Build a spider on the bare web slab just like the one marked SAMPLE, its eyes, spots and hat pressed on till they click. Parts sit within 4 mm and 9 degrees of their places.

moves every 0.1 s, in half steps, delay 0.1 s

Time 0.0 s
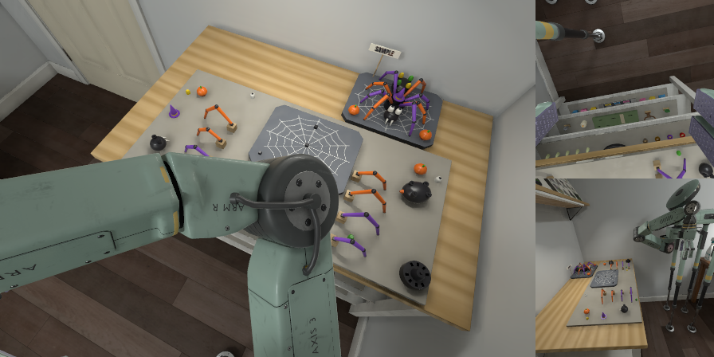C562 R428594248500600500420500559120e505568280

hold
B500502500
B501506500
B502511500
B503517500
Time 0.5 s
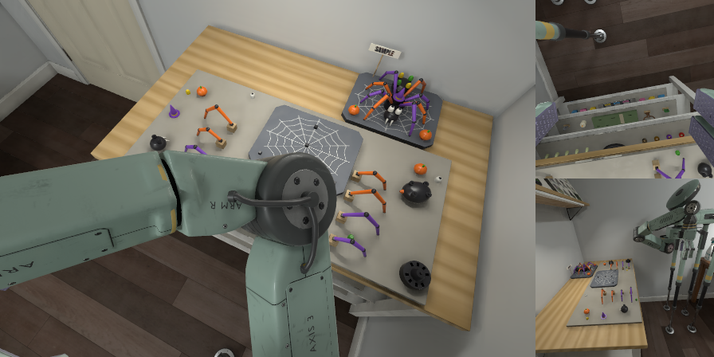C562 R426594249500600500420500559120e503568282

B504523500
B505528500
B506532500
B507536500
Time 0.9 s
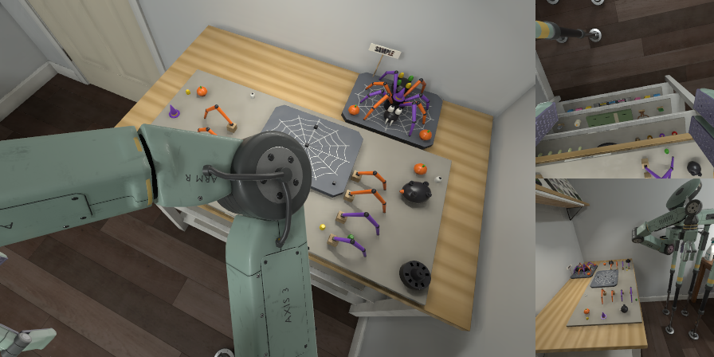C562 R419594257500600500420500559120e495568290

B507539500
B507541500
B508543500
B508545500
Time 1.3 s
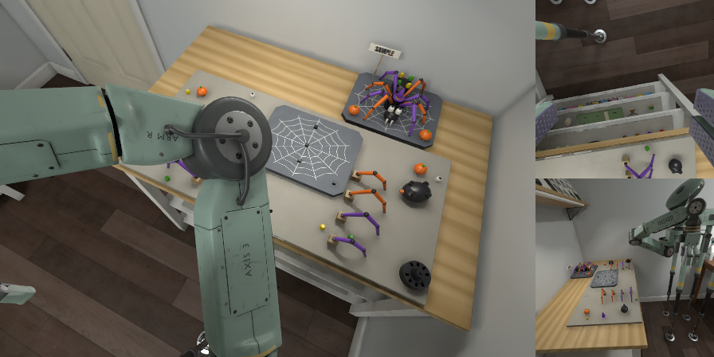C562 R407594270500600500420500559120e484568302

B508544500
B508544500
B508541500
B507539500
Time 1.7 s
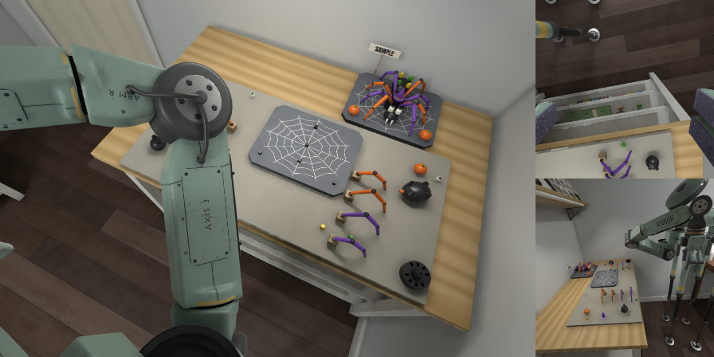C562 R393594285500600500420500559120e471568316

B506536500
B506532500
B505529500
B504524500
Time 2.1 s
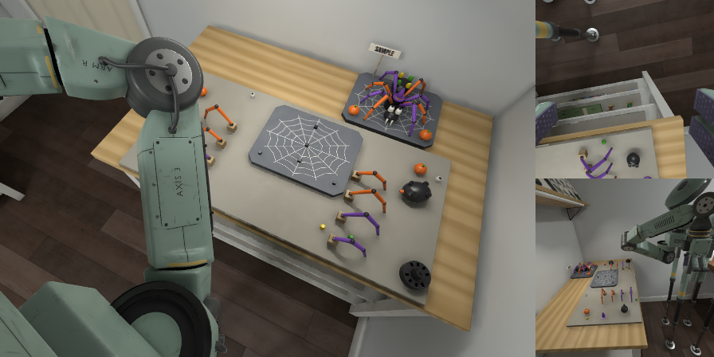C562 R385594294500600500420500559120e461568326

B503518500
B503512500
B502506500
hold
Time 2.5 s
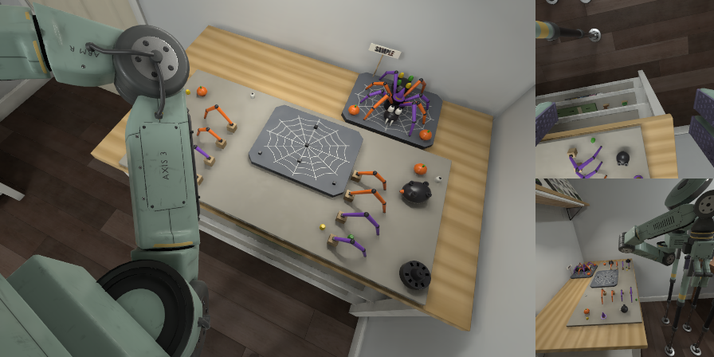C562 R381594298500600500420500559120e457568330

hold
R507498503500500500460
R518498511500502500460
R542498526500504500460
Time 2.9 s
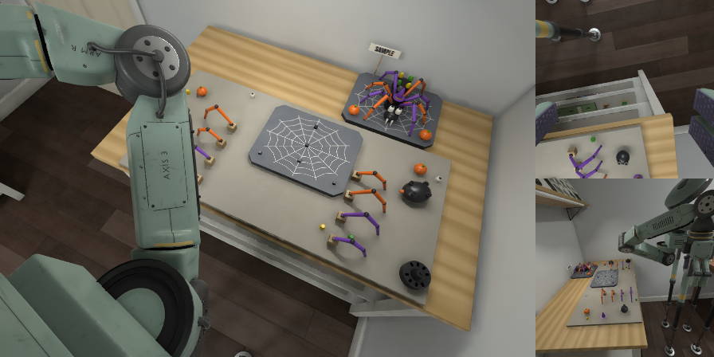C562 R382594299500600500420500560115e459569330

R569498538500506500460
R592498548500508500464e607506496
R608500554500510500500e625506487
R619500550500512498500e639496468
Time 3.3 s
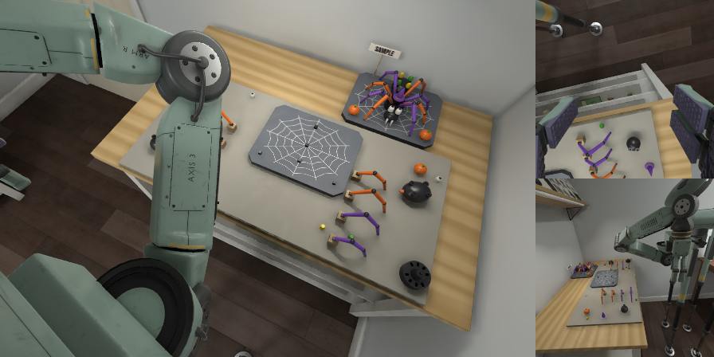C562 R400593308499600500423499564082e479571330

R622500546500510498500e637498457
R624500542500510498500e637496440
R625498537500510498500e631498429
R628500531500512498500e623504420
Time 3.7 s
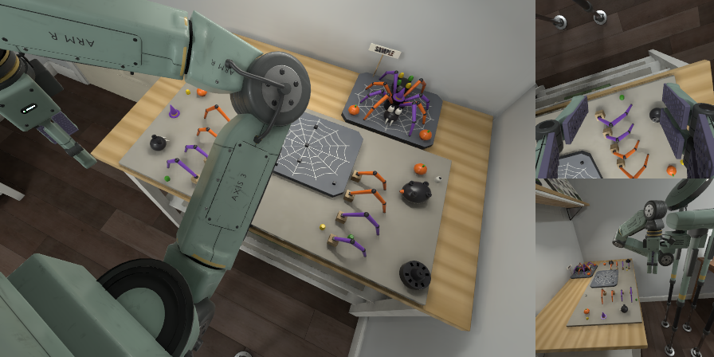C562 R425593317499600500428499570072e508571319

R625500525500510498500e614502410
R629500521500510498500e608496390
R626498515500510498500e595492380
R629500508500512498500e584496374
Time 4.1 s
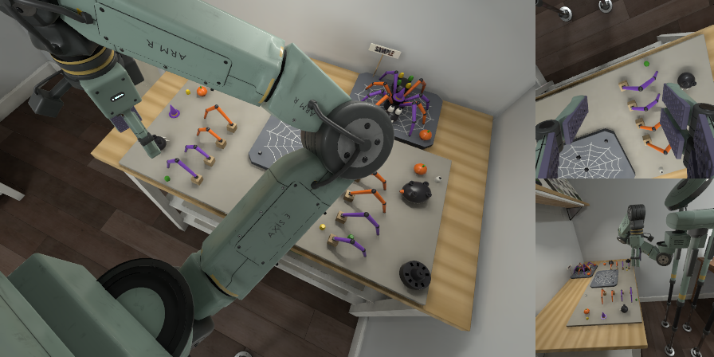C562 R452593321499600500434499575072e530571297

R628500504500510498500e569496372
R632500500500510498500e556496366
R629500494500510498500e540494366
R628500488500512498500e531500374
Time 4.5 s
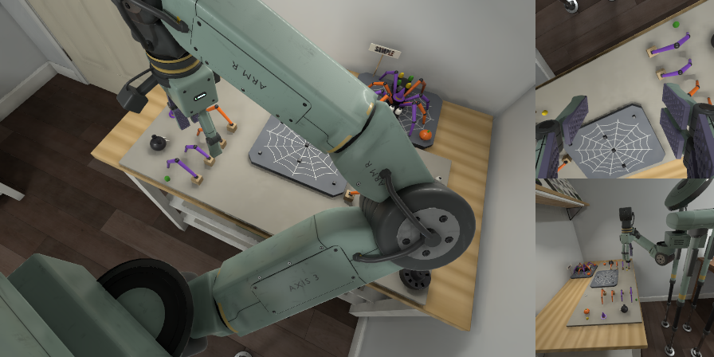C562 R478594321499600500440500580072e543571270

R629498484500512498500e520500380
R628498480500510498500e508496381
R628500476500510498500e496492385
R623500471500510498500e493498400
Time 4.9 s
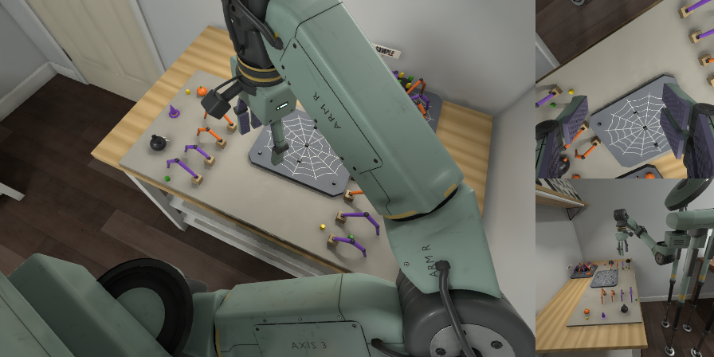C562 R505594317499600500446500584072e545571246

R624500467502512498500e485494405
R623502461500512498500e485500415
R621508455500510498500e480498420
R620530449500510498500e484514426
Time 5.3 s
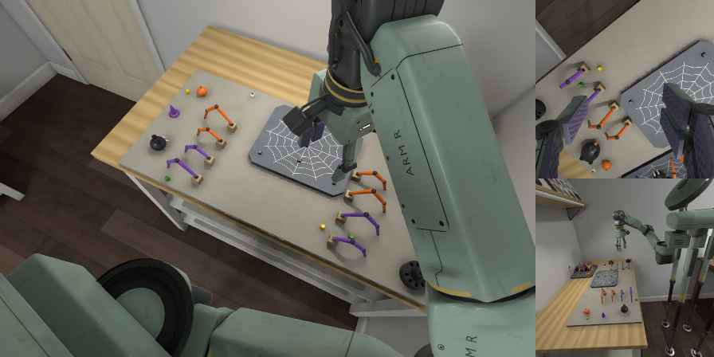C562 R534595307499600500454500589072e542571227

R617552445500510498500e478512424
R614572442500510498500e483526428
R614582436500512498500e486536433
R605584433502510498500e482530438
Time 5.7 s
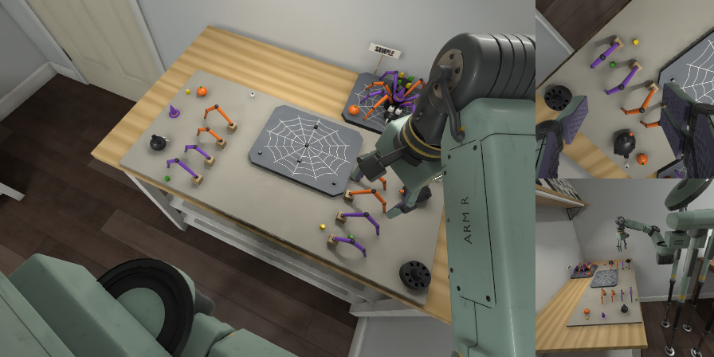C562 R554607296499600500460500591072e539576213

R606588425500510498500e481532440
R601586420500510498500e486544448
R593586423500510498500e491554455
R578582431500510498500
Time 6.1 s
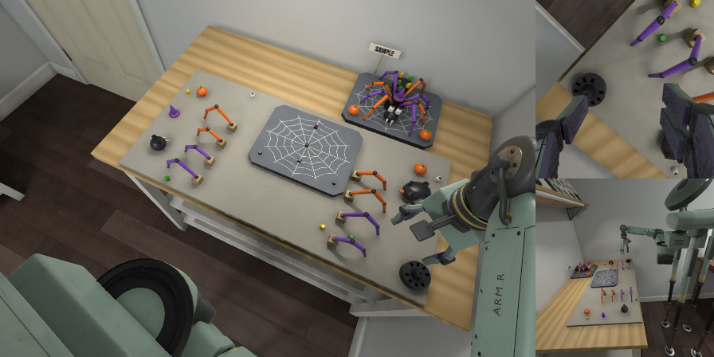C562 R575625280499600500466499594072e536585202

R562576442500508498500
R536552468
R518532485
R506512497
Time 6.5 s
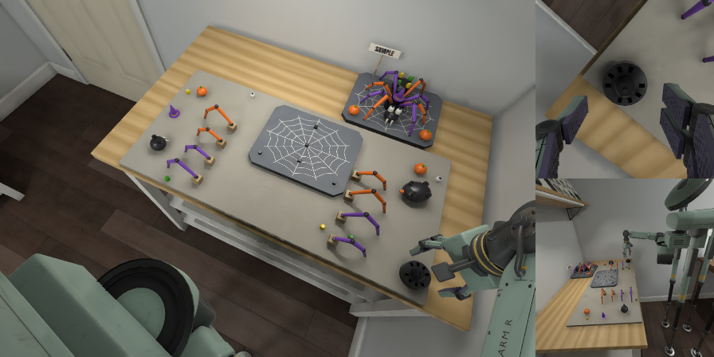C562 R584637271500600500470500595072e535592197

hold
hold
hold
hold
R500500502
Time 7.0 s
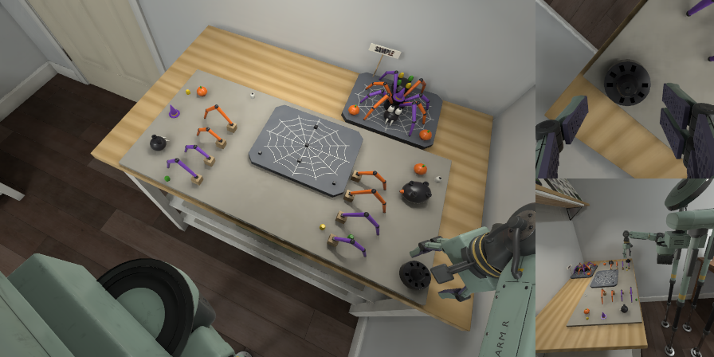C562 R584637272500600500470500595072e535592197

hold
R500500502
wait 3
R494508501
R488518502
R490528502
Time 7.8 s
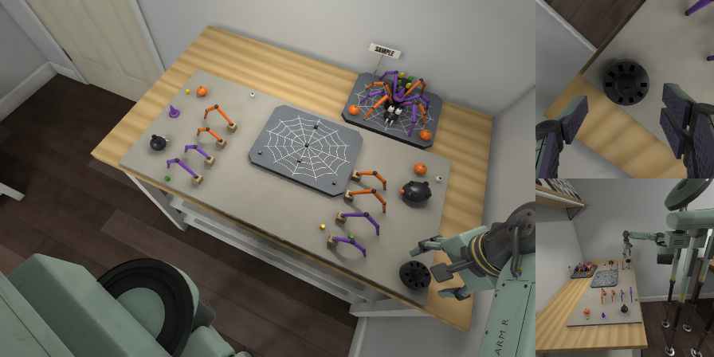C562 R583638272500600500470500595072e535593197

R496536501
R500542498
R500544498
R500534500
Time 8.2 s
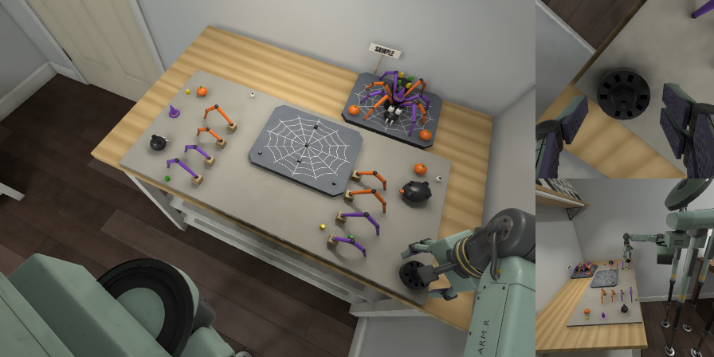C562 R582646272500600500470500595072e535597196

R500524500
R500512500
hold
hold
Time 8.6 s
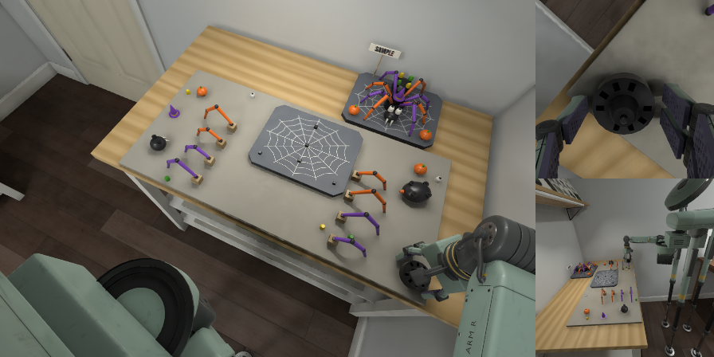C562 R582650272500600500470500595072e535599195

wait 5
R502500498500502500476
hold
R500500500
hold
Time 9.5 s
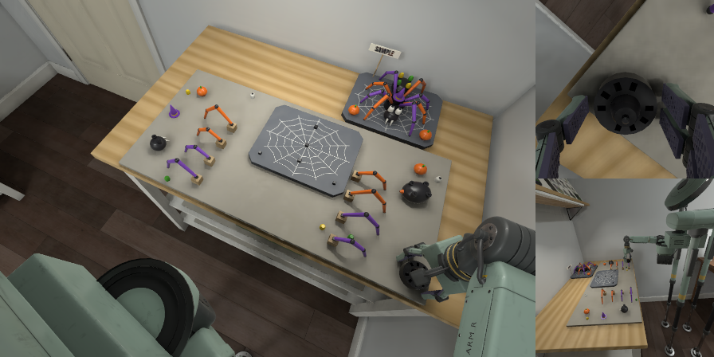C562 R582650272500600500470500596062e535599195

hold
hold
hold
hold
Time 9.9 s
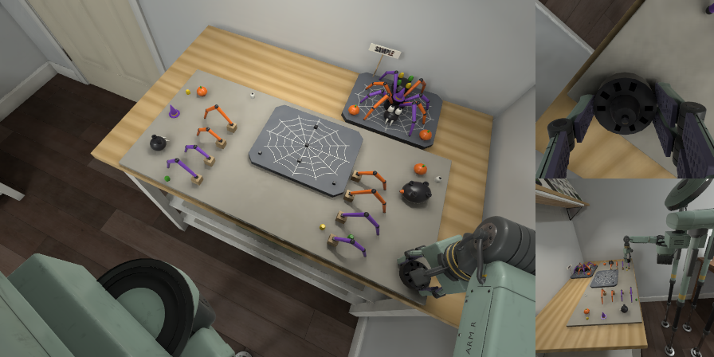C562 R582650272500600500470500596057e535599195

R500492500
R497480505
R489456518500508500500
R476430540500518500500
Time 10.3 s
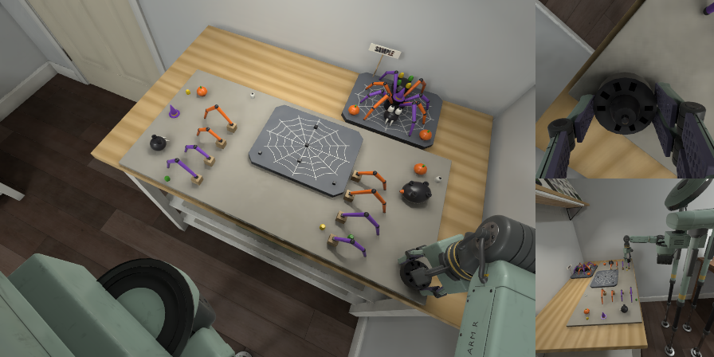C562 R582647272500600500471500596057e535596196

R461410565500530500500
R445404587500540500500
R435420603500548502500
R428446612500552502500
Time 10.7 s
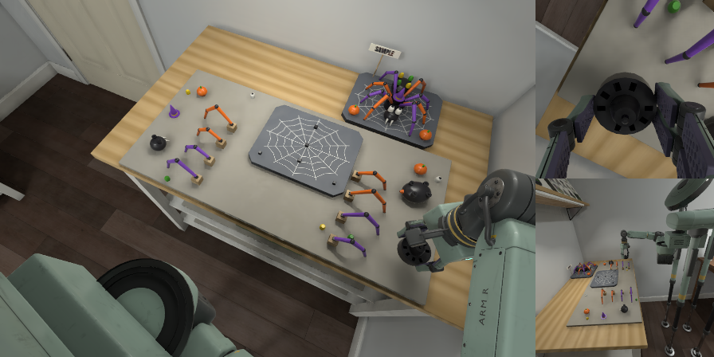C562 R571628290500600500499500600057e538584207

R429474614500552502500
R430490612500552500500e517452584
R430498612500552500500e524478587
R427500615502554500500e525490597
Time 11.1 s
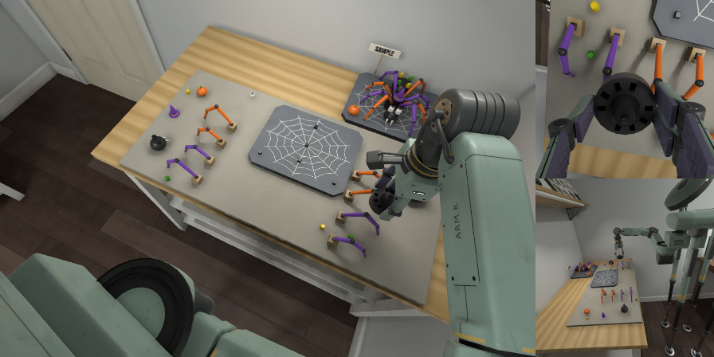C562 R556624313500600499536501593057e543575225

R429506614502552500500e524500602
R432508610502552500500e520510604
R431524614502554500500e515512611
R430548612502552500500e507512610
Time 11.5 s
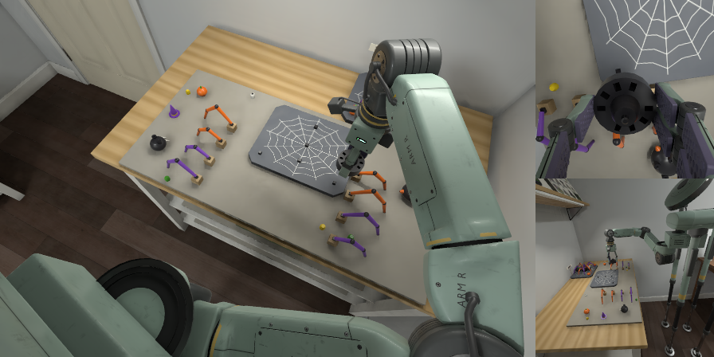C562 R543625334500600500564500577057e547576247

R437566601500548500500e508534604
R445576587502540500500e508548590
R463566560502528500500
R479542534502516500500
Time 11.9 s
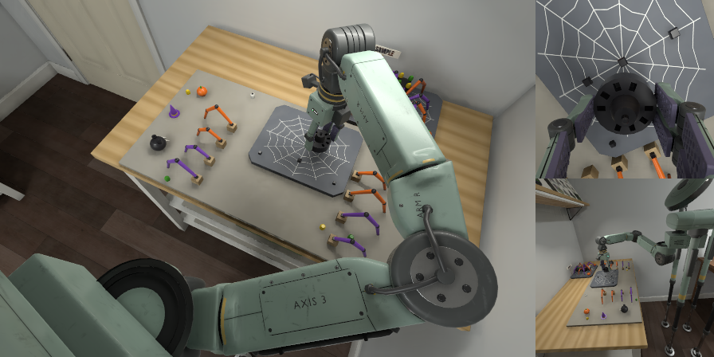C562 R530640355500600499585500552057e548582267

R492520513502508500500
hold
hold
hold
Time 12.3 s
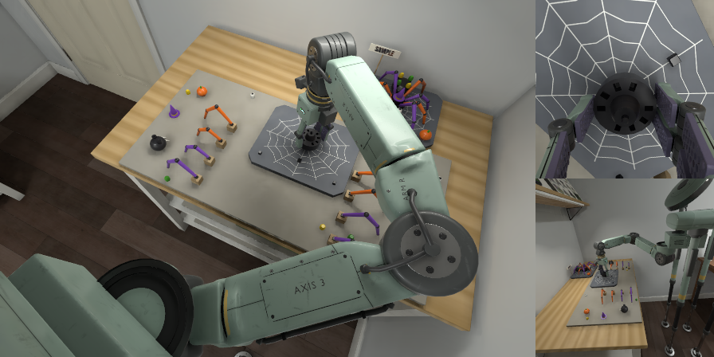C562 R529643356500600500587500549057e548583268

hold
R497504496500502500500
R493506493
R493506493
R497504496
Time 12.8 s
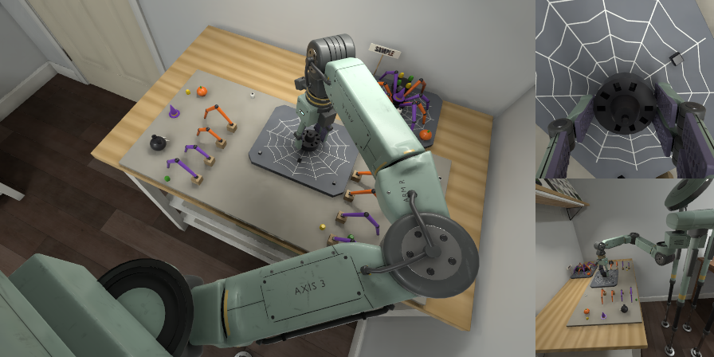C562 R528644355500600500588500548057e548584267

R500506500
R500508500
R500510500
R500510500502500500500
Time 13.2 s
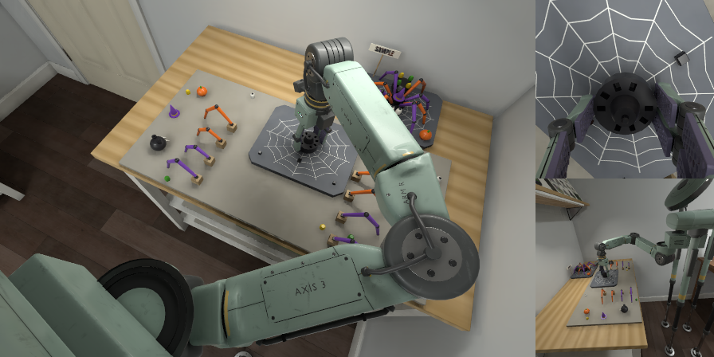C562 R528645355500600500588500548057e548584267

R500510500
R500508500
hold
hold
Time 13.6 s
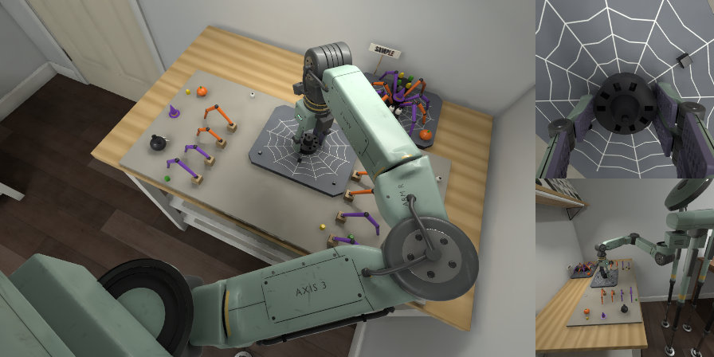C562 R528647355500600501588499548057e549585267

R500502500500500500515
R500502500500500500513
hold
R500502500
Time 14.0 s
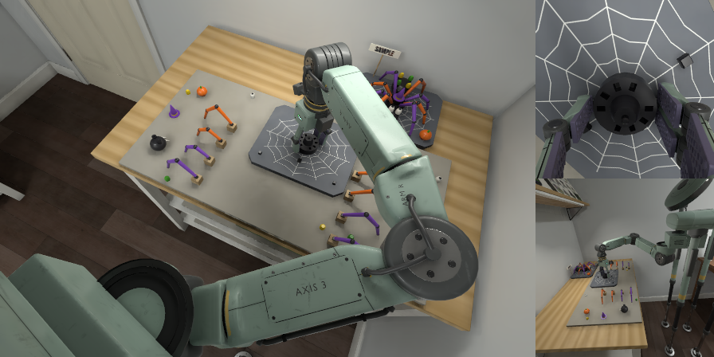C562 R528647355500600501588500548071e549585267

R500498500
R502488500
R504472497
R511448494500494500500
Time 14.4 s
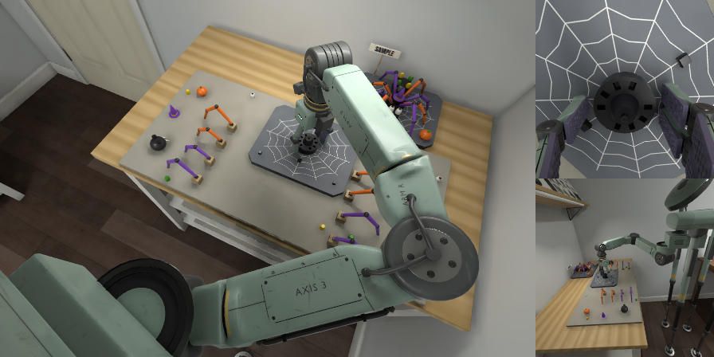C562 R528645355500600501588499548070e548584267

R524432488500488500500
R553446474500476500500
R579470460500466500500
R600490450498456500500
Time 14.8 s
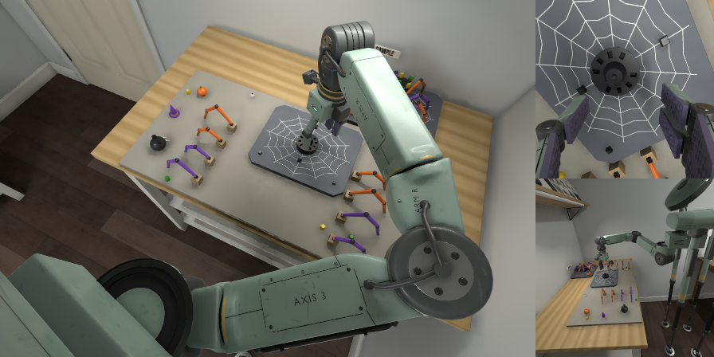C562 R541634349500600501577499564070e549581260

R609498445498450500500
R612500442500448500500
R614502442500448500500
R614502442500450500500
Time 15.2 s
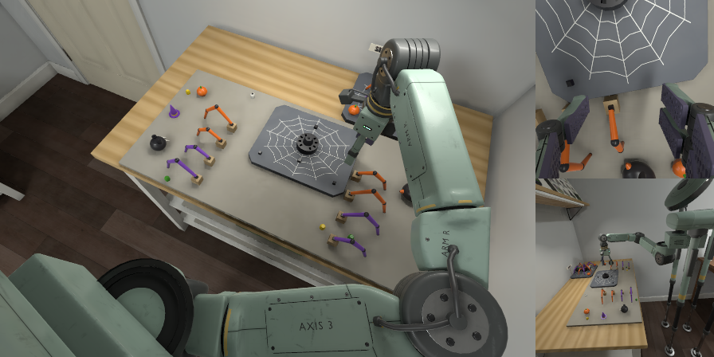C562 R564634337499600501548500588070e551587249

R612502442500450498500
R614500442500448498500
R607500447500450498500
R596506453500456498500
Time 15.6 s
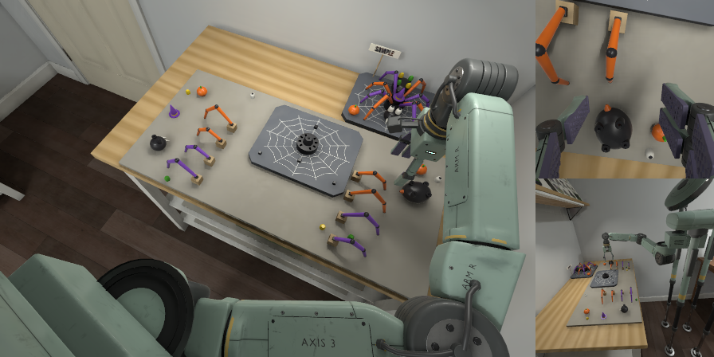C562 R587634325499600501515499599070e551590244

R577512460500464498500
R545518477498478498500
R523520490498488498500
R508514499
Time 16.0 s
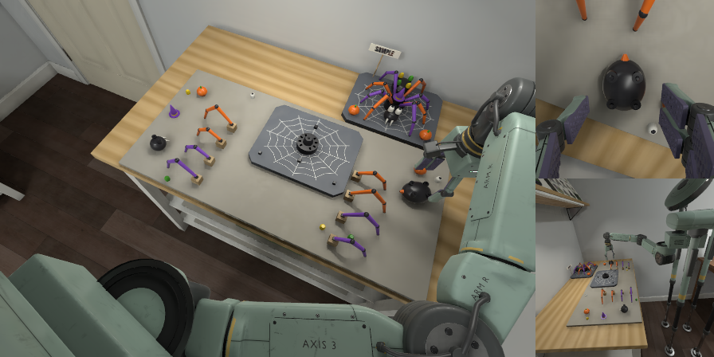C562 R596637321499600500501500600070e552592244

R502506500
hold
hold
R494504501500506498500
R490508500500510498500
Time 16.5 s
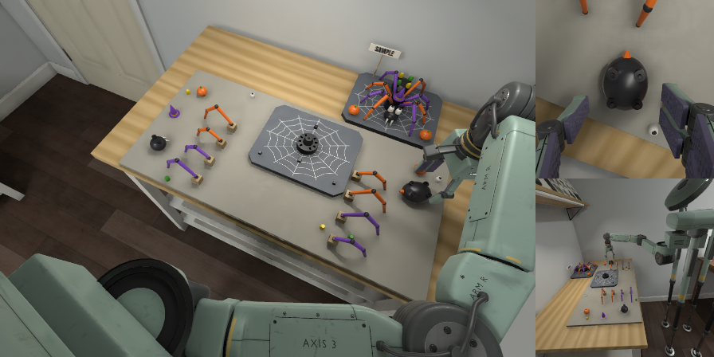C562 R596638321500600500501500600070e552593243

R492522499500508500500
R496536499
R500544500
R500544500
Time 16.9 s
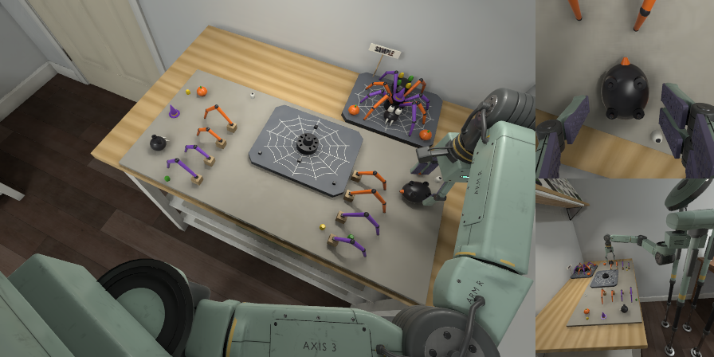C562 R594643321500600500505500600070e552596242

R500538500
R500526500
R500512500
hold
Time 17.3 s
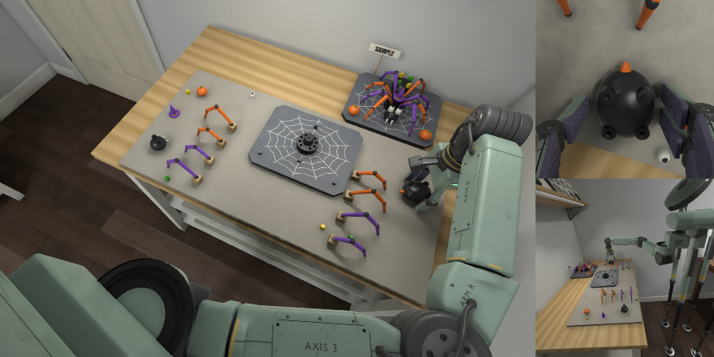C562 R594650321500600500505500600070e553599241

hold
hold
R500500500502500500477
hold
R500500500500500500500
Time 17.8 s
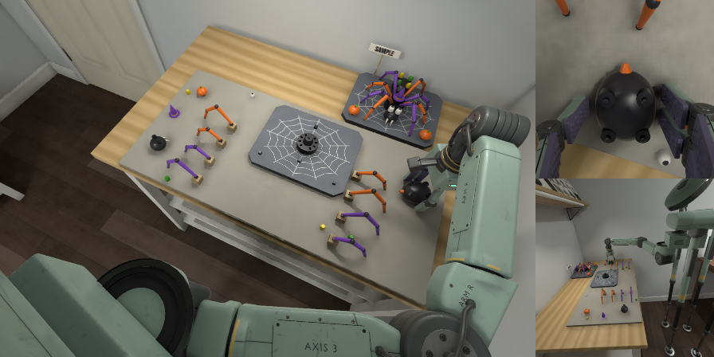C562 R594650321500600500505500600069e553599241

hold
hold
hold
hold
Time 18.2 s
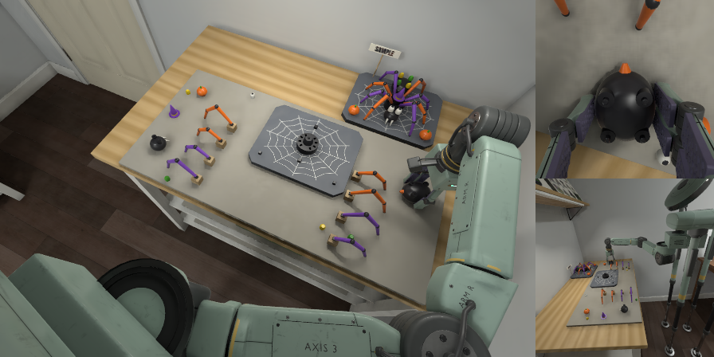C562 R594650321500600500505500600056e553599241

hold
R500492500
R500482500
R495456505500504500500
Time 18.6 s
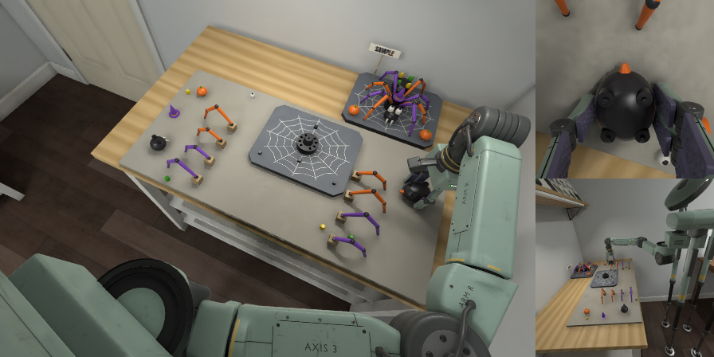C562 R594649321500600500505500600055e553598241

R486428512500512500500
R470416527500530500500
R448430544500550500500
R429456562498568500500
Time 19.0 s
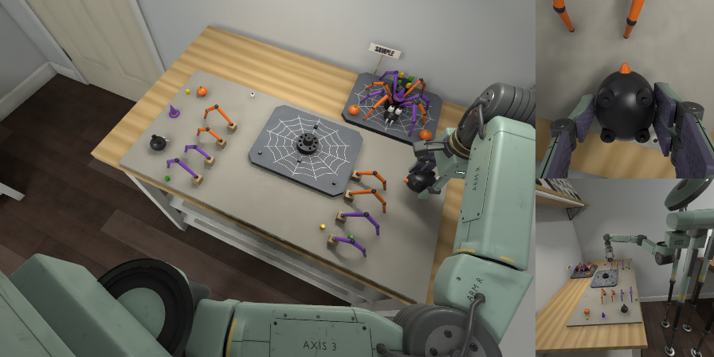C562 R588634326500600500526500597055e551590245

R416482572498578500500
R409494577500586500500
R409500577502588500500
R409500579502590502500
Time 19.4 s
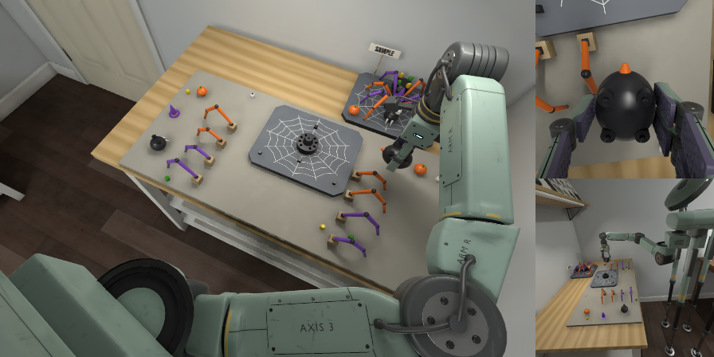C562 R570632341501600500575500566055e550585254

R409500577500588502500
R411498577500586502500
R409498579500588500500
R413504576502584500500
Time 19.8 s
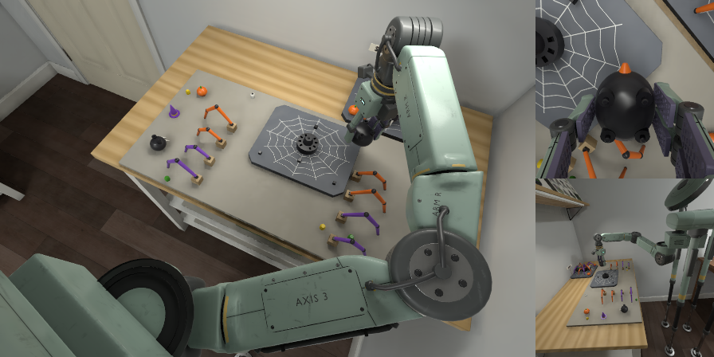C562 R554632356500600500599500517055e547581268

R418512569502580500500
R430528557502568500500
R450546542500548500500
R471552525500528502500
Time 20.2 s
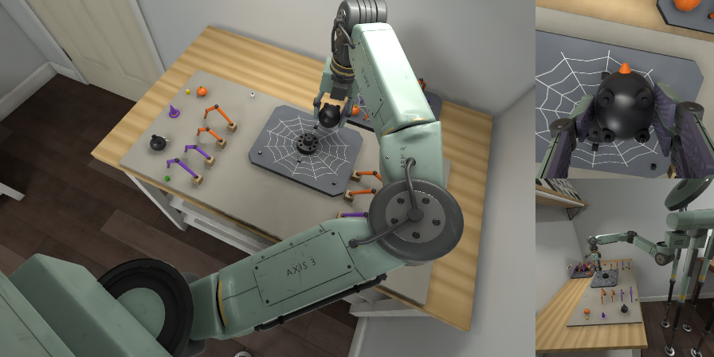C562 R537637370500600500593500463055e543580280

R489538510500512502500
R498520502
hold
R500500500502500500500
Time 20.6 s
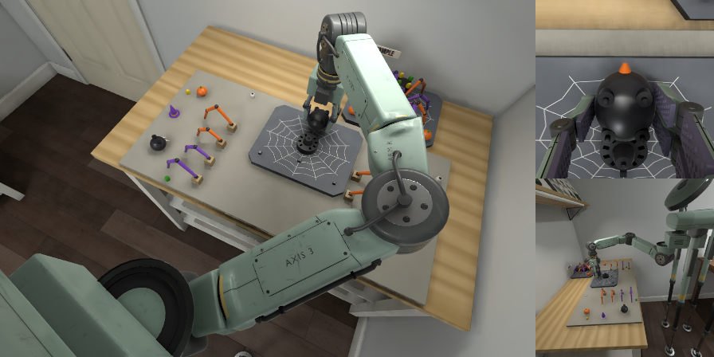C562 R535643371499600500591500458055e544582281

hold
hold
R498502500500502498500
R498506498
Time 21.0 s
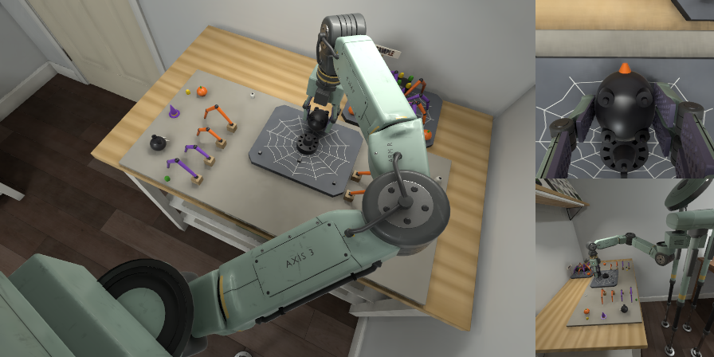C562 R535643371500600501591501458055e544582281

R498506498502500498500
R500506498
R500506500
R500508500
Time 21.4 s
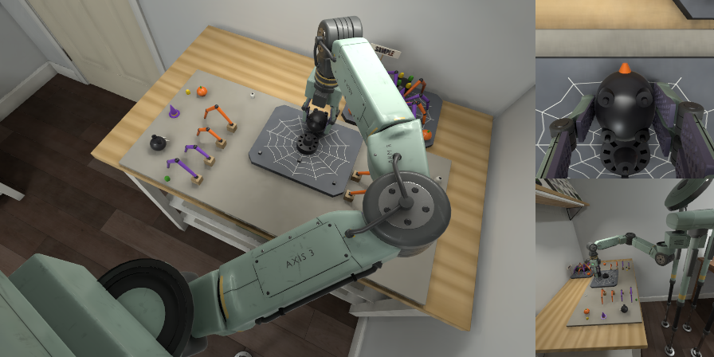C562 R535644371501600501590500457055e544582280

R500508500
R500508500
R500508500
R500508500
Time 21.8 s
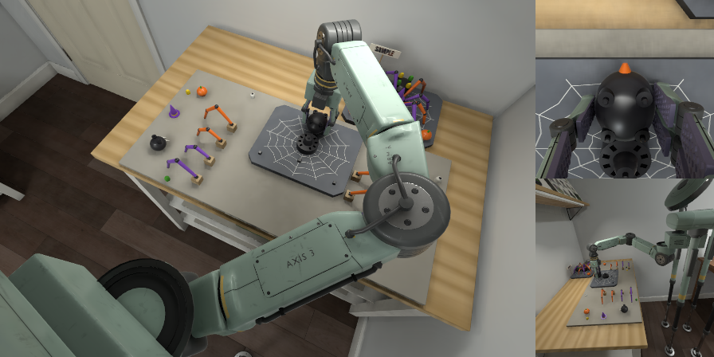C562 R535646371501600501590500457055e544583280

hold
R500502500
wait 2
R500502500500500500514
R500502500500500500511
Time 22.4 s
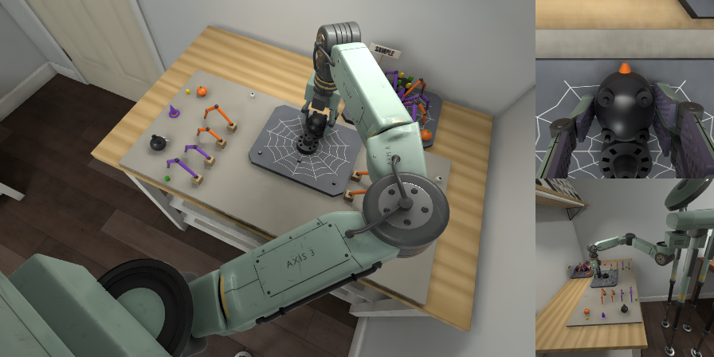C562 R535647371501600501590500457055e544583280

hold
hold
R500500500
hold
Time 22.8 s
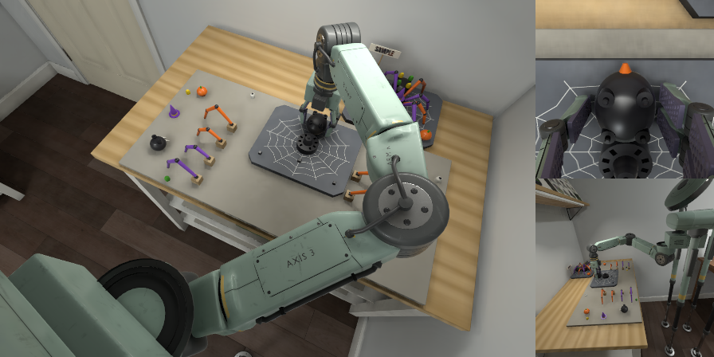C562 R535647371501600501590500457066e544583280

R500494500
R500482500
R498456500
R496428499
R479418497500502500500
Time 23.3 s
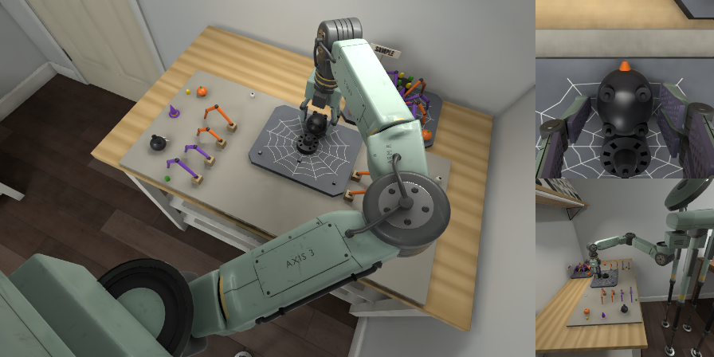C562 R534639371501600501590500457066e543579280

R455430495500504500500e492482503
R426454491498506500500e497500509
R399478487498508500500
R384496485498508500500
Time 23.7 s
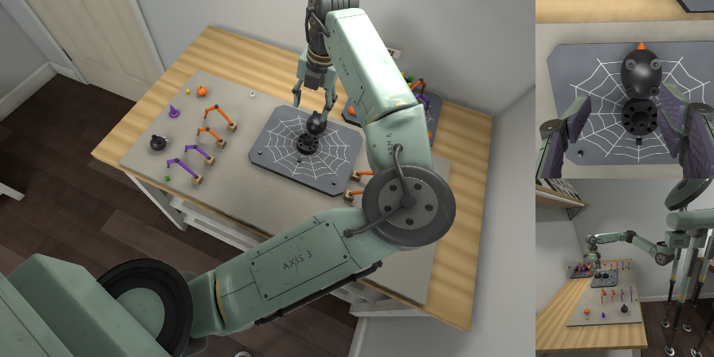C562 R520628369501600501588500453066e542576281

R376500485498508500500e492506526
R374500483498510502500e491514534
R372502483500510502500
R372500483500510502500
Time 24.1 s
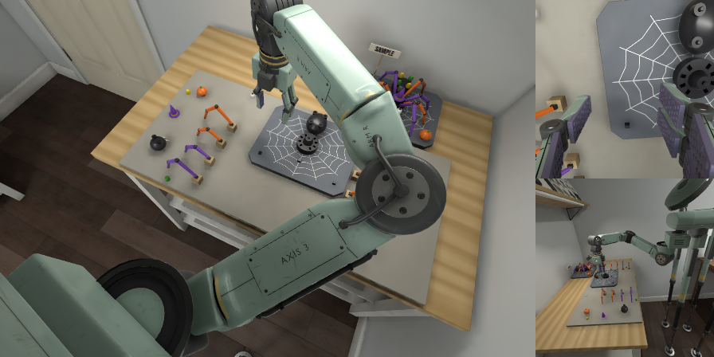C562 R498628366501600501585500448066e539576287

R372500483498510502500e472506555
R376500485498510502500e469514561
R374502485498508502500e459502563
R372498485500508500500e453494562
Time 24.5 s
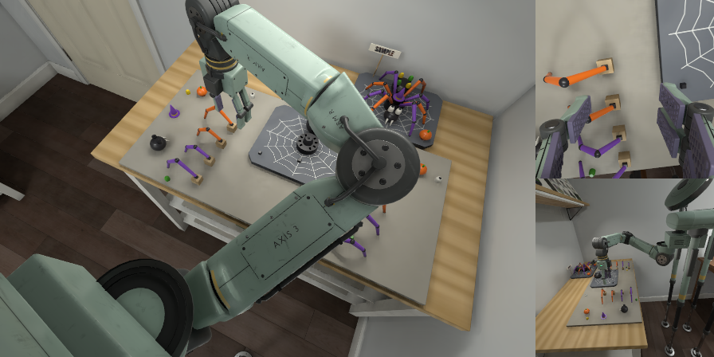C562 R468628362501600500581500442066e532576299

R374498483500510500500e448512571
R372504483500510502500e440512572
R376512485500510502500
R386524485500508502500
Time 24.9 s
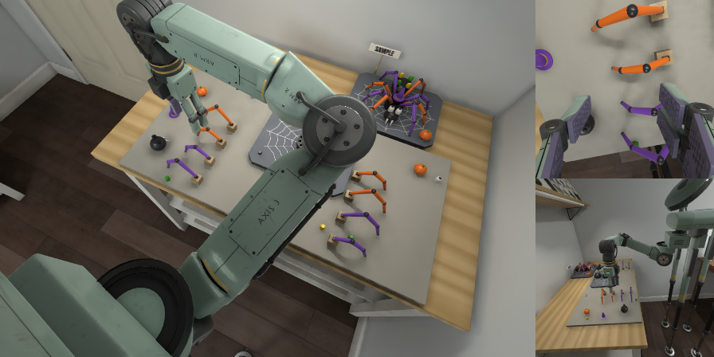C562 R445628360501600500578500437066e519576313

R403544487498506502500
R434550492498506502500
R463540498
R486520498
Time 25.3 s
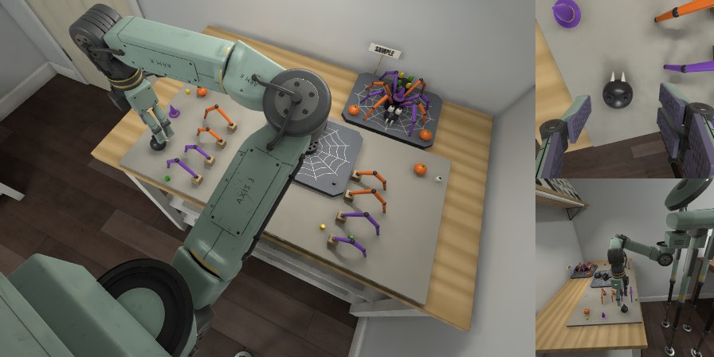C562 R427637357500600500574500433066e509578321

R498508498
R500502500
hold
hold
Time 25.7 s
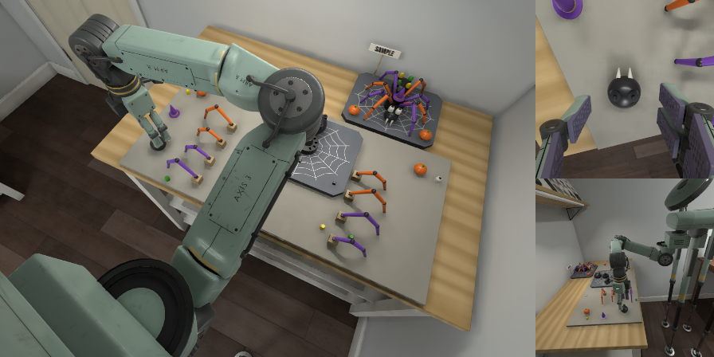C562 R426638357500600500574500433066e509578321

R495504497500500500489
R493510495500502500500
R495520495
R500532498
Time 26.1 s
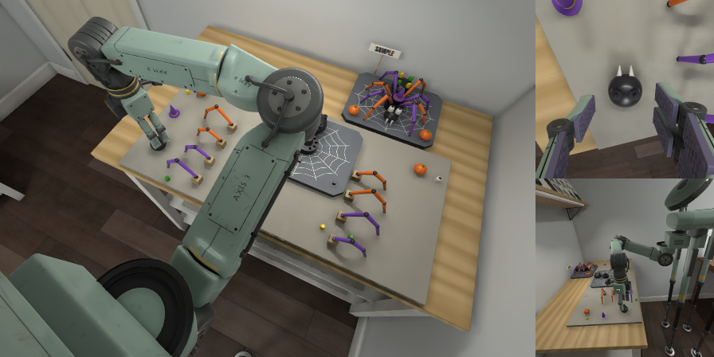C562 R425640356500600500574500432055e509579322

R500540500
R500540500
R500532500
R500522500
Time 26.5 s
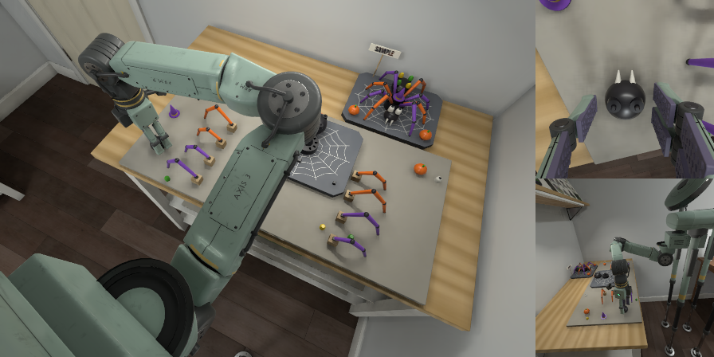C562 R425648356500600500574500432055e509582323

R500512500
R500504500
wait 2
R500500500500500500478
hold
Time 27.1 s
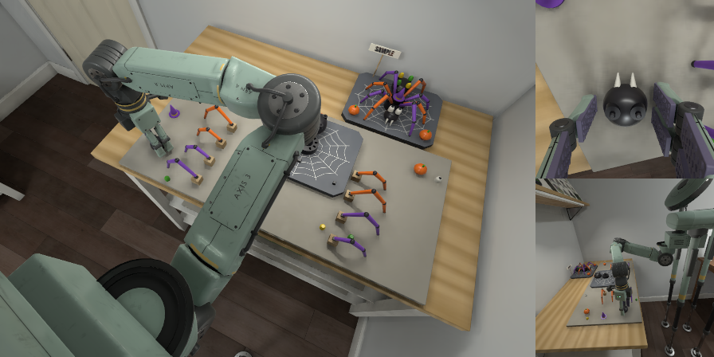C562 R425650356500600500574500432055e509583323

hold
hold
hold
hold
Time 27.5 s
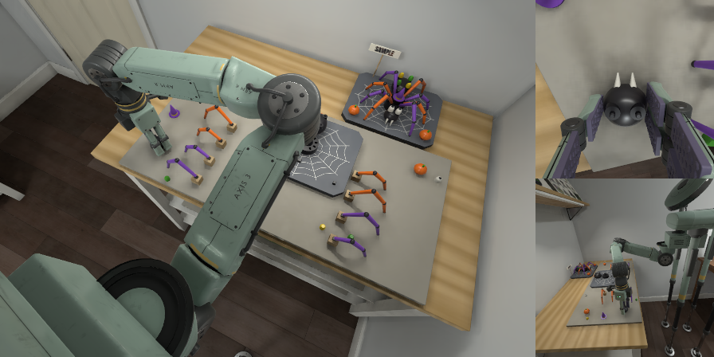C562 R425650356500600500574500432041e509583323

R500500500500500500491
hold
R500492500
R502480500500498500500
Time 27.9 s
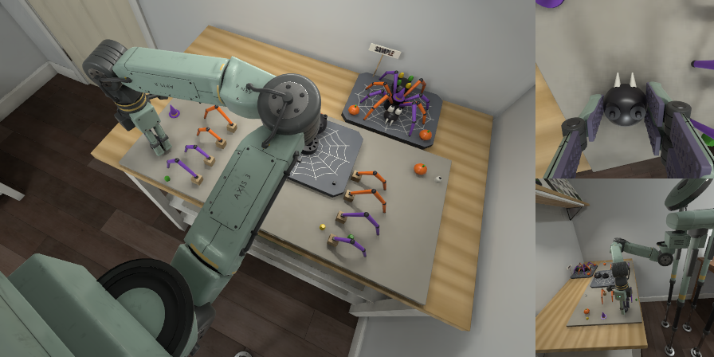C562 R425649356500600500574500432041e509582323

R510458498502490500500
R522430497500478500500e516484483
R540418494500460500500
R560430493500438500500
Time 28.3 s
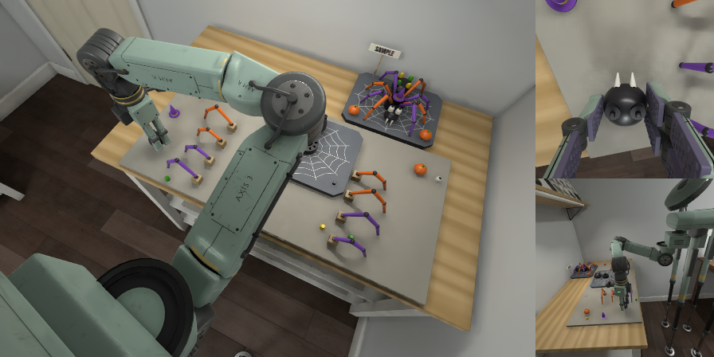C562 R428639356500600500581501441041e513579319

R575456490500422498500
R583480489498416498500
R585496489498414498500
R587502489498412500500
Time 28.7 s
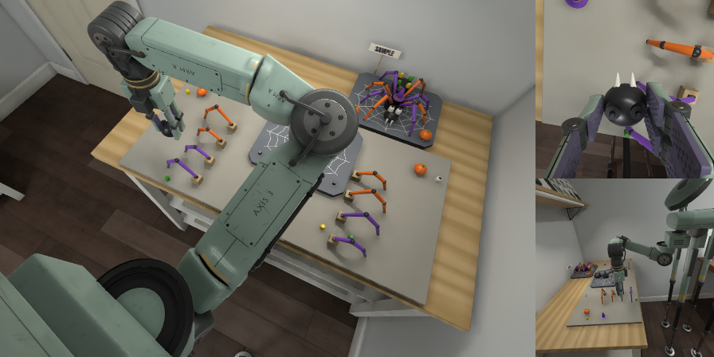C562 R444631354500600500600500492041e525584311

R587500489500412500500e556520445
R589500488500410500500e552498433
R585500489500410498500e545492434
R585500489500410498500e541498435
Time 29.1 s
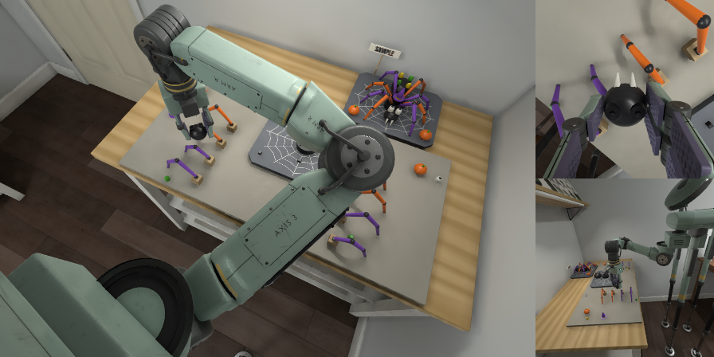C562 R462631351499600500585500553041e536586298

R587500489500410498500e540502433
R587500487500410500500e536500432
R587500489500410500500e532504434
R585500489500410498500e527500437
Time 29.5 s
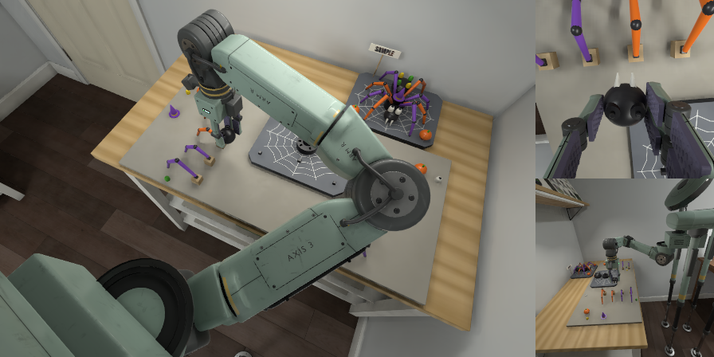C562 R480631349500600500536500593041e544587284

R585500489500412498500e523498438
R587500489500410498500e518488434
R587500489500410500500e517500439
R585500489500412500500e512494444
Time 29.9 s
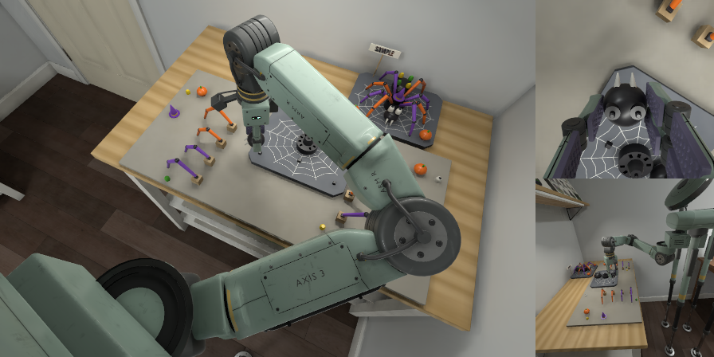C562 R498631347500600500474500596041e548587271

R585504489500412500500e512506448
R583510487500414498500e509506454
R573528491500424498500e508506458
R558548493500440498500
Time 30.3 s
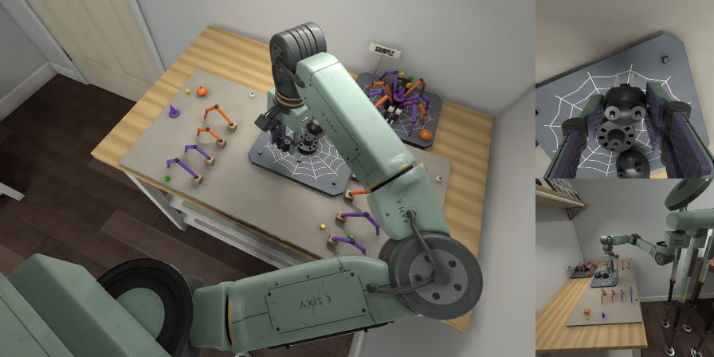C562 R516633344500600500423500563041e550588261

R534552495502462500500
R516540498502480500500
R506520499
R500506500500498498500
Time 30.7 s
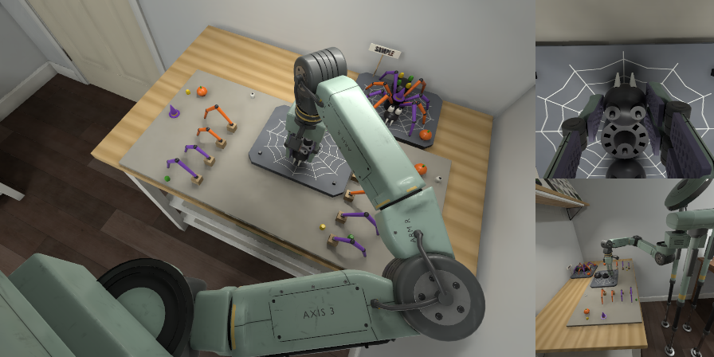C562 R522642343500600501410500543041e552593258

hold
hold
R500504502
R501508504502500500500
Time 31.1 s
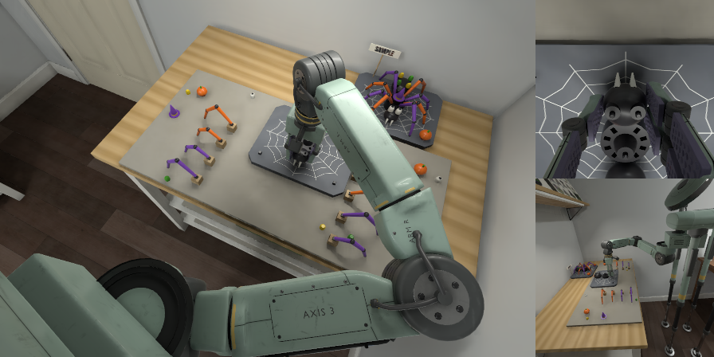C562 R522643343501600501410500543041e552593258

R501508504
R500506502
R500506500
R500508500
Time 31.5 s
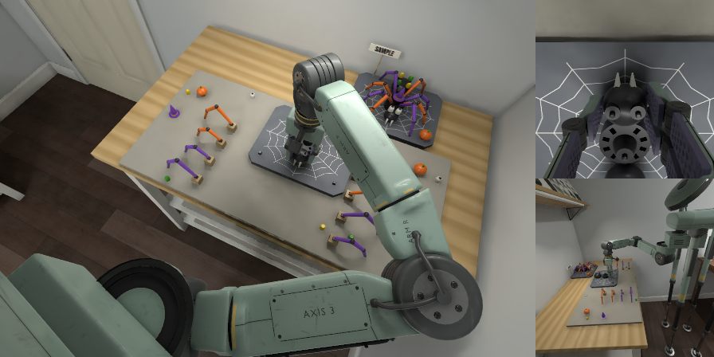C562 R522644344501600501410500543041e552594258

R500510500
R500510500
R500510500
R502508500
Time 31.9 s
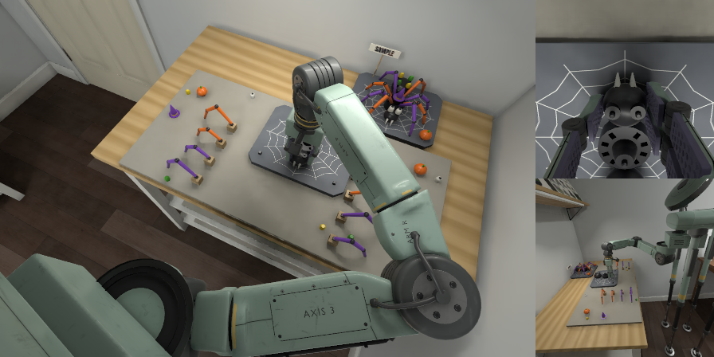C562 R522646344501600501410500543041e552595258

hold
hold
R500504502500500500514
R500504502500500500512
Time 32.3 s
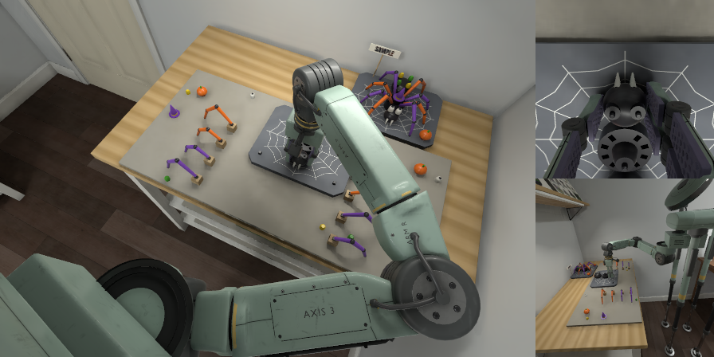C562 R522646344500600501410500543041e552595258

hold
hold
hold
hold
R500492500
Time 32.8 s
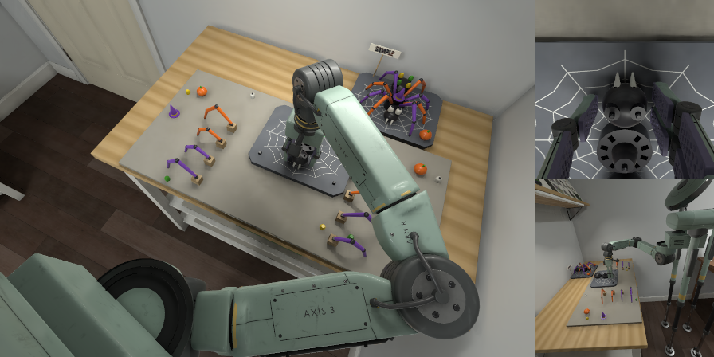C562 R522647344500600501410500543053e552595258

R500480498
R500460500
R499436504500502500500
R491434518500514500500
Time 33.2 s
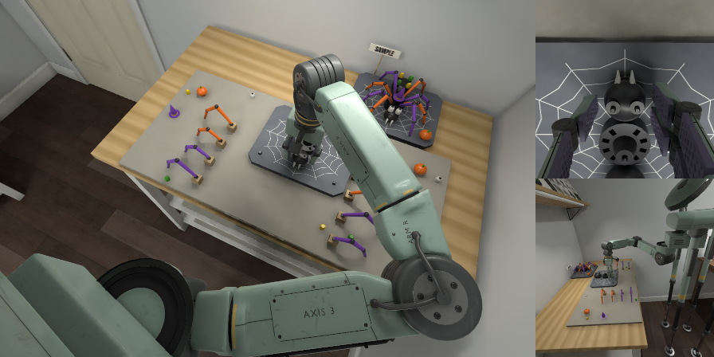C562 R522641344500600501410500543053e552591259

R479456538500530500500
R467480564500550500500
R455494590498570500500
R447498603498580500500
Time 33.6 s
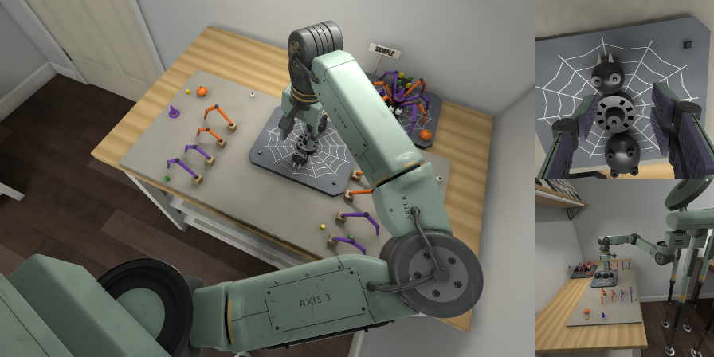C562 R517633354501600501424500565053e547584272

R442500610500586500500
R442500610502588500500
R442500612502590500500
R442508612502590500500
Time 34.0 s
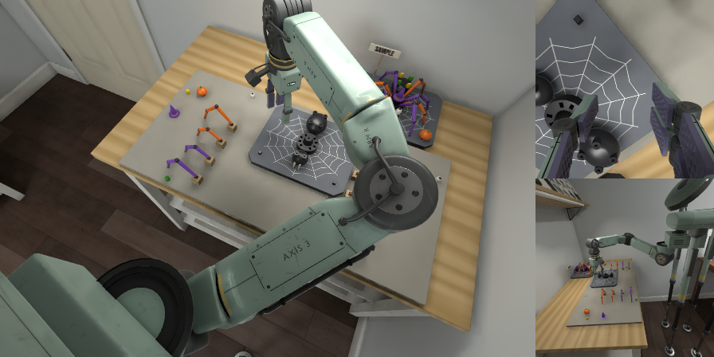C562 R504633379500600499484501599053e536580295

R442518612502588500500
R447536601502580500500
R457556586502568500500
R469558563502550500500
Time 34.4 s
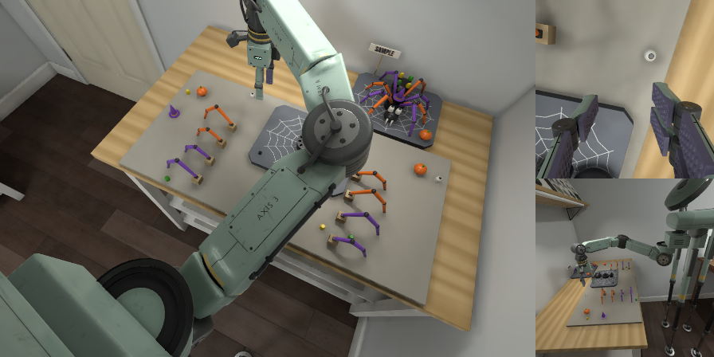C562 R494637398500600499535501594053e521583315

R483542535504528499500
R494522515504512499500
R499510504
hold
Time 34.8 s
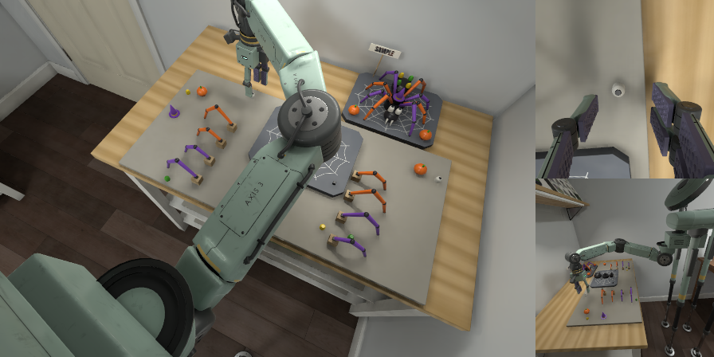C562 R491645405500600500552500586053e518586318

hold
hold
R497502496500500500469
R493504495
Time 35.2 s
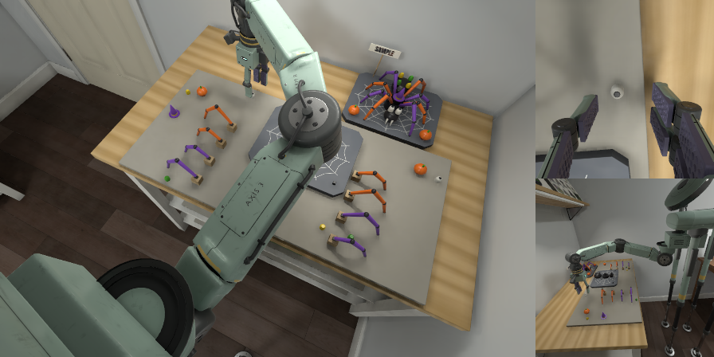C562 R491645404500600500552500586052e518586318

R491506493
R491506495
R493510497
R498516498
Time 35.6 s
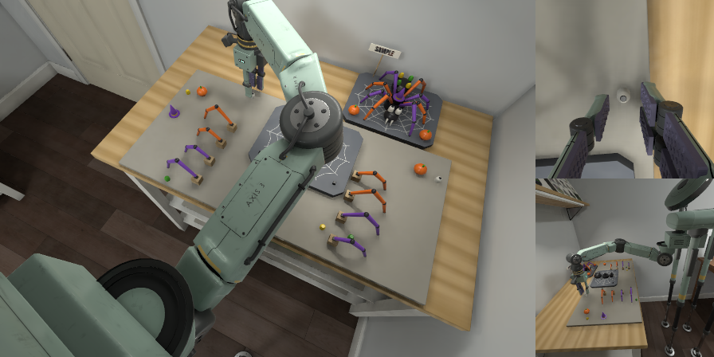C562 R489647403500600500552500586022e519586318

R500520500
R500520500
R500516500
R500510500
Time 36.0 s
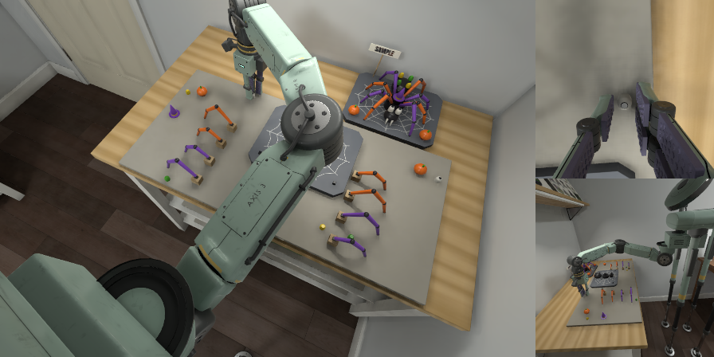C562 R489651403500600500552500586022e519588318

hold
R500502500
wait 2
R500500500500500500485
hold
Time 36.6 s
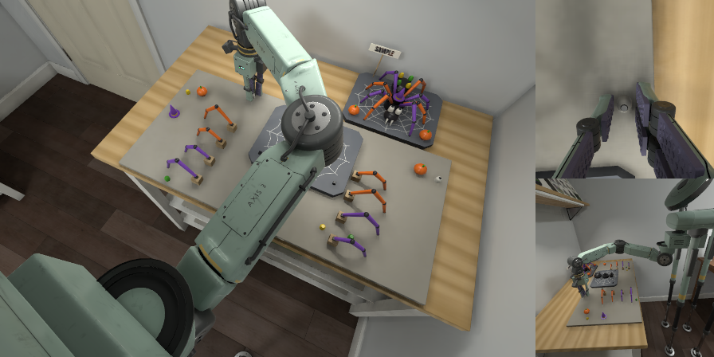C562 R489651403500600500552500586019e519589318

hold
hold
hold
hold
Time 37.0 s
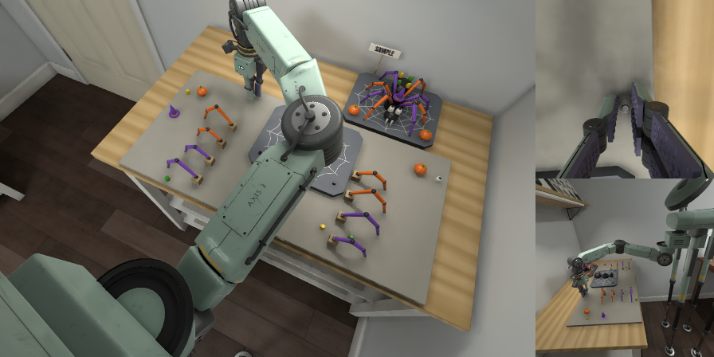C562 R489651403500600500552500586013e519589318

hold
hold
R500498498
R501488496
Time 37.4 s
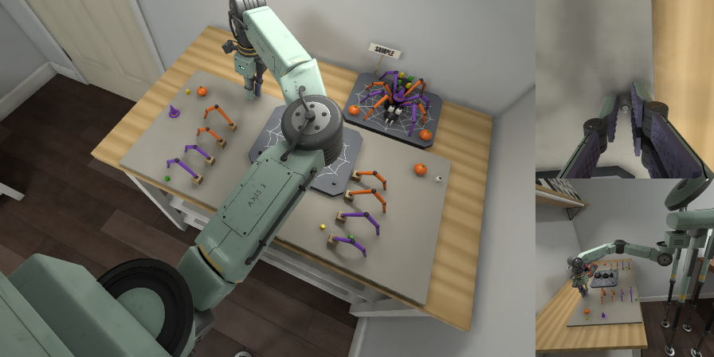C562 R489651403500600500552500586012e519588318

R505472491
R516442473500502500500
R529422449500504500500
R545428422500506500500
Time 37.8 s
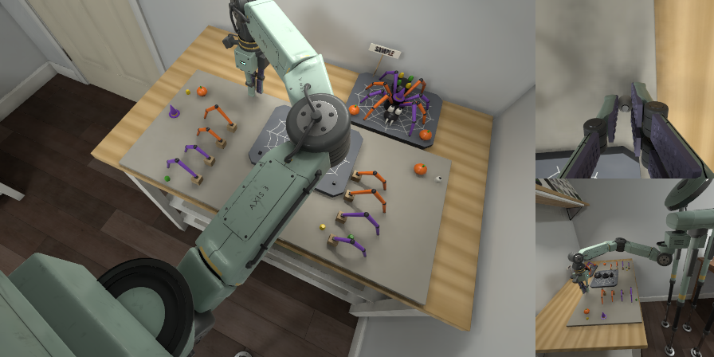C562 R492640398500600501553499585012e523582312

R556452402498508500500
R562478391496508501500e574494400
R563492387496508501500e571508396
R565500387498508500500
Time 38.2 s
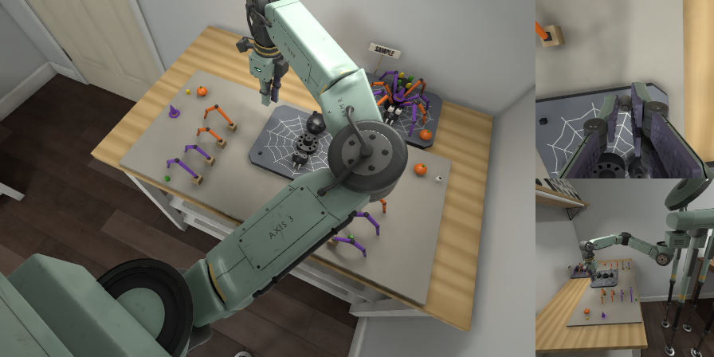C562 R504634377500600501557499582012e537579292

R567500384498508500500
R565500385498508502500
R563502387496508503500
R555502400498508500500
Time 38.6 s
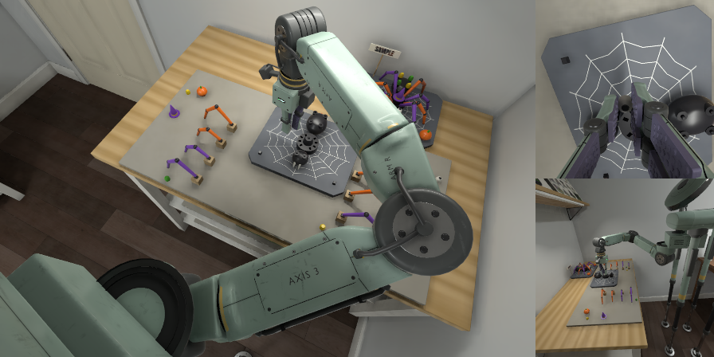C562 R517634353500600501562499579012e546578267

R543502425498506500500
R527508451498504500500
R514512476
R505508491
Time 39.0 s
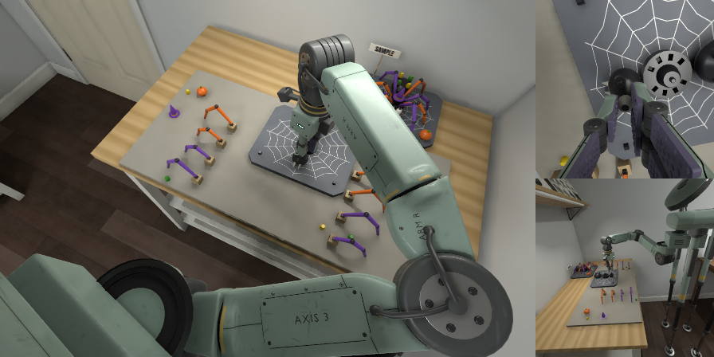C562 R524635342500600501564500577012e548579255

hold
R500500500
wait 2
R500504500
R502508502
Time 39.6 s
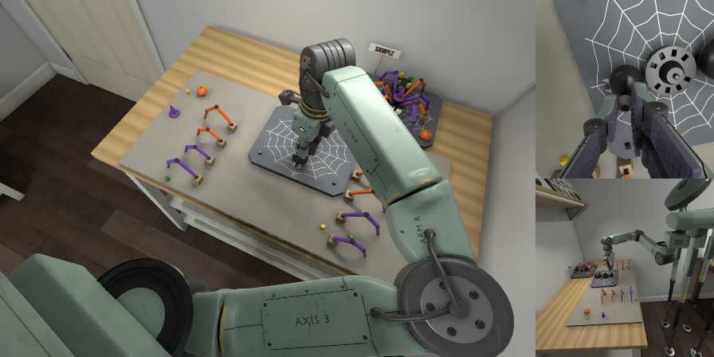C562 R524636342500600500564500577012e549580254

R502512502
R500510502
R498510500
R500508500
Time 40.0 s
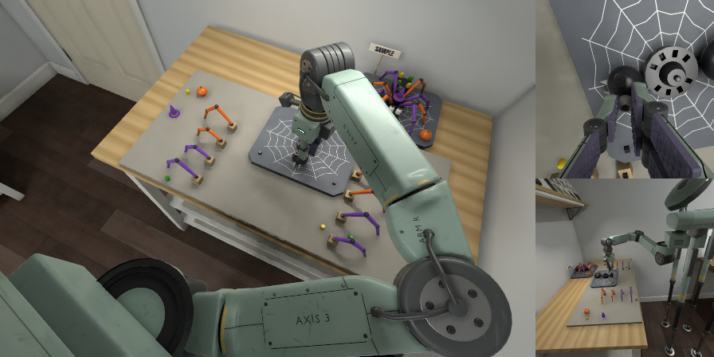C562 R524638342500600500564500577012e549580255

R500510500
R500508500
hold
R500506500
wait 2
R500500500
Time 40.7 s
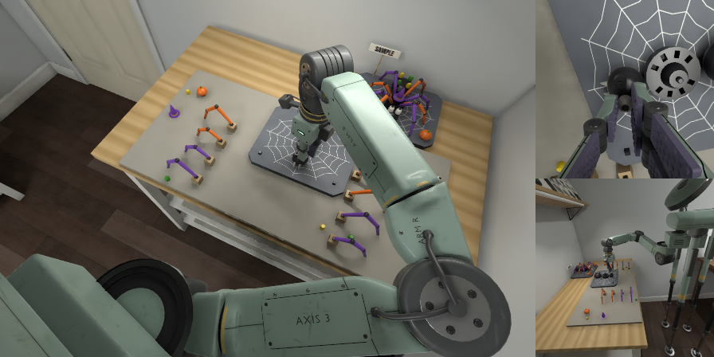C562 R524639342500600500564500577012e549581255

R500496500
R500494500
hold
hold
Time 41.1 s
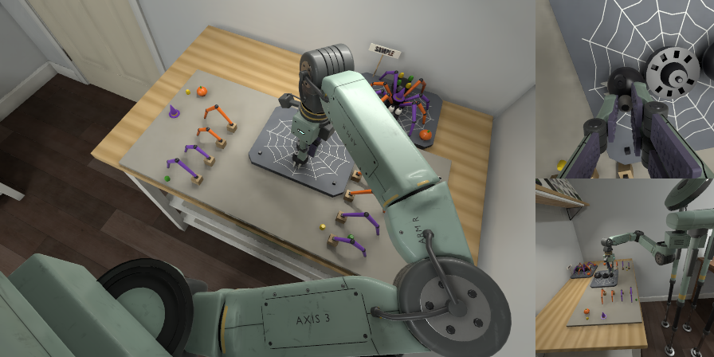C562 R524638342500600500564500577012e549581255

hold
R500504500
R500506500
hold
R500502500
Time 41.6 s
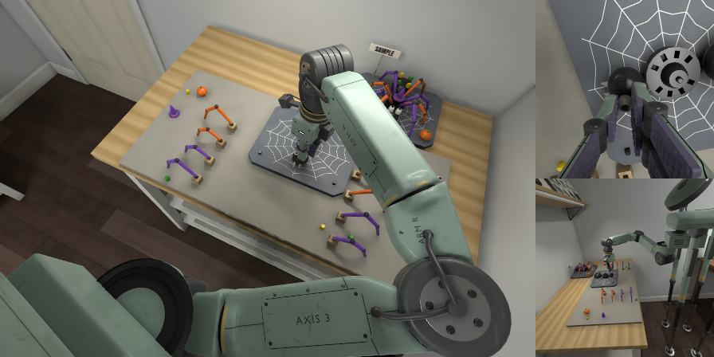C562 R524638342500600500564500577012e549581255

hold
hold
R500502500500500500531
hold
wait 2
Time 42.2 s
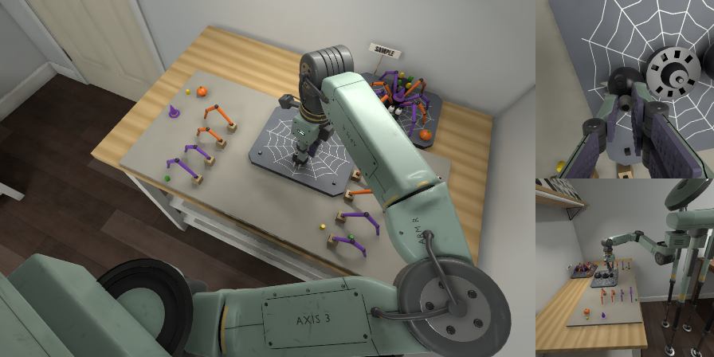C562 R524639342500600500564500577024e549581255

hold
hold
hold
hold
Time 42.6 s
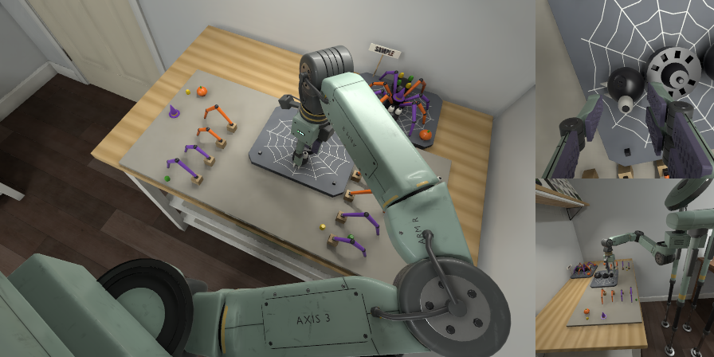C562 R524639342500600500564500577044e549581255

R500492500
R500478500
R508470501
R520470499
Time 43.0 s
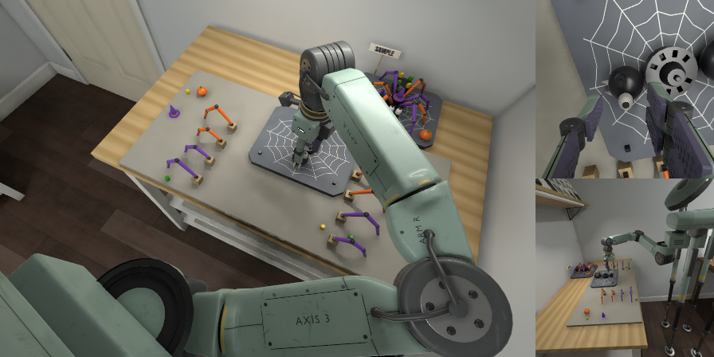C562 R524635342500600500564500577044e548580254

R546478499
R579488498
R605498496
R623502495
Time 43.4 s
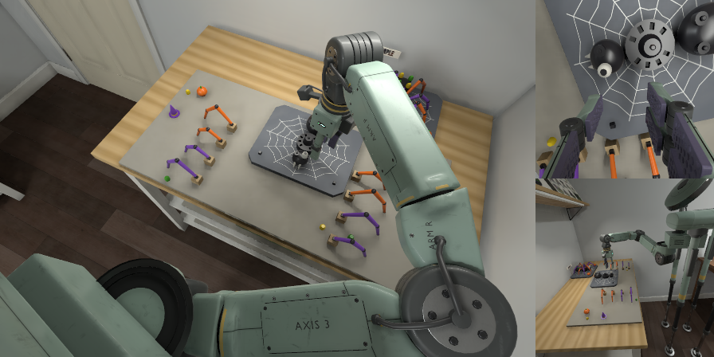C562 R539632341500600500564500577044e549581252

R631502496
R633502496
R635500495
R633500496
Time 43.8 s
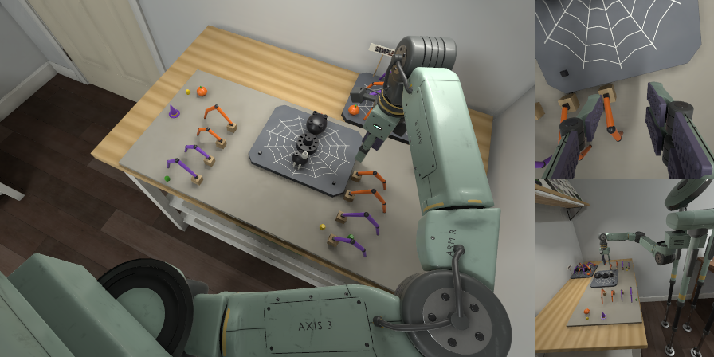C562 R567632340499600500564501577044e550584252

R633502496
R631504498
R619516498
R603536498
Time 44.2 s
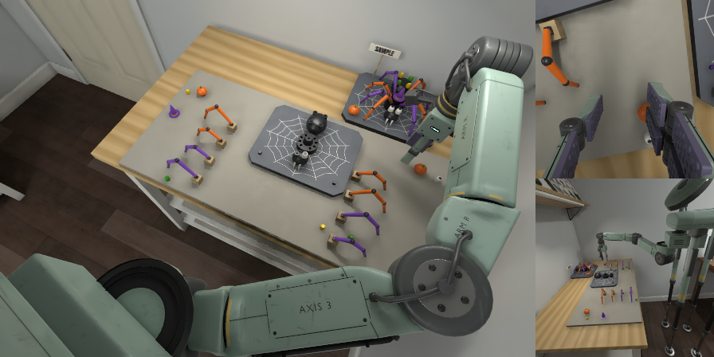C562 R596634339498600500564501577044e550588262

R573544499
R542536500
R518522501
hold
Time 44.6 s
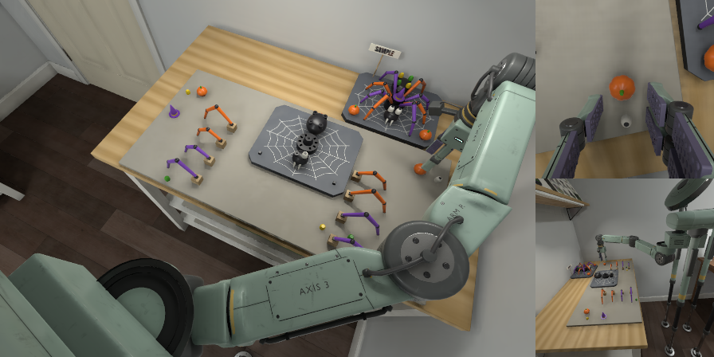C562 R604641339499600500564501577044e550592267

hold
hold
R496502501
R494504499
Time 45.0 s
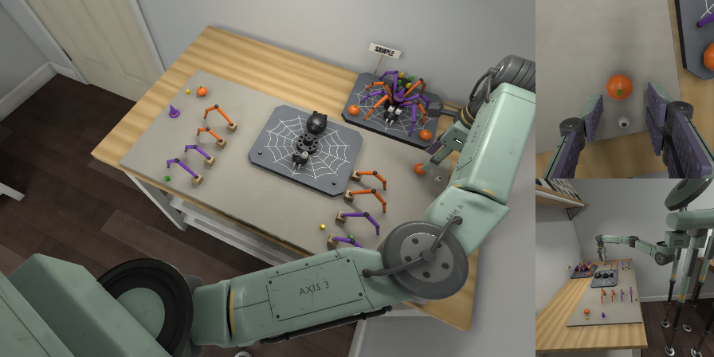C562 R604641339500600500564500577044e550592267

R491504497
R491506497
R494516499
R498526500
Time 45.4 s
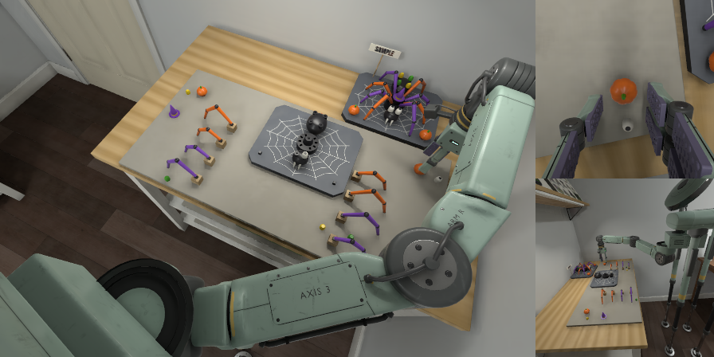C562 R602643339500600500564500577044e551593265

R500534500
R500534500
R500528500
R500518500
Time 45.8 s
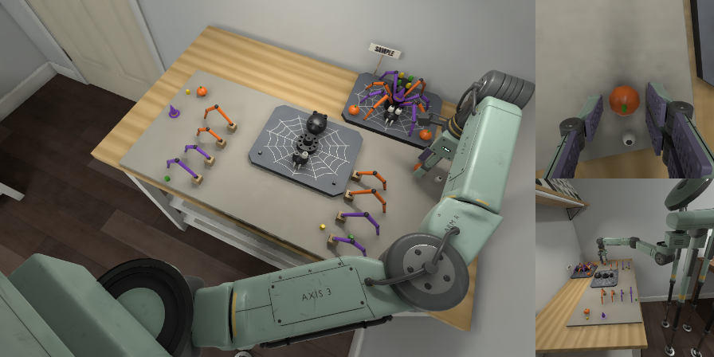C562 R602649339500600500564500577044e552596264

R500510500
hold
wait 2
R500500500500500500478
hold
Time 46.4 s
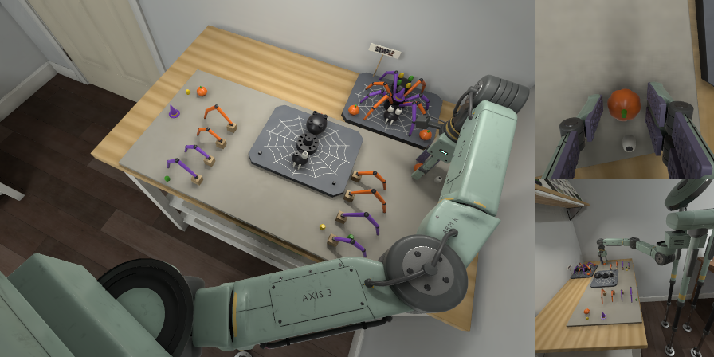C562 R602651339500600500564500577044e552596264

hold
hold
hold
hold
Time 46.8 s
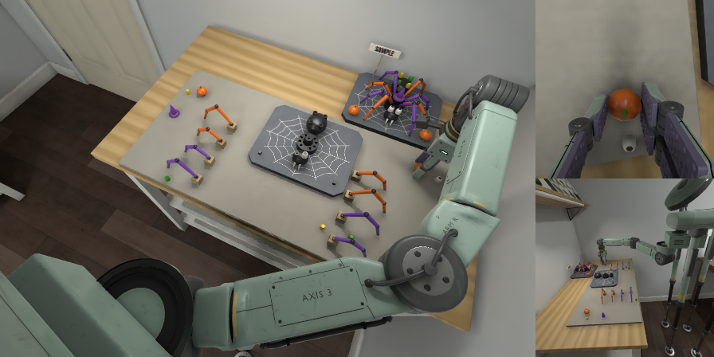C562 R602651339500600500564500577032e552596264

hold
hold
R500492500
R498480500
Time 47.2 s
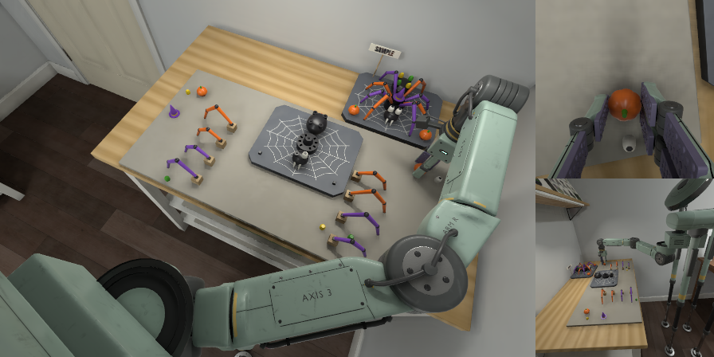C562 R602651339500600500564500577031e552596264

R488456498
R469430495
R439418487
R408428482500498500500
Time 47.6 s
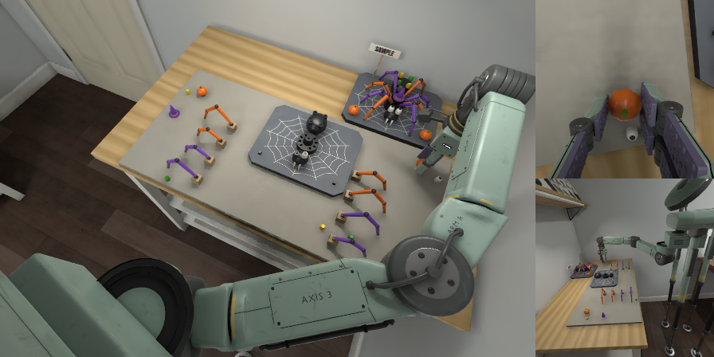C562 R598640338500600500564499577031e551589259

R385456475
R372482473498498502500
R368496472499498504500
R364500472499496504500
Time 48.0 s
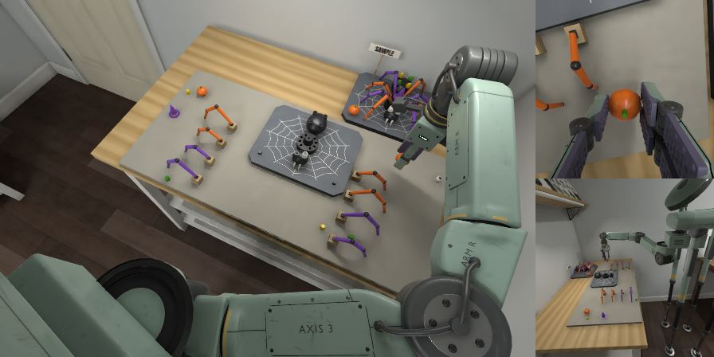C562 R574632333502600500563499578031e550584245

R370506473
R385514477
R410532483
R442550489
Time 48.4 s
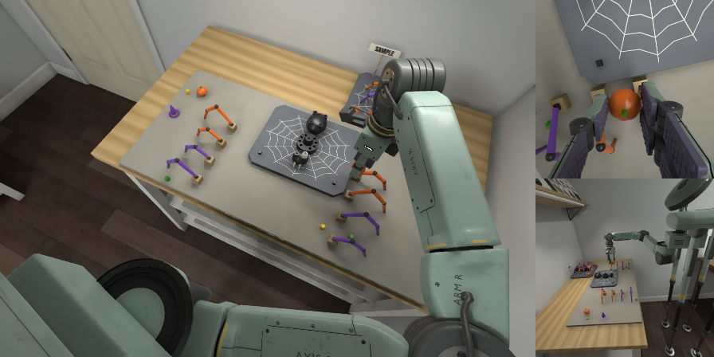C562 R549634328501600500562499579031e549582238

R469556495
R488540498500498502500
R498522500
hold
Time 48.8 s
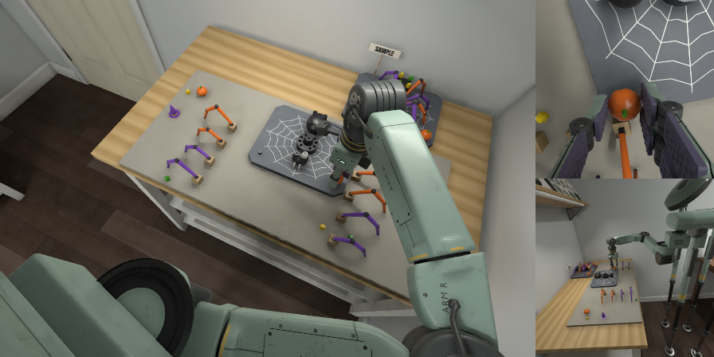C562 R543643327500600500561500579031e550586237

R500502500
hold
hold
R500504500500502500500
R500508500
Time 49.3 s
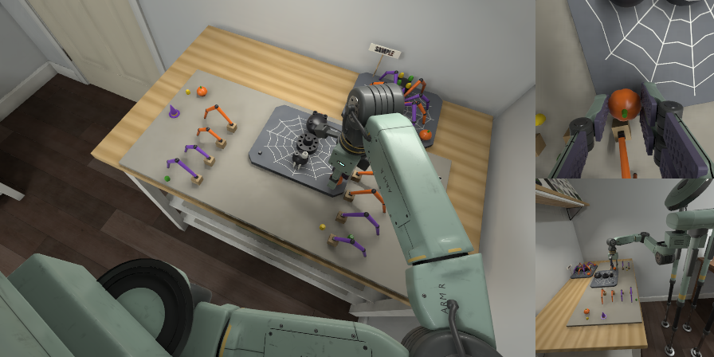C562 R543643327500600500561500579031e550586237

R500510500
R500508500
R500508500
R502506500
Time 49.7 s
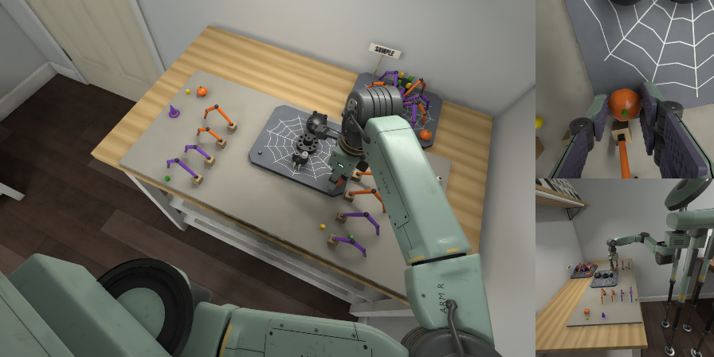C562 R543645327500600500562500579031e550587237

hold
hold
R500500500
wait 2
R500504500
R500506500
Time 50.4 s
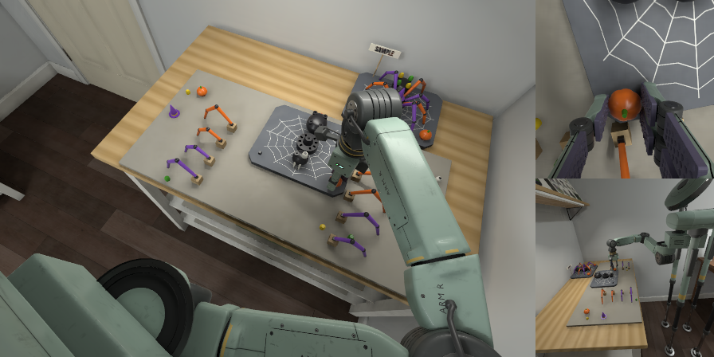C562 R544646327500600500562500579031e550588237

R500508500
R500506500
hold
hold
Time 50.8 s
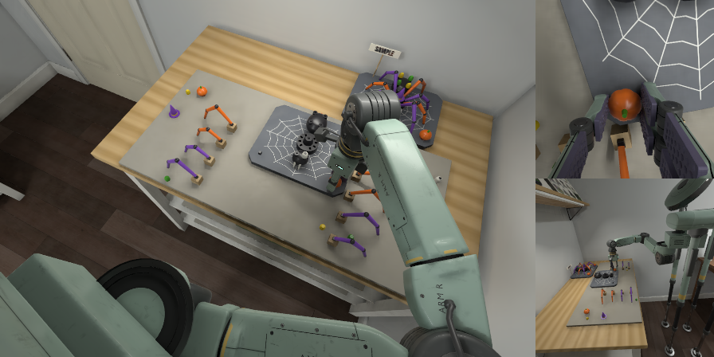C562 R544647327500600500562500579031e550588237

R500504500500500500514
R500504500500500500513
hold
hold
hold
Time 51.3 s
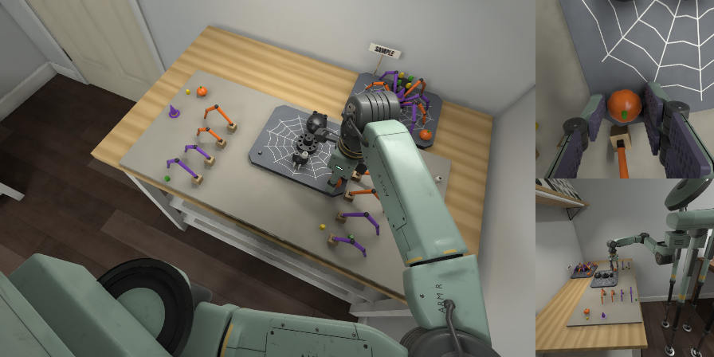C562 R544648327500600500562500579044e550588237

hold
R500492500
R500480500
R495456505
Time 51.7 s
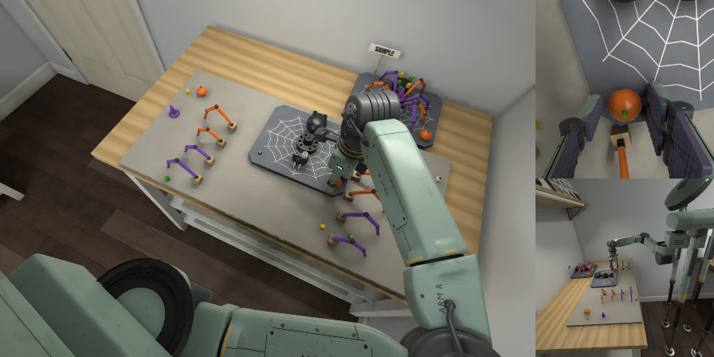C562 R543645327500600500562500579044e550587237

R484430515
R464418532
R441426554
R420450571
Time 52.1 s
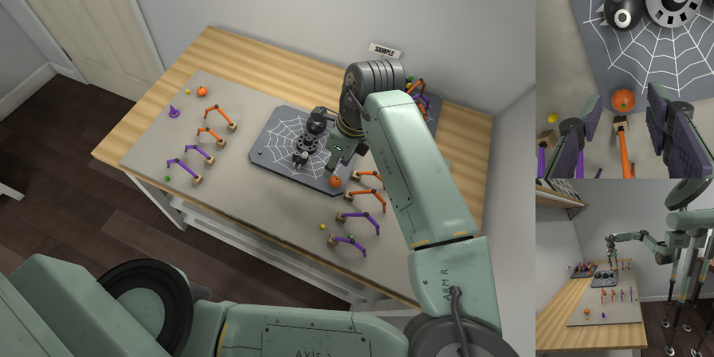C562 R537631333500600500562499578044e548579244

R406476583
R398494589
R398500589e487508615
R398500589e482516618
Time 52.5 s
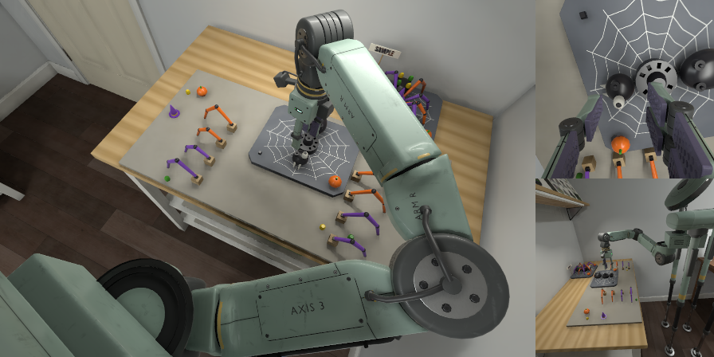C562 R514627353500600500562500579044e546576266

R398502589e471508614
R397500591e455496616
R400500588
R401500590
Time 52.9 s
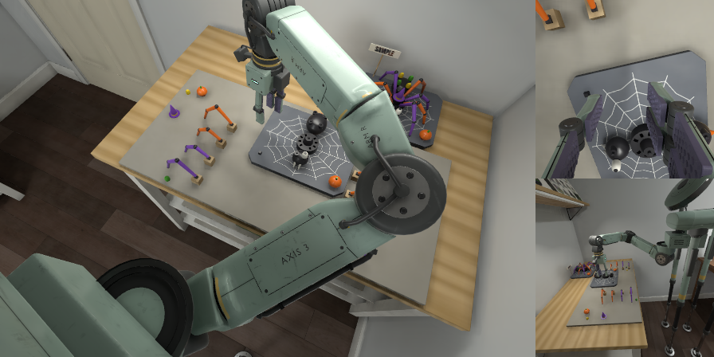C562 R495627369500600499562500579044e537576290

R399500591
R397500591
R400500588
R401508590
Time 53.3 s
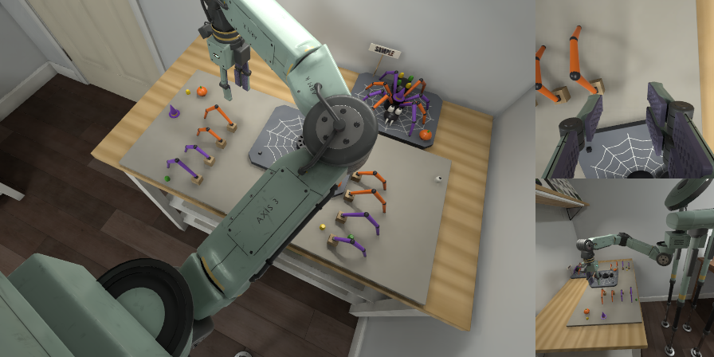C562 R474627388500600499562501579044e521577312

R401522590
R408542583
R426558568
R449558548
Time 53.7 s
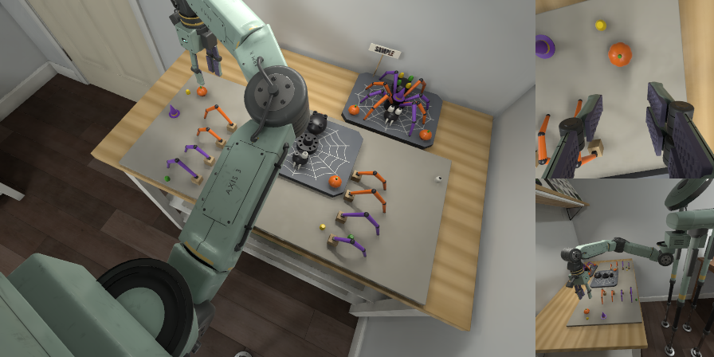C562 R455635404500600499562501579044e501583328

R472544529
R492522513
hold
hold
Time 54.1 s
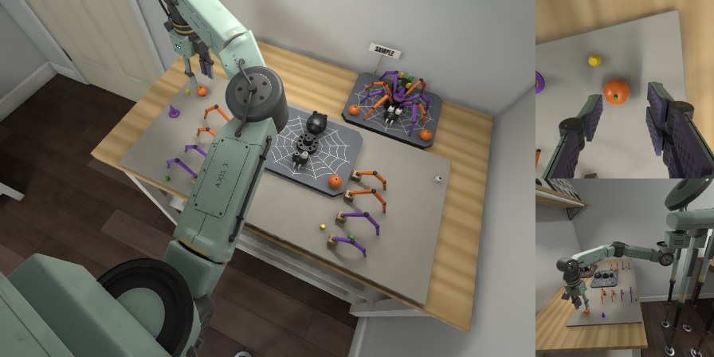C562 R451641408500600500562500579044e497586331

hold
hold
R497502494
R495504491
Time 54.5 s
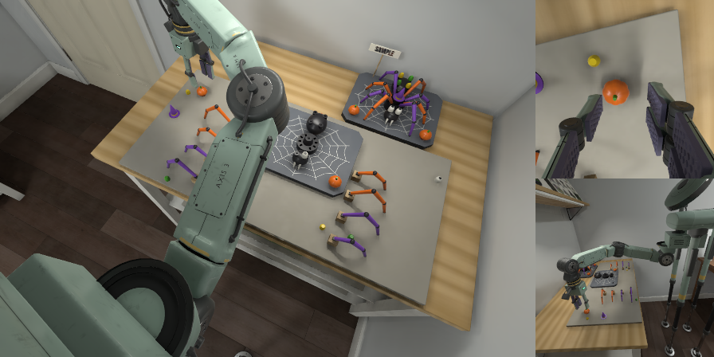C562 R451641408500600500562500579044e497586331

R494504489
R496506490
R497516492
R497526496
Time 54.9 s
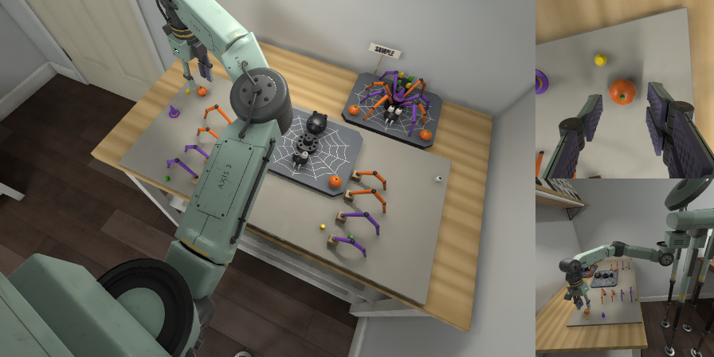C562 R450643406500600500562500579044e499587330

R500534500
R500534500
R500528500
R500518500
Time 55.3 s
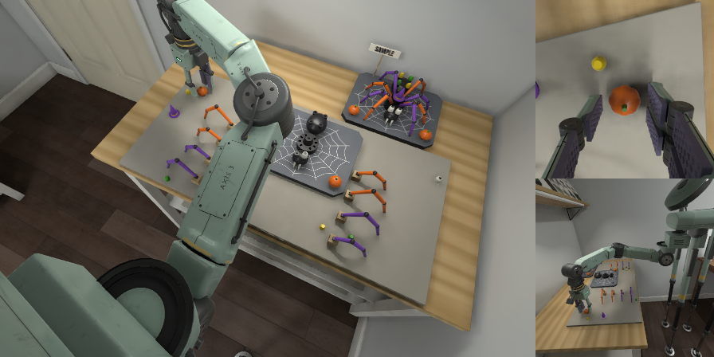C562 R450650406500600500562500579044e500590330

R502510500
hold
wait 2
R500500500500500500477
hold
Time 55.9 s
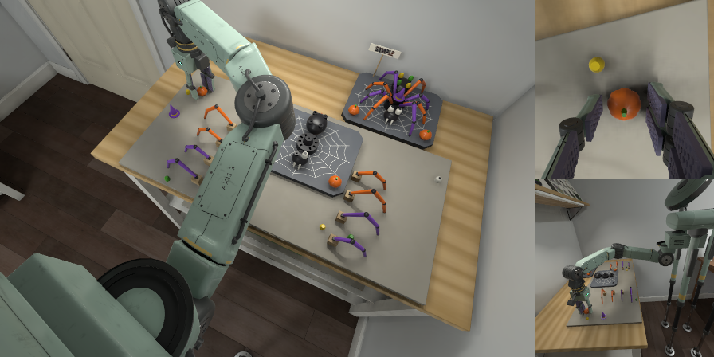C562 R450650406500600500562500579044e500590330

hold
hold
hold
hold
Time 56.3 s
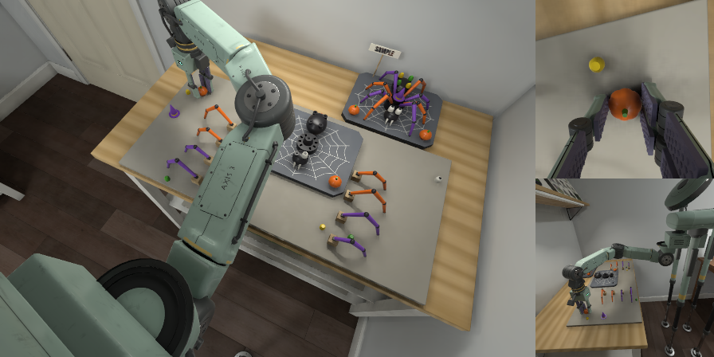C562 R450650406500600500562500579031e500590330

hold
hold
R500492500
R502478498
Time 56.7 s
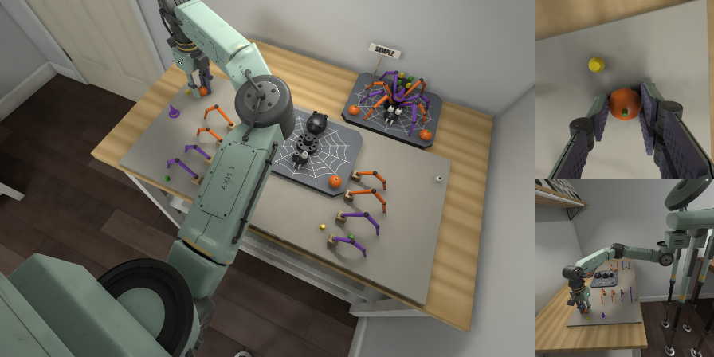C562 R450650406500600500562500579031e500590330

R514452484500502500500
R529422463
R549400440500502500500
R566392419498504500500
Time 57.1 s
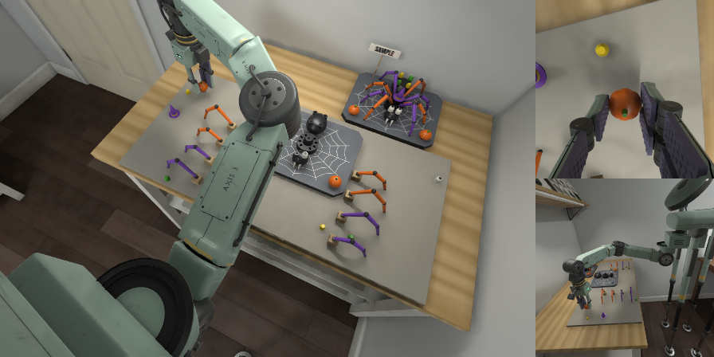C562 R454638401500600501563499578031e507582324

R580408403498506500500
R583438396
R583474396496504501500
R585500394496506501500e589516407
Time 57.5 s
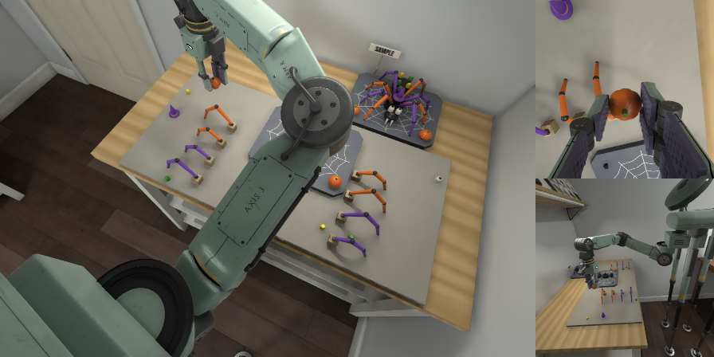C562 R470622381500600502565499576031e525573305

R585530394e589542407
R585562396498504500500e586552400
R578580405498506498500
R564588419
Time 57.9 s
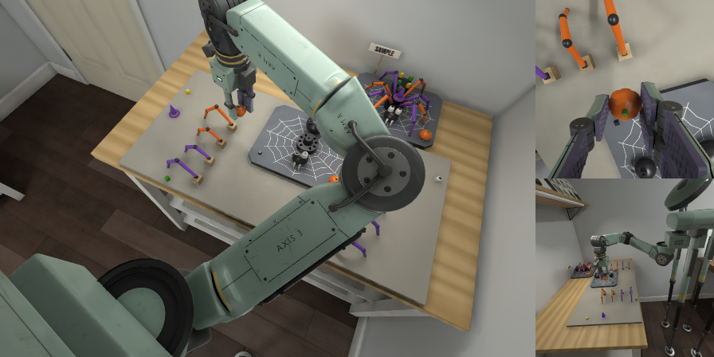C562 R489632358500600501568499573031e542581285

R547574440498502500500
R525546468
R512522486
hold
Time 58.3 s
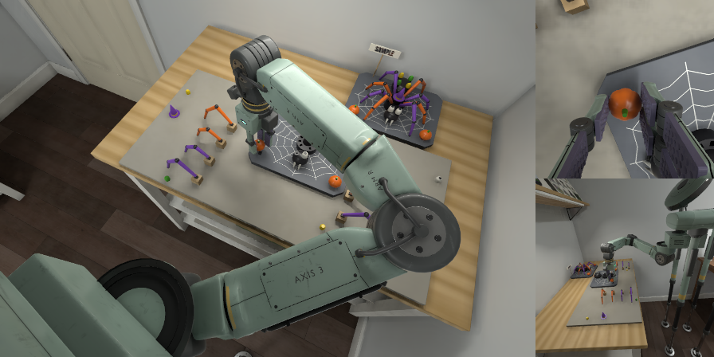C562 R496643349500600501569499573031e547587275

hold
hold
R500504498498502500500
R502506498498504502500
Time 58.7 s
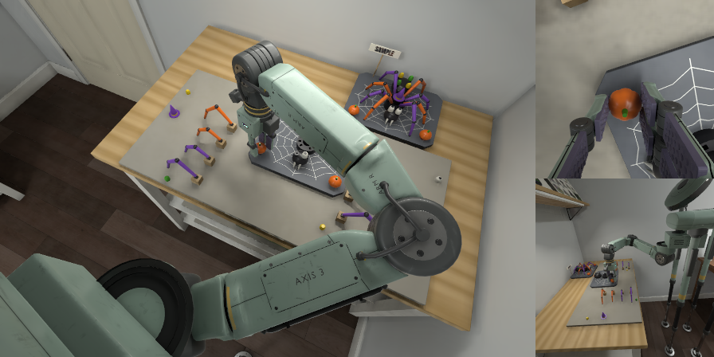C562 R496643349500600500569500572031e547587275

R502506500
R502506500
R500506500
R500508500
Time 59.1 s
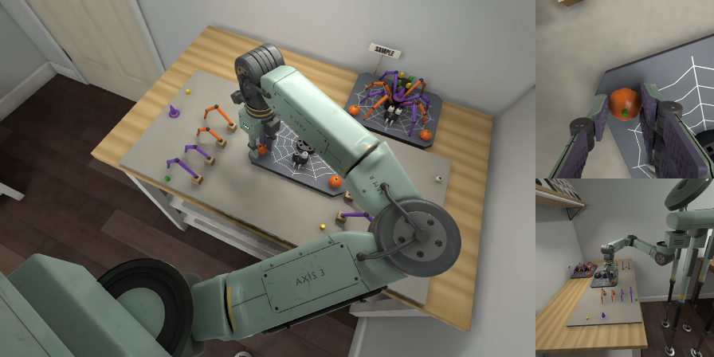C562 R496645349499600500570501571031e548588275

R500508500
R500508500
hold
hold
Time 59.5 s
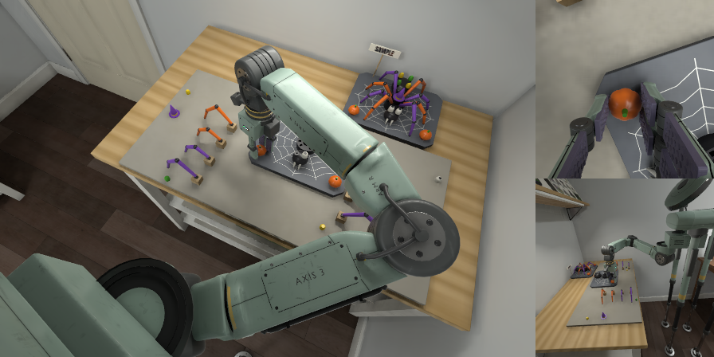C562 R496646349499600500570501571031e548589275

hold
R502504500
R502508500
R502508500
R502506500
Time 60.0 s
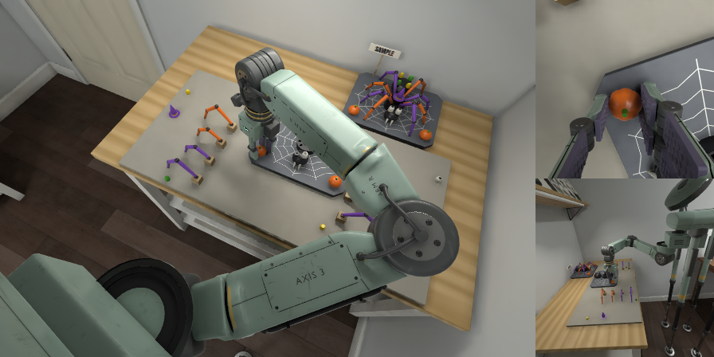C562 R496647349499600500570501571031e548589275

hold
hold
R502504500500500500514
R502504500500500500509
hold
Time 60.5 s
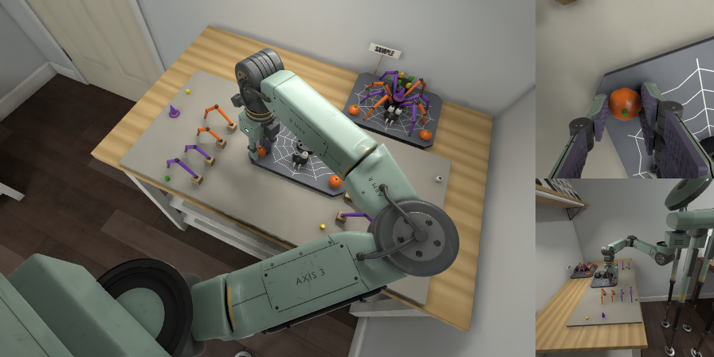C562 R496647349499600500570501571036e548589274

hold
R500494500
R500482500
R496458503
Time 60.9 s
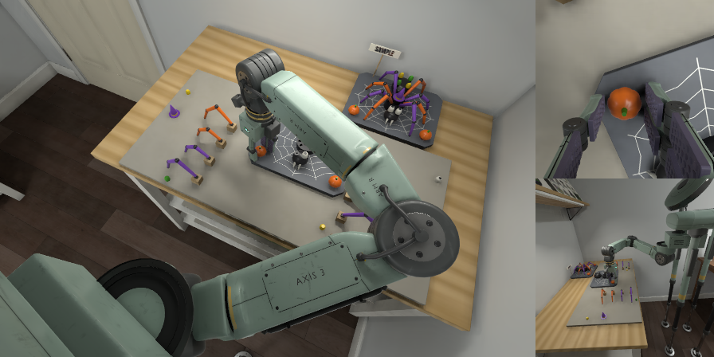C562 R496646349499600500570501571040e548589274

R491428505
R472416514
R446422529
R422450544
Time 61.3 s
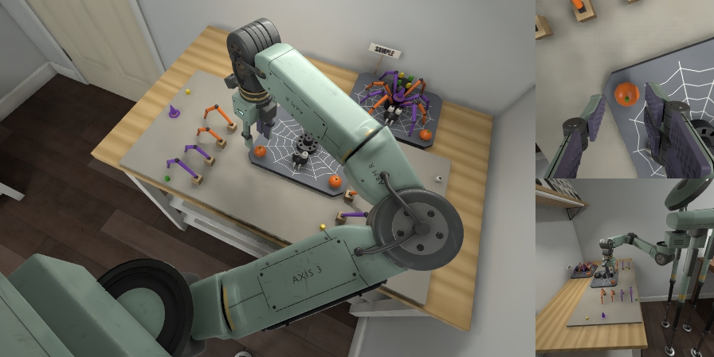C562 R491631352499600500570501571040e544581279

R402474558
R390494562
R384500564
R383500565
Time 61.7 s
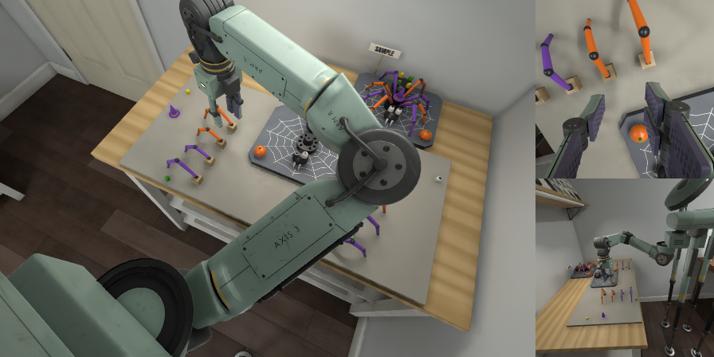C562 R469627364499600499570501571040e531576299

R385500566502500500500
R387506566
R387516566502500500500
R398534558
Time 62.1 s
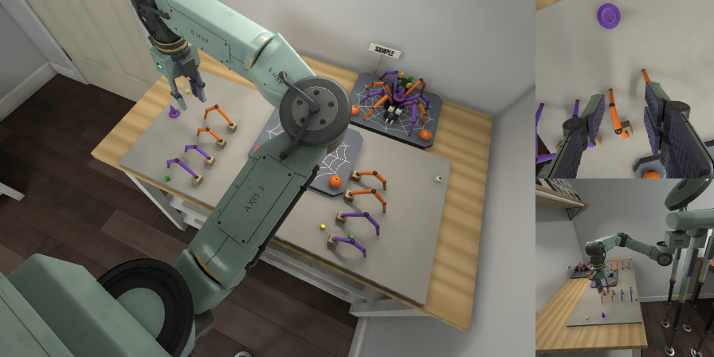C562 R442629379500600499570501571040e512576318

R413554550
R437556536
R465542522
R487522508
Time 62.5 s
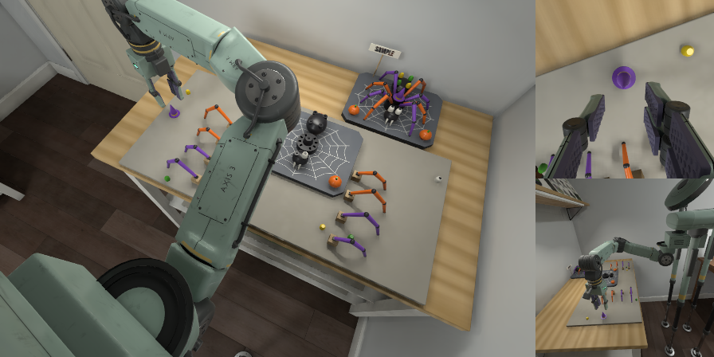C562 R431639386500600499570501571040e500581327

R496510503502500500500
hold
hold
hold
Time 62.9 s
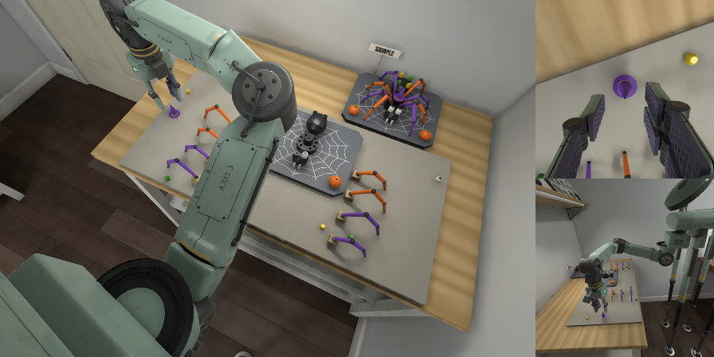C562 R431639386500600500570500571040e500581328

R500516502500500500490
R500534502
R500546500
R500546498
R500536500
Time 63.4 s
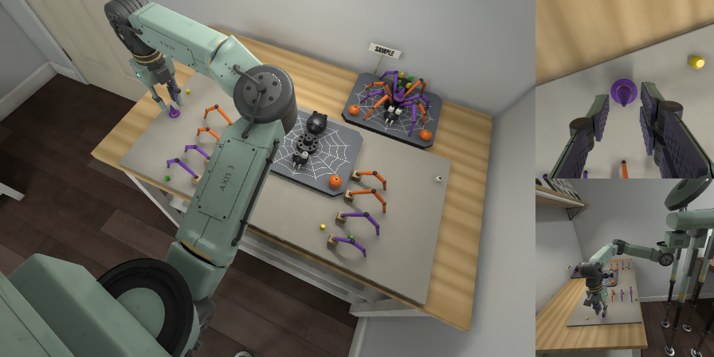C562 R431647386500600500570500571030e501585329

R500524500
R500512500
R500504500
hold
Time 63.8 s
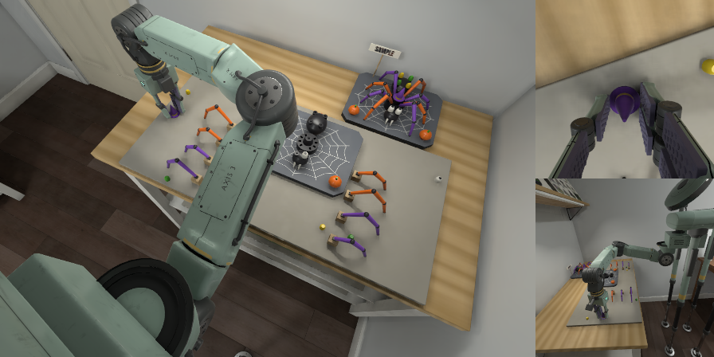C562 R431651386500600500570500571030e501586329

hold
R500500500500500500479
hold
hold
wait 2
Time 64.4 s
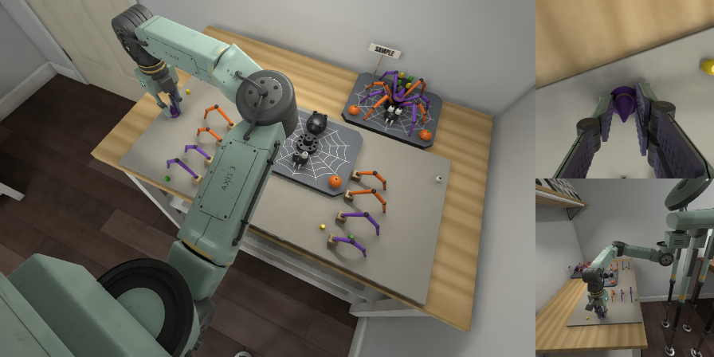C562 R431651386500600500570500571017e501586329

hold
hold
hold
R502494500
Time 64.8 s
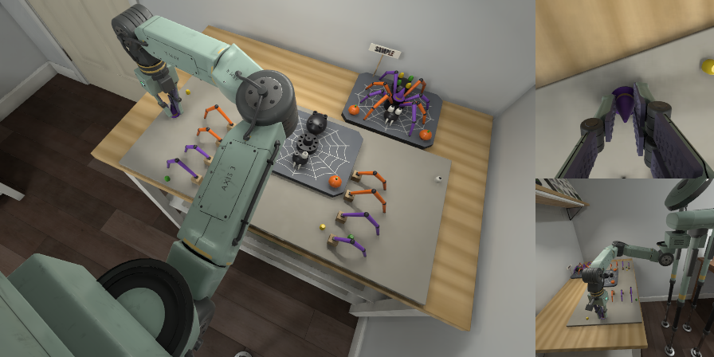C562 R431651386500600500570500571016e501586329

R504482499
R519456493
R544428485
R577408476500498500500
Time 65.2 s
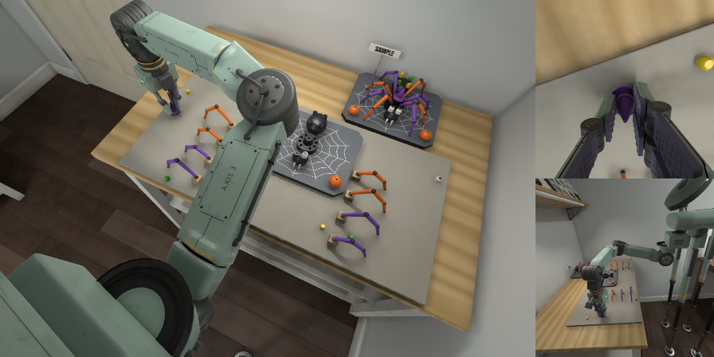C562 R433644385500600500570500571016e504582326

R602404468
R620418463498496500500
R627444460
R629474460498498500500
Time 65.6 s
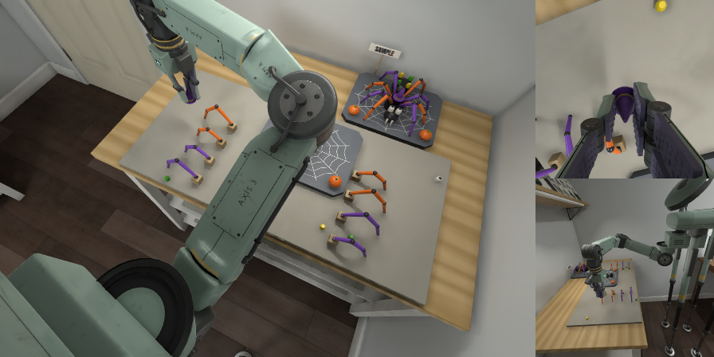C562 R458626377500600501568500573016e520575311

R631490459498498498500
R631498459498496498500
R631500459
R627502460500496500500
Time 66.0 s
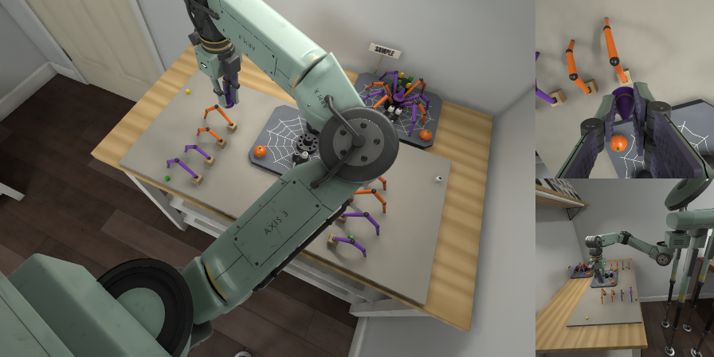C562 R485624369500600500567500574016e535576294

R629502460
R629504460
R627508460498498500500
R614524464
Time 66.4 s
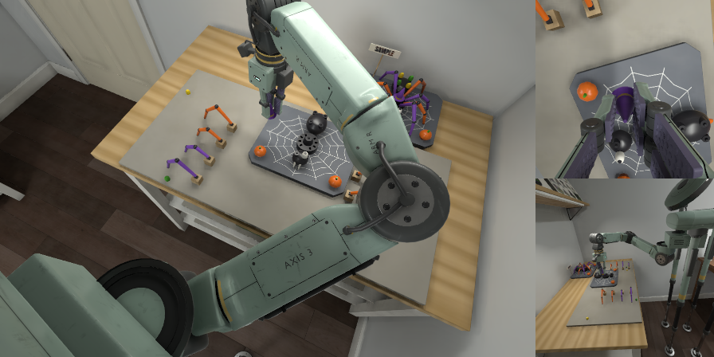C562 R508625362500600501566500575016e544580277

R597544471500498498500
R568550479500498498500
R541540488500498498500
R517522495
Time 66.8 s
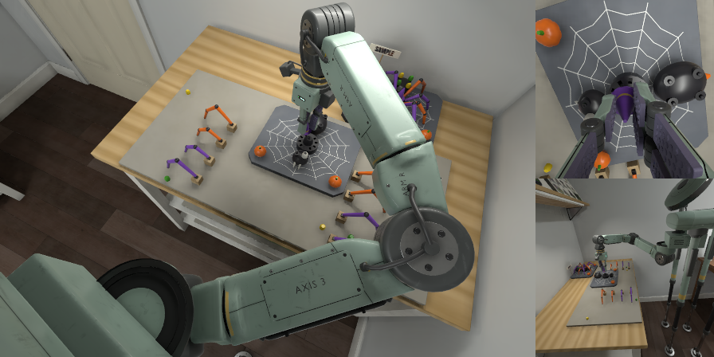C562 R527634356500600500564500576016e549586269

hold
hold
hold
R500504500
R500510500
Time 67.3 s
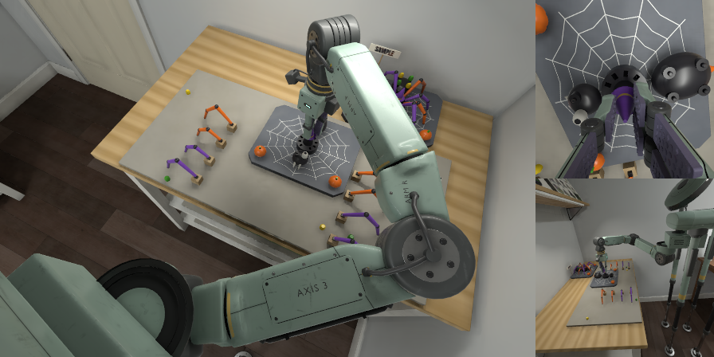C562 R528635356500600500564500577016e549586269

R500514498
R500512500e504514499
R500510500
R500508500
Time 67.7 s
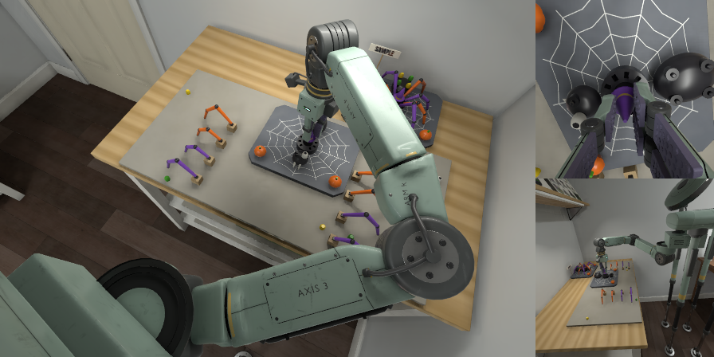C562 R528637356500600500564500577016e549589269

R500510500
R500510500
hold
hold
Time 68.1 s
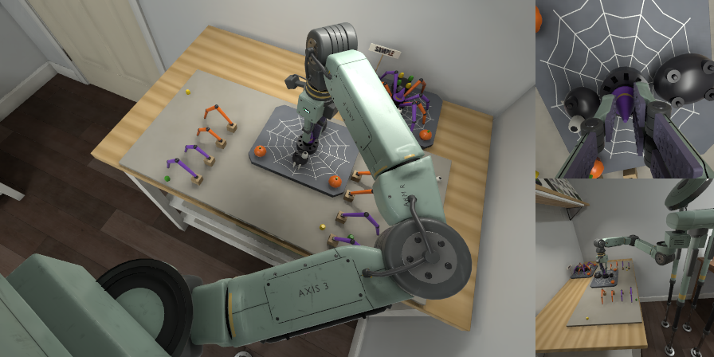C562 R528638356500600500564500577016e549589269

R500502500
R500496500
R500494500
hold
hold
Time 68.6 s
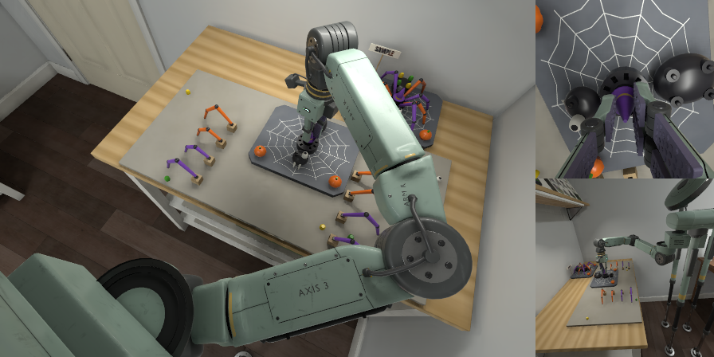C562 R528637356500600500564500577016e549589269

hold
R500502500
R500504500
R500504500
hold
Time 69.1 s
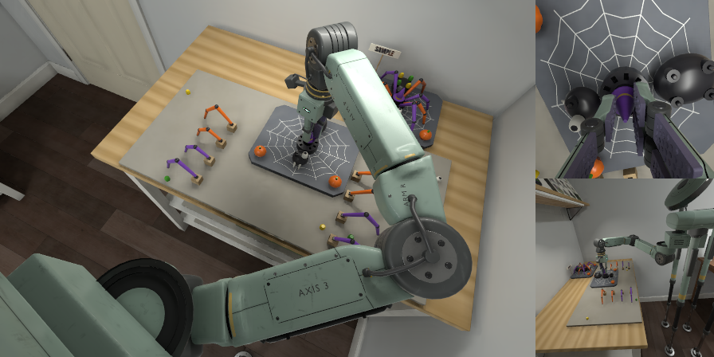C562 R528638356500600500564500577016e549589269

hold
R500500500500500500515
R500500500500500500509
hold
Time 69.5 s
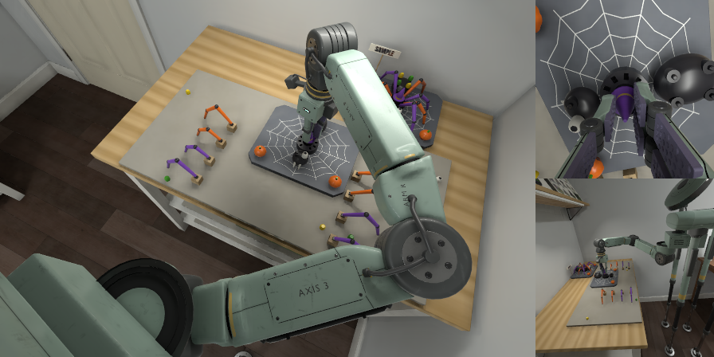C562 R528638356500600500564500577026e549589269

hold
R500498500
R500488500
R502472500
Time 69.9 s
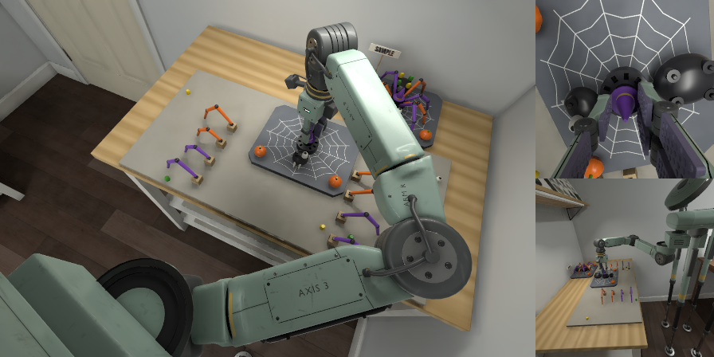C562 R528637356500600500564500577025e549588269

R508444497
R519424495
R545430487
R572452481
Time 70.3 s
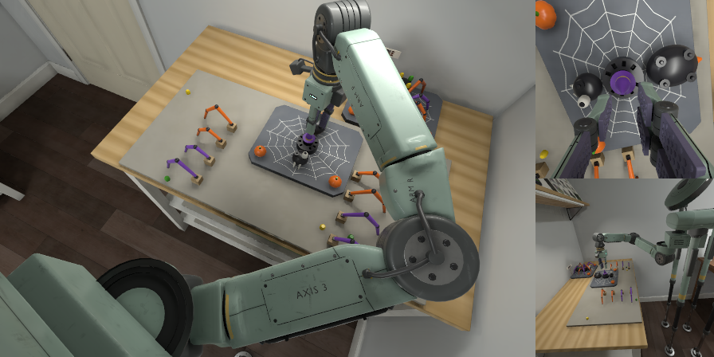C562 R532624354500600500564500577026e548583267

R599478473
R616494468
R624502463
R628502462
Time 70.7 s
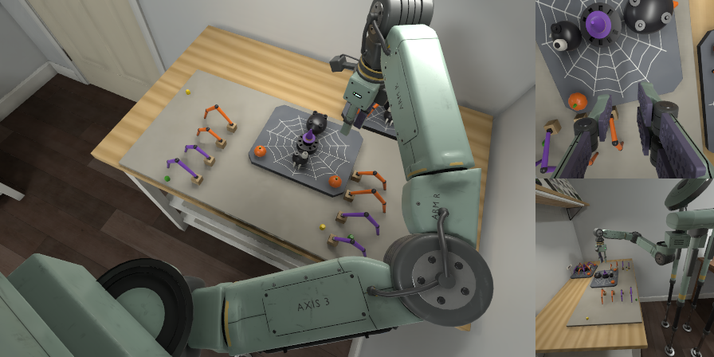C562 R555621348500600500564500577026e549583261

R626502464
R626504464
R628522464
R626540464
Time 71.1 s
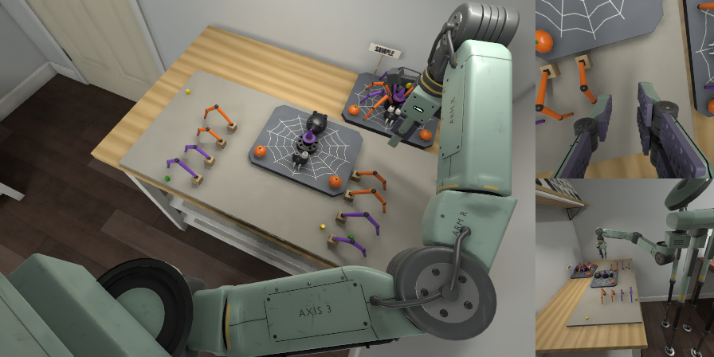C562 R581623341499600500564501577026e550586259

R628564464
R620578467
R607584471
R587578476
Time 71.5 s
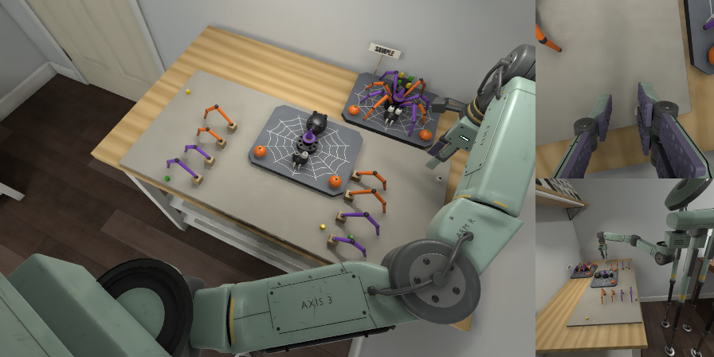C562 R608639333499600500564501576026e551593264

R555554487
R529532493
hold
R502504502
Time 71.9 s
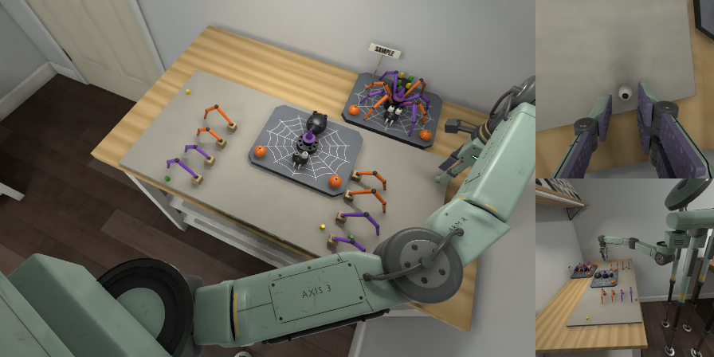C562 R613645331500600500564500577026e551597267

hold
hold
R498508500500500500496
R498518500
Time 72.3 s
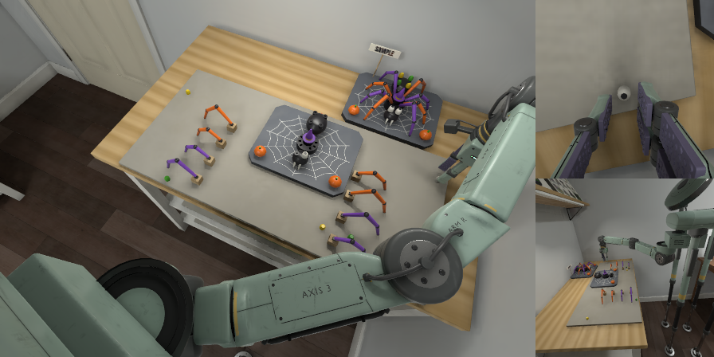C562 R613646331500600500564500577024e551597267

R498524502
R498524502
R498520500
R500514500
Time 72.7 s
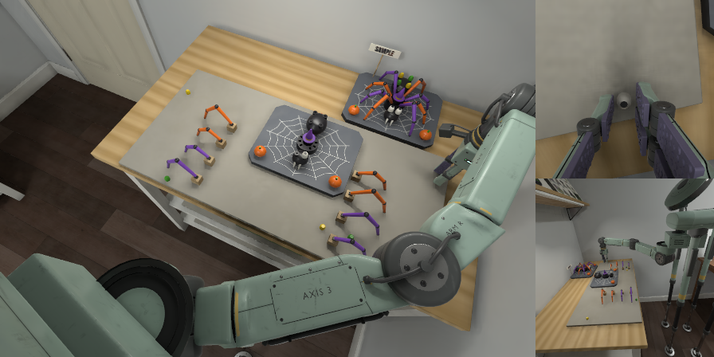C562 R613650332500600500564500577022e552599266

R502506500
hold
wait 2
R500500500500500500485
hold
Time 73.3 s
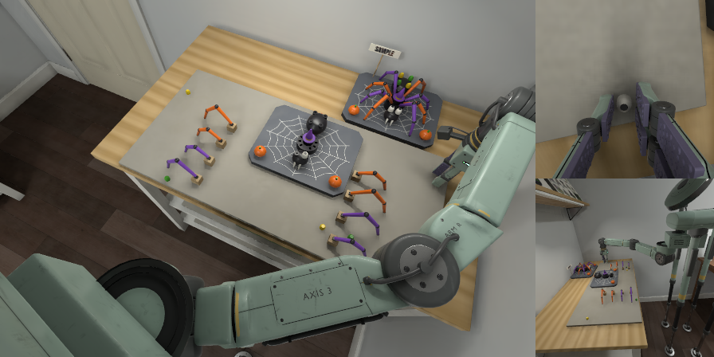C562 R613651332500600500564500577022e552600266

hold
hold
hold
hold
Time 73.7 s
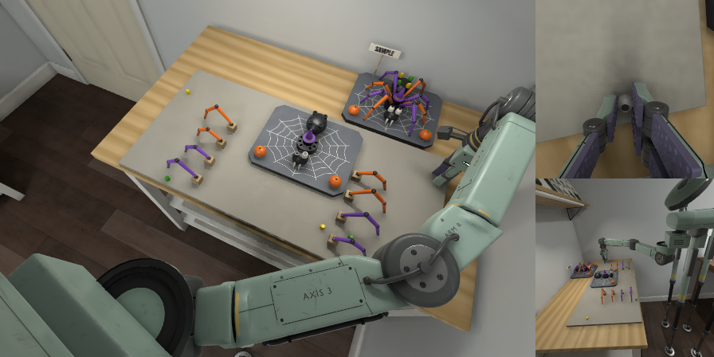C562 R613651332500600500564500577013e552600266

hold
hold
R498492500
R494480501
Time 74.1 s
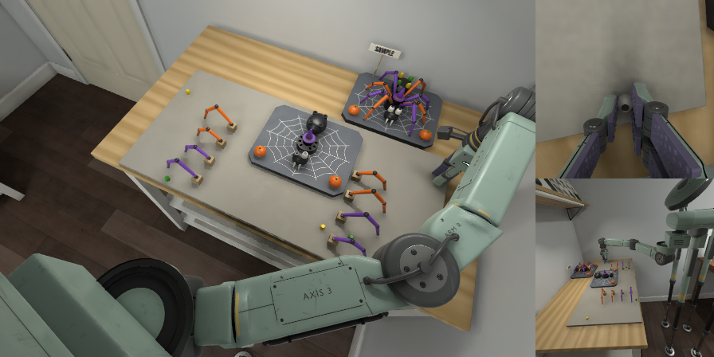C562 R613651332500600500564500577012e552600266

R480456503500496500500
R458430504500492500500
R431418509500488500500
R407426512500486502500
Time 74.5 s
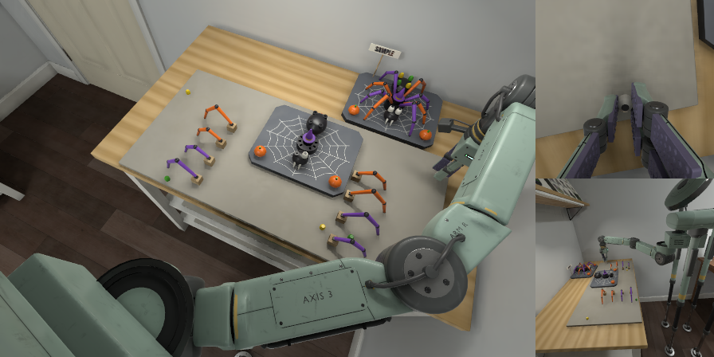C562 R605638333501600500560499580012e552593261

R389452515500482502500
R381476514500480502500
R377492515500480502500e496478464
R377500517499482504500e494476477
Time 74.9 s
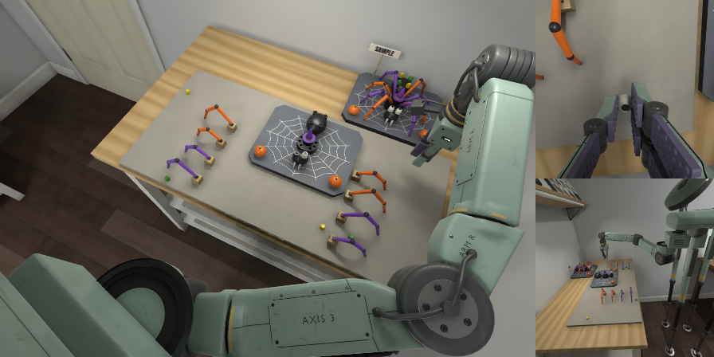C562 R584631335502600501551499586012e551589252

R377502517499482504500e496482486
R379502517500480502500
R377500515500480502500
R375500517498480502500
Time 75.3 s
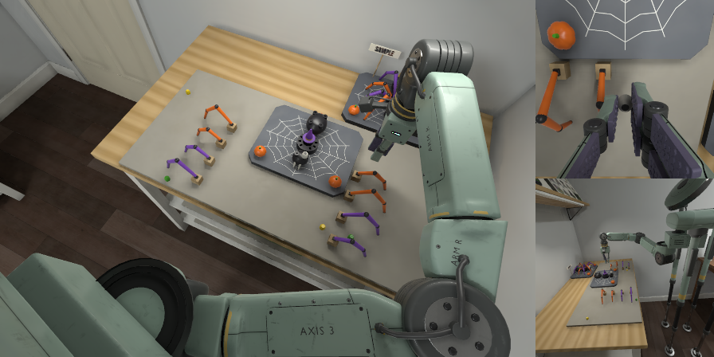C562 R557632339501600500537499593012e551585249

R375500519498480502500
R381502516500480502500
R385500516501482504500
R399500514500484502500
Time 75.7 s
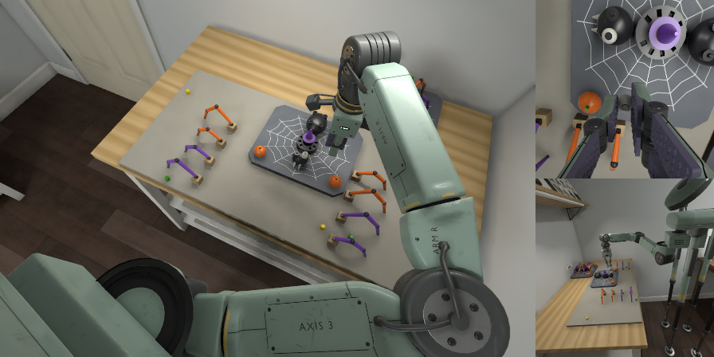C562 R534632342501600500525499597012e550584254

R419504511500486502500
R449508508500492502500
R474514504500496502500
R490520502
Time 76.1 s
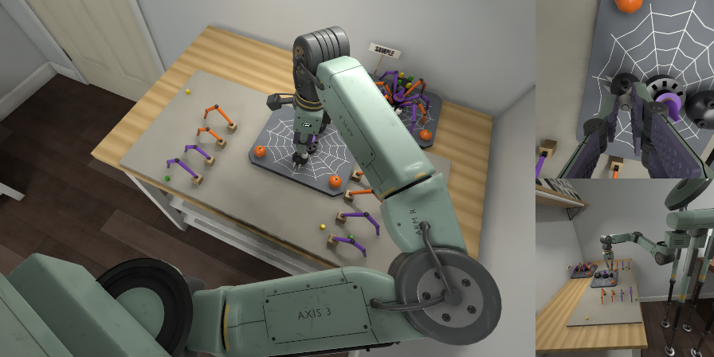C562 R520633344500600500518500598012e549583259

R498520500
hold
hold
hold
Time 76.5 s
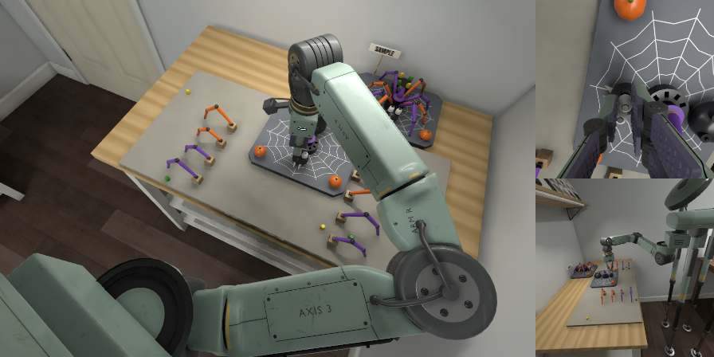C562 R519636344500600500517500598012e550585259

R502504500
R502508500
R502512500
R500510500
R500510500
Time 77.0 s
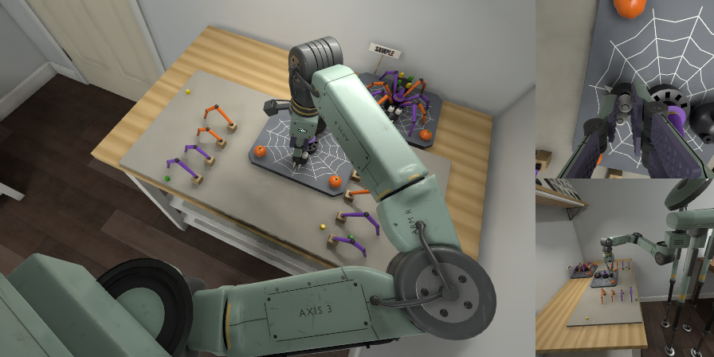C562 R520637344500600500517500598012e550585259

R500508500
R500508500
R500508500
hold
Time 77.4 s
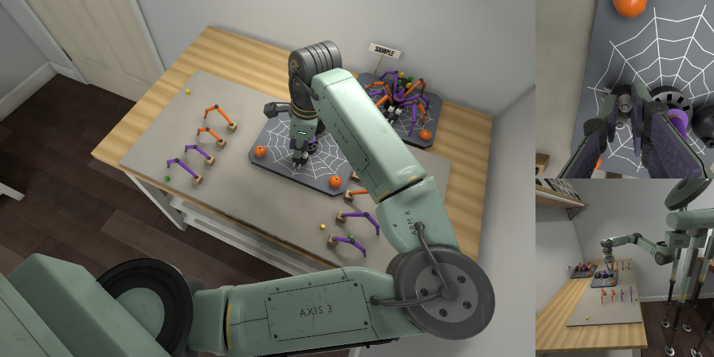C562 R520639344500600500517499598012e550586259

hold
R500500500
R500496500
R500494500
hold
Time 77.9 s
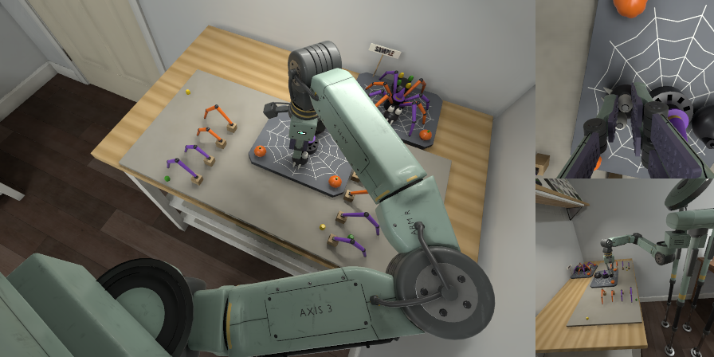C562 R520638344500600500517500598012e550586259

R500498502500500498500
hold
hold
R502502500
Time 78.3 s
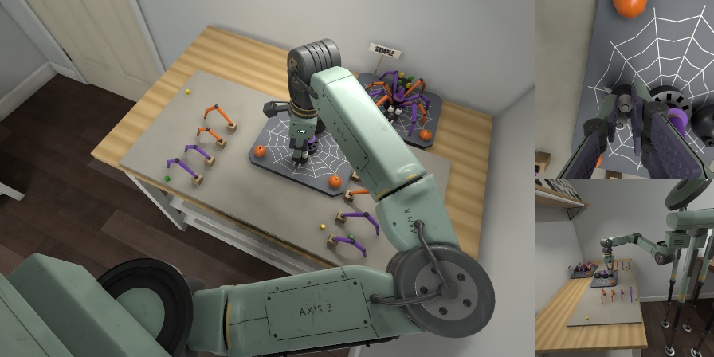C562 R519638344501600500517500598012e550585259

R502506500
hold
hold
hold
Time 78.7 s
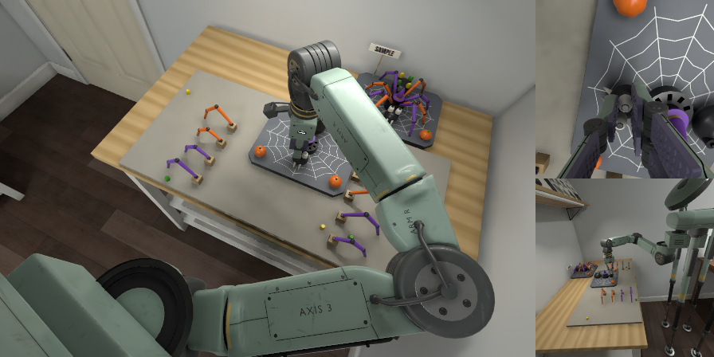C562 R520639344501600500517500598012e550586259

R500502500500500500515
R500502500500500500509
hold
hold
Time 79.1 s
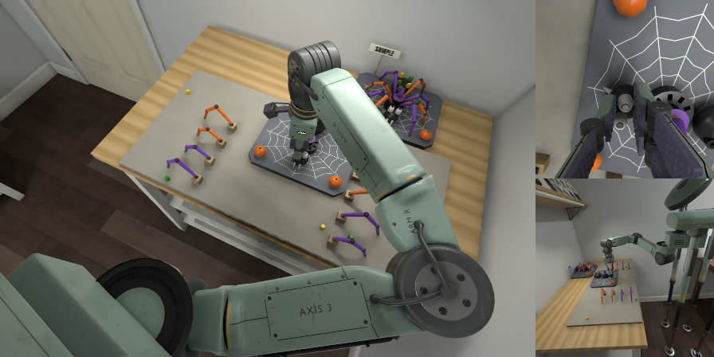C562 R520639344501600500517500598022e550586259

hold
hold
R500492500
R500478500
R500470500
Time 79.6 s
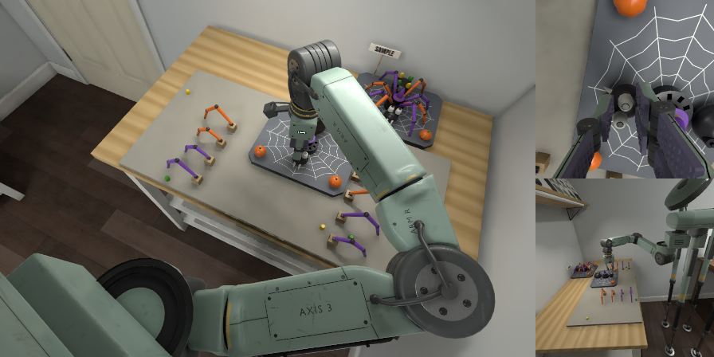C562 R520636344501600500517500598022e550585259

R502470498
R506478485500504500500
R511490464500510500500
R517496441500516500500
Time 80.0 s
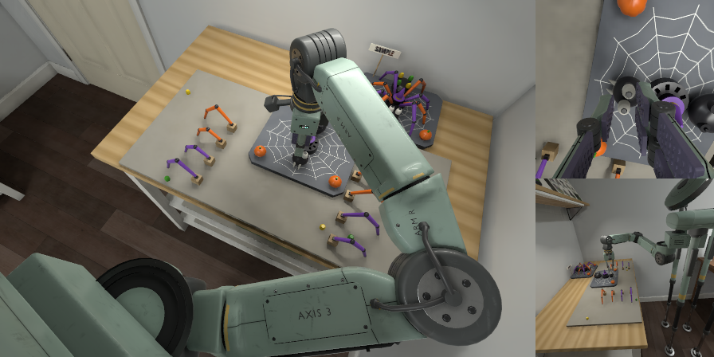C562 R521632340501600500521500598022e550583256

R524500421500522502500
R530500406500526502500
R533500400500526500500
R533508398498526500500
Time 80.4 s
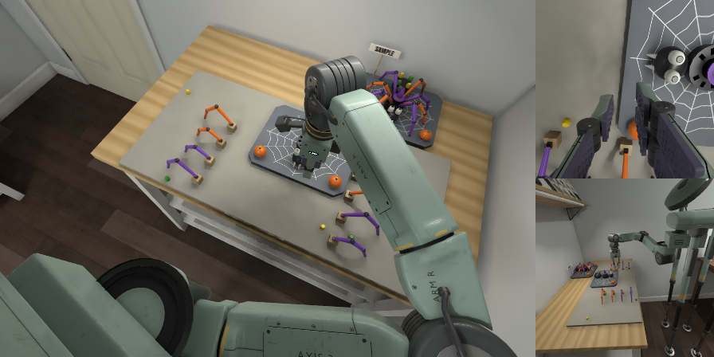C562 R527632320501600501539499592022e549584235

R532524396498528500500
R528542407498524502500
R525560423498520502500
R518560445498516500500
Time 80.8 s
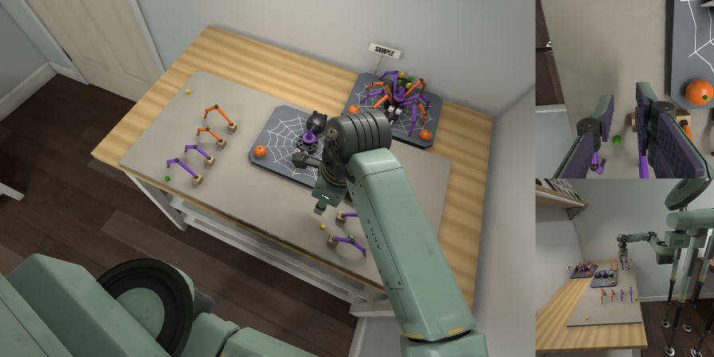C562 R533640303500600501552500585022e544590214

R509540468
R504518487500504500500
hold
hold
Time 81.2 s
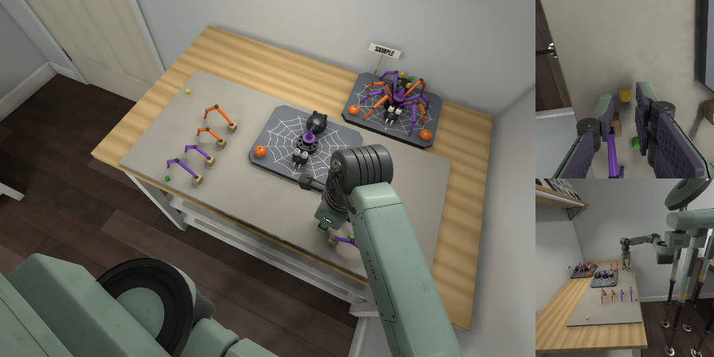C562 R534646299500600501556500583022e542593209

R500500500
hold
R500504500
R500512500
R500518500
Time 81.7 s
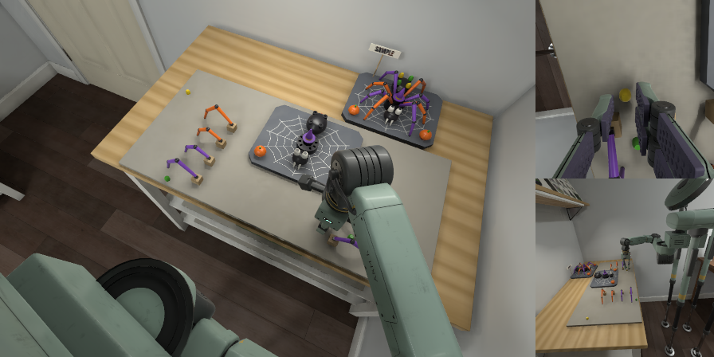C562 R534647299500600500556500583022e542593209

R500522500
R502520502
R500514502
R500506500
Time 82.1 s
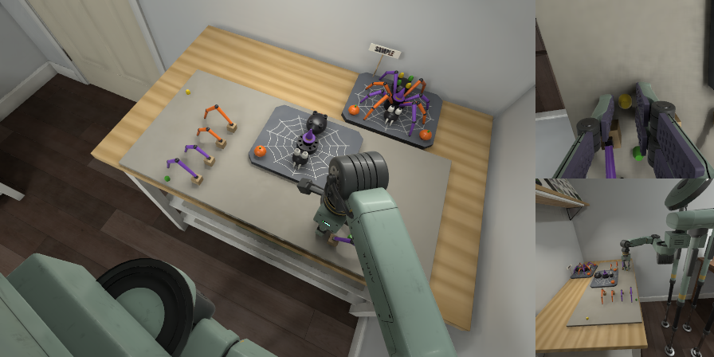C562 R534651299500600500556500583022e543595209

hold
hold
hold
R500500500500500500478
hold
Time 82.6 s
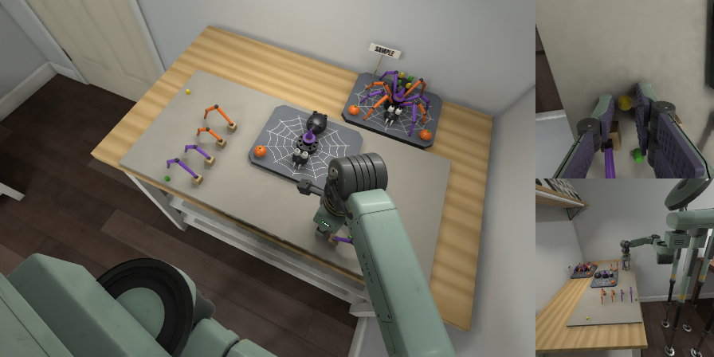C562 R534651299500600500556500583020e543595209

hold
hold
hold
hold
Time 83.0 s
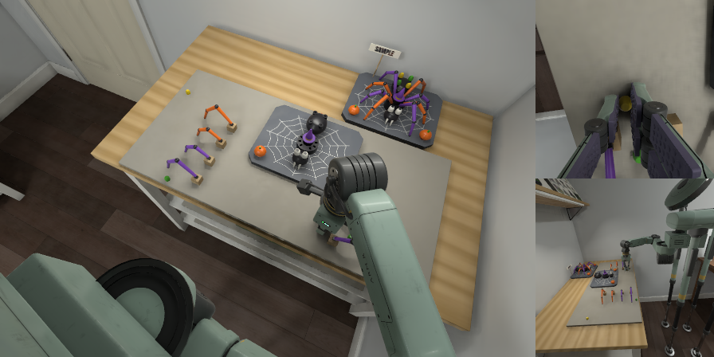C562 R534651299500600500556500583011e543595209

hold
hold
R500494502
R500482502
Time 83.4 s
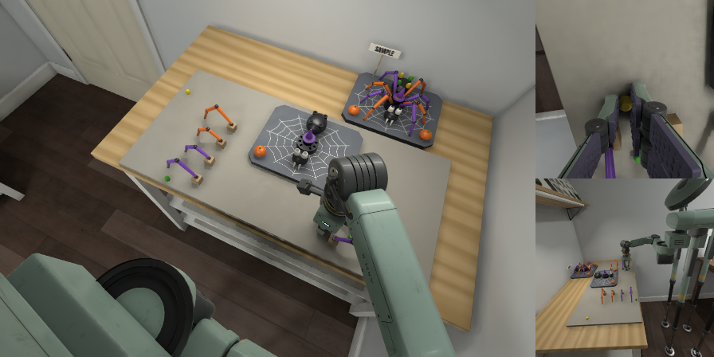C562 R534651299500600500556500583011e543595209

R500458514
R501428532
R504408562498502500500
R504402592498504500500
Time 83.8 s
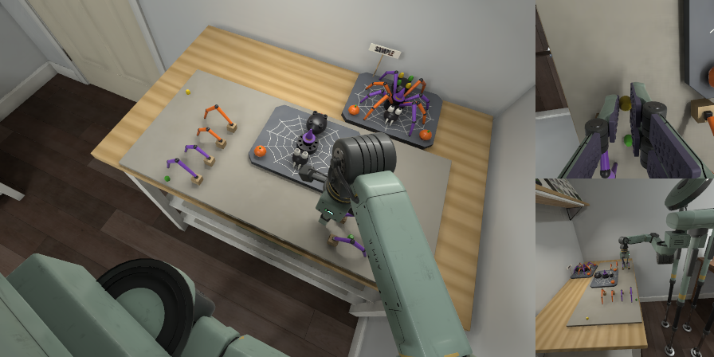C562 R535637306500600500557500582011e544588216

R504410617500506500500
R504426631500506500500
R505452637502506498500
R506478641502506498500
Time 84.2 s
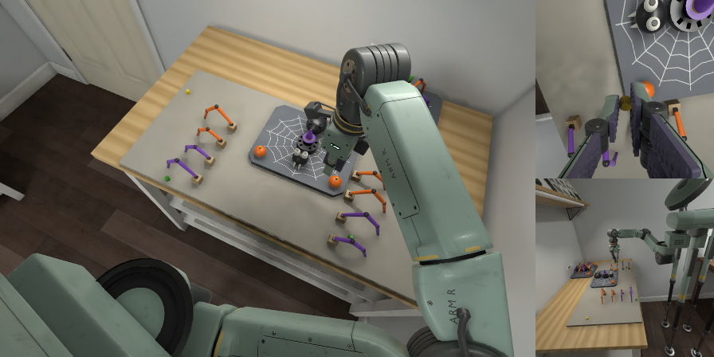C562 R535621335500600499560501580011e548577243

R505502639502506498500
R506522631502506498500
R505540613502506498500
R504560592
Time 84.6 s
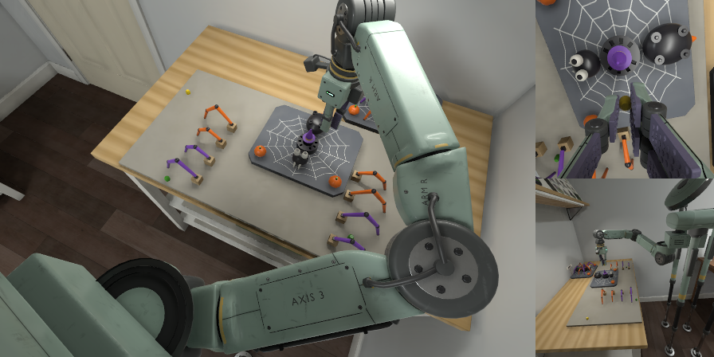C562 R536625358500600499563501577011e546578270

R503560560504504499500
R503544530
R504522510
R500510502
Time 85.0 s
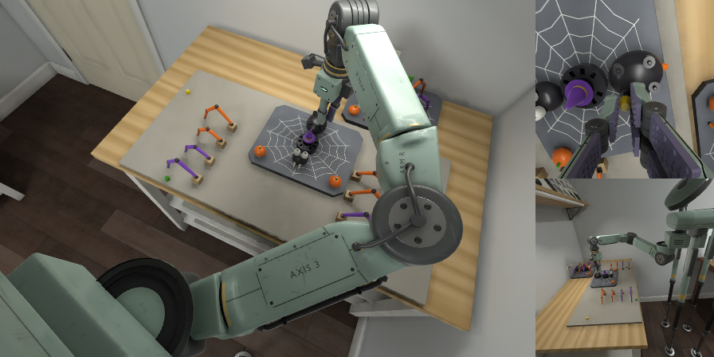C562 R537634366500600500565500576011e546582276

R500504500
hold
hold
R500504500
R498506500
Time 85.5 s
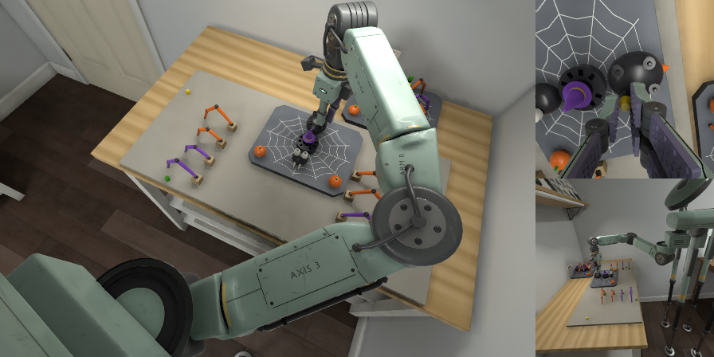C562 R536635366500600500565500576011e546583276

R498508498
R498506498
R500508500
R500508500
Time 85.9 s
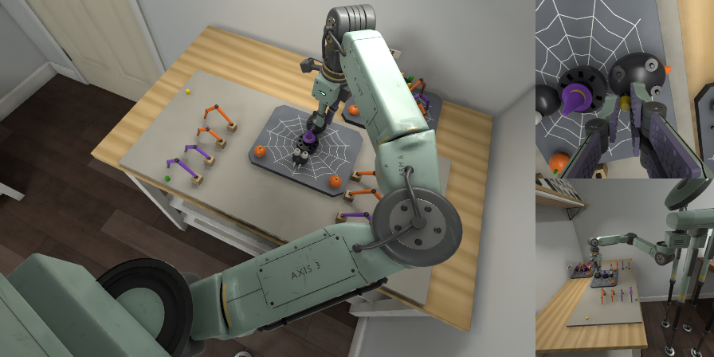C562 R536636366500600500565500576011e546583276

R500510500
R500510500
R500510500
R500508500
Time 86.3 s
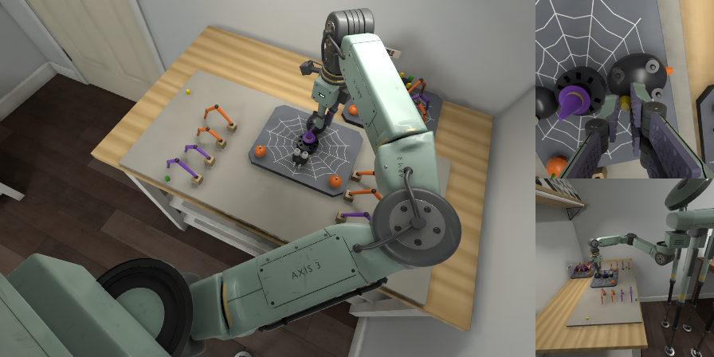C562 R536638366500600500565500576011e546584276

R500508500
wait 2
R500502500
R500496500
R500494500
hold
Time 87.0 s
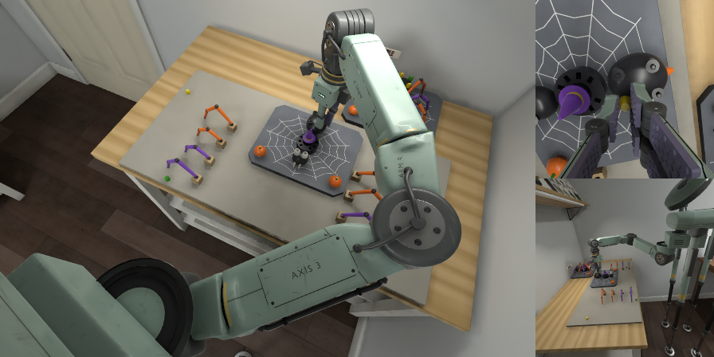C562 R536637366500600500565500576011e546584276

hold
hold
R500502500
R500506500
hold
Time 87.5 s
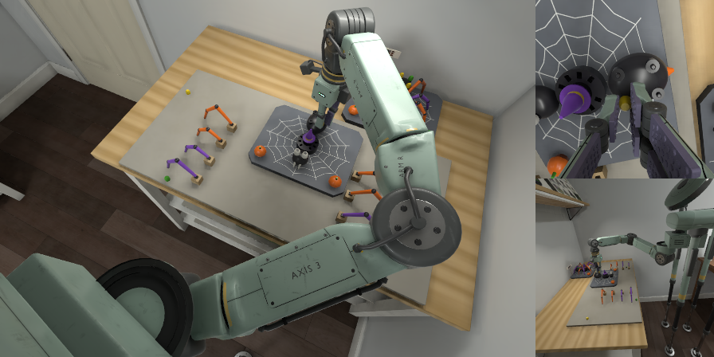C562 R536638366500600500564500576011e546584276

hold
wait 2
R500502500500500500514
R500502500500500500511
hold
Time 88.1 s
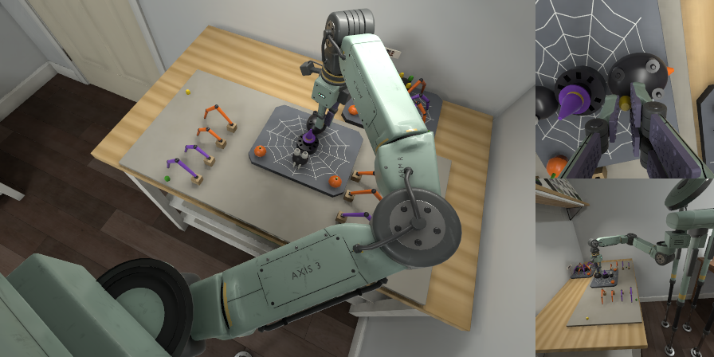C562 R536638366500600500565500576012e546584276

hold
hold
hold
R500492500
R500478500
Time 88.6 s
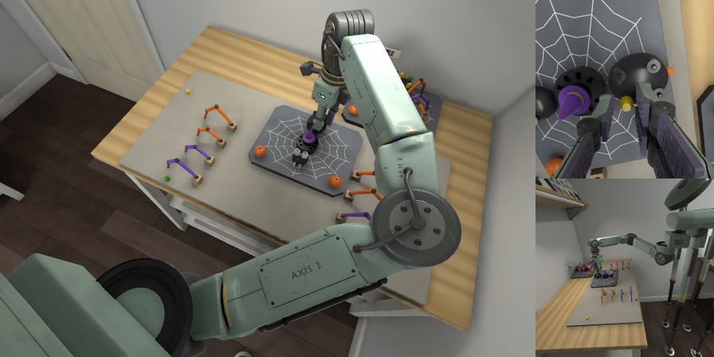C562 R536638366500600500565500576022e546584276

R492466503
R481462509
R456468519
R430484531
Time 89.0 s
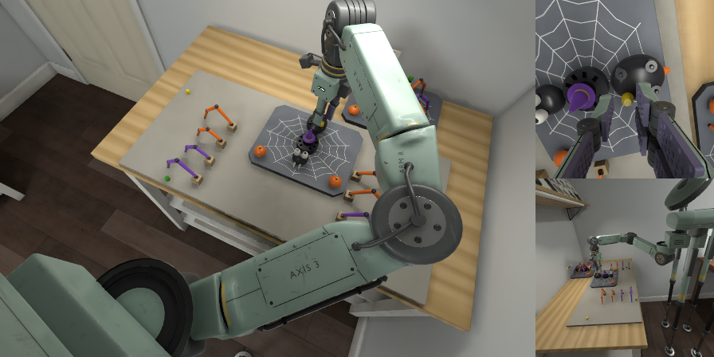C562 R534631367500600500565500576022e544580278

R405496541
R388500548
R378500549
R378500549
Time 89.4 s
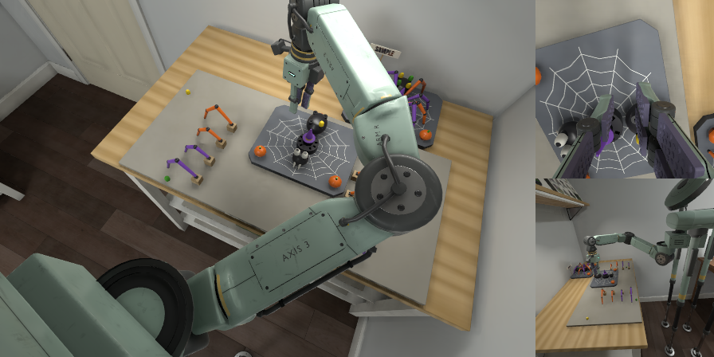C562 R514630375500600500565500576022e538579291

R376500551
R379500553
R378500551500500500500
R380500551
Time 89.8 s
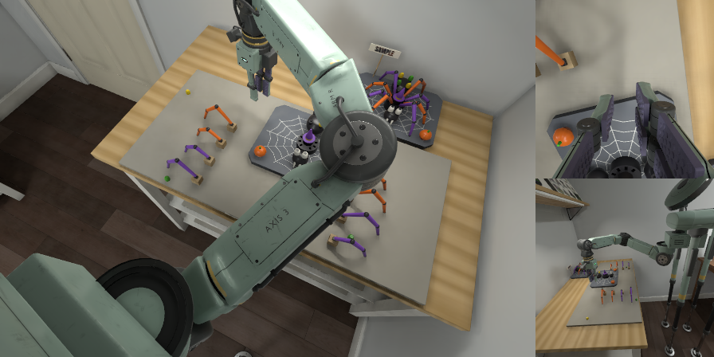C562 R488630386500600500565500576022e526578307

R378500551
R378502551
R380516551
R380536551
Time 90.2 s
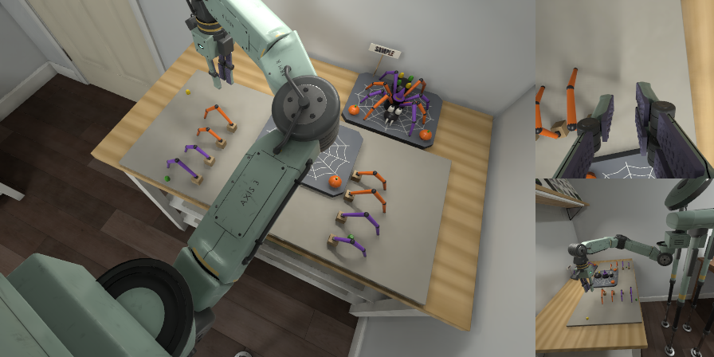C562 R460631398500600499565501576022e508579323

R390556545
R409568538
R436564528
R464544516
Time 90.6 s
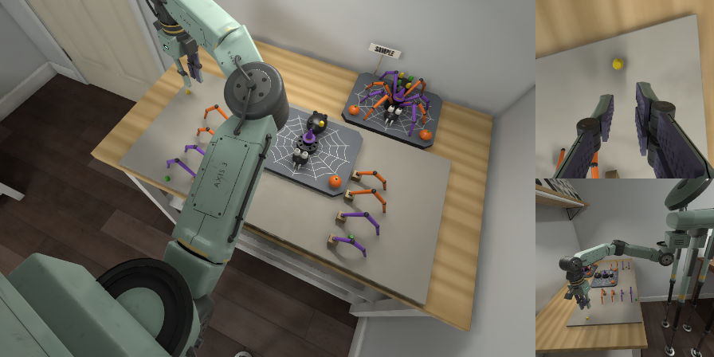C562 R440643406500600499564501577022e492586333

R487520508
hold
R500504500
hold
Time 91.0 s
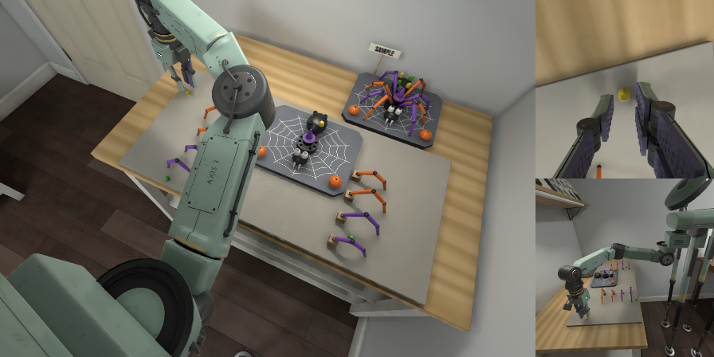C562 R438646407500600500564500576022e491588333

hold
R500506500
R500516500
R500522500
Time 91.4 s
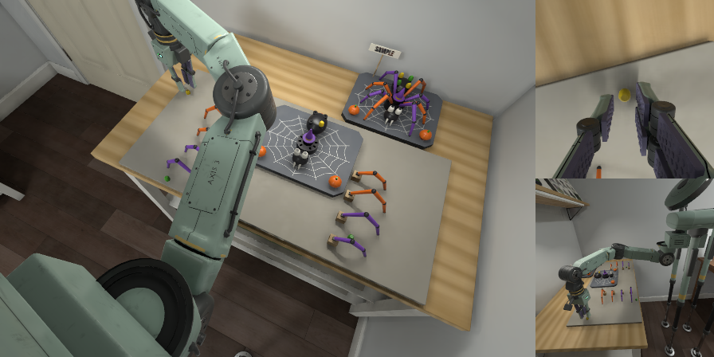C562 R438647407500600500564500576022e491589333

R500522500
R500516500
R500510500
R500504500
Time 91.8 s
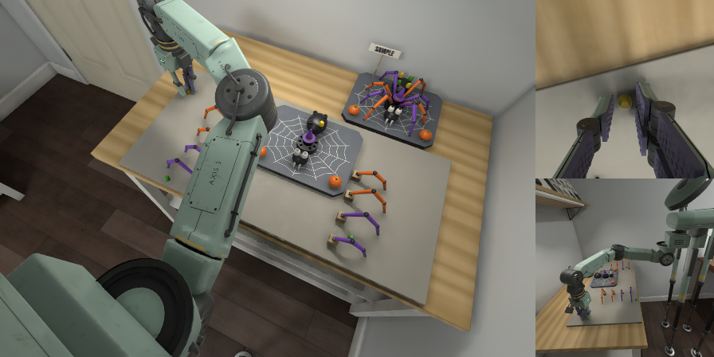C562 R438651407500600500564500576022e492590334

R500502500
hold
hold
R500500500500500500478
hold
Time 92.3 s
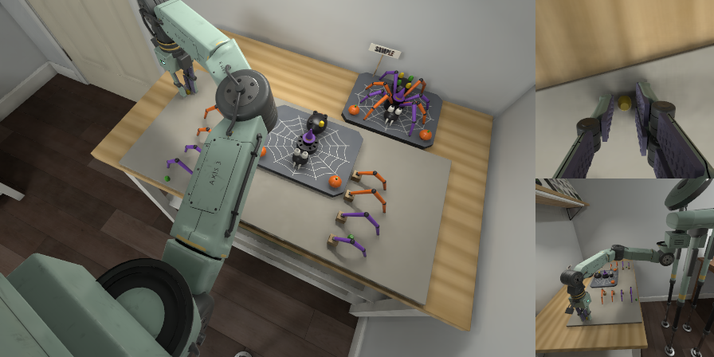C562 R438651407500600500564500576019e492590334

hold
hold
hold
hold
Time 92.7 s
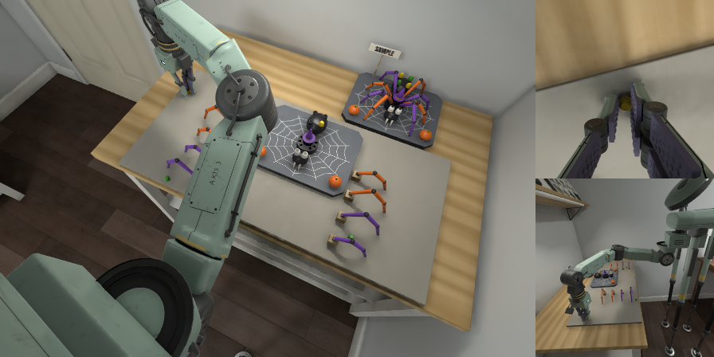C562 R438651407500600500564500576011e492590334

hold
hold
R502494500
R504482497500498500500
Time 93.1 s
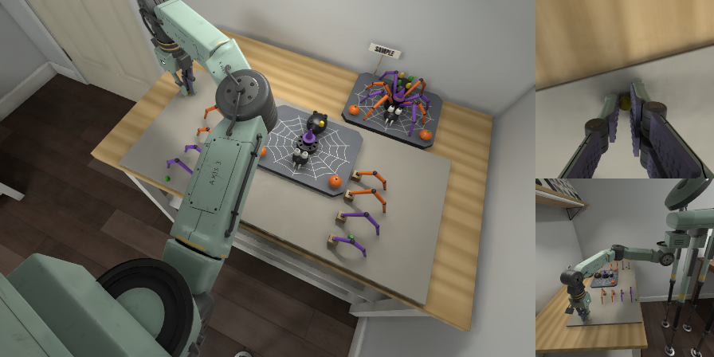C562 R438651407500600500564500576011e492590334

R517458493500494500500
R539428488500488500500
R566420480500480500500
R589434472500472500500
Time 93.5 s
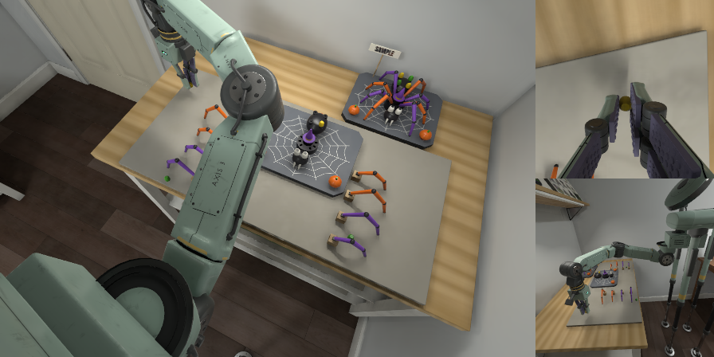C562 R446638404500600501558500582011e497584330

R604460468498468500500
R612482464498466500500
R612496464498464500500
R612500464498464500500
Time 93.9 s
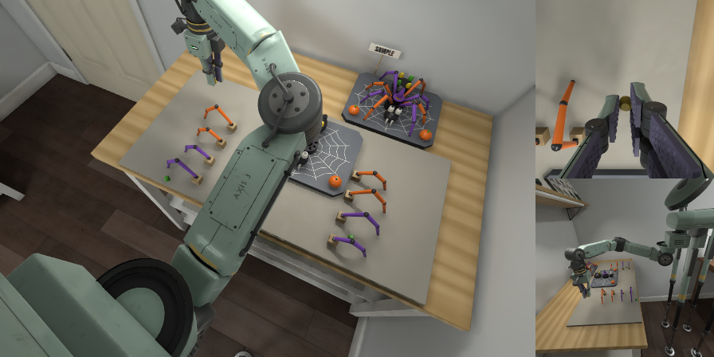C562 R471633396500600501533500594011e514581319

R610502467498466498500
R612502464500466498500
R612500464500464500500
R610500465500464500500
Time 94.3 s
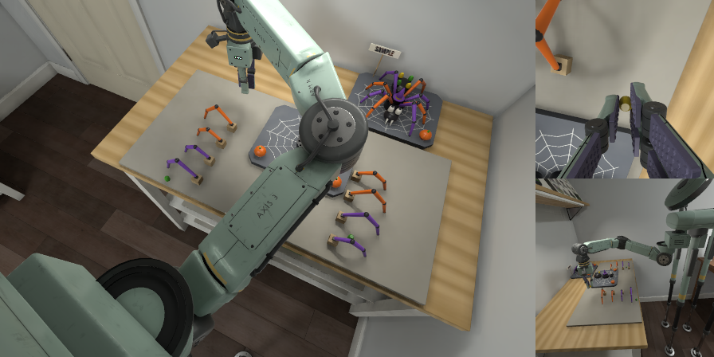C562 R491633390500600501512499599011e528583308

R612500464498466500500
R610500465498466500500
R612500464500464498500
R610502467500464498500
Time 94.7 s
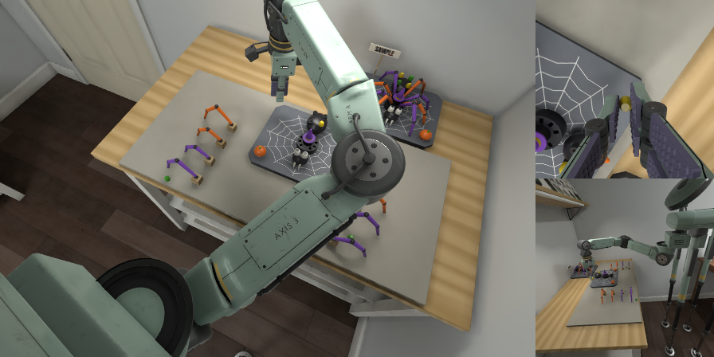C562 R514633383500600500487500599011e537585296

R600500468500468498500
R583500473500474500500
R560502481500480500500
R535508491
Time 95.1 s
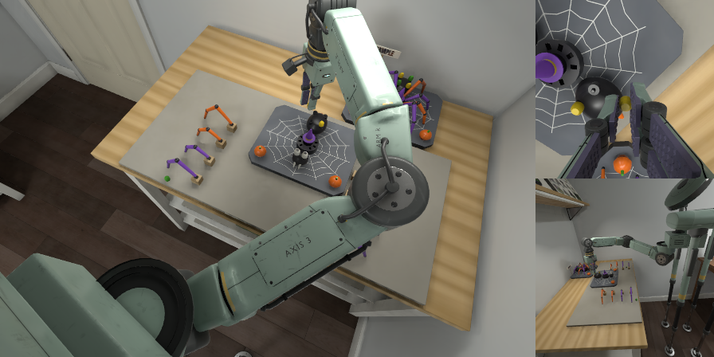C562 R533633377499600500467499594010e542587288

R514510498500496498500
R504506499
hold
hold
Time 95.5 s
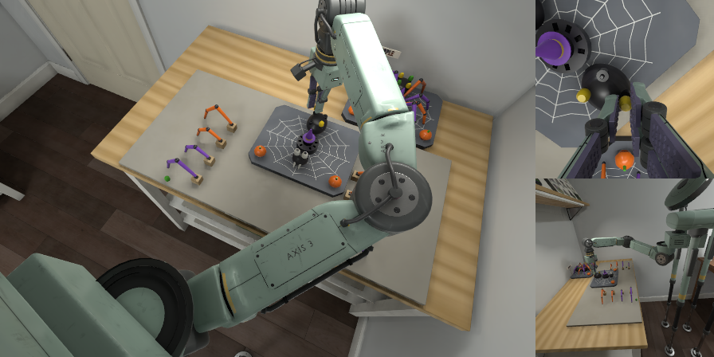C562 R534635377500600500466500594010e543588288

R500500500
R500502500
R500506498
R500510498
R500512500
R500510500
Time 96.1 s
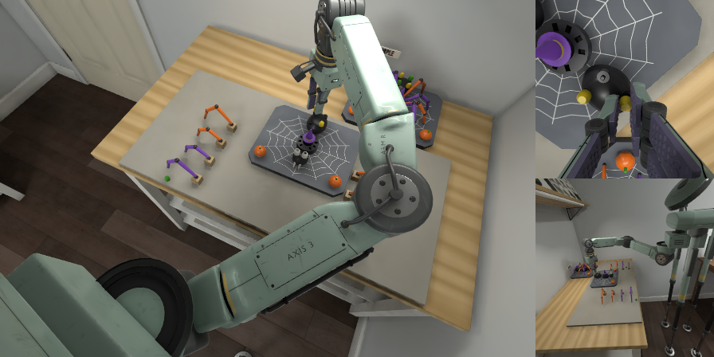C562 R534636376500600500466500594010e543588287

R500508500
R500508500
R500510500
R500508500
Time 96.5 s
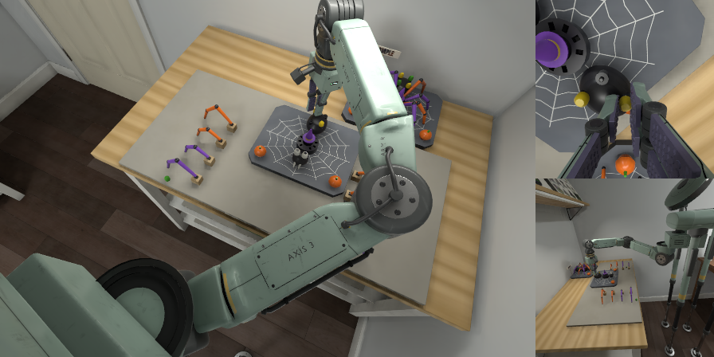C562 R534638377500600500466500594010e543589287

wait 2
R500500500
R500496500
R500494500
hold
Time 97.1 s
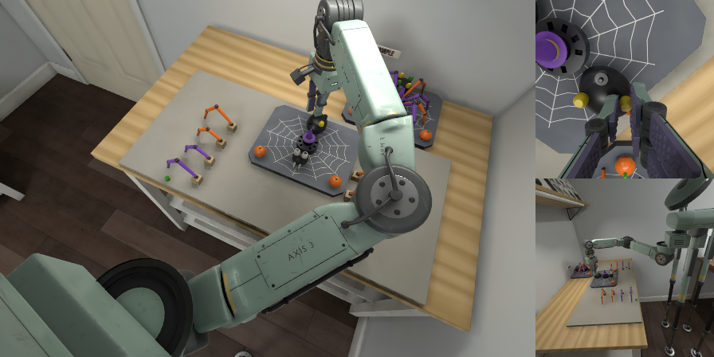C562 R534637376500600500466500594010e543589287

hold
hold
R500502500
R500504500
hold
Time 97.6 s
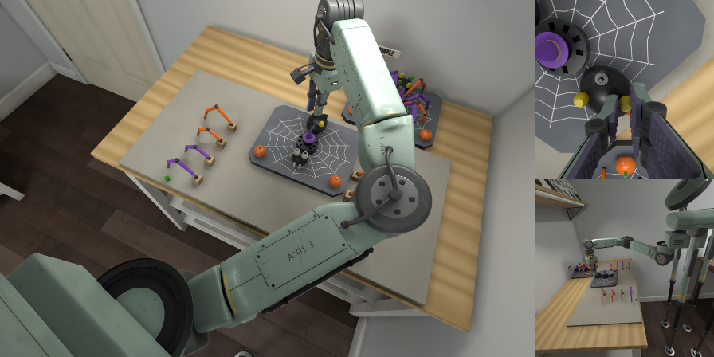C562 R534637376500600500466500594010e543589287

hold
R500502500
hold
R500504500
hold
R502504500
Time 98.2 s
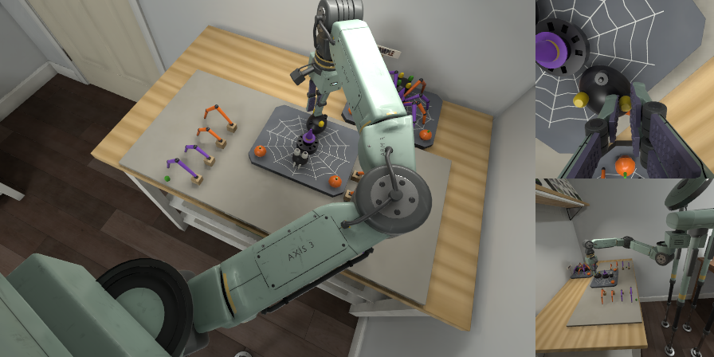C562 R533638377500600500466500594010e543589287

hold
hold
R500504500500500500514
R500504500500500500511
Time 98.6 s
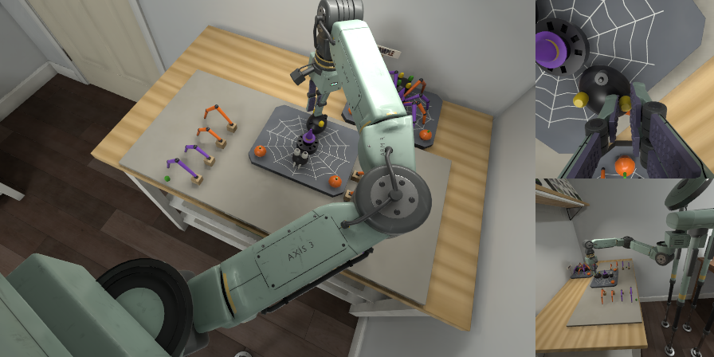C562 R534638377500600500466500594014e543589287

hold
hold
hold
hold
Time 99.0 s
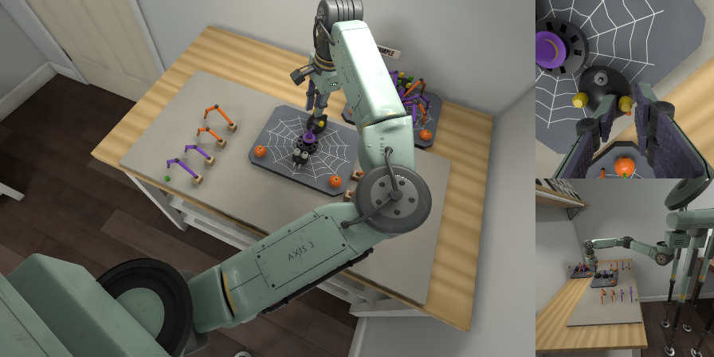C562 R534638377500600500466500594021e543589287

R502494498
R502482500
R501462496
R500442490500502500500
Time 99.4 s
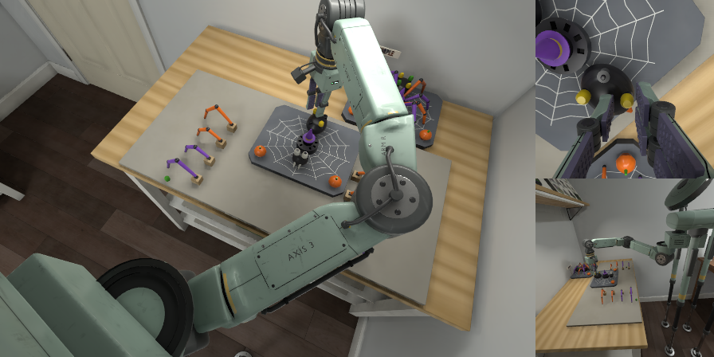C562 R534633376500600500466500594022e543588287

R504444471500508500500
R508468444500516500500
R513490415500522500500
R516498394498526500500
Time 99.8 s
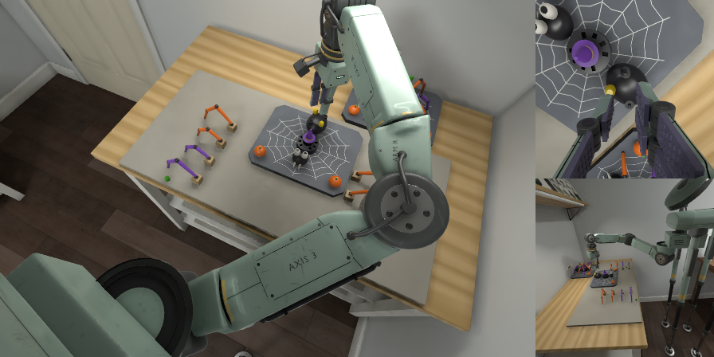C562 R536627363501600501477500597022e546583277

R518500382498530502500
R518500378498532502500
R520500378498532502500
R517500374498532500500e499492373
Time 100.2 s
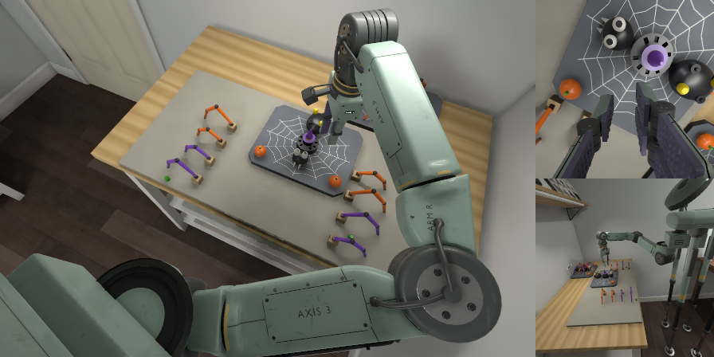C562 R539627341500600501497499600022e550582252

R517502376498530500500e489494374
R519502374498532502500
R520500378498532502500
R519500374498532502500
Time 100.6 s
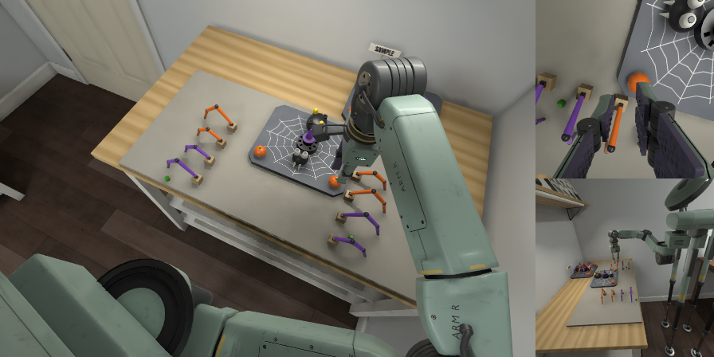C562 R543627312500600501522499598022e546582226

R516500380498530500500
R517502386498528500500
R514512405498524500500
R510530434498518502500
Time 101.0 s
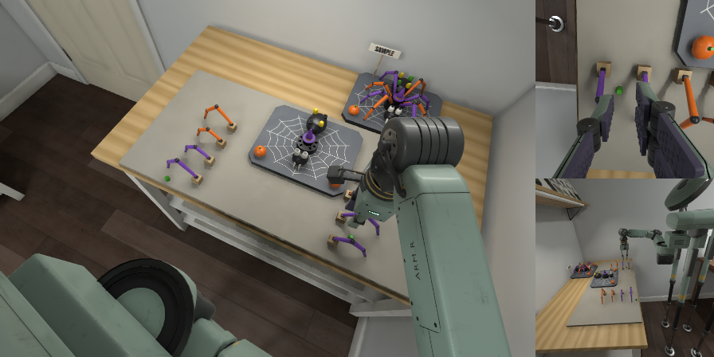C562 R546627292501600501538499592022e537585204

R506538463498510502500
R503534483
R501520496
hold
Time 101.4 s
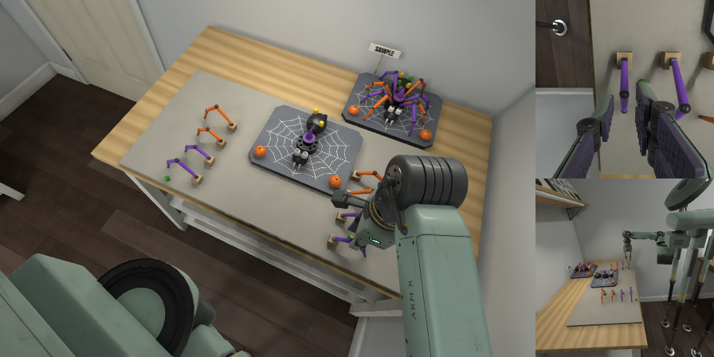C562 R547634287500600500542500591022e535589199

R500502500
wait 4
R500498500
hold
R500498500
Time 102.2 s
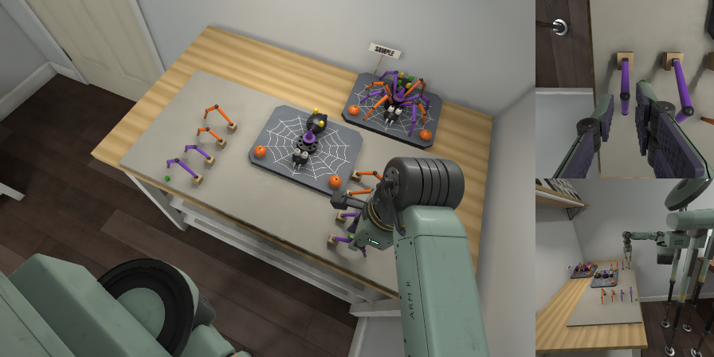C562 R547634287500600500542500591022e535589199

hold
hold
R500510500
R500520500
R500526500
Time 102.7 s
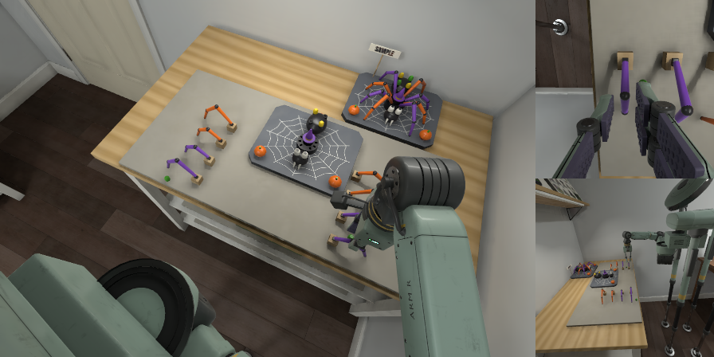C562 R547636287500600500542500591022e535590199

R500524500
R500520500
R500514500
hold
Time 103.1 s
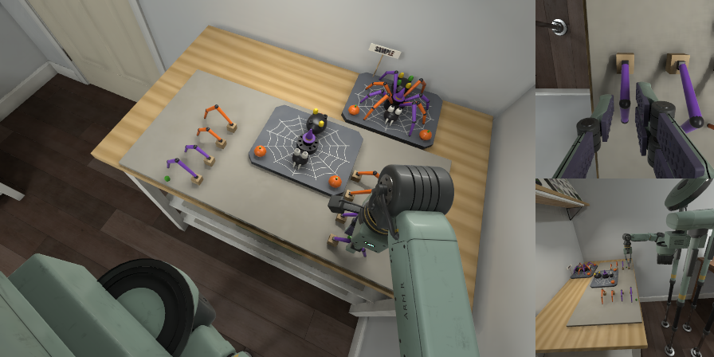C562 R547640287500600500542500591022e535592198

R500502500
hold
hold
R500500500500500500478
hold
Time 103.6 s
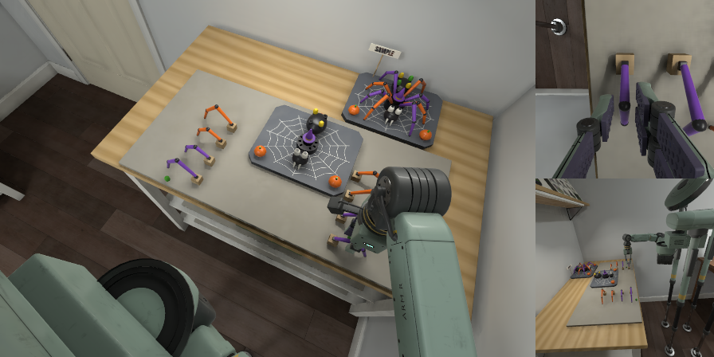C562 R547640287500600500542500591020e535592198

hold
hold
hold
hold
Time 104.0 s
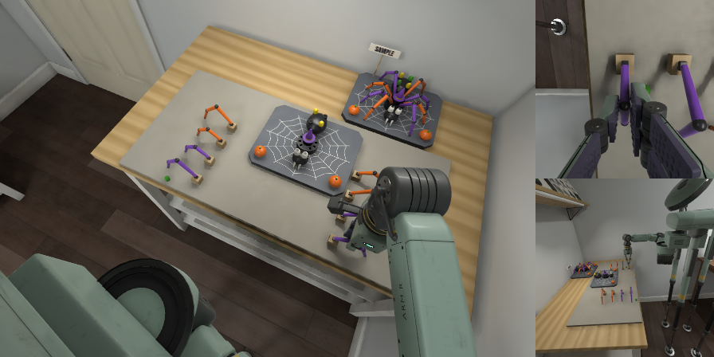C562 R547640287500600500542500591011e535592198

hold
hold
R500494500
R500482500
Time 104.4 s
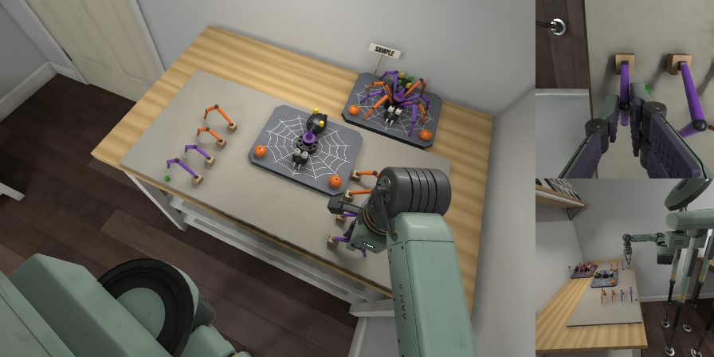C562 R547640287500600500542500591010e535592198

R500456502
R499428504
R499410520500498500500
R499404543500494500500
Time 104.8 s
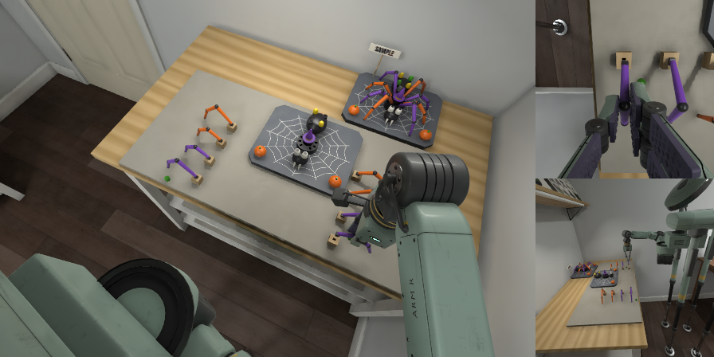C562 R547627289500600500542500591010e535585201

R495418572500490500500
R493446596500486500500e531450596
R493472614500484500500
R495490622500484500500
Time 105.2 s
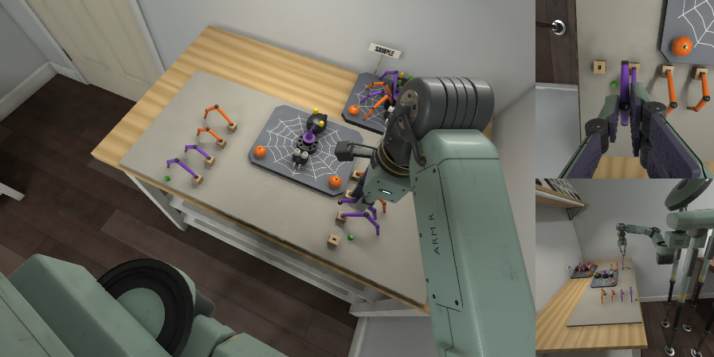C562 R546614310499600499532501595010e541576220

R493502623502484498500
R493508625502482498500
R493524625502484500500
R493546623502484500500
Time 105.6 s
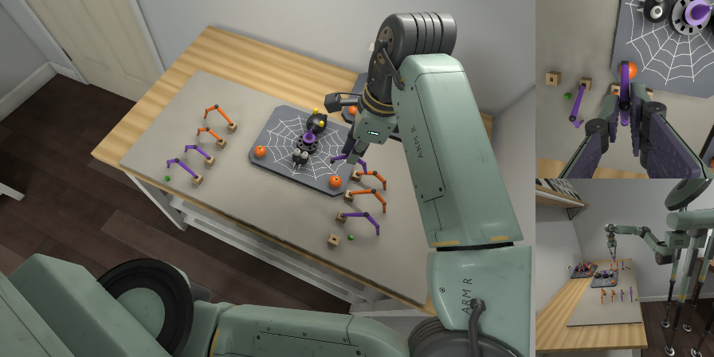C562 R544617335499600499521501598010e546574244

R493568612502484498500
R496576594502486498500
R498564567504492499500
R498544539504496499500
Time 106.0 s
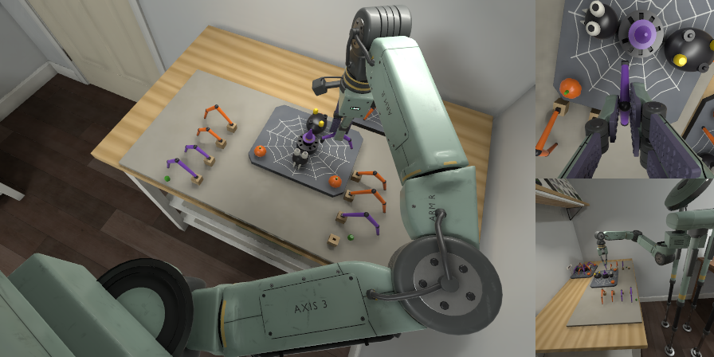C562 R543631353500600499513501599010e548581263

R498524516
hold
hold
hold
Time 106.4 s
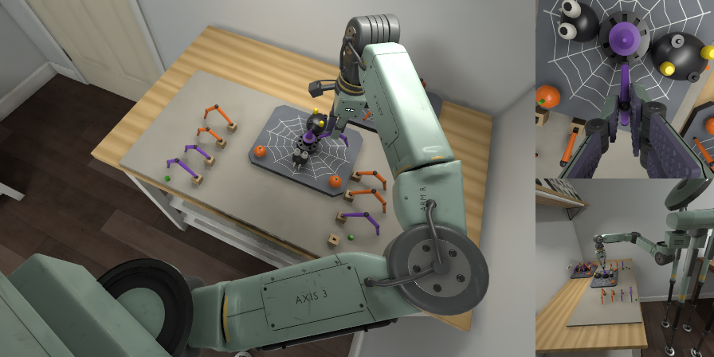C562 R543633354500600500513500599010e548582264

hold
R498504500
R496506501
R494506501500498502500
R496506501
R498508500
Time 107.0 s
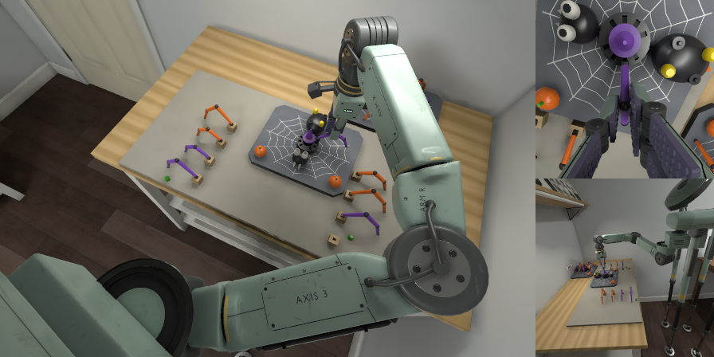C562 R542633354499600500512500599010e549583264

R500510500
R500510500
R500510500
R500510500
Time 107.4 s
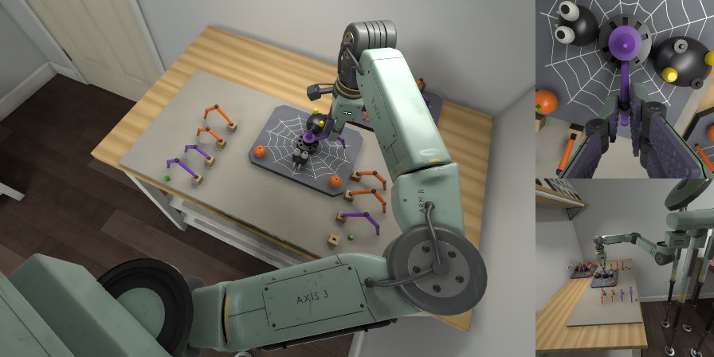C562 R542635354499600500512500599010e549584264

R500510500
hold
hold
hold
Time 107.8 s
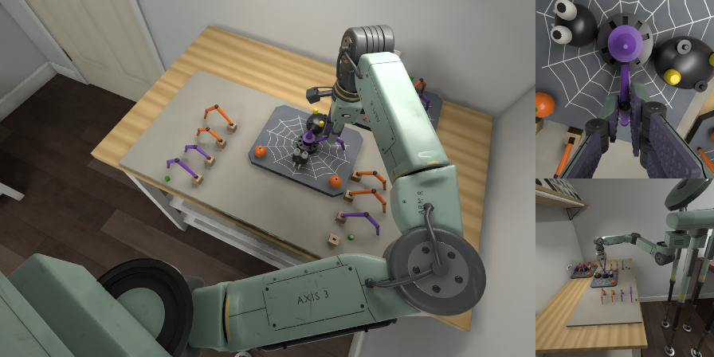C562 R542637354499600501512500599010e549585264

R500502500500500500514
R500502500500500500511
hold
R500500500
hold
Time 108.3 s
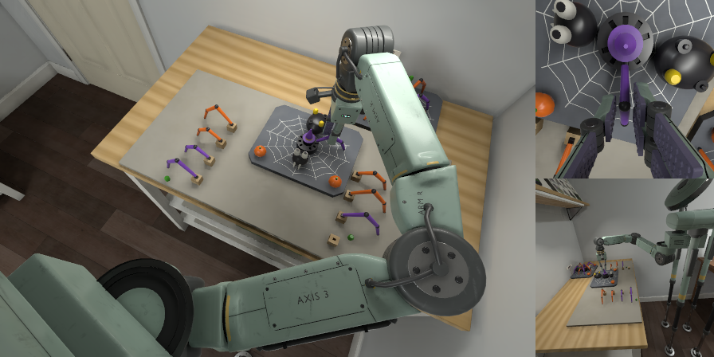C562 R542637354500600500512500599021e549585264

hold
R500492500
R500478500
R500464498500502500500
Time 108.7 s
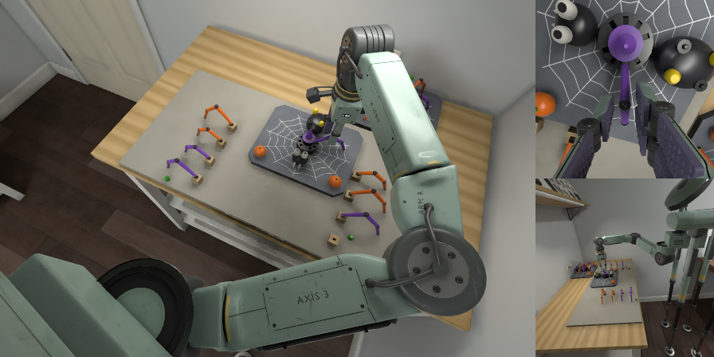C562 R542635354499600501512500599021e549584264

R501454496500504500500
R503460483500516500500
R505478465500532500500
R507494442500552500500
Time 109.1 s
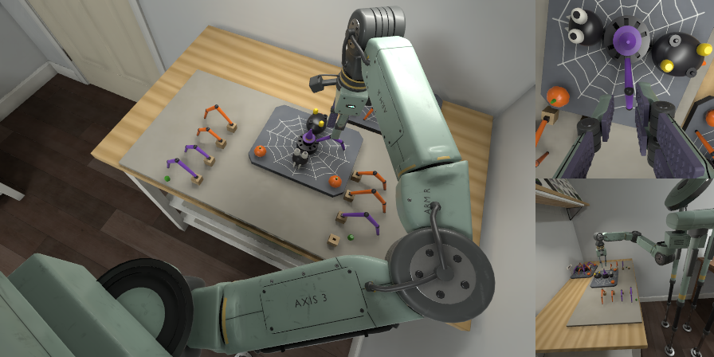C562 R543628349500600501528499596021e548580260

R512500419498574500500
R514500407498586500500
R513500401498592500500e495498402
R514500397500594500500e490504398
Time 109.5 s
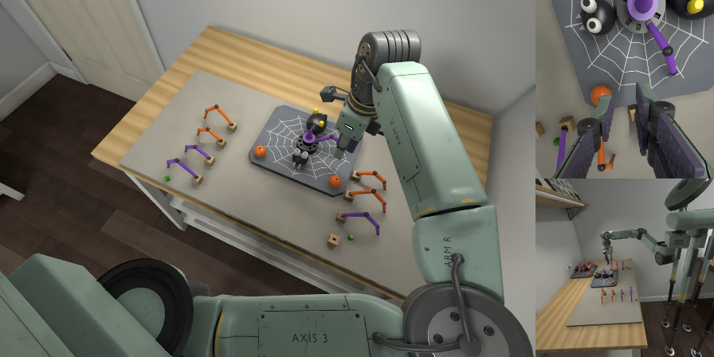C562 R545628330500600501578499562021e547576242

R515500399500594500500e478490398
R514500397498596502500e474498399
R513500399498594502500e473508407
R515502399498592502500e465504406
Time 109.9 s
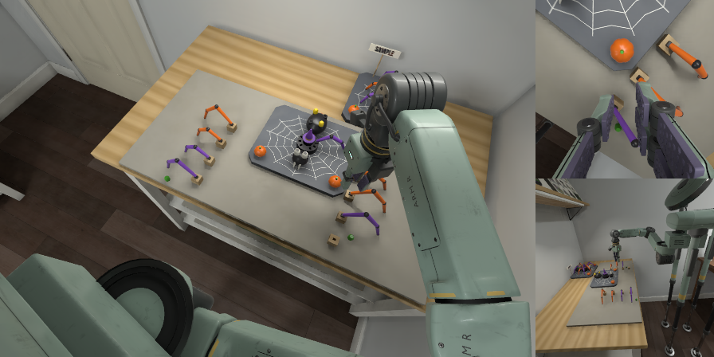C562 R548628309500600501600500500021e542577221

R515500403498588500500
R512500419498574500500
R508500446498552500500e471494454
R505512469498530502500e496524476
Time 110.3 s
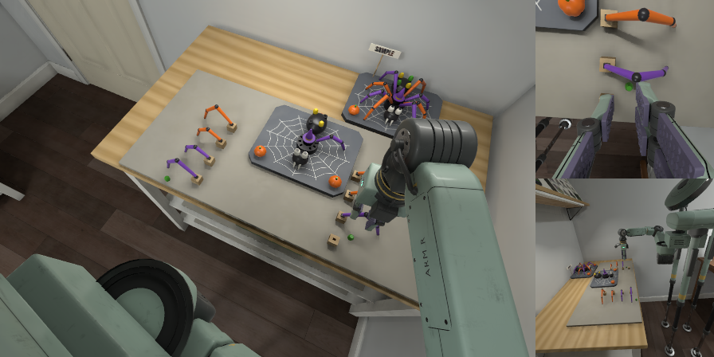C562 R550628295501600500590500457021e534575206

R502530486498514502500e510540488
R499550496e513538494
R500562500
R500558500
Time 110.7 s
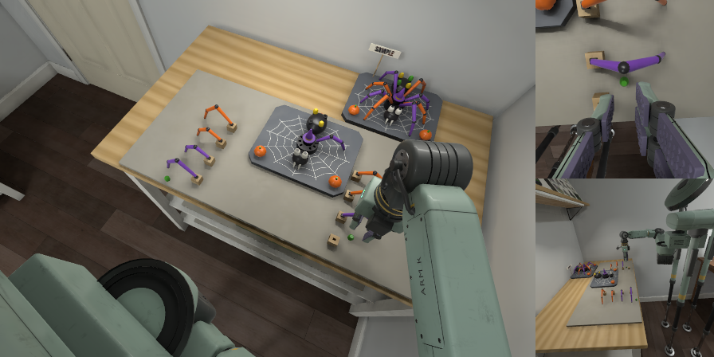C562 R550639293499600500587500451021e536582204

R500542500
R500520500
hold
R500502500
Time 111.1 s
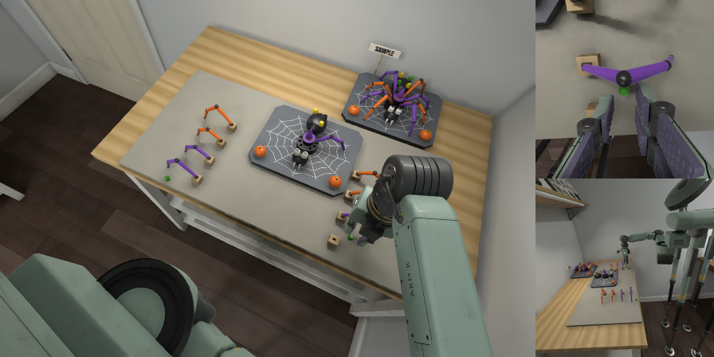C562 R550643293500600500587500451021e537585204

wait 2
R500512502
R500526502
R500534502
R500534500
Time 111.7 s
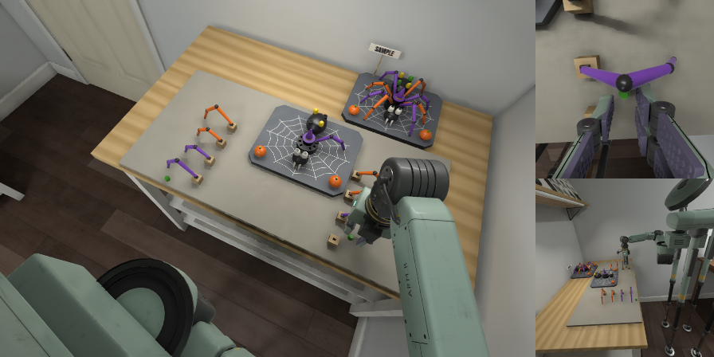C562 R550646293500600500587500451021e537587204

R500528500
R500518500
R500508500
hold
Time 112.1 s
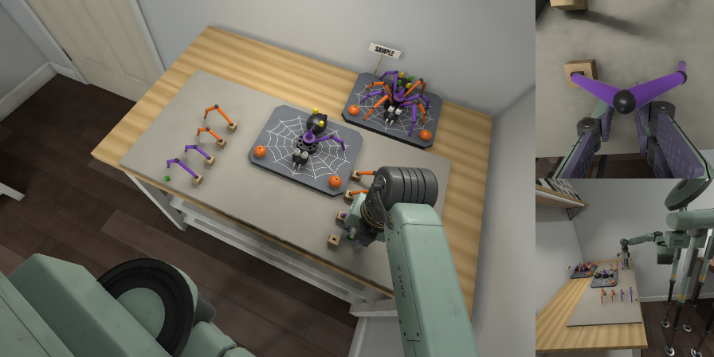C562 R550651293500600500587500451021e538588204

hold
R500500500500500500478
hold
hold
hold
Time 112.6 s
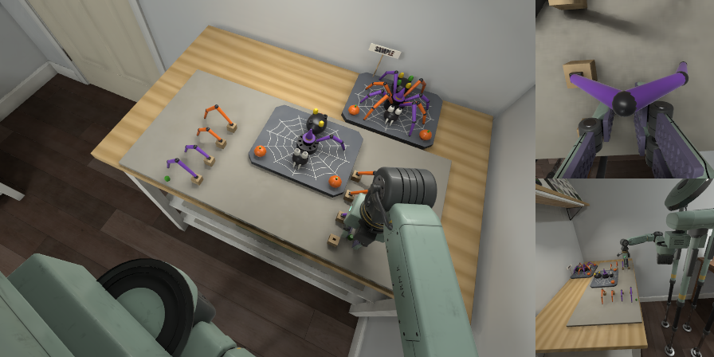C562 R550651293500600500587500451012e538588204

hold
hold
hold
hold
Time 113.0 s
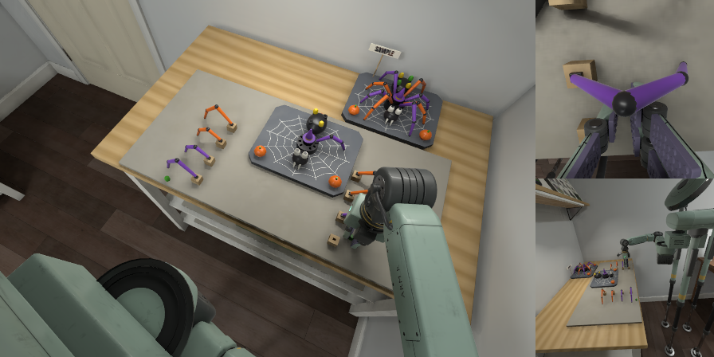C562 R550651293500600500587500451011e538588204

R500498500
R500488500
R500472500
R500442500
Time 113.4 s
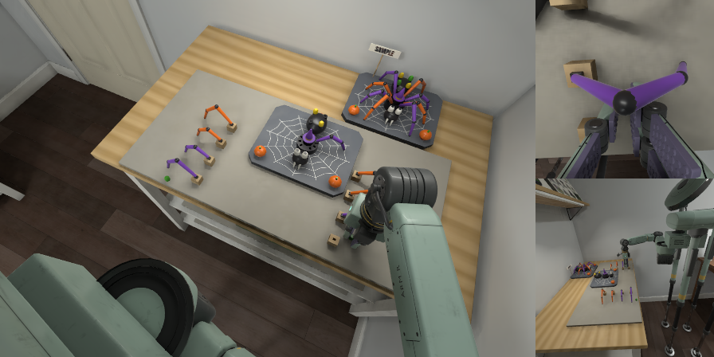C562 R550649293500600500587500451011e538587204

R500418500
R500406500
R499410506500498500500
R497432523500494500500
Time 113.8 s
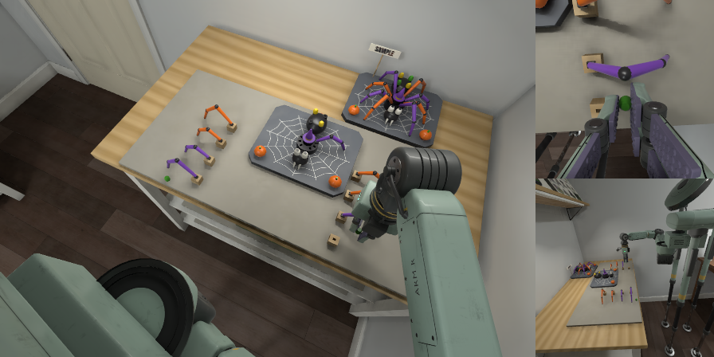C562 R550633293500600500587500451011e535579205

R495462543500486500500
R491484574500476500500
R487496601500470500500
R486500620500464500500
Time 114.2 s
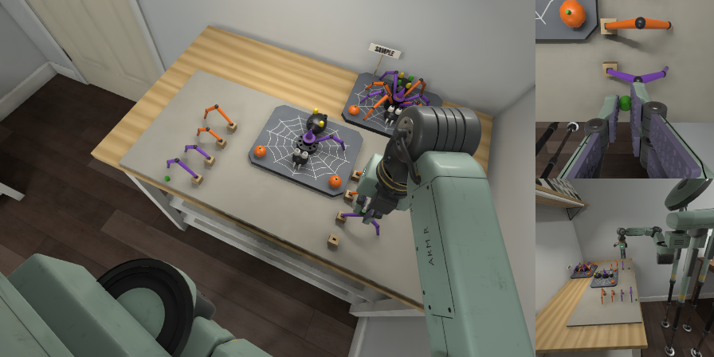C562 R549625307500600500594500465011e541576218

R484500630500462500500
R484500630502460500500
R484500632502460498500
R484502630504460497500
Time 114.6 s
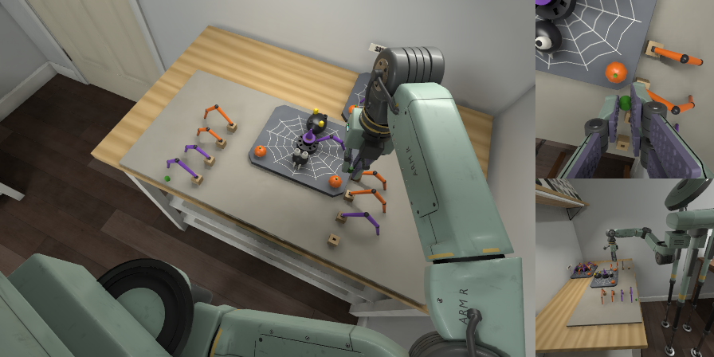C562 R546625331499600499599501489011e547576245

R484502630504460499500
R486506630502460500500
R485512626502462500500
R487530609502468498500
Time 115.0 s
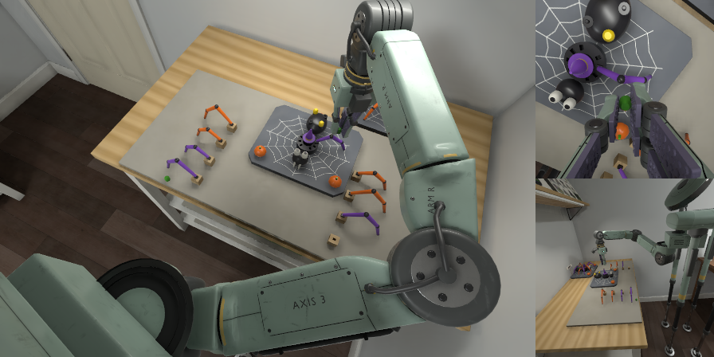C562 R542626361499600499598501521011e546579272

R489546587502474498500
R494544556504482497500
R498532527
R501516508502498500500
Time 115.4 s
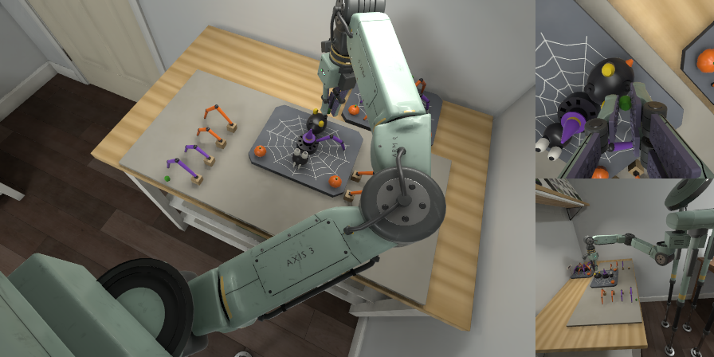C562 R540633373500600500594500534011e543584284

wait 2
R500500500
hold
R500504500
R498510500
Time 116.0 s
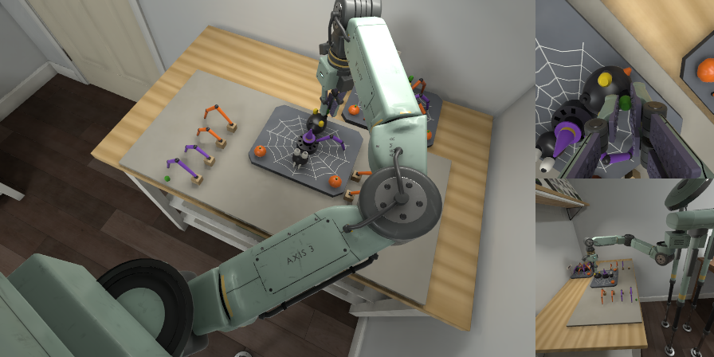C562 R540635374500600500594500534011e543585284

R498512500
R500510500
R500508500
R500508500
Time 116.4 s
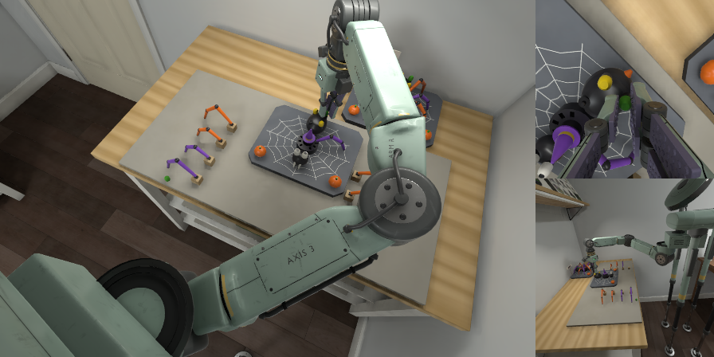C562 R540637374500600500594500534011e544586284

R500508500
R500508500
R500508500
hold
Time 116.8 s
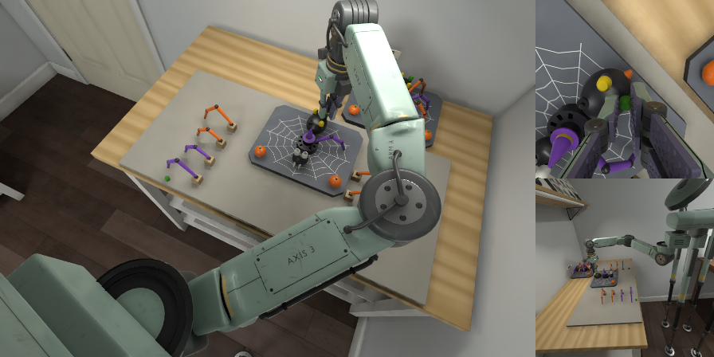C562 R540638374500600500594500534011e544586284

hold
R500502500
R500496500
hold
R500496500
hold
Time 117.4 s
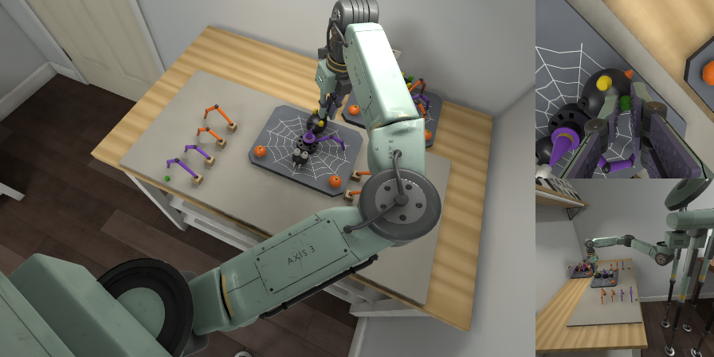C562 R540637374500600500594500534011e544586284

hold
R502500500
R502504500
hold
hold
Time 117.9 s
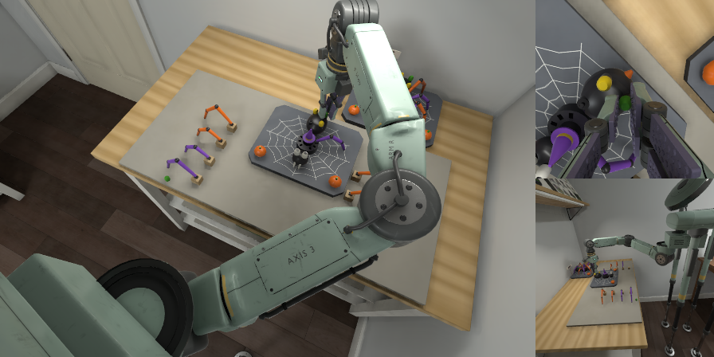C562 R540638374500600500594500534011e544586284

hold
hold
R500502500500500500514
R500502500500500500511
hold
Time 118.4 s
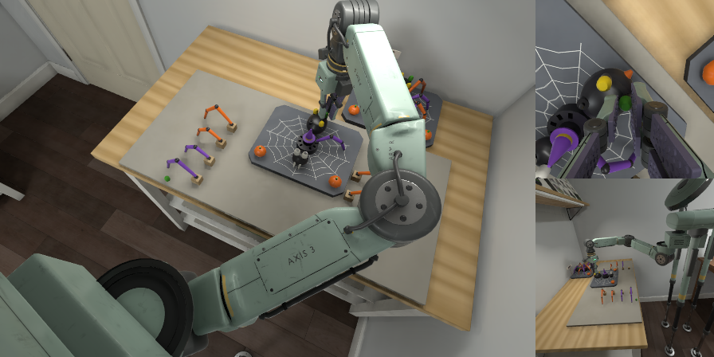C562 R540638374500600500594500534021e544586284

hold
R498498500
R500486500
R502472498500502500500
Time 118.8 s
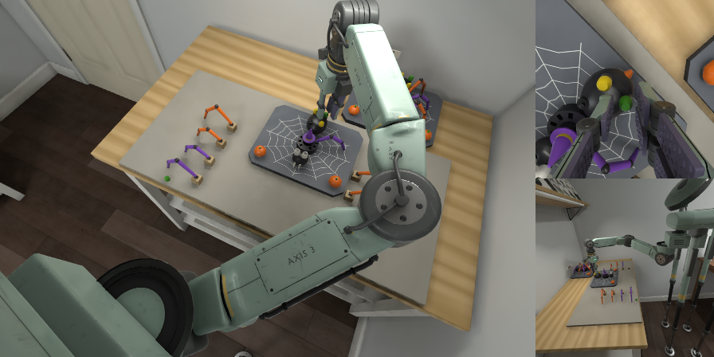C562 R540637374500600500594500534022e544586284

R507462491500516500500
R511462480500532500500
R521474464500554500500
R529490451500572500500
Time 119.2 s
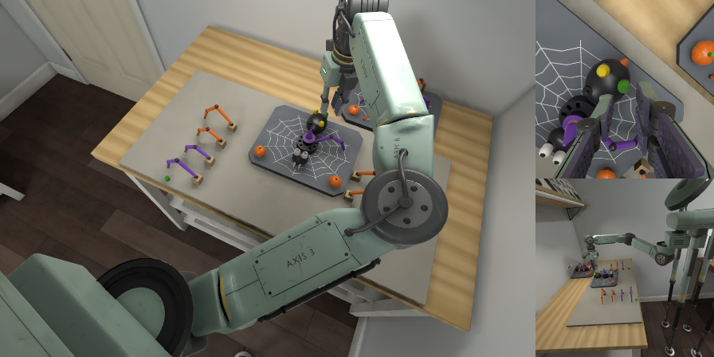C562 R542630370500600500599500512022e544581280

R536500444500584500500
R537500440500592500500
R537500440498594500500
R535500440498594500500
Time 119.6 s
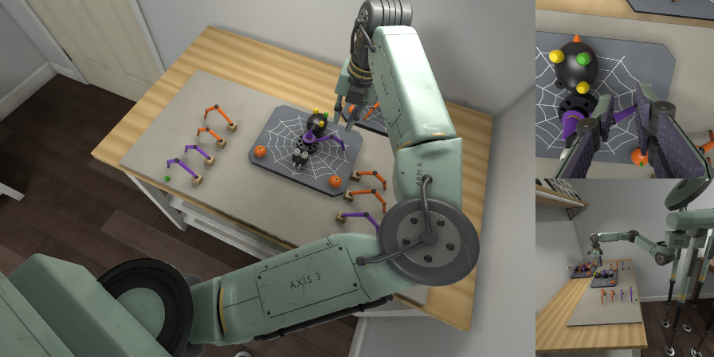C562 R550630358500600500587500451022e546577267

R537500438500594500500e507492440
R535500438500592500500e511510442
R539500437500596500500e507506442
R537500440498592500500e502498447
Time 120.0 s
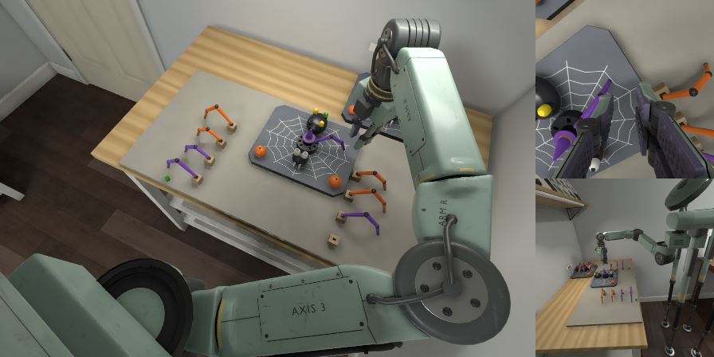C562 R557630345500600501538500408022e548577255

R537500438498594500500e504508447
R535502440500592500500e502508447
R531508449500578500500
R524512460500562500500
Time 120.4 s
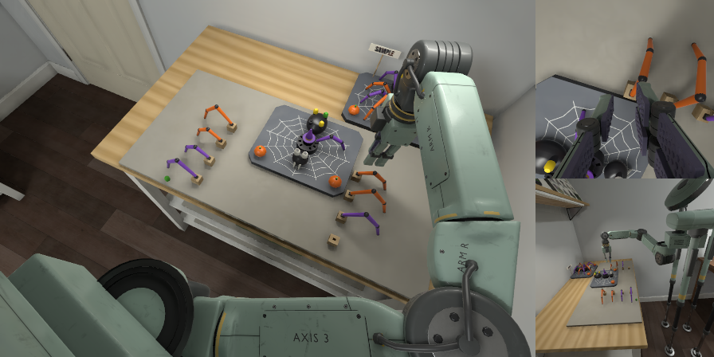C562 R565631332500600500471500404022e548577244

R514518476498540500500
R508520489500520500500
R501514496
R502506498500502500500
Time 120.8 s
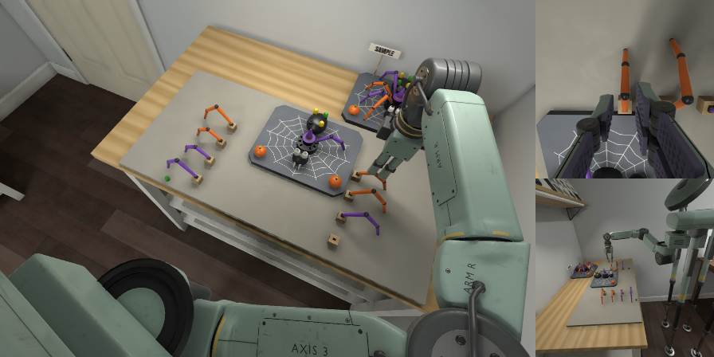C562 R567634329500600500457501410022e547578241

R500500500
hold
R500502500
R500508502
R500518502
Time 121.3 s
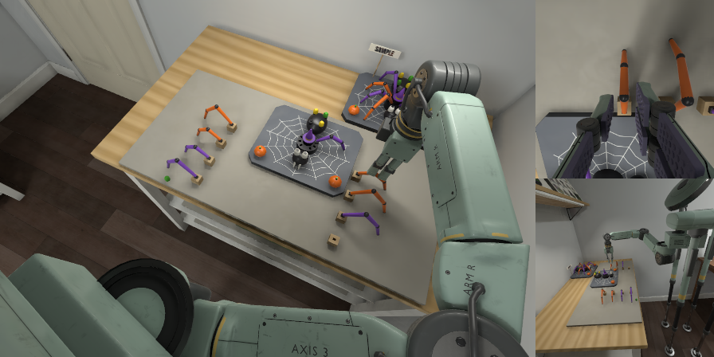C562 R567635329500600500457500410022e547578241

R500524502
R500526500500498500500
R498522500
R498516500
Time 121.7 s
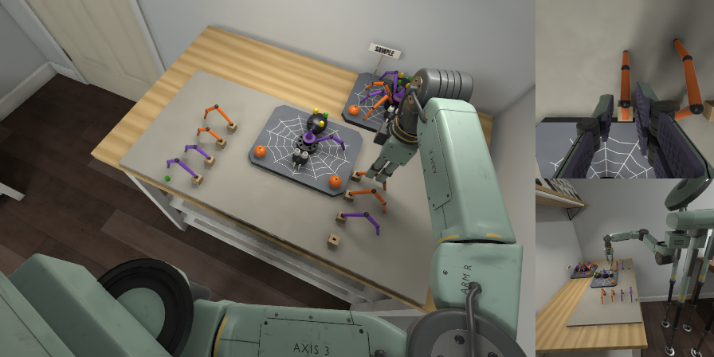C562 R567639329500600500458500409022e548580241

hold
hold
hold
R502500500500500500478
hold
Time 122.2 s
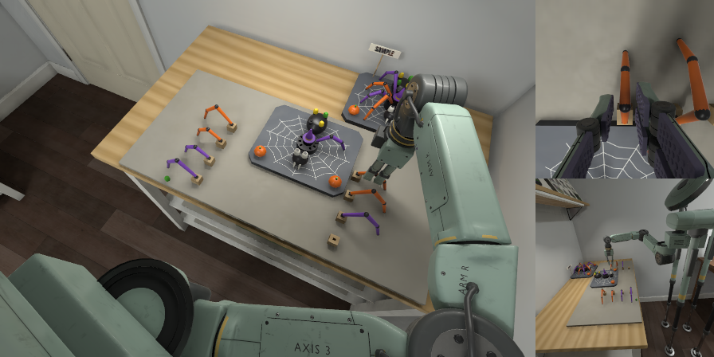C562 R566640329500600500458500409022e548580241

R500500500
hold
hold
hold
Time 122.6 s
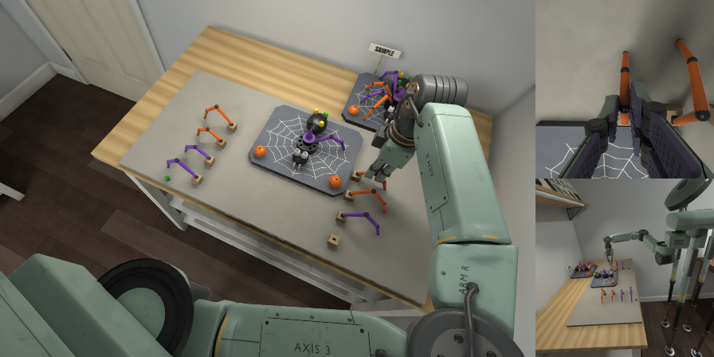C562 R567640329500600500458500409011e548580241

hold
hold
R500492500
R500480500
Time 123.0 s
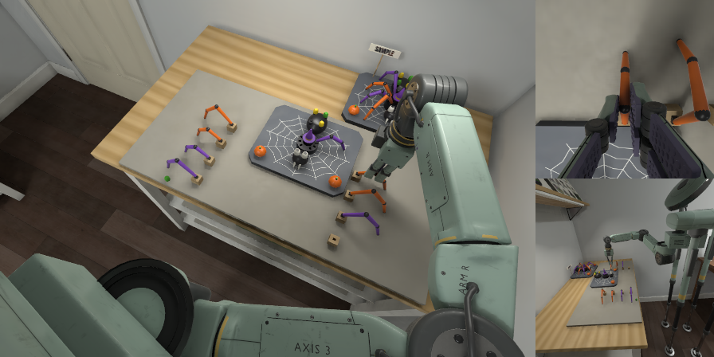C562 R567640329500600500458500409010e548580241

R496464503500502500500
R491454505500504500500
R476460514500508500500
R454478527500516500500e503502522
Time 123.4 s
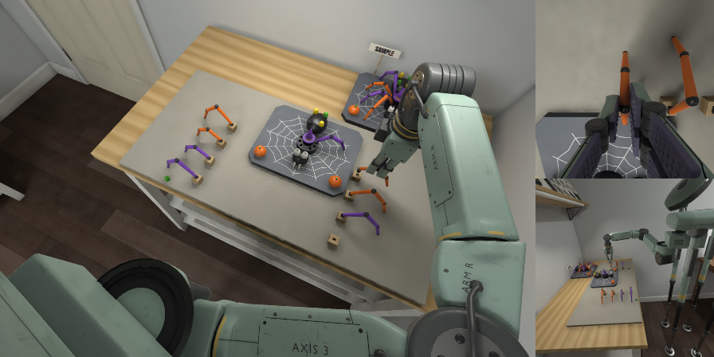C562 R565633330500600500456501410010e547576242

R427496542498522500500e509516533
R409502553500528500500e505506544
R407500555500530500500
R418500547500526500500e501502546
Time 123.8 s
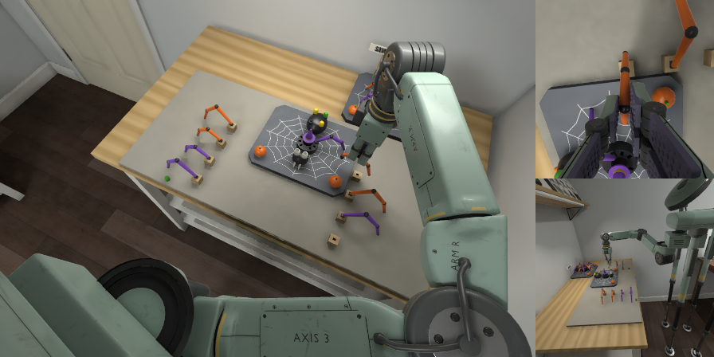C562 R547631341501600500439501420010e547576250

R442502533500518500500e506518538
R467508519500512502500
R487508508
R494506503
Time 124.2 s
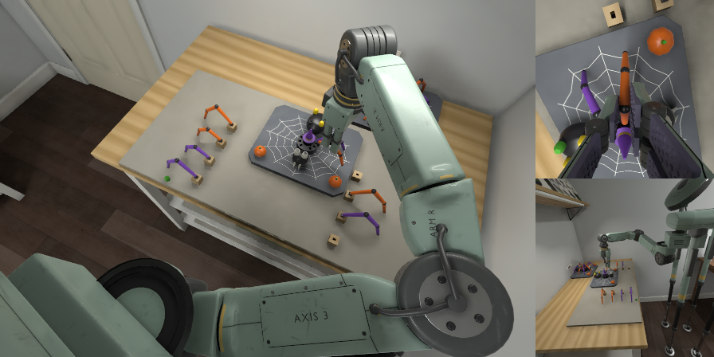C562 R539632345500600500432500427010e548579256

hold
hold
hold
R498502502502500500500
R496506503
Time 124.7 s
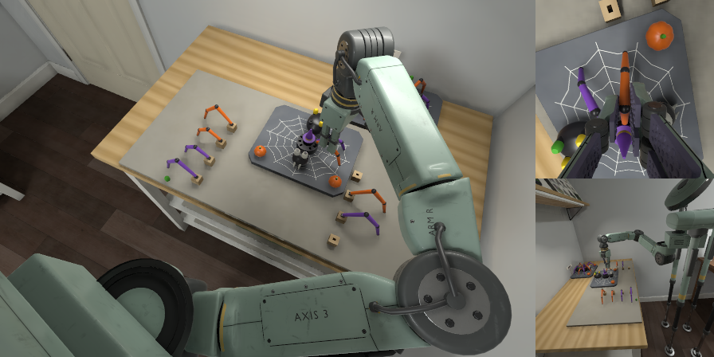C562 R539633346500600500432500427010e548579256

R496508503
R496506503
R498508502
R500508500
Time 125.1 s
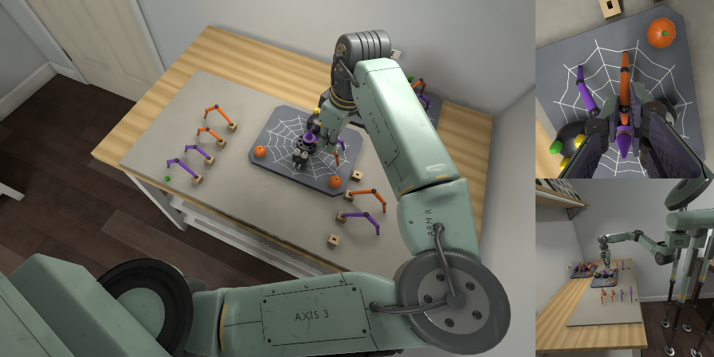C562 R538634346500600501432501427010e548580256

R500510500
R500510500
R500512500
R500510500
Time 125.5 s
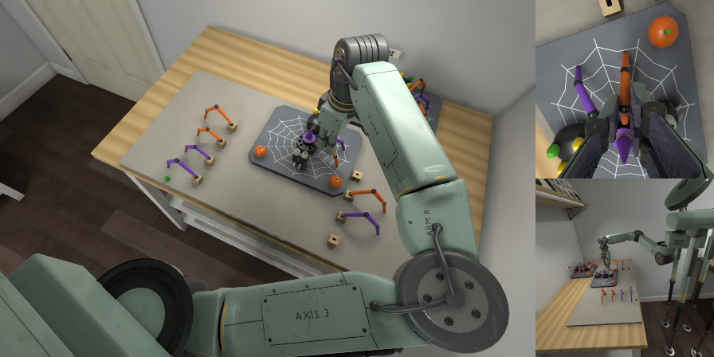C562 R538637346500600501432501427010e549581256

hold
hold
R500502500500502500514
R500502500500500500511
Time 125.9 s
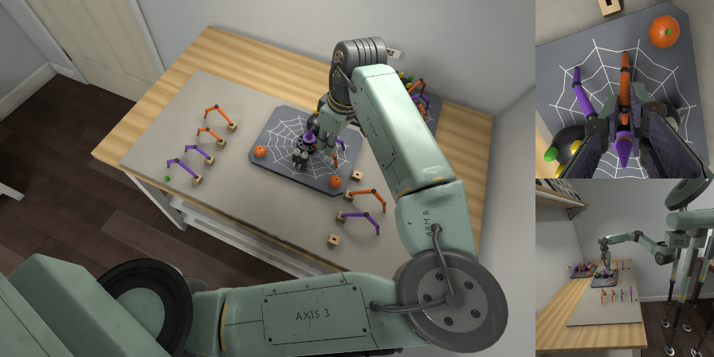C562 R538637346500600501432501427013e549581256

hold
hold
hold
hold
R500494500
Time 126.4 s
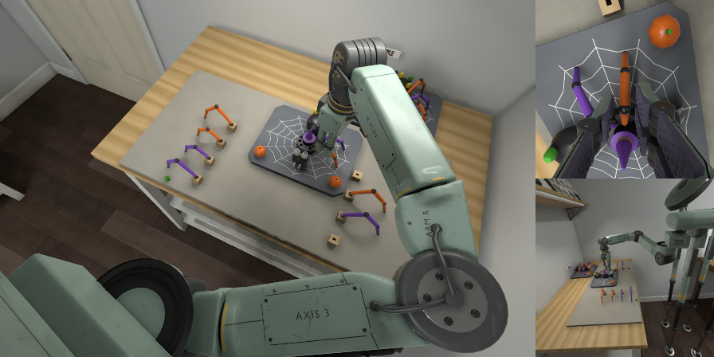C562 R538637346500600501432501427021e549581256

R500480500
R505462495
R512442484500496500500
R527446463500490500500
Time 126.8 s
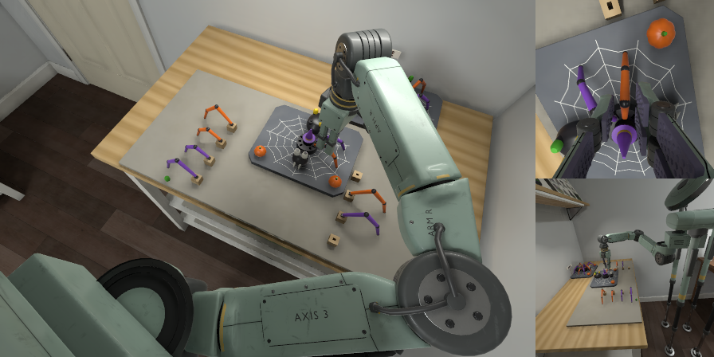C562 R539630345501600501433501426021e548578255

R547466436500482500500
R564488413498476500500e504518418
R574498402498472500500
R572502402498472500500
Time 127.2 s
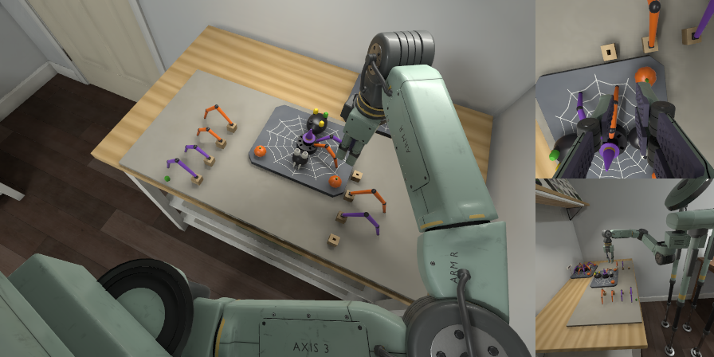C562 R553626326500600501448501415021e548580239

R562504416498476500500
R545508438498482500500
R527516465498490500500
R510516486500496500500
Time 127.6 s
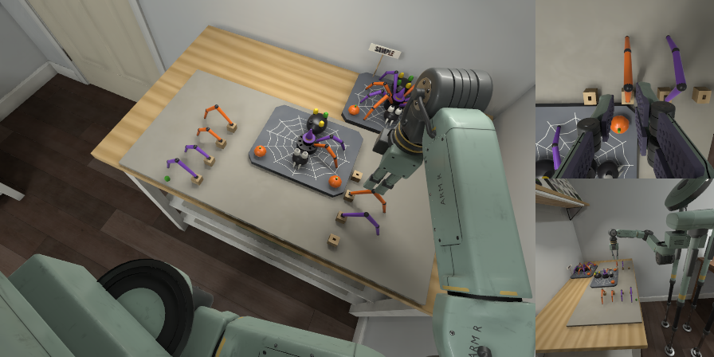C562 R561627315500600500457500410021e547583227

R503510495
hold
R500500500
hold
R500506500
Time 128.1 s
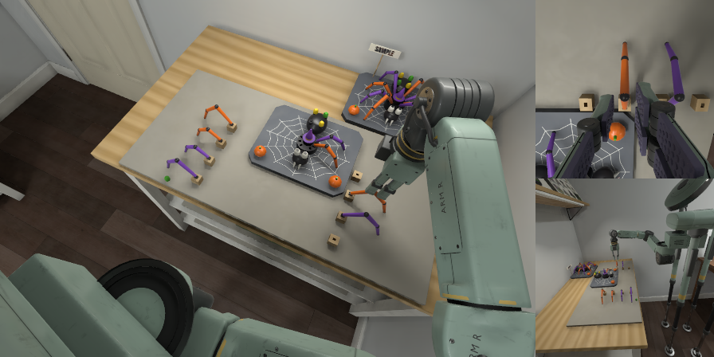C562 R561628315500600500458500409021e547584227

R500514500
R500522500
R500526500
R500524500
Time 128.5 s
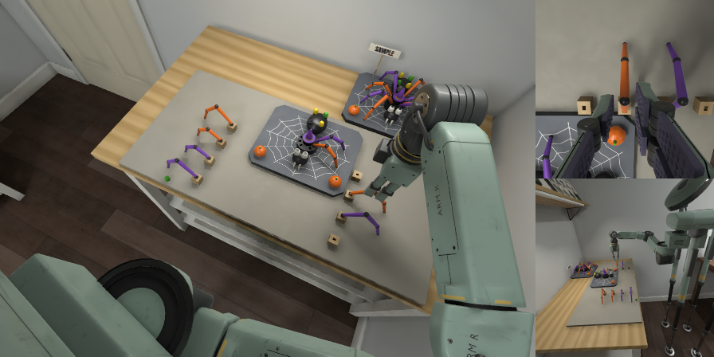C562 R561633315500600500457500409021e547586226

R500518500
R500510500
hold
hold
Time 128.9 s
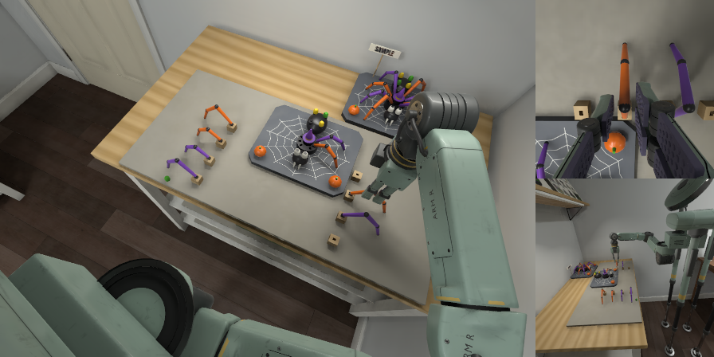C562 R561635315500600500457500410021e547587226

hold
R500500502500500500478
hold
R500500500
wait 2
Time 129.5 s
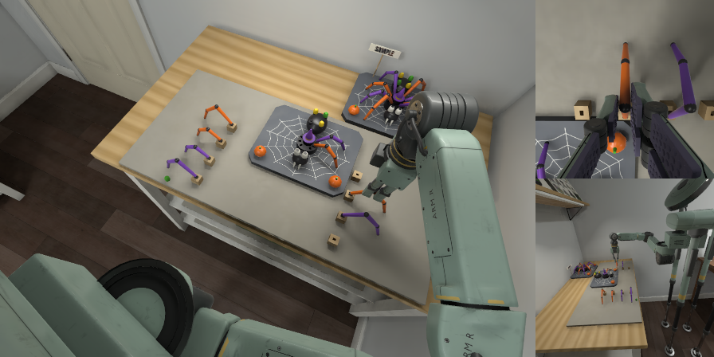C562 R561635315500600500457500410011e547587226

hold
hold
hold
R500494500
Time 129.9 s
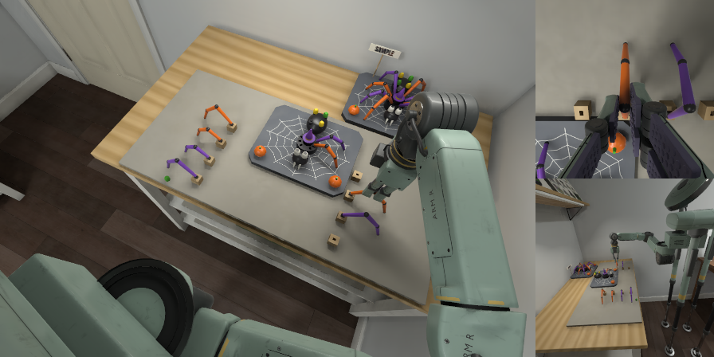C562 R561635315500600500457501410010e547587226

R500482500
R499456504498498500500
R496428511498494500500
R488418528500484500500
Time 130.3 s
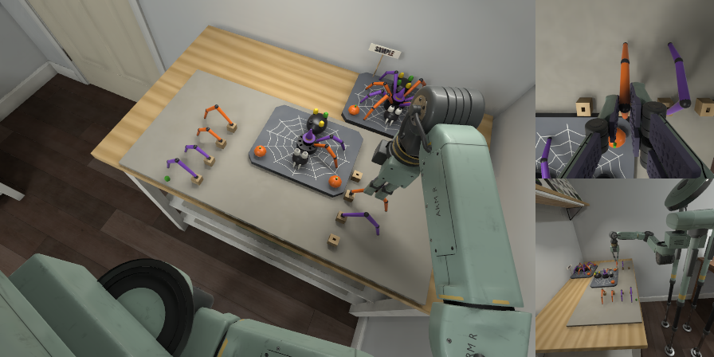C562 R561629315500600500458500409010e547583228

R480426554500470500500e505474560
R470450582500456500500
R459478603500444500500
R457496612500438498500
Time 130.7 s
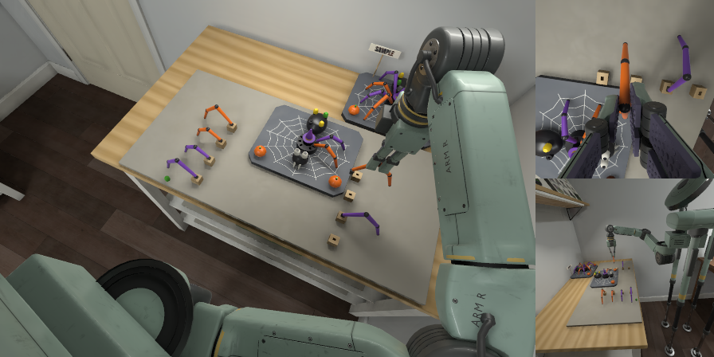C562 R555615331500600500486500401010e548579244

R454500618502434498500
R455500616502436500500
R457502612502440500500
R466508594502450500500
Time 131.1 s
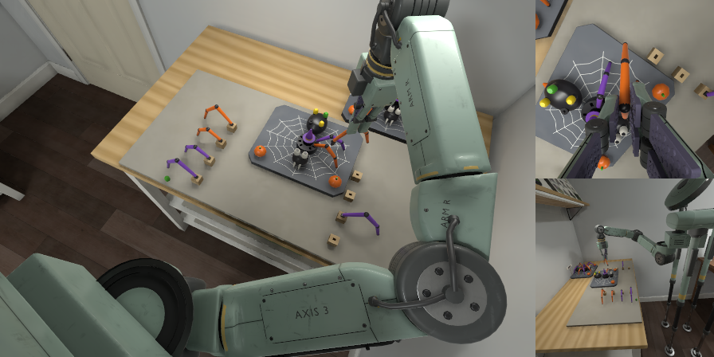C562 R546615354500600499532499405010e547579268

R476516564502464500500
R487532536504478499500
R495552517
R499554504
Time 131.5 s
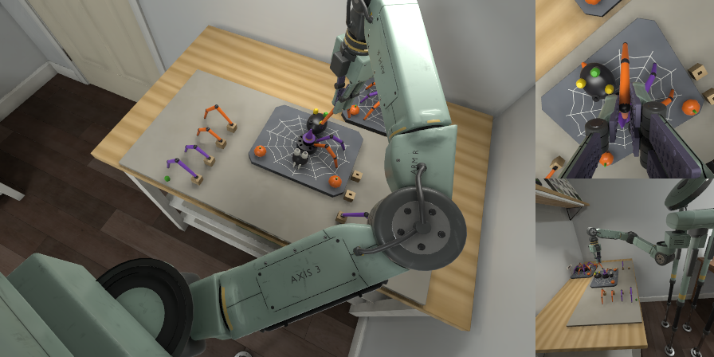C562 R542620364500600500548500412010e546583276

R500540500500500500500
R500520500
hold
R500502500
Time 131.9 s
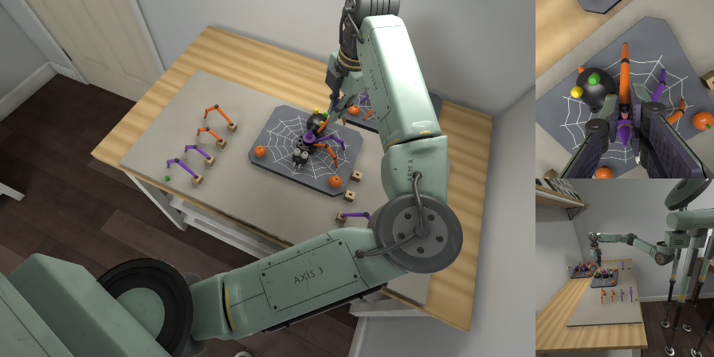C562 R542627364500600500548500412010e547585275

hold
hold
R497504496
R493506495502500502500
R493508495
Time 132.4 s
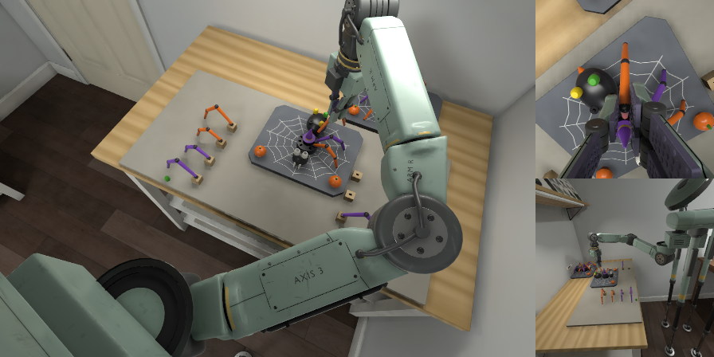C562 R542628363500600501548501412010e547586274

R498506498
R498508500
R498510500
R500510500
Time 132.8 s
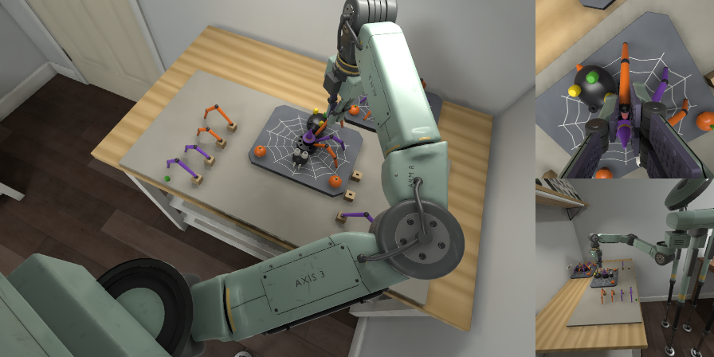C562 R541630363500600501548501412010e548587274

R500510500
R500510500
R500510500
hold
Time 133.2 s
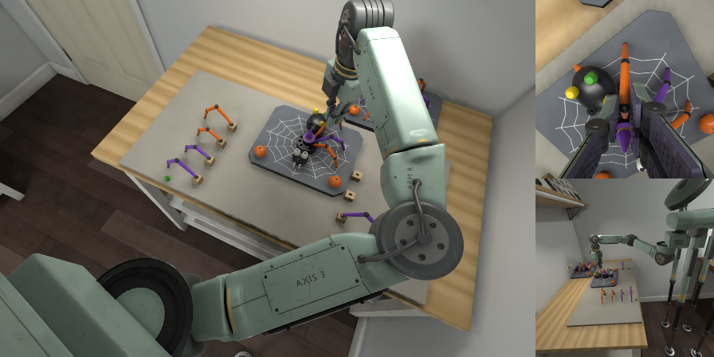C562 R541632363500600501548501412010e548588274

hold
R500502500500500500515
R500502500500500500511
hold
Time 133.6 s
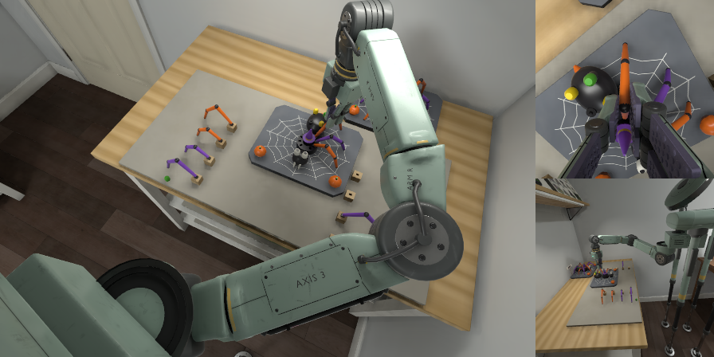C562 R541632363500600501548501412014e548588274

hold
R500498500
R500486500
R500472500
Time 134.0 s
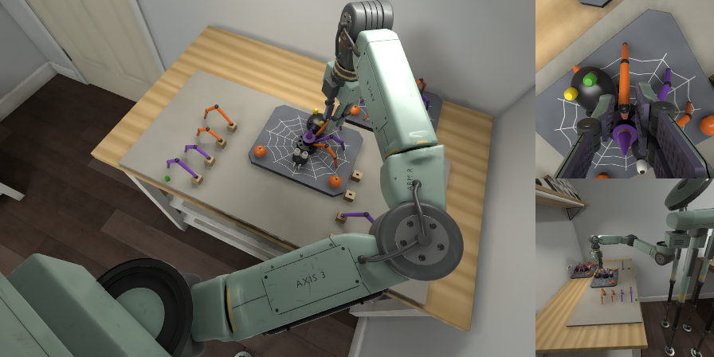C562 R541630363500600501548501412021e548587274

R501448496500496500500
R502436488500486500500e494478499
R505450467500466500500
R512476448498448498500e507486452
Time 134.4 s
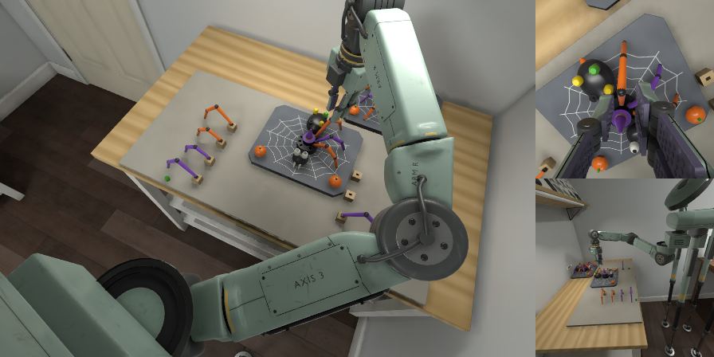C562 R542620360500600502558502418022e547584272

R517492427498428498500e511488425
R519498414498414500500e511494415
R520502408498408502500e508494406
R520500408498406502500e506504410
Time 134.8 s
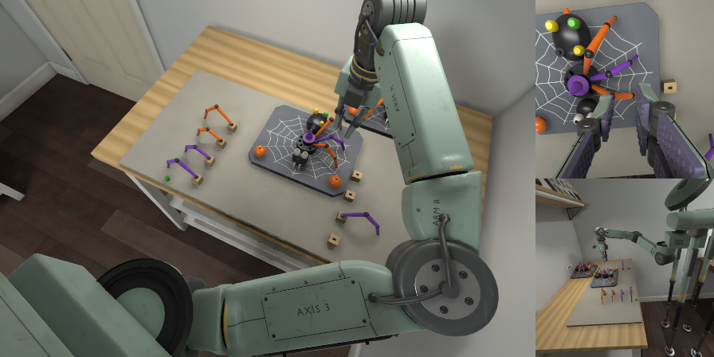C562 R546619343500600501593501463021e549582255

R520500408500406500500e498496409
R520500410500406500500e494500412
R520500408498406500500e488494411
R518500408498406500500e487504417
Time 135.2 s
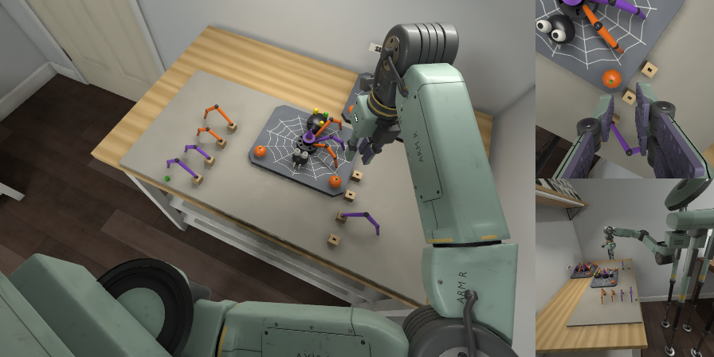C562 R550619322500600501593500538021e548581236

R520504410498406500500e481500414
R519510414498410500500e479508418
R516528423498420500500e476506423
R513544437500436500500e480516436
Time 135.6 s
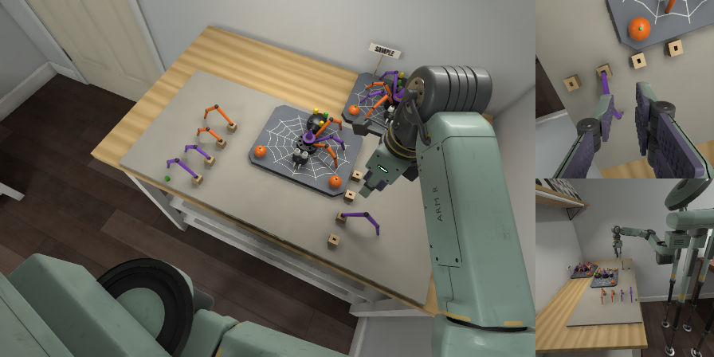C562 R554623305500600500555500584022e544583219

R508542460498460500500
R505530481498480500500
R501514496500492500500
R500504498
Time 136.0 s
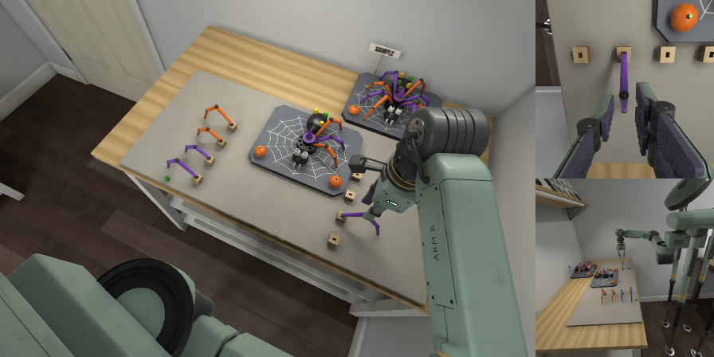C562 R555628301500600500542499591021e543586213

hold
hold
R500510500
R500520498
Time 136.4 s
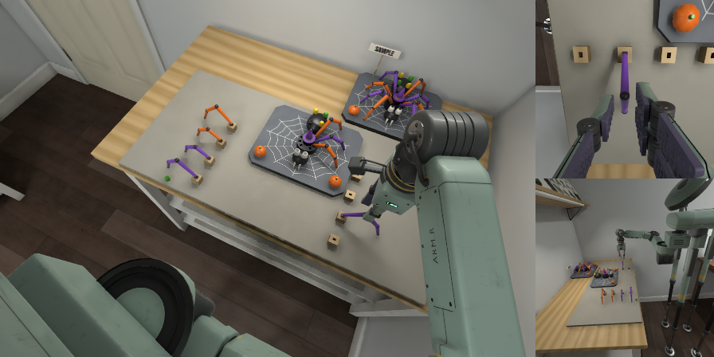C562 R555629301500600500542500591022e543587213

R500526498
R500526500
R500522500
R500514500
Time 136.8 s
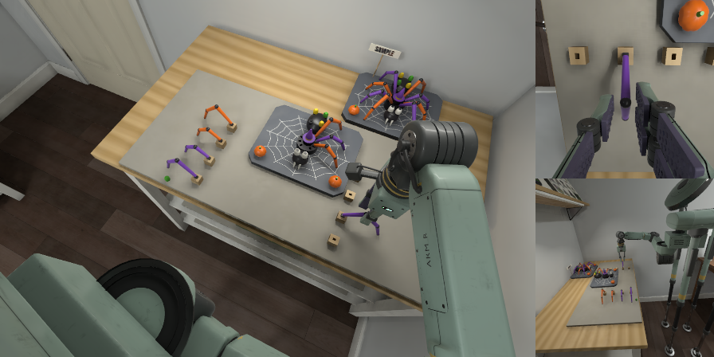C562 R555634300500600500542500591021e543589212

R500506500
hold
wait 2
R502500500500500500478
hold
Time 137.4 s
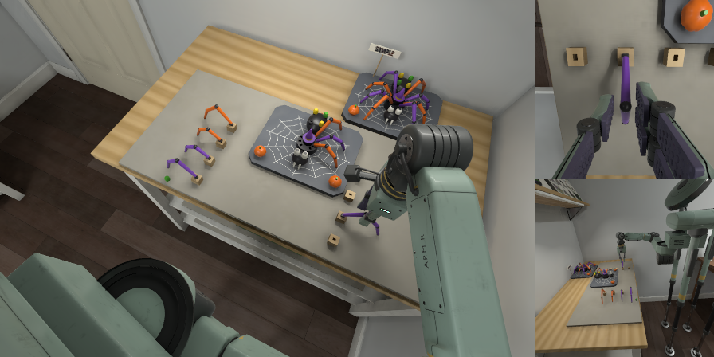C562 R555635300500600500542500591021e543590212

R500500500
hold
hold
hold
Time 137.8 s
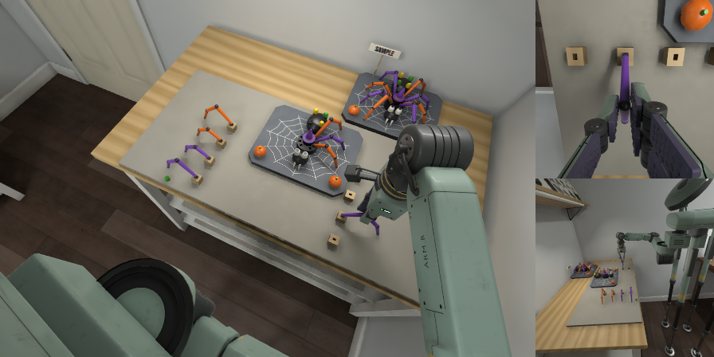C562 R555635300500600500542500591011e543590212

hold
hold
R500492500
R500480500
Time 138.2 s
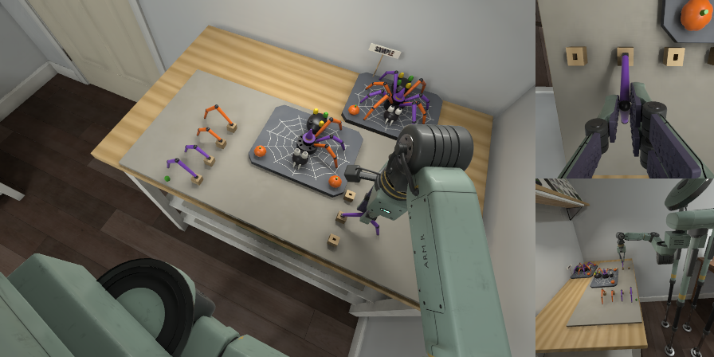C562 R555634300500600500542500591010e543589212

R498460502500502500500
R493438509498506500500
R484436527500518500500
R471456549500534500500
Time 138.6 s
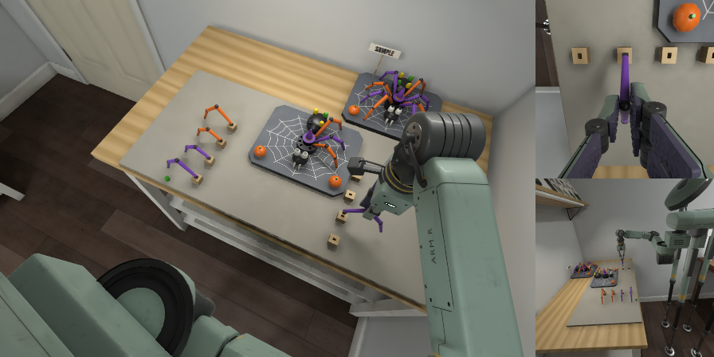C562 R554625302500600500545500589010e543583215

R457482573500550500500
R444496594500564500500
R437500603502570500500
R435500605502574500500e512478601
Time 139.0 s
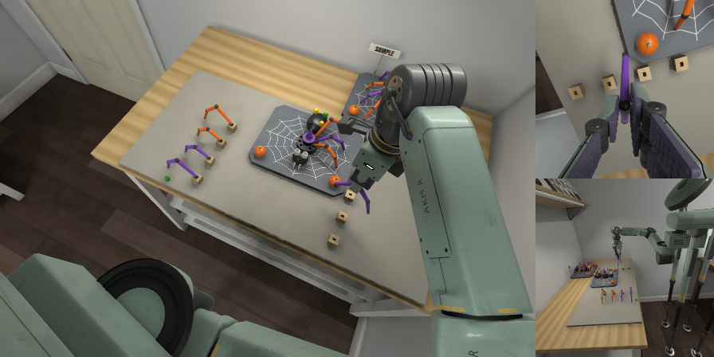C562 R544621318500600499575500566010e544573231

R442506596502568500500e517504597
R450520581502556500500e517520584
R464528558502540500500e511516559
R481528533502524500500e505512532
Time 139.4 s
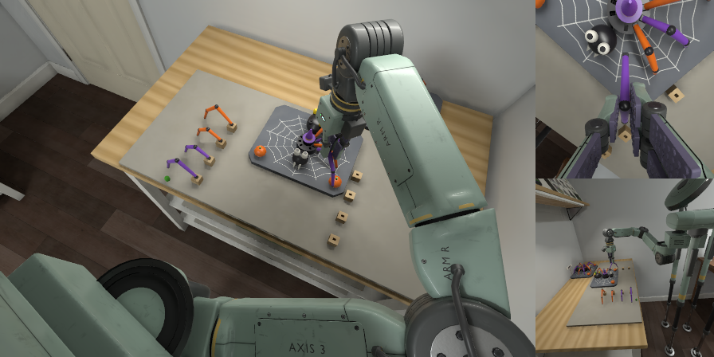C562 R533624336501600499596500527010e547575249

R492520515502512500500
hold
hold
hold
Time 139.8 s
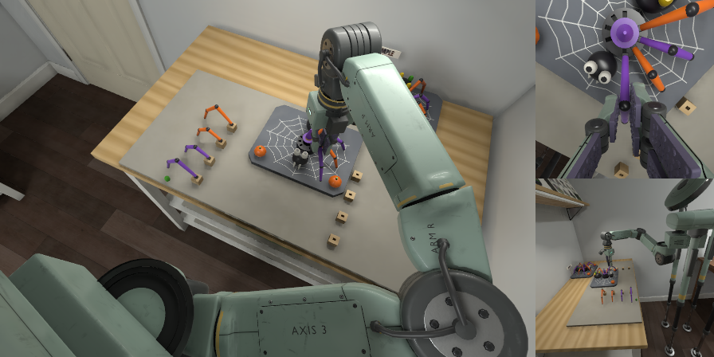C562 R531627339501600500598499519010e547576251

R500504502500500502500
R499508506
R499508506502500502500
R499506504
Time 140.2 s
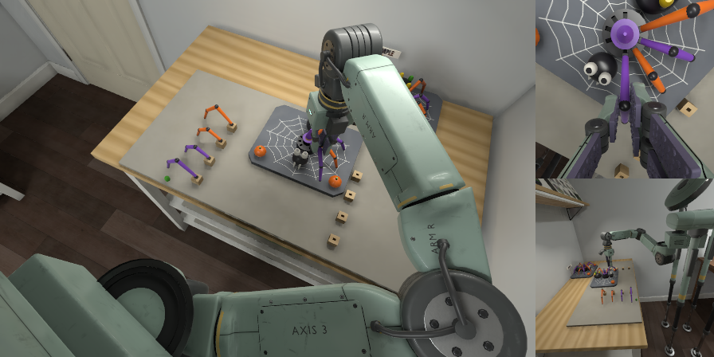C562 R531628340500600501598500519010e547577251

R500506500
R500508500
R500510500
R500512500
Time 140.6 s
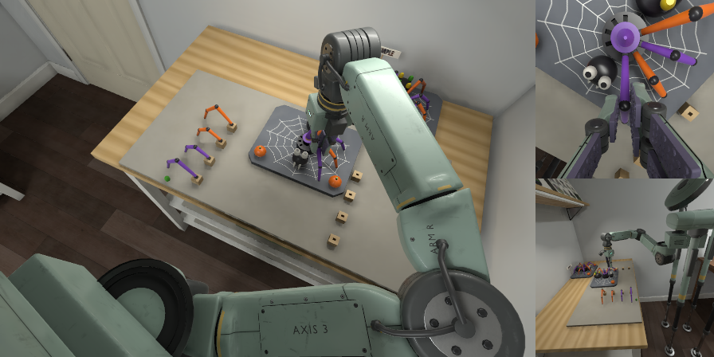C562 R531630340500600501598500519010e548577251

R500512500
R500510500
hold
hold
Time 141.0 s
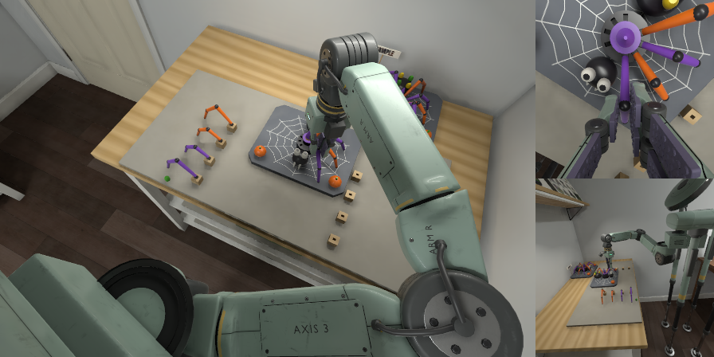C562 R531631341500600501598500519010e548578251

R502504500500500500514
R502504500500500500511
hold
hold
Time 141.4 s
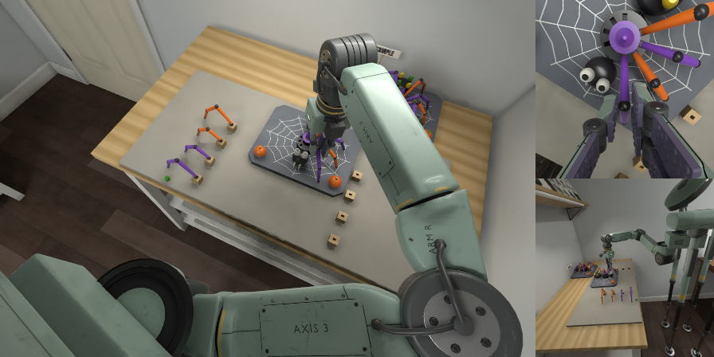C562 R531632341500600501598500519020e548578251

hold
hold
R500492500
R500480500
R498468500
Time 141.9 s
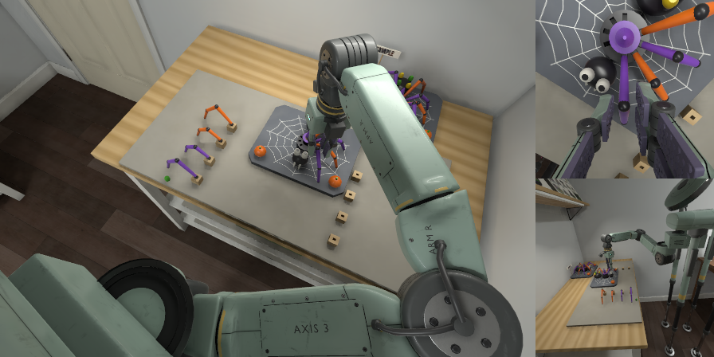C562 R531630341500600501598500519021e548577251

R494462501500498500500
R480468501498492500500
R460484504498486500500
R432496506500476500500
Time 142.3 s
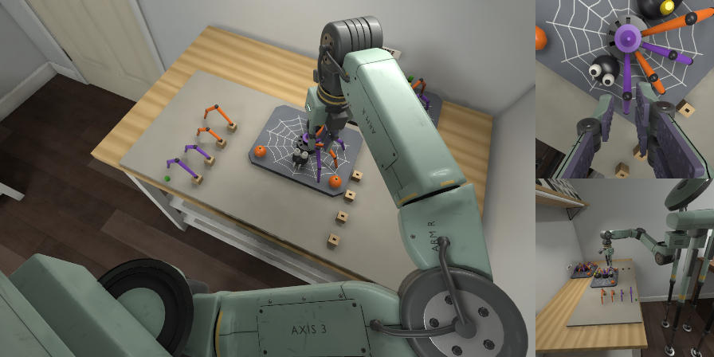C562 R528624341500600501597500523022e547575253

R406500508500466500500
R390500509500462500500
R386500511500460500500
R382500510498458500500e495512572
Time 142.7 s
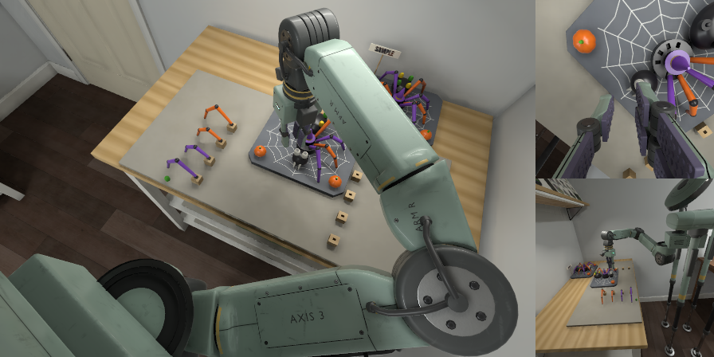C562 R509624342500600501589499545022e545573261

R380500510498458500500e495526586
R380502512500458502500e487520587
R382502512500458502500e475502585
R382502510500458500500e465494586
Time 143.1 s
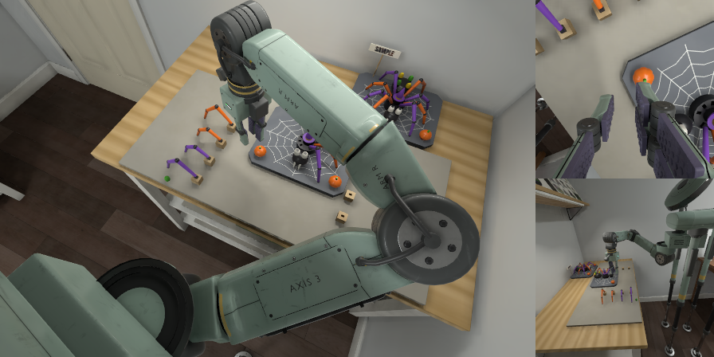C562 R481624345500600500569500572021e542576279

R384506510498460500500
R396520508498464500500
R414540507500470502500
R438548506500478502500
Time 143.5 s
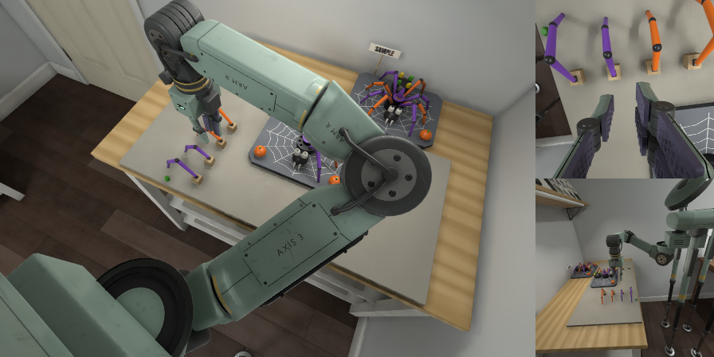C562 R461627347501600499550500587022e533576296

R464538504500486502500
R484522502
hold
hold
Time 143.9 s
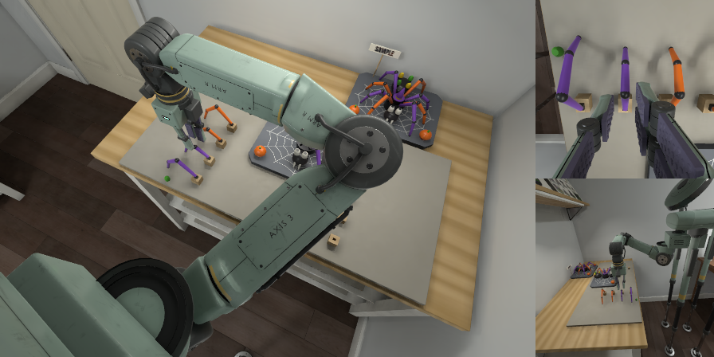C562 R454634347500600500542500591021e531578300

hold
R500508500
R500518500
R500526500
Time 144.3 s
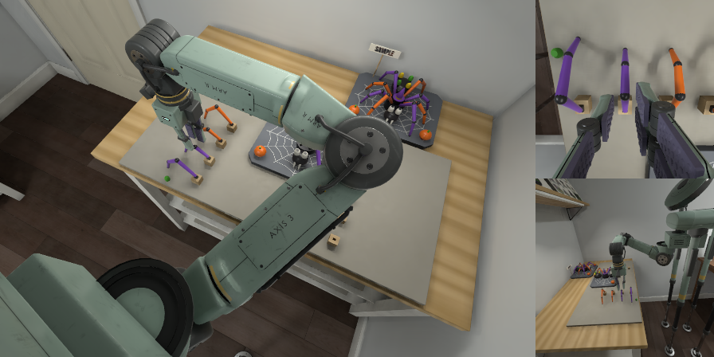C562 R455635347500600500543500590022e532579301

R500526500
R500522500
R500514500
hold
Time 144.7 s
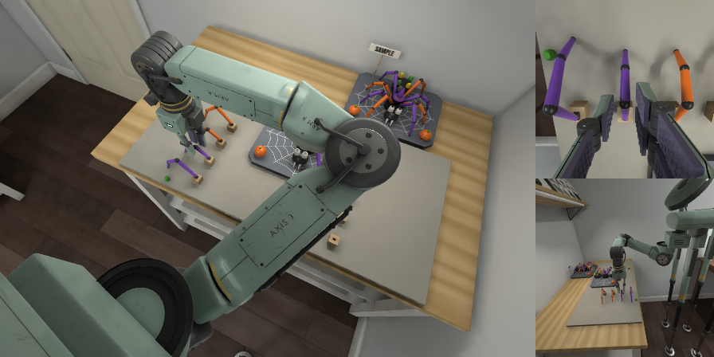C562 R454640347500600500543500590021e532581301

R500502500
hold
hold
R500500500500500500478
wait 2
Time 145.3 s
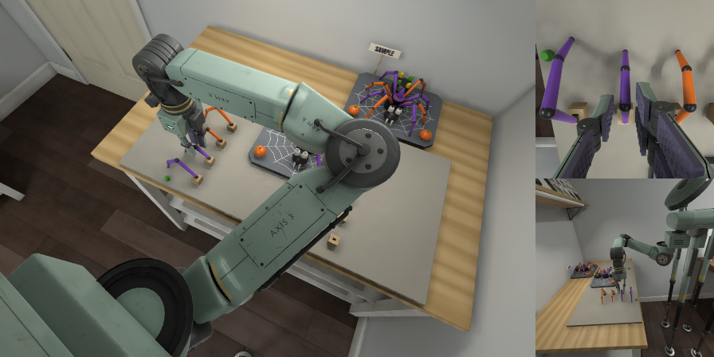C562 R454640347500600500543500590018e532581301

hold
hold
hold
hold
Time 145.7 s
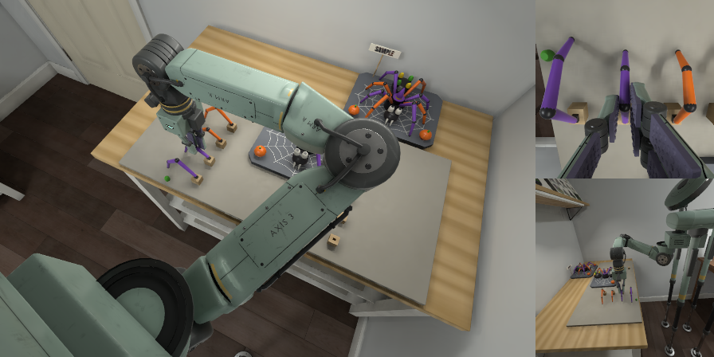C562 R454640347500600500543500590011e532581301

hold
R500494500
R500482500
R504458501
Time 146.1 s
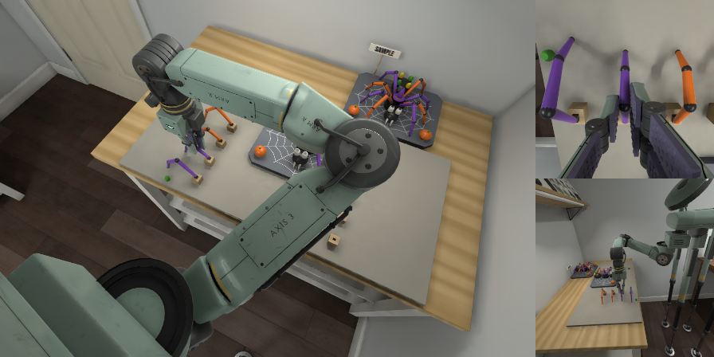C562 R454639347500600500543500590010e532580301

R510430502500498500500
R529426506500496500500
R556446510500490500500
R585472515500486500500
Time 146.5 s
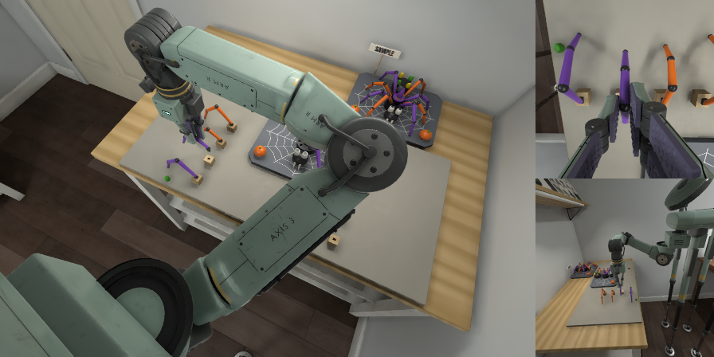C562 R458627348500600500541500591010e534576296

R608488520500484500500
R620498520500482498500
R627500521500480498500
R625502521500480498500e529520451
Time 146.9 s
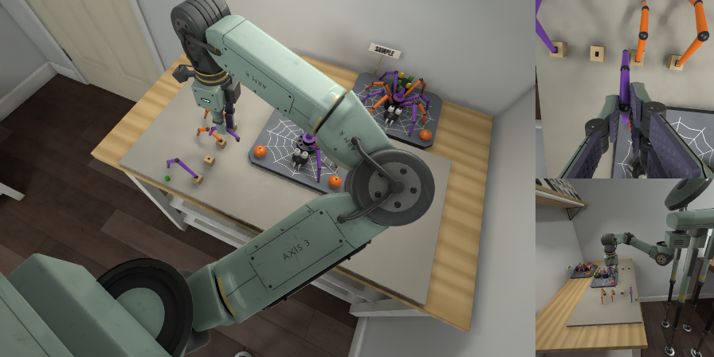C562 R484624352499600500527500596010e542583285

R623504523500480498500e519498451
R613514521500482498500e514498459
R598530517502486498500
R569538512502490498500
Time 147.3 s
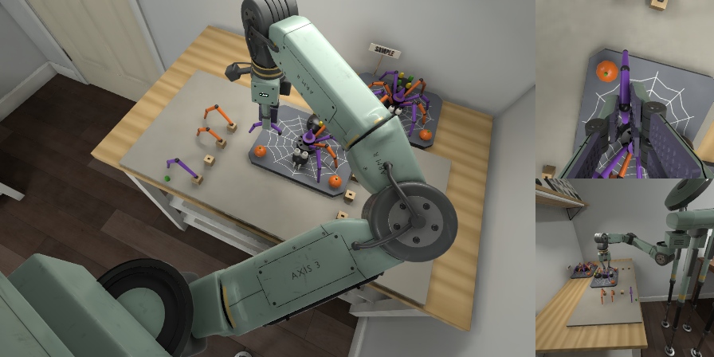C562 R505626356499600499516501599010e546585277

R539534506500494498500
R515522504
R504510501
hold
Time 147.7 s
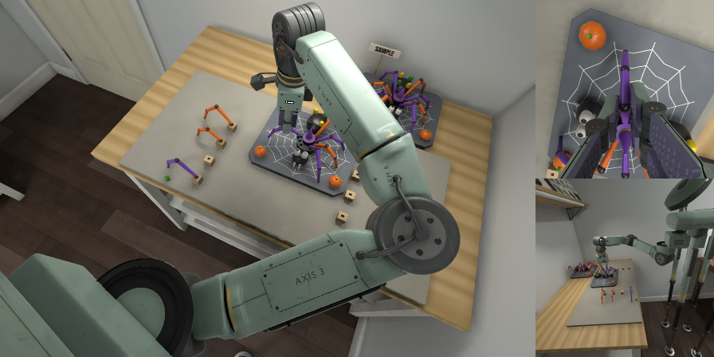C562 R513632358500600499513501599010e547588276

hold
hold
R504504499
R506506499
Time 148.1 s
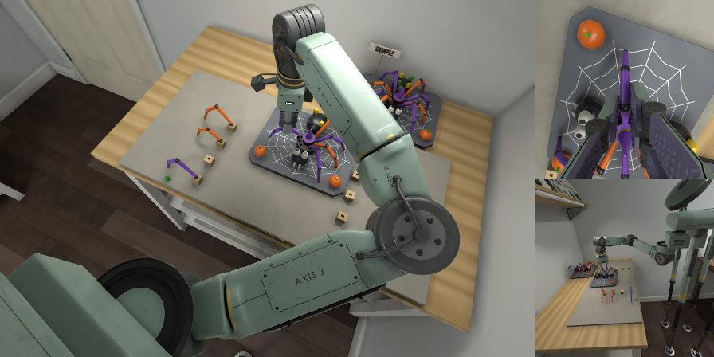C562 R513633357501600500513500599010e547588276

R506508499
R504506499498500500500
R502508500
R502510500
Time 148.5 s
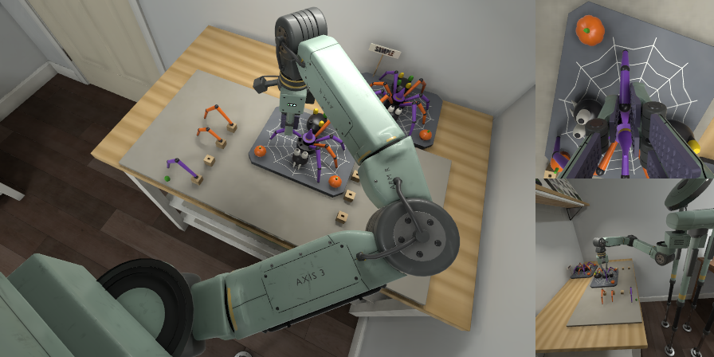C562 R514634357500600499513501599010e548588275

R500510500
R500510500
R500510500
R500510500
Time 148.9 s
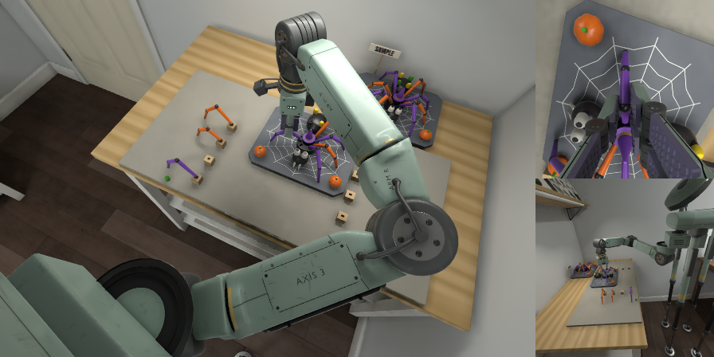C562 R514636357500600499513501599010e548589275

hold
R500502500
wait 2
R500500500500500500514
R500500500500500500511
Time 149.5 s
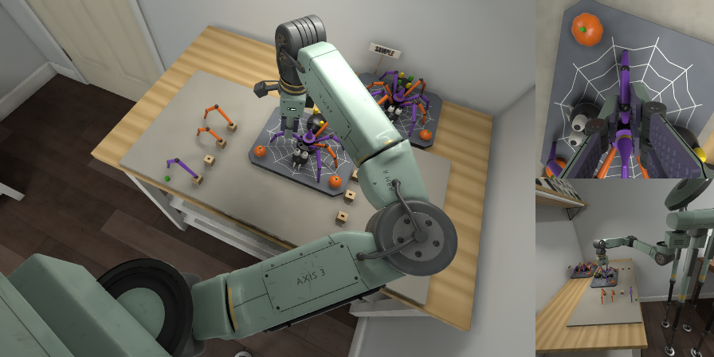C562 R514637357500600499513501599010e548590275

hold
hold
hold
hold
R500492500
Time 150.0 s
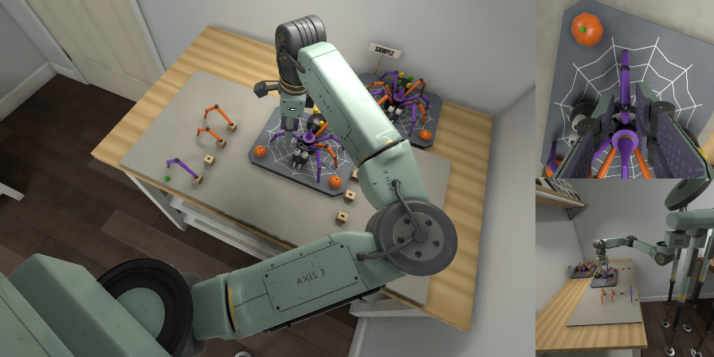C562 R514637357500600499513501599021e548590275

R500480500
R498462498500504500500
R491448497500508500500
R474452492500522500500
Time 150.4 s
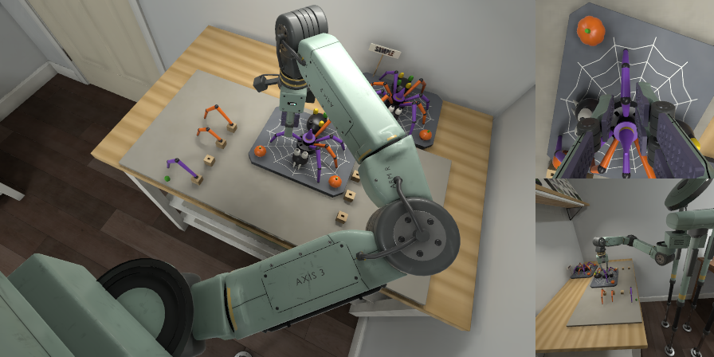C562 R514630357500600499515501599021e547586275

R451470485500542500500
R428490477500562500500
R411498471500576500500
R397500465500586500500
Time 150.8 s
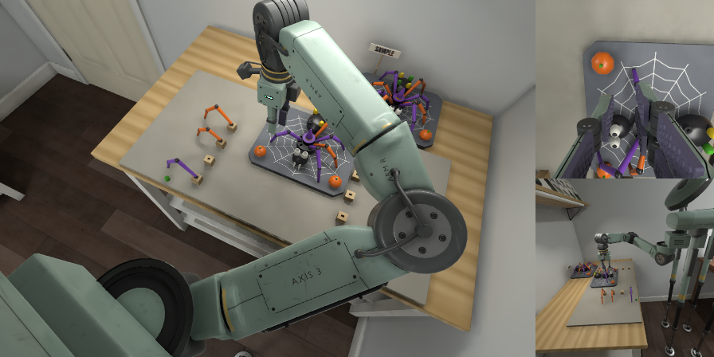C562 R500626353500600499553501585021e544579276

R393500464500592500500e482472517
R393500464500594500500e489498532
R394500466500594502500e484500541
R398500467500590502500e481498545
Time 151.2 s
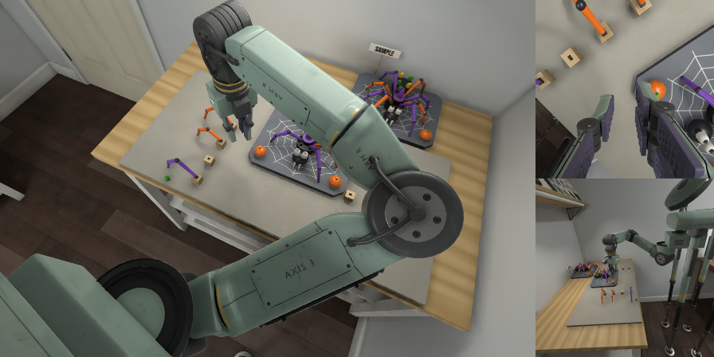C562 R475626344500600500596500527021e541575281

R394500466500592500500e476502556
R396502466500590500500e472508565
R396502466500592500500e464504568
R397500465500592502500e456502570
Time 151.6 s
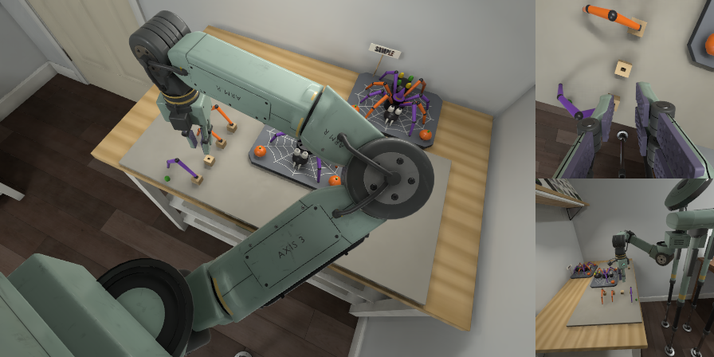C562 R457626338501600500596500472021e535575294

R397498465500590502500e450500570
R413504471498576502500e452508566
R432512478498560500500e459502551
R455530487500540500500e472500531
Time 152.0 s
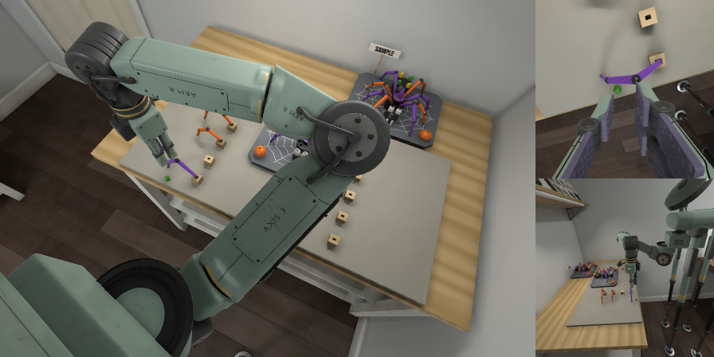C562 R437628332501600500564500423021e524575307

R479552493500520500500e490508516
R493570497500508502500e502524512
R500576500
R500562500
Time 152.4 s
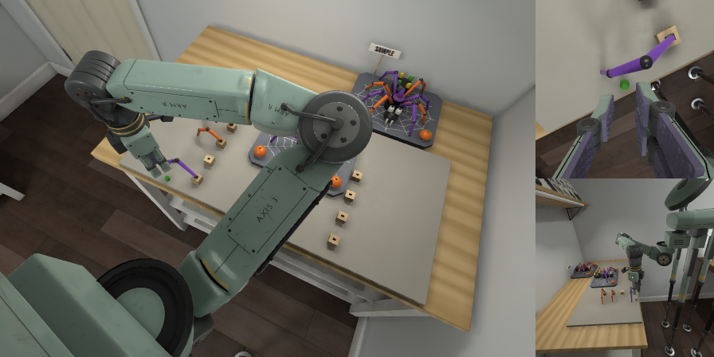C562 R435640331500600500559500420021e523578310

R500540500
R500520500
hold
hold
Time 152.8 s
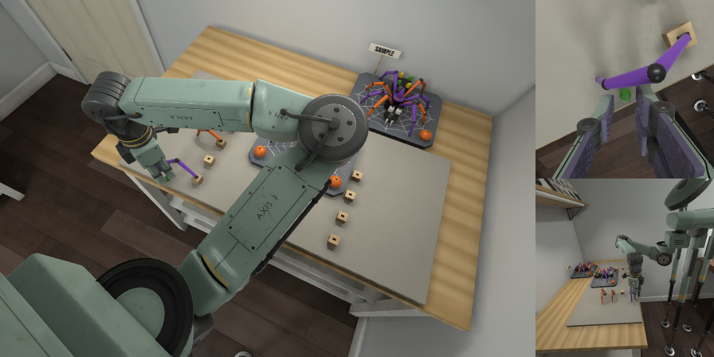C562 R435646331500600500560500420021e523580311

hold
R500508500
R502516500
R502522498
R500520500
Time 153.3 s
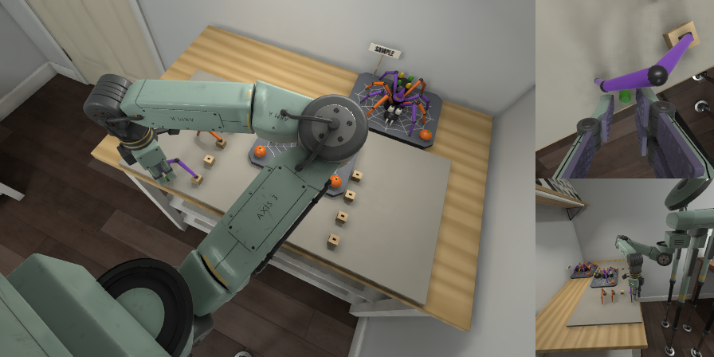C562 R435649331500600500560500420021e524581311

R500516500
R500510500
R500506500
hold
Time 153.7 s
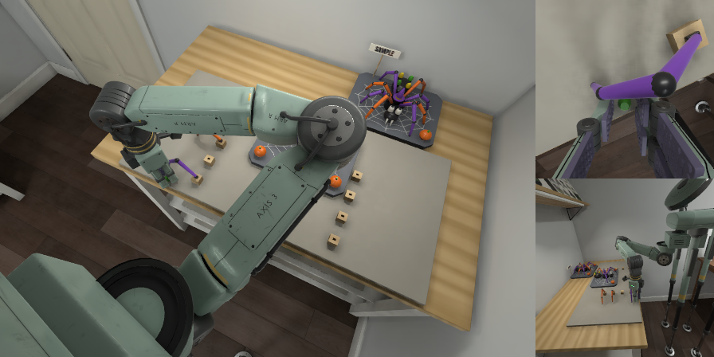C562 R435651331500600500560500420021e524582312

R500500500
hold
R500500500500500500478
R500500500
hold
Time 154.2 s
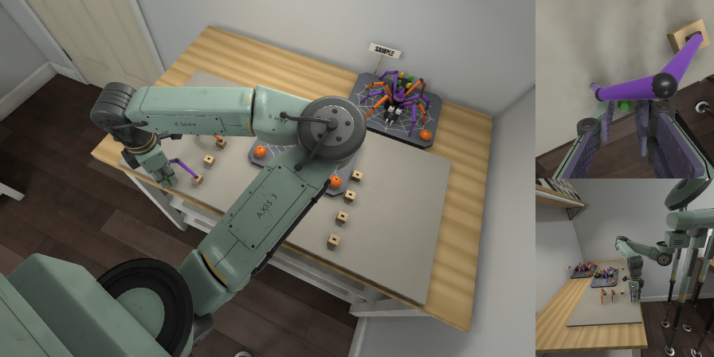C562 R435651331500600500560500420015e524582312

hold
hold
hold
hold
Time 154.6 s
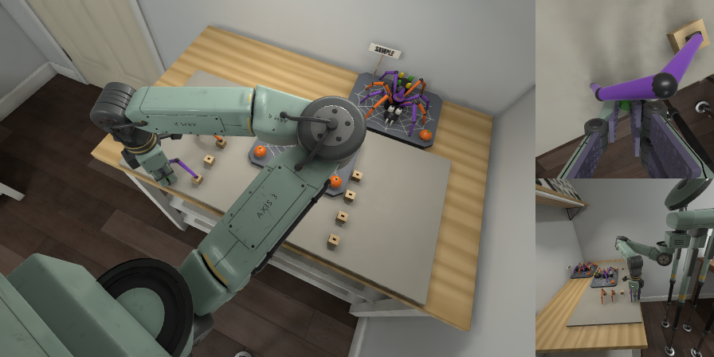C562 R435651331500600500560500420011e524582312

hold
R500498500
R500488500
R500472500
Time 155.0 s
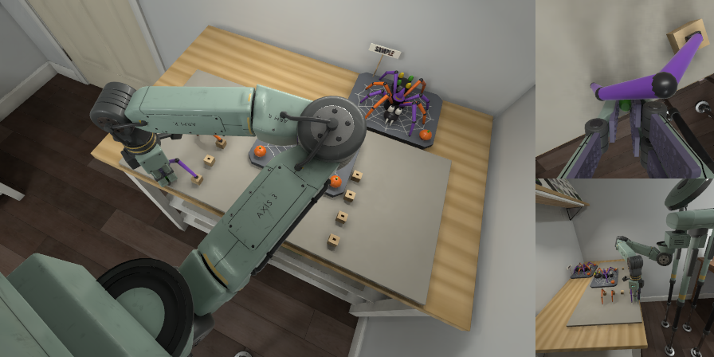C562 R435650331500600500560500420010e524582311

R500442500
R500418500e496474488
R500408500
R502416502
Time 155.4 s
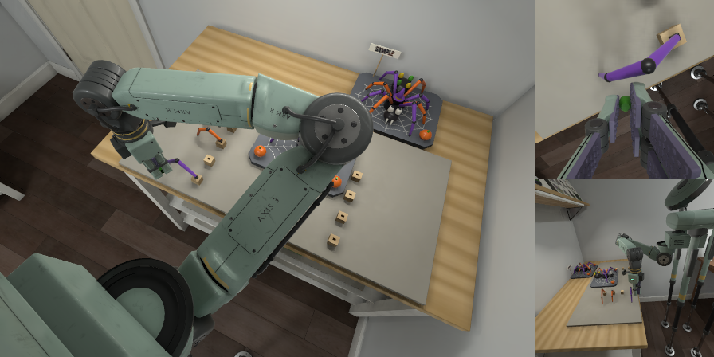C562 R435633331500600501560501420010e524576309

R513442504498504500500
R528470510498510500500
R556490522500518500500
R580498534500526498500
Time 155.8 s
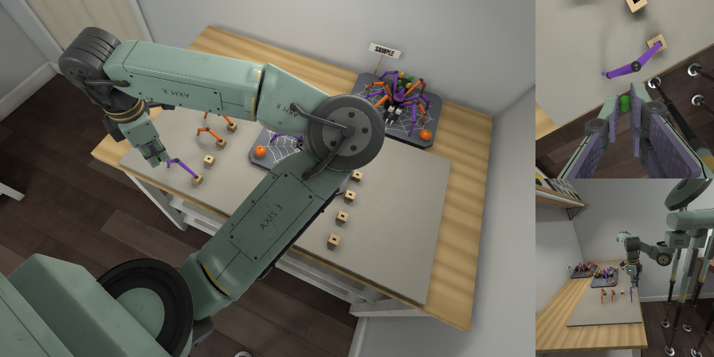C562 R444627334500600500552500414010e527574303

R599500541500532498500e552520445
R610500546500536500500
R617500547500538500500
R619502548500538498500
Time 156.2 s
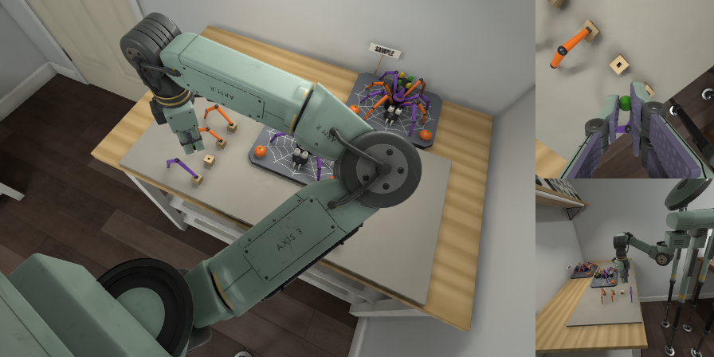C562 R464627342499600500531500405010e538578291

R617502549500538498500
R619500548502538498500
R621500548502540498500e519510463
R619500548502540498500e514510474
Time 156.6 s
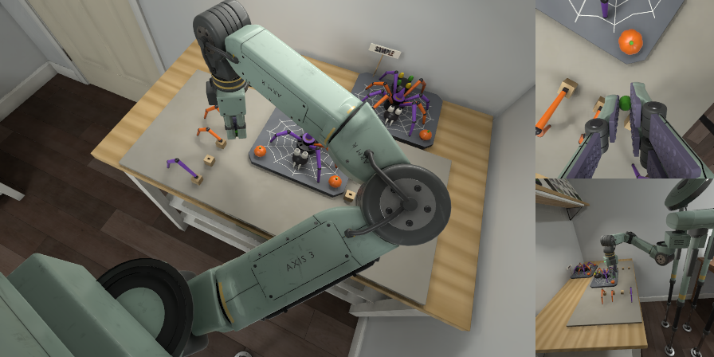C562 R488627352499600500504500400010e543580281

R617500549500538498500e509508482
R617500549500538498500
R615502547502538498500
R613504547502538498500
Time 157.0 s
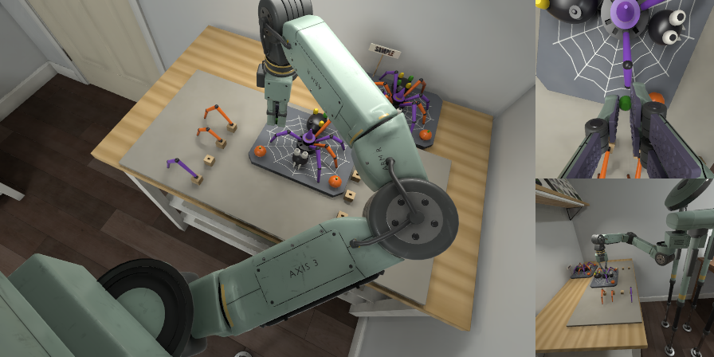C562 R513627362499600499476499403010e544581279

R596518542502532498500
R578534534502524498500
R550538523502516498500
R522528511502508498500
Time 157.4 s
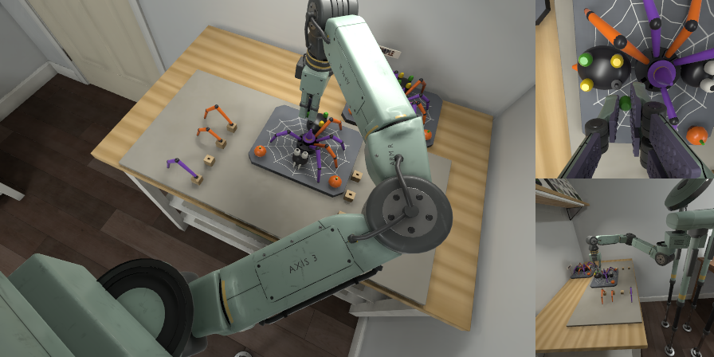C562 R529633369499600500459499409010e545584281

R505514505
hold
hold
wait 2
R500504500
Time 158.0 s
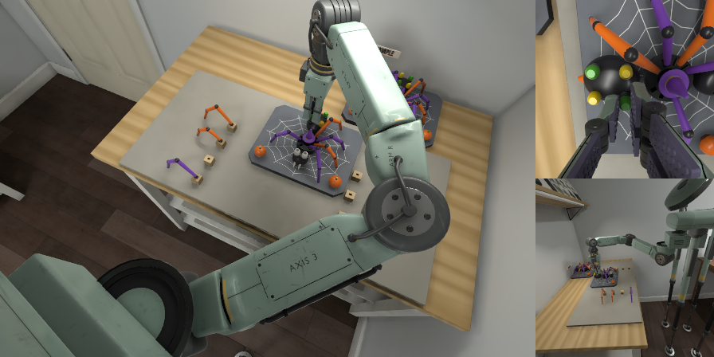C562 R530635369500600500458500409010e545585281

R502510500
R502512500
R500510500
R500508500
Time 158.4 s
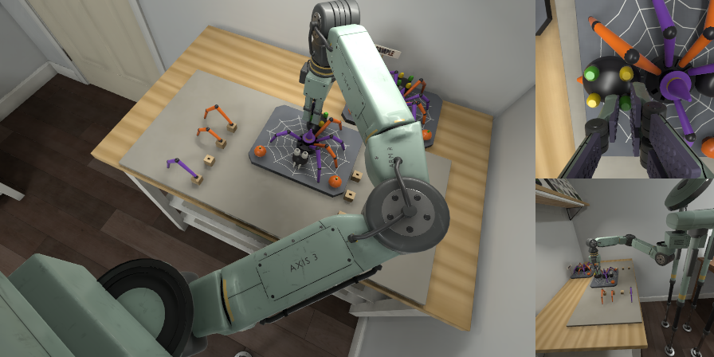C562 R530636369500600500458500409010e545586281

R500508500
R500508500
R500508500
hold
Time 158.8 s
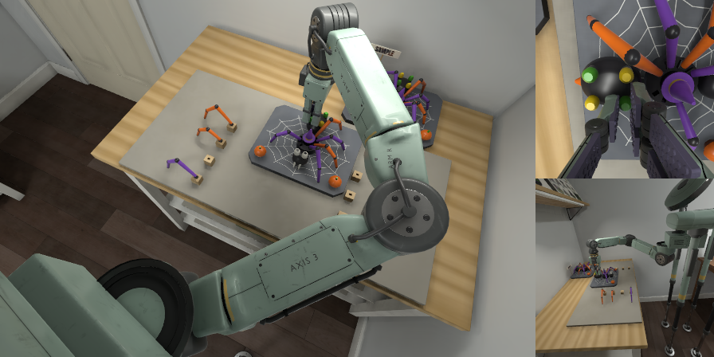C562 R530638369500600500458500409010e545586281

R502506500
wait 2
R502500500
R502496500
R500494500
hold
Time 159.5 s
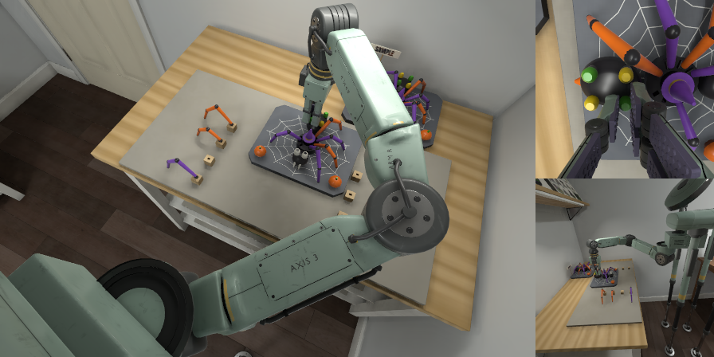C562 R530637369500600500458500409010e545586280

hold
hold
R500502500
R500506500
hold
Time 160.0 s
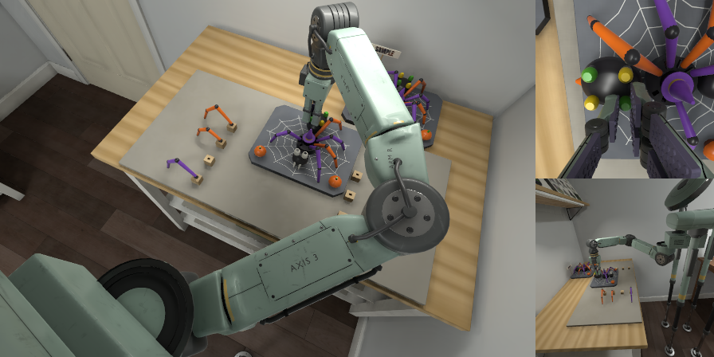C562 R530637369500600500458500409010e545586281

hold
hold
R502502500500500500514
R502502500500500500511
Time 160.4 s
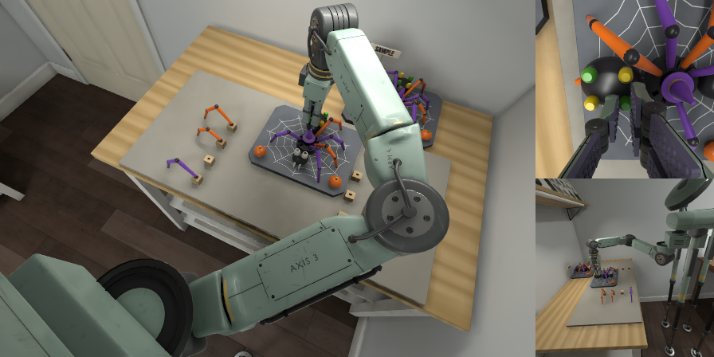C562 R530638369500600500458500409011e545586280

hold
hold
hold
hold
R498494500
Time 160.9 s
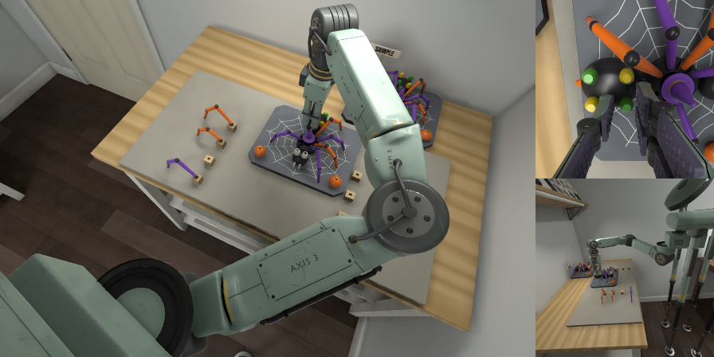C562 R530638369500600500458500409022e545586280

R498480500
R488464502
R472450502
R442454507
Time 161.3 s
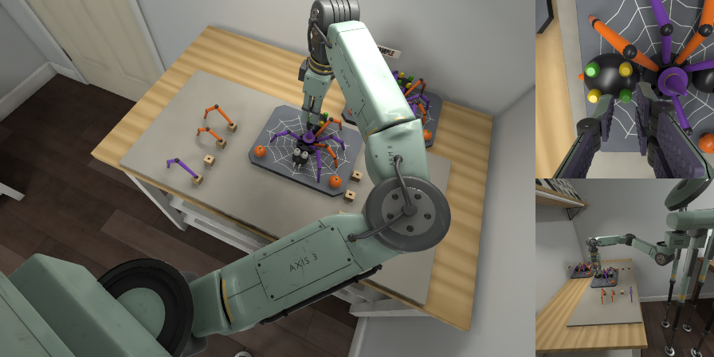C562 R528631370500600500458500409022e544583281

R414474509e484486529
R392494511
R380500512
R377500513
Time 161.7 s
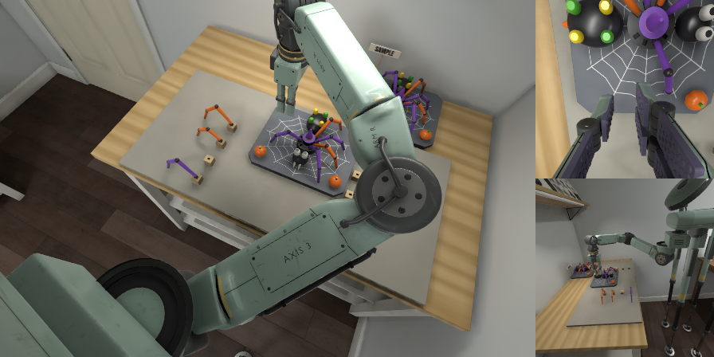C562 R507628372501600500458501409022e540580288

R377500515
R377500515
R379500513
R386500511e456496555
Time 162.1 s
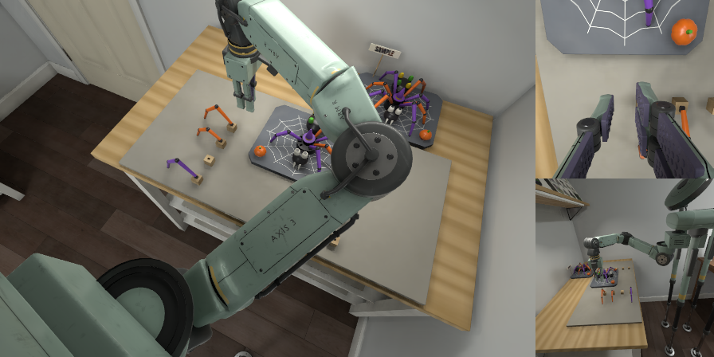C562 R482628375501600500458500409022e531576300

R405500511
R434502508
R462502504
R484502500
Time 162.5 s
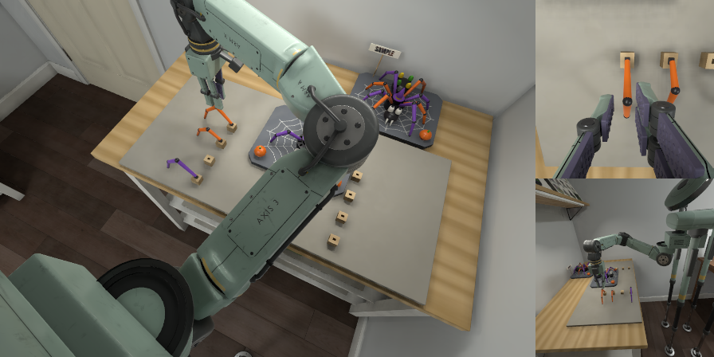C562 R466628376501600500458500409022e525576307

hold
hold
hold
R500510500
R500520500
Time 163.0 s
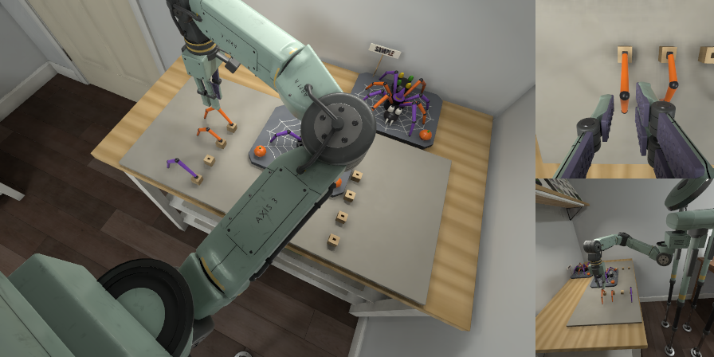C562 R466630376500600500458500409022e525576307

R500528500
R500526500
R500520500
R500514500
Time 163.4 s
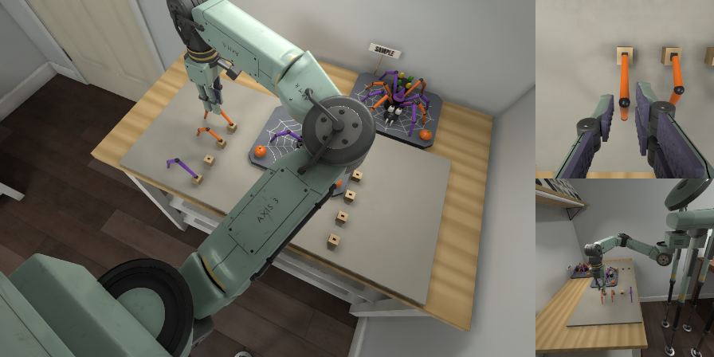C562 R466634376500600500458500409022e525578308

hold
R500502500
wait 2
R500500500500500500478
hold
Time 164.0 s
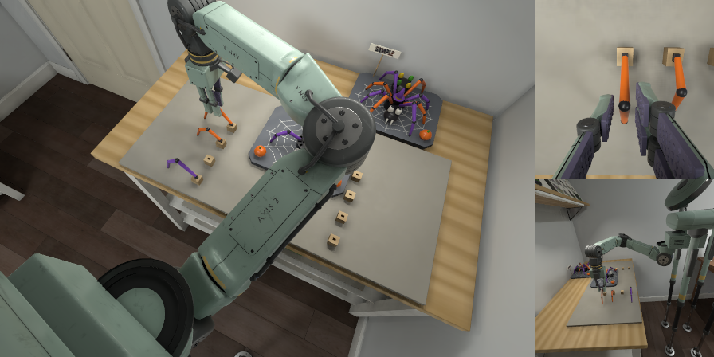C562 R466635376500600500458500409019e525579308

hold
hold
hold
hold
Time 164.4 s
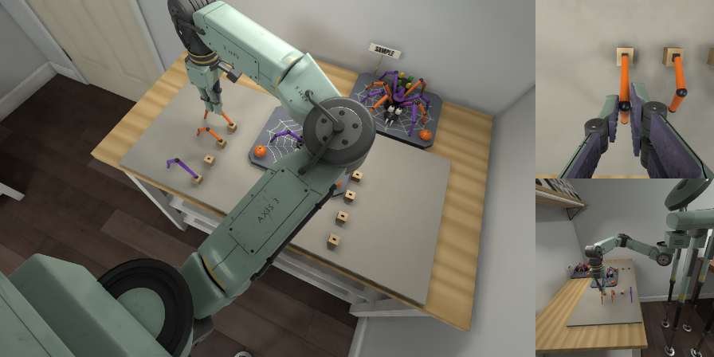C562 R466635376500600500458500409011e525579308

hold
hold
R500494500
R500482500
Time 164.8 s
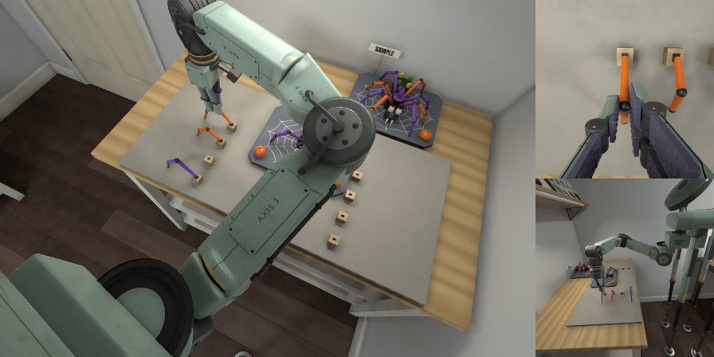C562 R466635376500600500458500409010e525579308

R504456497500498500500
R509428495500496500500
R526414486498486500500
R548418472498472500500e521482464
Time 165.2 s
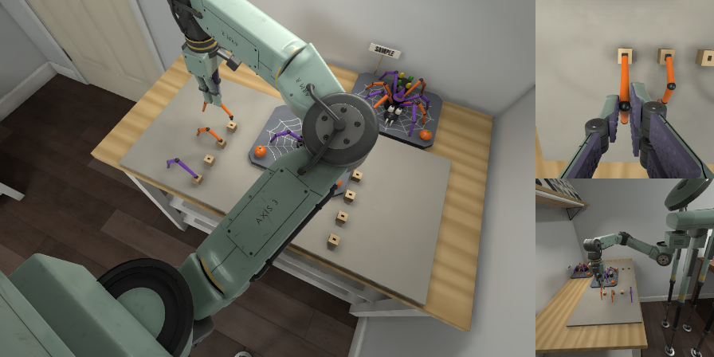C562 R468622375500600500462500407010e525573305

R572442456500458500500e542500447
R592470443500448500500e558516432
R606490437500440500500
R607500435498438500500
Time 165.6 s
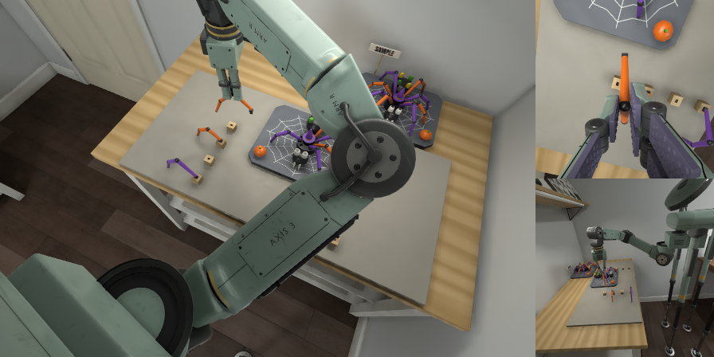C562 R489613362499600501502501400010e536575291

R606502437498440498500
R604502437498442498500e541512411
R591510446500448498500e532508416
R572524454500458500500e523502424
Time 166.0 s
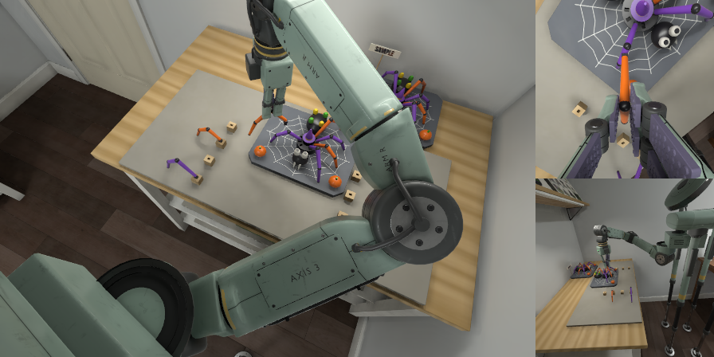C562 R509615350500600501540501408010e545579274

R546544473500472500500e514504447
R522560486498486498500
R507558495
R502540500
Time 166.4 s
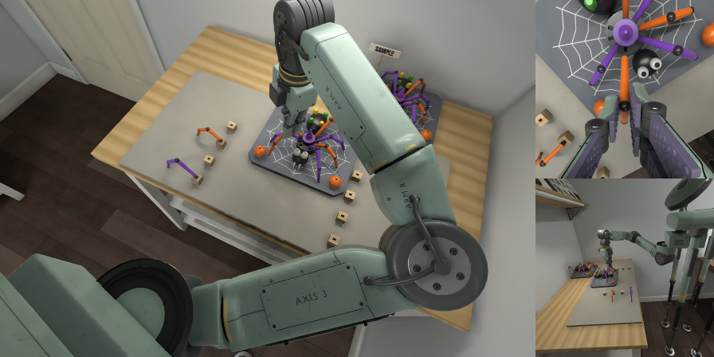C562 R513625348500600500549500413010e548582266

R500520500
R500508500
hold
hold
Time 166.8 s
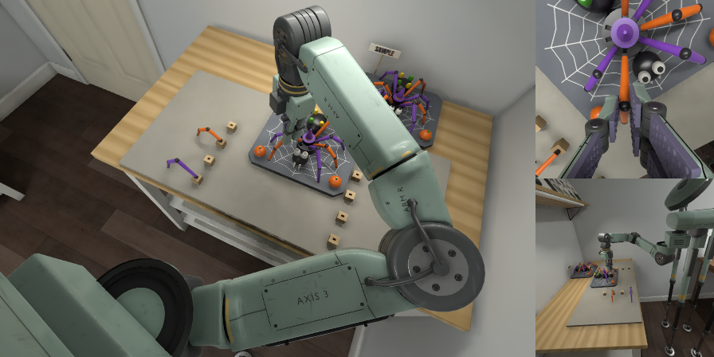C562 R513627348500600500548500413010e548584266

hold
R502502502
R507504503
R507506503498500500500
R504506501
R502508502
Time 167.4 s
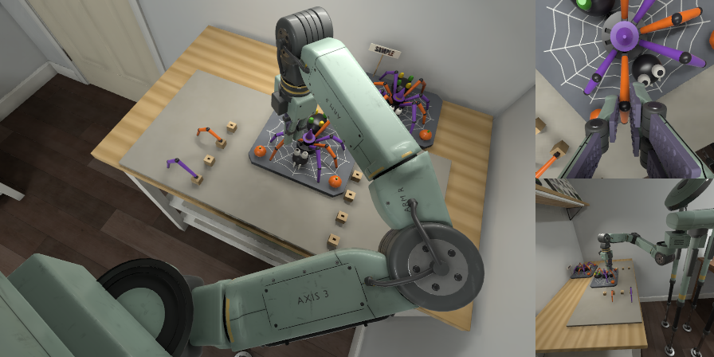C562 R514628348500600499548499413010e549584267

R500510500
R500510500
R500510500
R500510500
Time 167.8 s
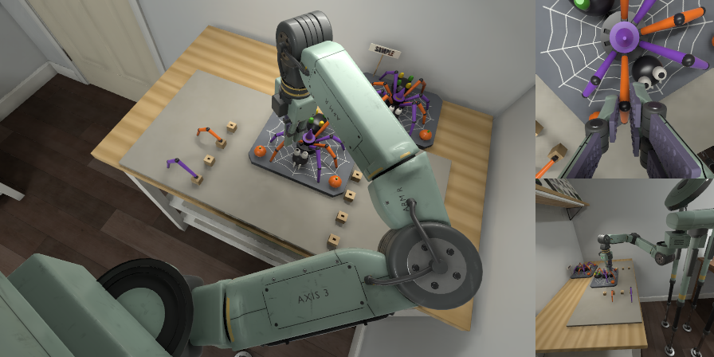C562 R514630348500600499548499413010e549585267

R500510500
hold
hold
R500502500500500500514
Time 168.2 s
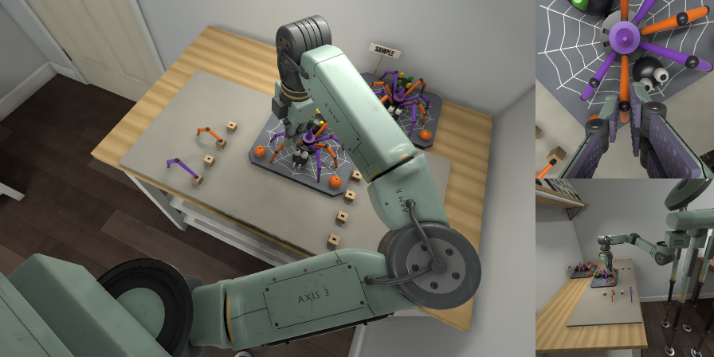C562 R514631348500600499548499413010e549585266

R500502500500500500511
hold
hold
R500498500
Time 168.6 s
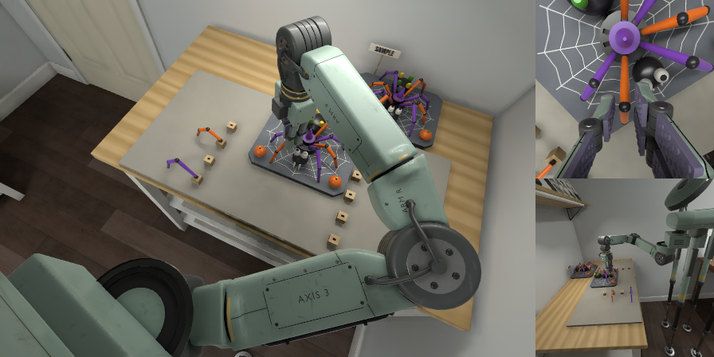C562 R514632348500600499548499413022e549586266

R500486500
R500472500
R496458501500494498500
R488452504500486500500
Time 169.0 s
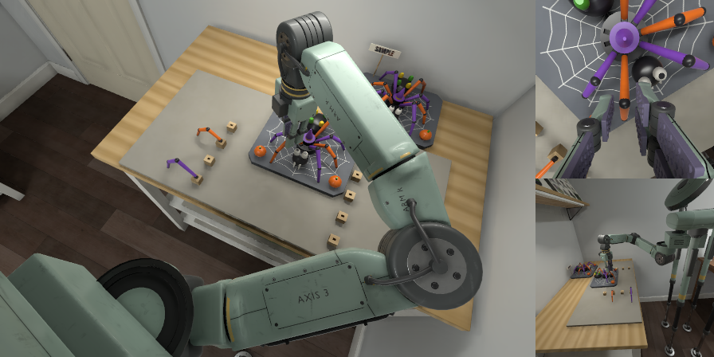C562 R514628348500600499549499413021e548583267

R471468509500468500500
R455488511500448500500
R438500516500428500500
R426500518500412500500e485496547
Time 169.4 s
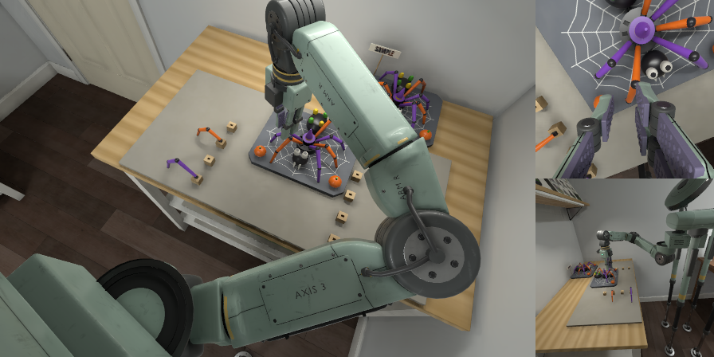C562 R506622350501600500576499435022e547582273

R420500520500406502500e482494551
R422500520500406502500e480502556
R422500520500406502500e481516562
R422500518500408500500e474498557
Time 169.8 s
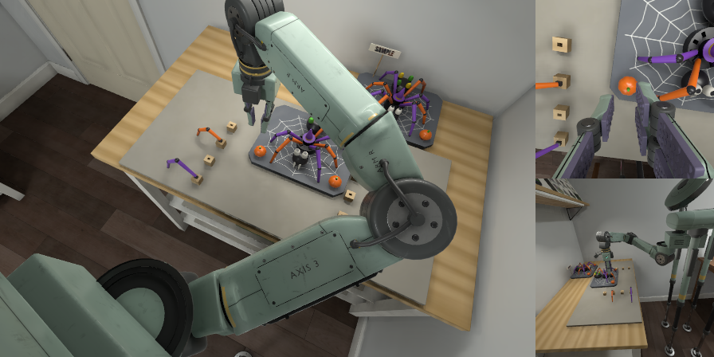C562 R491622354501600500599499489021e542583285

R422500518500408500500e470488553
R422502518500408502500e468498556
R422510520500408502500
R426520520500412502500
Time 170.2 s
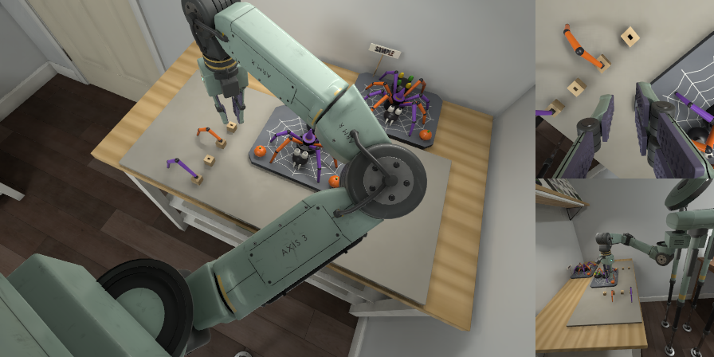C562 R475623358500600500585500553021e536583297

R434540516500422502500e471510547
R448554514500436500500e479504532
R467548507500458500500
R484532502500480502500
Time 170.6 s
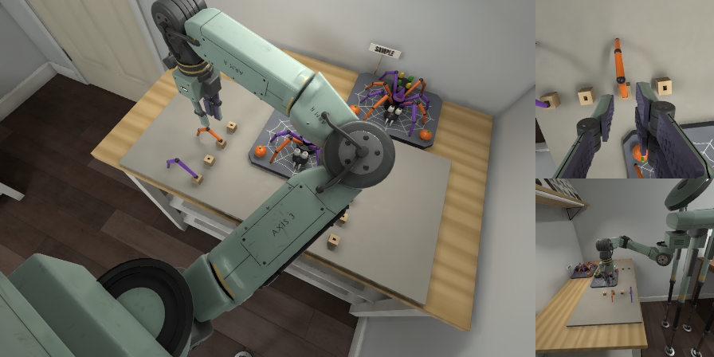C562 R462632361500600499545500589021e531585305

R496514501500494502500
hold
hold
R500508500
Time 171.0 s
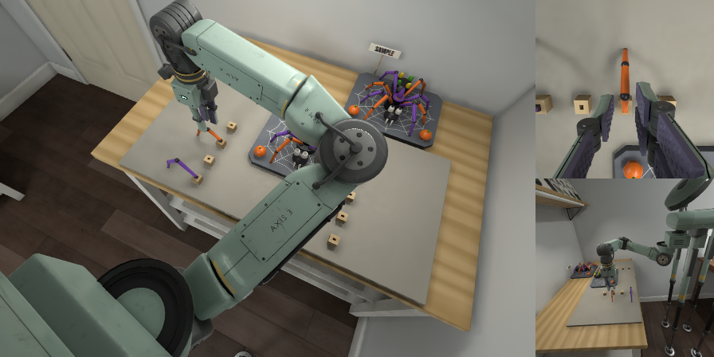C562 R461634361500600500542501591021e531586305

R500518500
R500526500
R500526500
R500522500
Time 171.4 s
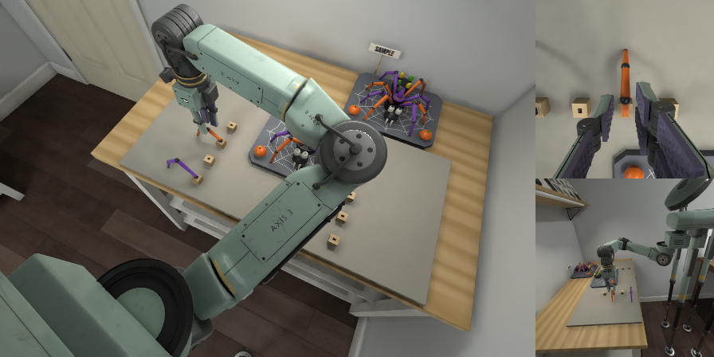C562 R461638361500600499542501591022e531588306

R500514500
hold
hold
hold
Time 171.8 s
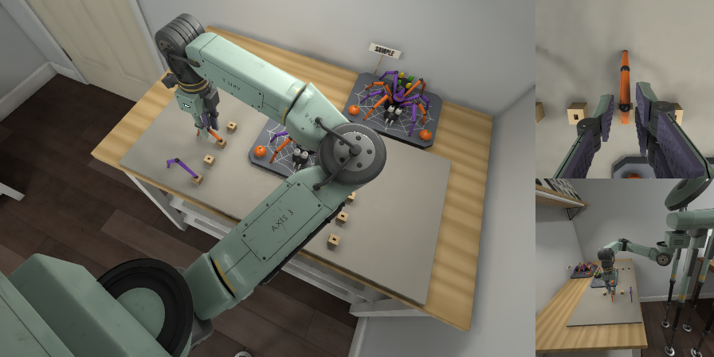C562 R461640361500600500542501591021e532589306

R500500500502500500478
hold
hold
hold
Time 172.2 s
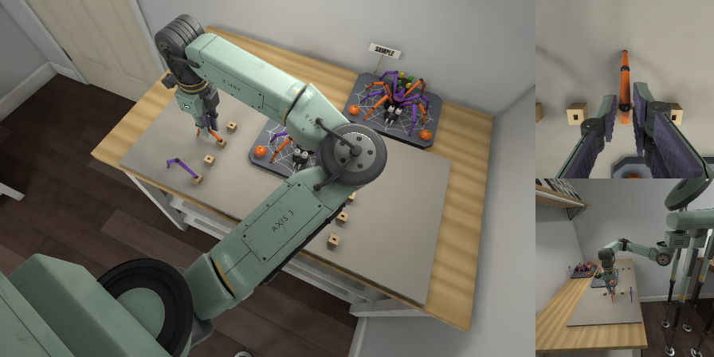C562 R461640361500600500542500591011e532589305

hold
hold
hold
hold
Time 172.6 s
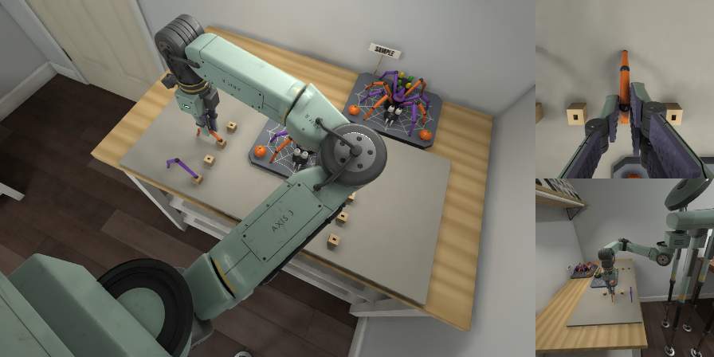C562 R461640361500600500542500591010e532589305

R500494500
R500482500
R504458499
R510428500498502500500
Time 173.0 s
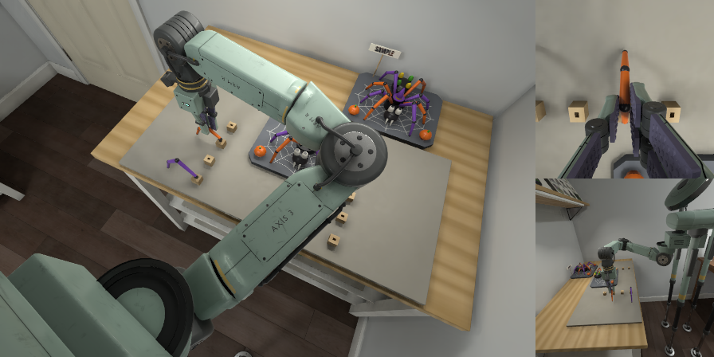C562 R461634361500600500543500591010e532587305

R531412503500506500500
R557416505500508500500
R586440507500514500500
R607470510498518500500
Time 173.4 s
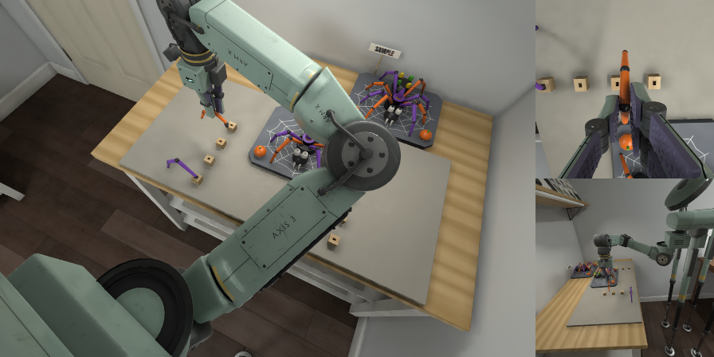C562 R472620362499600501548500588010e534581299

R623490511498520498500
R625498511500520498500
R625500509500520498500
R621502510500520500500e521488450
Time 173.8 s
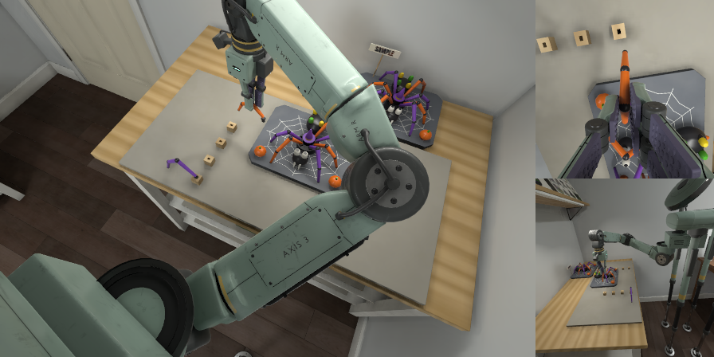C562 R497619364499600500560501580010e540582289

R609510510500518500500e514484457
R584522507502514498500
R553542504502508498500
R527562502
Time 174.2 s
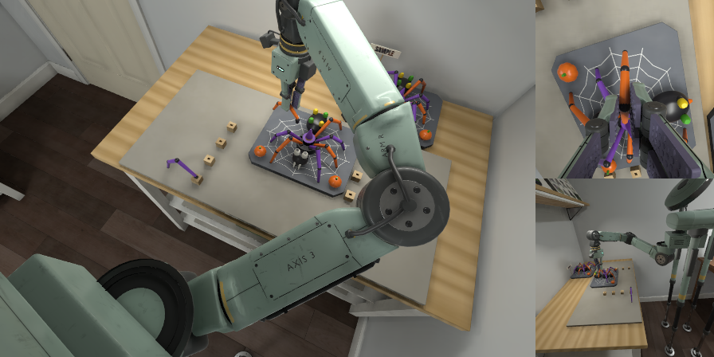C562 R516625366499600500568500573010e543582282

R510558500
R502542500
R500520500
R498508500
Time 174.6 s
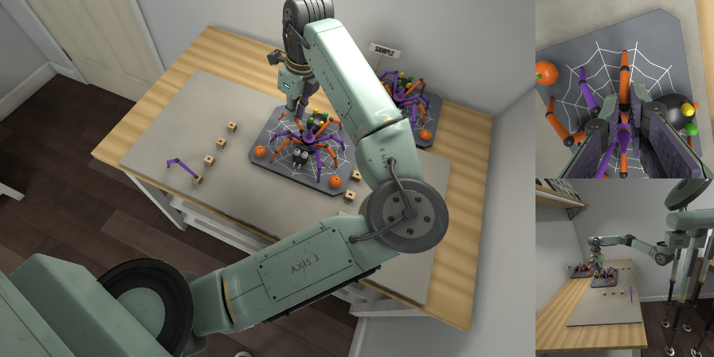C562 R517632366500600500568500573010e545586281

hold
hold
hold
R504502497
R505506495502502500500
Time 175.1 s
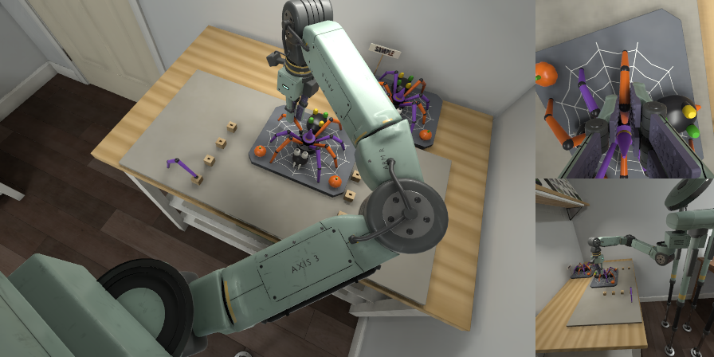C562 R517633366500600500568500573010e545587281

R505508495
R504506497
R502506498
R500508498
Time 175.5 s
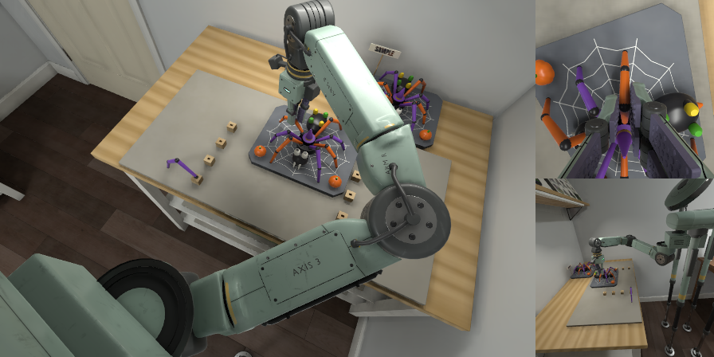C562 R518634365500600501569499573010e546587280

R500510500
R500512500
R500510500
R500508500
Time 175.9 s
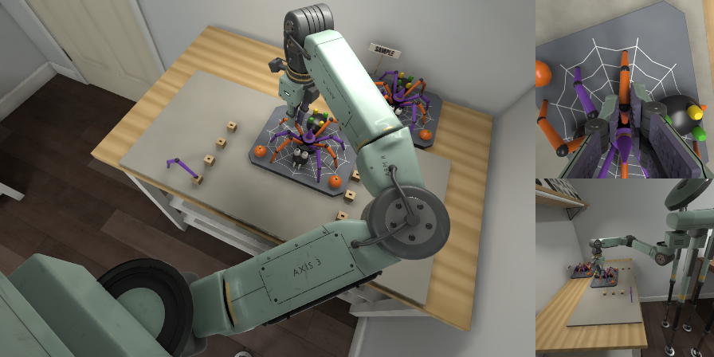C562 R518636365500600501569499573010e546588280

R500506500
hold
hold
R500500500500500500514
R500500500500500500511
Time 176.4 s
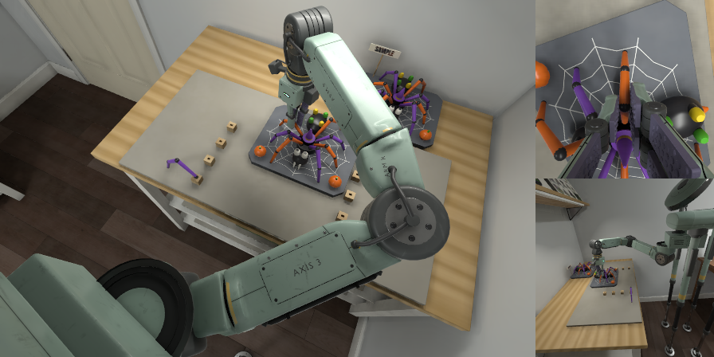C562 R518637365500600501569499573011e546589280

hold
hold
R500498500
R500488500
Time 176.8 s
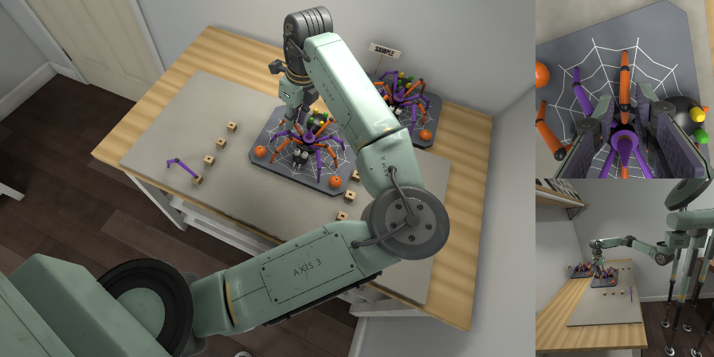C562 R518637365500600501569499573021e546589280

R500472500
R496458499
R491454495500498500500
R474468488500496500500
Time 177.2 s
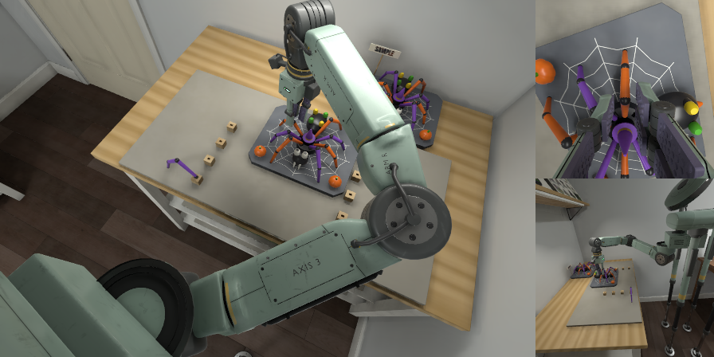C562 R517631365500600501569499573021e545585280

R452486479500494500500
R424498467498490500500
R404500458498488500500
R392500454500486500500
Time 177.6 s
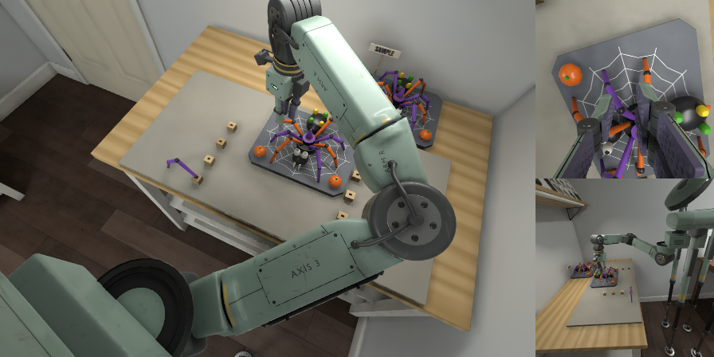C562 R505628360500600501564500577021e545583279

R391500452500486500500
R389500452498486502500
R389500452498486502500
R389500452498486500500
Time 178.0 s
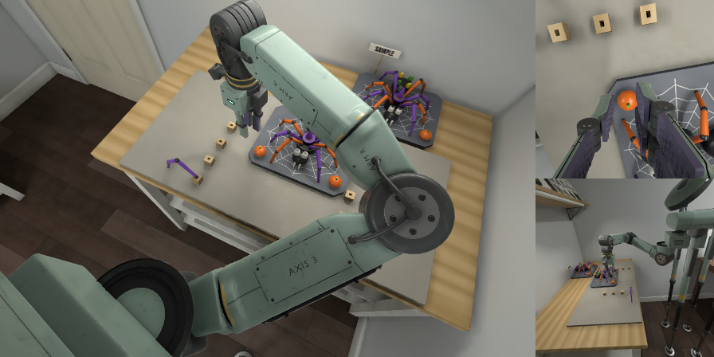C562 R483628350500600501556499583021e542580283

R389500450498486500500
R391500452498486502500
R394500454498486502500
R407500462498488502500e464496556
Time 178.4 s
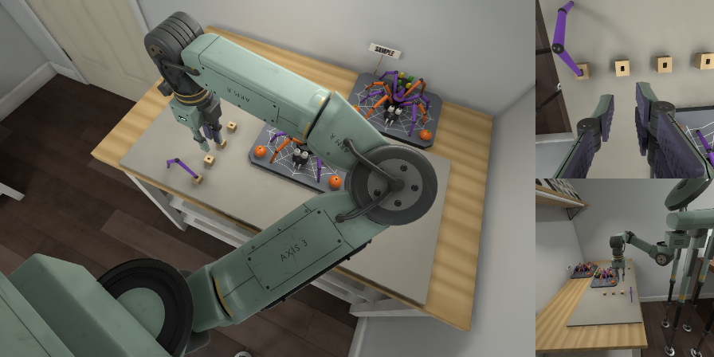C562 R458628339500600500547500588021e535575292

R426500469500490500500e471522561
R452502479500494502500e479526546
R476504490500496502500
R491504497
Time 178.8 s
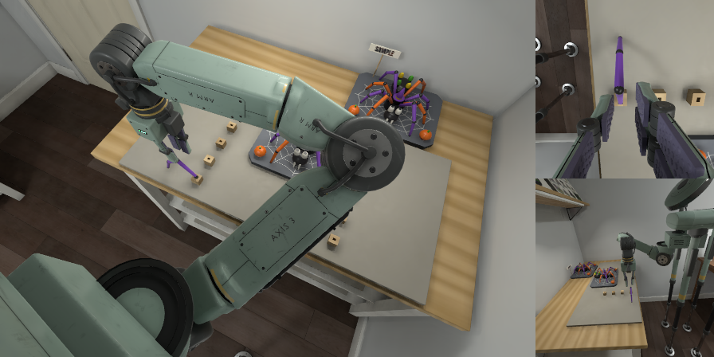C562 R447628334500600501542499591021e531578301

hold
hold
hold
R498510500
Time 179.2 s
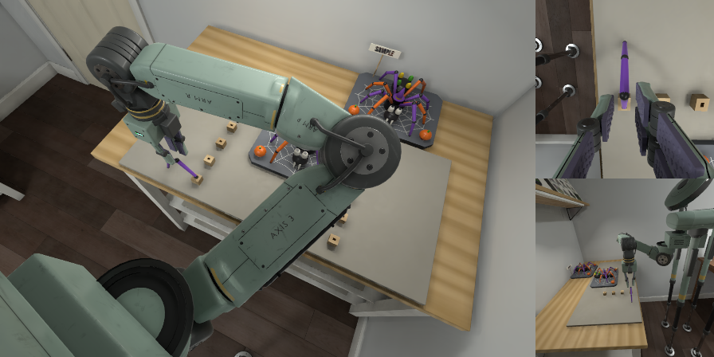C562 R447628334500600500542500591021e531578301

R498520500
R498526500
R500524500
R500520500500502500500
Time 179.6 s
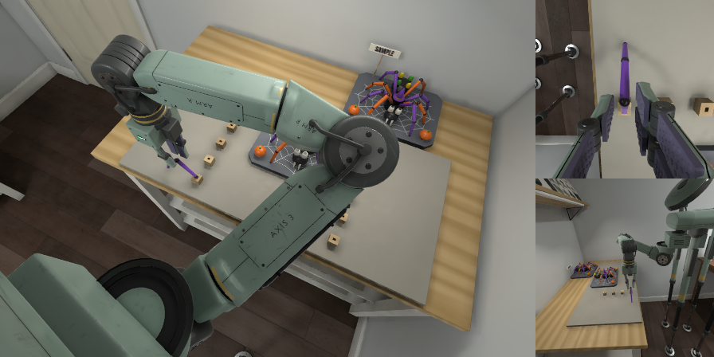C562 R446633334500600500542500591021e531580302

R500514500
hold
hold
hold
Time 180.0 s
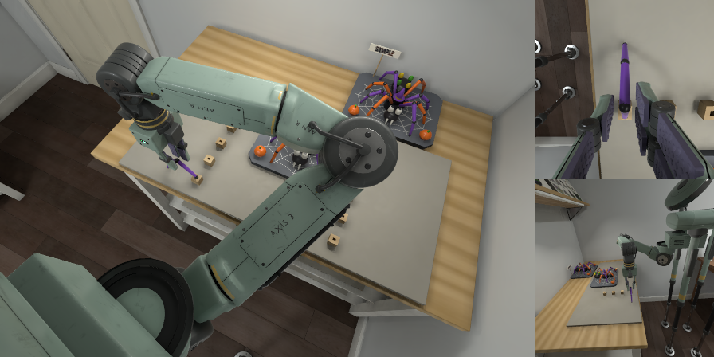C562 R446635334500600500543500590021e531580302

R500500500500500500478
hold
hold
hold
hold
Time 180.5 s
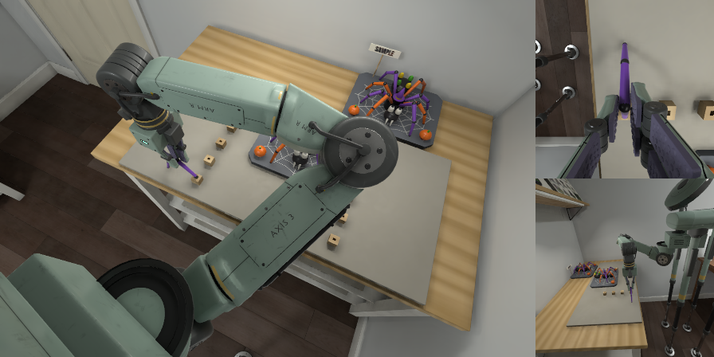C562 R446635334500600500543500590011e531580302

hold
hold
hold
R500494500
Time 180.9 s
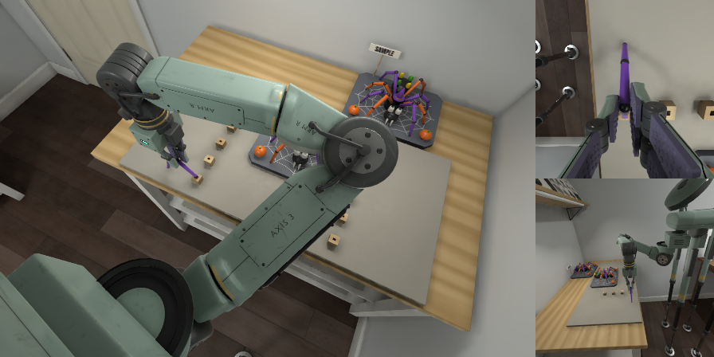C562 R446635334500600500543500590010e531580302

R500482500
R504458501
R509428505500502500500
R524418512500508500500
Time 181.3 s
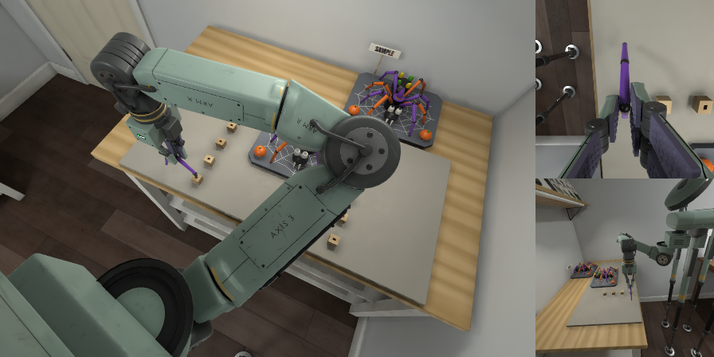C562 R447626334500600500543500590010e531577301

R546426523500516500500
R572452535498524500500
R592478544498532498500
R601494549500536498500
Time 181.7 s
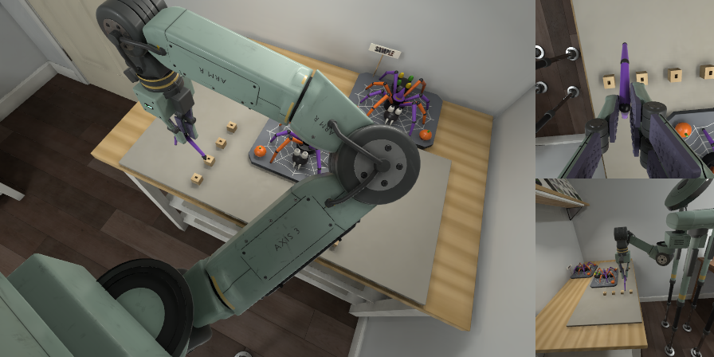C562 R461615341499600500557501582010e535575293

R603500551502536498500
R605500551502536498500
R605502551502536498500
R603502551502536500500
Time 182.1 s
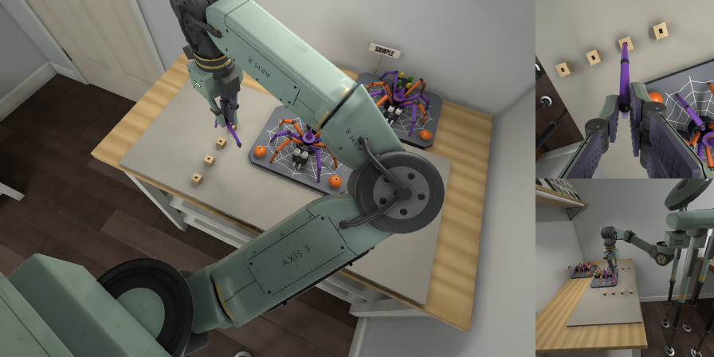C562 R482615351500600500576500565010e540576285

R603502551502536500500
R605502551502536498500
R603502551500536498500
R601500549500536498500
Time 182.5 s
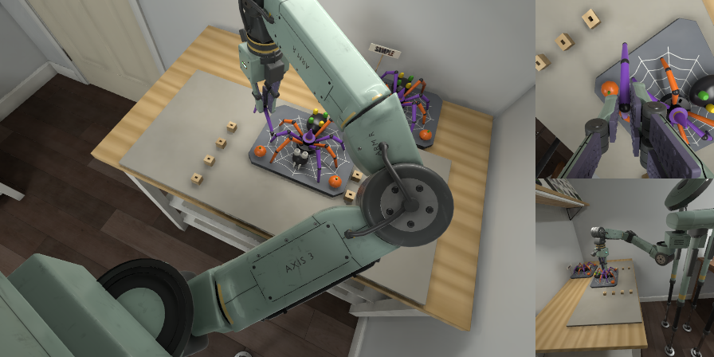C562 R506615363499600500592501540010e541577283

R601500549502536498500
R590506545502530498500
R568514536502524498500
R542532524502516498500
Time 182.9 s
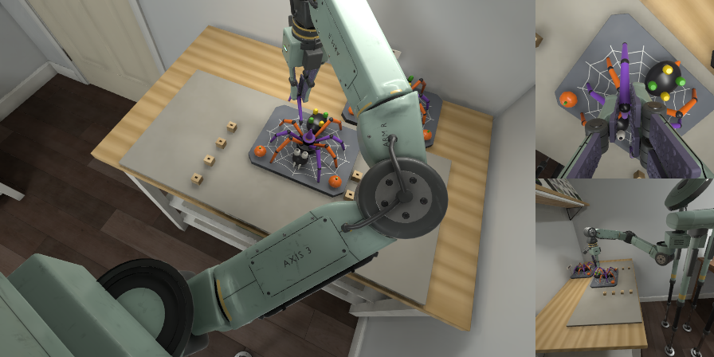C562 R522616370499600500597501523010e541578285

R522552513
R507554505
R500540500
R498520498e506518501
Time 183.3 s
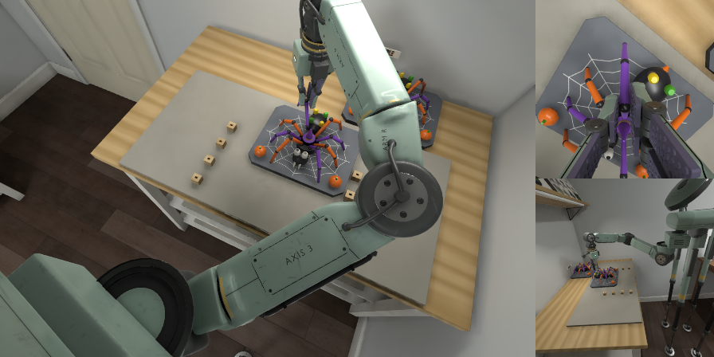C562 R525626372500600500598500519010e542582285

R500506500e504510499
hold
R500500500
hold
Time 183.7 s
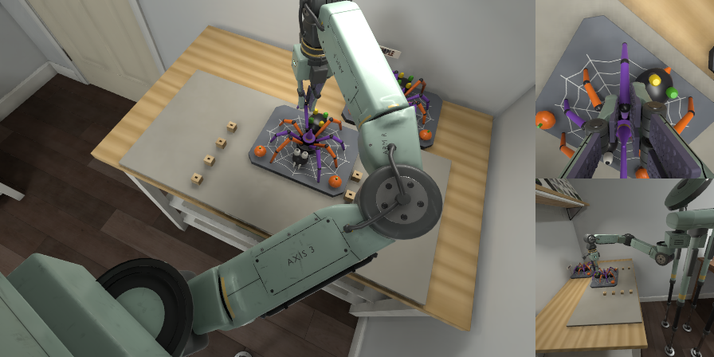C562 R525627372500600500598500519010e543584285

hold
R499504496
R499506492
R501506494
R501506496
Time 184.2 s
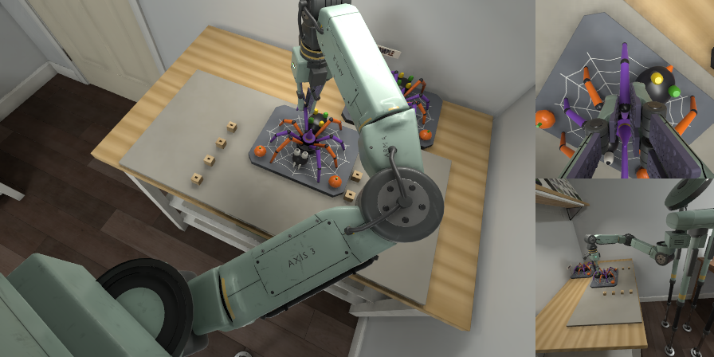C562 R525628371500600501598499519010e543584284

R500508498
R500510500
R500510500
R500510500
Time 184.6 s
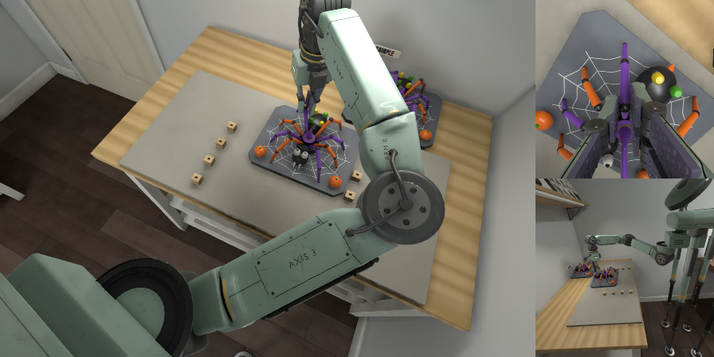C562 R525630371500600501598499519010e544585284

R500510500
R500510500
hold
hold
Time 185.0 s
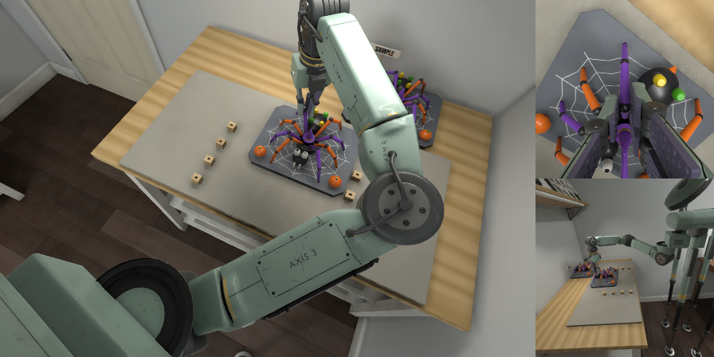C562 R525631371500600501598499519010e544586283

R500502500500502498539
hold
R500502500500500500500
hold
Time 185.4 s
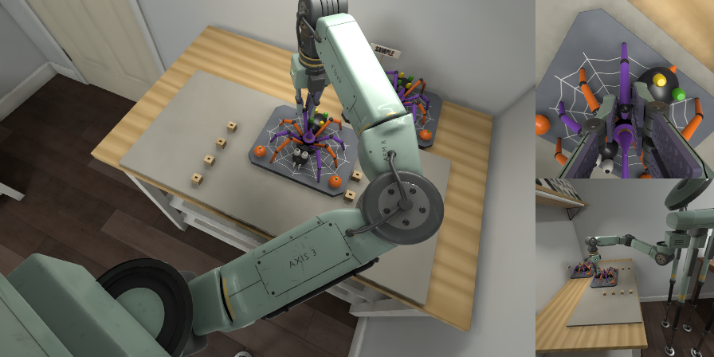C562 R525632371501600500598499519022e544586283

hold
hold
hold
hold
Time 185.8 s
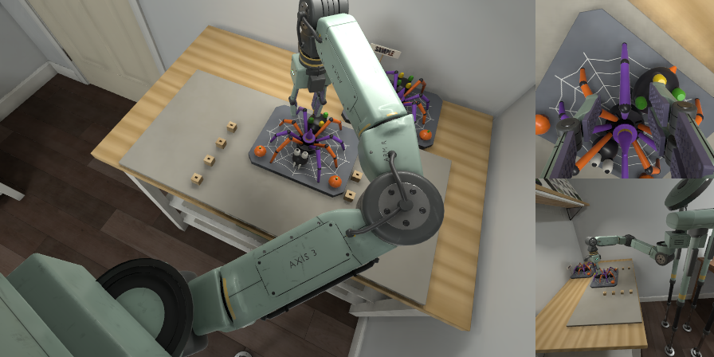C562 R525632371501600501598499519050e544586283

R500498500
R500488500
R500470498
R501442494
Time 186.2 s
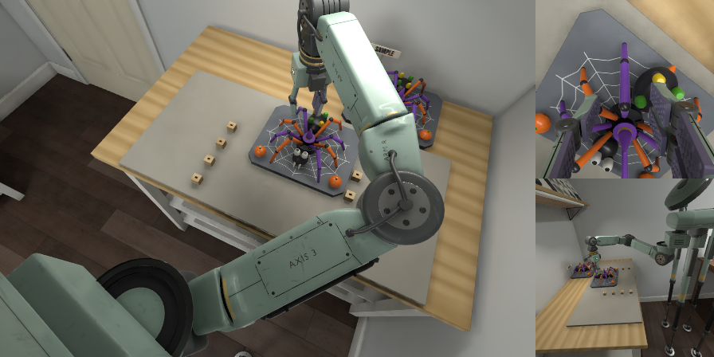C562 R525628370501600500598499519050e544584283

R500416490
R500402476
R502402461
R503416453498500502500
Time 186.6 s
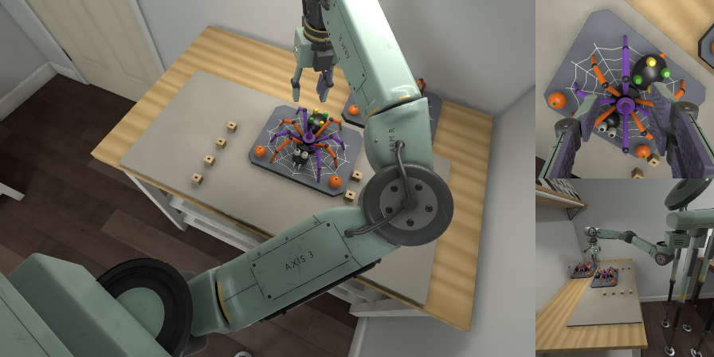C562 R525608364501600501598499519050e541575280

R501436455
R501464467
R502488484
R501498494
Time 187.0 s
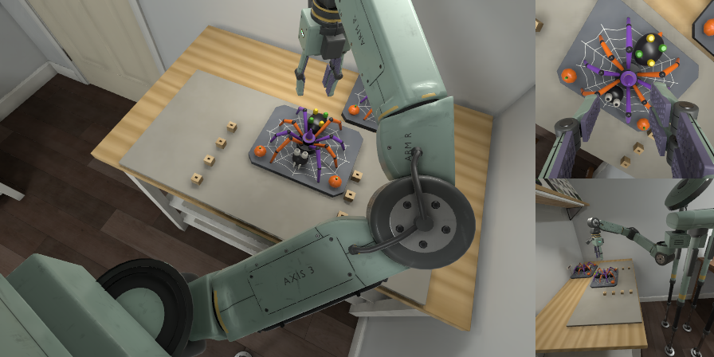C562 R525601359500600500598500519050e541571275

hold
hold
hold
hold
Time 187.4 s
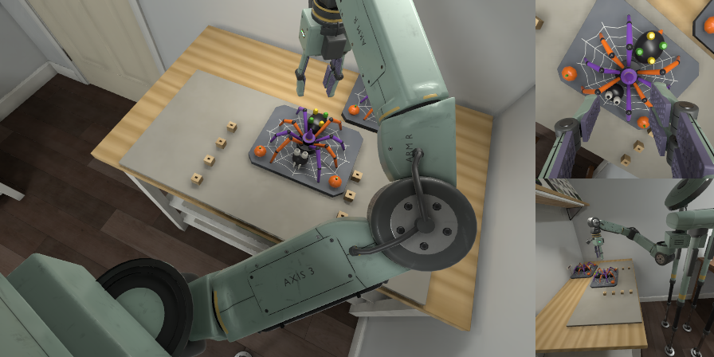C562 R525601359500600500598500519050e541571275

hold
hold
hold
hold
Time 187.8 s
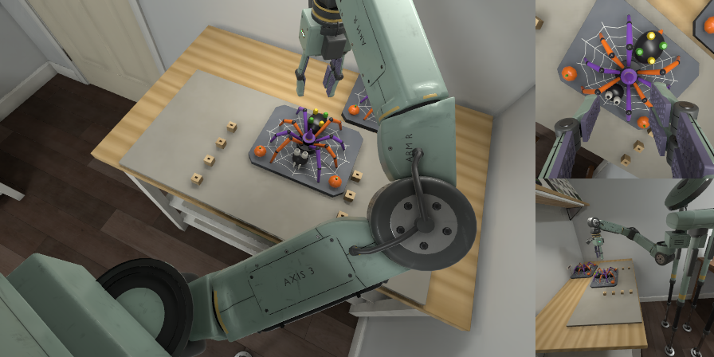C562 R525601359500600500598500519050e541571275

done
